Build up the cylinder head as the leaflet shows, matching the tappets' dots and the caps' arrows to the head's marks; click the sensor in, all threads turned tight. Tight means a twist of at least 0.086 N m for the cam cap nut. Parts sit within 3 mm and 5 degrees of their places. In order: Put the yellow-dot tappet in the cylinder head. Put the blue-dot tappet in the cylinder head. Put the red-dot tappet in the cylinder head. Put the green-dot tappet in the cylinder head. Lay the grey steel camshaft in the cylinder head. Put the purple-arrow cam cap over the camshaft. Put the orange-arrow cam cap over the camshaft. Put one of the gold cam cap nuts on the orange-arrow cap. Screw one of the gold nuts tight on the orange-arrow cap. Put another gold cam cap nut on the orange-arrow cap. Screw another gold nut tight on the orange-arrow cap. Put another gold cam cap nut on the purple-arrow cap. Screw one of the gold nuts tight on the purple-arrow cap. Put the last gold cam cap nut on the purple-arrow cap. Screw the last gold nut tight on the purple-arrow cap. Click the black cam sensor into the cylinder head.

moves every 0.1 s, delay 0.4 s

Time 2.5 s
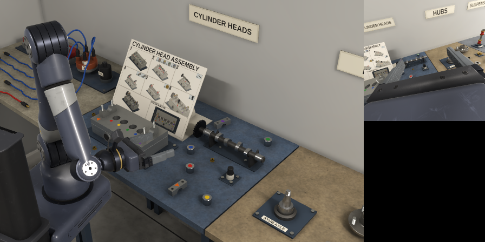C534 R486709523584507553554487417110e416631526

hold
B500498494
B499492480
R501500500 B498484463
B497478449
B497476442
B497476442
B498479450
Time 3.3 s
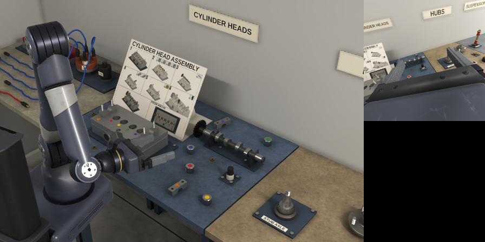C534 R488709519586507550550487415110e417631525

B499486465
B499493482
hold
hold
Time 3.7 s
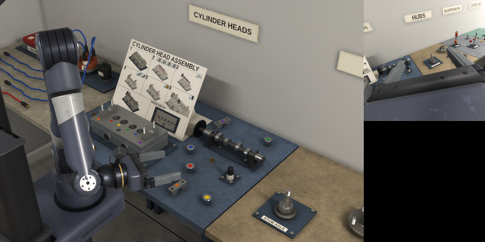C534 R494709497594507535535487407110e425631516

hold
hold
R506509506501497505460
R512518513502495510460
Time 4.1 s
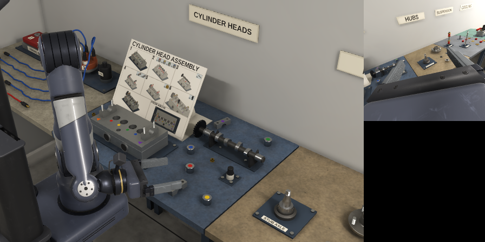C534 R495709492595507530531487406110e427631512

R516525518502493513460
R517529521501492516500
R518530522499492517460
R518529523498492517460
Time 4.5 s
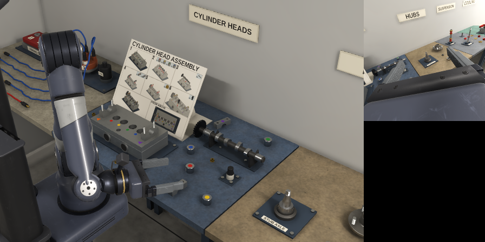C534 R496711493594511533534490407110e428631512

R517530524496492517460
R517530524494492517463
R517529525492493516500
R517528526490494515500
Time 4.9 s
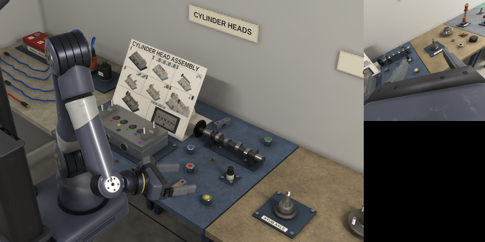C534 R504724502584532543546500411086e432631511

R515530529489494514500
R514533531488494514500
R510536533488495514500
R504537533488496513500
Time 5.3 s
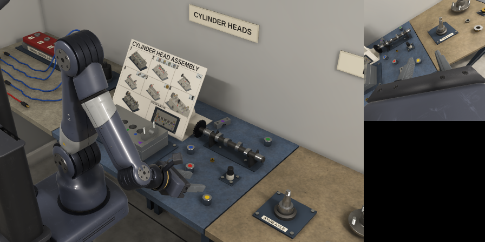C534 R512737513568555548555504417050e438632513

R497537531488496512500
R492535526490497511500
R490530520492497508500
R490523514494498506500
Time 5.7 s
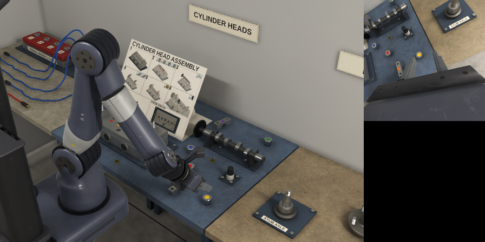C534 R518752527551576541561502421044e447633517

R494511507497499503500
hold
hold
hold
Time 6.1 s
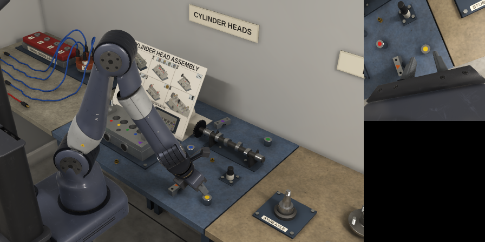C534 R515765537539586532564500423044e459637523

R508505500
R516511501
R517517503500500501500
R514519505
R510517506
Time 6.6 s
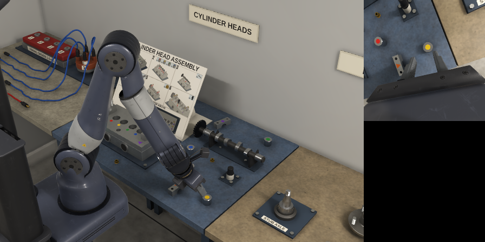C534 R514768539536588530565500424044e461638524

R506513505
R503507503
hold
hold
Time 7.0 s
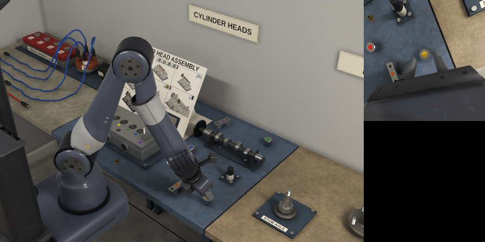C534 R520774540535589530565501424044e471643525

hold
hold
R499500500500500500460
R499500500500500500460
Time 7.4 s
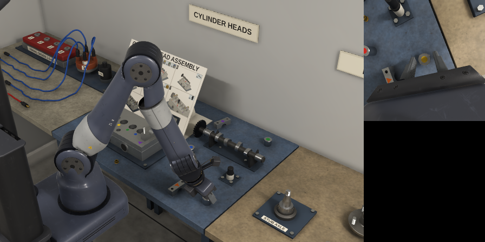C534 R522778542535589530565500424044e475646525

R499500500500500500462
hold
R499497500
R497485503500499500500
R494472508500497500500
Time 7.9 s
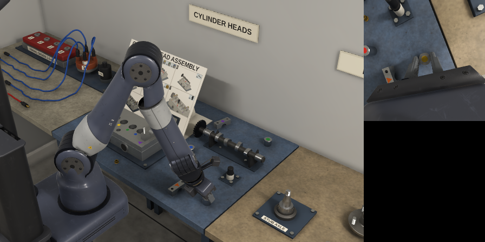C534 R522778542535589530565500424030e475646525

R486465519499494501500
R479464528498491501500
R474468534498489501500
R471472537498488502500
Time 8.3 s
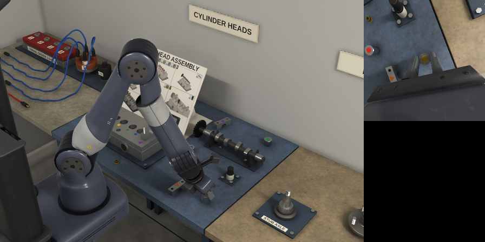C534 R521774543535589531565500424030e472644526

R470476538498487502500
R470478539498486502500
R469480540499485502500
R468481541499484501500
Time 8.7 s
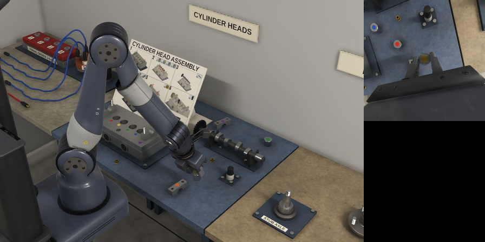C534 R512759556529590533576499434030e454635531

R468483540500483501500
R467484542500483502500
R466486542501483502500
R466488542501483501500
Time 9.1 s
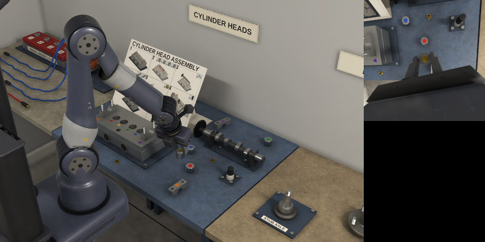C534 R498750573520591535588499452030e438631533

R466490542502483501500
R465491542502483501500
R464493543503483501500
R464495543503484501500
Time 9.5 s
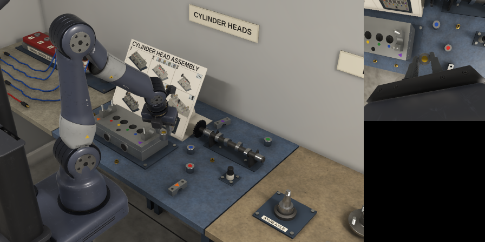C534 R483744592509592538597500476030e431630533

R464499542503485501500
R463503542503486501500
R465508540503487501500
R465515539504488501500
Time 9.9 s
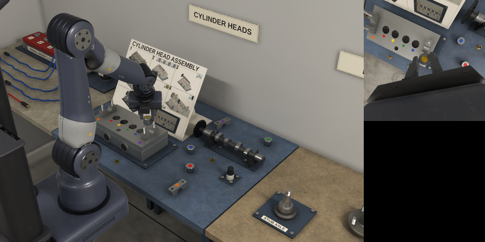C534 R467740610499591541600501500030e429630536

R471524532504490501500
R479530523503493501500
R488529513502495501500
R495525506
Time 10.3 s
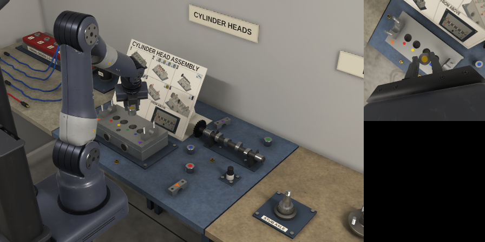C534 R452742627490590543598501521030e431631545

R499515501
hold
hold
hold
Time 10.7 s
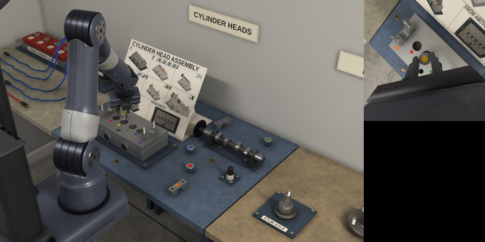C534 R443754636485588545595501530030e434636559

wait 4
R500499499
hold
hold
hold
R500501501
R500503503501500499500
R500504503
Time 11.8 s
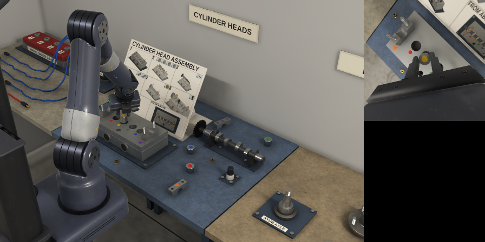C534 R443757636485588545595501530030e435637563

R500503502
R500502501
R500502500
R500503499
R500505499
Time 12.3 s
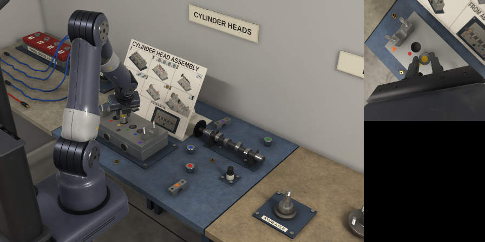C534 R443758638486588546595500530030e435638564

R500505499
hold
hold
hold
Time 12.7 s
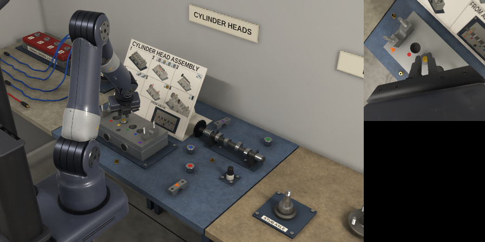C534 R443759638486588546595500530017e436639566

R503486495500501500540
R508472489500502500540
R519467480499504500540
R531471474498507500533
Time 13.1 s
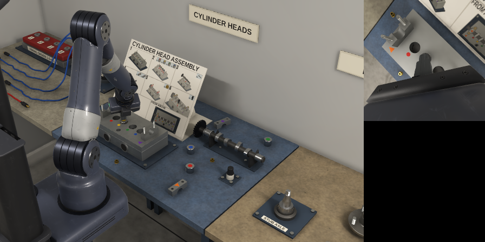C534 R443761638486588546595500530000e436639567

R540478470498509500500
R543487470499509500500
R545493471499510500500
R548497470498511500500
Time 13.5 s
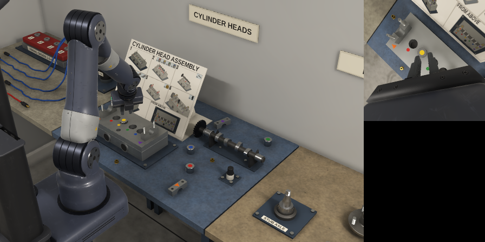C534 R449750632488588545597500526025e434635557

R548502471498512500500
R548506473499512500500
R549511474499511500500
R548515477499511499500
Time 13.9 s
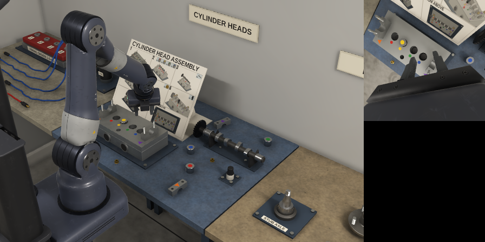C534 R468745619494589545599501511044e435632546

R546522483500511499500
R543530488500510499500
R534535496500508499500
R525536503500506500500
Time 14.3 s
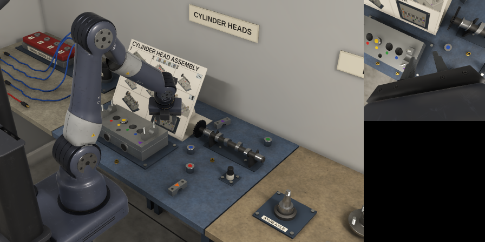C534 R489748608501590544600501495044e442633545

R514531508
R507524508500502499500
R502513505
hold
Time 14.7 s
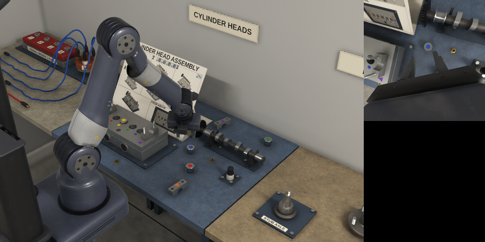C534 R504759604507590544598501482044e457639550

hold
hold
R500509506
R500518512
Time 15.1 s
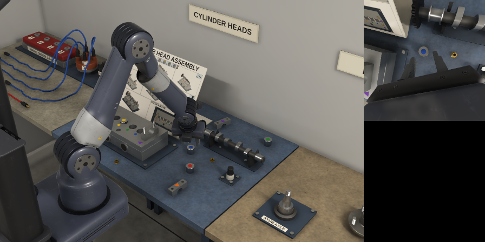C534 R509770607509590543598500479044e466646556

R500520513
R501517509
R501509504
R500502500
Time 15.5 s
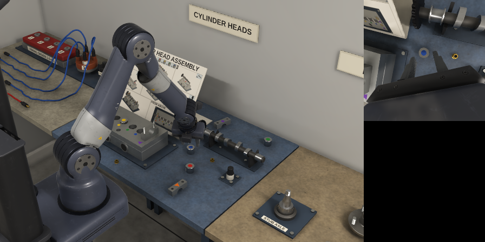C534 R509772609509590543598500479044e467647558

R500499499500500500500
hold
hold
R499500499500500500460
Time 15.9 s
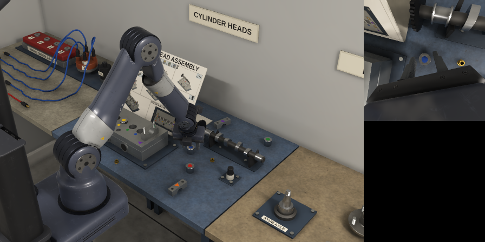C534 R509778612509590543598500479044e471652563

R499500499500500500460
R499500500500500500460
R500499500500500500467
hold
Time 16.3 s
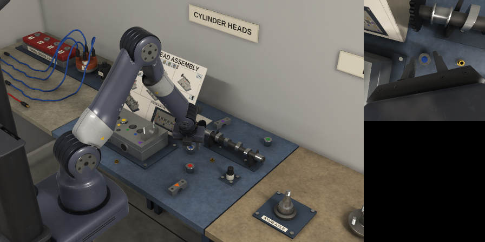C534 R509778612509590543598500479044e471652563

hold
R500497499
R499486499500499500500
R497473499500498500500
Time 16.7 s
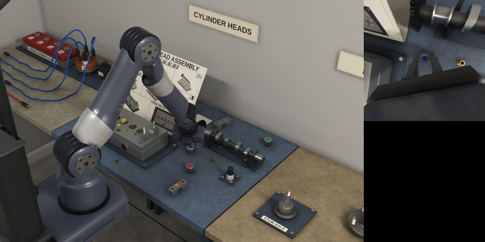C534 R509778612509590543598500479029e471652563

R493461500500497500500
R488455502499495500500
R481455503499493500500
R475458505500493500500
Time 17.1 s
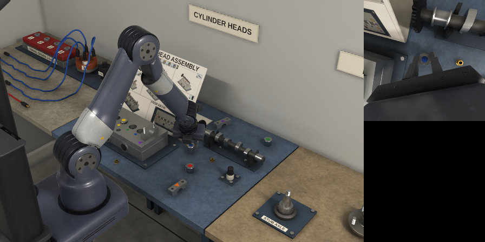C534 R509776612509590543598500479029e469650562

R469461506500492500500
R464465507500491500500
R459471508500491501500
R456477509501491501500
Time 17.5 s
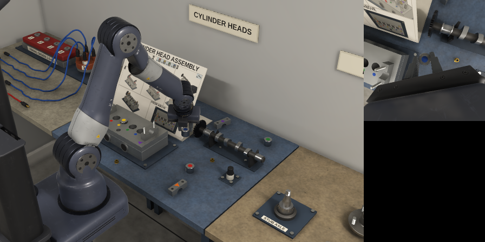C534 R502756614505590543599500488029e457641555

R454485509501491500500
R453495509501492500500
R456509509501492501500
R461522508501493501500
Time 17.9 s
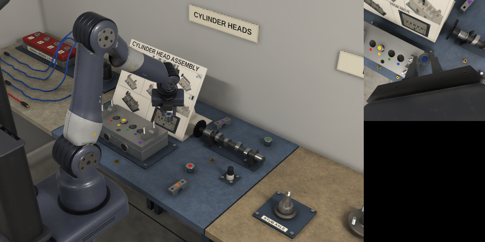C534 R486742617500590543600500500029e443634547

R472531505500494500500
R485533502500496500500
R493530501
R498522500501499500500
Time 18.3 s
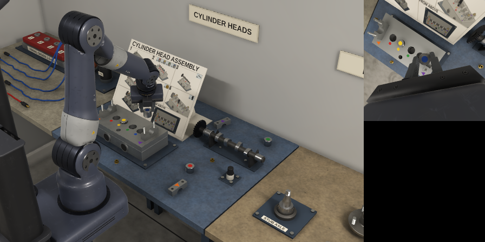C534 R466742621494590544599500513029e435632544

R500512499
hold
hold
R500499499
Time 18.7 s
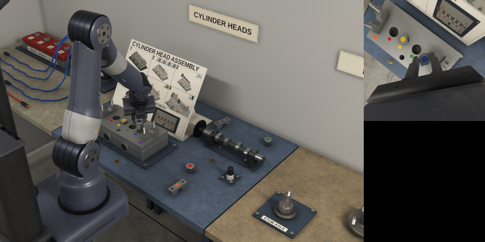C534 R460756623492590543598500517029e438634554

hold
R501501499
R503503499
R502503499
R501502499
R500503499
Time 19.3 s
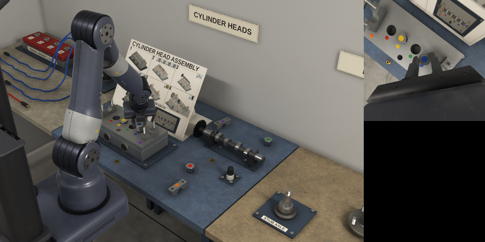C534 R460758622492590544598499518029e440636556

R500504500
R500505500
R500505499
R500505499
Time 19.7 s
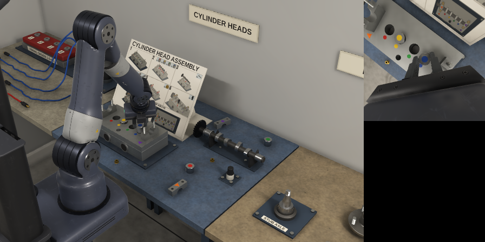C534 R461759622493590544598499518029e441636557

R500505499
R500505499
R500504499
R500502499
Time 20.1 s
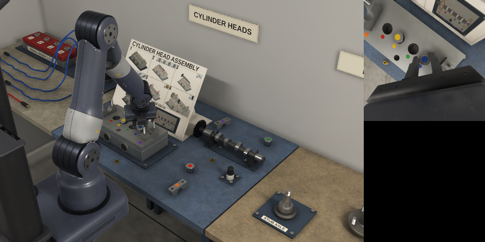C534 R461761622493590544598499518029e442637559

R500501499
hold
hold
R500499499
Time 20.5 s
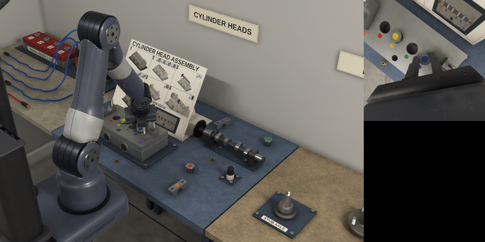C534 R461764622493590544598499518029e443638561

hold
hold
R500500500
R500500500500500500515
hold
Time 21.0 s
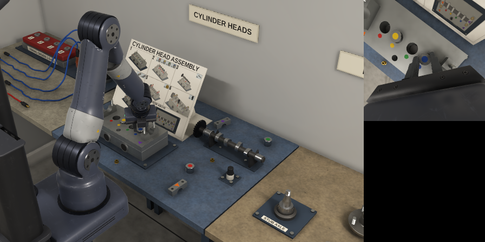C534 R461764622492590544598500518029e443638561

hold
hold
R500494497
R501482493
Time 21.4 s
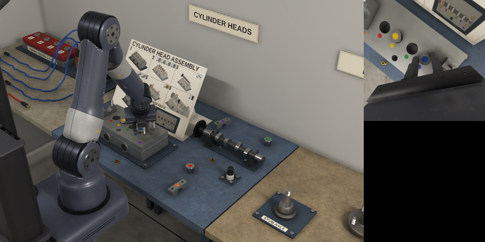C534 R461764622493590544598499518032e443638561

R501469487
R500461479500501500500
R499458471500504500500
R500463463500508500500
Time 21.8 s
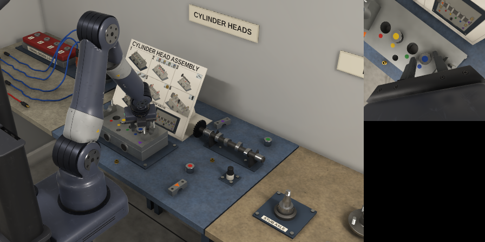C534 R461762622492590544598500518044e443638560

R502471456500511500500
R505482451500513500500
R510492449500515500500
R517503452500515500500
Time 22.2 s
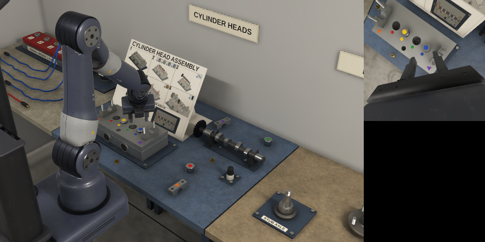C534 R461745612494589544599499514044e433631543

R524513456500516500500
R532522465501516500500
R538528474502516499500
R543531483502515499500
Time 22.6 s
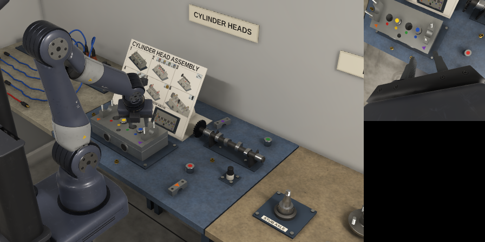C534 R464739591503589545600499494044e417630523

R545533490502514500500
R546533497502513500500
R545532502501510499500
R541530506500505499500
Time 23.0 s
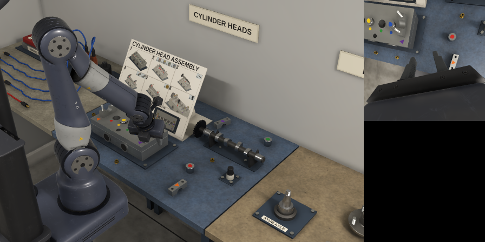C534 R476746578513588546596500473044e421629527

R534526509500502499500
R524521509
R515515508
R507507504
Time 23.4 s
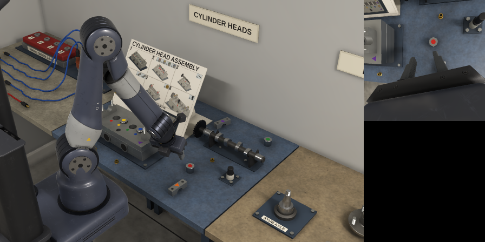C534 R497762576521587545590501456044e448633537

hold
hold
R501509504500501500500
R503518508
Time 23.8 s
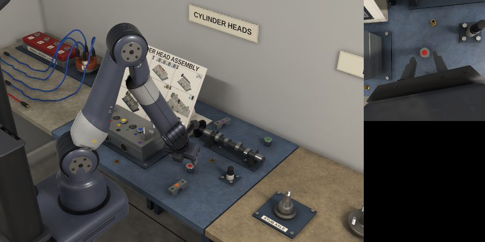C534 R506770580522587545589500455044e464641543

R505519509500501500500
R504515508
R502508504
R500502501
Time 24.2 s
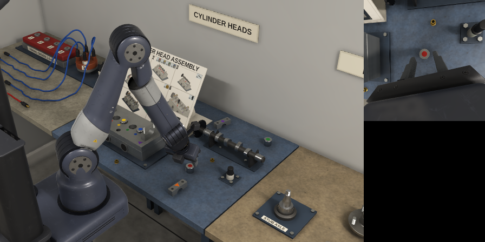C534 R507773581523587545589500454044e466642544

hold
hold
R500499500500500500460
R500499500500500500460
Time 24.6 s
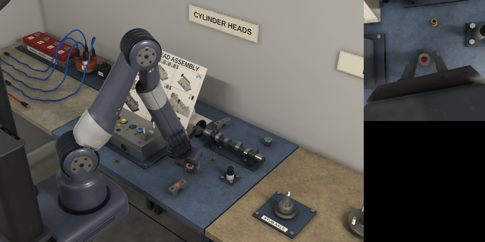C534 R509778584523587544589500454044e472647548

R500500499500500500460
R499500499500500500466
hold
hold
R499498500
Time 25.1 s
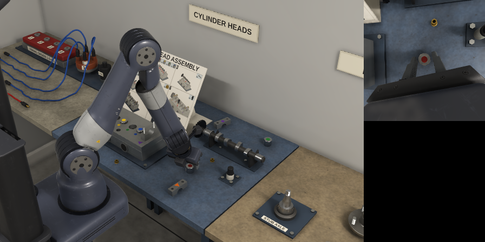C534 R508778584523587544589500454039e472647548

R493487499500499500500
R484475497500497500500
R470470497499495500500
R458472499499493501500
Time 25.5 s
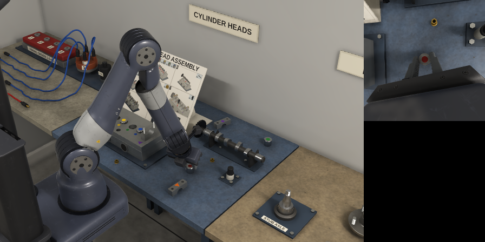C534 R508778584523587544589500454029e472647548

R451474504499490501500
R451477508499489501500
R450478512499488500500
R452480516499487500500
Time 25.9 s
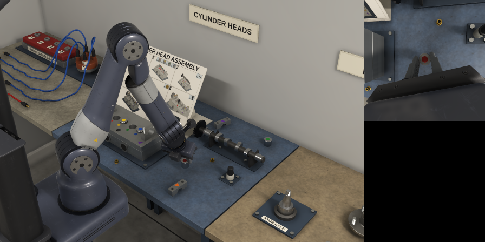C534 R501770583521587545590500457029e461640545

R453482522499487501500
R455483527499487501500
R458485532500486501500
R460486537501485501500
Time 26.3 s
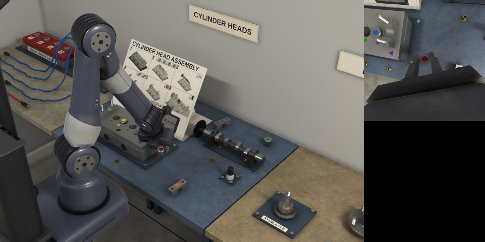C534 R480759587514588546596499472029e440632539

R464489541501486501500
R467490544501487501500
R470493547502487501500
R473496549502487501500
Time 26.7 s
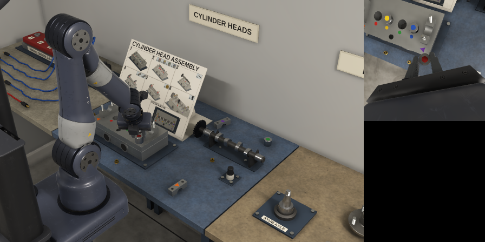C534 R460752598505588546600499491029e428630534

R477500551502488501500
R481504551503490500500
R486510547503492500500
R490516541502493500500
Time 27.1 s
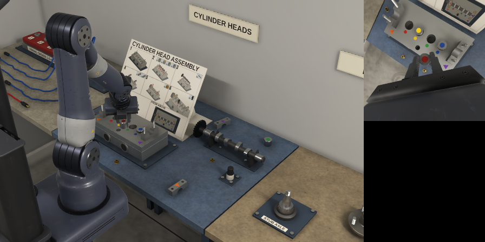C534 R447748614496588547600500509029e428630540

R494520528
R498520516501498501500
R500512506
hold
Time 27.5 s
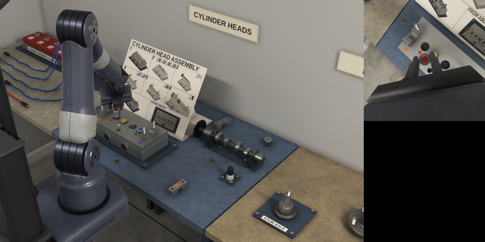C534 R436750637487587548596499527029e430634557

hold
hold
R500500498
R500502498
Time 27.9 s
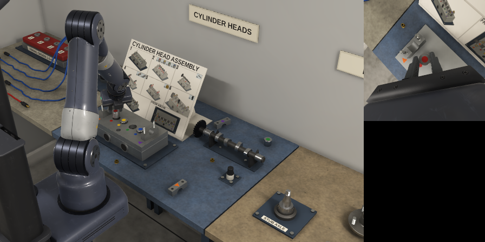C534 R435757646485586548595500531029e432639568

R501502498
R501502499
R500503499
R500504499
R500504499
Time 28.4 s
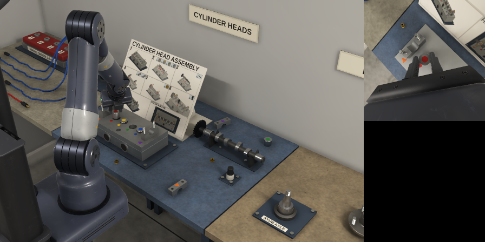C534 R434758646485586549595500531029e432639568

R501505499
R501505499
R500505499
R500504499
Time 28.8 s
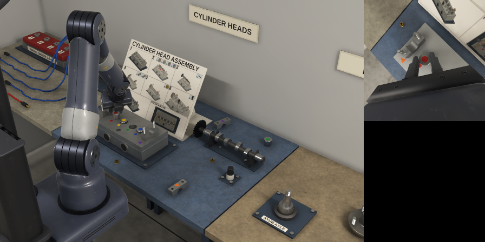C534 R435760646485586549595500531029e432640570

R500504499
R500503499
hold
R500499499
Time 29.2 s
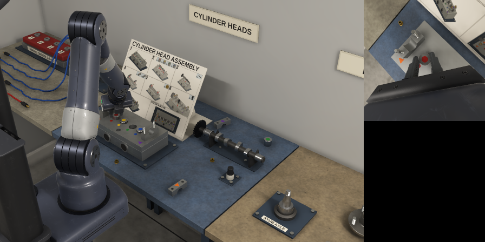C534 R435762646485586548595500531029e433641572

hold
hold
hold
hold
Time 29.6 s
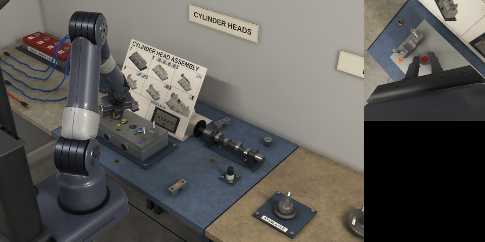C534 R435763646485586549595500531029e433642573

hold
R500499499500500500515
hold
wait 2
R504496498
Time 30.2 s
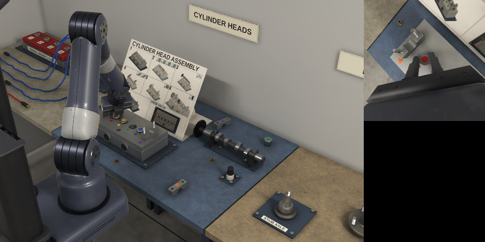C534 R435763646485586548595500531029e433642573

R511485494500501500500
R522479490499503500500
R537482487498506501500
R548489487498507501500
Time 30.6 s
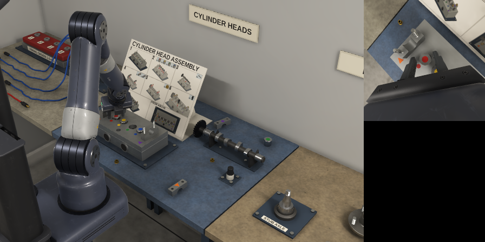C534 R434763646485586548595500531044e433642572

R553493488498509500500
R553496489497510500500
R555498489497511500500
R554500489497511500500
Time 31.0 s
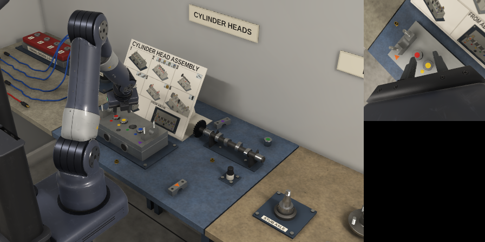C534 R444756642486587548596501526044e435639566

R553500489497512500500
R554501489498513500500
R554501489498513499500
R554502490498513499500
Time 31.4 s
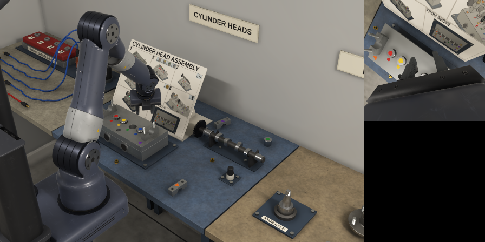C534 R468754637493588546599502512044e443639563

R554502490498514499500
R555503490498515500500
R553503490499514499500
R553504490499513499500
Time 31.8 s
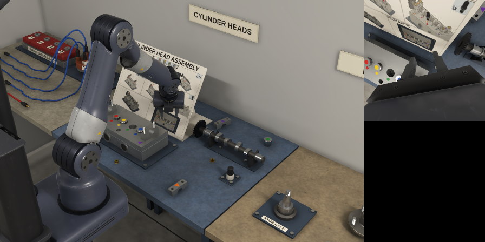C534 R491755633501590543600503493044e452642563

R553504490499513499500
R553504491500514499500
R552504491500513498500
R554505491500513498500
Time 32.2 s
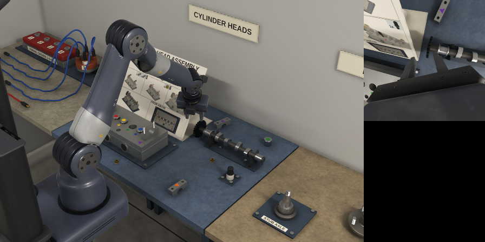C534 R515756629510591540596502472044e463647563

R553506491501512499500
R554507491501511499500
R553508492501510498500
R551510493501509498500
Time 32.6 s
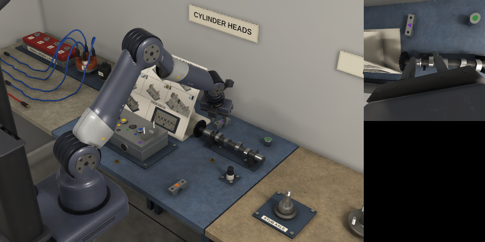C534 R536758625517591537590501456044e473654564

R547512495501507498500
R539513497501505499500
R528514499500503499500
R517512501500502499500
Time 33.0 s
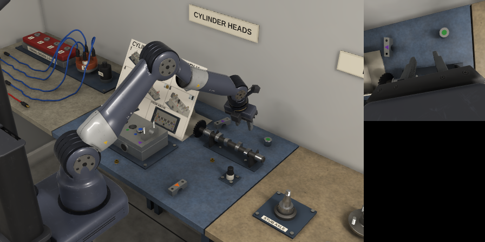C534 R560761622524591534581501441044e485665565

R507506501
hold
hold
R499499500
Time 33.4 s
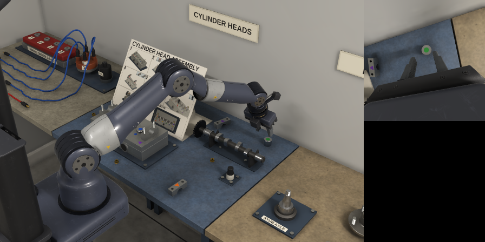C534 R580768620529590533575500434044e495680565

hold
hold
R498499500
hold
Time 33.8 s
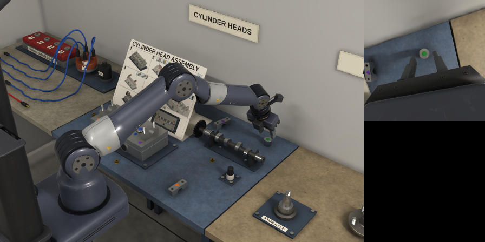C534 R582770621529590532574500433044e496682566

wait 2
R502509502
R505518505
R505520507
R504514505
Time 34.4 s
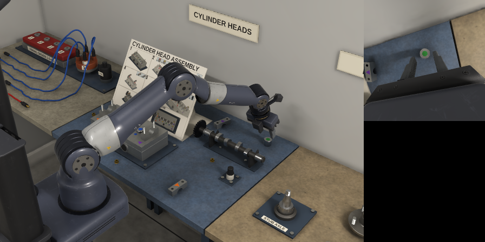C534 R582770621530590532574500433044e496682566

R502507502
hold
R499499500
hold
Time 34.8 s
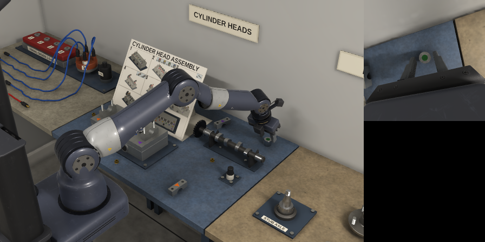C534 R583776623529590532574500433044e498688568

R499499500500500500460
R499499499500500500460
R499499499501500500460
R500499499501500500467
hold
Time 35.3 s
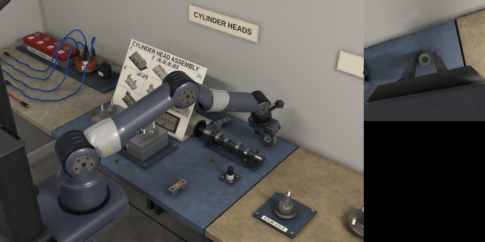C534 R584778624529590532574500433044e498690568

R499499500
R498496500
R494484500499499500500
R487471500499497500500
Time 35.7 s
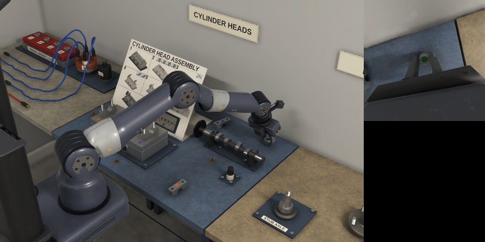C534 R584778624529590533574501433030e499690568

R473466501499495501500
R459467502499493501500
R451471502499492501500
R448476502499491501500
R446480502499489501500
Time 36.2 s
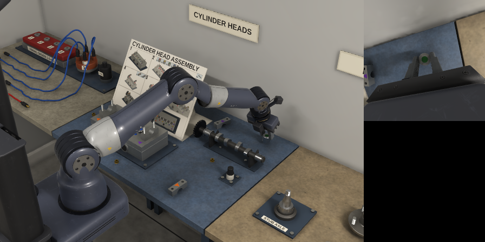C534 R582772624529590533575500434030e496685568

R445482502499488501500
R445485502499488502500
R445487502499488502500
R444487503500487501500
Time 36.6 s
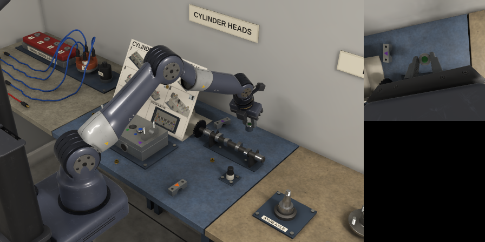C534 R562760625524591535582500443030e485666566

R443488503500487501500
R443490502500487501500
R444491502500487501500
R444492502501487501500
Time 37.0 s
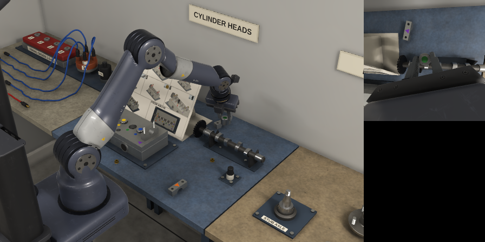C534 R538753626517592537591500459030e472652563

R444493502501487501500
R443494502501487501500
R445496503502488500500
R444498503502488500500
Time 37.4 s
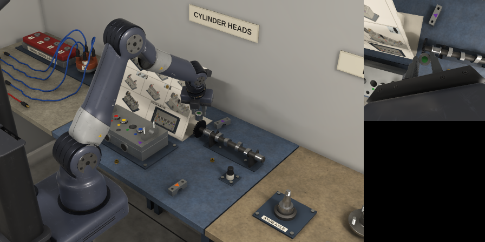C534 R513749627509592539597500477030e459643560

R443500502501489501500
R444503502501490501500
R446506502502491500500
R450511502502492500500
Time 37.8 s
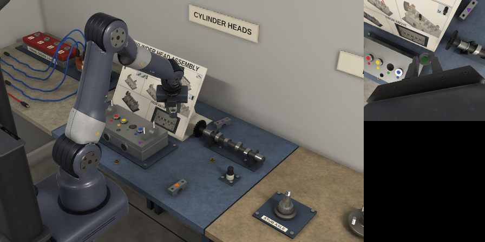C534 R492747628502591541600501494030e447637556

R457516501502494500500
R473521500501496501500
R486521499
R496512500
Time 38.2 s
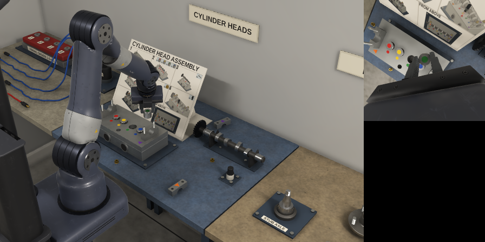C534 R465748630495590543599500511030e438635554

R499504499
hold
R500499499
hold
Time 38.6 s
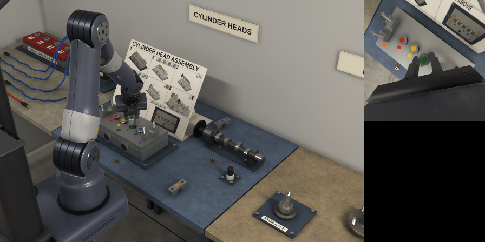C534 R452757630492589544598501518030e436636559

R502501499500499499500
R504502498
R503503498501500499500
R501503499
R500503499
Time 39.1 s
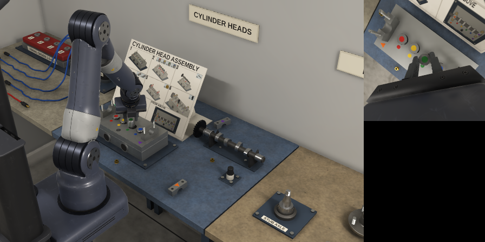C534 R451758630492589544598501518030e437636560

R501504499
R501505499
R500505499
R500505499
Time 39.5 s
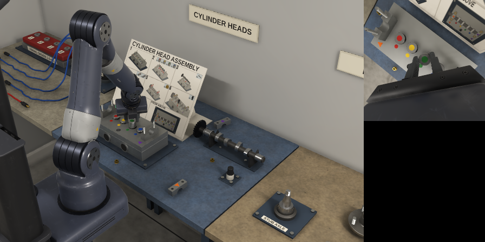C534 R452759630493589545598499518030e437637561

R500505499
R500505499
R500504500
R500503500
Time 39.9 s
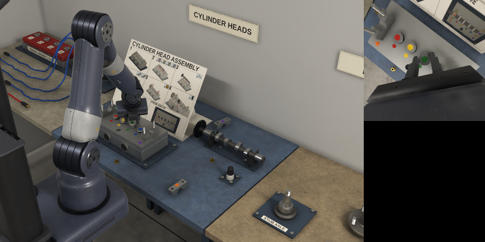C534 R452761630493589545598499518030e438638563

hold
R500501499
hold
hold
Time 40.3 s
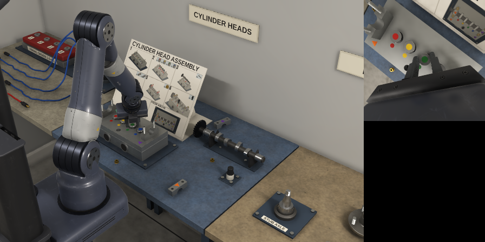C534 R452764630493589544598499518030e439639565

R500499499
hold
hold
hold
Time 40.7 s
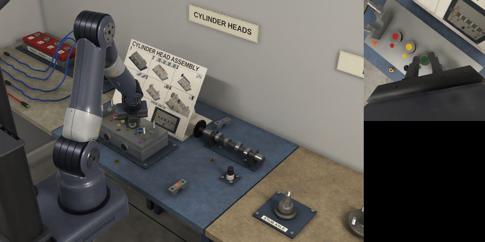C534 R452764630493589545598499518030e439639565

R500500500500500500510
R500500500500500500509
hold
hold
R501495498
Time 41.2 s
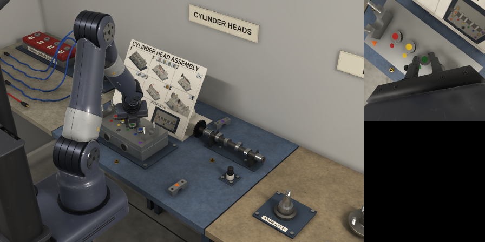C534 R452764630493589544598499518030e439639565

R502483494500499499500
R507472490500498498500
R517464487499496495500
R529463485499494493500
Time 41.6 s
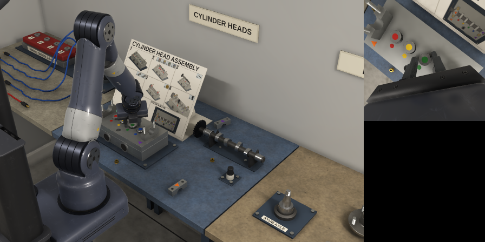C534 R452764630493589544598499518039e439639565

R539471484498493491500
R547481485498492490500
R551491486497491489500
R553497487497490489500
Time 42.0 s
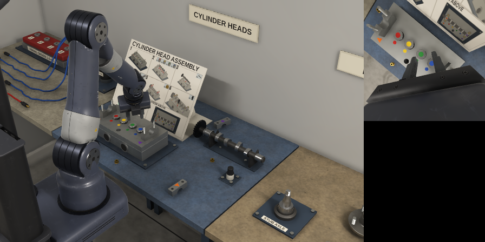C534 R457751626495590544597494523039e436634554

R554502488497490488500
R553506489496490488500
R553509490496490488500
R553511490496490488500
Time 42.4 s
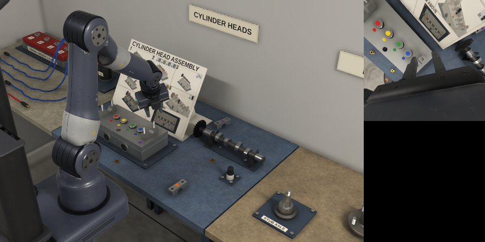C534 R478744620504591540592480535039e437633547

R552514491496490488500
R551516492496491489500
R551519492495491490500
R548520494496492491500
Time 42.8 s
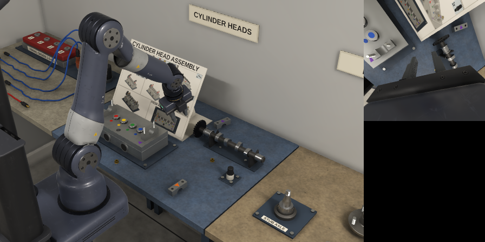C534 R501747615514592537581468550039e446635550

R542522496497494493500
R535522498498496495500
R524521501498498497500
R513516503499499498500
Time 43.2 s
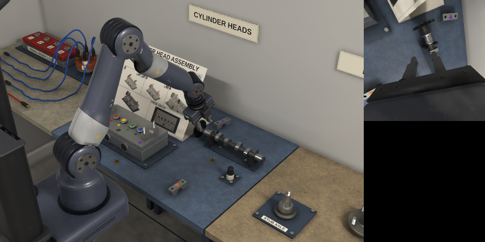C534 R521753612522592533569461561039e459642555

R505508502
hold
R499500499
hold
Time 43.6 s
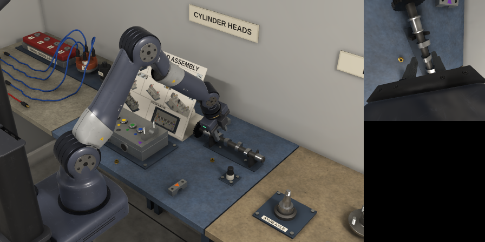C534 R537764611527591531561459568039e471650560

hold
R501508502500501500497
R503517505
R504520507
R504515505
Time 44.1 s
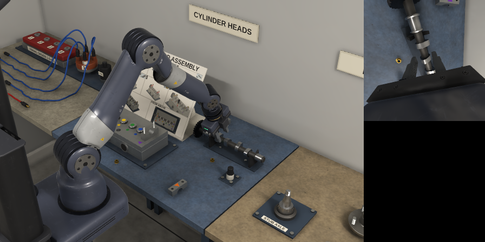C534 R538765612528591531560458568039e472652561

R503508502
R501502500
hold
hold
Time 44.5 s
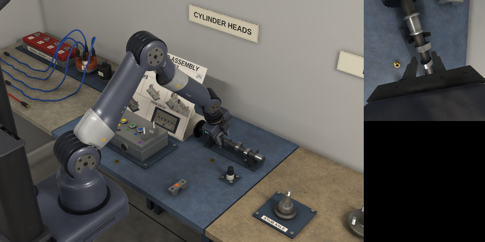C534 R539771614528591531561458567039e475656564

R499499499501500500500
hold
hold
hold
hold
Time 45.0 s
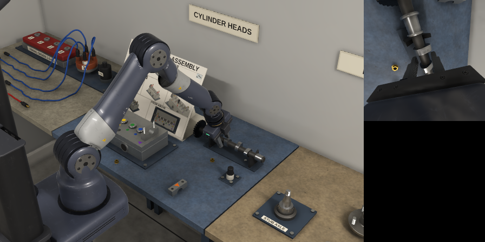C534 R540773615528591531561458567036e477657565

R500499500500500500465
hold
hold
hold
R500499499
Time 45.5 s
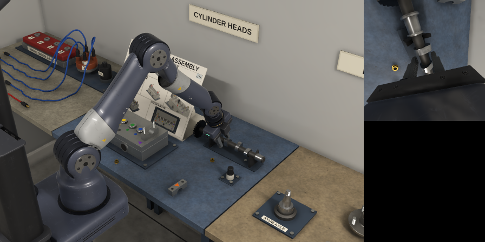C534 R540773615528591532561458567036e477657564

hold
R500497499
R500484499
R499468499
R499451500
R496440499
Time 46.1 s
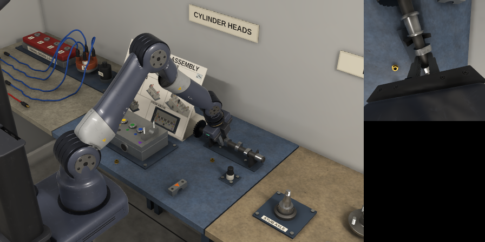C534 R540773615528591532561458567021e477657565

R493439499
R490443499
R485445499
R481447499
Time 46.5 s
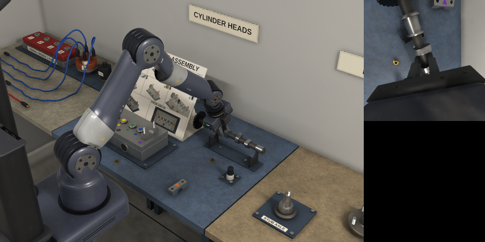C534 R539760615527591531562459567021e472652561

R474450499
R468454500500500498500
R461461501
R456469502501500499500
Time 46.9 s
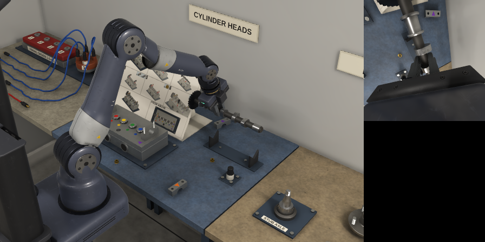C534 R534737614527591531562458567021e460642554

R452477504
R450484505
R449492507
R448497508
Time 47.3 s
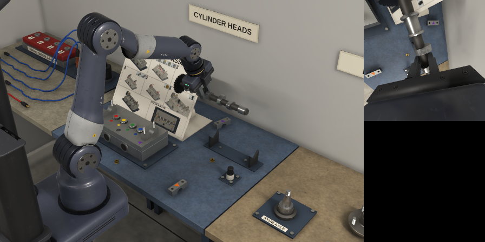C534 R519721614528591531561458567021e445634547

R449503510
R450507511500500499500
R451512513
R452515514501499499500
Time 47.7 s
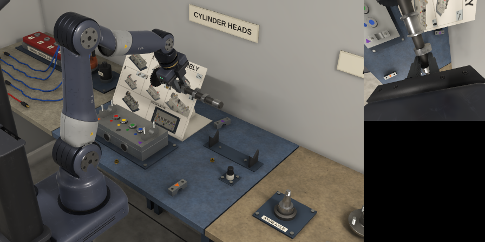C534 R497716617528591532562458566021e432631539

R454518515
R457519516
R459522517
R461523518
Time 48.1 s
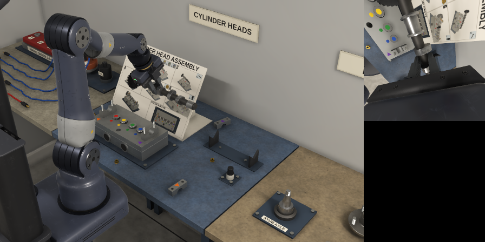C534 R479721622529591531562458566021e427630536

R462526519
R464527520
R470527518
R477527515
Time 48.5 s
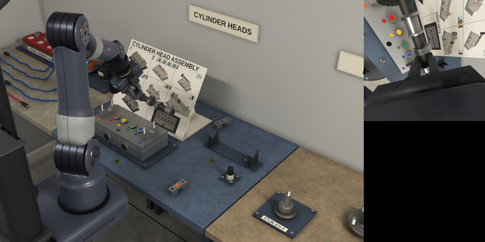C534 R457732630529590532562457566021e426631542

R487524508500500499500
R495519502
R500510498
hold
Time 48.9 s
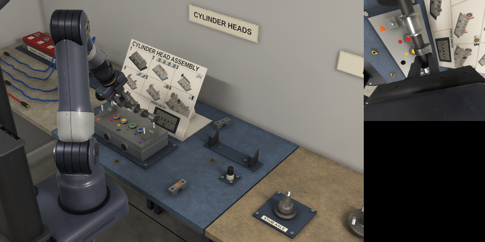C534 R442746639528590532562457566021e424634557

R500496498
hold
hold
hold
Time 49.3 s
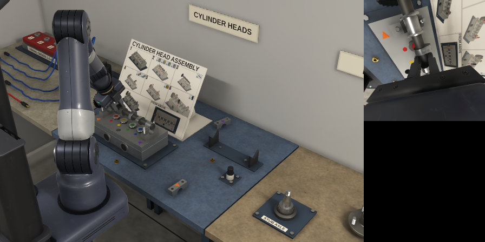C534 R440754641529590532562457566021e423638566

R501495498
R501495497
R501496497501500499500
hold
R500496498500500499500
hold
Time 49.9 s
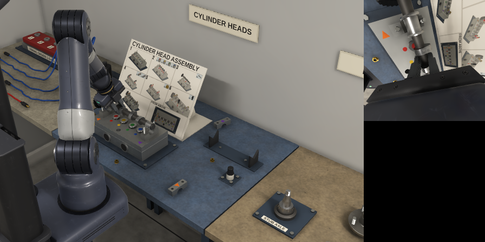C534 R440754641529590532561457566021e423638566

R499496499
R497498499500499500500
R496499499
R497500498
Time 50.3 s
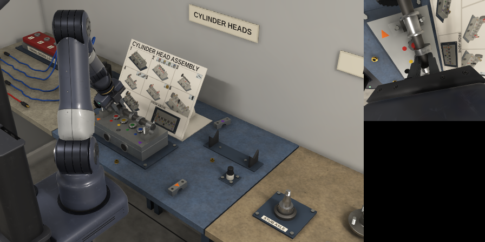C534 R441754641529590532561457566021e423638566

R499499498
R500499498
R500500498500500500500
R500501498
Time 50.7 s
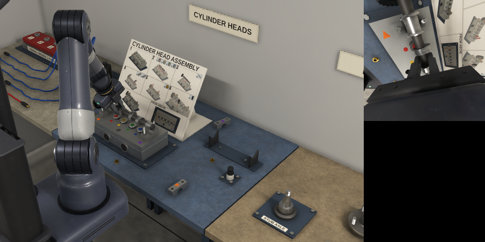C534 R440755641528590532561457567021e423638567

R500500499
R500500499
R500500498
R500501498
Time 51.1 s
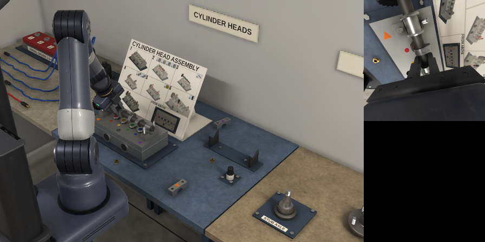C534 R439757641528590532561457567021e423639568

R500500498
R500500499
R500500498
hold
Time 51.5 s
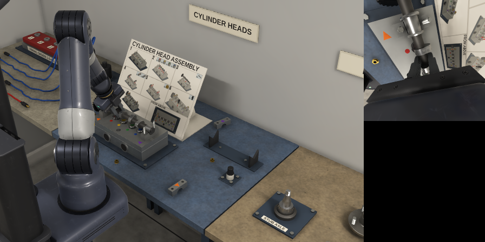C534 R439759641528591532561457567021e423639569

hold
R500496499500500499500
hold
hold
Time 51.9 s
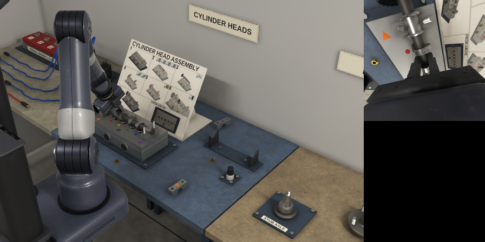C534 R439760641528590532561457567021e423640571

hold
R500496498
hold
hold
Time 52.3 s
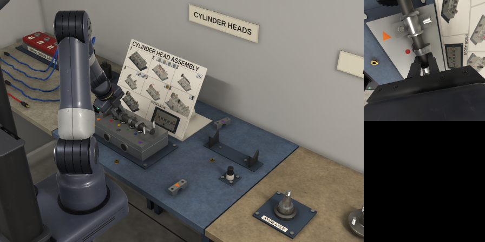C534 R439760641529590532561457566021e423640571

hold
R500496498500500499510
R500499499500500500508
hold
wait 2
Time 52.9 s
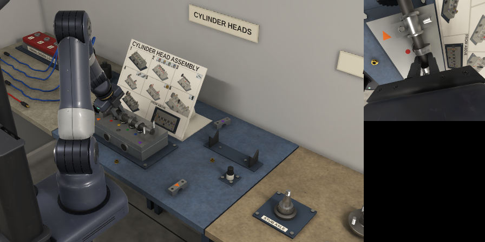C534 R439760641529590532561457566021e422640570

hold
R498488494500500501540
R498476488500500502540
R511469482500500503540
R528470479500501505540
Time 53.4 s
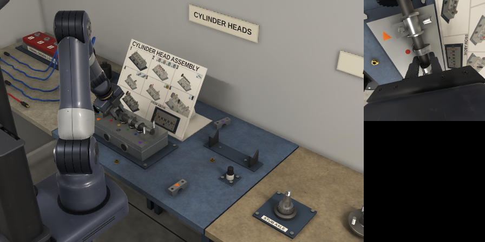C534 R439760641529590532561457566029e422640571

R541477481501501506540
R548484485501501507532
R551489490501501507500
R553492493501501507500
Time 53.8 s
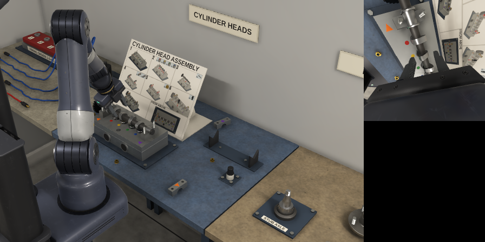C534 R442750635526591532563459566052e423636561

R552495495501501508500
R554497497501502508500
R554499500501502508500
R554500502501501509500
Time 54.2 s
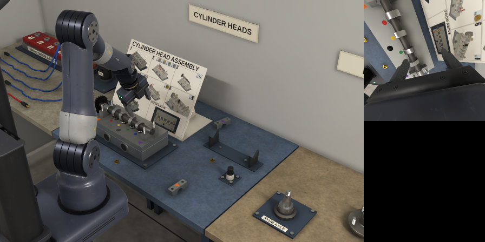C534 R463743630517593534568464564088e430633551

R553502504501501509500
R553503505501502508500
R553505507501502508500
R552507509501502509500
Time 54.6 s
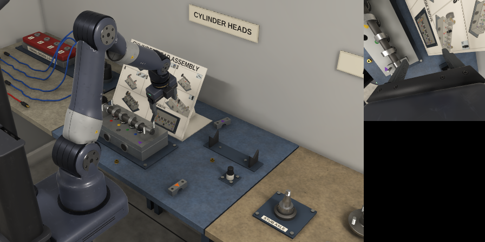C534 R487742629505594535573473562088e441635555

R551510512501502509500
R549512514501502508500
R548516516500502507500
R546520519500502507500
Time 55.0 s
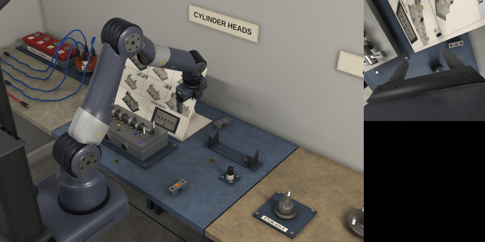C534 R508744632495593536577481561088e458644562

R542526523501502506500
R535531524501502505500
R523535524501501505500
R511536522501501504500
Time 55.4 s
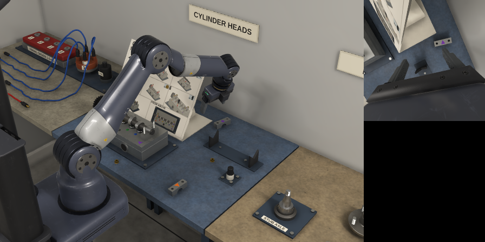C534 R532751639482592536581493558088e477661570

R502532518
R498522513
R497512507
hold
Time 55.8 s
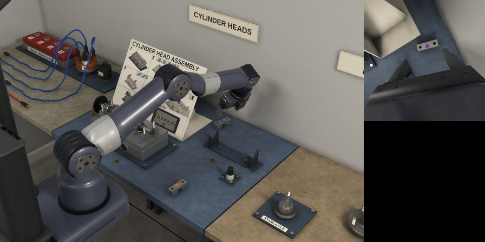C534 R545765649474589537582500557088e492690578

hold
hold
hold
hold
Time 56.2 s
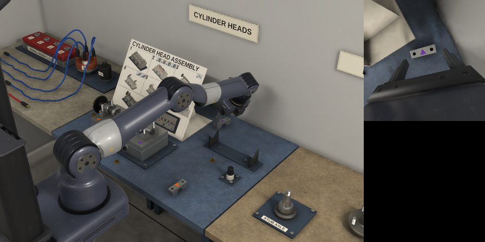C534 R544774654474589537583500556088e494703582

hold
R499499500
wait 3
R495507503500501500500
R491515506
R491517507501501500500
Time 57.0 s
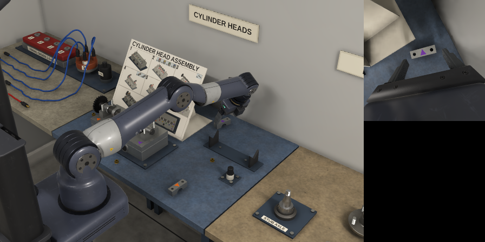C534 R544774654474589537583500556088e494703582

R494514506
R497508503
hold
R500498499500500500500
hold
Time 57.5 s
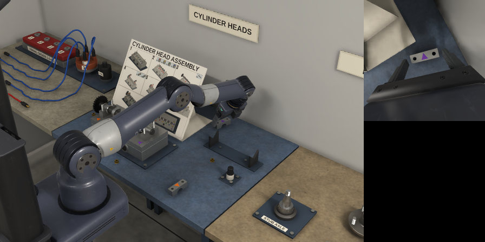C534 R542779656475589538583500555088e493703583

hold
R499499499500500500460
R499499499500500500460
R499499499500500500460
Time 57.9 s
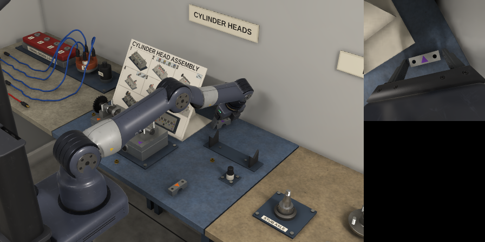C534 R541781657475589538583500555088e493705584

R500499499500500500460
R500499499500500500490
R499499499500500500490
R499497499500500500490
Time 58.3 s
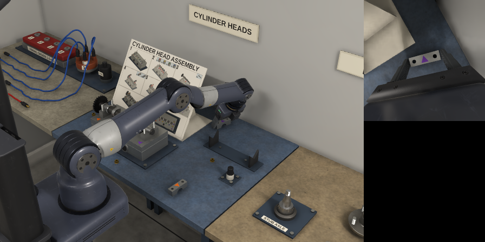C534 R541781657474589538583500555075e493705584

R499484500
R499469499
R498456498
R497449497
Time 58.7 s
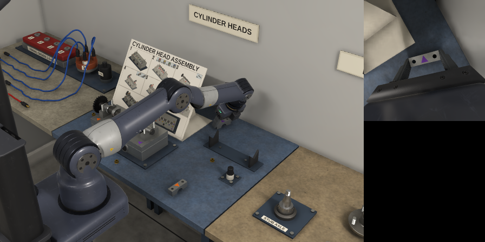C534 R541781657474589538583500555071e493705584

R495447496500499500500
R493447496500498500500
R490447494500498500500
R488447493500498500500
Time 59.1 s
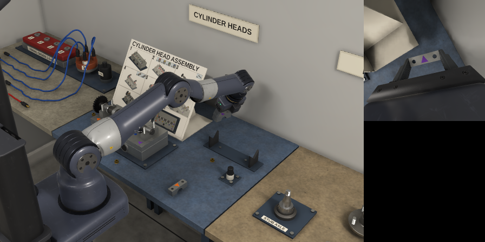C534 R541772657474589538583500555071e491698583

R486449491500498500500
R484450490500497500500
R481451488500497500500
R479453487500497501500
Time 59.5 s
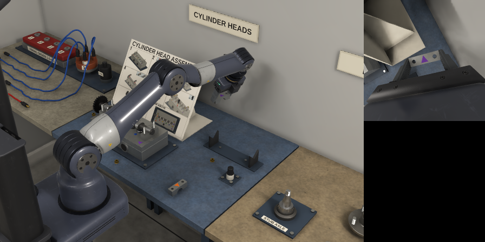C534 R538747655474589538582500557071e488684580

R476455485500497501500
R473457483500497500500
R469459481500497500500
R466462479500497500500
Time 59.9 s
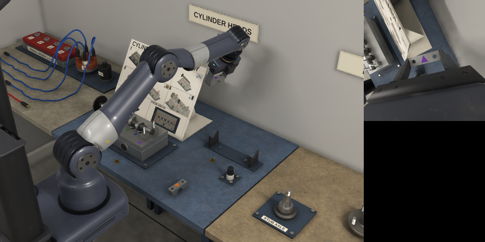C534 R531725651473589537580500560071e481670576

R464467477500497500500
R462471476500497500500
R459478474500497501500
R457486474500497501500
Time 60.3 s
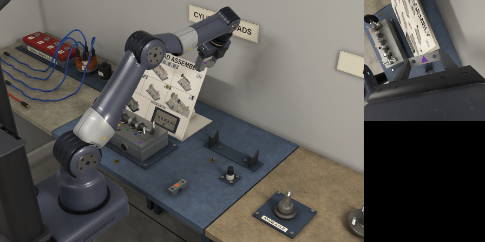C534 R521709646471589536578500563071e472656569

R456495473500497500500
R455504472500497500500
R459516474500497500500
R462527476500497500500
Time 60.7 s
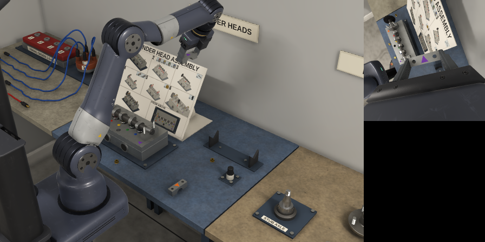C534 R503694634470589535575500566071e457642558

R469535480500497501500
R475541484500497501500
R481547487
R485549490500498500500
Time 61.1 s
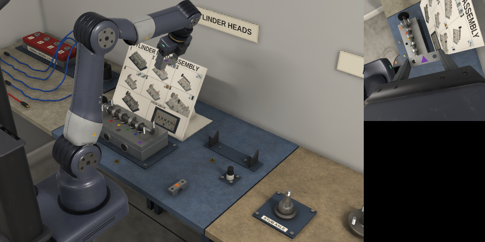C534 R484697623468589534572499570071e442633546

R489549493500498500500
R492550494500498500500
R495547496
R497543497
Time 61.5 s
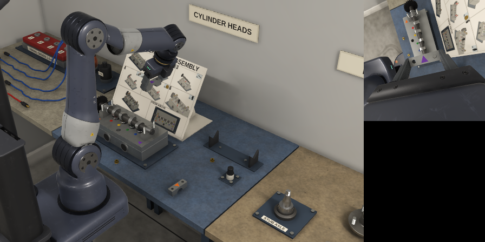C534 R473715616467588533569500572071e437632542

R499533498
R499525498
R500514499
hold
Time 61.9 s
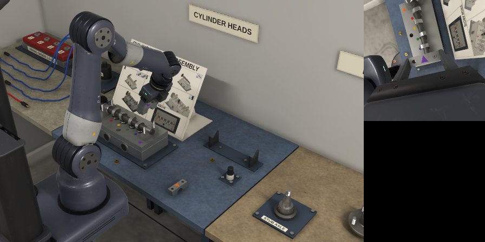C534 R469737614466588532567500574071e442634547

hold
hold
hold
R502501499500500499500
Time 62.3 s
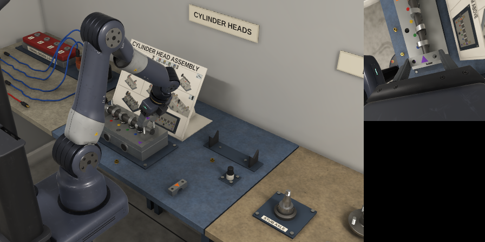C534 R468748613466589531567500574071e447636553

R504502500
R503503500
R501504499
R500505499
R500505499
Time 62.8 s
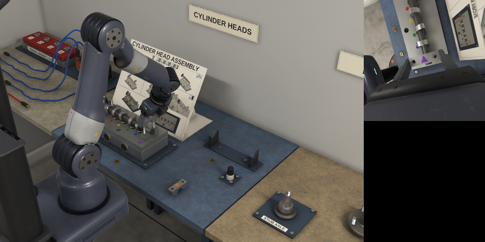C534 R469748613466589532567499574071e447636553

R500504499
R500504499
R500505499
R500505500
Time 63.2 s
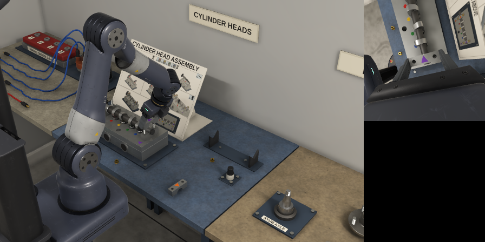C534 R470750614467589531567499574071e448637554

R500504500
R500504499
R499505499
R500504499
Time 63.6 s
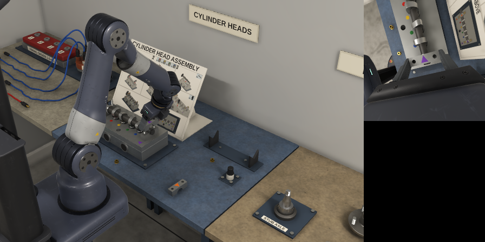C534 R470753614467589531567499574071e449638555

R500504499
R500504499
hold
hold
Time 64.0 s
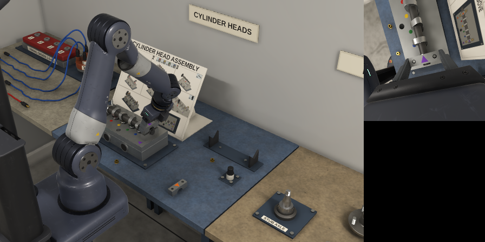C534 R470755614467589531567499574071e451639556

R500501500500500499517
hold
hold
hold
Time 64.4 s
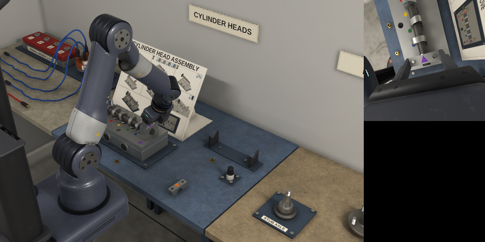C534 R470756614467589531567499574071e452639557

R500497498500499500500
R503488495501495498500
R507480491502490494500
R510482485502482490500
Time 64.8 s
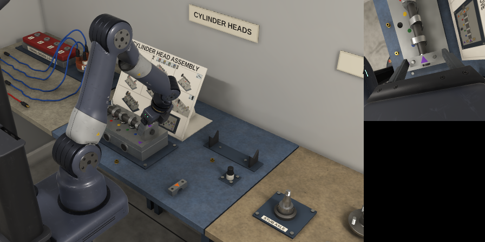C534 R470757614467589531567499574088e451639557

R512489480502475487500
R512496479502473487500
R512500479502471487500
R510503481501471487500
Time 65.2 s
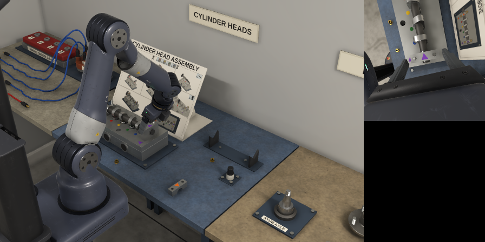C534 R471752612469590530561495579088e449637554

R509504482500471488500
R508504481499470488500
R508505482498470489500
R507505483497470490500
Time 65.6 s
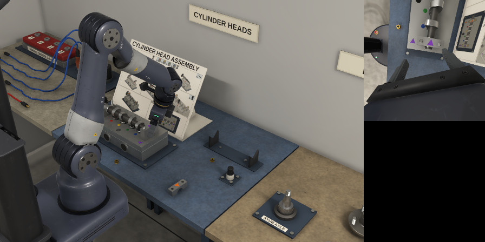C534 R476750603477595522523484596088e446635549

R507505484496470491500
R507505484496470492500
R507506484496470492500
R507506484495470493500
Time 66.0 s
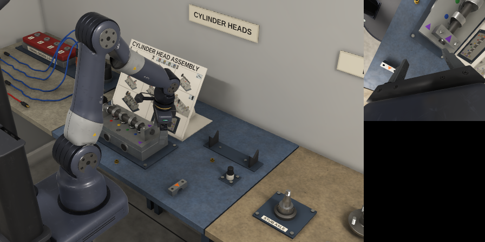C534 R480752595487598512477485596088e444634548

R506505484494470494500
R506506484493470495500
R506507484492470495500
R506507484491469496500
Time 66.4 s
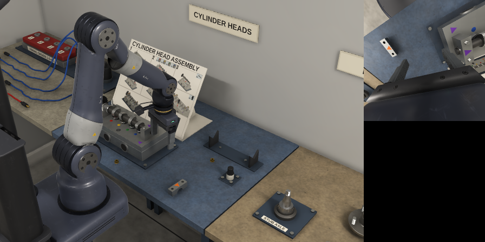C534 R483755589497600503435496576088e443634548

R506507484490469496500
R506507484490471497500
R506508483489471498500
R506508483489471499500
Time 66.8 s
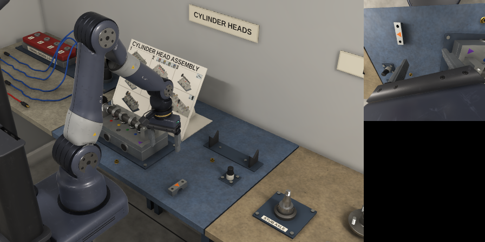C534 R486757582507600493408509539088e443634548

R506509483488471500500
R506510483487472500500
R507512482486472501500
R507513482487474502500
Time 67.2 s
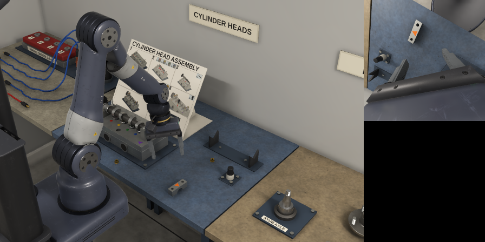C534 R489761575517597483402516493088e445635550

R507514483488478502500
R506516485491485501500
R506516489495492500500
R504510493498497500500
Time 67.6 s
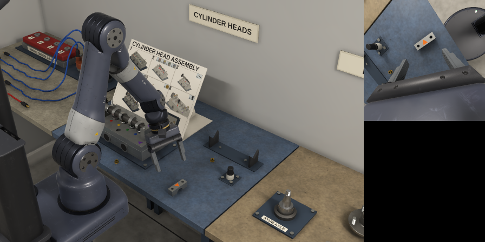C534 R491766568526593473415509448088e448637554

R501503497500499500500
hold
hold
R501509498500501499500
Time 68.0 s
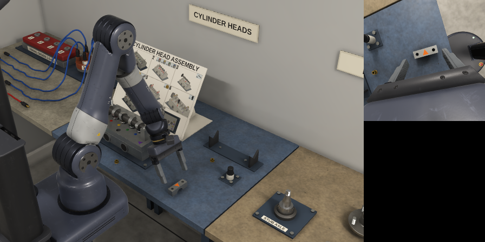C534 R494773562532589468430500429088e454641559

R503519495
R504520494501501500500
R505515495
R503509497
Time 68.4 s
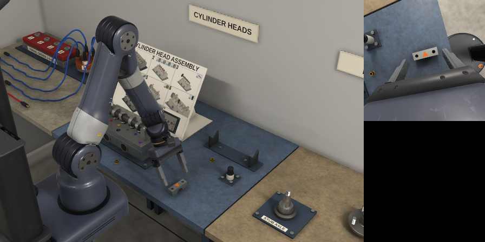C534 R495773561532589468430499428088e455642560

hold
hold
R500499499
R500499499500500500460
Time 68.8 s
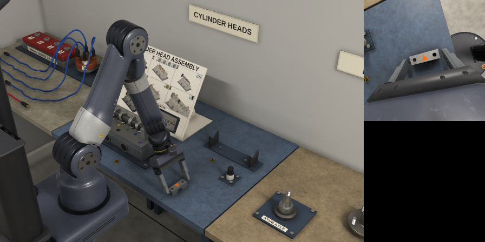C534 R496781559532589468429500429088e462647564

R500499499500500500460
R500500500500500500460
R500500500500500500460
R500500500500500500490
R500500499500500500490
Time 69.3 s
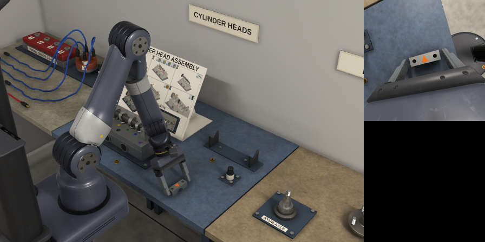C534 R497782559532589468429500429084e463647564

R499498500500501500490
R494486503502504499500
R488474508505509498500
R478469516509517498500
R470470524513523499500
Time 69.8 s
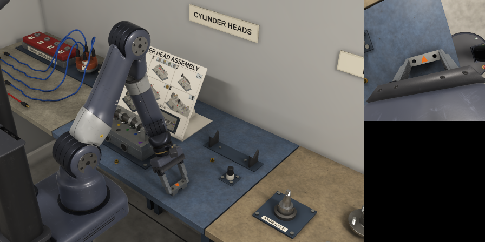C534 R497782559532589468429500429071e463647564

R467473528514528499500
R469478528514529499500
R471482529514530500500
R473484528513530501500
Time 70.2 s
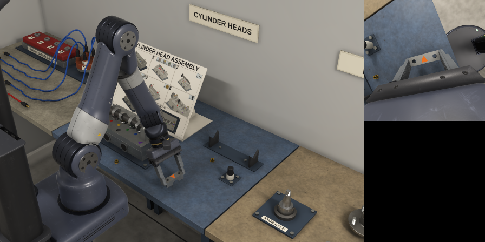C534 R491773563530591471420507440071e453640559

R474486527512531502500
R476487527511531502500
R478488527510531503500
R478488527510531504500
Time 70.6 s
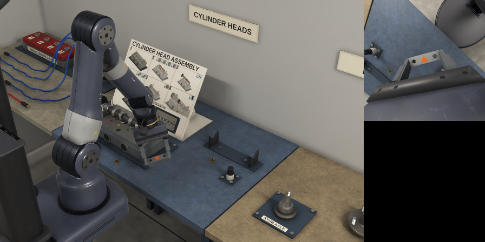C534 R478763575521596480403517481071e440634551

R478489527509531505500
R479490527508531505500
R479490528507532506500
R480490528506531506500
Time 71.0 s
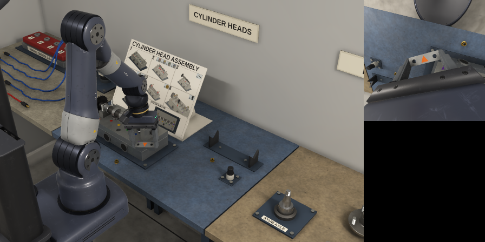C534 R468757585512599488404514523071e434632548

R480491528506531507500
R481492528505530508500
R481492529504530509500
R480491530503531510500
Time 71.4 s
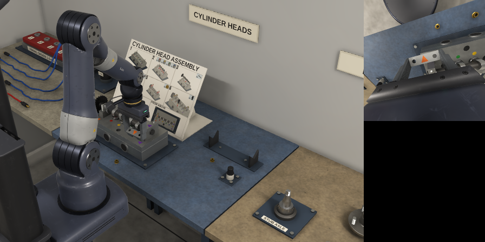C534 R458753597501600498424502565071e432632547

R480491531503531510500
R481492532502530511500
R480493534501529512500
R479493537501530513500
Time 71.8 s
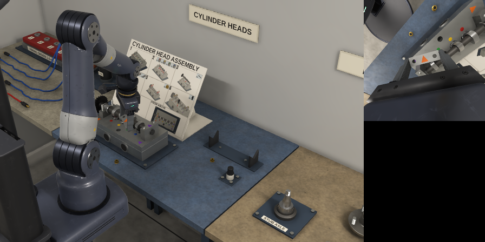C534 R448748612489599509468488594071e431632549

R478494539500529513500
R479495542499528513500
R479499544499526513500
R481503541499522512500
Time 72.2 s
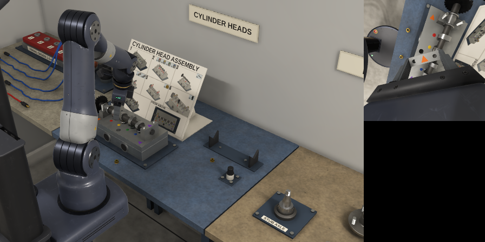C534 R439745626479596519516484597071e431634554

R487508530499514508500
R493512518500507504500
R498509507
hold
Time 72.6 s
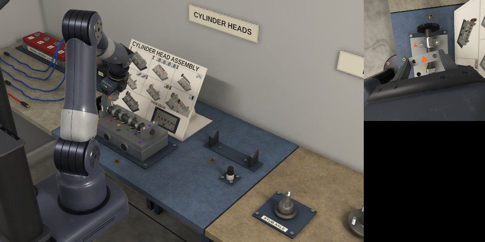C534 R429743645470591528557493582071e431637564

R500499499
hold
hold
R500500496
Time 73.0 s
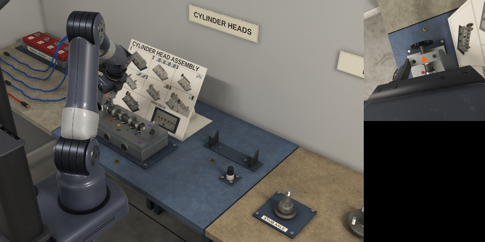C534 R425747654467589532568499573071e432641572

R500500494
R500501495
R500502498
R500503499
R500504499
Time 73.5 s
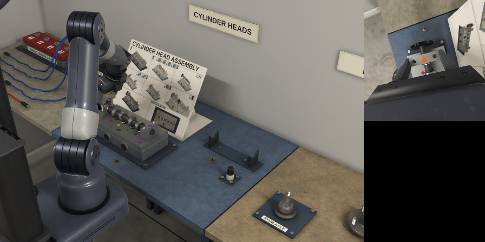C534 R425748654467589532568499574071e432641572

R500504498
R501504499
R501504499
R500505499
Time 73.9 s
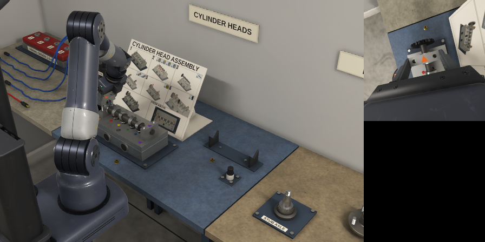C534 R425749653467589532568499574071e432641572

R500505499
R500504499
R501504499
R500504499
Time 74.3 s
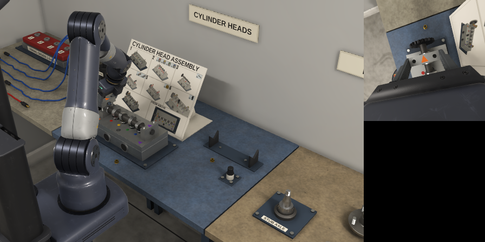C534 R425751653467589532568499574071e432642573

R500504499
R500504498
R501504499
R501504499
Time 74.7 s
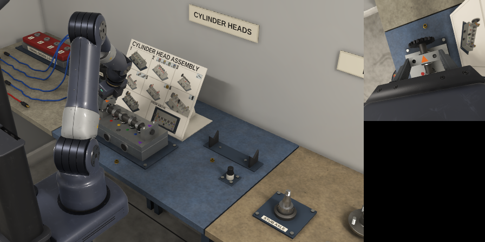C534 R425753653467589532568499574071e432643575

hold
hold
R500501498499499500510
R500501498499499500508
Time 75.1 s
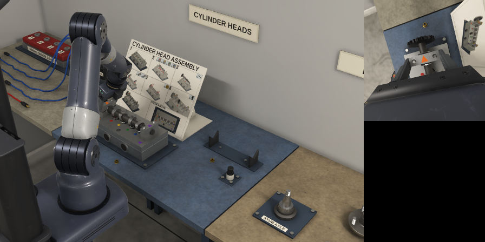C534 R425756653467589532568499574071e432644576

R500500499
hold
R501493497500499499500
R502482494500497498500
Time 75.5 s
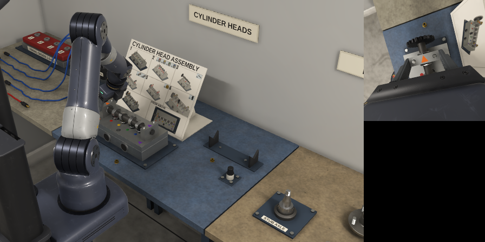C534 R425756653467589532567499574075e433644576

R501476485501492495500
R496477473501484490500
R491484464500478486500
R489493463499475486500
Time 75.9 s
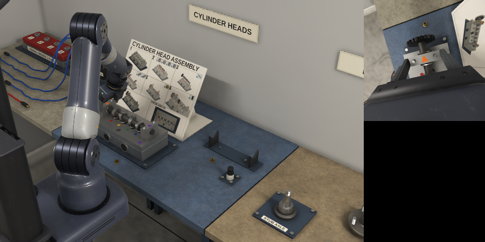C534 R425756653467589531567499575079e432644576

R489501466499474487500
R489507468498473487500
R490512471497474488500
R492516474497474489500
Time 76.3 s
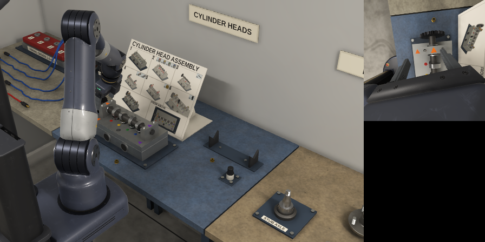C534 R424747645472592527552491585079e428637564

R493522477496474490500
R494528480495473491500
R496532484495475492500
R498534488495478493500
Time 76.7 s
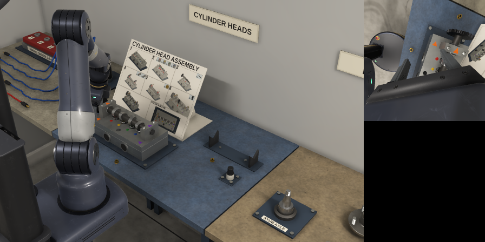C534 R418750629485598515508487599079e424635559

R499531493496484495500
R500526496497491497500
R501518497
R501507499
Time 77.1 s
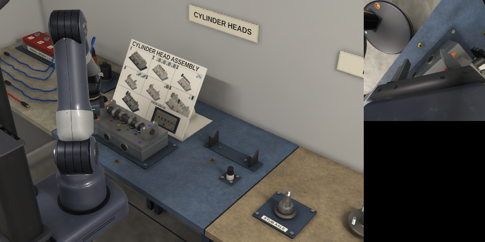C534 R416762621496600504468495595079e421637565

hold
hold
hold
hold
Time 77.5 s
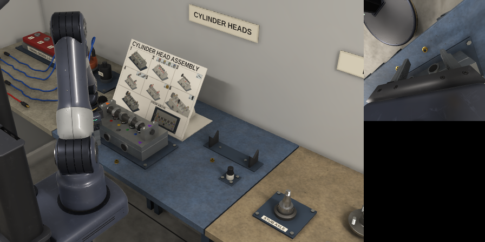C534 R415773619501600499453501588079e419643575

R501500499
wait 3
R499510500501497501460
R497521500501496502460
R498523499500497501460
R499518499500499500461
R500510499
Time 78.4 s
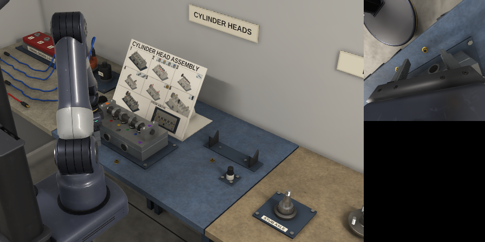C534 R416774619501600500453501588079e419643575

hold
hold
hold
R500499499500500501474
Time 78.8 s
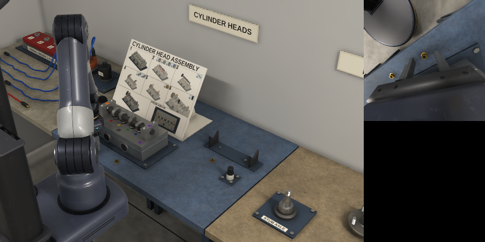C534 R415782619500600500450500586051e418648583

hold
R501499499500500500500
hold
R500497500
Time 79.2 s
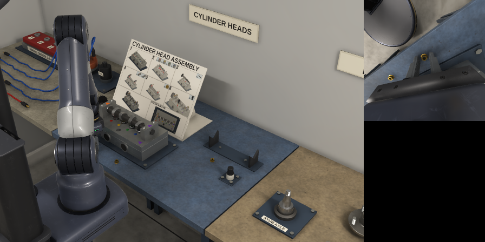C534 R415783619500600500450500586026e418648583

R501486501500497500500
R502474504500494500500
R503466509500489500500
R503465513500485500500
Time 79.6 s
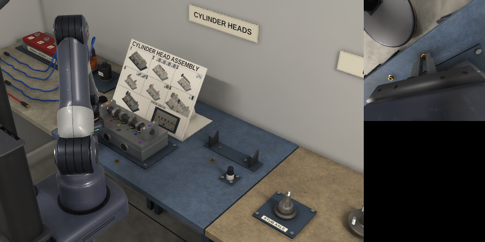C534 R415783619499600500450500586012e418648583

R504467515500483500500
R505470515500482500500
R505473516500482500500
R504475516501483500500
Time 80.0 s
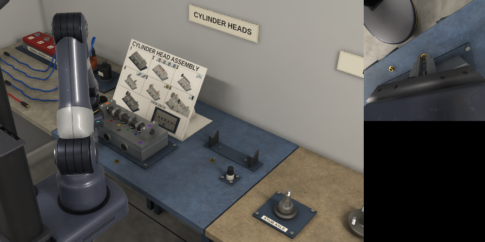C534 R415774621499600500442500581012e419643576

R504476517500483500500
R505476519500483500500
R506477521500483500500
R507478524500483500500
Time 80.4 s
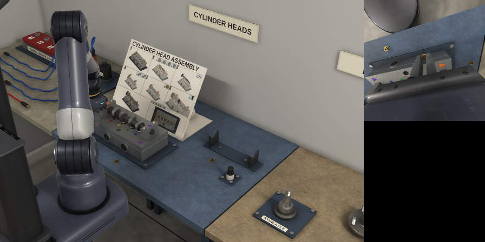C534 R417760628500600500422500563012e420640571

R507482528500484500500
R507489528500487500500
R505502520501492500500
R503512510501496500500
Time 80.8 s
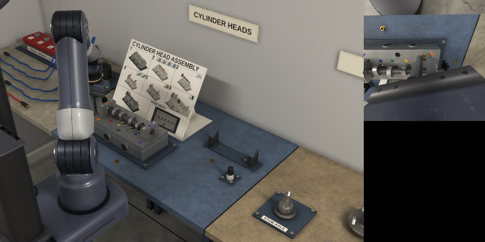C534 R418751635500600500410500544012e421640570

R502511503
hold
hold
hold
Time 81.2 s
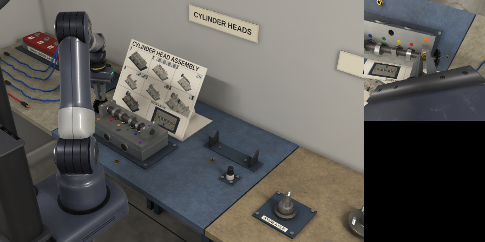C534 R421746648500600500403500522012e422643576

R500500498
R499502497501500500500
R499503496502500499500
R499503496
R499503498
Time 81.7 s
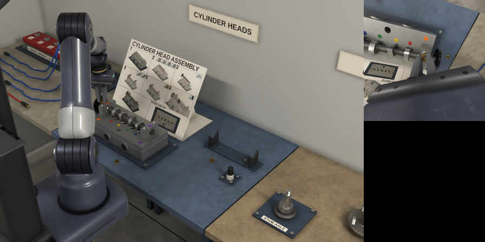C534 R422749649500600501402500521012e422644578

R500503499
R500504499
R500499499
hold
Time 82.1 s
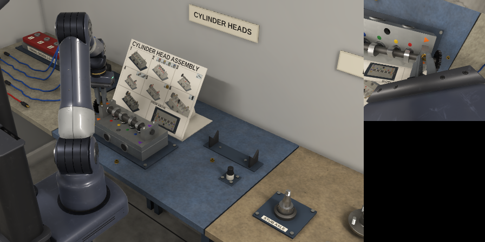C534 R421750648501600502402501521012e422644577

hold
hold
hold
hold
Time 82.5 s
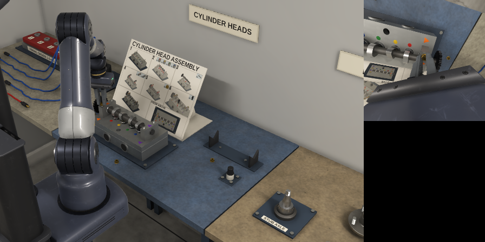C534 R421751648501600502402501521012e422644577

R500499499500521501500
R500500499501542500500
R500500499501549500500
R500500499501549500500
R500500499500550500500
R500500499501551501500
R500500499501550500500
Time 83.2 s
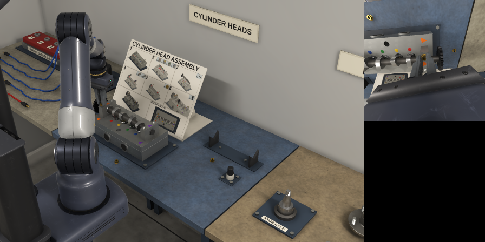C534 R421751648502600502418500558012e422644577

R500500498500551500500
R500500498501550500500
R500500498501551500500
R500500498500550500500
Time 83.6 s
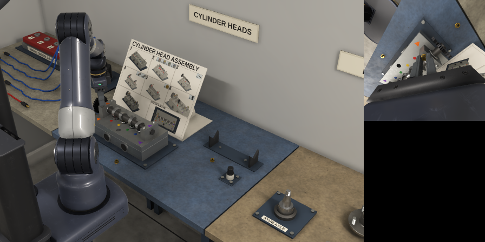C534 R421751648501600501470499595012e422644578

R500500498500550500500
R500500498501551500500
R500500498500547500500
R500500498500529500500
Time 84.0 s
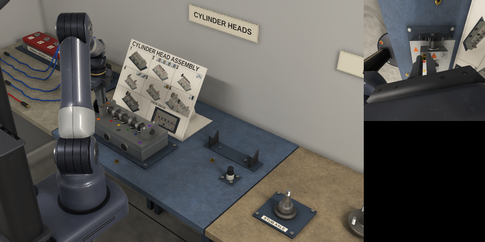C534 R421751648501600500552499585012e422644578

hold
hold
hold
R500500498500499500510
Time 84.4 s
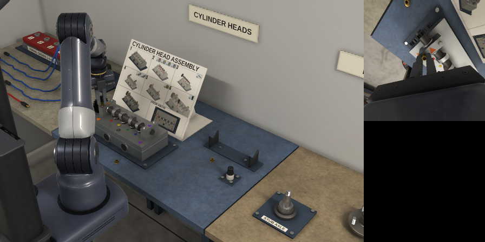C534 R421751648500600500595500532012e422645578

R500500498500495500509
R501499498500483500500
R501499499500470500500
R501499499500458500500
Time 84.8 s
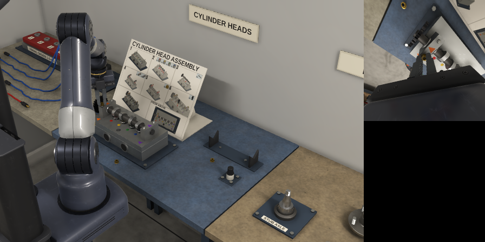C534 R421751648500600500596500528012e422645578

R500499499500450500500
R500499499500446501500
R501500499500445501500
R501500499500444500500
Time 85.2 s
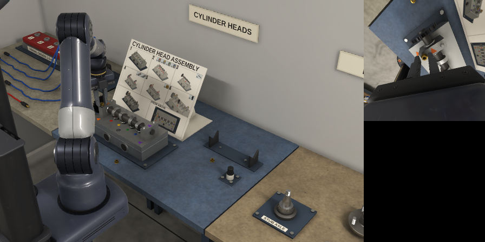C534 R421751648501600500582499557021e422645578

R501499499500445500500
R500499500500446500500
R500499500500444500500
R500499499500446500500
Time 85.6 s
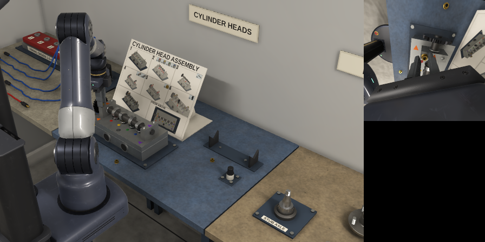C534 R421751648501600501526499597021e422644578

R500499499500446500500
R500500499500445501500
R500500498500446501500
R501499498500445500500
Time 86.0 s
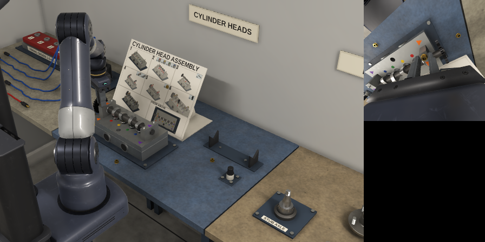C534 R421751648501600502437499578021e422644578

R500499499500445500500
R500499499500445500500
R501499499500446500500
R501499499500445500500
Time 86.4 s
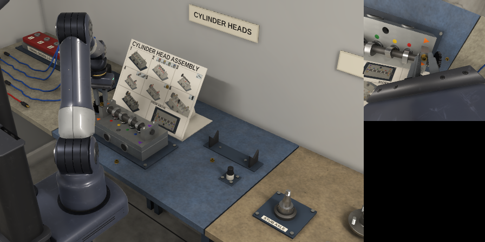C534 R421751648500600502400499507021e422644577

R500500499500444500500
R500500499500444500500
R500499499500446500500
R501499498500446500500
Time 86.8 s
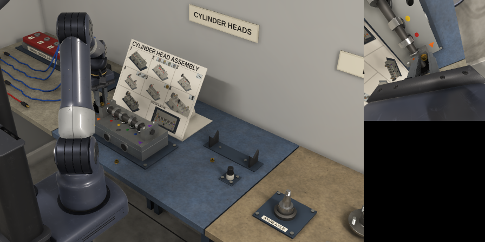C534 R421751648499600502426501432021e422644577

R501499498500445500500
R501499499500445501500
R500499499500449501500
R500500499500468500500
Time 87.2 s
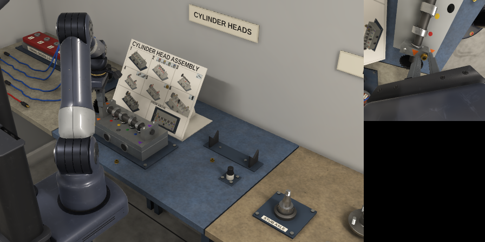C534 R421751648499600501490501400021e422644578

R500500499501488500500
hold
R501499498500500500500
hold
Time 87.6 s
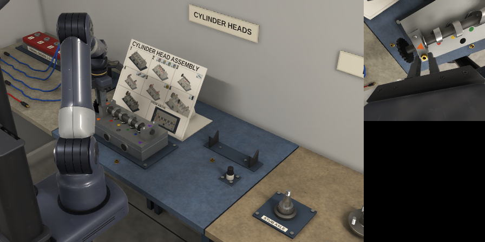C534 R421751648498600500569501428021e422645578

hold
R500499499500502500488
R501499499500505500500
R501499499500516500500
R501499499500529500500
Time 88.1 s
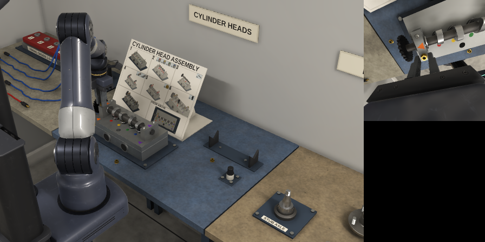C534 R421751648499600500573501431021e422645578

R501499499500540500500
R501499499500547500496
R501499499500551500500
R501499499500550499500
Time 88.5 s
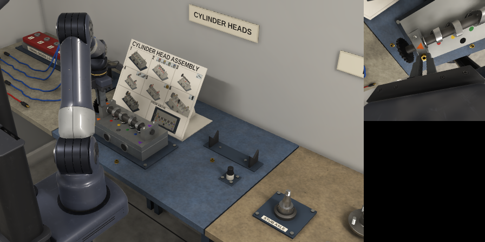C534 R421751648498600500559501419013e422645578

R501499498500551499500
R501499498500552500500
R501499498500550500500
R501499498500551500500
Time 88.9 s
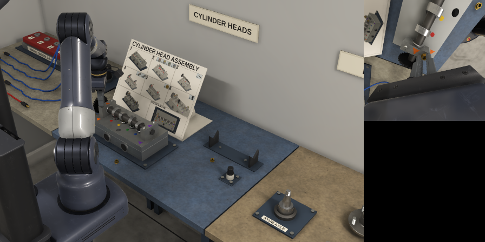C534 R421751648498600501493501400012e422644578

R501499498500551500500
R501499497499551500500
R500499497499551500500
R500499497500550500500
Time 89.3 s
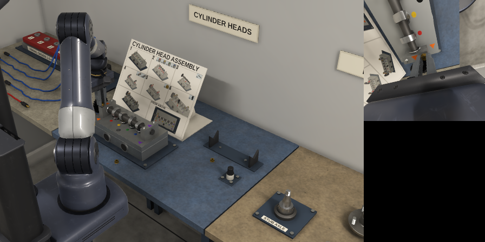C534 R421751648499600503426501433012e422644578

R500499497500551500500
R500499497499550500500
R500499497499551500500
R500499497500551500500
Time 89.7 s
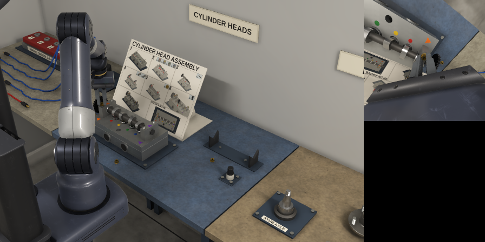C534 R421751648500600503400500494012e422644577

R499499497500551500500
R499499497500551500500
R499499498500550501500
R499499498500552501500
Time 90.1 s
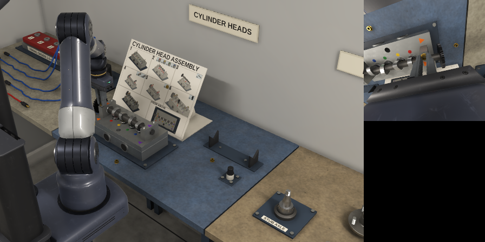C534 R421751648501600502430499571012e422644578

R499499498500551500500
R499499498500551500500
R499499498500551500500
R499499499500550500500
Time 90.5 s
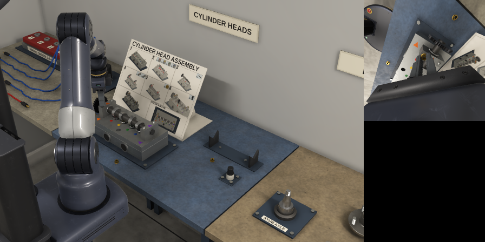C534 R421752648501600501500499600012e422644578

R499499499500550500500
R499499499501548500500
R499499499501530500500
R499499499500510500500
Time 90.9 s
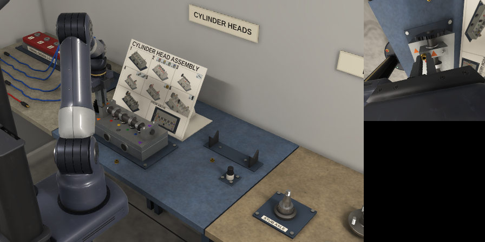C534 R421752648501600500562499578012e422645578

hold
hold
R500499499500498501510
R500499499500495501509
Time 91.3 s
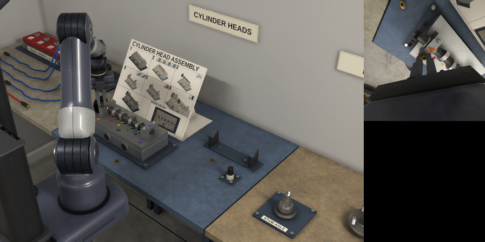C534 R421752648500600500597500525012e422645578

R500499499500484500500
R500500499500471500500
R500500499500458500500
R501499499500449500500
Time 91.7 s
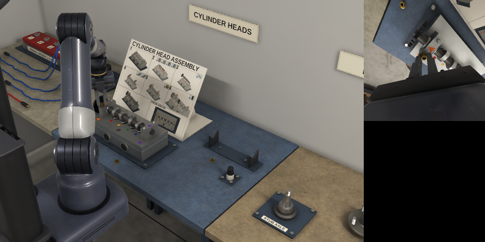C534 R421752648500600500596500527020e422645578

R501499499500446500500
R500499499500445501500
R500499499500445501500
R501499499500445500500
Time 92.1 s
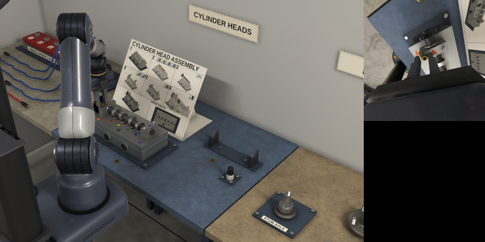C534 R421752648501600500572500569021e422645579

R501499499500446500500
R500499499500445500500
R500500499500445501500
R500500499500445501500
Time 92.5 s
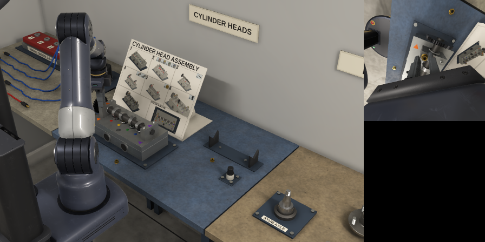C534 R421752648501600501498499600021e422644578

R500499499500445500500
R500499499500446500500
R500499499500446500500
R501499499500445500500
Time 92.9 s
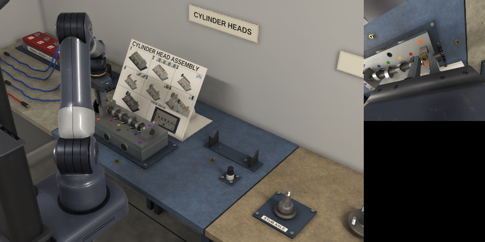C534 R421752648500600502425499566021e422644578

R501499499500445500500
R500500499500445501500
R500500499500445501500
R501499498500445500500
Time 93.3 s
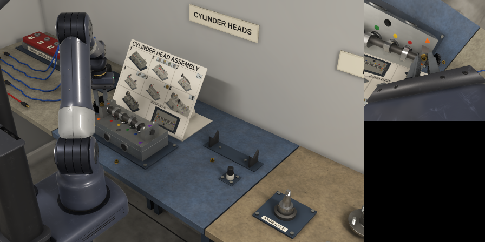C534 R421752648500600502400500491021e422644578

R501499498500445500500
R500499499500445500500
R500499499501446500500
R500499499501446500500
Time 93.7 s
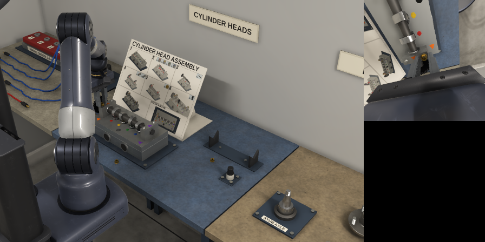C534 R421752648498600502440500420021e422644578

R501499499500445500500
R501500499500449500500
R500500499500468500500
hold
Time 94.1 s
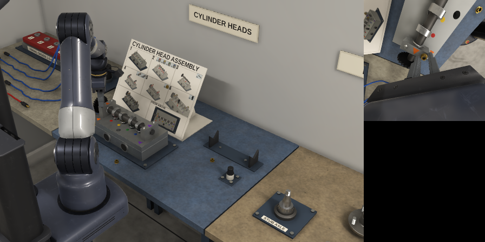C534 R421752648498600501518501402021e422644578

hold
R501499499
hold
hold
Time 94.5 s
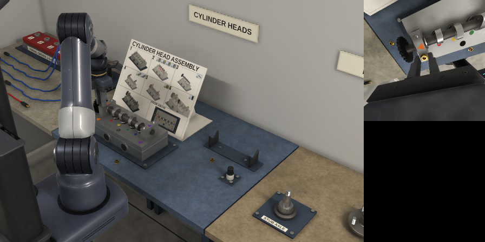C534 R421752648499600500570501429021e422645578

R500499499500501500488
R500499499500504500500
R500500499500516500500
R500500499500529500500
R500500499500542500500
R500500499501551500496
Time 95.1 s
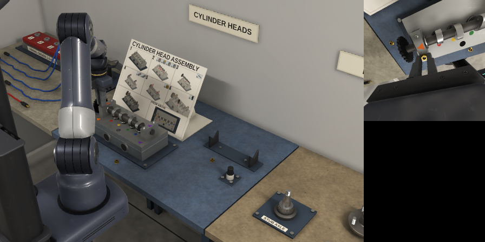C534 R421752648499600500569501428013e422645578

R500500499501554500500
R500500499500555500500
R500500498500555500500
R501500498500554500500
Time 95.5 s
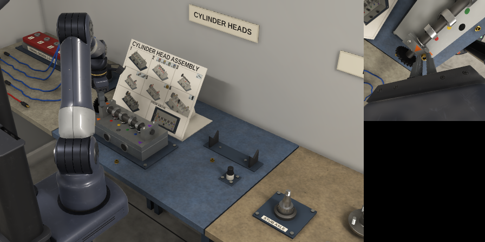C534 R421752648499600500536501407013e422645578

R501500498500554500500
R500500498500555500500
R500500498500556501500
R500500498500555501500
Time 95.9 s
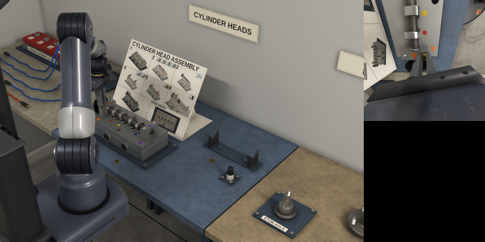C534 R421752648499600502447501415012e422644578

R500500498500554500500
R500500498500554500500
R500500498500555500500
R500500498500556500500
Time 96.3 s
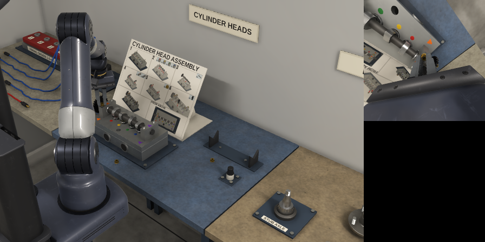C534 R421752648500600503404500472012e422644578

R500500498500556500500
R500500498500554501500
R499500498500554501500
R499500498500555500500
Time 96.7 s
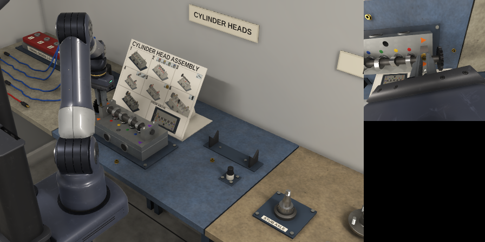C534 R421752648501600502419499559012e422644578

R499500498500555500500
R499500498500555500500
R499500498500555500500
R499500498500555500500
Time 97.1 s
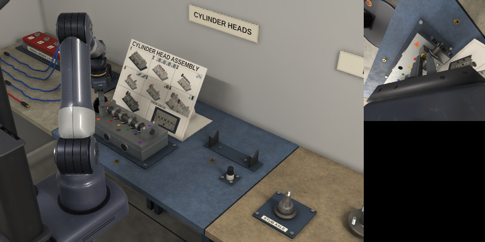C534 R421752648501600501489499599012e422644578

R499500498500555500500
R499500499500551500500
R499499499500532500500
hold
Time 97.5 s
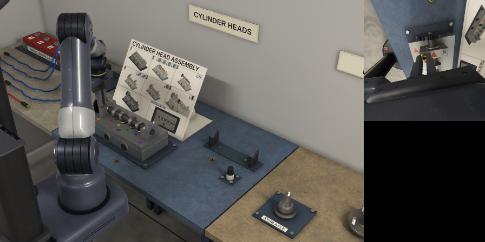C534 R421752648501600500557499582012e422645578

R500499499501502500500
hold
hold
R500499499500498500510
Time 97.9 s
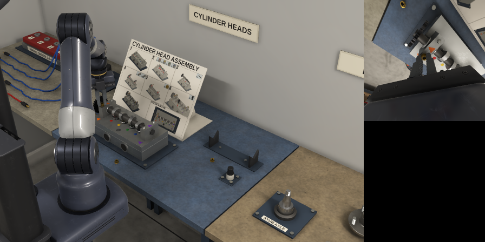C534 R421752648500600499596500527012e422645579

R500499499500495500509
R500499499500484500500
R500500499500470500500
R500500499500458501500
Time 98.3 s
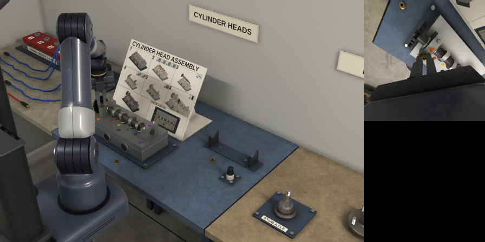C534 R421752648500600500597500526012e422645578

R501499499500450501500
R501499499500445500500
R501499499500445500500
R500499499500446500500
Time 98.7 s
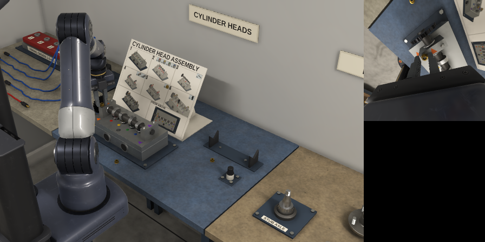C534 R421752648501600500584499555021e422645579

R501499499500445500500
R500500499500445500500
R500500499500445500500
R500499499500445500500
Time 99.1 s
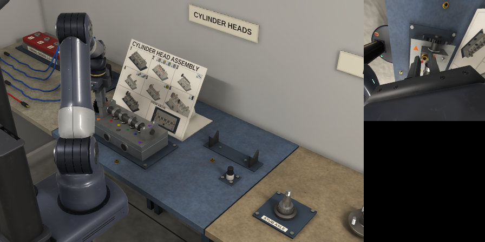C534 R421752648501600501518499598021e422645578

R501499499500445501500
R501499499500445501500
R500499499500446500500
R500499499500445500500
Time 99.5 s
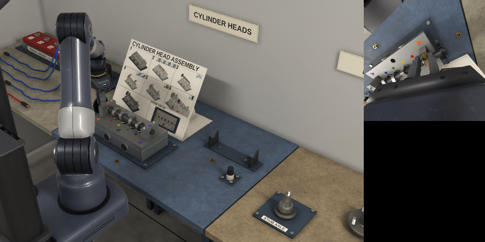C534 R421752648501600502448499585021e422644578

R500500499500445500500
R500500499500445500500
R500499498500445500500
R500499499500444500500
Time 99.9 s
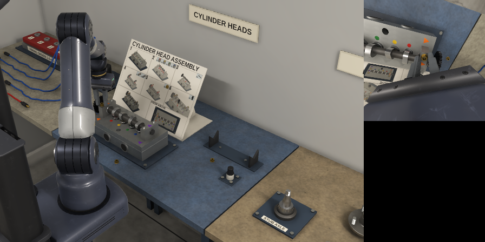C534 R421752648500600502401500510021e422644578

R501499499500445500500
R501499499500446500500
R501499498500445500500
R500499498500445500500
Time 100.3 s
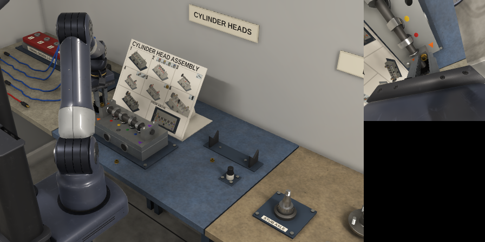C534 R421752648499600502426501433021e422644578

R500499499500445500500
R500500499500445500500
R501500499500449501500
R501499499500467501500
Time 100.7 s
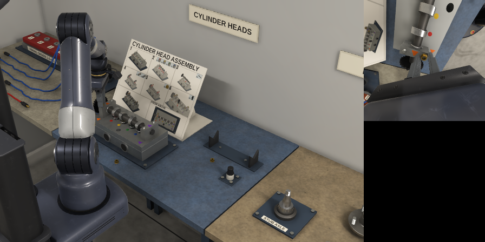C534 R421752648499600501488501401021e422644578

hold
hold
hold
R500500499500501500488
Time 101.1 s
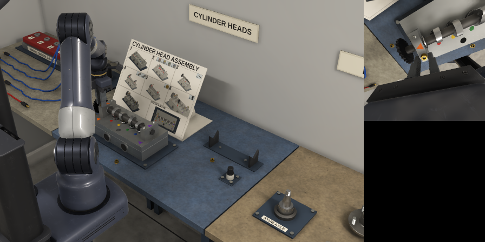C534 R421752648499600500563501423021e422645578

R500500499500504500500
R500499499500516500500
R500499499501530500500
R500499499501542500500
R501499499500550500496
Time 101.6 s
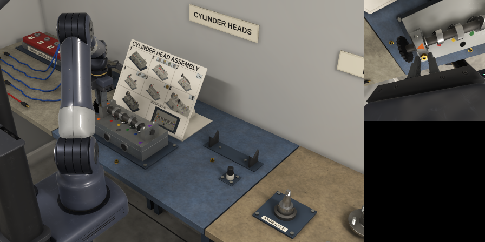C534 R421752648498600500570501429016e422645579

R501499499500554500500
R501499499500555500500
R501499498500555500500
R501499498500556500500
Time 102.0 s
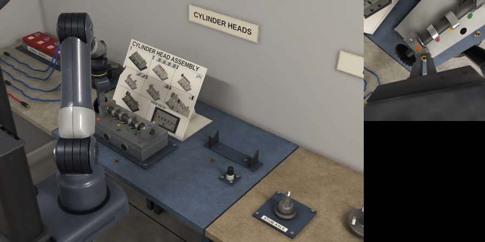C534 R421752648498600501536502407013e422645578

R501499498499555500500
R501499498499555500500
R500499498500556500500
R500499498500555500500
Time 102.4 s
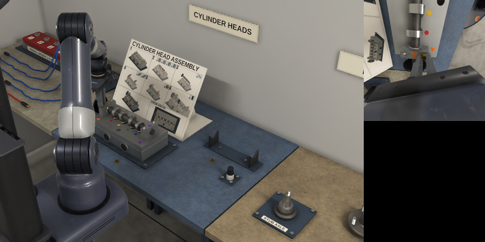C534 R421752648498600502456501410012e422644578

R500499497500555500500
R500499497500555500500
R500499497499555500500
R500499497499554500500
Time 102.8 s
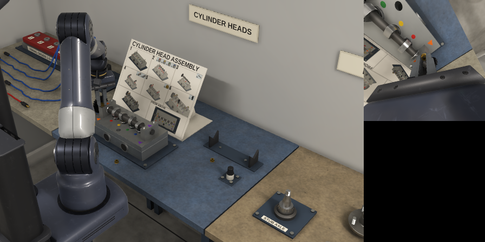C534 R421752648499600503404500471012e422644578

R500499497500555500500
R499499497500555500500
R499499498500555500500
R499499498500555500500
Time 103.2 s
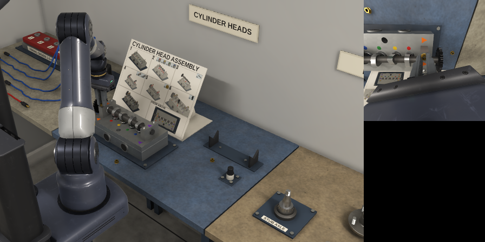C534 R421752648500600503409499542012e422644578

R499499498500555500500
R499499498500555501500
R499499498500555501500
R499499498500554500500
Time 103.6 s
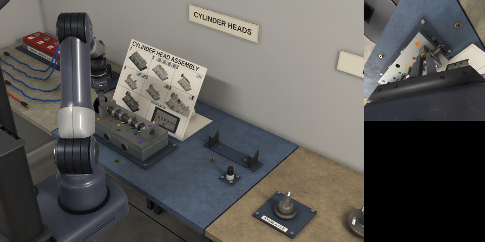C534 R421752648501600502479499598012e422644578

R499499499500554500500
R499499499500552500500
R499499499500533500500
hold
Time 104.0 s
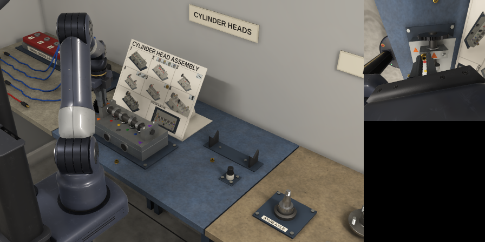C534 R421752648501600500558499581012e422645578

hold
R500499499500500500500
hold
hold
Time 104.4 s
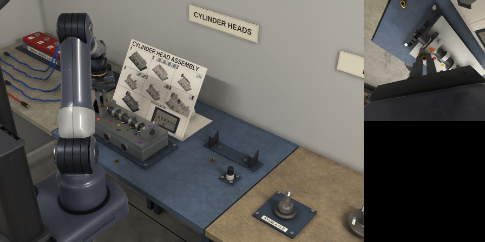C534 R421752648500600500597500526012e422645579

R500499499501498500510
R500499499501495500509
R500499499500484500500
R500499499500471500500
R500500499500459500500
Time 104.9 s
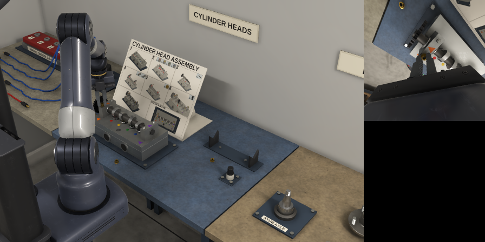C534 R421752648500600499597500524012e422645579

R501499499500449500500
R501499499500446500500
R501499499500446500500
R500500499500445500500
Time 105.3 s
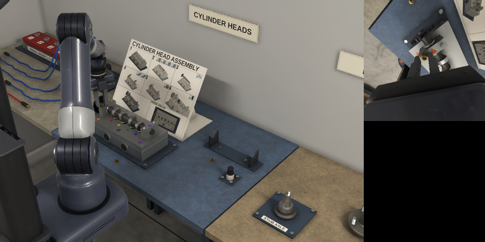C534 R421752648501600500584499554021e422645579

R500499499500446500500
R500499499499446500500
R501499499499444500500
R500500499500445501500
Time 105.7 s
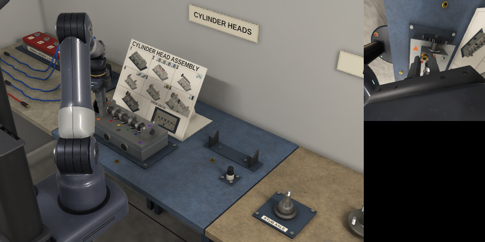C534 R421752648501600501518499598021e422645578

R500499499500445501500
R500499499500444500500
R501499499500444500500
R501500499500446500500
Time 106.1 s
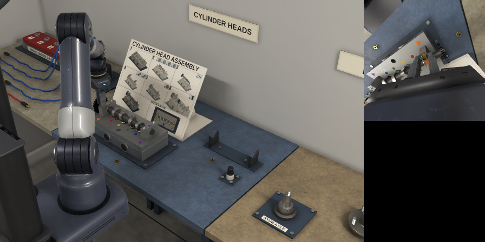C534 R421752648501600502441499581021e422644578

R500499499500445500500
R500499499500444500500
R500499499500445500500
R500500498500446500500
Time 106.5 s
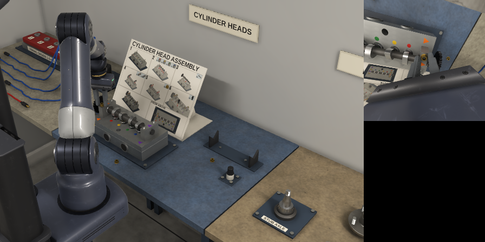C534 R421752648500600502401500511021e422644578

R500500498500445500500
R501499499500446500500
R501499499500445501500
R501499499500446501500
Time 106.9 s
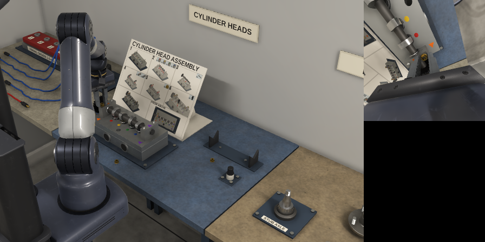C534 R421752648499600502425501434021e422644578

R500499499500444500500
R500499499500445500500
R501500499500450500500
R501500499501469500500
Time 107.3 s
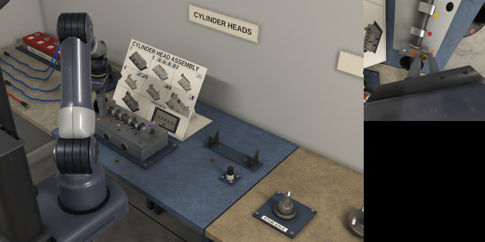C534 R421752648498600501497501400021e422645578

R500499498501489500500
R500499498500498500500
hold
hold
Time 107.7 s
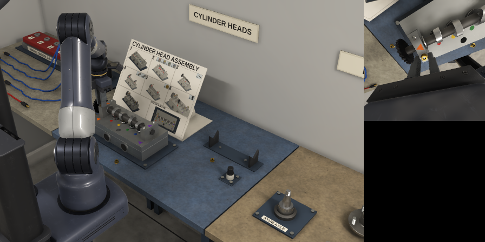C534 R421752648499600500567501426021e422645579

R501499499500501500488
R501499499500505500500
R500499499500516500500
R500499499500529500500
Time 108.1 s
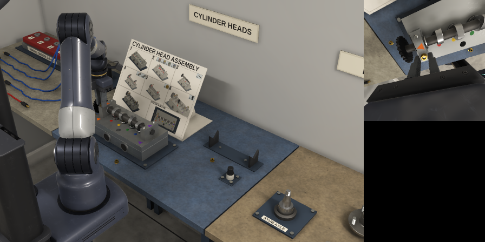C534 R421752648499600500570501429021e422645579

R500499499500542500500
R500499499500551500496
R501499499500555500500
R501499499500554500500
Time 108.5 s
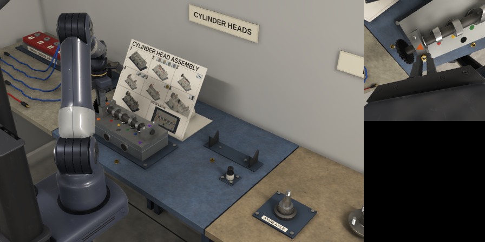C534 R421752648499600500562501421013e422645579

R501499498500555500500
R501499498500555499500
R501499498500555499500
R500499498500555500500
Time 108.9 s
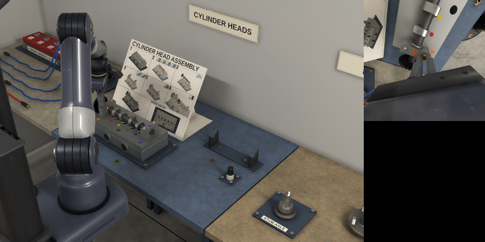C534 R421752648498600501485501401012e422645578

R500499498500555500500
R500499498500555500500
R500499497500554500500
R500499497500555500500
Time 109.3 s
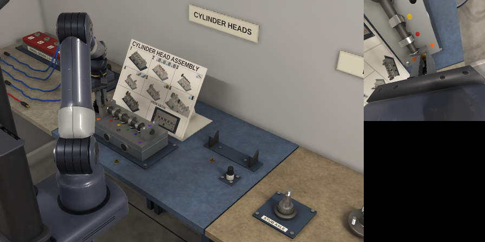C534 R421752648499600503417501444012e422644578

R500499497500554500500
R500499497500555501500
R500499497500554501500
R499499498500555500500
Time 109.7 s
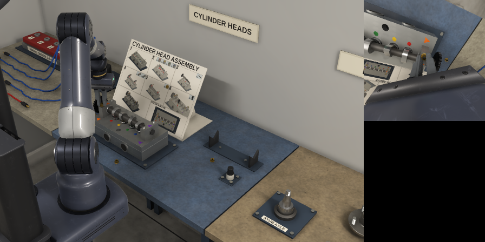C534 R421752648500600503403500522012e422644578

R499499498499555500500
R499499498500554500500
R499499498500554500500
R499499498500555500500
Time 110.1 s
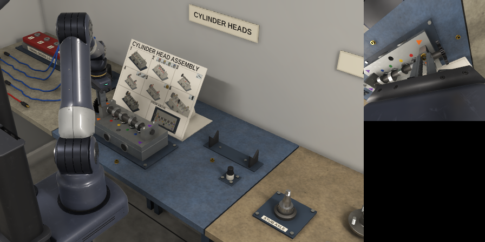C534 R421752648501600502451498587012e422644578

R499499498500555501500
R499499498501554501500
R499499499500555500500
R499499499500551500500
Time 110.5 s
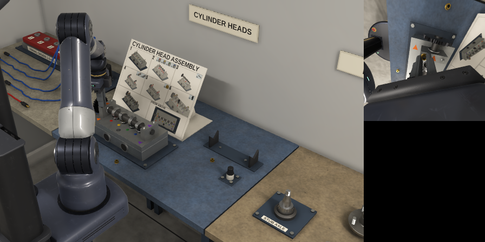C534 R421752648501600501531499595012e422645578

R499499499500533500500
hold
hold
hold
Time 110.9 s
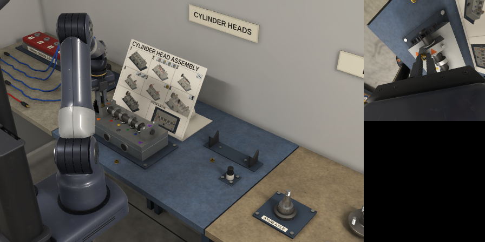C534 R421752648500600500585500552012e422645579

R500499499500499500510
R500499499500495500509
R500499499500483500500
R500500499500471500500
R500500499500458501500
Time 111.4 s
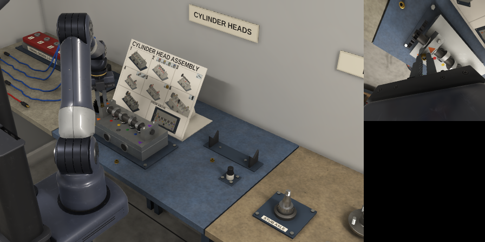C534 R421752648500600500597500525012e422645579

R501499499500449501500
R501499499501446500500
R500499499501446500500
R500499499500445500500
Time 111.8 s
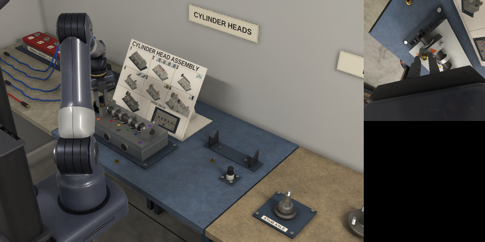C534 R421752648501600500591500541021e422645579

R501499499500445500500
R501499499500446500500
R500499499500446500500
R500500499500446500500
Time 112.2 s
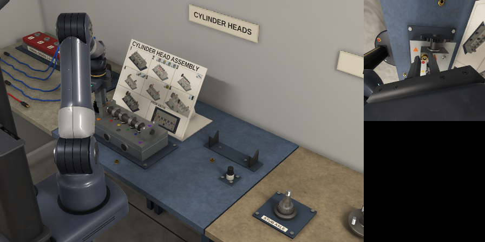C534 R421752648501600501529499596021e422645578

R500500499500445500500
R500499499500445500500
R500499499500445500500
R501499499500446500500
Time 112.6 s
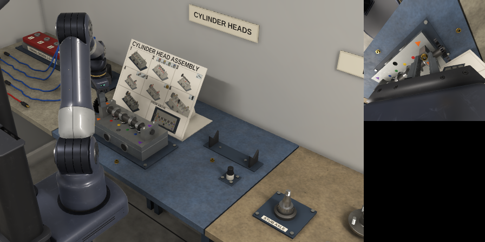C534 R421752648501600502449499586021e422644578

R501499499500445500500
R500499499500446500500
R500499499500445500500
R500500499500444500500
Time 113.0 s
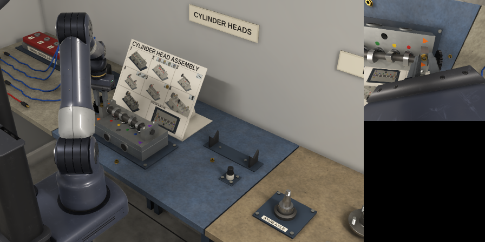C534 R421752648500600503402499521021e422644578

R500500498500446500500
R501499498500445500500
R501499499500444500500
R500499499500444500500
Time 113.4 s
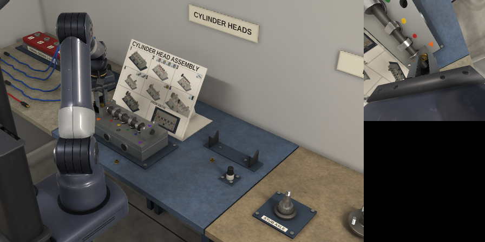C534 R421752648499600502419501442021e422644578

R500500499500445500500
R501499499500446500500
R501499499500449500500
R500499499500468500500
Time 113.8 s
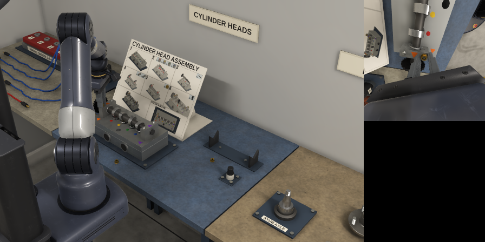C534 R421752648498600501487501401021e422645578

R500500499500488500500
hold
hold
R501499498501502500479
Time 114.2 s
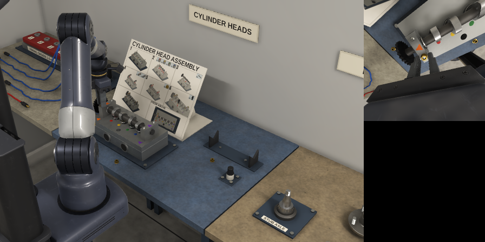C534 R421752648499600500563501422021e422645579

R500499499501505500500
R500499499500516500500
R500499499500529500500
R500499499500541500500
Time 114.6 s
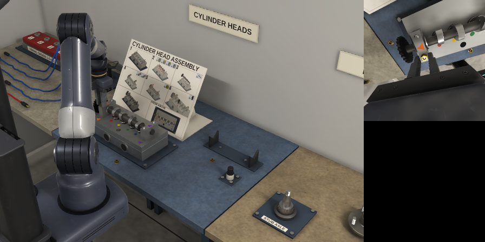C534 R421752648499600500571501429021e422645579

R500499499500547500500
R501499499500550500500
R501499499500552500500
R501499498500551500500
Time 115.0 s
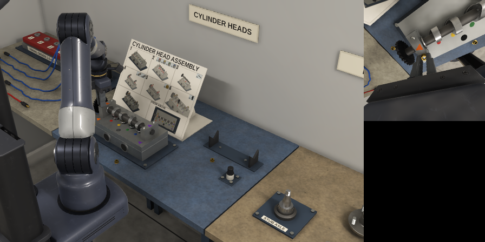C534 R421752648499600501551501414012e422645579

R501499498500550500500
R501499498500551500500
R501499498500551500500
R500499498500551500500
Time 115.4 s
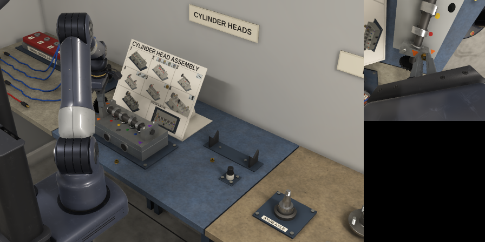C534 R421752648499600501480501402012e422645578

R500499498500551500500
R500499497500552500500
R500499497500551500500
R500499497500551500500
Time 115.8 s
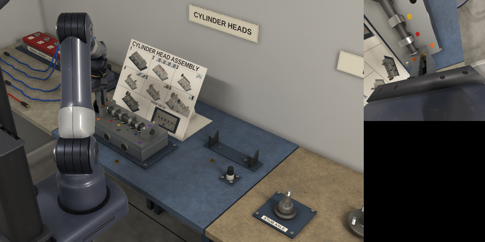C534 R421753648499600502418501443012e422644578

R500499497500551500500
R500499497500550500500
R500499497500551500500
R499499497500551500500
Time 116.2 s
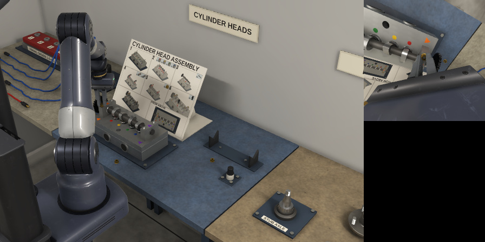C534 R421753648500600503401500516012e422644578

R499499498500551500500
R499499498500550500500
R499499498500550500500
R499499498500551500500
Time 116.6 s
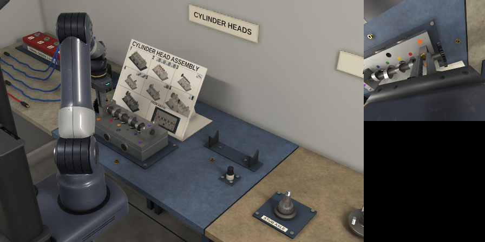C534 R421753648501600502433499574012e422645578

R499499498500548500500
R499499498500535500500
R499499499500521500500
R499499499500510500500
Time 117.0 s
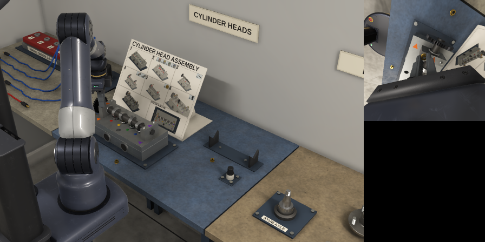C534 R421753648501600501513499599012e422645579

hold
hold
R499499499500500501514
hold
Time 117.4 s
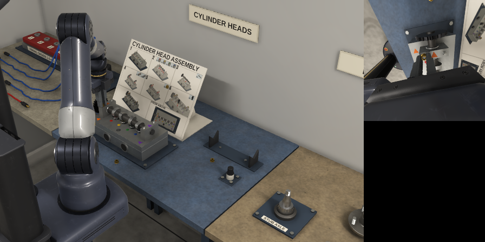C534 R421753648501600500559499581012e422645579

hold
hold
R501497499
R501486499
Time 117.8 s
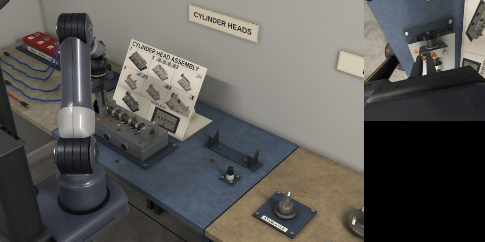C534 R421753648501600500563500577015e422645579

R499475501501500500500
R495476515504502501500
R491481531508505502500
R488481540511506502500
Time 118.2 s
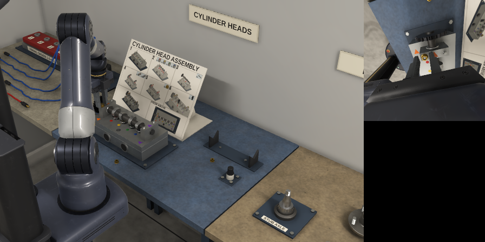C534 R421752648500600500563500577026e422645579

R488474542513506502500
R488468542514506503500
R489468540514506504500
R486476541513506505500
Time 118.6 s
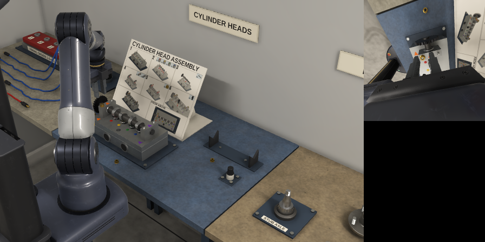C534 R420744653499600504565497576026e421644577

R483489540511506506500
R485514529505506505500
R489536515499505503500
R492548504495504502500
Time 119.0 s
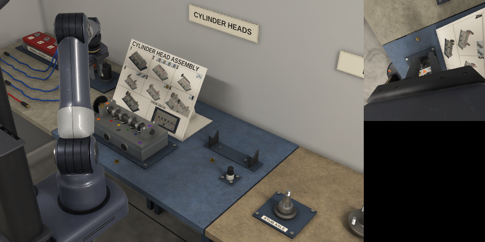C534 R414731673496597525573486567026e420645579

R494549497493503502500
R496550491492503501500
R497549487492502500500
R498543486492501500500
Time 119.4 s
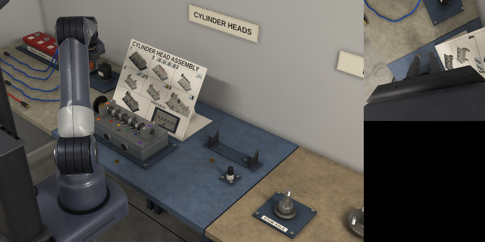C534 R407735686492594533579486559026e418652587

R499539486493501501500
R499532487494501500500
R500525488495501500500
R500512493
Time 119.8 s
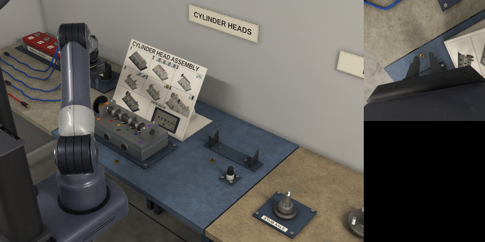C534 R405757684492597522582494557026e416661596

hold
R500499499
hold
R500500499500499500500
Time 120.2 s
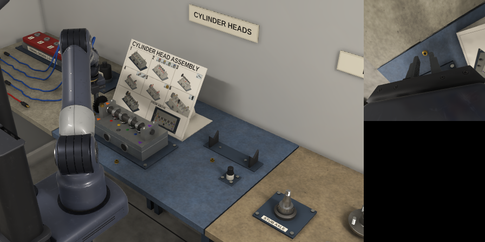C534 R404771679492599513583499556026e416667601

R500503500500493500500
R500507501500487500500
R499510501500484500500
R499512500500484500500
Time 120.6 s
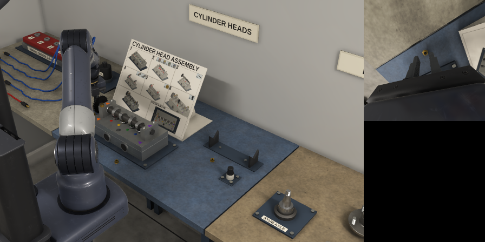C534 R404773678492599512583500556026e416667602

R499515500500489500500
R499516501
R499510500
R499503499
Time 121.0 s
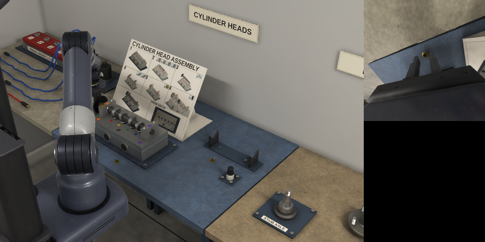C534 R404777679490599510571500571026e416670603

hold
hold
R500499499500499500474
hold
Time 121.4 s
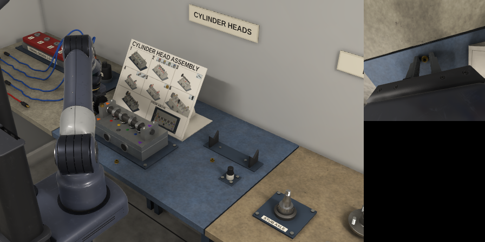C534 R404783680489599509566500575026e416674606

hold
hold
R501496499
R501485499
R501472498
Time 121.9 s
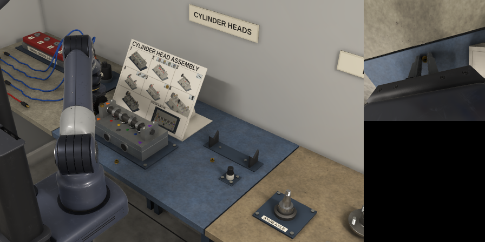C534 R404783680489599509565500576017e416674606

R502461497500495499500
R504458496500489499500
R504462495500481498500
R504472494500474498500
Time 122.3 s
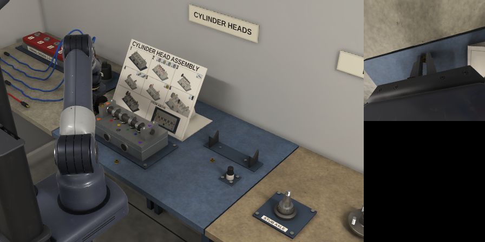C534 R404782680489599509565500576012e416673605

R505477495499470498500
R506479494499469498500
R506481493499470499500
R506483493499470499500
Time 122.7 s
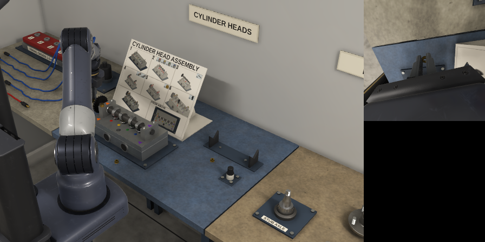C534 R405764678490599508552499586012e417665600

R507484493499470499500
R508484492499470500500
R509484491499470500500
R509485490499469500500
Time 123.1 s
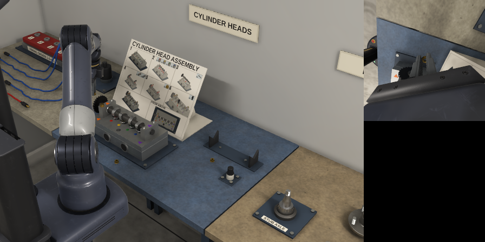C534 R407756676491600503514498599012e418662597

R510487489499470501500
R512488488499469501500
R513489487498469502500
R515490485498469502500
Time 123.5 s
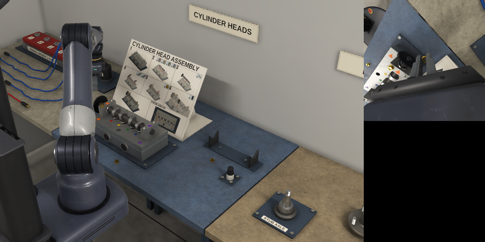C534 R410749673492600498469499595012e419659595

R518492483498470502500
R521495480498473502500
R525503477499482502500
R525510476500492501500
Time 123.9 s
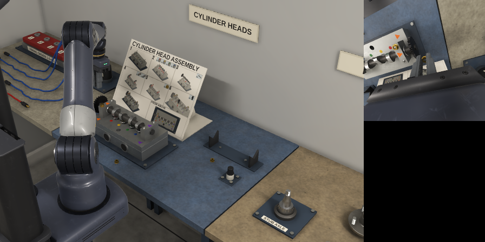C534 R415743668493599492426500567012e421657593

R518516483
R508518492
R503512497
R501503498
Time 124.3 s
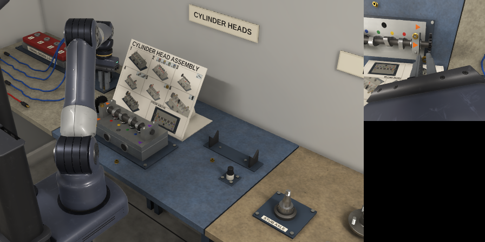C534 R424742660494599488406499535012e425653589

hold
hold
hold
R499501499
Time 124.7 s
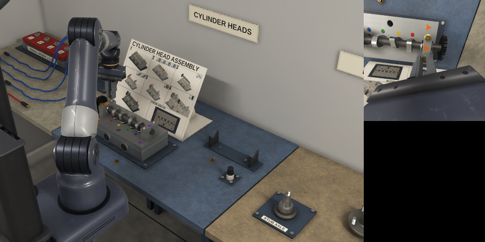C534 R429749656495599488406499533012e427652588

R498504499500500499500
R499504499
R500503499
R501503498
R500504498
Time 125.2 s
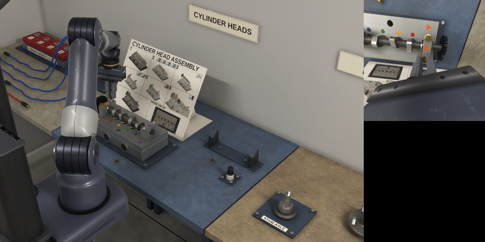C534 R429749656495599488406499533012e427652588

R500499499
hold
hold
hold
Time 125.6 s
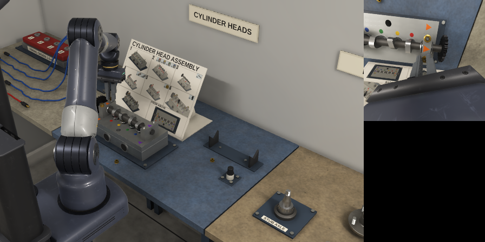C534 R429751656496599488406500533012e427653589

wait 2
R499500499501521500500
R498500500501542500500
R498500500500549500500
R499500500500549500500
R499500501501550500500
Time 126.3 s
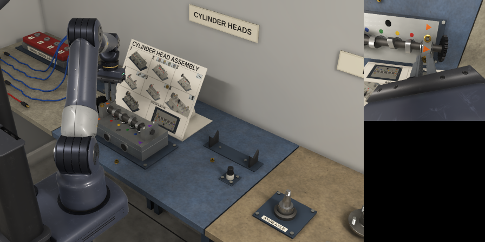C534 R429751656495599488407500537012e427653589

R499500501500550500500
R500500501500550500500
R500500501501549500500
R501500501500549500500
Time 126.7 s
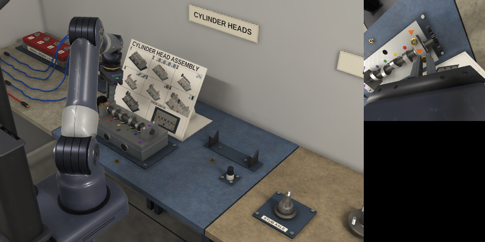C534 R428751657488599495456499590012e428651587

R501500500500550500500
R502500500500549500500
R502500500500549500500
R502500499500550500500
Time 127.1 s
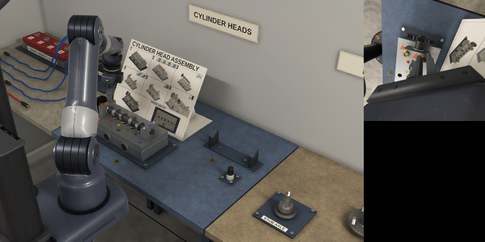C534 R428751658487599505529499596012e428649584

R503500499500547500500
R502500498500529500500
R501500498500510500500
hold
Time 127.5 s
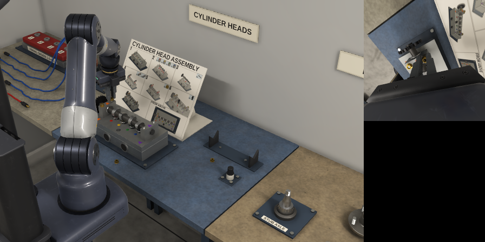C534 R429751659492599513581499559012e427646581

hold
R500500498500499500510
R500500498500495500509
R500500498500483500500
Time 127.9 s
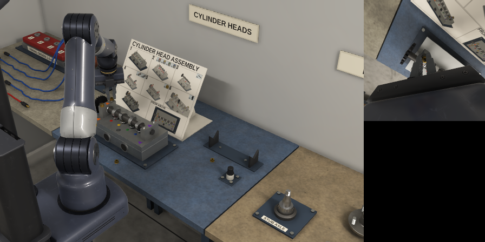C534 R429751659498599515598500518012e426646580

R500499498500470500500
R499499498500458500500
R499499497500449500500
R499499497500446500500
R500499497500446500500
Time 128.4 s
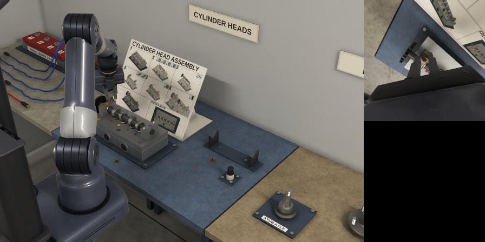C534 R429751659496599515596499528021e426646580

R500500496500445500500
R500500496500444500500
R501499496500445500500
R501499496499445500500
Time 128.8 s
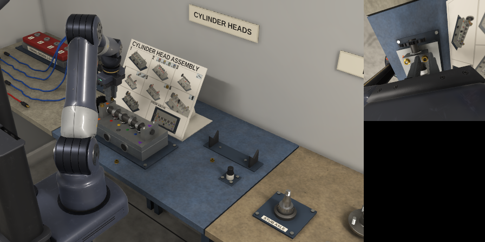C534 R429751658489599509554499584021e428647582

R501499496499445500500
R502499497500445500500
R503499497500445500500
R502500497500446500500
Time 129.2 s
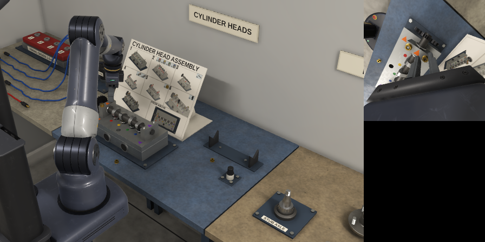C534 R429751657487599498475498597021e429650585

R502499498500446500500
R502499499500446500500
R502499499500445500500
R502499499499446500500
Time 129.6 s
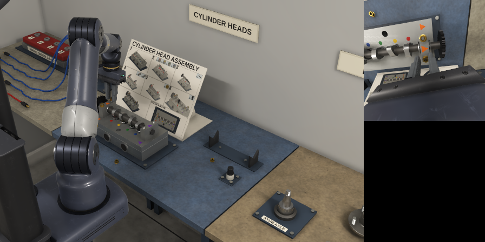C534 R429751656492599490417499556021e427652588

R502499500499445500500
R502500501500445500500
R502499500500445500500
R501499500500446500500
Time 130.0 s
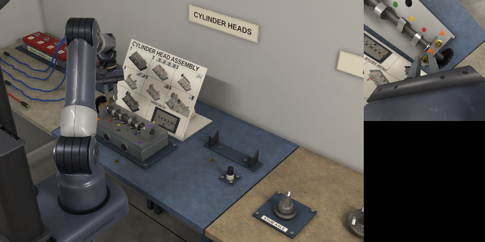C534 R430751656504599488405500467021e425652588

R500499501500445500500
R500500501500446500500
R500500501500446500500
R500499500500450500500
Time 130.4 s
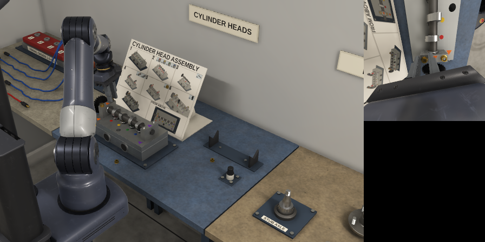C534 R431751656513599495460501408021e423650586

R499499499500468500500
R500499498499489500500
hold
R500499499500500500500
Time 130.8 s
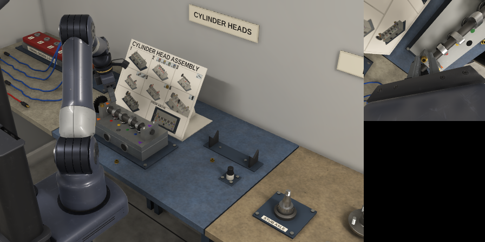C534 R431751657513599507540501408021e423647582

R500499499501500500488
R500499499500501500500
R502500498499505500500
R502500496500517500500
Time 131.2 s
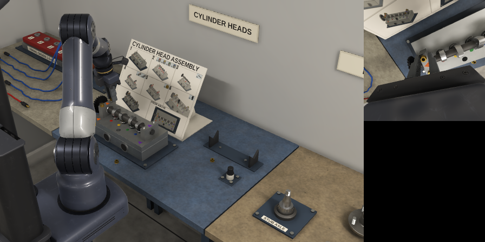C534 R431751657511599510565500424021e423646581

R503500496500530500500
R503500496499541500496
R503500495499550500500
R503499495500554499500
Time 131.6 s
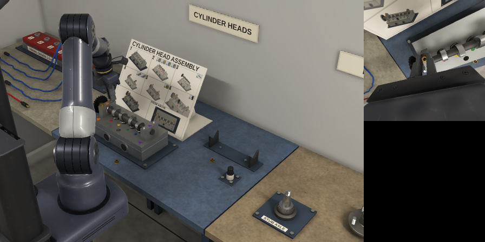C534 R430751658511599510563501422013e423647581

R502499494499555499500
R502499494499555499500
R502499494499554500500
R501499494499554500500
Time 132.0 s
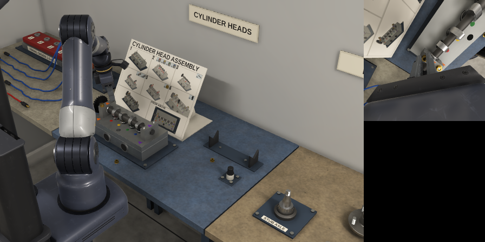C534 R430751657513599503511502401012e423648583

R501499494499554499500
R500500494499555499500
R500500495499555500500
R500500495499555500500
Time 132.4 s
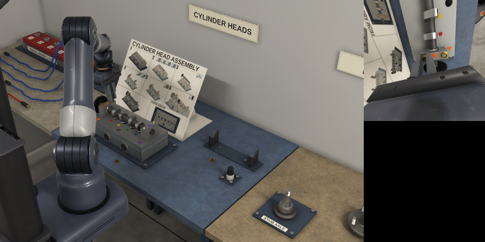C534 R430751657510599493436501423012e423651587

R499500495498554500500
R499500496498554500500
R499500496499554500500
R499500496499554500500
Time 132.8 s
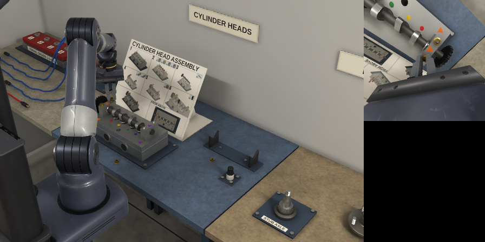C534 R430751657500599489400499493012e426653589

R499500497499555500500
R499500497499555500500
R500500497499554501500
R500500498499553501500
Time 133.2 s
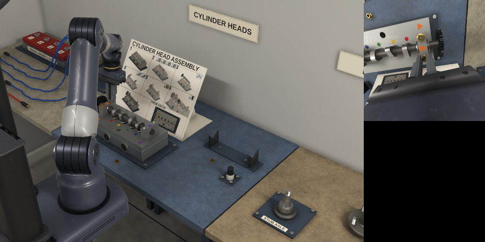C534 R429751657491599492426498567012e428652588

R500500498499555501500
R501500498499554500500
R501500498499554500500
R501500498499554500500
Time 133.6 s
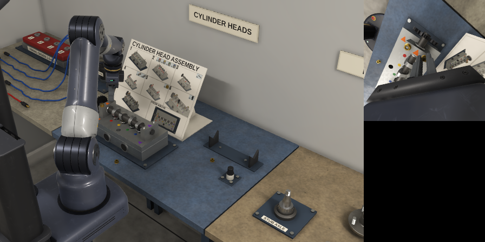C534 R429751657487599501487497599012e429649584

R502500498499550501500
R501500497500532501500
R501500497500512500500
hold
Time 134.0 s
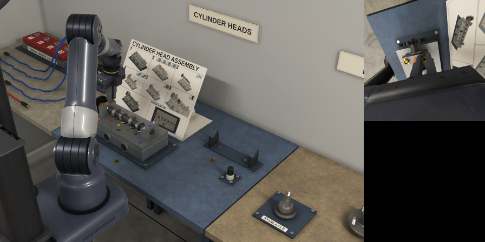C534 R429751658489599511562498578012e428647581

hold
R500499499500500500500
hold
hold
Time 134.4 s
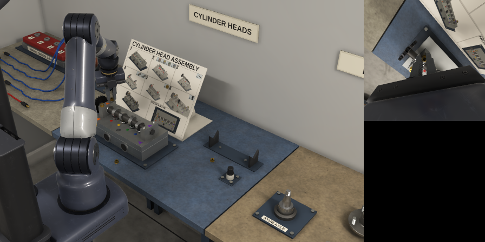C534 R429751658496599515595499531012e427645579

hold
R501500498500499500510
R501500497499496500509
R500499497499484500500
R499499498500471500500
R499499498500459500500
R499499497500450500500
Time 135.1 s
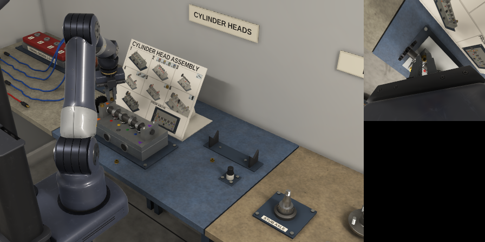C534 R429751658496599515595499531014e427646580

R500500497500445500500
R500500497500445500500
R500499497500444500500
R500499497500445501500
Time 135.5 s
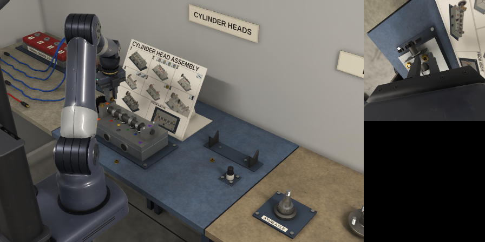C534 R429751657491599512575499566021e428646581

R501499497500446500500
R501499497500446500500
R501499497500445500500
R502499498500446500500
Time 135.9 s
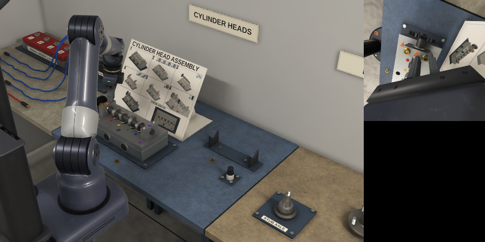C534 R429752657487599503512498599021e429649584

R502500498500446500500
R502500498500445500500
R502499499500445500500
R503499499500446500500
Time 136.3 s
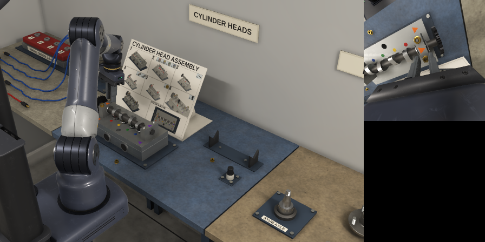C534 R429752656489599492436499577021e428652587

R503499499500446500500
R502499499500445500500
R501499500500445500500
R501499500500445499500
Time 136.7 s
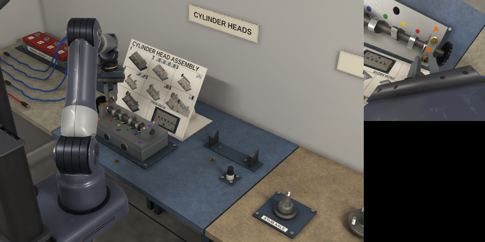C534 R430752656500599488400500494021e426653589

R501499501500445499500
R501499501500445500500
R501499500499446500500
R500499500500446500500
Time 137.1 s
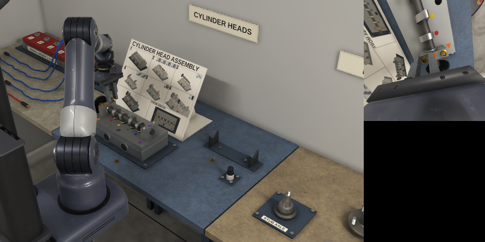C534 R431752656509599491429500430021e423651587

R499500500500446500500
R499500500500448500500
R499500500499468500500
R500499499500488500500
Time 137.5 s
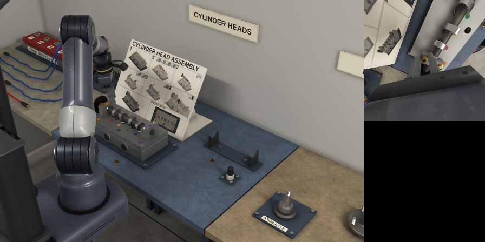C534 R431752657514599503514501401022e423648583

R500499499500498500500
hold
hold
R501499499500501500488
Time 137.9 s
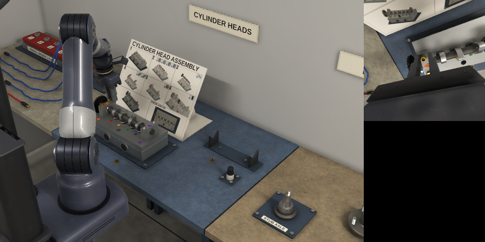C534 R431752657510599511571501430021e423646581

R501499499500505500500
R502500497500516500500
R503500496500530500500
R503500496500543500500
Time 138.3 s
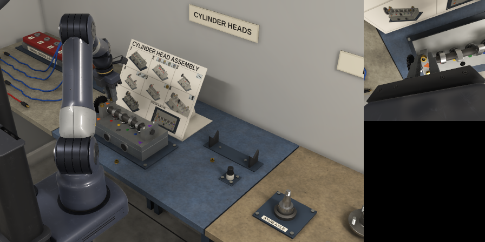C534 R430752657510599511574500433021e423646581

R503499495500551500494
R503499495499555500500
R503499495499555500500
R502499494499556499500
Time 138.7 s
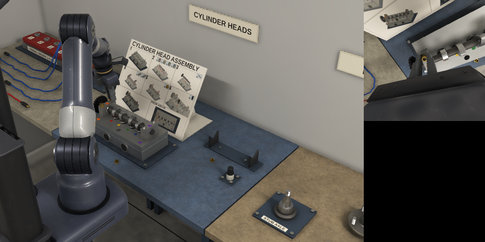C534 R430751658511599510562501422014e423647581

R502499494499555499500
R502499494499556499500
R501499494499556499500
R501499494499556499500
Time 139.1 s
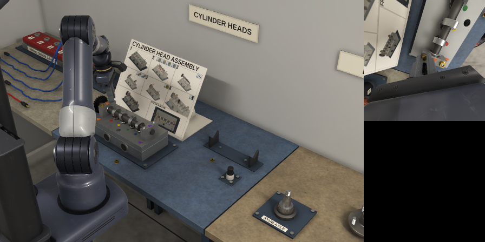C534 R430752657513599500492502400014e423650585

R500499494499555500500
R500499494499556500500
R499499495499557500500
R499499495498557500500
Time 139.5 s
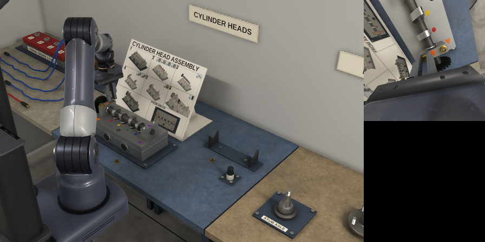C534 R430752657507599490415501447014e424652588

R499499496498556500500
R499500496499555500500
R499500496499556500500
R499500497499555501500
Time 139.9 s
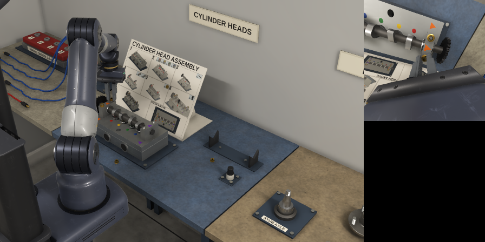C534 R429752657496599489404499526014e427653588

R499500497499556501500
R500500497499557501500
R500500498499556501500
R500500498499556500500
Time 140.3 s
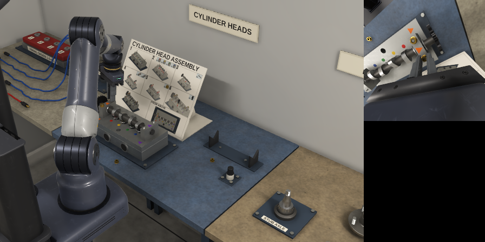C534 R429752657488599496454498589014e429651586

R501500498499556500500
R501500498499555500500
R501500498500553500500
R501500498500533501500
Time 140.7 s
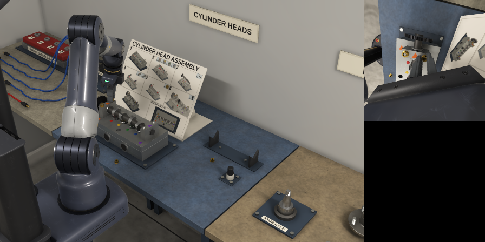C534 R429752658487599507534498594014e429648583

hold
hold
hold
R500500497499499500510
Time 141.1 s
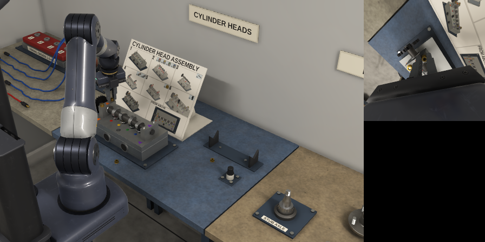C534 R429752658495599515592499540014e427646580

R500500497499496500507
R500499499500485500500
R500499499500471500500
R499499498500458500500
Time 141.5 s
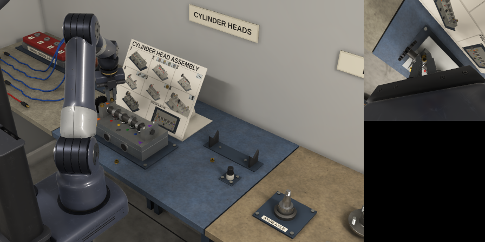C534 R429752658496599515595499530014e427646580

R499499497500451500500
R500499497500448500500
R500499497500447501500
R500499497500446501500
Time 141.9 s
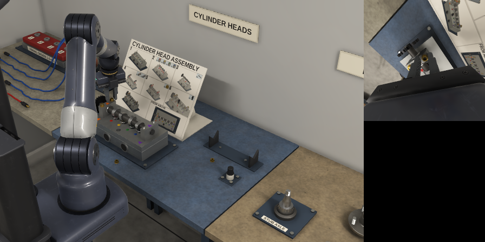C534 R429752658494599514589499545021e427646580

R500499497500447500500
R500499497500447500500
R501500497500447500500
R502500497500447500500
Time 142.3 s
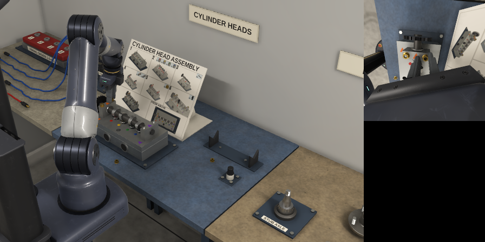C534 R429752657487599505526499597021e429648583

R501499497500447500500
R501499498500446500500
R502499498500447500500
R503499498500447500500
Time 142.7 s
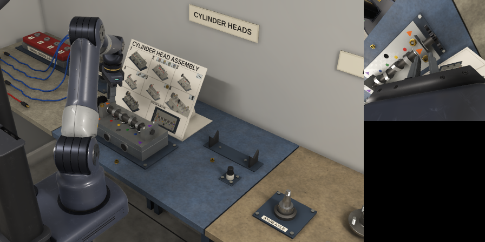C534 R429752656487599495456499590021e429651587

R503499499500446500500
R502499499500448500500
R502499500500447500500
R502499500500446500500
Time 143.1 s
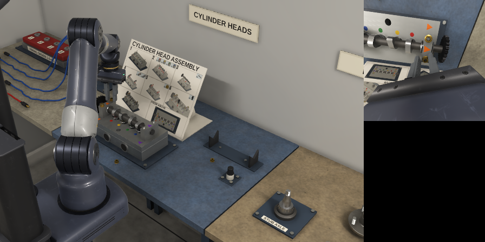C534 R429752656497599488402500522021e427653589

R502500500500446500500
R501499500500447500500
R500499501500447500500
R500499501500447500500
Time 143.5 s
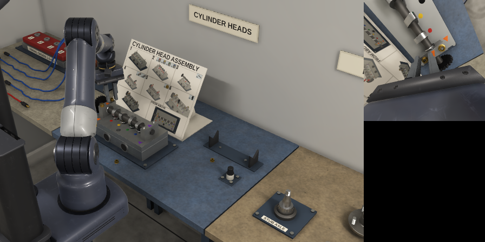C534 R430752656507599490416500445021e424652588

R500500501500450500500
R500499500500469500500
R501499499500489500500
hold
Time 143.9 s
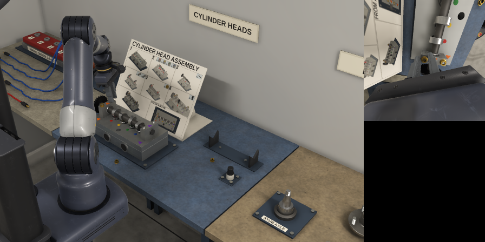C534 R431752656513599497473501404021e423650585

hold
R500500498500501500488
R500500498500504500500
R501500496499516500500
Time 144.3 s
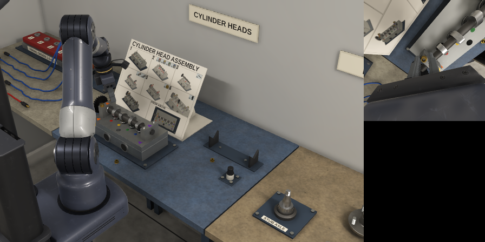C534 R431752657513599505530501405021e423648583

R501500495499530500500
R501500495500542500500
R500500494500550500495
R500500494499553500500
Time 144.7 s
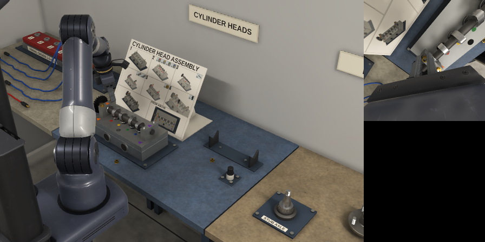C534 R431752658513599506528502404014e423648583

R500500495499554500500
R499500495499554500500
R499500496500554500500
R499500496500555500500
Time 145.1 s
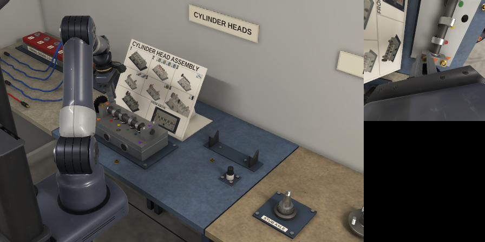C534 R431752657513599499480502402014e423650585

R499500497499554500500
R499500497499555500500
R499500498500555499500
R499500498500554499500
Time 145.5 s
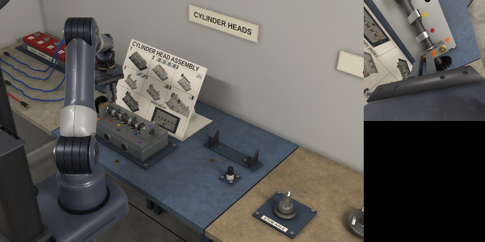C534 R430752656506599489411500454012e424652588

R500500498500554500500
R500500499499554500500
R501500499499555500500
R501500499499554500500
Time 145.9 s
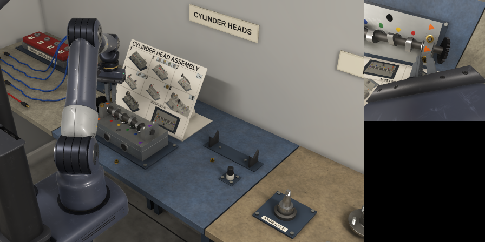C534 R429752656495599489405499532012e427653589

R502500498500553500500
R502500498499553499500
R503500498499554500500
R503500497499554500500
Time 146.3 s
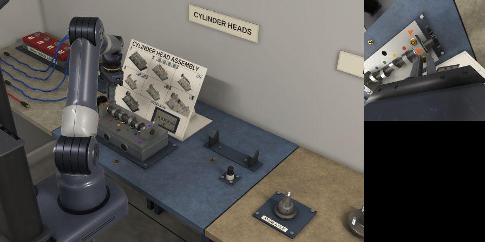C534 R428752657487599496458498591012e429651586

R503500497499554500500
R503500496498553499500
R504500496498551500500
R503500495499532500500
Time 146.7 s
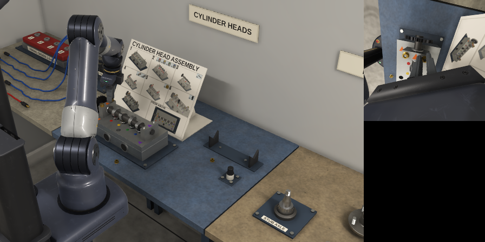C534 R428752658486599507535498594012e429648583

R502500495499512500500
hold
hold
R500499498500500500500
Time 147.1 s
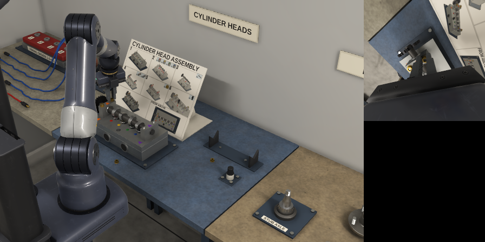C534 R429752659494599515591499542012e427646580

hold
hold
hold
R500499499500500500500
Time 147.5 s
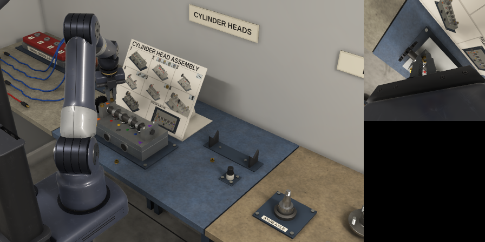C534 R429752659495599516595500532012e427646580

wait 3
R500499498500500500510
R501500497499499500509
R501500495498496499500
R501500496499484499500
R499499497500471500500
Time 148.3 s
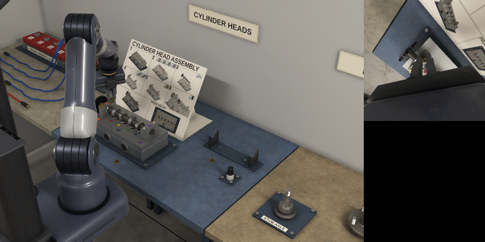C534 R429752659495599516595499532012e427646580

R499499498500458500500
R499499498500450500500
R500500497500446500500
R500499497500444500500
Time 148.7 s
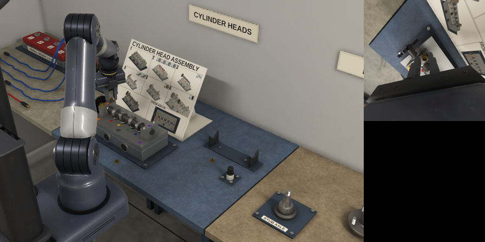C534 R429752658494599514588499548021e427646580

R500499497499445500500
R500500497499446500500
R501499497500445501500
R501499497500446501500
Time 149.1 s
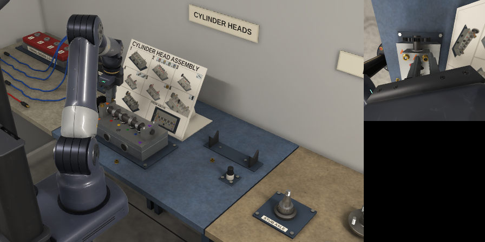C534 R429752657487599506531498595021e428648582

R501499497500445500500
R502499497500445500500
R503499497500445500500
R503499498500445500500
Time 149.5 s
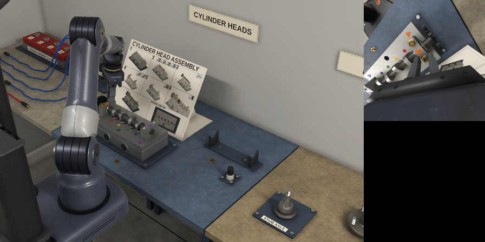C534 R429752656487599494452499588021e429651586

R502499499500446500500
R502499499500445500500
R502499499500445500500
R502499500500444500500
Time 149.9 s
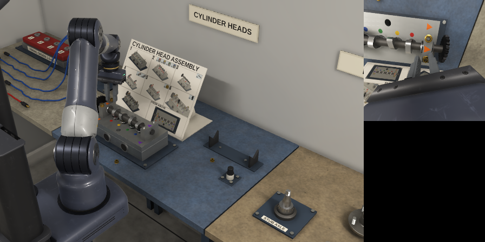C534 R430752656497599488403500523021e427653589

R502499500500446500500
R501500500500445500500
R501499501500445500500
R501499501500445500500
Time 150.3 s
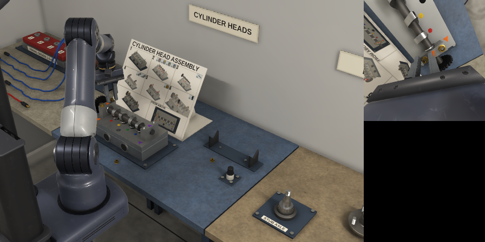C534 R430752656507599490417500444021e424652588

R500500500500445500500
R499499501500446500500
R499499500500446500500
R500499500500450500500
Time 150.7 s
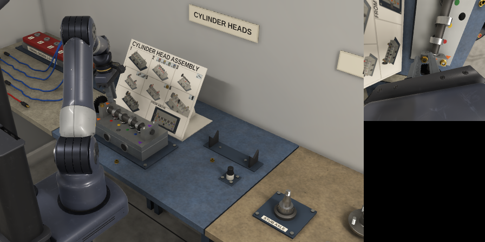C534 R431752657514599499485501401021e423650586

R500499499500469500500
R500500499500489500500
hold
hold
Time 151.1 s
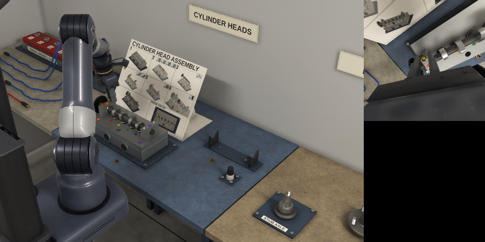C534 R430752657511599510562501421021e423647582

R501499499500500500500
hold
R500499499500501500488
R500499499500502500500
R500499498500509500500
R502500497500523500500
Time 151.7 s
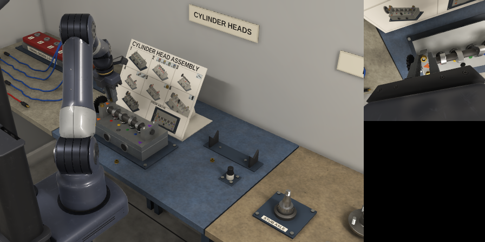C534 R430752658509599512575501434021e424646581

R503500496500535500500
R503500496500545500500
R503500495500550500496
R503499495499552500500
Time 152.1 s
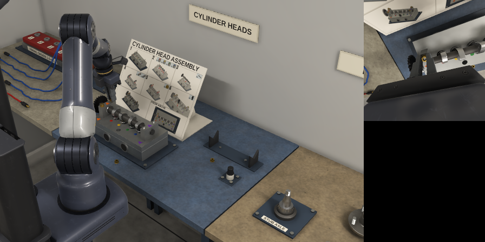C534 R430752658510599511571501430013e423646581

R502499495499553500500
R502499494499552499500
R502499494499551499500
R501499494499552499500
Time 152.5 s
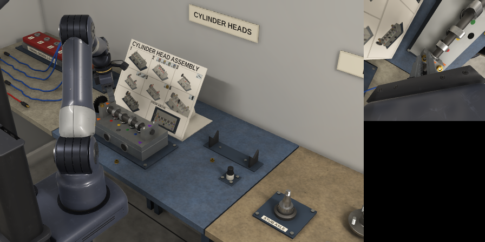C534 R430752657513599503509502400012e423648583

R501499494499553499500
R500499494499553500500
R500499494499553500500
R500499495499551500500
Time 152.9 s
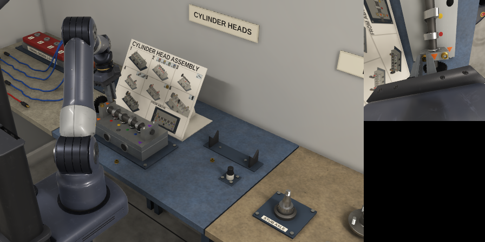C534 R430752657510599493437501422012e423651587

R499499495499551500500
R499500495498552500500
R499500495498552500500
R499500496499551500500
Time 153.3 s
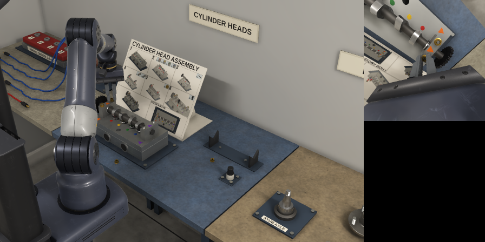C534 R430752657501599489401500488012e425653589

R499500496499552500500
R499500497499551500500
R499500497499551500500
R499500497499552501500
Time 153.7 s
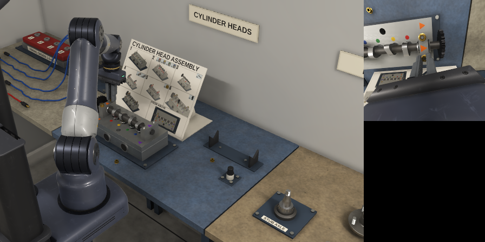C534 R429752657492599491415498553012e428653588

R499500497499551501500
R500500498499551501500
R500500498499552500500
R500500498499552500500
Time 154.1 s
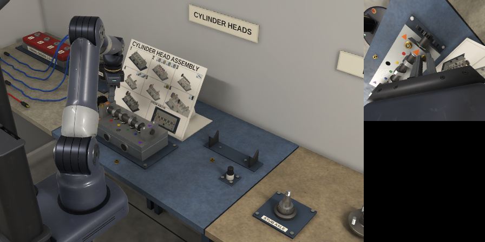C534 R429752657487599500485498599012e429650585

R501500498499552500500
R501500498500551501500
R501500498500540501500
R501500497500520500500
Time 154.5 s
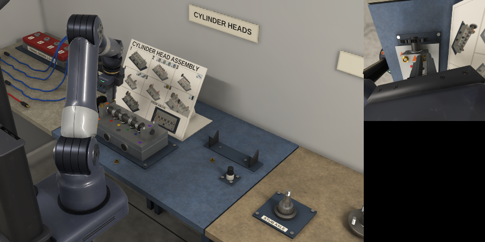C534 R429752658489599510558498582012e428648582

hold
R500500497499501500500
hold
hold
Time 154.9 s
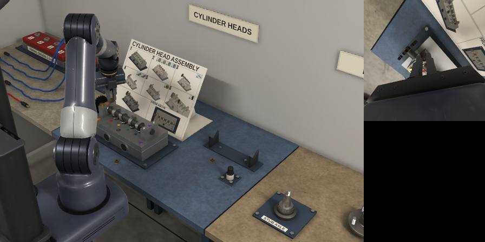C534 R429752658496599515595499532012e427646580

R500499499500500500500
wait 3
R500499498500499500510
R500500497499496500509
R500500497499484500500
R500499498500471500500
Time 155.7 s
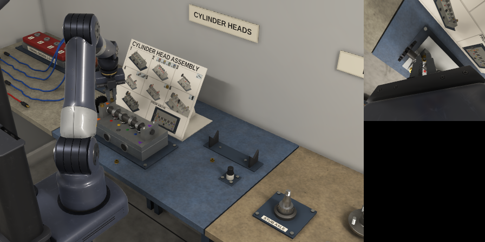C534 R429752658496599515595499530012e426646580

R500499498500458500500
R499499498500450501500
R499500498500446501500
R500499497500445500500
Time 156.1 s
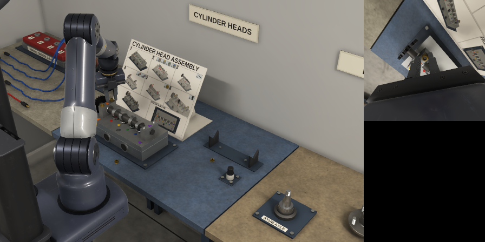C534 R429752658495599514594499535021e427646580

R500499497500446500500
R500499497500446500500
R501499497500445500500
R501499497500444500500
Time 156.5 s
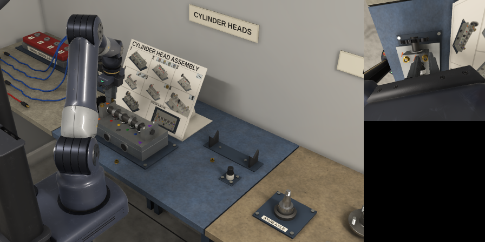C534 R429752657487599507543499590021e429648583

R502500497500445500500
R502499497500445500500
R502499498500445500500
R502499498500445500500
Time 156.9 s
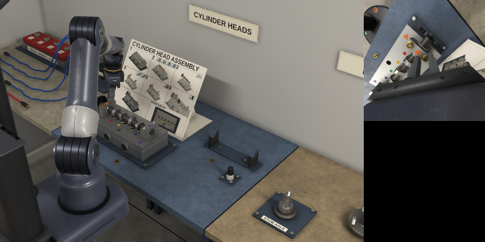C534 R429752656487599496463499593021e429651586

R502499498500445500500
R502499499500446500500
R503499500500445500500
R502499500500445500500
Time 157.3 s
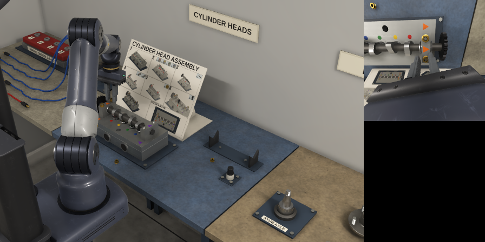C534 R429752656495599488407500536021e427653589

R502499500500446500500
R502500500500446500500
R501500500500445500500
R500499500500445500500
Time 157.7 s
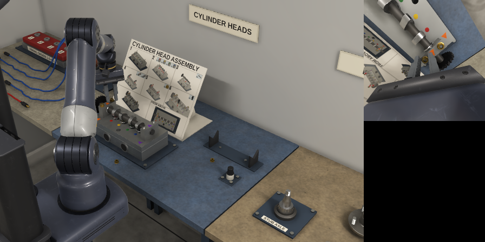C534 R430752656506599489411500455021e424653589

R500499501500446499500
R500499501500445500500
R499499500499444500500
R500499500500449500500
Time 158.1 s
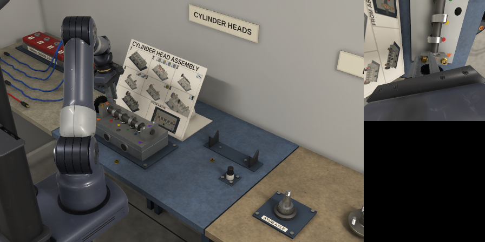C534 R431752656513599498472501404022e423650586

R500499500500468500500
hold
R500500499
hold
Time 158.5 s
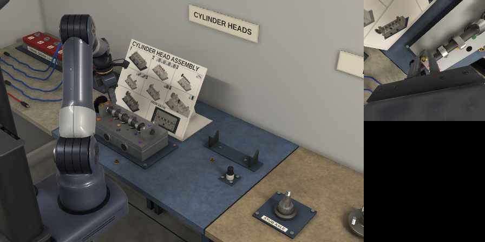C534 R431752657512599508552501414021e423647582

hold
hold
R500499499500501500488
R500499499500504500500
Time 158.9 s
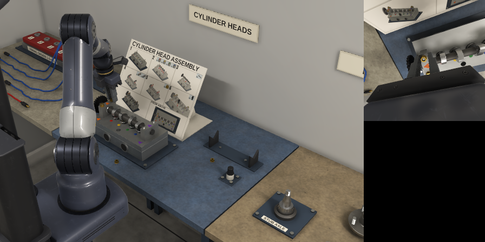C534 R430752657510599511574501432021e424646581

R501499498500516500500
R503500496500530500500
R503500496500542500500
R503500495500551499496
R503499495499555499500
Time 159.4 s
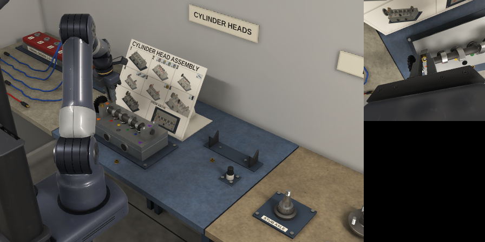C534 R430752658510599511569501428013e423647581

R502499494499555500500
R502499494500556500500
R502499494499556499500
R501499494499556499500
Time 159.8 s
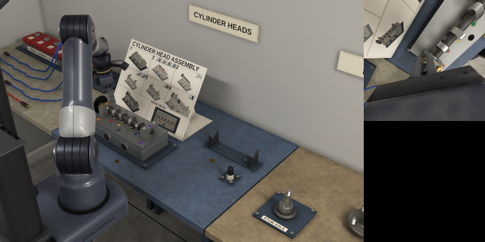C534 R430752657514599504512502401012e423648583

R501499494499556500500
R500499494499556500500
R500499494499556500500
R500499495499556500500
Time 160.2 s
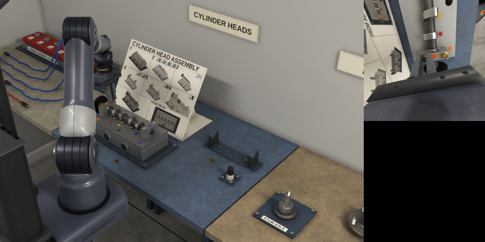C534 R430752657510599493435501424012e423651587

R499500495498557500500
R499500496498555500500
R499500496498555500500
R499500496499556500500
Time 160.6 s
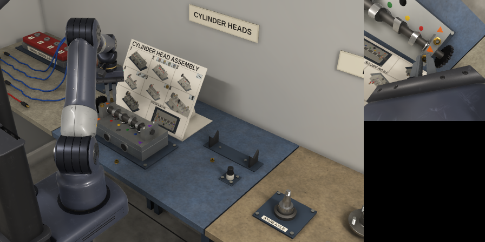C534 R430752657500599489400499497012e425653589

R499500497499556500500
R499500497499556500500
R500500497499556500500
R500500498499555501500
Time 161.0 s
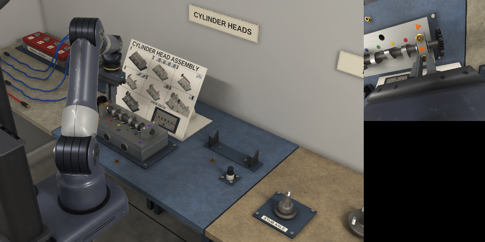C534 R429752657490599492429498570012e428652588

R500500498499557501500
R501500498499556500500
R501500498499556500500
R502500498499556500500
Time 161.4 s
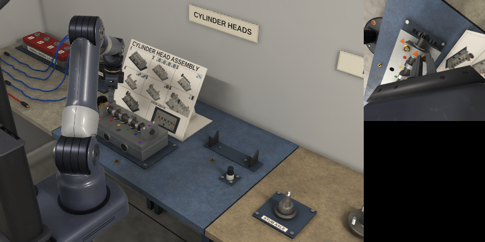C534 R429752657486599503504498600012e429650585

R502500497500551500500
R501500497500532500500
R501500497
hold
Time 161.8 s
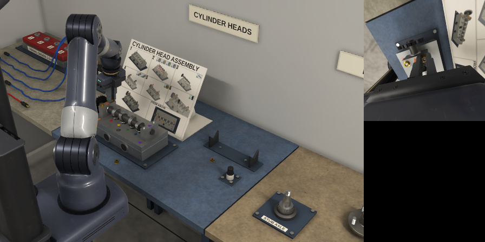C534 R429752658491599513577499564012e428647581

hold
R500499499500500500500
hold
hold
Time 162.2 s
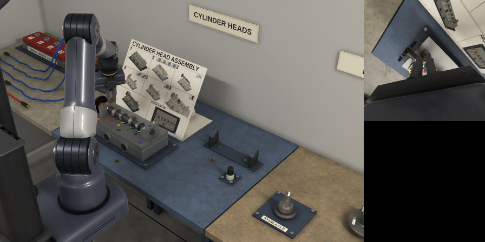C534 R429752658496599515595499530012e426646580

hold
R501500498500499500510
R501500497499496500509
R500500497499485500500
R499499498500472500500
R499499498500461500500
R499499498500455500500
R500499497500452500500
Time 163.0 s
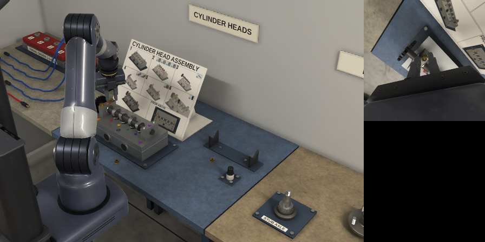C534 R430753658496599515594499533021e427646580

R500499497500452500500
R500499497500451500500
R500499497500453500500
R500499497499452500500
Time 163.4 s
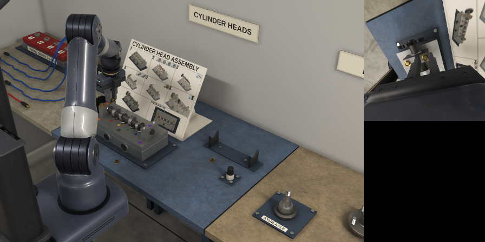C534 R429753657491599511570499571021e428647582

R501499497499451500500
R501500497500452501500
R501499498500456501500
R501499498500472500500
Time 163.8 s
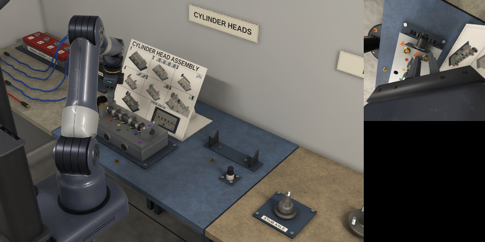C534 R429752657486599501497498600021e429649585

hold
hold
hold
R500500499500501500479
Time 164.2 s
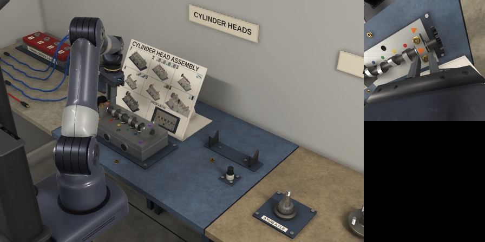C534 R429752656489599492433499574021e428652588

R500500499500504500500
R500500499500516500500
R501500498500529500500
R501500498500539500500
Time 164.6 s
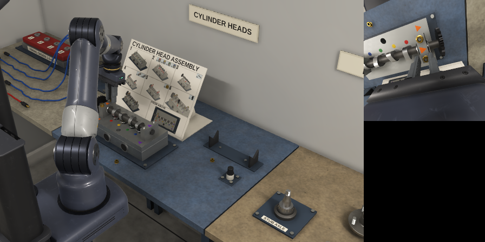C534 R429752656490599491427499568021e428652588

R501500498500546500500
R501500498500548500500
R502500498499548500500
R502500498499549500500
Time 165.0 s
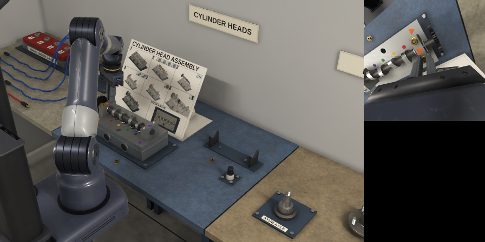C534 R429752657488599494443499582012e428652587

R502500497499547499500
R500499498500488500500
hold
hold
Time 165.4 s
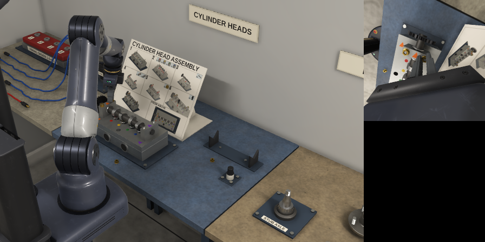C534 R428752658486599505517498599012e429649584

hold
hold
R499499499500509500500
R499499499500516500500
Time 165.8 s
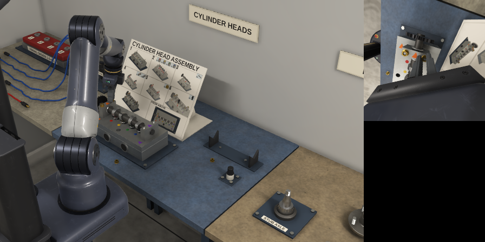C534 R429752658486599504515498599012e429649584

R499499499500513500500
hold
R500499499501503501500
hold
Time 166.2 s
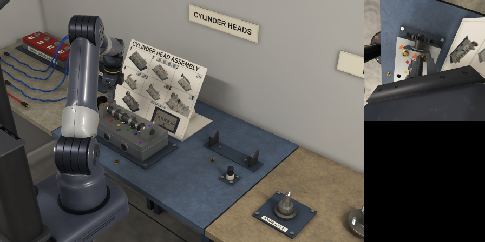C534 R429752658486599505519498598012e429649584

R500499499500502500500
hold
hold
R500499499500501500513
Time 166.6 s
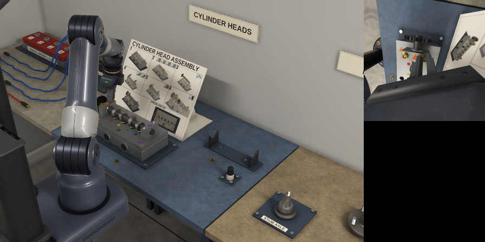C534 R429752658486599506529498596013e429648583

hold
hold
hold
R500497498
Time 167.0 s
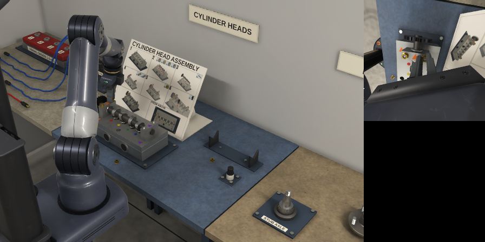C534 R429752658487599506530498596013e429649583

R501487494501498500500
R502478488501494500500
R505482472501485498500
R507491459502477497500
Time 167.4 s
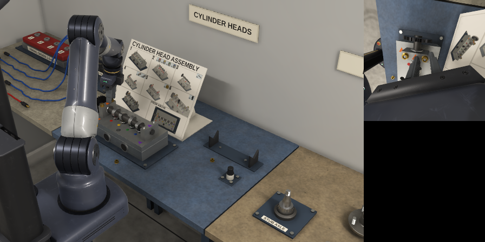C534 R429752658487599506530498595026e429649583

R507500455502473497500
R507506456502470496500
R507509460501470496500
R507510462501470497500
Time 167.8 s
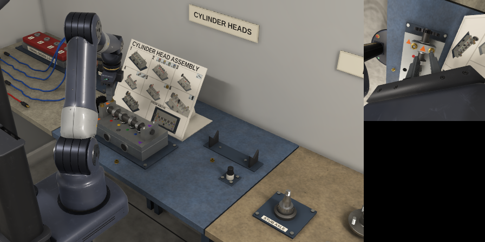C534 R430746650488599506515496599026e428644577

R507512464501471497500
R506513464500470497500
R506515464500470497500
R506517465500471497500
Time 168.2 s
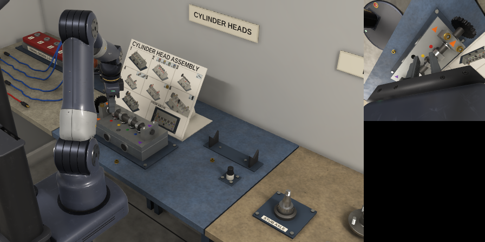C534 R433749632491600504471493595026e428637565

R507520464500470497500
R506522464499471498500
R506525466499475498500
R505527471499480498500
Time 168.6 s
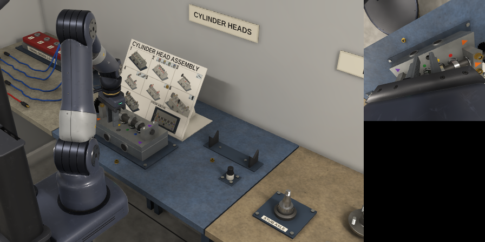C534 R436755616495600502432495573026e428635559

R503525481499488499500
R501520490500495500500
R501512495500498500500
hold
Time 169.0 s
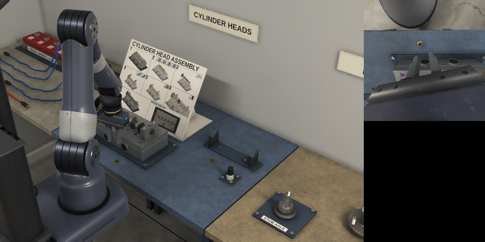C534 R438764603498600500410498544026e429635558

R500499500
hold
hold
hold
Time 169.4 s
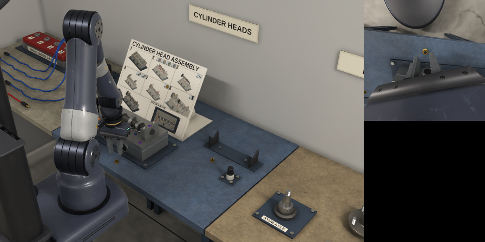C534 R439773597499600499405500532026e431637564

R500505500500495500500
R500511501501489500500
R500516502501487500500
R500517500500489500500
R500516500500493500500
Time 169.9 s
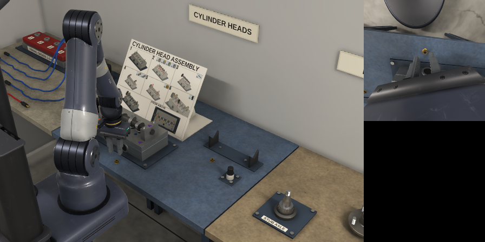C534 R439773598500600499405500532026e431637564

R500514499
R500508499
R500503499
hold
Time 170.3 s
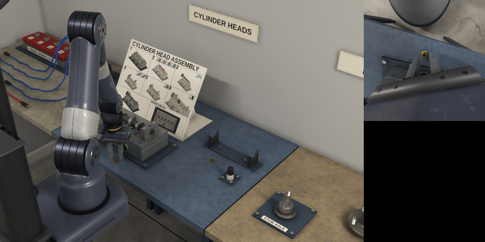C534 R439780598500600500401500515026e433641571

hold
R501499499500500500474
hold
hold
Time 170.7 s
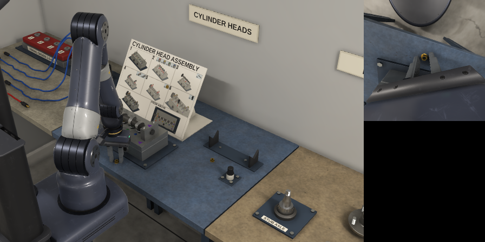C534 R439784598500600500401500514026e434644576

hold
hold
hold
R500498498
R500489494500499500500
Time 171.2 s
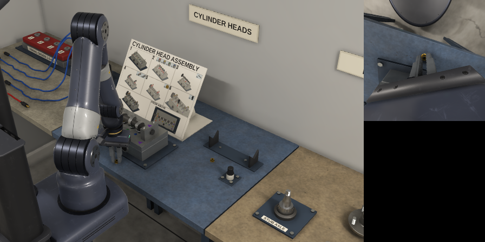C534 R439783598500600500401500514013e434644575

R500478487500497500500
R503468479501494500500
R507462476501491500500
R513459480500489501500
R519459490499488500500
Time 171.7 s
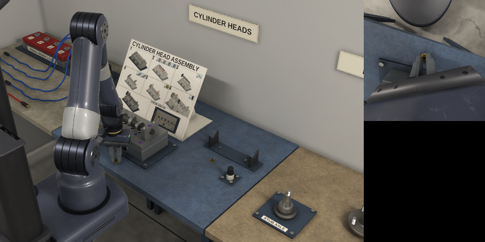C534 R439781597500600500401500514012e433642573

R526463505500487500500
R530468518500486500500
R531475527500487500500
R531481532500488500500
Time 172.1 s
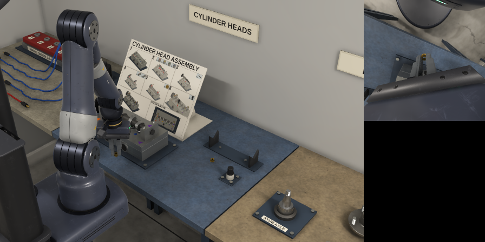C534 R442766589499600501400499501012e430633550

R527488532500491500500
R523493530501493499500
R517500523501496499500
R511505516500498500500
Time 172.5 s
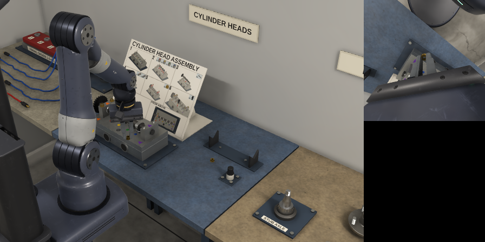C534 R454751595499600501402499481012e430631543

R505504507
hold
hold
hold
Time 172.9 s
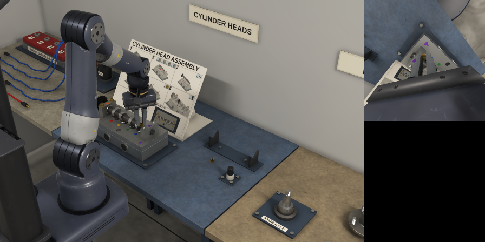C534 R464748608500600501405500470012e435633551

R500500500
R500501499
R501502498501500499500
R502503497
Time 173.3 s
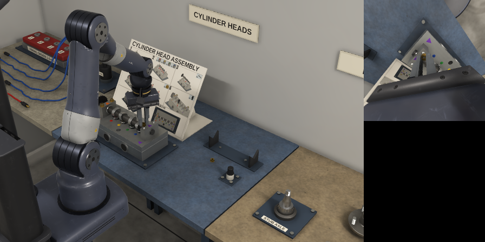C534 R465749609499600501405500470012e436634554

R501503498
R501503499
R500504499
R500500499
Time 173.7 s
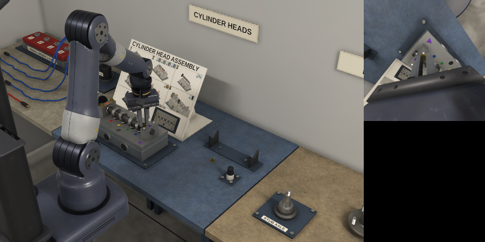C534 R465750609500600502405501470012e436634554

hold
hold
hold
hold
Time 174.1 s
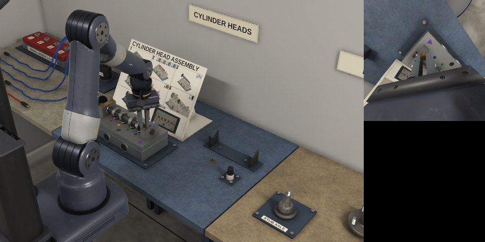C534 R465751609500600501405501470012e437634554

hold
R500500500500523499500
R501500500500546499500
R501500500501554500500
R501500499501553500500
R501500499500554499500
R501500499500555499500
R501500499501554499500
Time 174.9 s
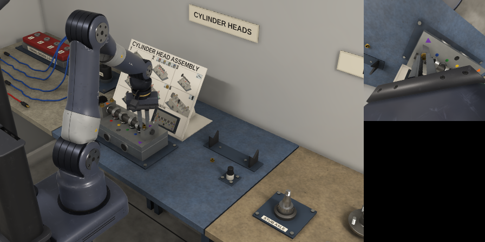C534 R466751609501600501400501503012e436634554

R501500498501554499500
R501500498500553500500
R501500498500551500500
R501500498500540499500
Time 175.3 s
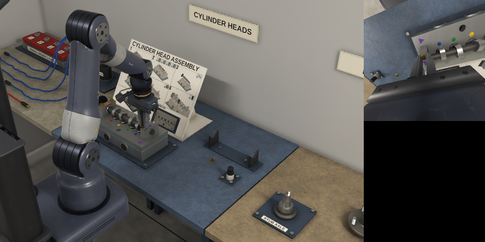C534 R466751609501600501434500575012e436634554

R501500498500526499500
R501500499500519500500
R501500498500518500500
R501500498500518499500
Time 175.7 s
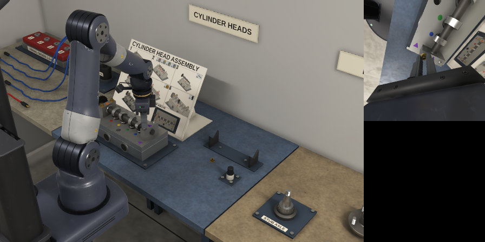C534 R466751609501600501507499600012e437634554

R501500498500520499500
R500500498500533500500
R500500498500544500500
R500500498500538500500
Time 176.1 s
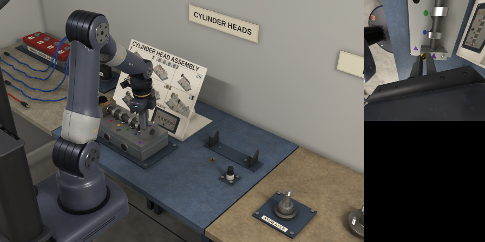C534 R466751608501600500540499591012e437634554

R500500498500526500500
R500500498500520500500
R500500498500518500500
R500500498500518500500
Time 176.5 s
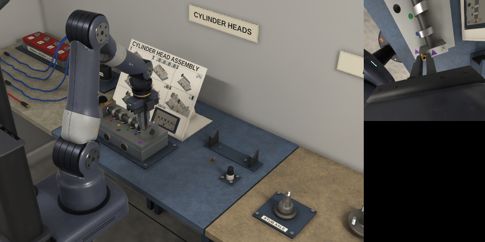C534 R466751608501600500572499569012e437634554

R500500498500517500500
R500500498500518500500
R500500498500518500500
R500500498500518500500
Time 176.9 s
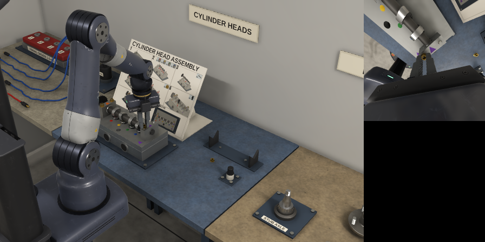C534 R466751608500600500595500533012e437634554

R500500498500518500500
R500500498500518500500
R500500498500516500500
R500500498500510500500
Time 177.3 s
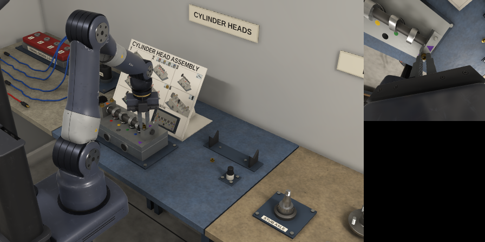C534 R466751608500600500600500506012e437634554

hold
hold
R500500498500499500510
R500500498500495500509
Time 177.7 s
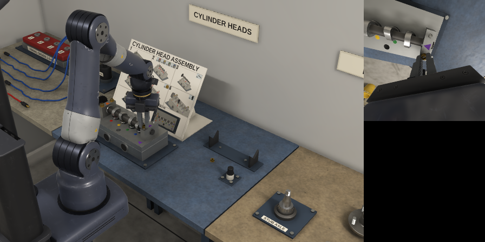C534 R465751608500600501598500480012e437634554

R500500499500483500500
R500500500500470500500
R500500500500458500500
R501499500500449500500
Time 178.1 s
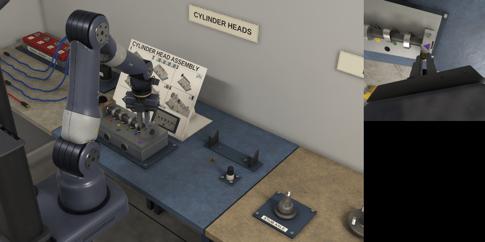C534 R465751608500600500597500477017e437634554

R501499500500446500500
R500500500500445500500
R500500499500444500500
R500500499500445500500
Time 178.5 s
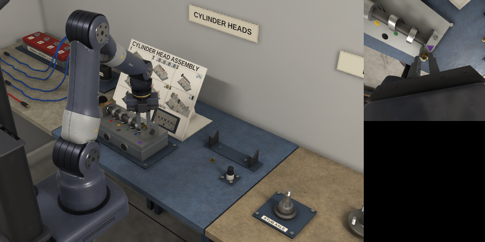C534 R465751608500600500598499518021e437634554

R500500500501445500500
R500500500500445500500
R500499499500445500500
R500499500500445500500
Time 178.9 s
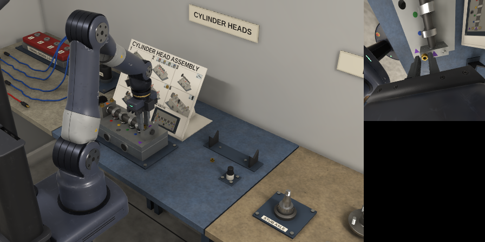C534 R465752608501600501554499584021e436634554

R500500500500445500500
R500500500500445500500
R500500499500445500500
R500499499500445500500
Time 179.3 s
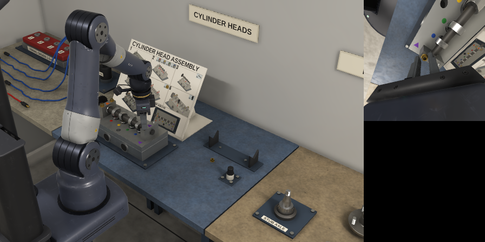C534 R465752608502600502475499597021e436634554

R500499499500445500500
R500500499500446500500
R500500499500446500500
R501500499500445500500
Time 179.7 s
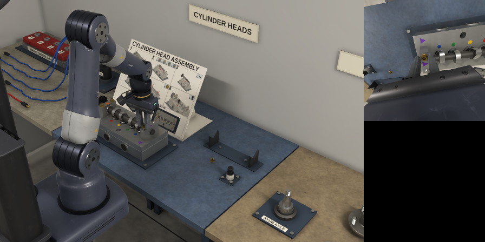C534 R465752609501600503412499547021e436634554

R501499499500444500500
R500499499500445500500
R500500499500445500500
R500500499500446500500
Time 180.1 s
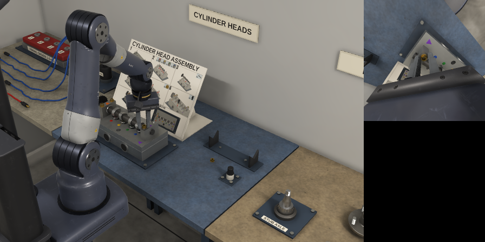C534 R465752609500600503405501468021e437634554

R500500499500445500500
R500500499500449500500
R500500499500467500500
hold
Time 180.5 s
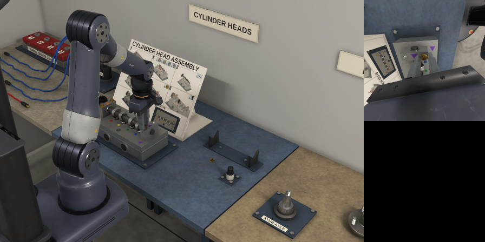C534 R465752608499600502460501408021e437634554

hold
hold
hold
R500499500501501500488
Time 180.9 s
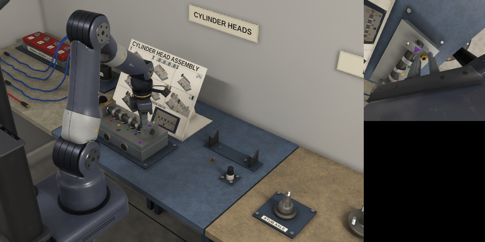C534 R465752608499600500527501404021e437635555

R500499500501504500500
R500499499500516500500
R500500499500529500500
R500500499500542500500
R500500499500551500496
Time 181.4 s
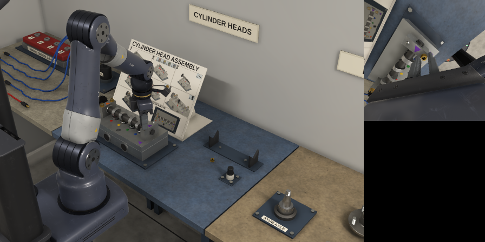C534 R465752608499600501528501404016e437634554

R501500499500554500500
R500500498500555500500
R500500498499555500500
R500500498499554500500
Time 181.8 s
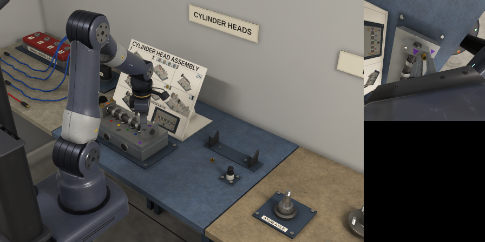C534 R465752609499600502497502400012e437634554

R500500498500555500500
R500500498500556501500
R500500498500556501500
R500500498500555500500
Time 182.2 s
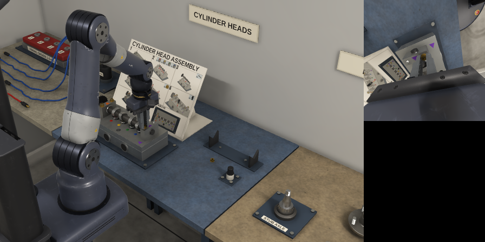C534 R465752609500600502419501441012e437634554

R500500498500555500500
R500500498500556501500
R499500498500555501500
R499500498500556501500
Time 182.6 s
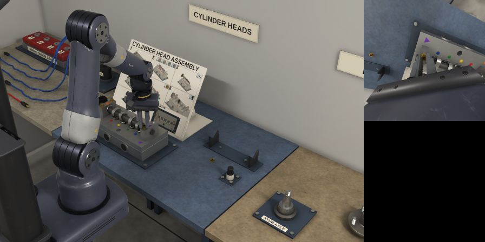C534 R466752609501600503402500520012e437634554

R499500498500556500500
R499500498500555500500
R499500498500555501500
R499500499500554501500
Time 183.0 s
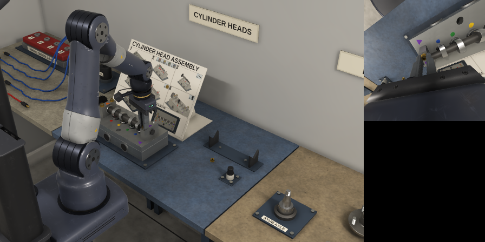C534 R466752609501600502448499585012e436634554

R499500499500556500500
R499500499500553500500
R499500499500540500500
R499500499500525500500
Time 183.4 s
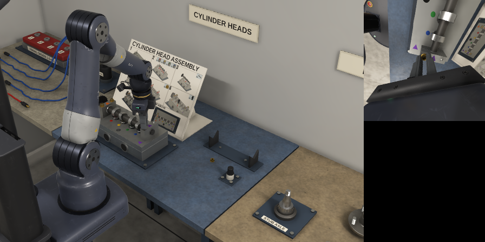C534 R466752609502600501528498596012e436634554

R500500499500519500500
R500500499500519500500
R500500499500518500500
R500500499500520500500
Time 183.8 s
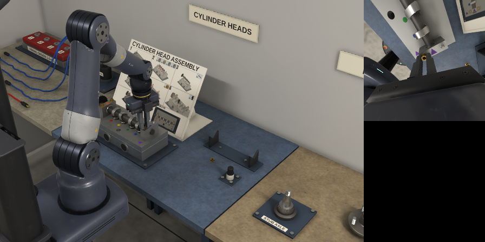C534 R466752608501600500585499552012e437634554

R500500499500533500500
R500500499500543500500
R500499499500531500500
hold
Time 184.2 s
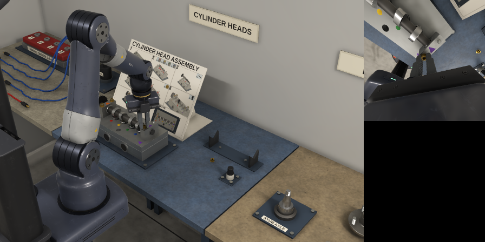C534 R466752608501600500597499526012e437635555

R500499499500502500500
hold
hold
R500499499500498500510
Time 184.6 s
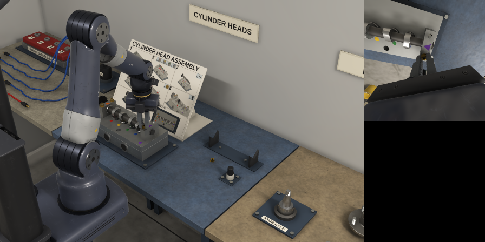C534 R466752608500600500598500480012e437635555

R500499499500495500509
R500500499500484500500
R500500500500471500500
R500500500500458500500
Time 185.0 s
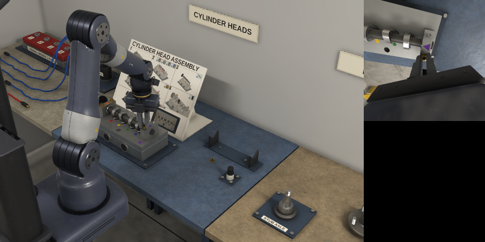C534 R466752608500600500597500476012e437635555

R500499499501450500500
R500499499500446500500
R501500499500446500500
R501500500500445500500
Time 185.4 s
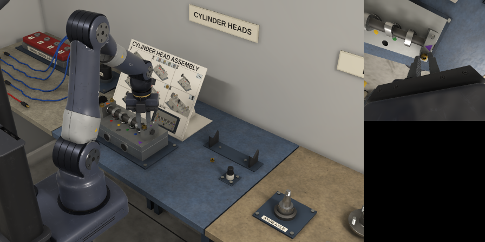C534 R465752608501600500600499500021e437635555

R500500499500444500500
R500499499500445500500
R500499499500445500500
R500500500500445500500
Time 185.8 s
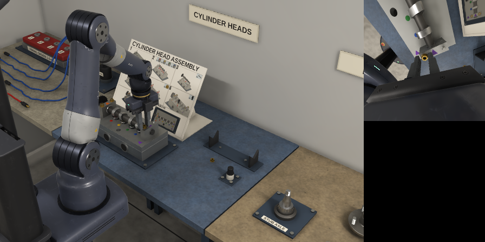C534 R465752608502600500578498562021e436634554

R500500500500446500500
R500499499500446500500
R500499499500445500500
R500500499500445500500
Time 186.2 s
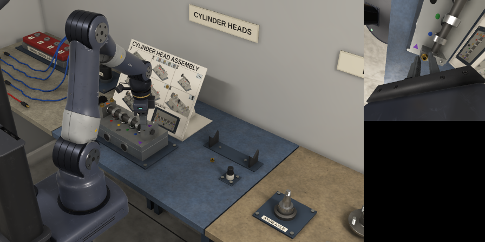C534 R466752608502600502496498600021e436634554

R500500500500445500500
R500500499499445500500
R500499499499446500500
R500499499500446500500
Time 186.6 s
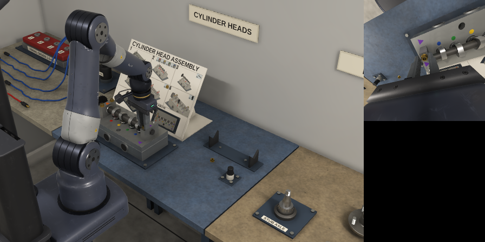C534 R465752608501600503424499565021e436634554

R500500499500444500500
R500500499500444500500
R500500500500446500500
R501499499500445500500
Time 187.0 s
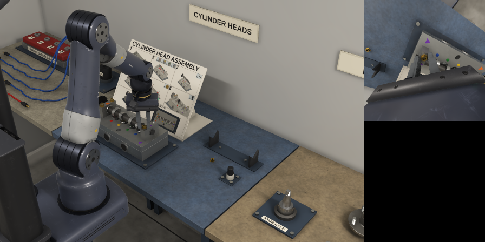C534 R465752609500600502401500489021e437634554

R501499499500445500500
R500500499500445500500
R500500499500449500500
R500500499500469500500
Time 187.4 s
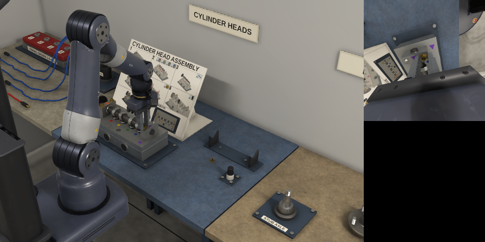C534 R465752609499600502442501419021e437634554

R500499499500489500500
hold
hold
R500500500501502500488
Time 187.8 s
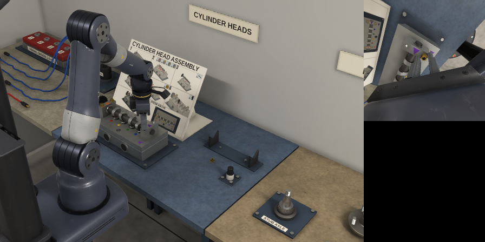C534 R465752608500600501518501402021e437635555

R500500500501505500500
R500500499500516500500
R500500499500529500500
R500500499500542500500
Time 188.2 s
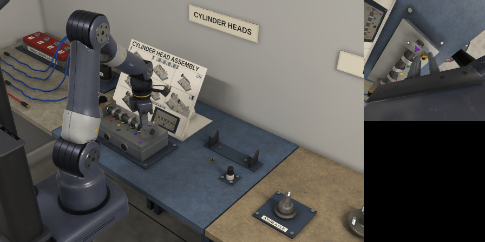C534 R465752608500600500528500404021e437635554

R500500499500551501496
R500500499500555501500
R500500499500554500500
R500500498500554500500
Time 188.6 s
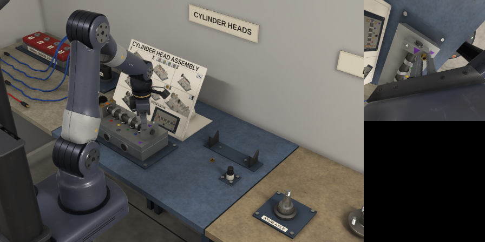C534 R465752609500600501511501401013e437634554

R500500498500555500500
R500500498500554500500
R500500498500555501500
R500500498500555501500
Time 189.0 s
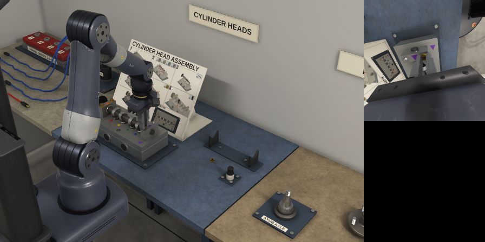C534 R465752609500600502433501426012e437634554

R500500498499555500500
R500500498499555500500
R500500498500555501500
R500500498500554500500
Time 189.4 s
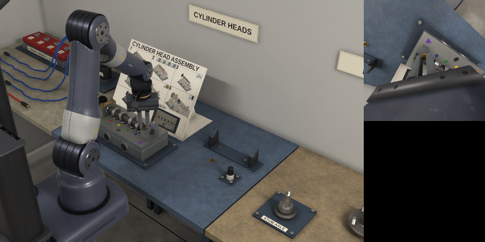C534 R466752609500600503400500500012e437634554

R499500498500555500500
R499500498500555500500
R499500498500555500500
R499500498500554500500
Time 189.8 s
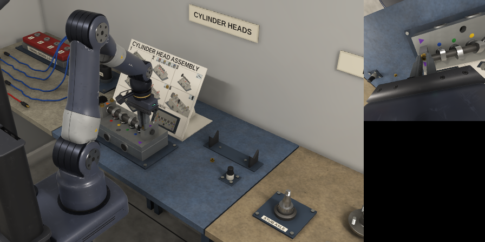C534 R466752609501600502432499573012e437634554

R499500499500554501500
R499500499500555501500
R499500499500554500500
R499500499500554500500
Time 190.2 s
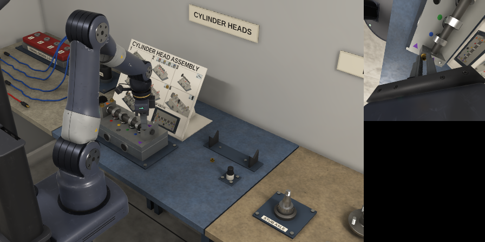C534 R466752609502600501499499600012e436634554

R499500499500555500500
R500500499500555500500
R500500499500551500500
R500500499500531500500
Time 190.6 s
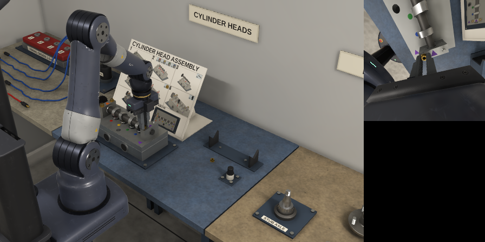C534 R466752608501600500579499562012e437635555

R500499499500512500500
hold
hold
R500499499500499500510
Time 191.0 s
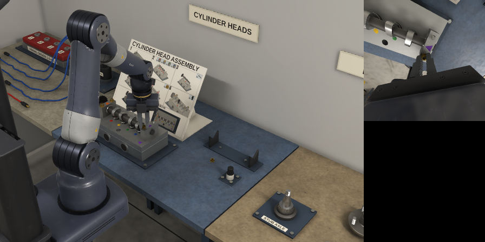C534 R466752608500600500600500495012e437635555

R500499499500496500509
R500500499500484500500
R500500500500470500500
R500500500500458500500
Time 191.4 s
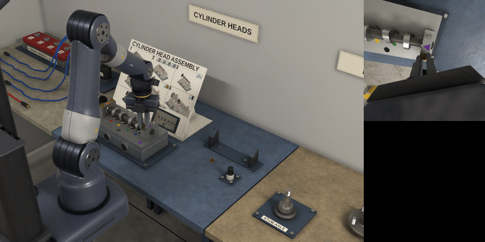C534 R466752608500600500597500476012e437635555

R500499499500450500500
R500499499500446500500
R501500499501444500500
R501500499501446500500
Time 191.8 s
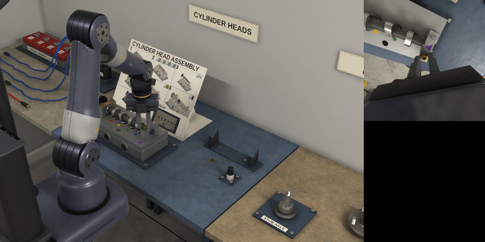C534 R465752608500600500600500500021e437635555

R500499499500446500500
R500499500499446500500
R500500500500445500500
R500500499500445500500
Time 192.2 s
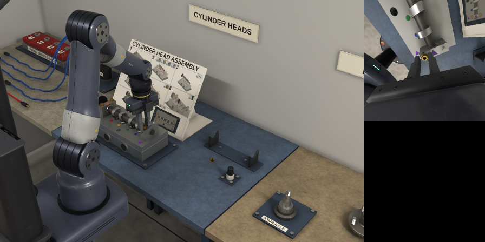C534 R466752608501600501570498571021e437634554

R500499499500445500500
R500499500500445500500
R500500500500446500500
R500500499500446500500
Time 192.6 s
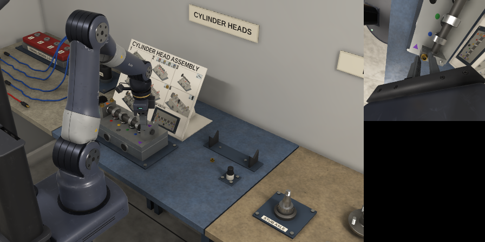C534 R466752609502600501506499600021e436634554

R500500499500445500500
R500499499500445500500
R500500499500444500500
R500500499500445500500
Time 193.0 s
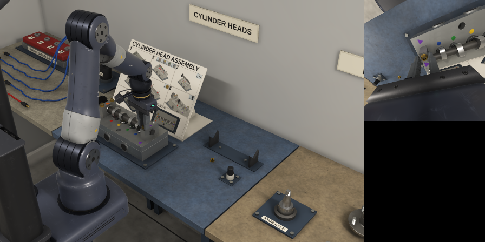C534 R465752609501600502424499565021e436634554

R500500499500444500500
R500499499500445500500
R501499499500445500500
R501500499500445500500
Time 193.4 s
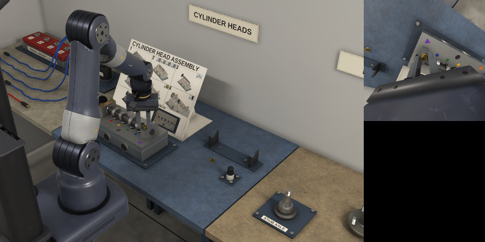C534 R465752609500600503400500499021e437634554

R500500499500446500500
R500499499500446500500
R500499499500448500500
R500500500500468500500
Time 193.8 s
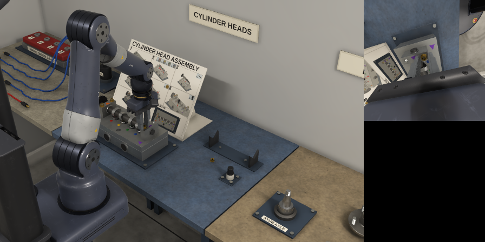C534 R465752608499600502434501425021e437634554

R500500500500489500500
hold
hold
R500500499501501500488
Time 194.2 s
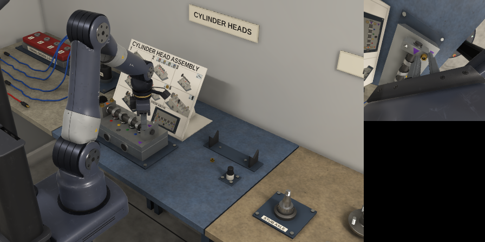C534 R465752608499600501509501400021e437635555

R500500499501504500500
R500499499500516500500
R500499499500530500500
R500499499500543500500
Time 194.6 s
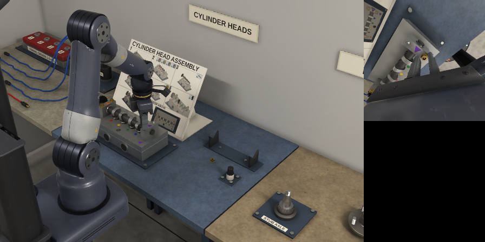C534 R465752609499600500528501404021e437635555

R500499499500550500496
R500499499500554500500
R500499499500555500500
R500499498500555500500
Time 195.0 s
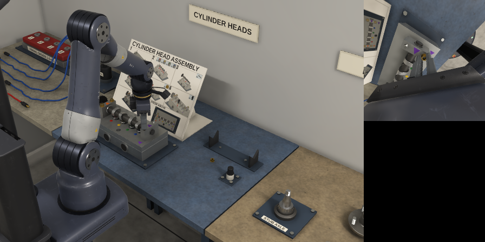C534 R465752609499600501511501401013e437635555

R500499498500554500500
R500499498500554500500
R500499498500554501500
R500499498500556501500
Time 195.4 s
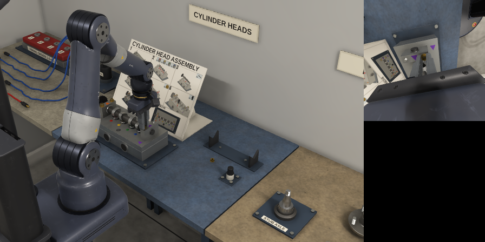C534 R465752609499600502440501420012e437634554

R500499498499555500500
R500499498499554500500
R500499498500555500500
R500499498500555500500
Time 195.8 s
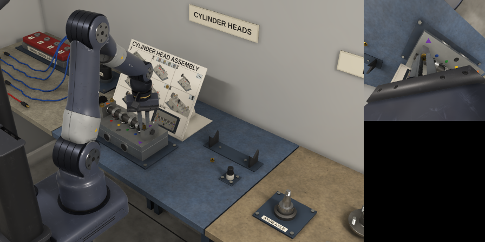C534 R466752609500600503400500500012e437634554

R499499498500555500500
R499499498500555500500
R499499498500555500500
R499499498501555500500
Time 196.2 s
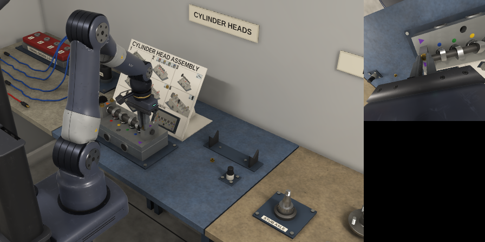C534 R466752609501600502432499574012e437634554

R499499499501554500500
R499499499500555501500
R499499499500556501500
R499499499500555500500
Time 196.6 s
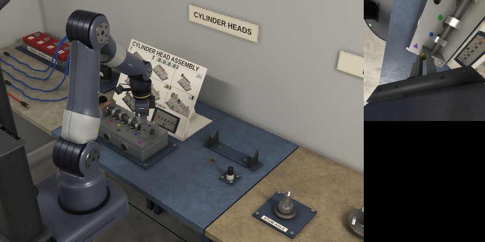C534 R466752609502600501498499600012e437634555

R500499499500555500500
R500499499500555500500
R500499499500552500500
R500499499500531500500
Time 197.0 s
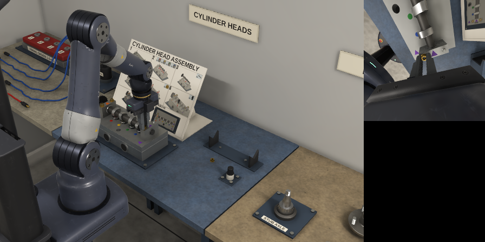C534 R466752608501600501572499569012e437635555

R500499499500512500500
hold
hold
R500499499500499500510
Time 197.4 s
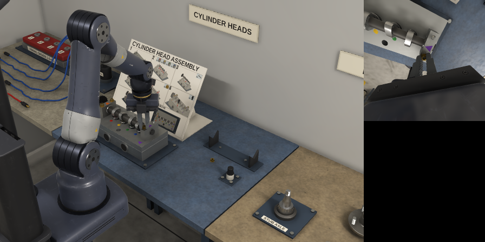C534 R466752608500600500600500495012e437635555

R500499499500495500509
R500499499500483500500
R500500499500471500500
R500500499500458500500
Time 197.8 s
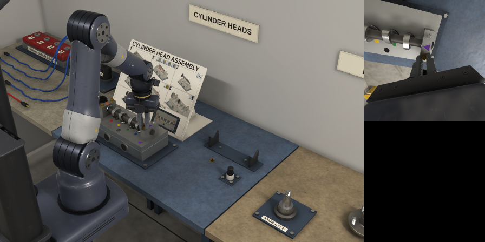C534 R466752608500600500597500475012e437635555

R500500499500450500500
R500499500500445500500
R500499500500445500500
R501500499500445500500
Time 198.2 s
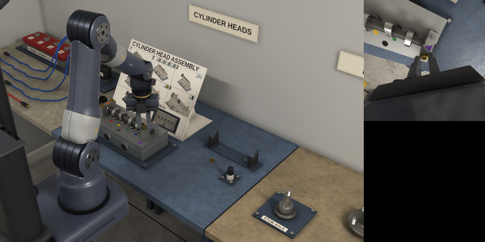C534 R465752608500600500600500499021e437635555

R501500499500446500500
R500499499500445501500
R500499499500445501500
R500500500500445500500
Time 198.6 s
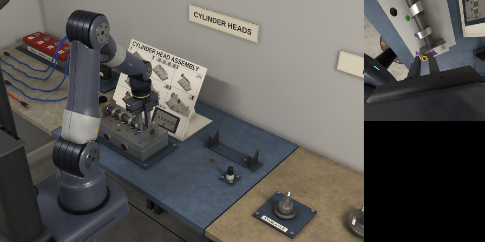C534 R465752608501600500578499563021e437635555

R500500500500445500500
R500500499500445500500
R500499499500446500500
R500499499500445500500
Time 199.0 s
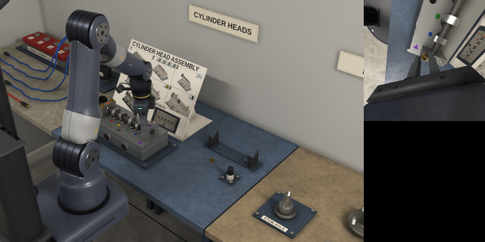C534 R466752608501600501497499600021e437634554

R500500500500445500500
R500500499500445500500
R500500499500446500500
R500499499500444500500
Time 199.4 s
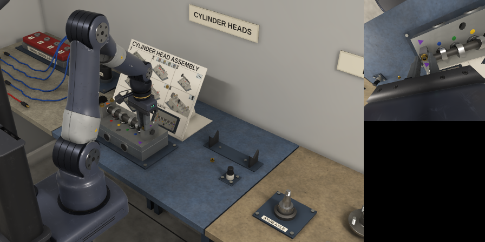C534 R466752608501600502424499565021e437634554

R500499499500444500500
R500500499500446500500
R500500499500446500500
R500500499500444500500
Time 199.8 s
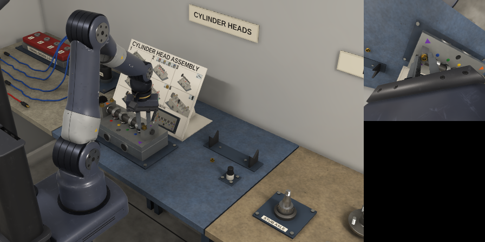C534 R465752608500600502401501489021e437634554

R500499499500445500500
R500499499500445500500
R501499499500448500500
R501500500500468500500
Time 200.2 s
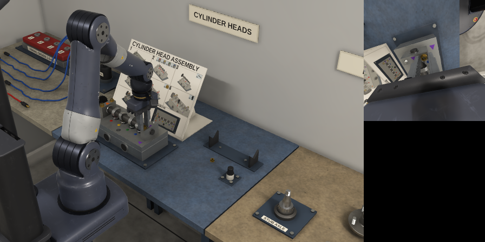C534 R465752608499600502441501419021e437635554

R500500500500489500500
hold
hold
R500500499500501500488
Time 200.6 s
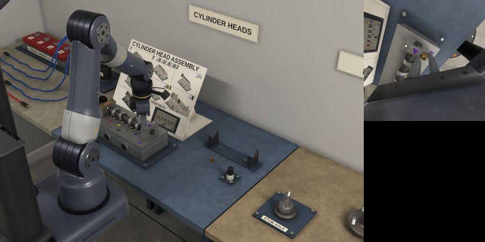C534 R465752608499600501518501402021e437635555

R500500499500504500500
R500500499500516500500
R500499499500530500500
R500499499500542500500
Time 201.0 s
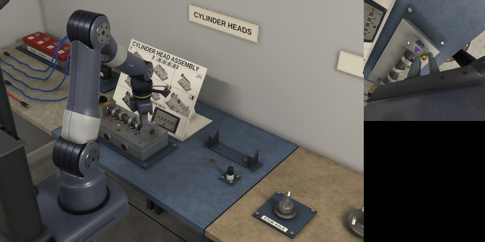C534 R465752609499600501528501404021e437635555

R500499499500550500496
R500499499500554500500
R500499499500555500500
R500499498500554500500
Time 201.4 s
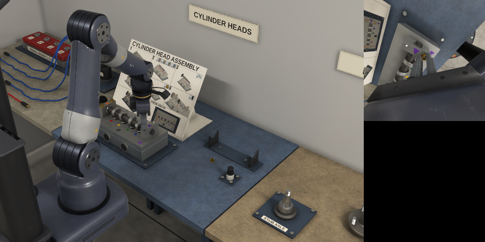C534 R465752609499600501504501400013e437635555

R500499498500555500500
R500499498500555500500
R500499498500555500500
R500499498500555500500
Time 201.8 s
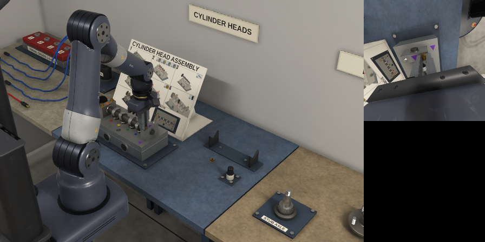C534 R465752609499600502440501420012e437635555

R500499498500554500500
R500499498500554500500
R500499498500555501500
R499499498500554501500
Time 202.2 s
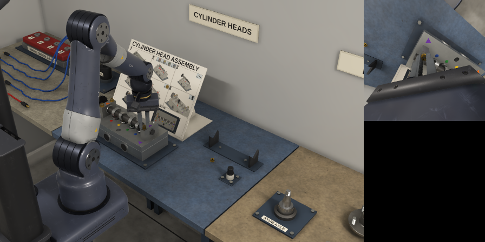C534 R466752609500600503400500501012e437634554

R499499498500556500500
R499499498500555500500
R499499498500556500500
R499499498500554501500
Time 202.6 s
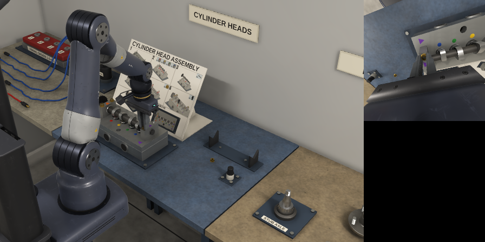C534 R466752609501600503432499573012e437634554

R499499499500554501500
R499499499500556500500
R499499499500552500500
R499499499500540500500
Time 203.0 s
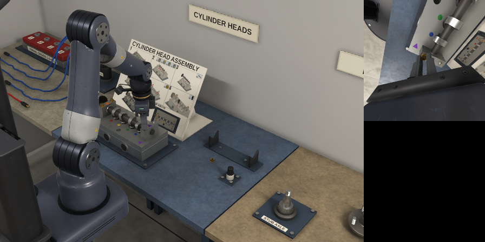C534 R466753609502600502509498600012e437634554

R499499499500526500500
R500499499500519500500
R500499499500518500500
R500499499500518500500
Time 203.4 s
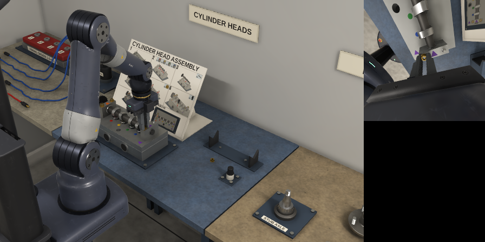C534 R466753608501600501578499563012e437635555

R500499499500521500500
R500499499500533500500
R500499499500543500500
R500499499500530500500
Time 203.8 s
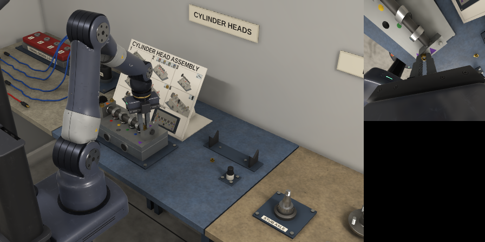C534 R466753608501600500594499533012e437635555

R500499499500511500500
hold
hold
R500499499500499500510
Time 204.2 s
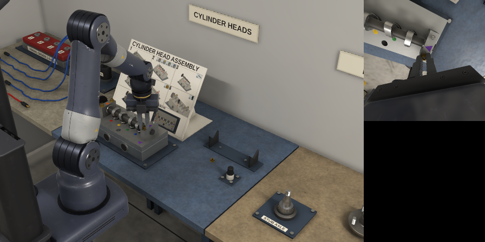C534 R466753608501600500599499485012e437635555

R500499499500495500509
R500499499500484500500
R500500499500471500500
R500500500500459500500
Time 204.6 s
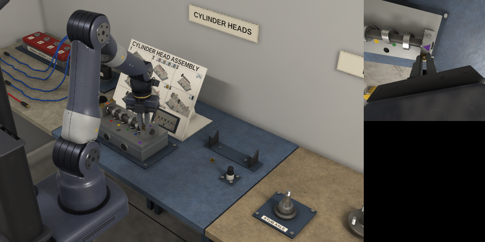C534 R466753608500600500597500476012e437635555

R500500500500452500500
R500500499500449500500
R500499499500448500500
R501499499500447500500
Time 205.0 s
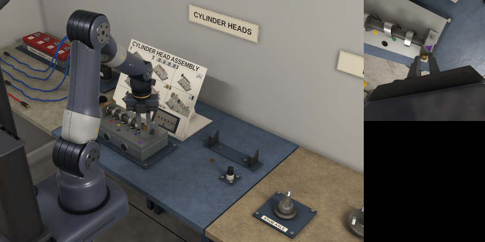C534 R465753608501600500600499500021e437635555

R501500499500449501500
R500500499500448501500
R500499500500448500500
R500499500500447500500
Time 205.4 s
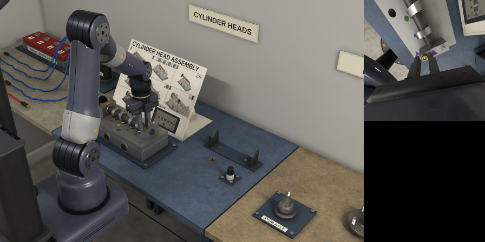C534 R465753608502600500580498560021e437635555

R500500499500447500500
R500500499500448500500
R500499499500449500500
R500499500500448500500
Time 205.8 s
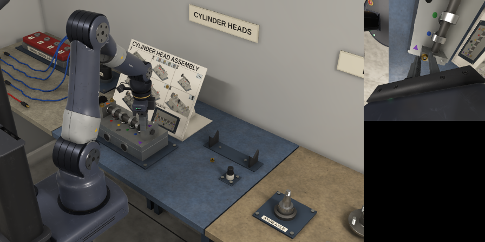C534 R466753608501600501505498600021e437635555

R500500499500448500500
R500500499500448500500
R500500499500448500500
R500500499500448500500
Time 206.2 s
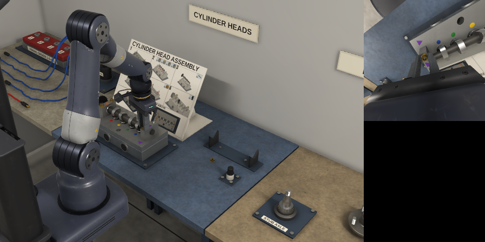C534 R466753609501600502441499580021e437634554

R500500499500448500500
R500499499500449500500
R500499500500451500500
R500499500500469500500
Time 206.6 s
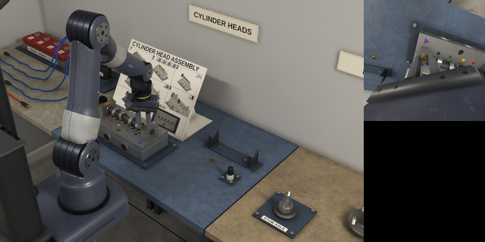C534 R465753609500600502400500506021e437634554

R500500499
hold
hold
R501499499500501500479
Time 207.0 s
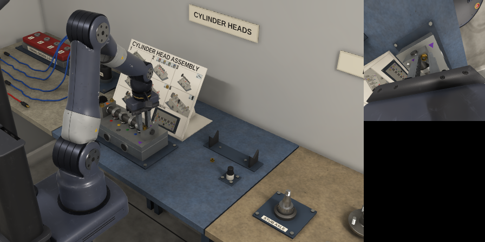C534 R465753608500600502419501442021e437635554

R500499499500504500500
R500500499500516500500
R499500499500530500500
R500500499500542500500
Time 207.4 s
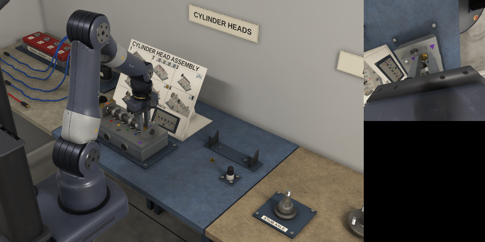C534 R465753608499600502431501428020e437635555

R500500499500549500500
R500500499500553500500
R500500499500553500500
R500500499500553500500
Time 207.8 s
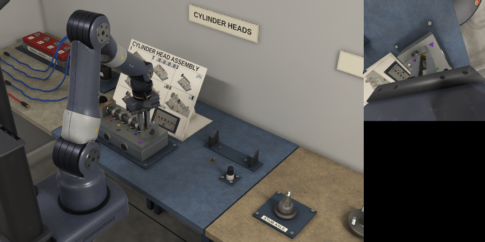C534 R466752609500600502416501446012e437635554

R500500499500552500500
R500500499500553500500
R500500499500554500500
R500500499500554500500
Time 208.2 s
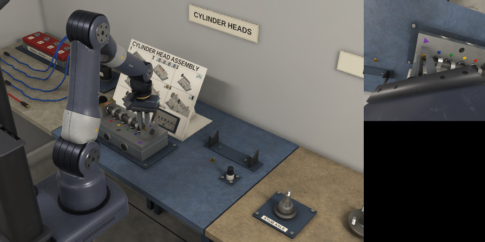C534 R466753609500600502402500521012e437635554

R500500499500553500500
R500500499500553500500
R500500499500553500500
R500500498500553500500
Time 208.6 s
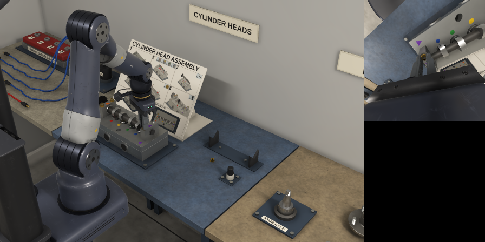C534 R466753609501600502455499589012e437635554

R500500498500554500500
R500500498500554500500
R500500498500551500500
R500500498500537500500
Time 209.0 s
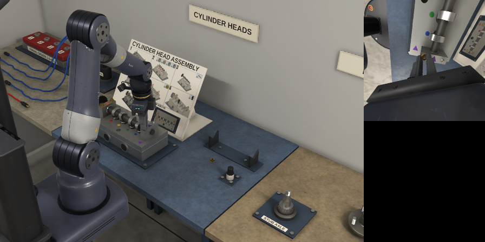C534 R466753609501600501522499597012e437635555

R500500498500520500500
R500500498500509500500
hold
hold
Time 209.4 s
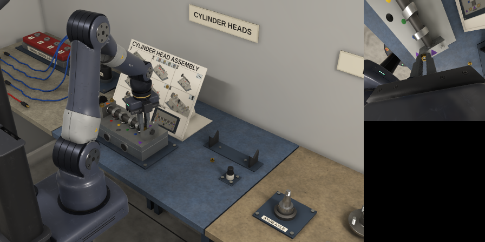C534 R466753609501600501589499546012e437635555

R500500498500500500514
hold
hold
hold
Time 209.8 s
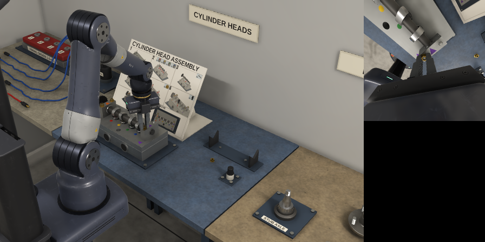C534 R466753609501600501593499536012e437635555

R502498499
R509492498500496500500
R518487497500490500500
R529493495500481500500
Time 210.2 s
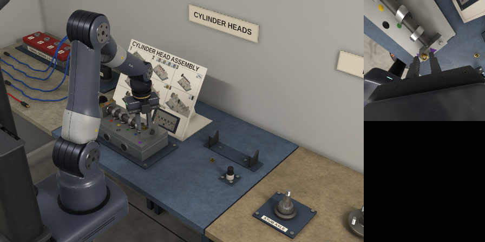C534 R466753608501600501593499536026e437635555

R537502494500472500500
R538507493499468500500
R535508494500468500500
R531508495500468501500
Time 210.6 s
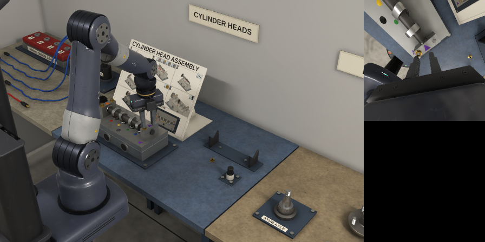C534 R471749608501600501589499545026e438634553

R530509494500467500500
R528509495500468500500
R527509495500468500500
R527510495500468500500
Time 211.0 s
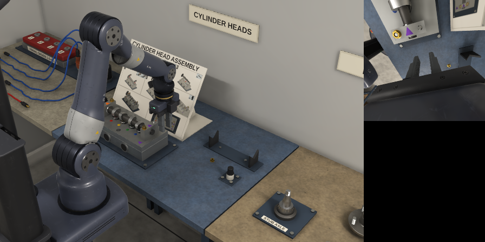C534 R485752605501600501564499577026e445637556

R527510495500468500500
R527510495500468500500
R528512495500468500500
R530514495500468500500
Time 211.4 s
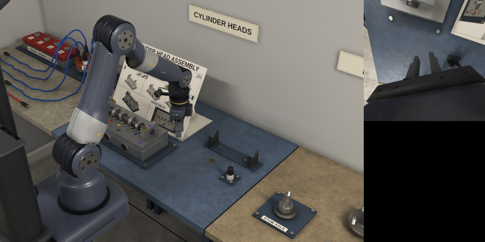C534 R500757603500600500514500599026e454641559

R531515494500469500500
R532517494500471500500
R531518494501474500500
R525519495501482500500
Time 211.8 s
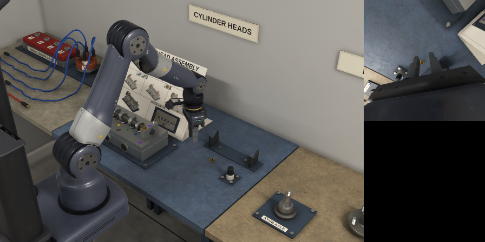C534 R510761601500600500472500596026e462646561

R516517496500491500500
R507510498
hold
hold
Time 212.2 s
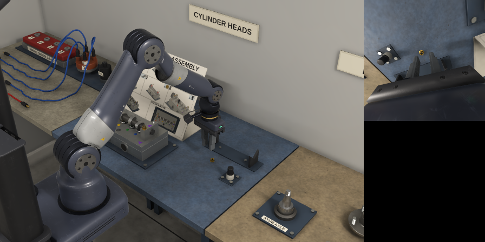C534 R526770599500600500432500573026e473653563

hold
hold
hold
hold
hold
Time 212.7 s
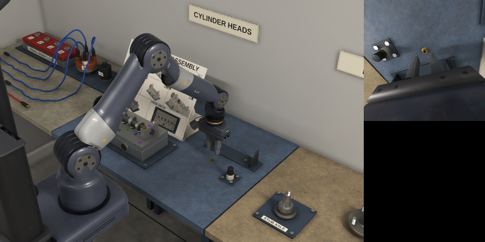C534 R529773598500600500429500570026e477657564

hold
R498511500500502500500
R497521500500504500500
R498523499
R499518499
R500510499
hold
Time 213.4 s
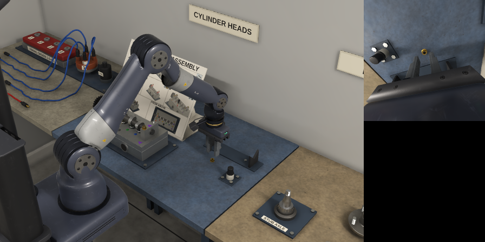C534 R528777599500600500430500571026e478658565

hold
hold
R499499499500500500474
hold
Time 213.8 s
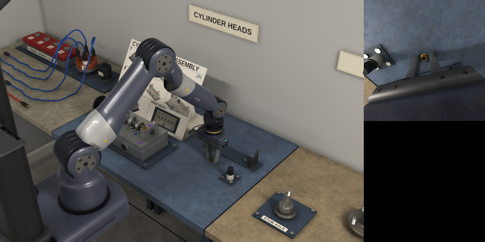C534 R528783599500600500431500572026e481662567

hold
hold
hold
hold
R497492501500498500500
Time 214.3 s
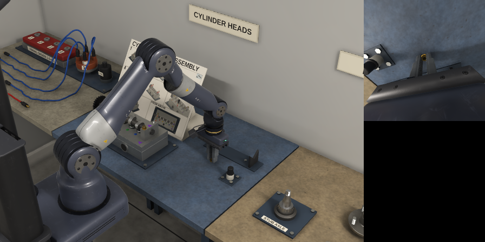C534 R528783598500600500431500572013e481662567

R493478502500495500500
R484466505500489500500
R472462509501481500500
R462462513501475501500
R459466515500471501500
R458469515500469500500
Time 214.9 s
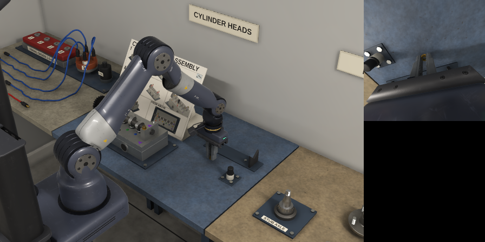C534 R527779599500600500428500570012e478659566

R456472516501468500500
R455475516500469501500
R453476517500469501500
R455480516501474501500
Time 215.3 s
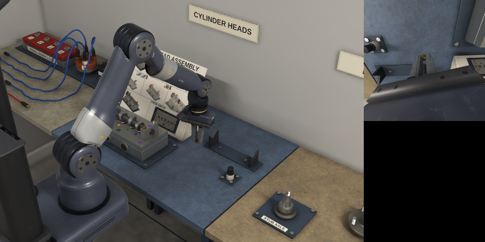C534 R512763605500600500409500541012e464648564

R456485516501478500500
R463492513500484500500
R474500509500492500500
R485504505
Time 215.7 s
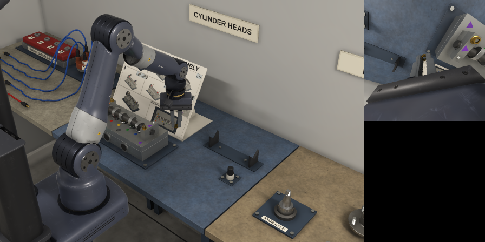C534 R492752612500600501400500494012e450640561

R494503502
R499501500500500501500
hold
R501499499
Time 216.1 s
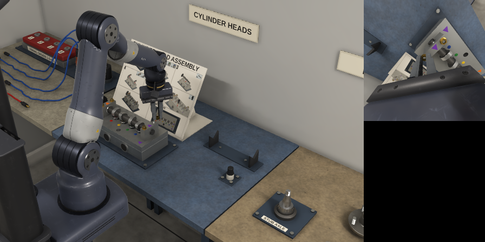C534 R477748618501600501404501470012e442638560

R501500498
R500502497
R499504497
R499504498
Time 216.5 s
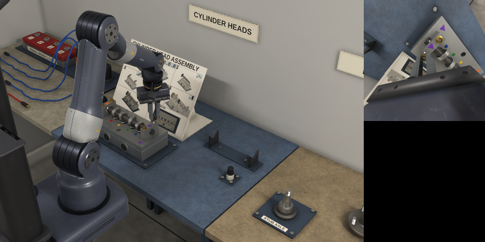C534 R474749619500600501405500469012e442638561

R499503499
R500504499
R501505499501500499500
R500500499500500500500
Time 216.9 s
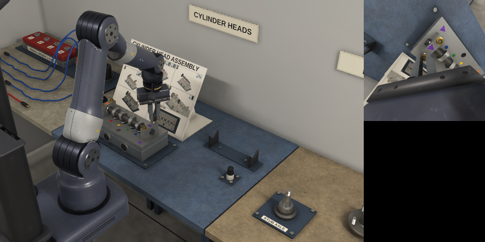C534 R474750618500600501405500470012e442638561

R501500499500500500500
hold
hold
hold
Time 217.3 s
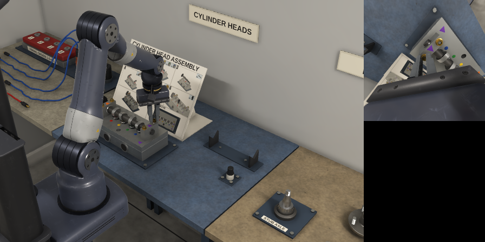C534 R474751618500600501405500470012e442638562

hold
R501500500501523500500
R501500500501546499500
R501500500500554499500
R501500500500555500500
R502500500501555500500
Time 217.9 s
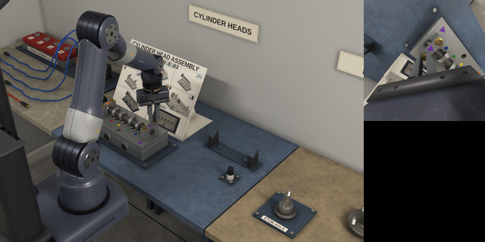C534 R474751618500600501405500470012e442638561

R502500499501556499500
R502500499500557499500
R502500499500556499500
R502500499500555499500
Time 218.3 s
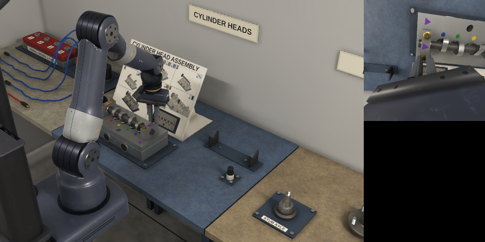C534 R474751618500600501409499542012e442638561

R502500499500556499500
R502500499500556499500
R502500499500555499500
R502500498500555499500
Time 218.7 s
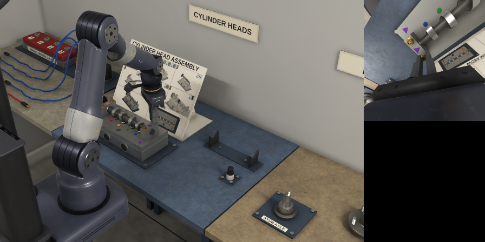C534 R474751618500600502469499595012e442638561

R502500498500554499500
R502500498500541499500
R502500498500527499500
R502500498500520499500
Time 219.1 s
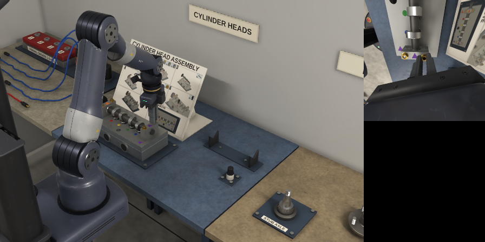C534 R474751618501600501539499592012e442638561

R502500498500519499500
R501500498500519499500
R501500498500522499500
R501500498500534499500
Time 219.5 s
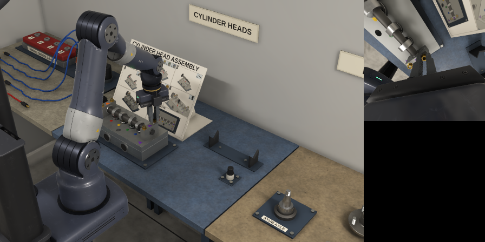C534 R474751618501600501590499544012e442638561

R501500498500544500500
R501500498500531500500
hold
hold
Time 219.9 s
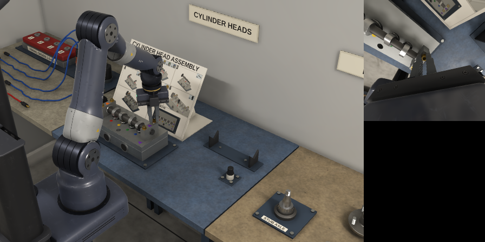C534 R474751618501600501599499516012e442638561

R501500498500501500500
hold
R500499499500500500500
hold
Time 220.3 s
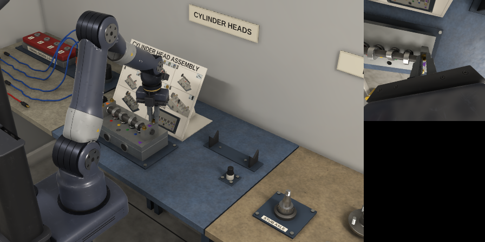C534 R474751618501600501597500474012e442638561

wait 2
R501500498500499500510
R501500498500496499509
R501500498500485499500
R500500499500471500500
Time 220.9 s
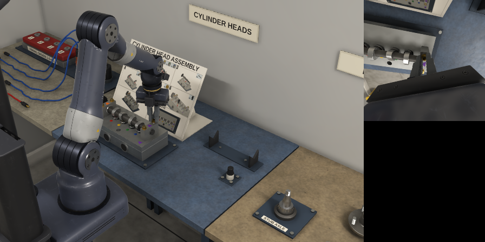C534 R474751618501600501597500474012e442638561

R500500499499458500500
R500499499500449500500
R500499499500445500500
R500499499500446500500
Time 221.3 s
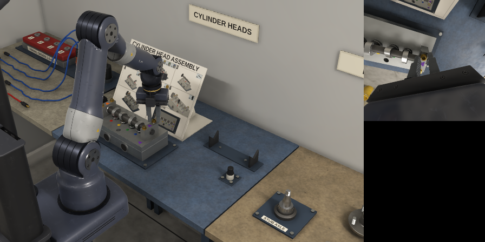C534 R474752618501600501599499490021e442638561

R500500500500445500500
R500500499500445500500
R500500499500444500500
R500499499500445500500
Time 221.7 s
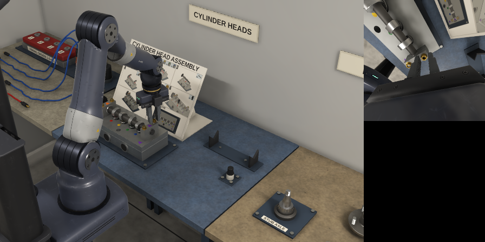C534 R474751618501600501585498552021e442638561

R500499499500445500500
R500499499500446500500
R500499499500445500500
R500499499500445500500
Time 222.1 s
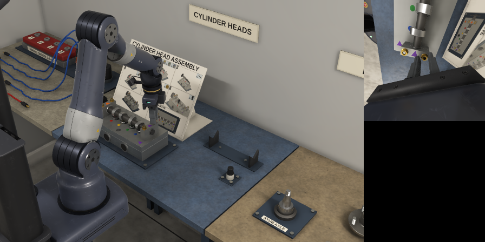C534 R474752618501600502509498600021e442638561

R500500499500444500500
R500500499500446500500
R500500499500445500500
R500499499500445500500
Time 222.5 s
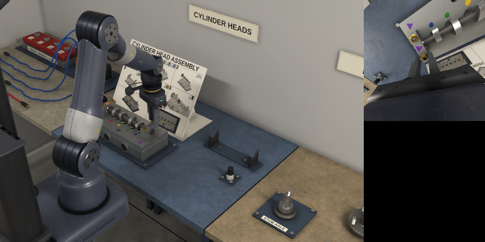C534 R474751618500600502433498574021e442638561

R500499499500446500500
R500500499500445500500
R500500499500445500500
R500500499500444499500
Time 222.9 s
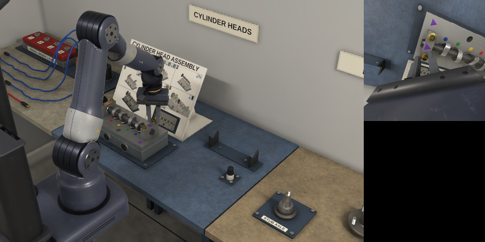C534 R474752618499600502400499501021e442638561

R500499499500446499500
R500499499500446500500
R500499499500445500500
R500500499500449500500
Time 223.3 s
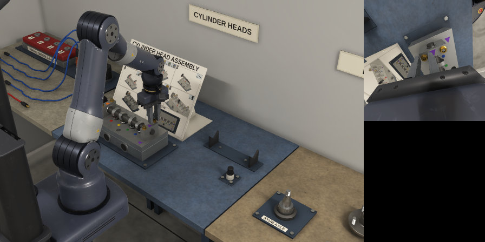C534 R474752618499600501432500427021e442638561

R500500499500468500500
R500500500500488500500
hold
R500499499
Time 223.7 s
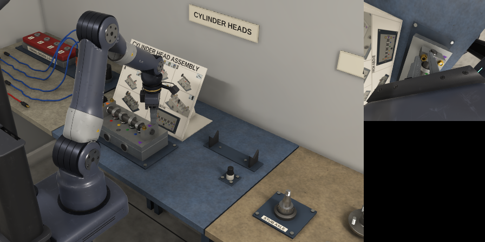C534 R474751618500600501496501400021e442638561

hold
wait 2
R501500498
hold
hold
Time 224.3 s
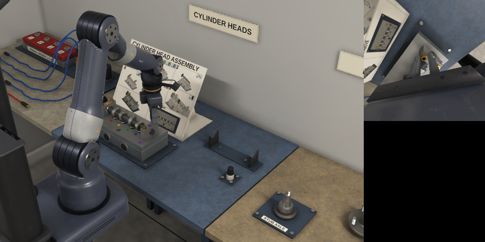C534 R474751618500600500525500403021e442638562

hold
R500499500500501500488
R500499500500505500500
R500500499500516500500
R500500497500529500500
R500500497500542500500
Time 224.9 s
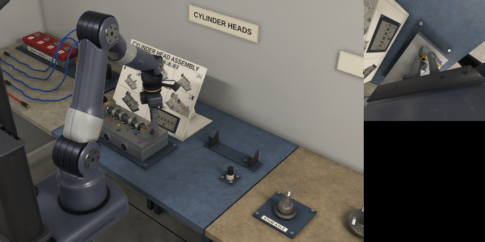C534 R474752617500600500525500403021e442638561

R500500498500551500496
R500500498500554500500
R500500498500555501500
R500500498500556501500
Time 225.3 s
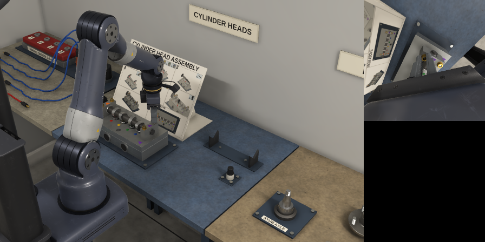C534 R474751618500600501502501400013e442638562

R500500498500556500500
R501500498500555500500
R501500499500554500500
R501500499500555500500
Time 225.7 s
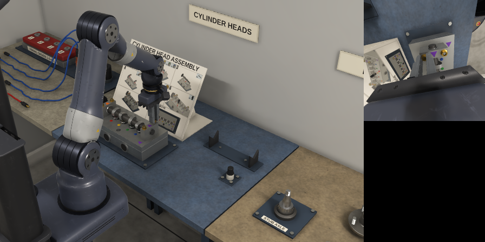C534 R474751618499600501431501428012e442638561

R501500499500556500500
R501500499500554500500
R502500499500554500500
R502500499500554500500
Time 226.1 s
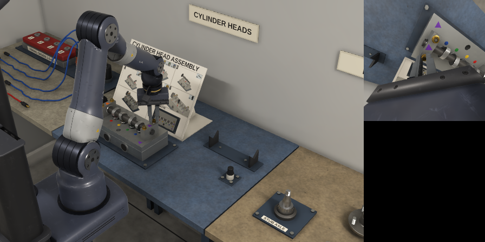C534 R474752618500600502400500502012e442638561

R502500498500554500500
R502500498500556500500
R502500498500554500500
R502500498500554500500
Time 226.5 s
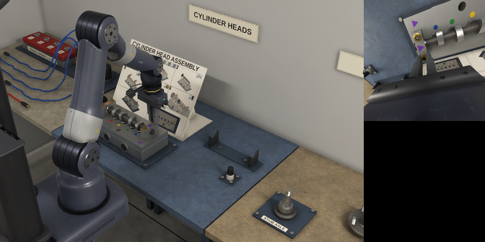C534 R474752618500600503434498575012e442638561

R502500498499554500500
R502500497499555500500
R502500497500555499500
R502500497500555499500
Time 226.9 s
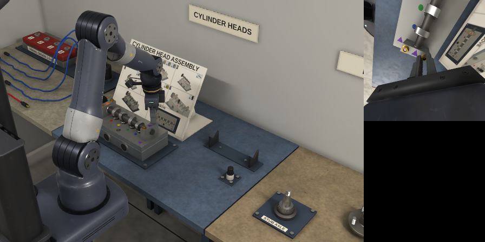C534 R474752618501600503501497600012e442638561

R502500497499555500500
R502500497499555500500
R502500496499552500500
R502500496499531500500
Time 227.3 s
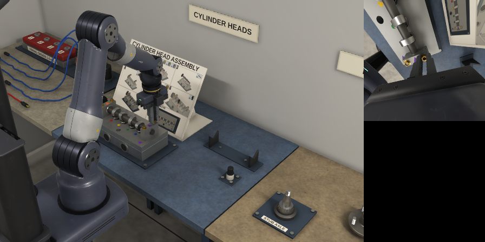C534 R474752618501600502580498560012e442638561

R501500496499512500500
hold
hold
R500499499500500500500
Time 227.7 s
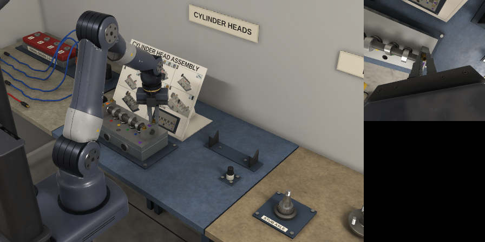C534 R474752618501600501599500484012e442638561

hold
hold
hold
R501500497500498500510
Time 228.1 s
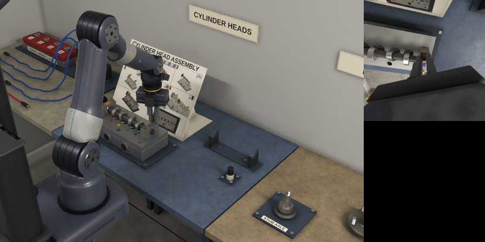C534 R474752618500600501596500473012e442638561

R501500496499495499509
R501499498499484499500
R500499499500470500500
R500500499500458500500
R501500499500450500500
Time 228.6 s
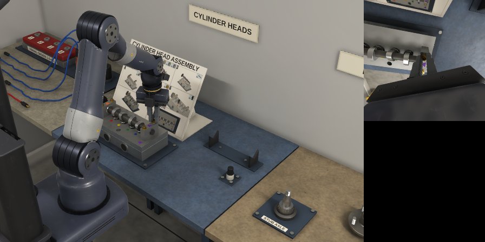C534 R474752618500600501597500474018e442638561

R500499500500446500500
R500499500500446500500
R500500499500446500500
R500500499500445500500
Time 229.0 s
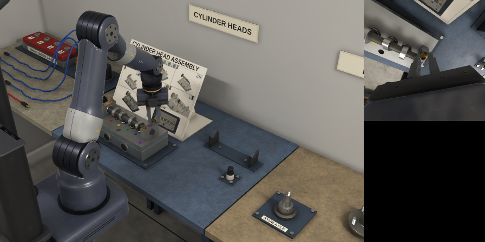C534 R474752617501600501599498515021e442638561

R500499499500445500500
R500499499500445500500
R500500499500445500500
R500500500500444500500
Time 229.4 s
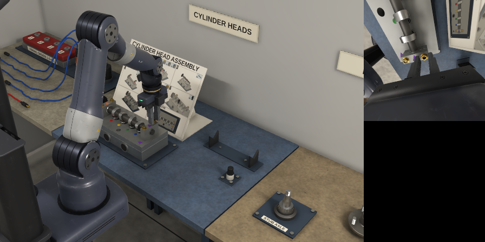C534 R474752618502600501565498576021e442638561

R500499499500445500500
R500499499500446500500
R500500499500445500500
R500500499500446500500
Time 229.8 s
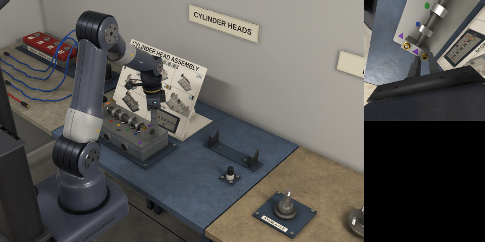C534 R474752617501600502478498598021e442638561

R500499499500445500500
R500499499500445500500
R500500499500445500500
R500500499500445500500
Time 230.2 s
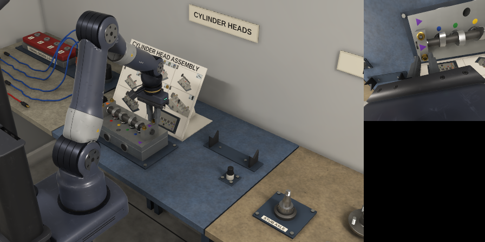C534 R474752618500600503413499550021e442638561

R500499499500445499500
R500499499500446499500
R500500499500446500500
R500500499500446500500
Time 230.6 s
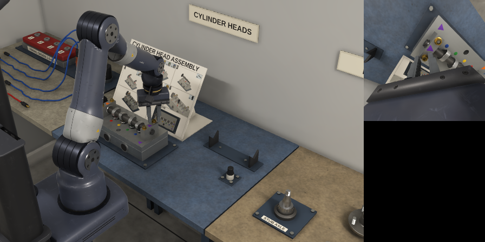C534 R474752617499600502405500470021e442638561

R500499499500446500500
R500499499500448500500
R500500499500468500500
R500500499500489500500
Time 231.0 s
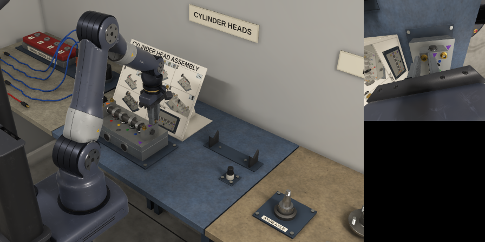C534 R474752617500600501458501409021e442638561

hold
hold
R500499499500501500488
R500499499500504500500
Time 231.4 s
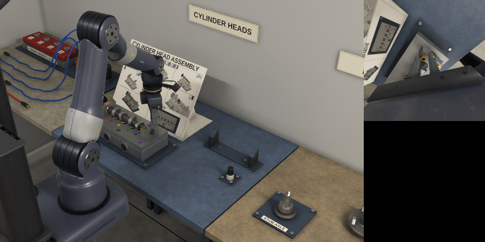C534 R474752617500600500521501402021e442638562

R500500499500516500500
R501500497500530500500
R501500497500542500500
R501500497500551500496
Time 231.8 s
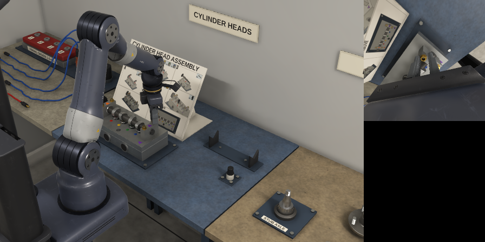C534 R474752617500600500525500403021e442638562

R501500498499556500500
R501500498499557500500
R501500498500555500500
R501500498500555500500
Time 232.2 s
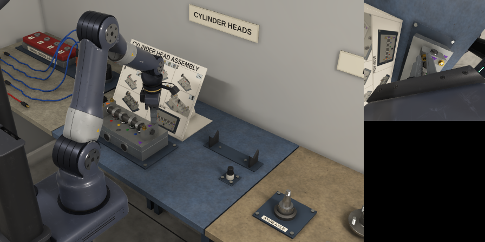C534 R474752618500600501486501401013e442638562

R501500498500556500500
R501500498500555500500
R501500498499556500500
R501500498499556500500
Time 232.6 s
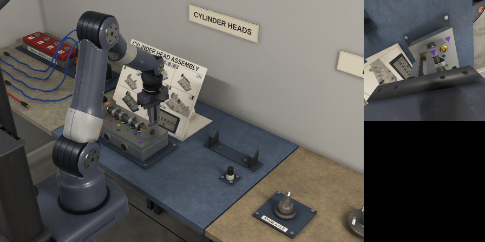C534 R474752618499600502418500443012e442638561

R501500498500556500500
R502500498500556500500
R502500498500556500500
R502500498500556500500
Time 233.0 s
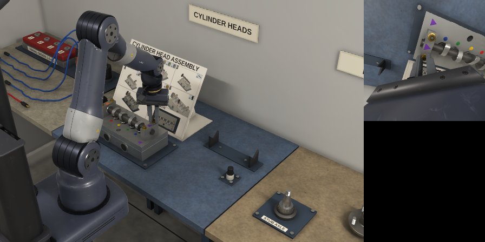C534 R474752618500600503401499512012e442638561

R502500498500556500500
R502500498500556500500
R502500498500556500500
R502500498500555500500
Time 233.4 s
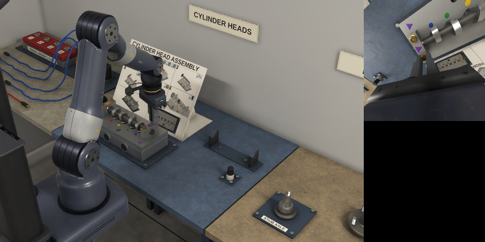C534 R474752618500600502450498587012e442638561

R502500497500556499500
R502500497499556499500
R502500497499556500500
R502500497500553500500
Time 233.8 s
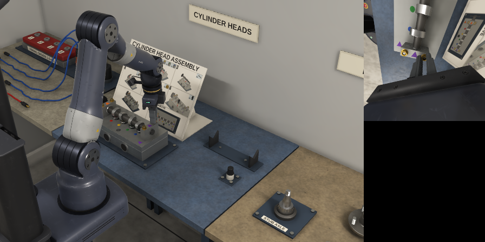C534 R474752618501600502530498595012e442638561

R502500497500541500500
R502500497499526500500
R502500497499520499500
R502500497499519499500
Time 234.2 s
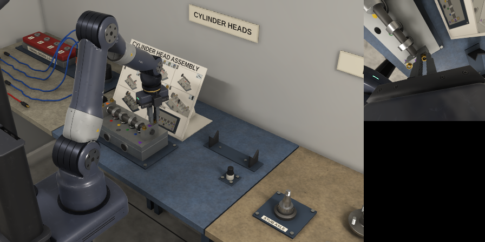C534 R474752618501600502591498542012e442638561

R502500497499519500500
R502500497500518500500
R502500497500511499500
hold
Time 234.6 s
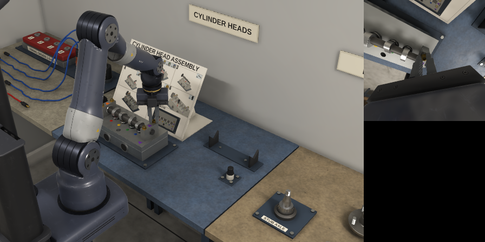C534 R474752618501600501600499500012e442638562

hold
R501499499500500500500
hold
hold
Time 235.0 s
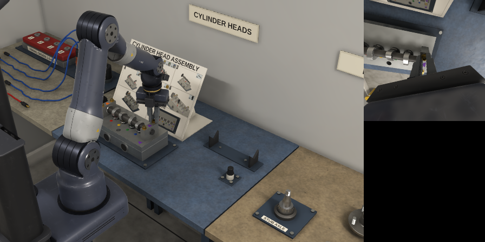C534 R474752618501600502597500474012e442638562

hold
R500500499
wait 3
R500500499500500500510
R501500498500499500509
R501500497499496499500
R501499498499485499500
R500499499500471500500
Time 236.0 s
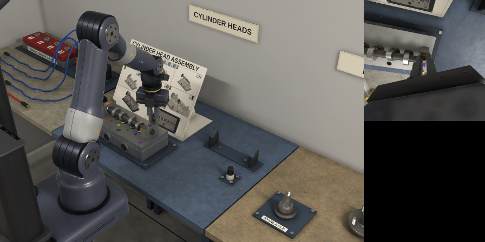C534 R474752618501600501597500474012e442638562

R501499499500458500500
R501500499500449500500
R500500499500445500500
R500500499500445500500
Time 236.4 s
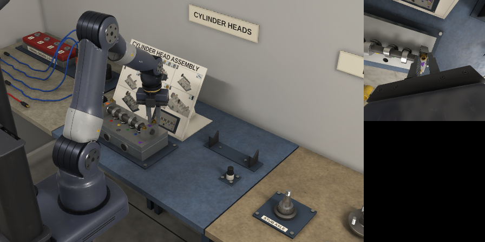C534 R474752618501600501599499490021e442638562

R500499500500445500500
R500499500500444500500
R500499499500444500500
R500500499500445500500
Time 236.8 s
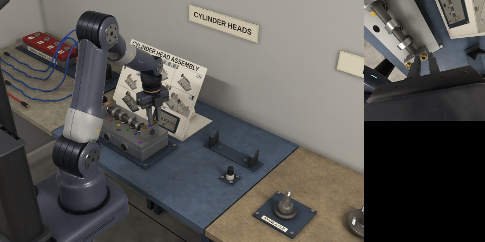C534 R474752617502600501580498560021e442638561

R500500499500446500500
R500500499500445500500
R500499499500446500500
R500499499500446500500
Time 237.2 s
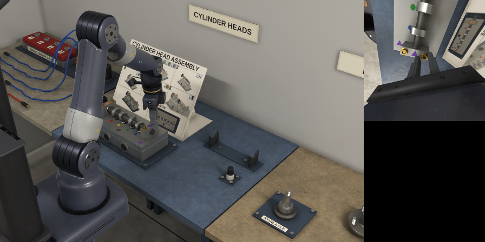C534 R474752618501600502509498600021e442638561

R500499499500444500500
R500500499500445500500
R500500499500445500500
R500499499500446500500
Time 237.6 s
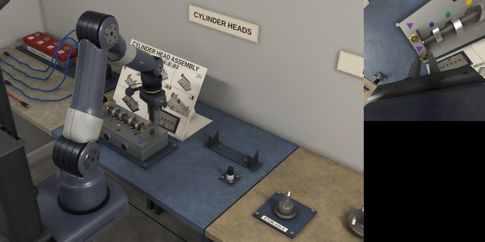C534 R474752618501600503433498575021e442638561

R500499499500445500500
R500500499500445500500
R500500499500446500500
R500499499500445499500
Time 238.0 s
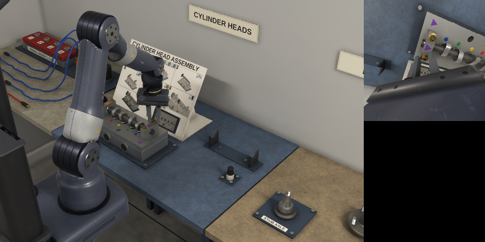C534 R474752617500600502400500501021e442638561

R500499499500444499500
R500500499500445500500
R500500499500446500500
R500499499500449500500
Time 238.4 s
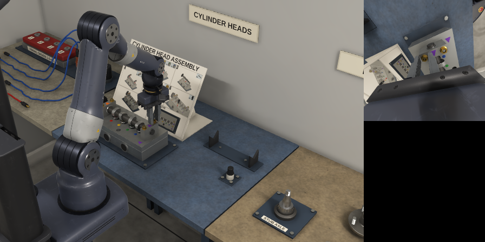C534 R474752617499600501431500428021e442638562

R500499499500469500500
R500500499500489500500
R500500499
hold
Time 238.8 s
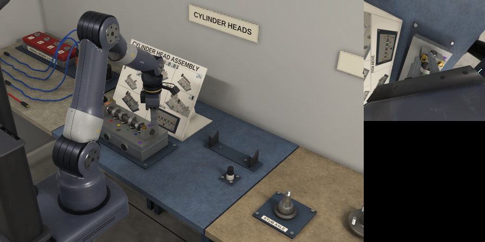C534 R474752617500600501498501400021e442638562

R500499500500500500488
R500499500500501500500
R500500499500505500500
R500500497500516500500
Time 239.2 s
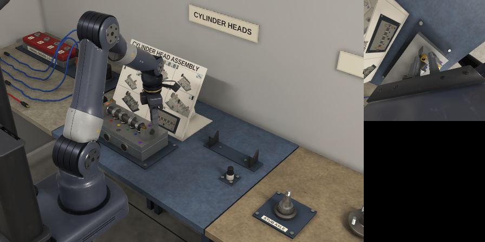C534 R474752617500600500525500403021e442638562

R500500497500529500500
R500500497500542500496
R500500498500551500500
R500500498500555500500
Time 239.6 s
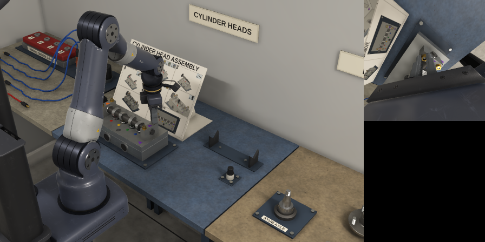C534 R474752618500600501519501402013e442638562

R500500498500556500500
R500500498500555500500
R500500498500555501500
R501500498500554501500
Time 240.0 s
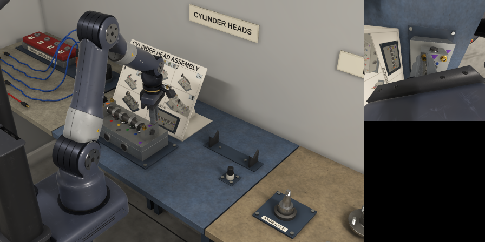C534 R474752618500600501456501410012e442638562

R501500499500555500500
R501500499500554500500
R501500499500555500500
R501500499500555500500
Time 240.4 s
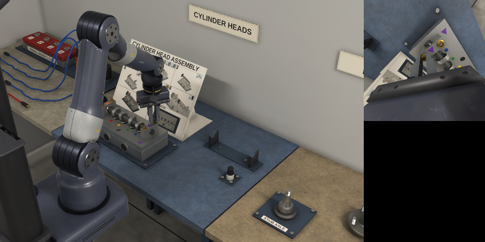C534 R474752618499600502404500472012e442638561

R502500499500555500500
R502500499500555500500
R502500498500556500500
R502500498500554500500
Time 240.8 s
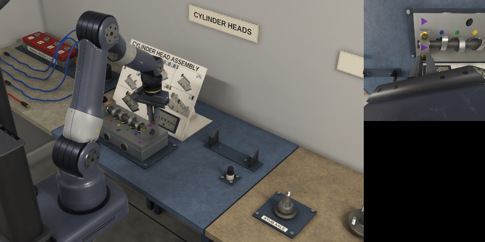C534 R474752618500600503414499552012e442638561

R502500498500554500500
R502500498500554500500
R502500498499555500500
R502500497499555500500
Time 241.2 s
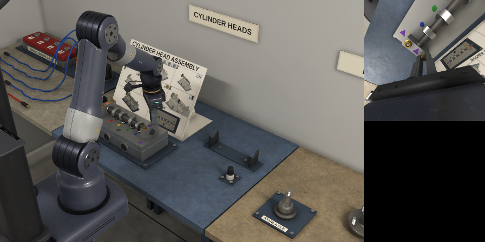C534 R474752618501600503481498598012e442638561

R502500497500554499500
R502500497500554499500
R502500497499553500500
R502500497499541500500
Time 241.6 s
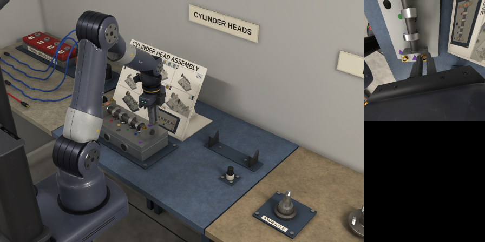C534 R474752618501600502550498587012e442638561

R502500497499526500500
R502500497500519499500
R502500497500518499500
R501500497499518500500
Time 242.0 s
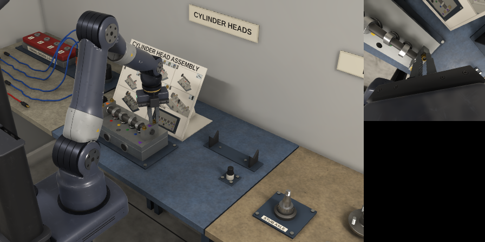C534 R474752618501600501599499516012e442638562

R501500497499517500500
R501500497499510500500
hold
hold
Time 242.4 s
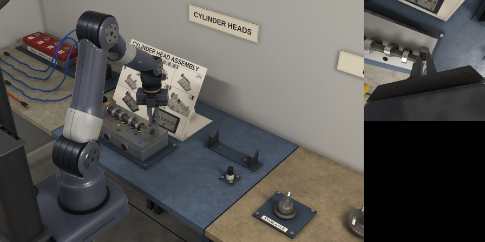C534 R474752618501600502599499486012e442638562

R500499499500500500500
hold
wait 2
R501499498500499500510
R501500497500495499509
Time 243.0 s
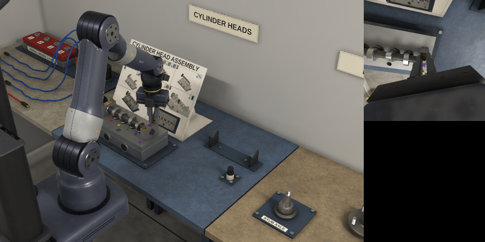C534 R474752618500600501596500473012e442638562

R501500497500484499500
R500499499500471500500
R501499499500458500500
R501500499500449500500
R500500499500445500500
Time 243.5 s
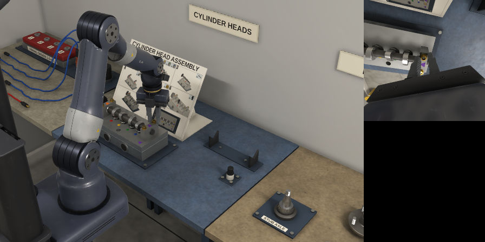C534 R474752618501600501597499476021e442638562

R500499500500445500500
R500499500500446500500
R500500499500446500500
R500500499500445500500
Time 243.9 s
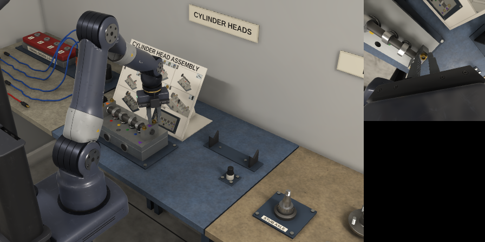C534 R474752617501600501594498534021e442638561

R500499499500446500500
R500499499500446500500
R500500499500445500500
R500500499500446500500
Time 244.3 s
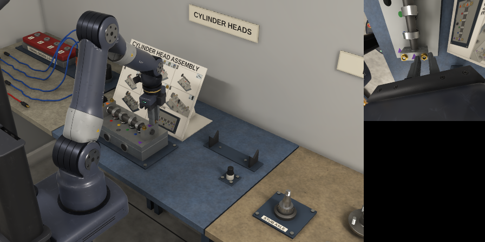C534 R474752618501600502548498588021e442638561

R500499499500446500500
R500499499500446500500
R500500500500445500500
R500500499500444500500
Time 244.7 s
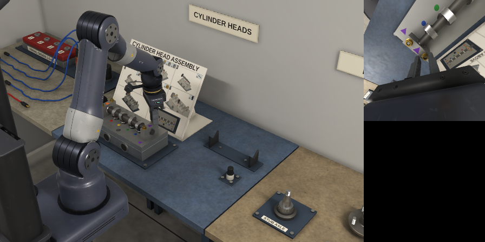C534 R474752617501600502458498591021e442638561

R500499499500445500500
R500499499500444500500
R500500499500445500500
R500500499500445500500
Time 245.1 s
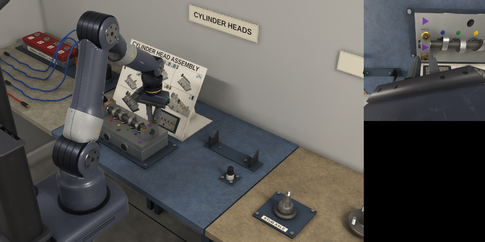C534 R474752618500600502405499532021e442638561

R500499499500445500500
R500499499500444500500
R500500499500444500500
R500500499500446500500
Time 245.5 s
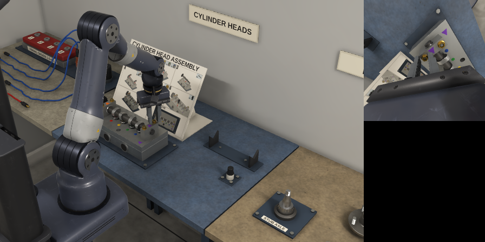C534 R474752618499600501412500452021e442638562

R500499499501449500500
R500499499501468500500
R500499499500489500500
hold
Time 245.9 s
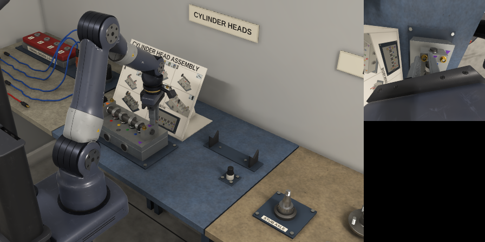C534 R474752617499600500477500403021e442638562

R500500499
hold
hold
R500499499500501500488
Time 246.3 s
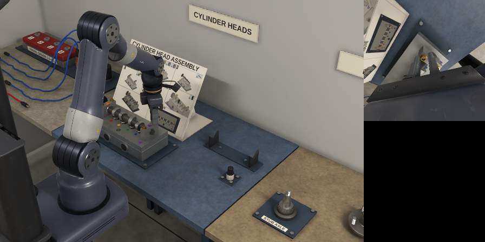C534 R474752617500600500526500403021e442638562

R500499499500504500500
R500500499500516500500
R500500497500530500500
R500500497500542500500
R500500498500550500496
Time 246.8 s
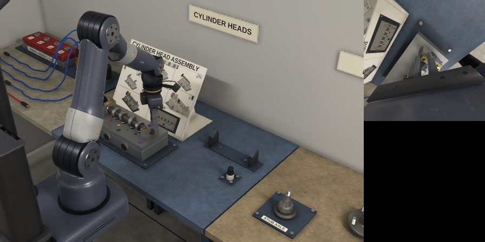C534 R474752618500600501524501403014e442638562

R500500498500554500500
R500500498500556500500
R500500498500556500500
R501500498500554501500
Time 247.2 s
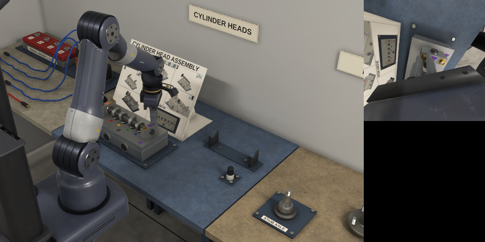C534 R474752618500600501475501403012e442638562

R501500498500555501500
R501500498499554500500
R501500499499555500500
R501500499500554500500
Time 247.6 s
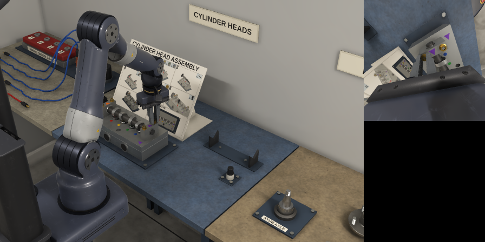C534 R474752618500600502411501453012e442638562

R501500499500556500500
R502500499500555500500
R502500498500555500500
R502500498500554500500
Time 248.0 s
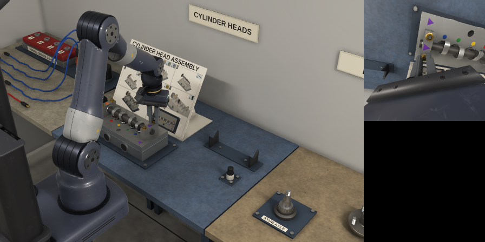C534 R474752618500600502406499533012e442638561

R502500498500554500500
R502500498500555499500
R502500498499555499500
R502500498500556500500
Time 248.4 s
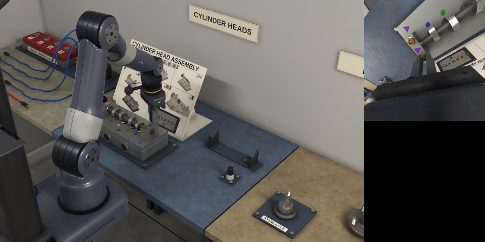C534 R474752618500600503460498592012e442638561

R502500497500555500500
R502500497500555500500
R502500497499555500500
R502500497499553500500
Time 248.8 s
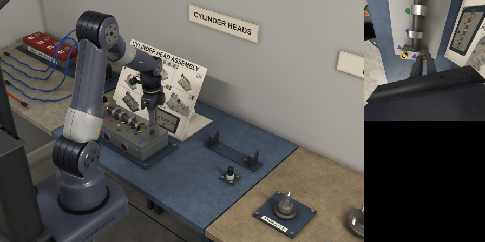C534 R474752618501600502540498592012e442638562

R502500497499540499500
R502500497499526499500
R502500497499519500500
R502500497499518500500
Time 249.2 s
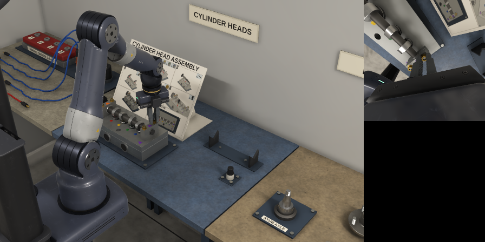C534 R474752618501600502595499533012e442638562

R502500497500518499500
R501500497500517499500
R501500497499511500500
hold
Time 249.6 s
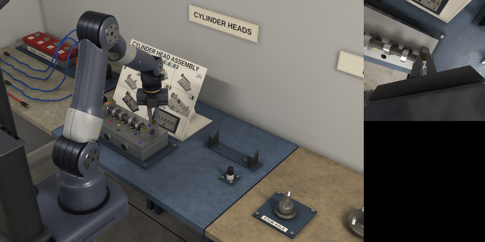C534 R474753618501600501600499496012e442638562

hold
R500499499500500500500
hold
hold
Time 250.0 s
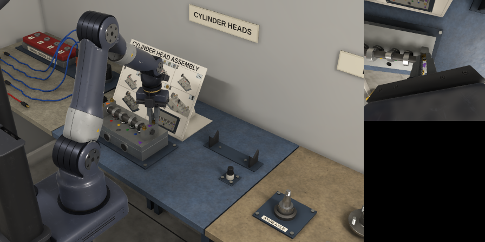C534 R474753618501600501596500473012e442638562

hold
R501499498500498500510
R501499497500494500509
R501499497500483499500
R501499497500471499500
R501500497499459500500
R501499498499451500500
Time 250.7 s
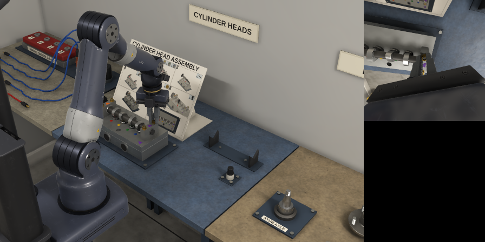C534 R474753618500600501596500473012e442638562

R501499499500448500500
R500499499500448500500
R500500499500448500500
R500500500500449500500
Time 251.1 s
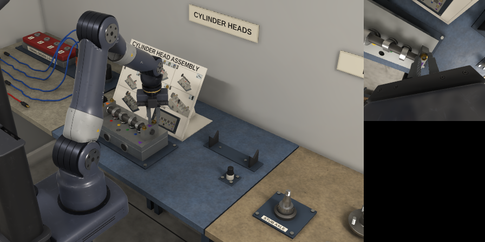C534 R474753617501600501599499513021e442638562

R500500499500449500500
R500500499500449500500
R500499499500447500500
R500499500500448500500
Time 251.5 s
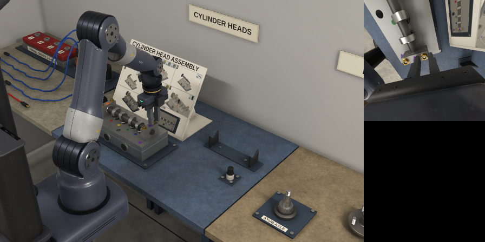C534 R474752617501600501568498573021e442638562

R500499499500448500500
R500500499500448500500
R500500499500448500500
R500500499500447500500
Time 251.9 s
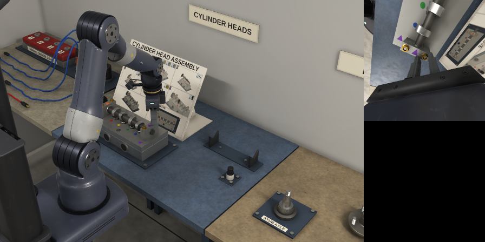C534 R474753617501600502488498599021e442638561

R500499499500447500500
R500499499500448500500
R500499499500448500500
R500500499500448500500
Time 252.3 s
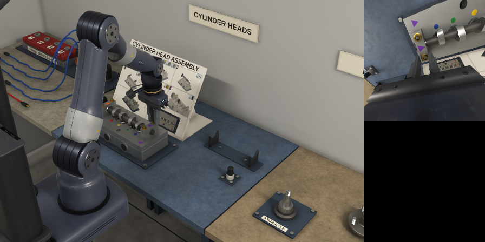C534 R474753618501600502422499562021e442638561

R500500499500448500500
R500500499500452500500
R500499499500469500500
hold
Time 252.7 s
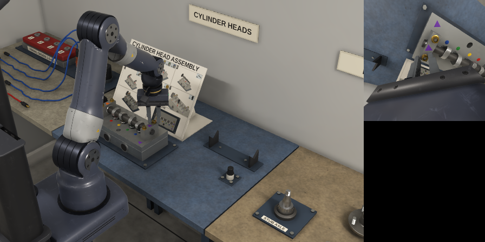C534 R474752617500600502401500489021e442638561

hold
hold
R500500499500501500479
R500500499500504500500
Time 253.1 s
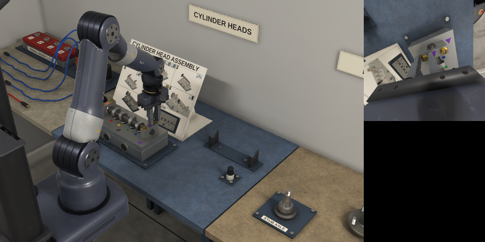C534 R474753617499600502428501431021e442638562

R500500499500516500500
R500499499500530500500
R500499499500542500500
R500499499500549500500
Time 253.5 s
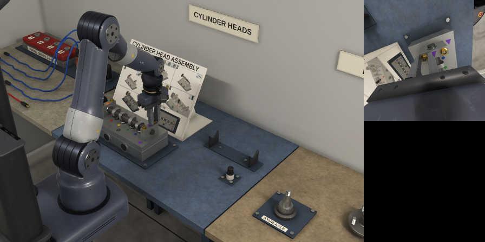C534 R474753617499600501428501431015e442638562

R500499500500552500500
R501499500500554500500
R501499500500553500500
R502499500501554500500
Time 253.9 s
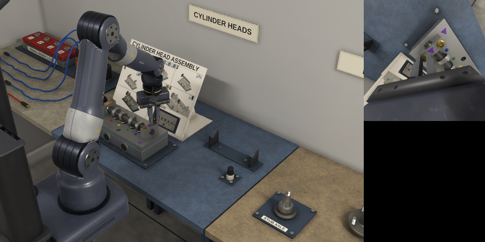C534 R474753617500600502404500473012e442638562

R502499500501554500500
R502499499500553500500
R503499499500554500500
R503499499500554499500
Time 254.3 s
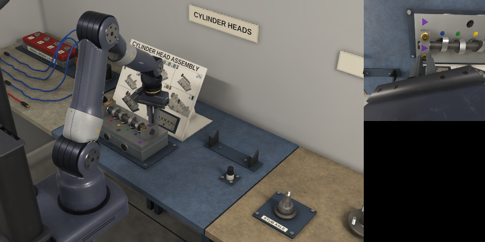C534 R474753617500600502409499541012e442638562

R503499498500554499500
R503499498500555499500
R503499498500554499500
R503499497500554499500
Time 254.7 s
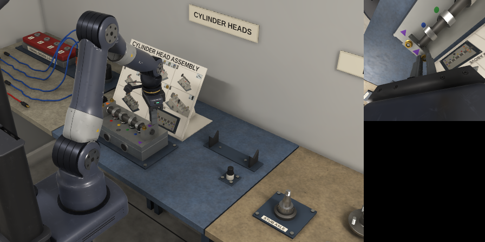C534 R473753618500600502476498597012e442638562

R503499497500553499500
R503499496500552500500
R503499496499536500500
R503499496499520499500
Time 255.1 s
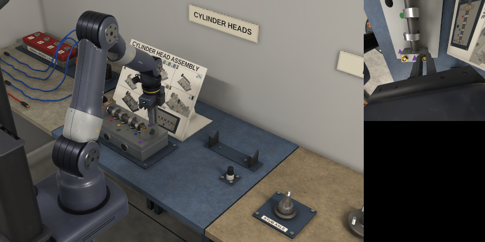C534 R474753618501600502554498584012e442638562

R502499496499509499500
hold
hold
R502499496499506499500
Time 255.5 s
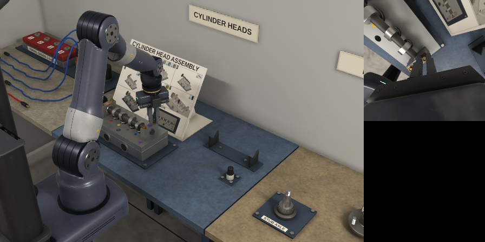C534 R474753618500600502592499539012e442638562

R502499496499510499500
R502499496499507499500
hold
hold
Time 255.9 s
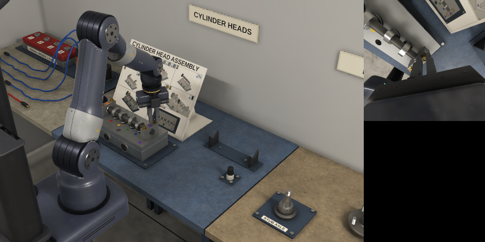C534 R474753618501600502595499530012e442638562

R500499499500500500500
hold
hold
hold
R501499498500500500523
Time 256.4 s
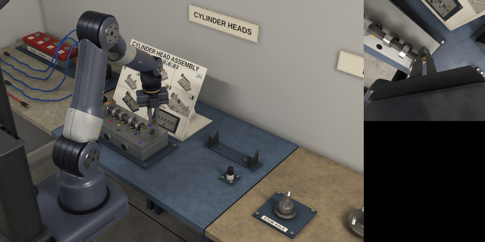C534 R474753618501600502598499522012e442638562

hold
hold
hold
hold
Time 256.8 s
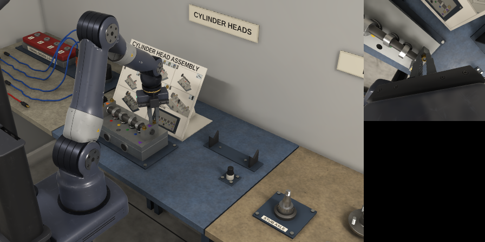C534 R474753618501600502598499522012e442638562

hold
hold
R505493494500502499500
R513485487500503499500
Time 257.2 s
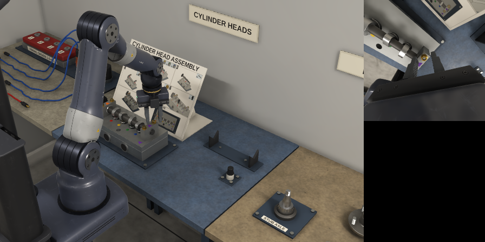C534 R474753618501600502598499522035e442638562

R524487477502507498500
R534495470504511497500
R538501467506514496500
R537503468507516496500
R534504471507516496500
R533504473507516496500
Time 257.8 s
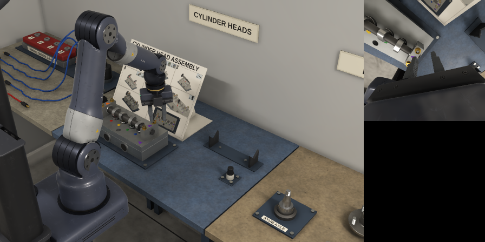C534 R480748613503600503599497516035e442636557

R531504475507516496500
R530505475508516497500
R531506475509516497500
R531507475509516498500
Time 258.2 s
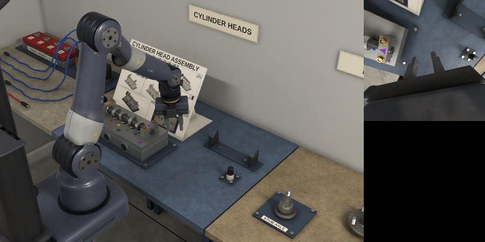C534 R494749601509599511600492496035e445635550

R532507476509515498500
R533508476509515498500
R535511474509515499500
R536513474509514499500
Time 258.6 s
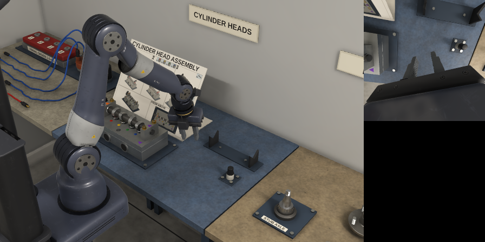C534 R510752589518596520594489468035e450635545

R536515476509513499500
R533517479507510499500
R525518487504506500500
R517517496502503500500
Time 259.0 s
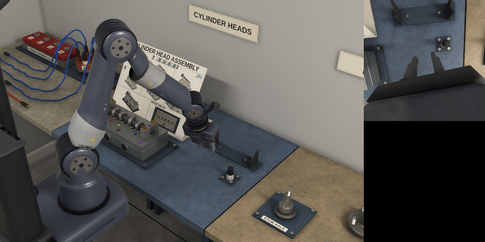C534 R525756578525593529584494446035e458638541

R509512500
R502504501500501499500
hold
R499499500500500500500
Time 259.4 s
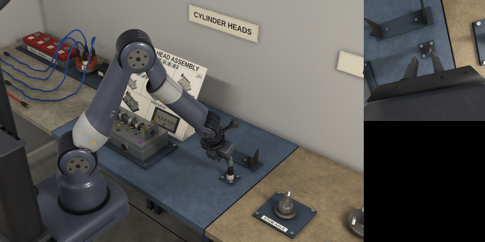C534 R539763569530589534575500434035e471644538

hold
R499500500
R501507504
R504515509501500499500
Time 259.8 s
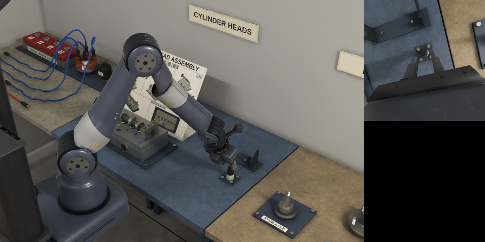C534 R541766569531589534574500433035e474646539

R506518509
R506516507
R503509504
R500503501501500500500
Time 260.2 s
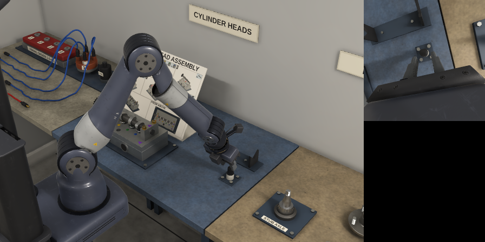C534 R541767570531589534574500433035e475647539

hold
hold
R500499500
hold
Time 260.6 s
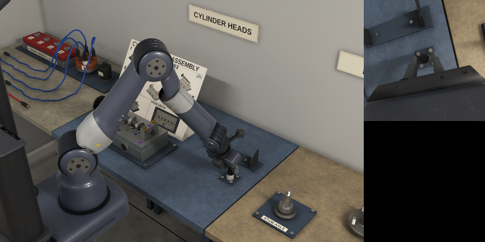C534 R544774573531588535574500433035e480652542

R499499500500500500465
hold
hold
hold
hold
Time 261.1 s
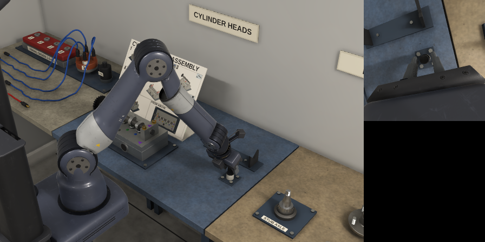C534 R544774573531588535574501433035e481652542

hold
R499494500
R498481500500499500500
R491470501499498500500
R476466503499495500500
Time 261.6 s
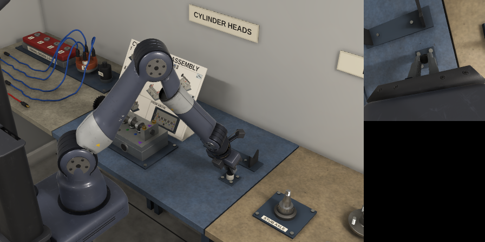C534 R544774573531588535574501433019e481652542

R462468507499492501500
R455473510498490501500
R452477512498489501500
R452480513498488501500
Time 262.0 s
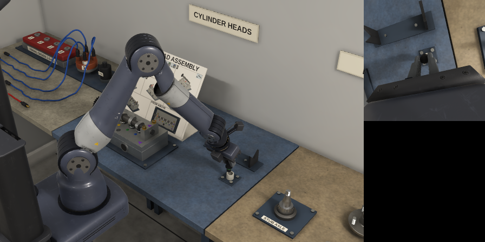C534 R542767573531588535575500434019e475647541

R452482514499487501500
R452483516499486502500
R451484517499485502500
R452485518499485501500
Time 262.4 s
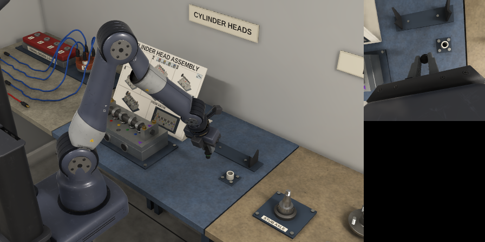C534 R521754578524590537585499447019e458637539

R451486520500485501500
R452487522500485501500
R453488523501484501500
R454490525501484501500
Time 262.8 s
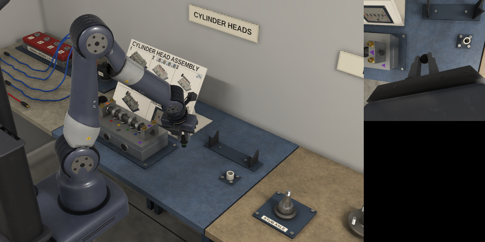C534 R500747585515591539594500466019e442632537

R454492526502485501500
R454493528502485501500
R456496529502486501500
R456499532503486501500
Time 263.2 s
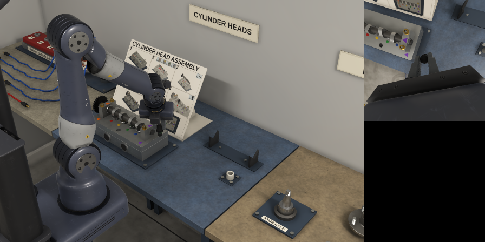C534 R479741595505591542599500488019e429630533

R458504533503487500500
R460511534503488500500
R465518532503490501500
R474526526503492501500
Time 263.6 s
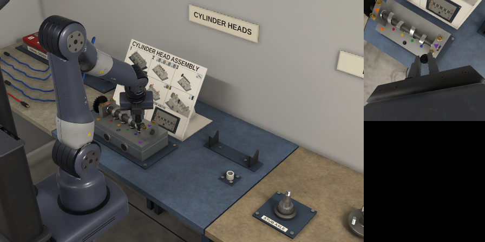C534 R459739607495590543600500510019e425629531

R483530518502494500500
R491529510501497500500
R497522504501498500500
R500511501
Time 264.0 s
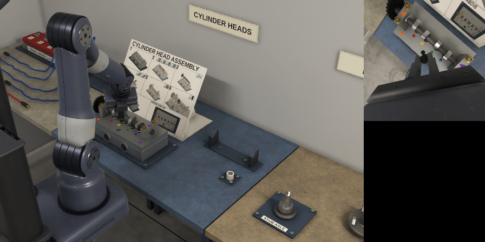C534 R442745621488588545596500526019e428630540

hold
hold
hold
hold
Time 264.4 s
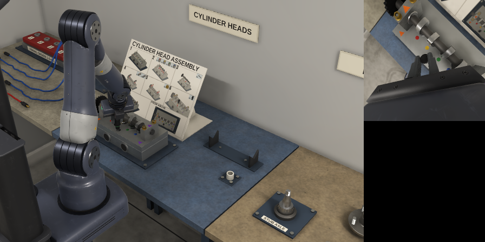C534 R438756625486588546595499531019e432634554

hold
R501500500
hold
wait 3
R501500498500500501500
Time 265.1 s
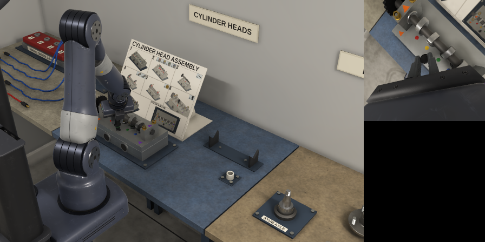C534 R439756625486588546595499531019e432634555

R501501497
R501502497
R501503498
R501503499
R500504500
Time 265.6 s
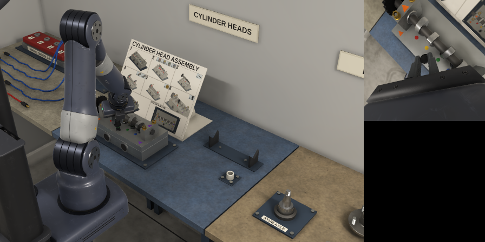C534 R439757625485588546595500531019e432634555

R500504500
R500504499
R500504499
R500505499
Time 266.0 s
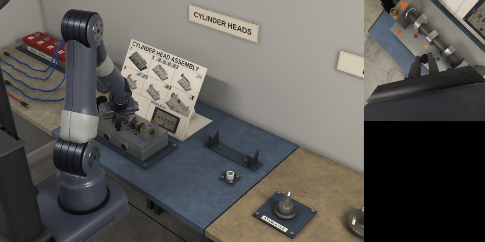C534 R439758624485588546595500531019e433634556

R500504500
R500504500
R500504499
R500504499
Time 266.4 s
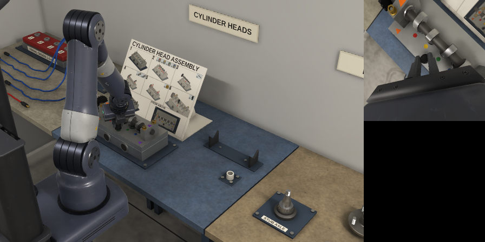C534 R439760624485588546595500531019e433635558

R500500500
hold
hold
hold
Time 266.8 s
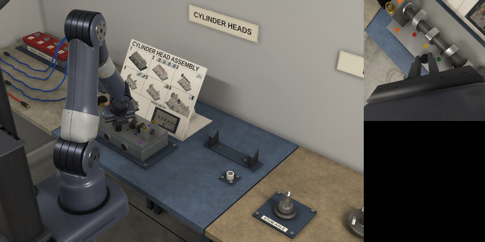C534 R439761624485588546595500531019e434636560

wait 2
R500502499
R500505499
R500507499
R500509500
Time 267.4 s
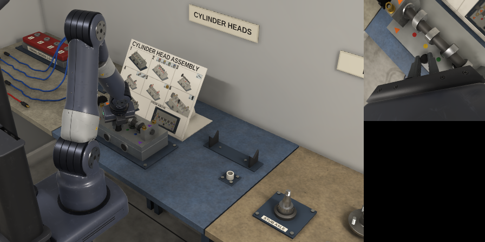C534 R439761625485588546595500531019e434636560

R500509500
hold
hold
R500506500
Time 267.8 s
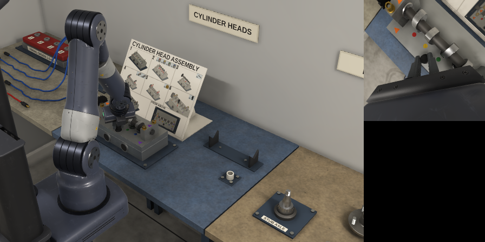C534 R439762624485587546595500531019e434636560

R500503499
R500500499
R500498499
R500497499
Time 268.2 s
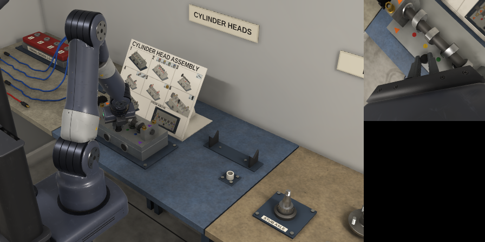C534 R439762624485587547595500531019e434636560

hold
hold
R500499499
hold
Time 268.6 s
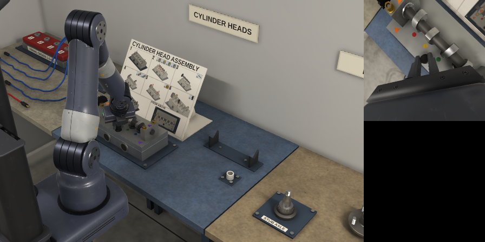C534 R439762624485588546595500531019e434636560

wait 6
R500499499500500500514
hold
hold
hold
hold
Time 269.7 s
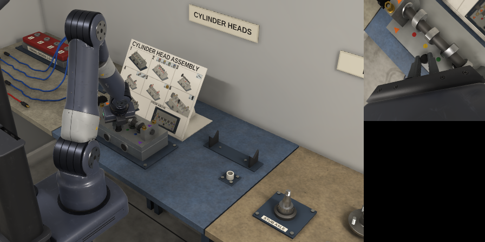C534 R439762624485588546595500531019e434636560

R500491498
R500477496
R499465489
R497459481
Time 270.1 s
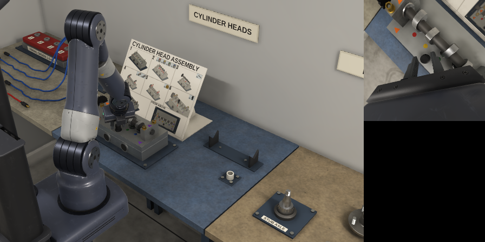C534 R439762624485588546595500531033e434636560

R495462474
R494469471
R495477473
R496483477
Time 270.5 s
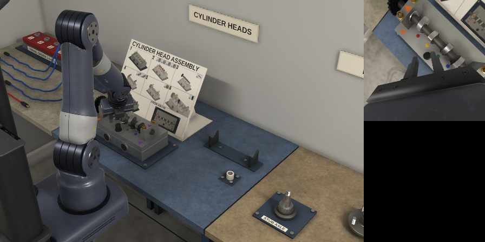C534 R439750621485588546595500531033e430632550

R498491486
hold
hold
hold
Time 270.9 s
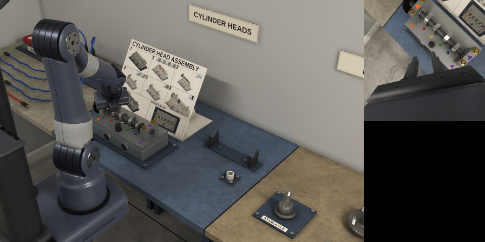C534 R436738610485587546595499531033e422629527

hold
hold
hold
hold
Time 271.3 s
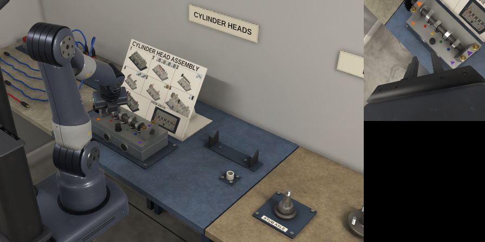C534 R436736607485588546595500531033e420630521

hold
hold
hold
hold
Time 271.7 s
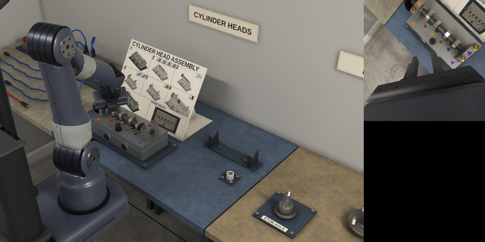C534 R436736607485588546595500531033e420630522

hold
hold
hold
hold
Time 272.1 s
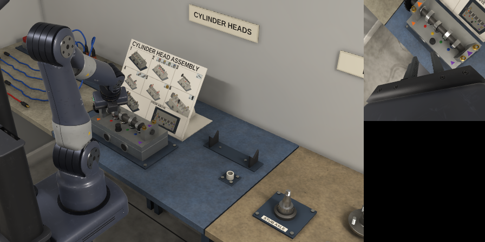C534 R436736607485588546595500531033e420630522

done
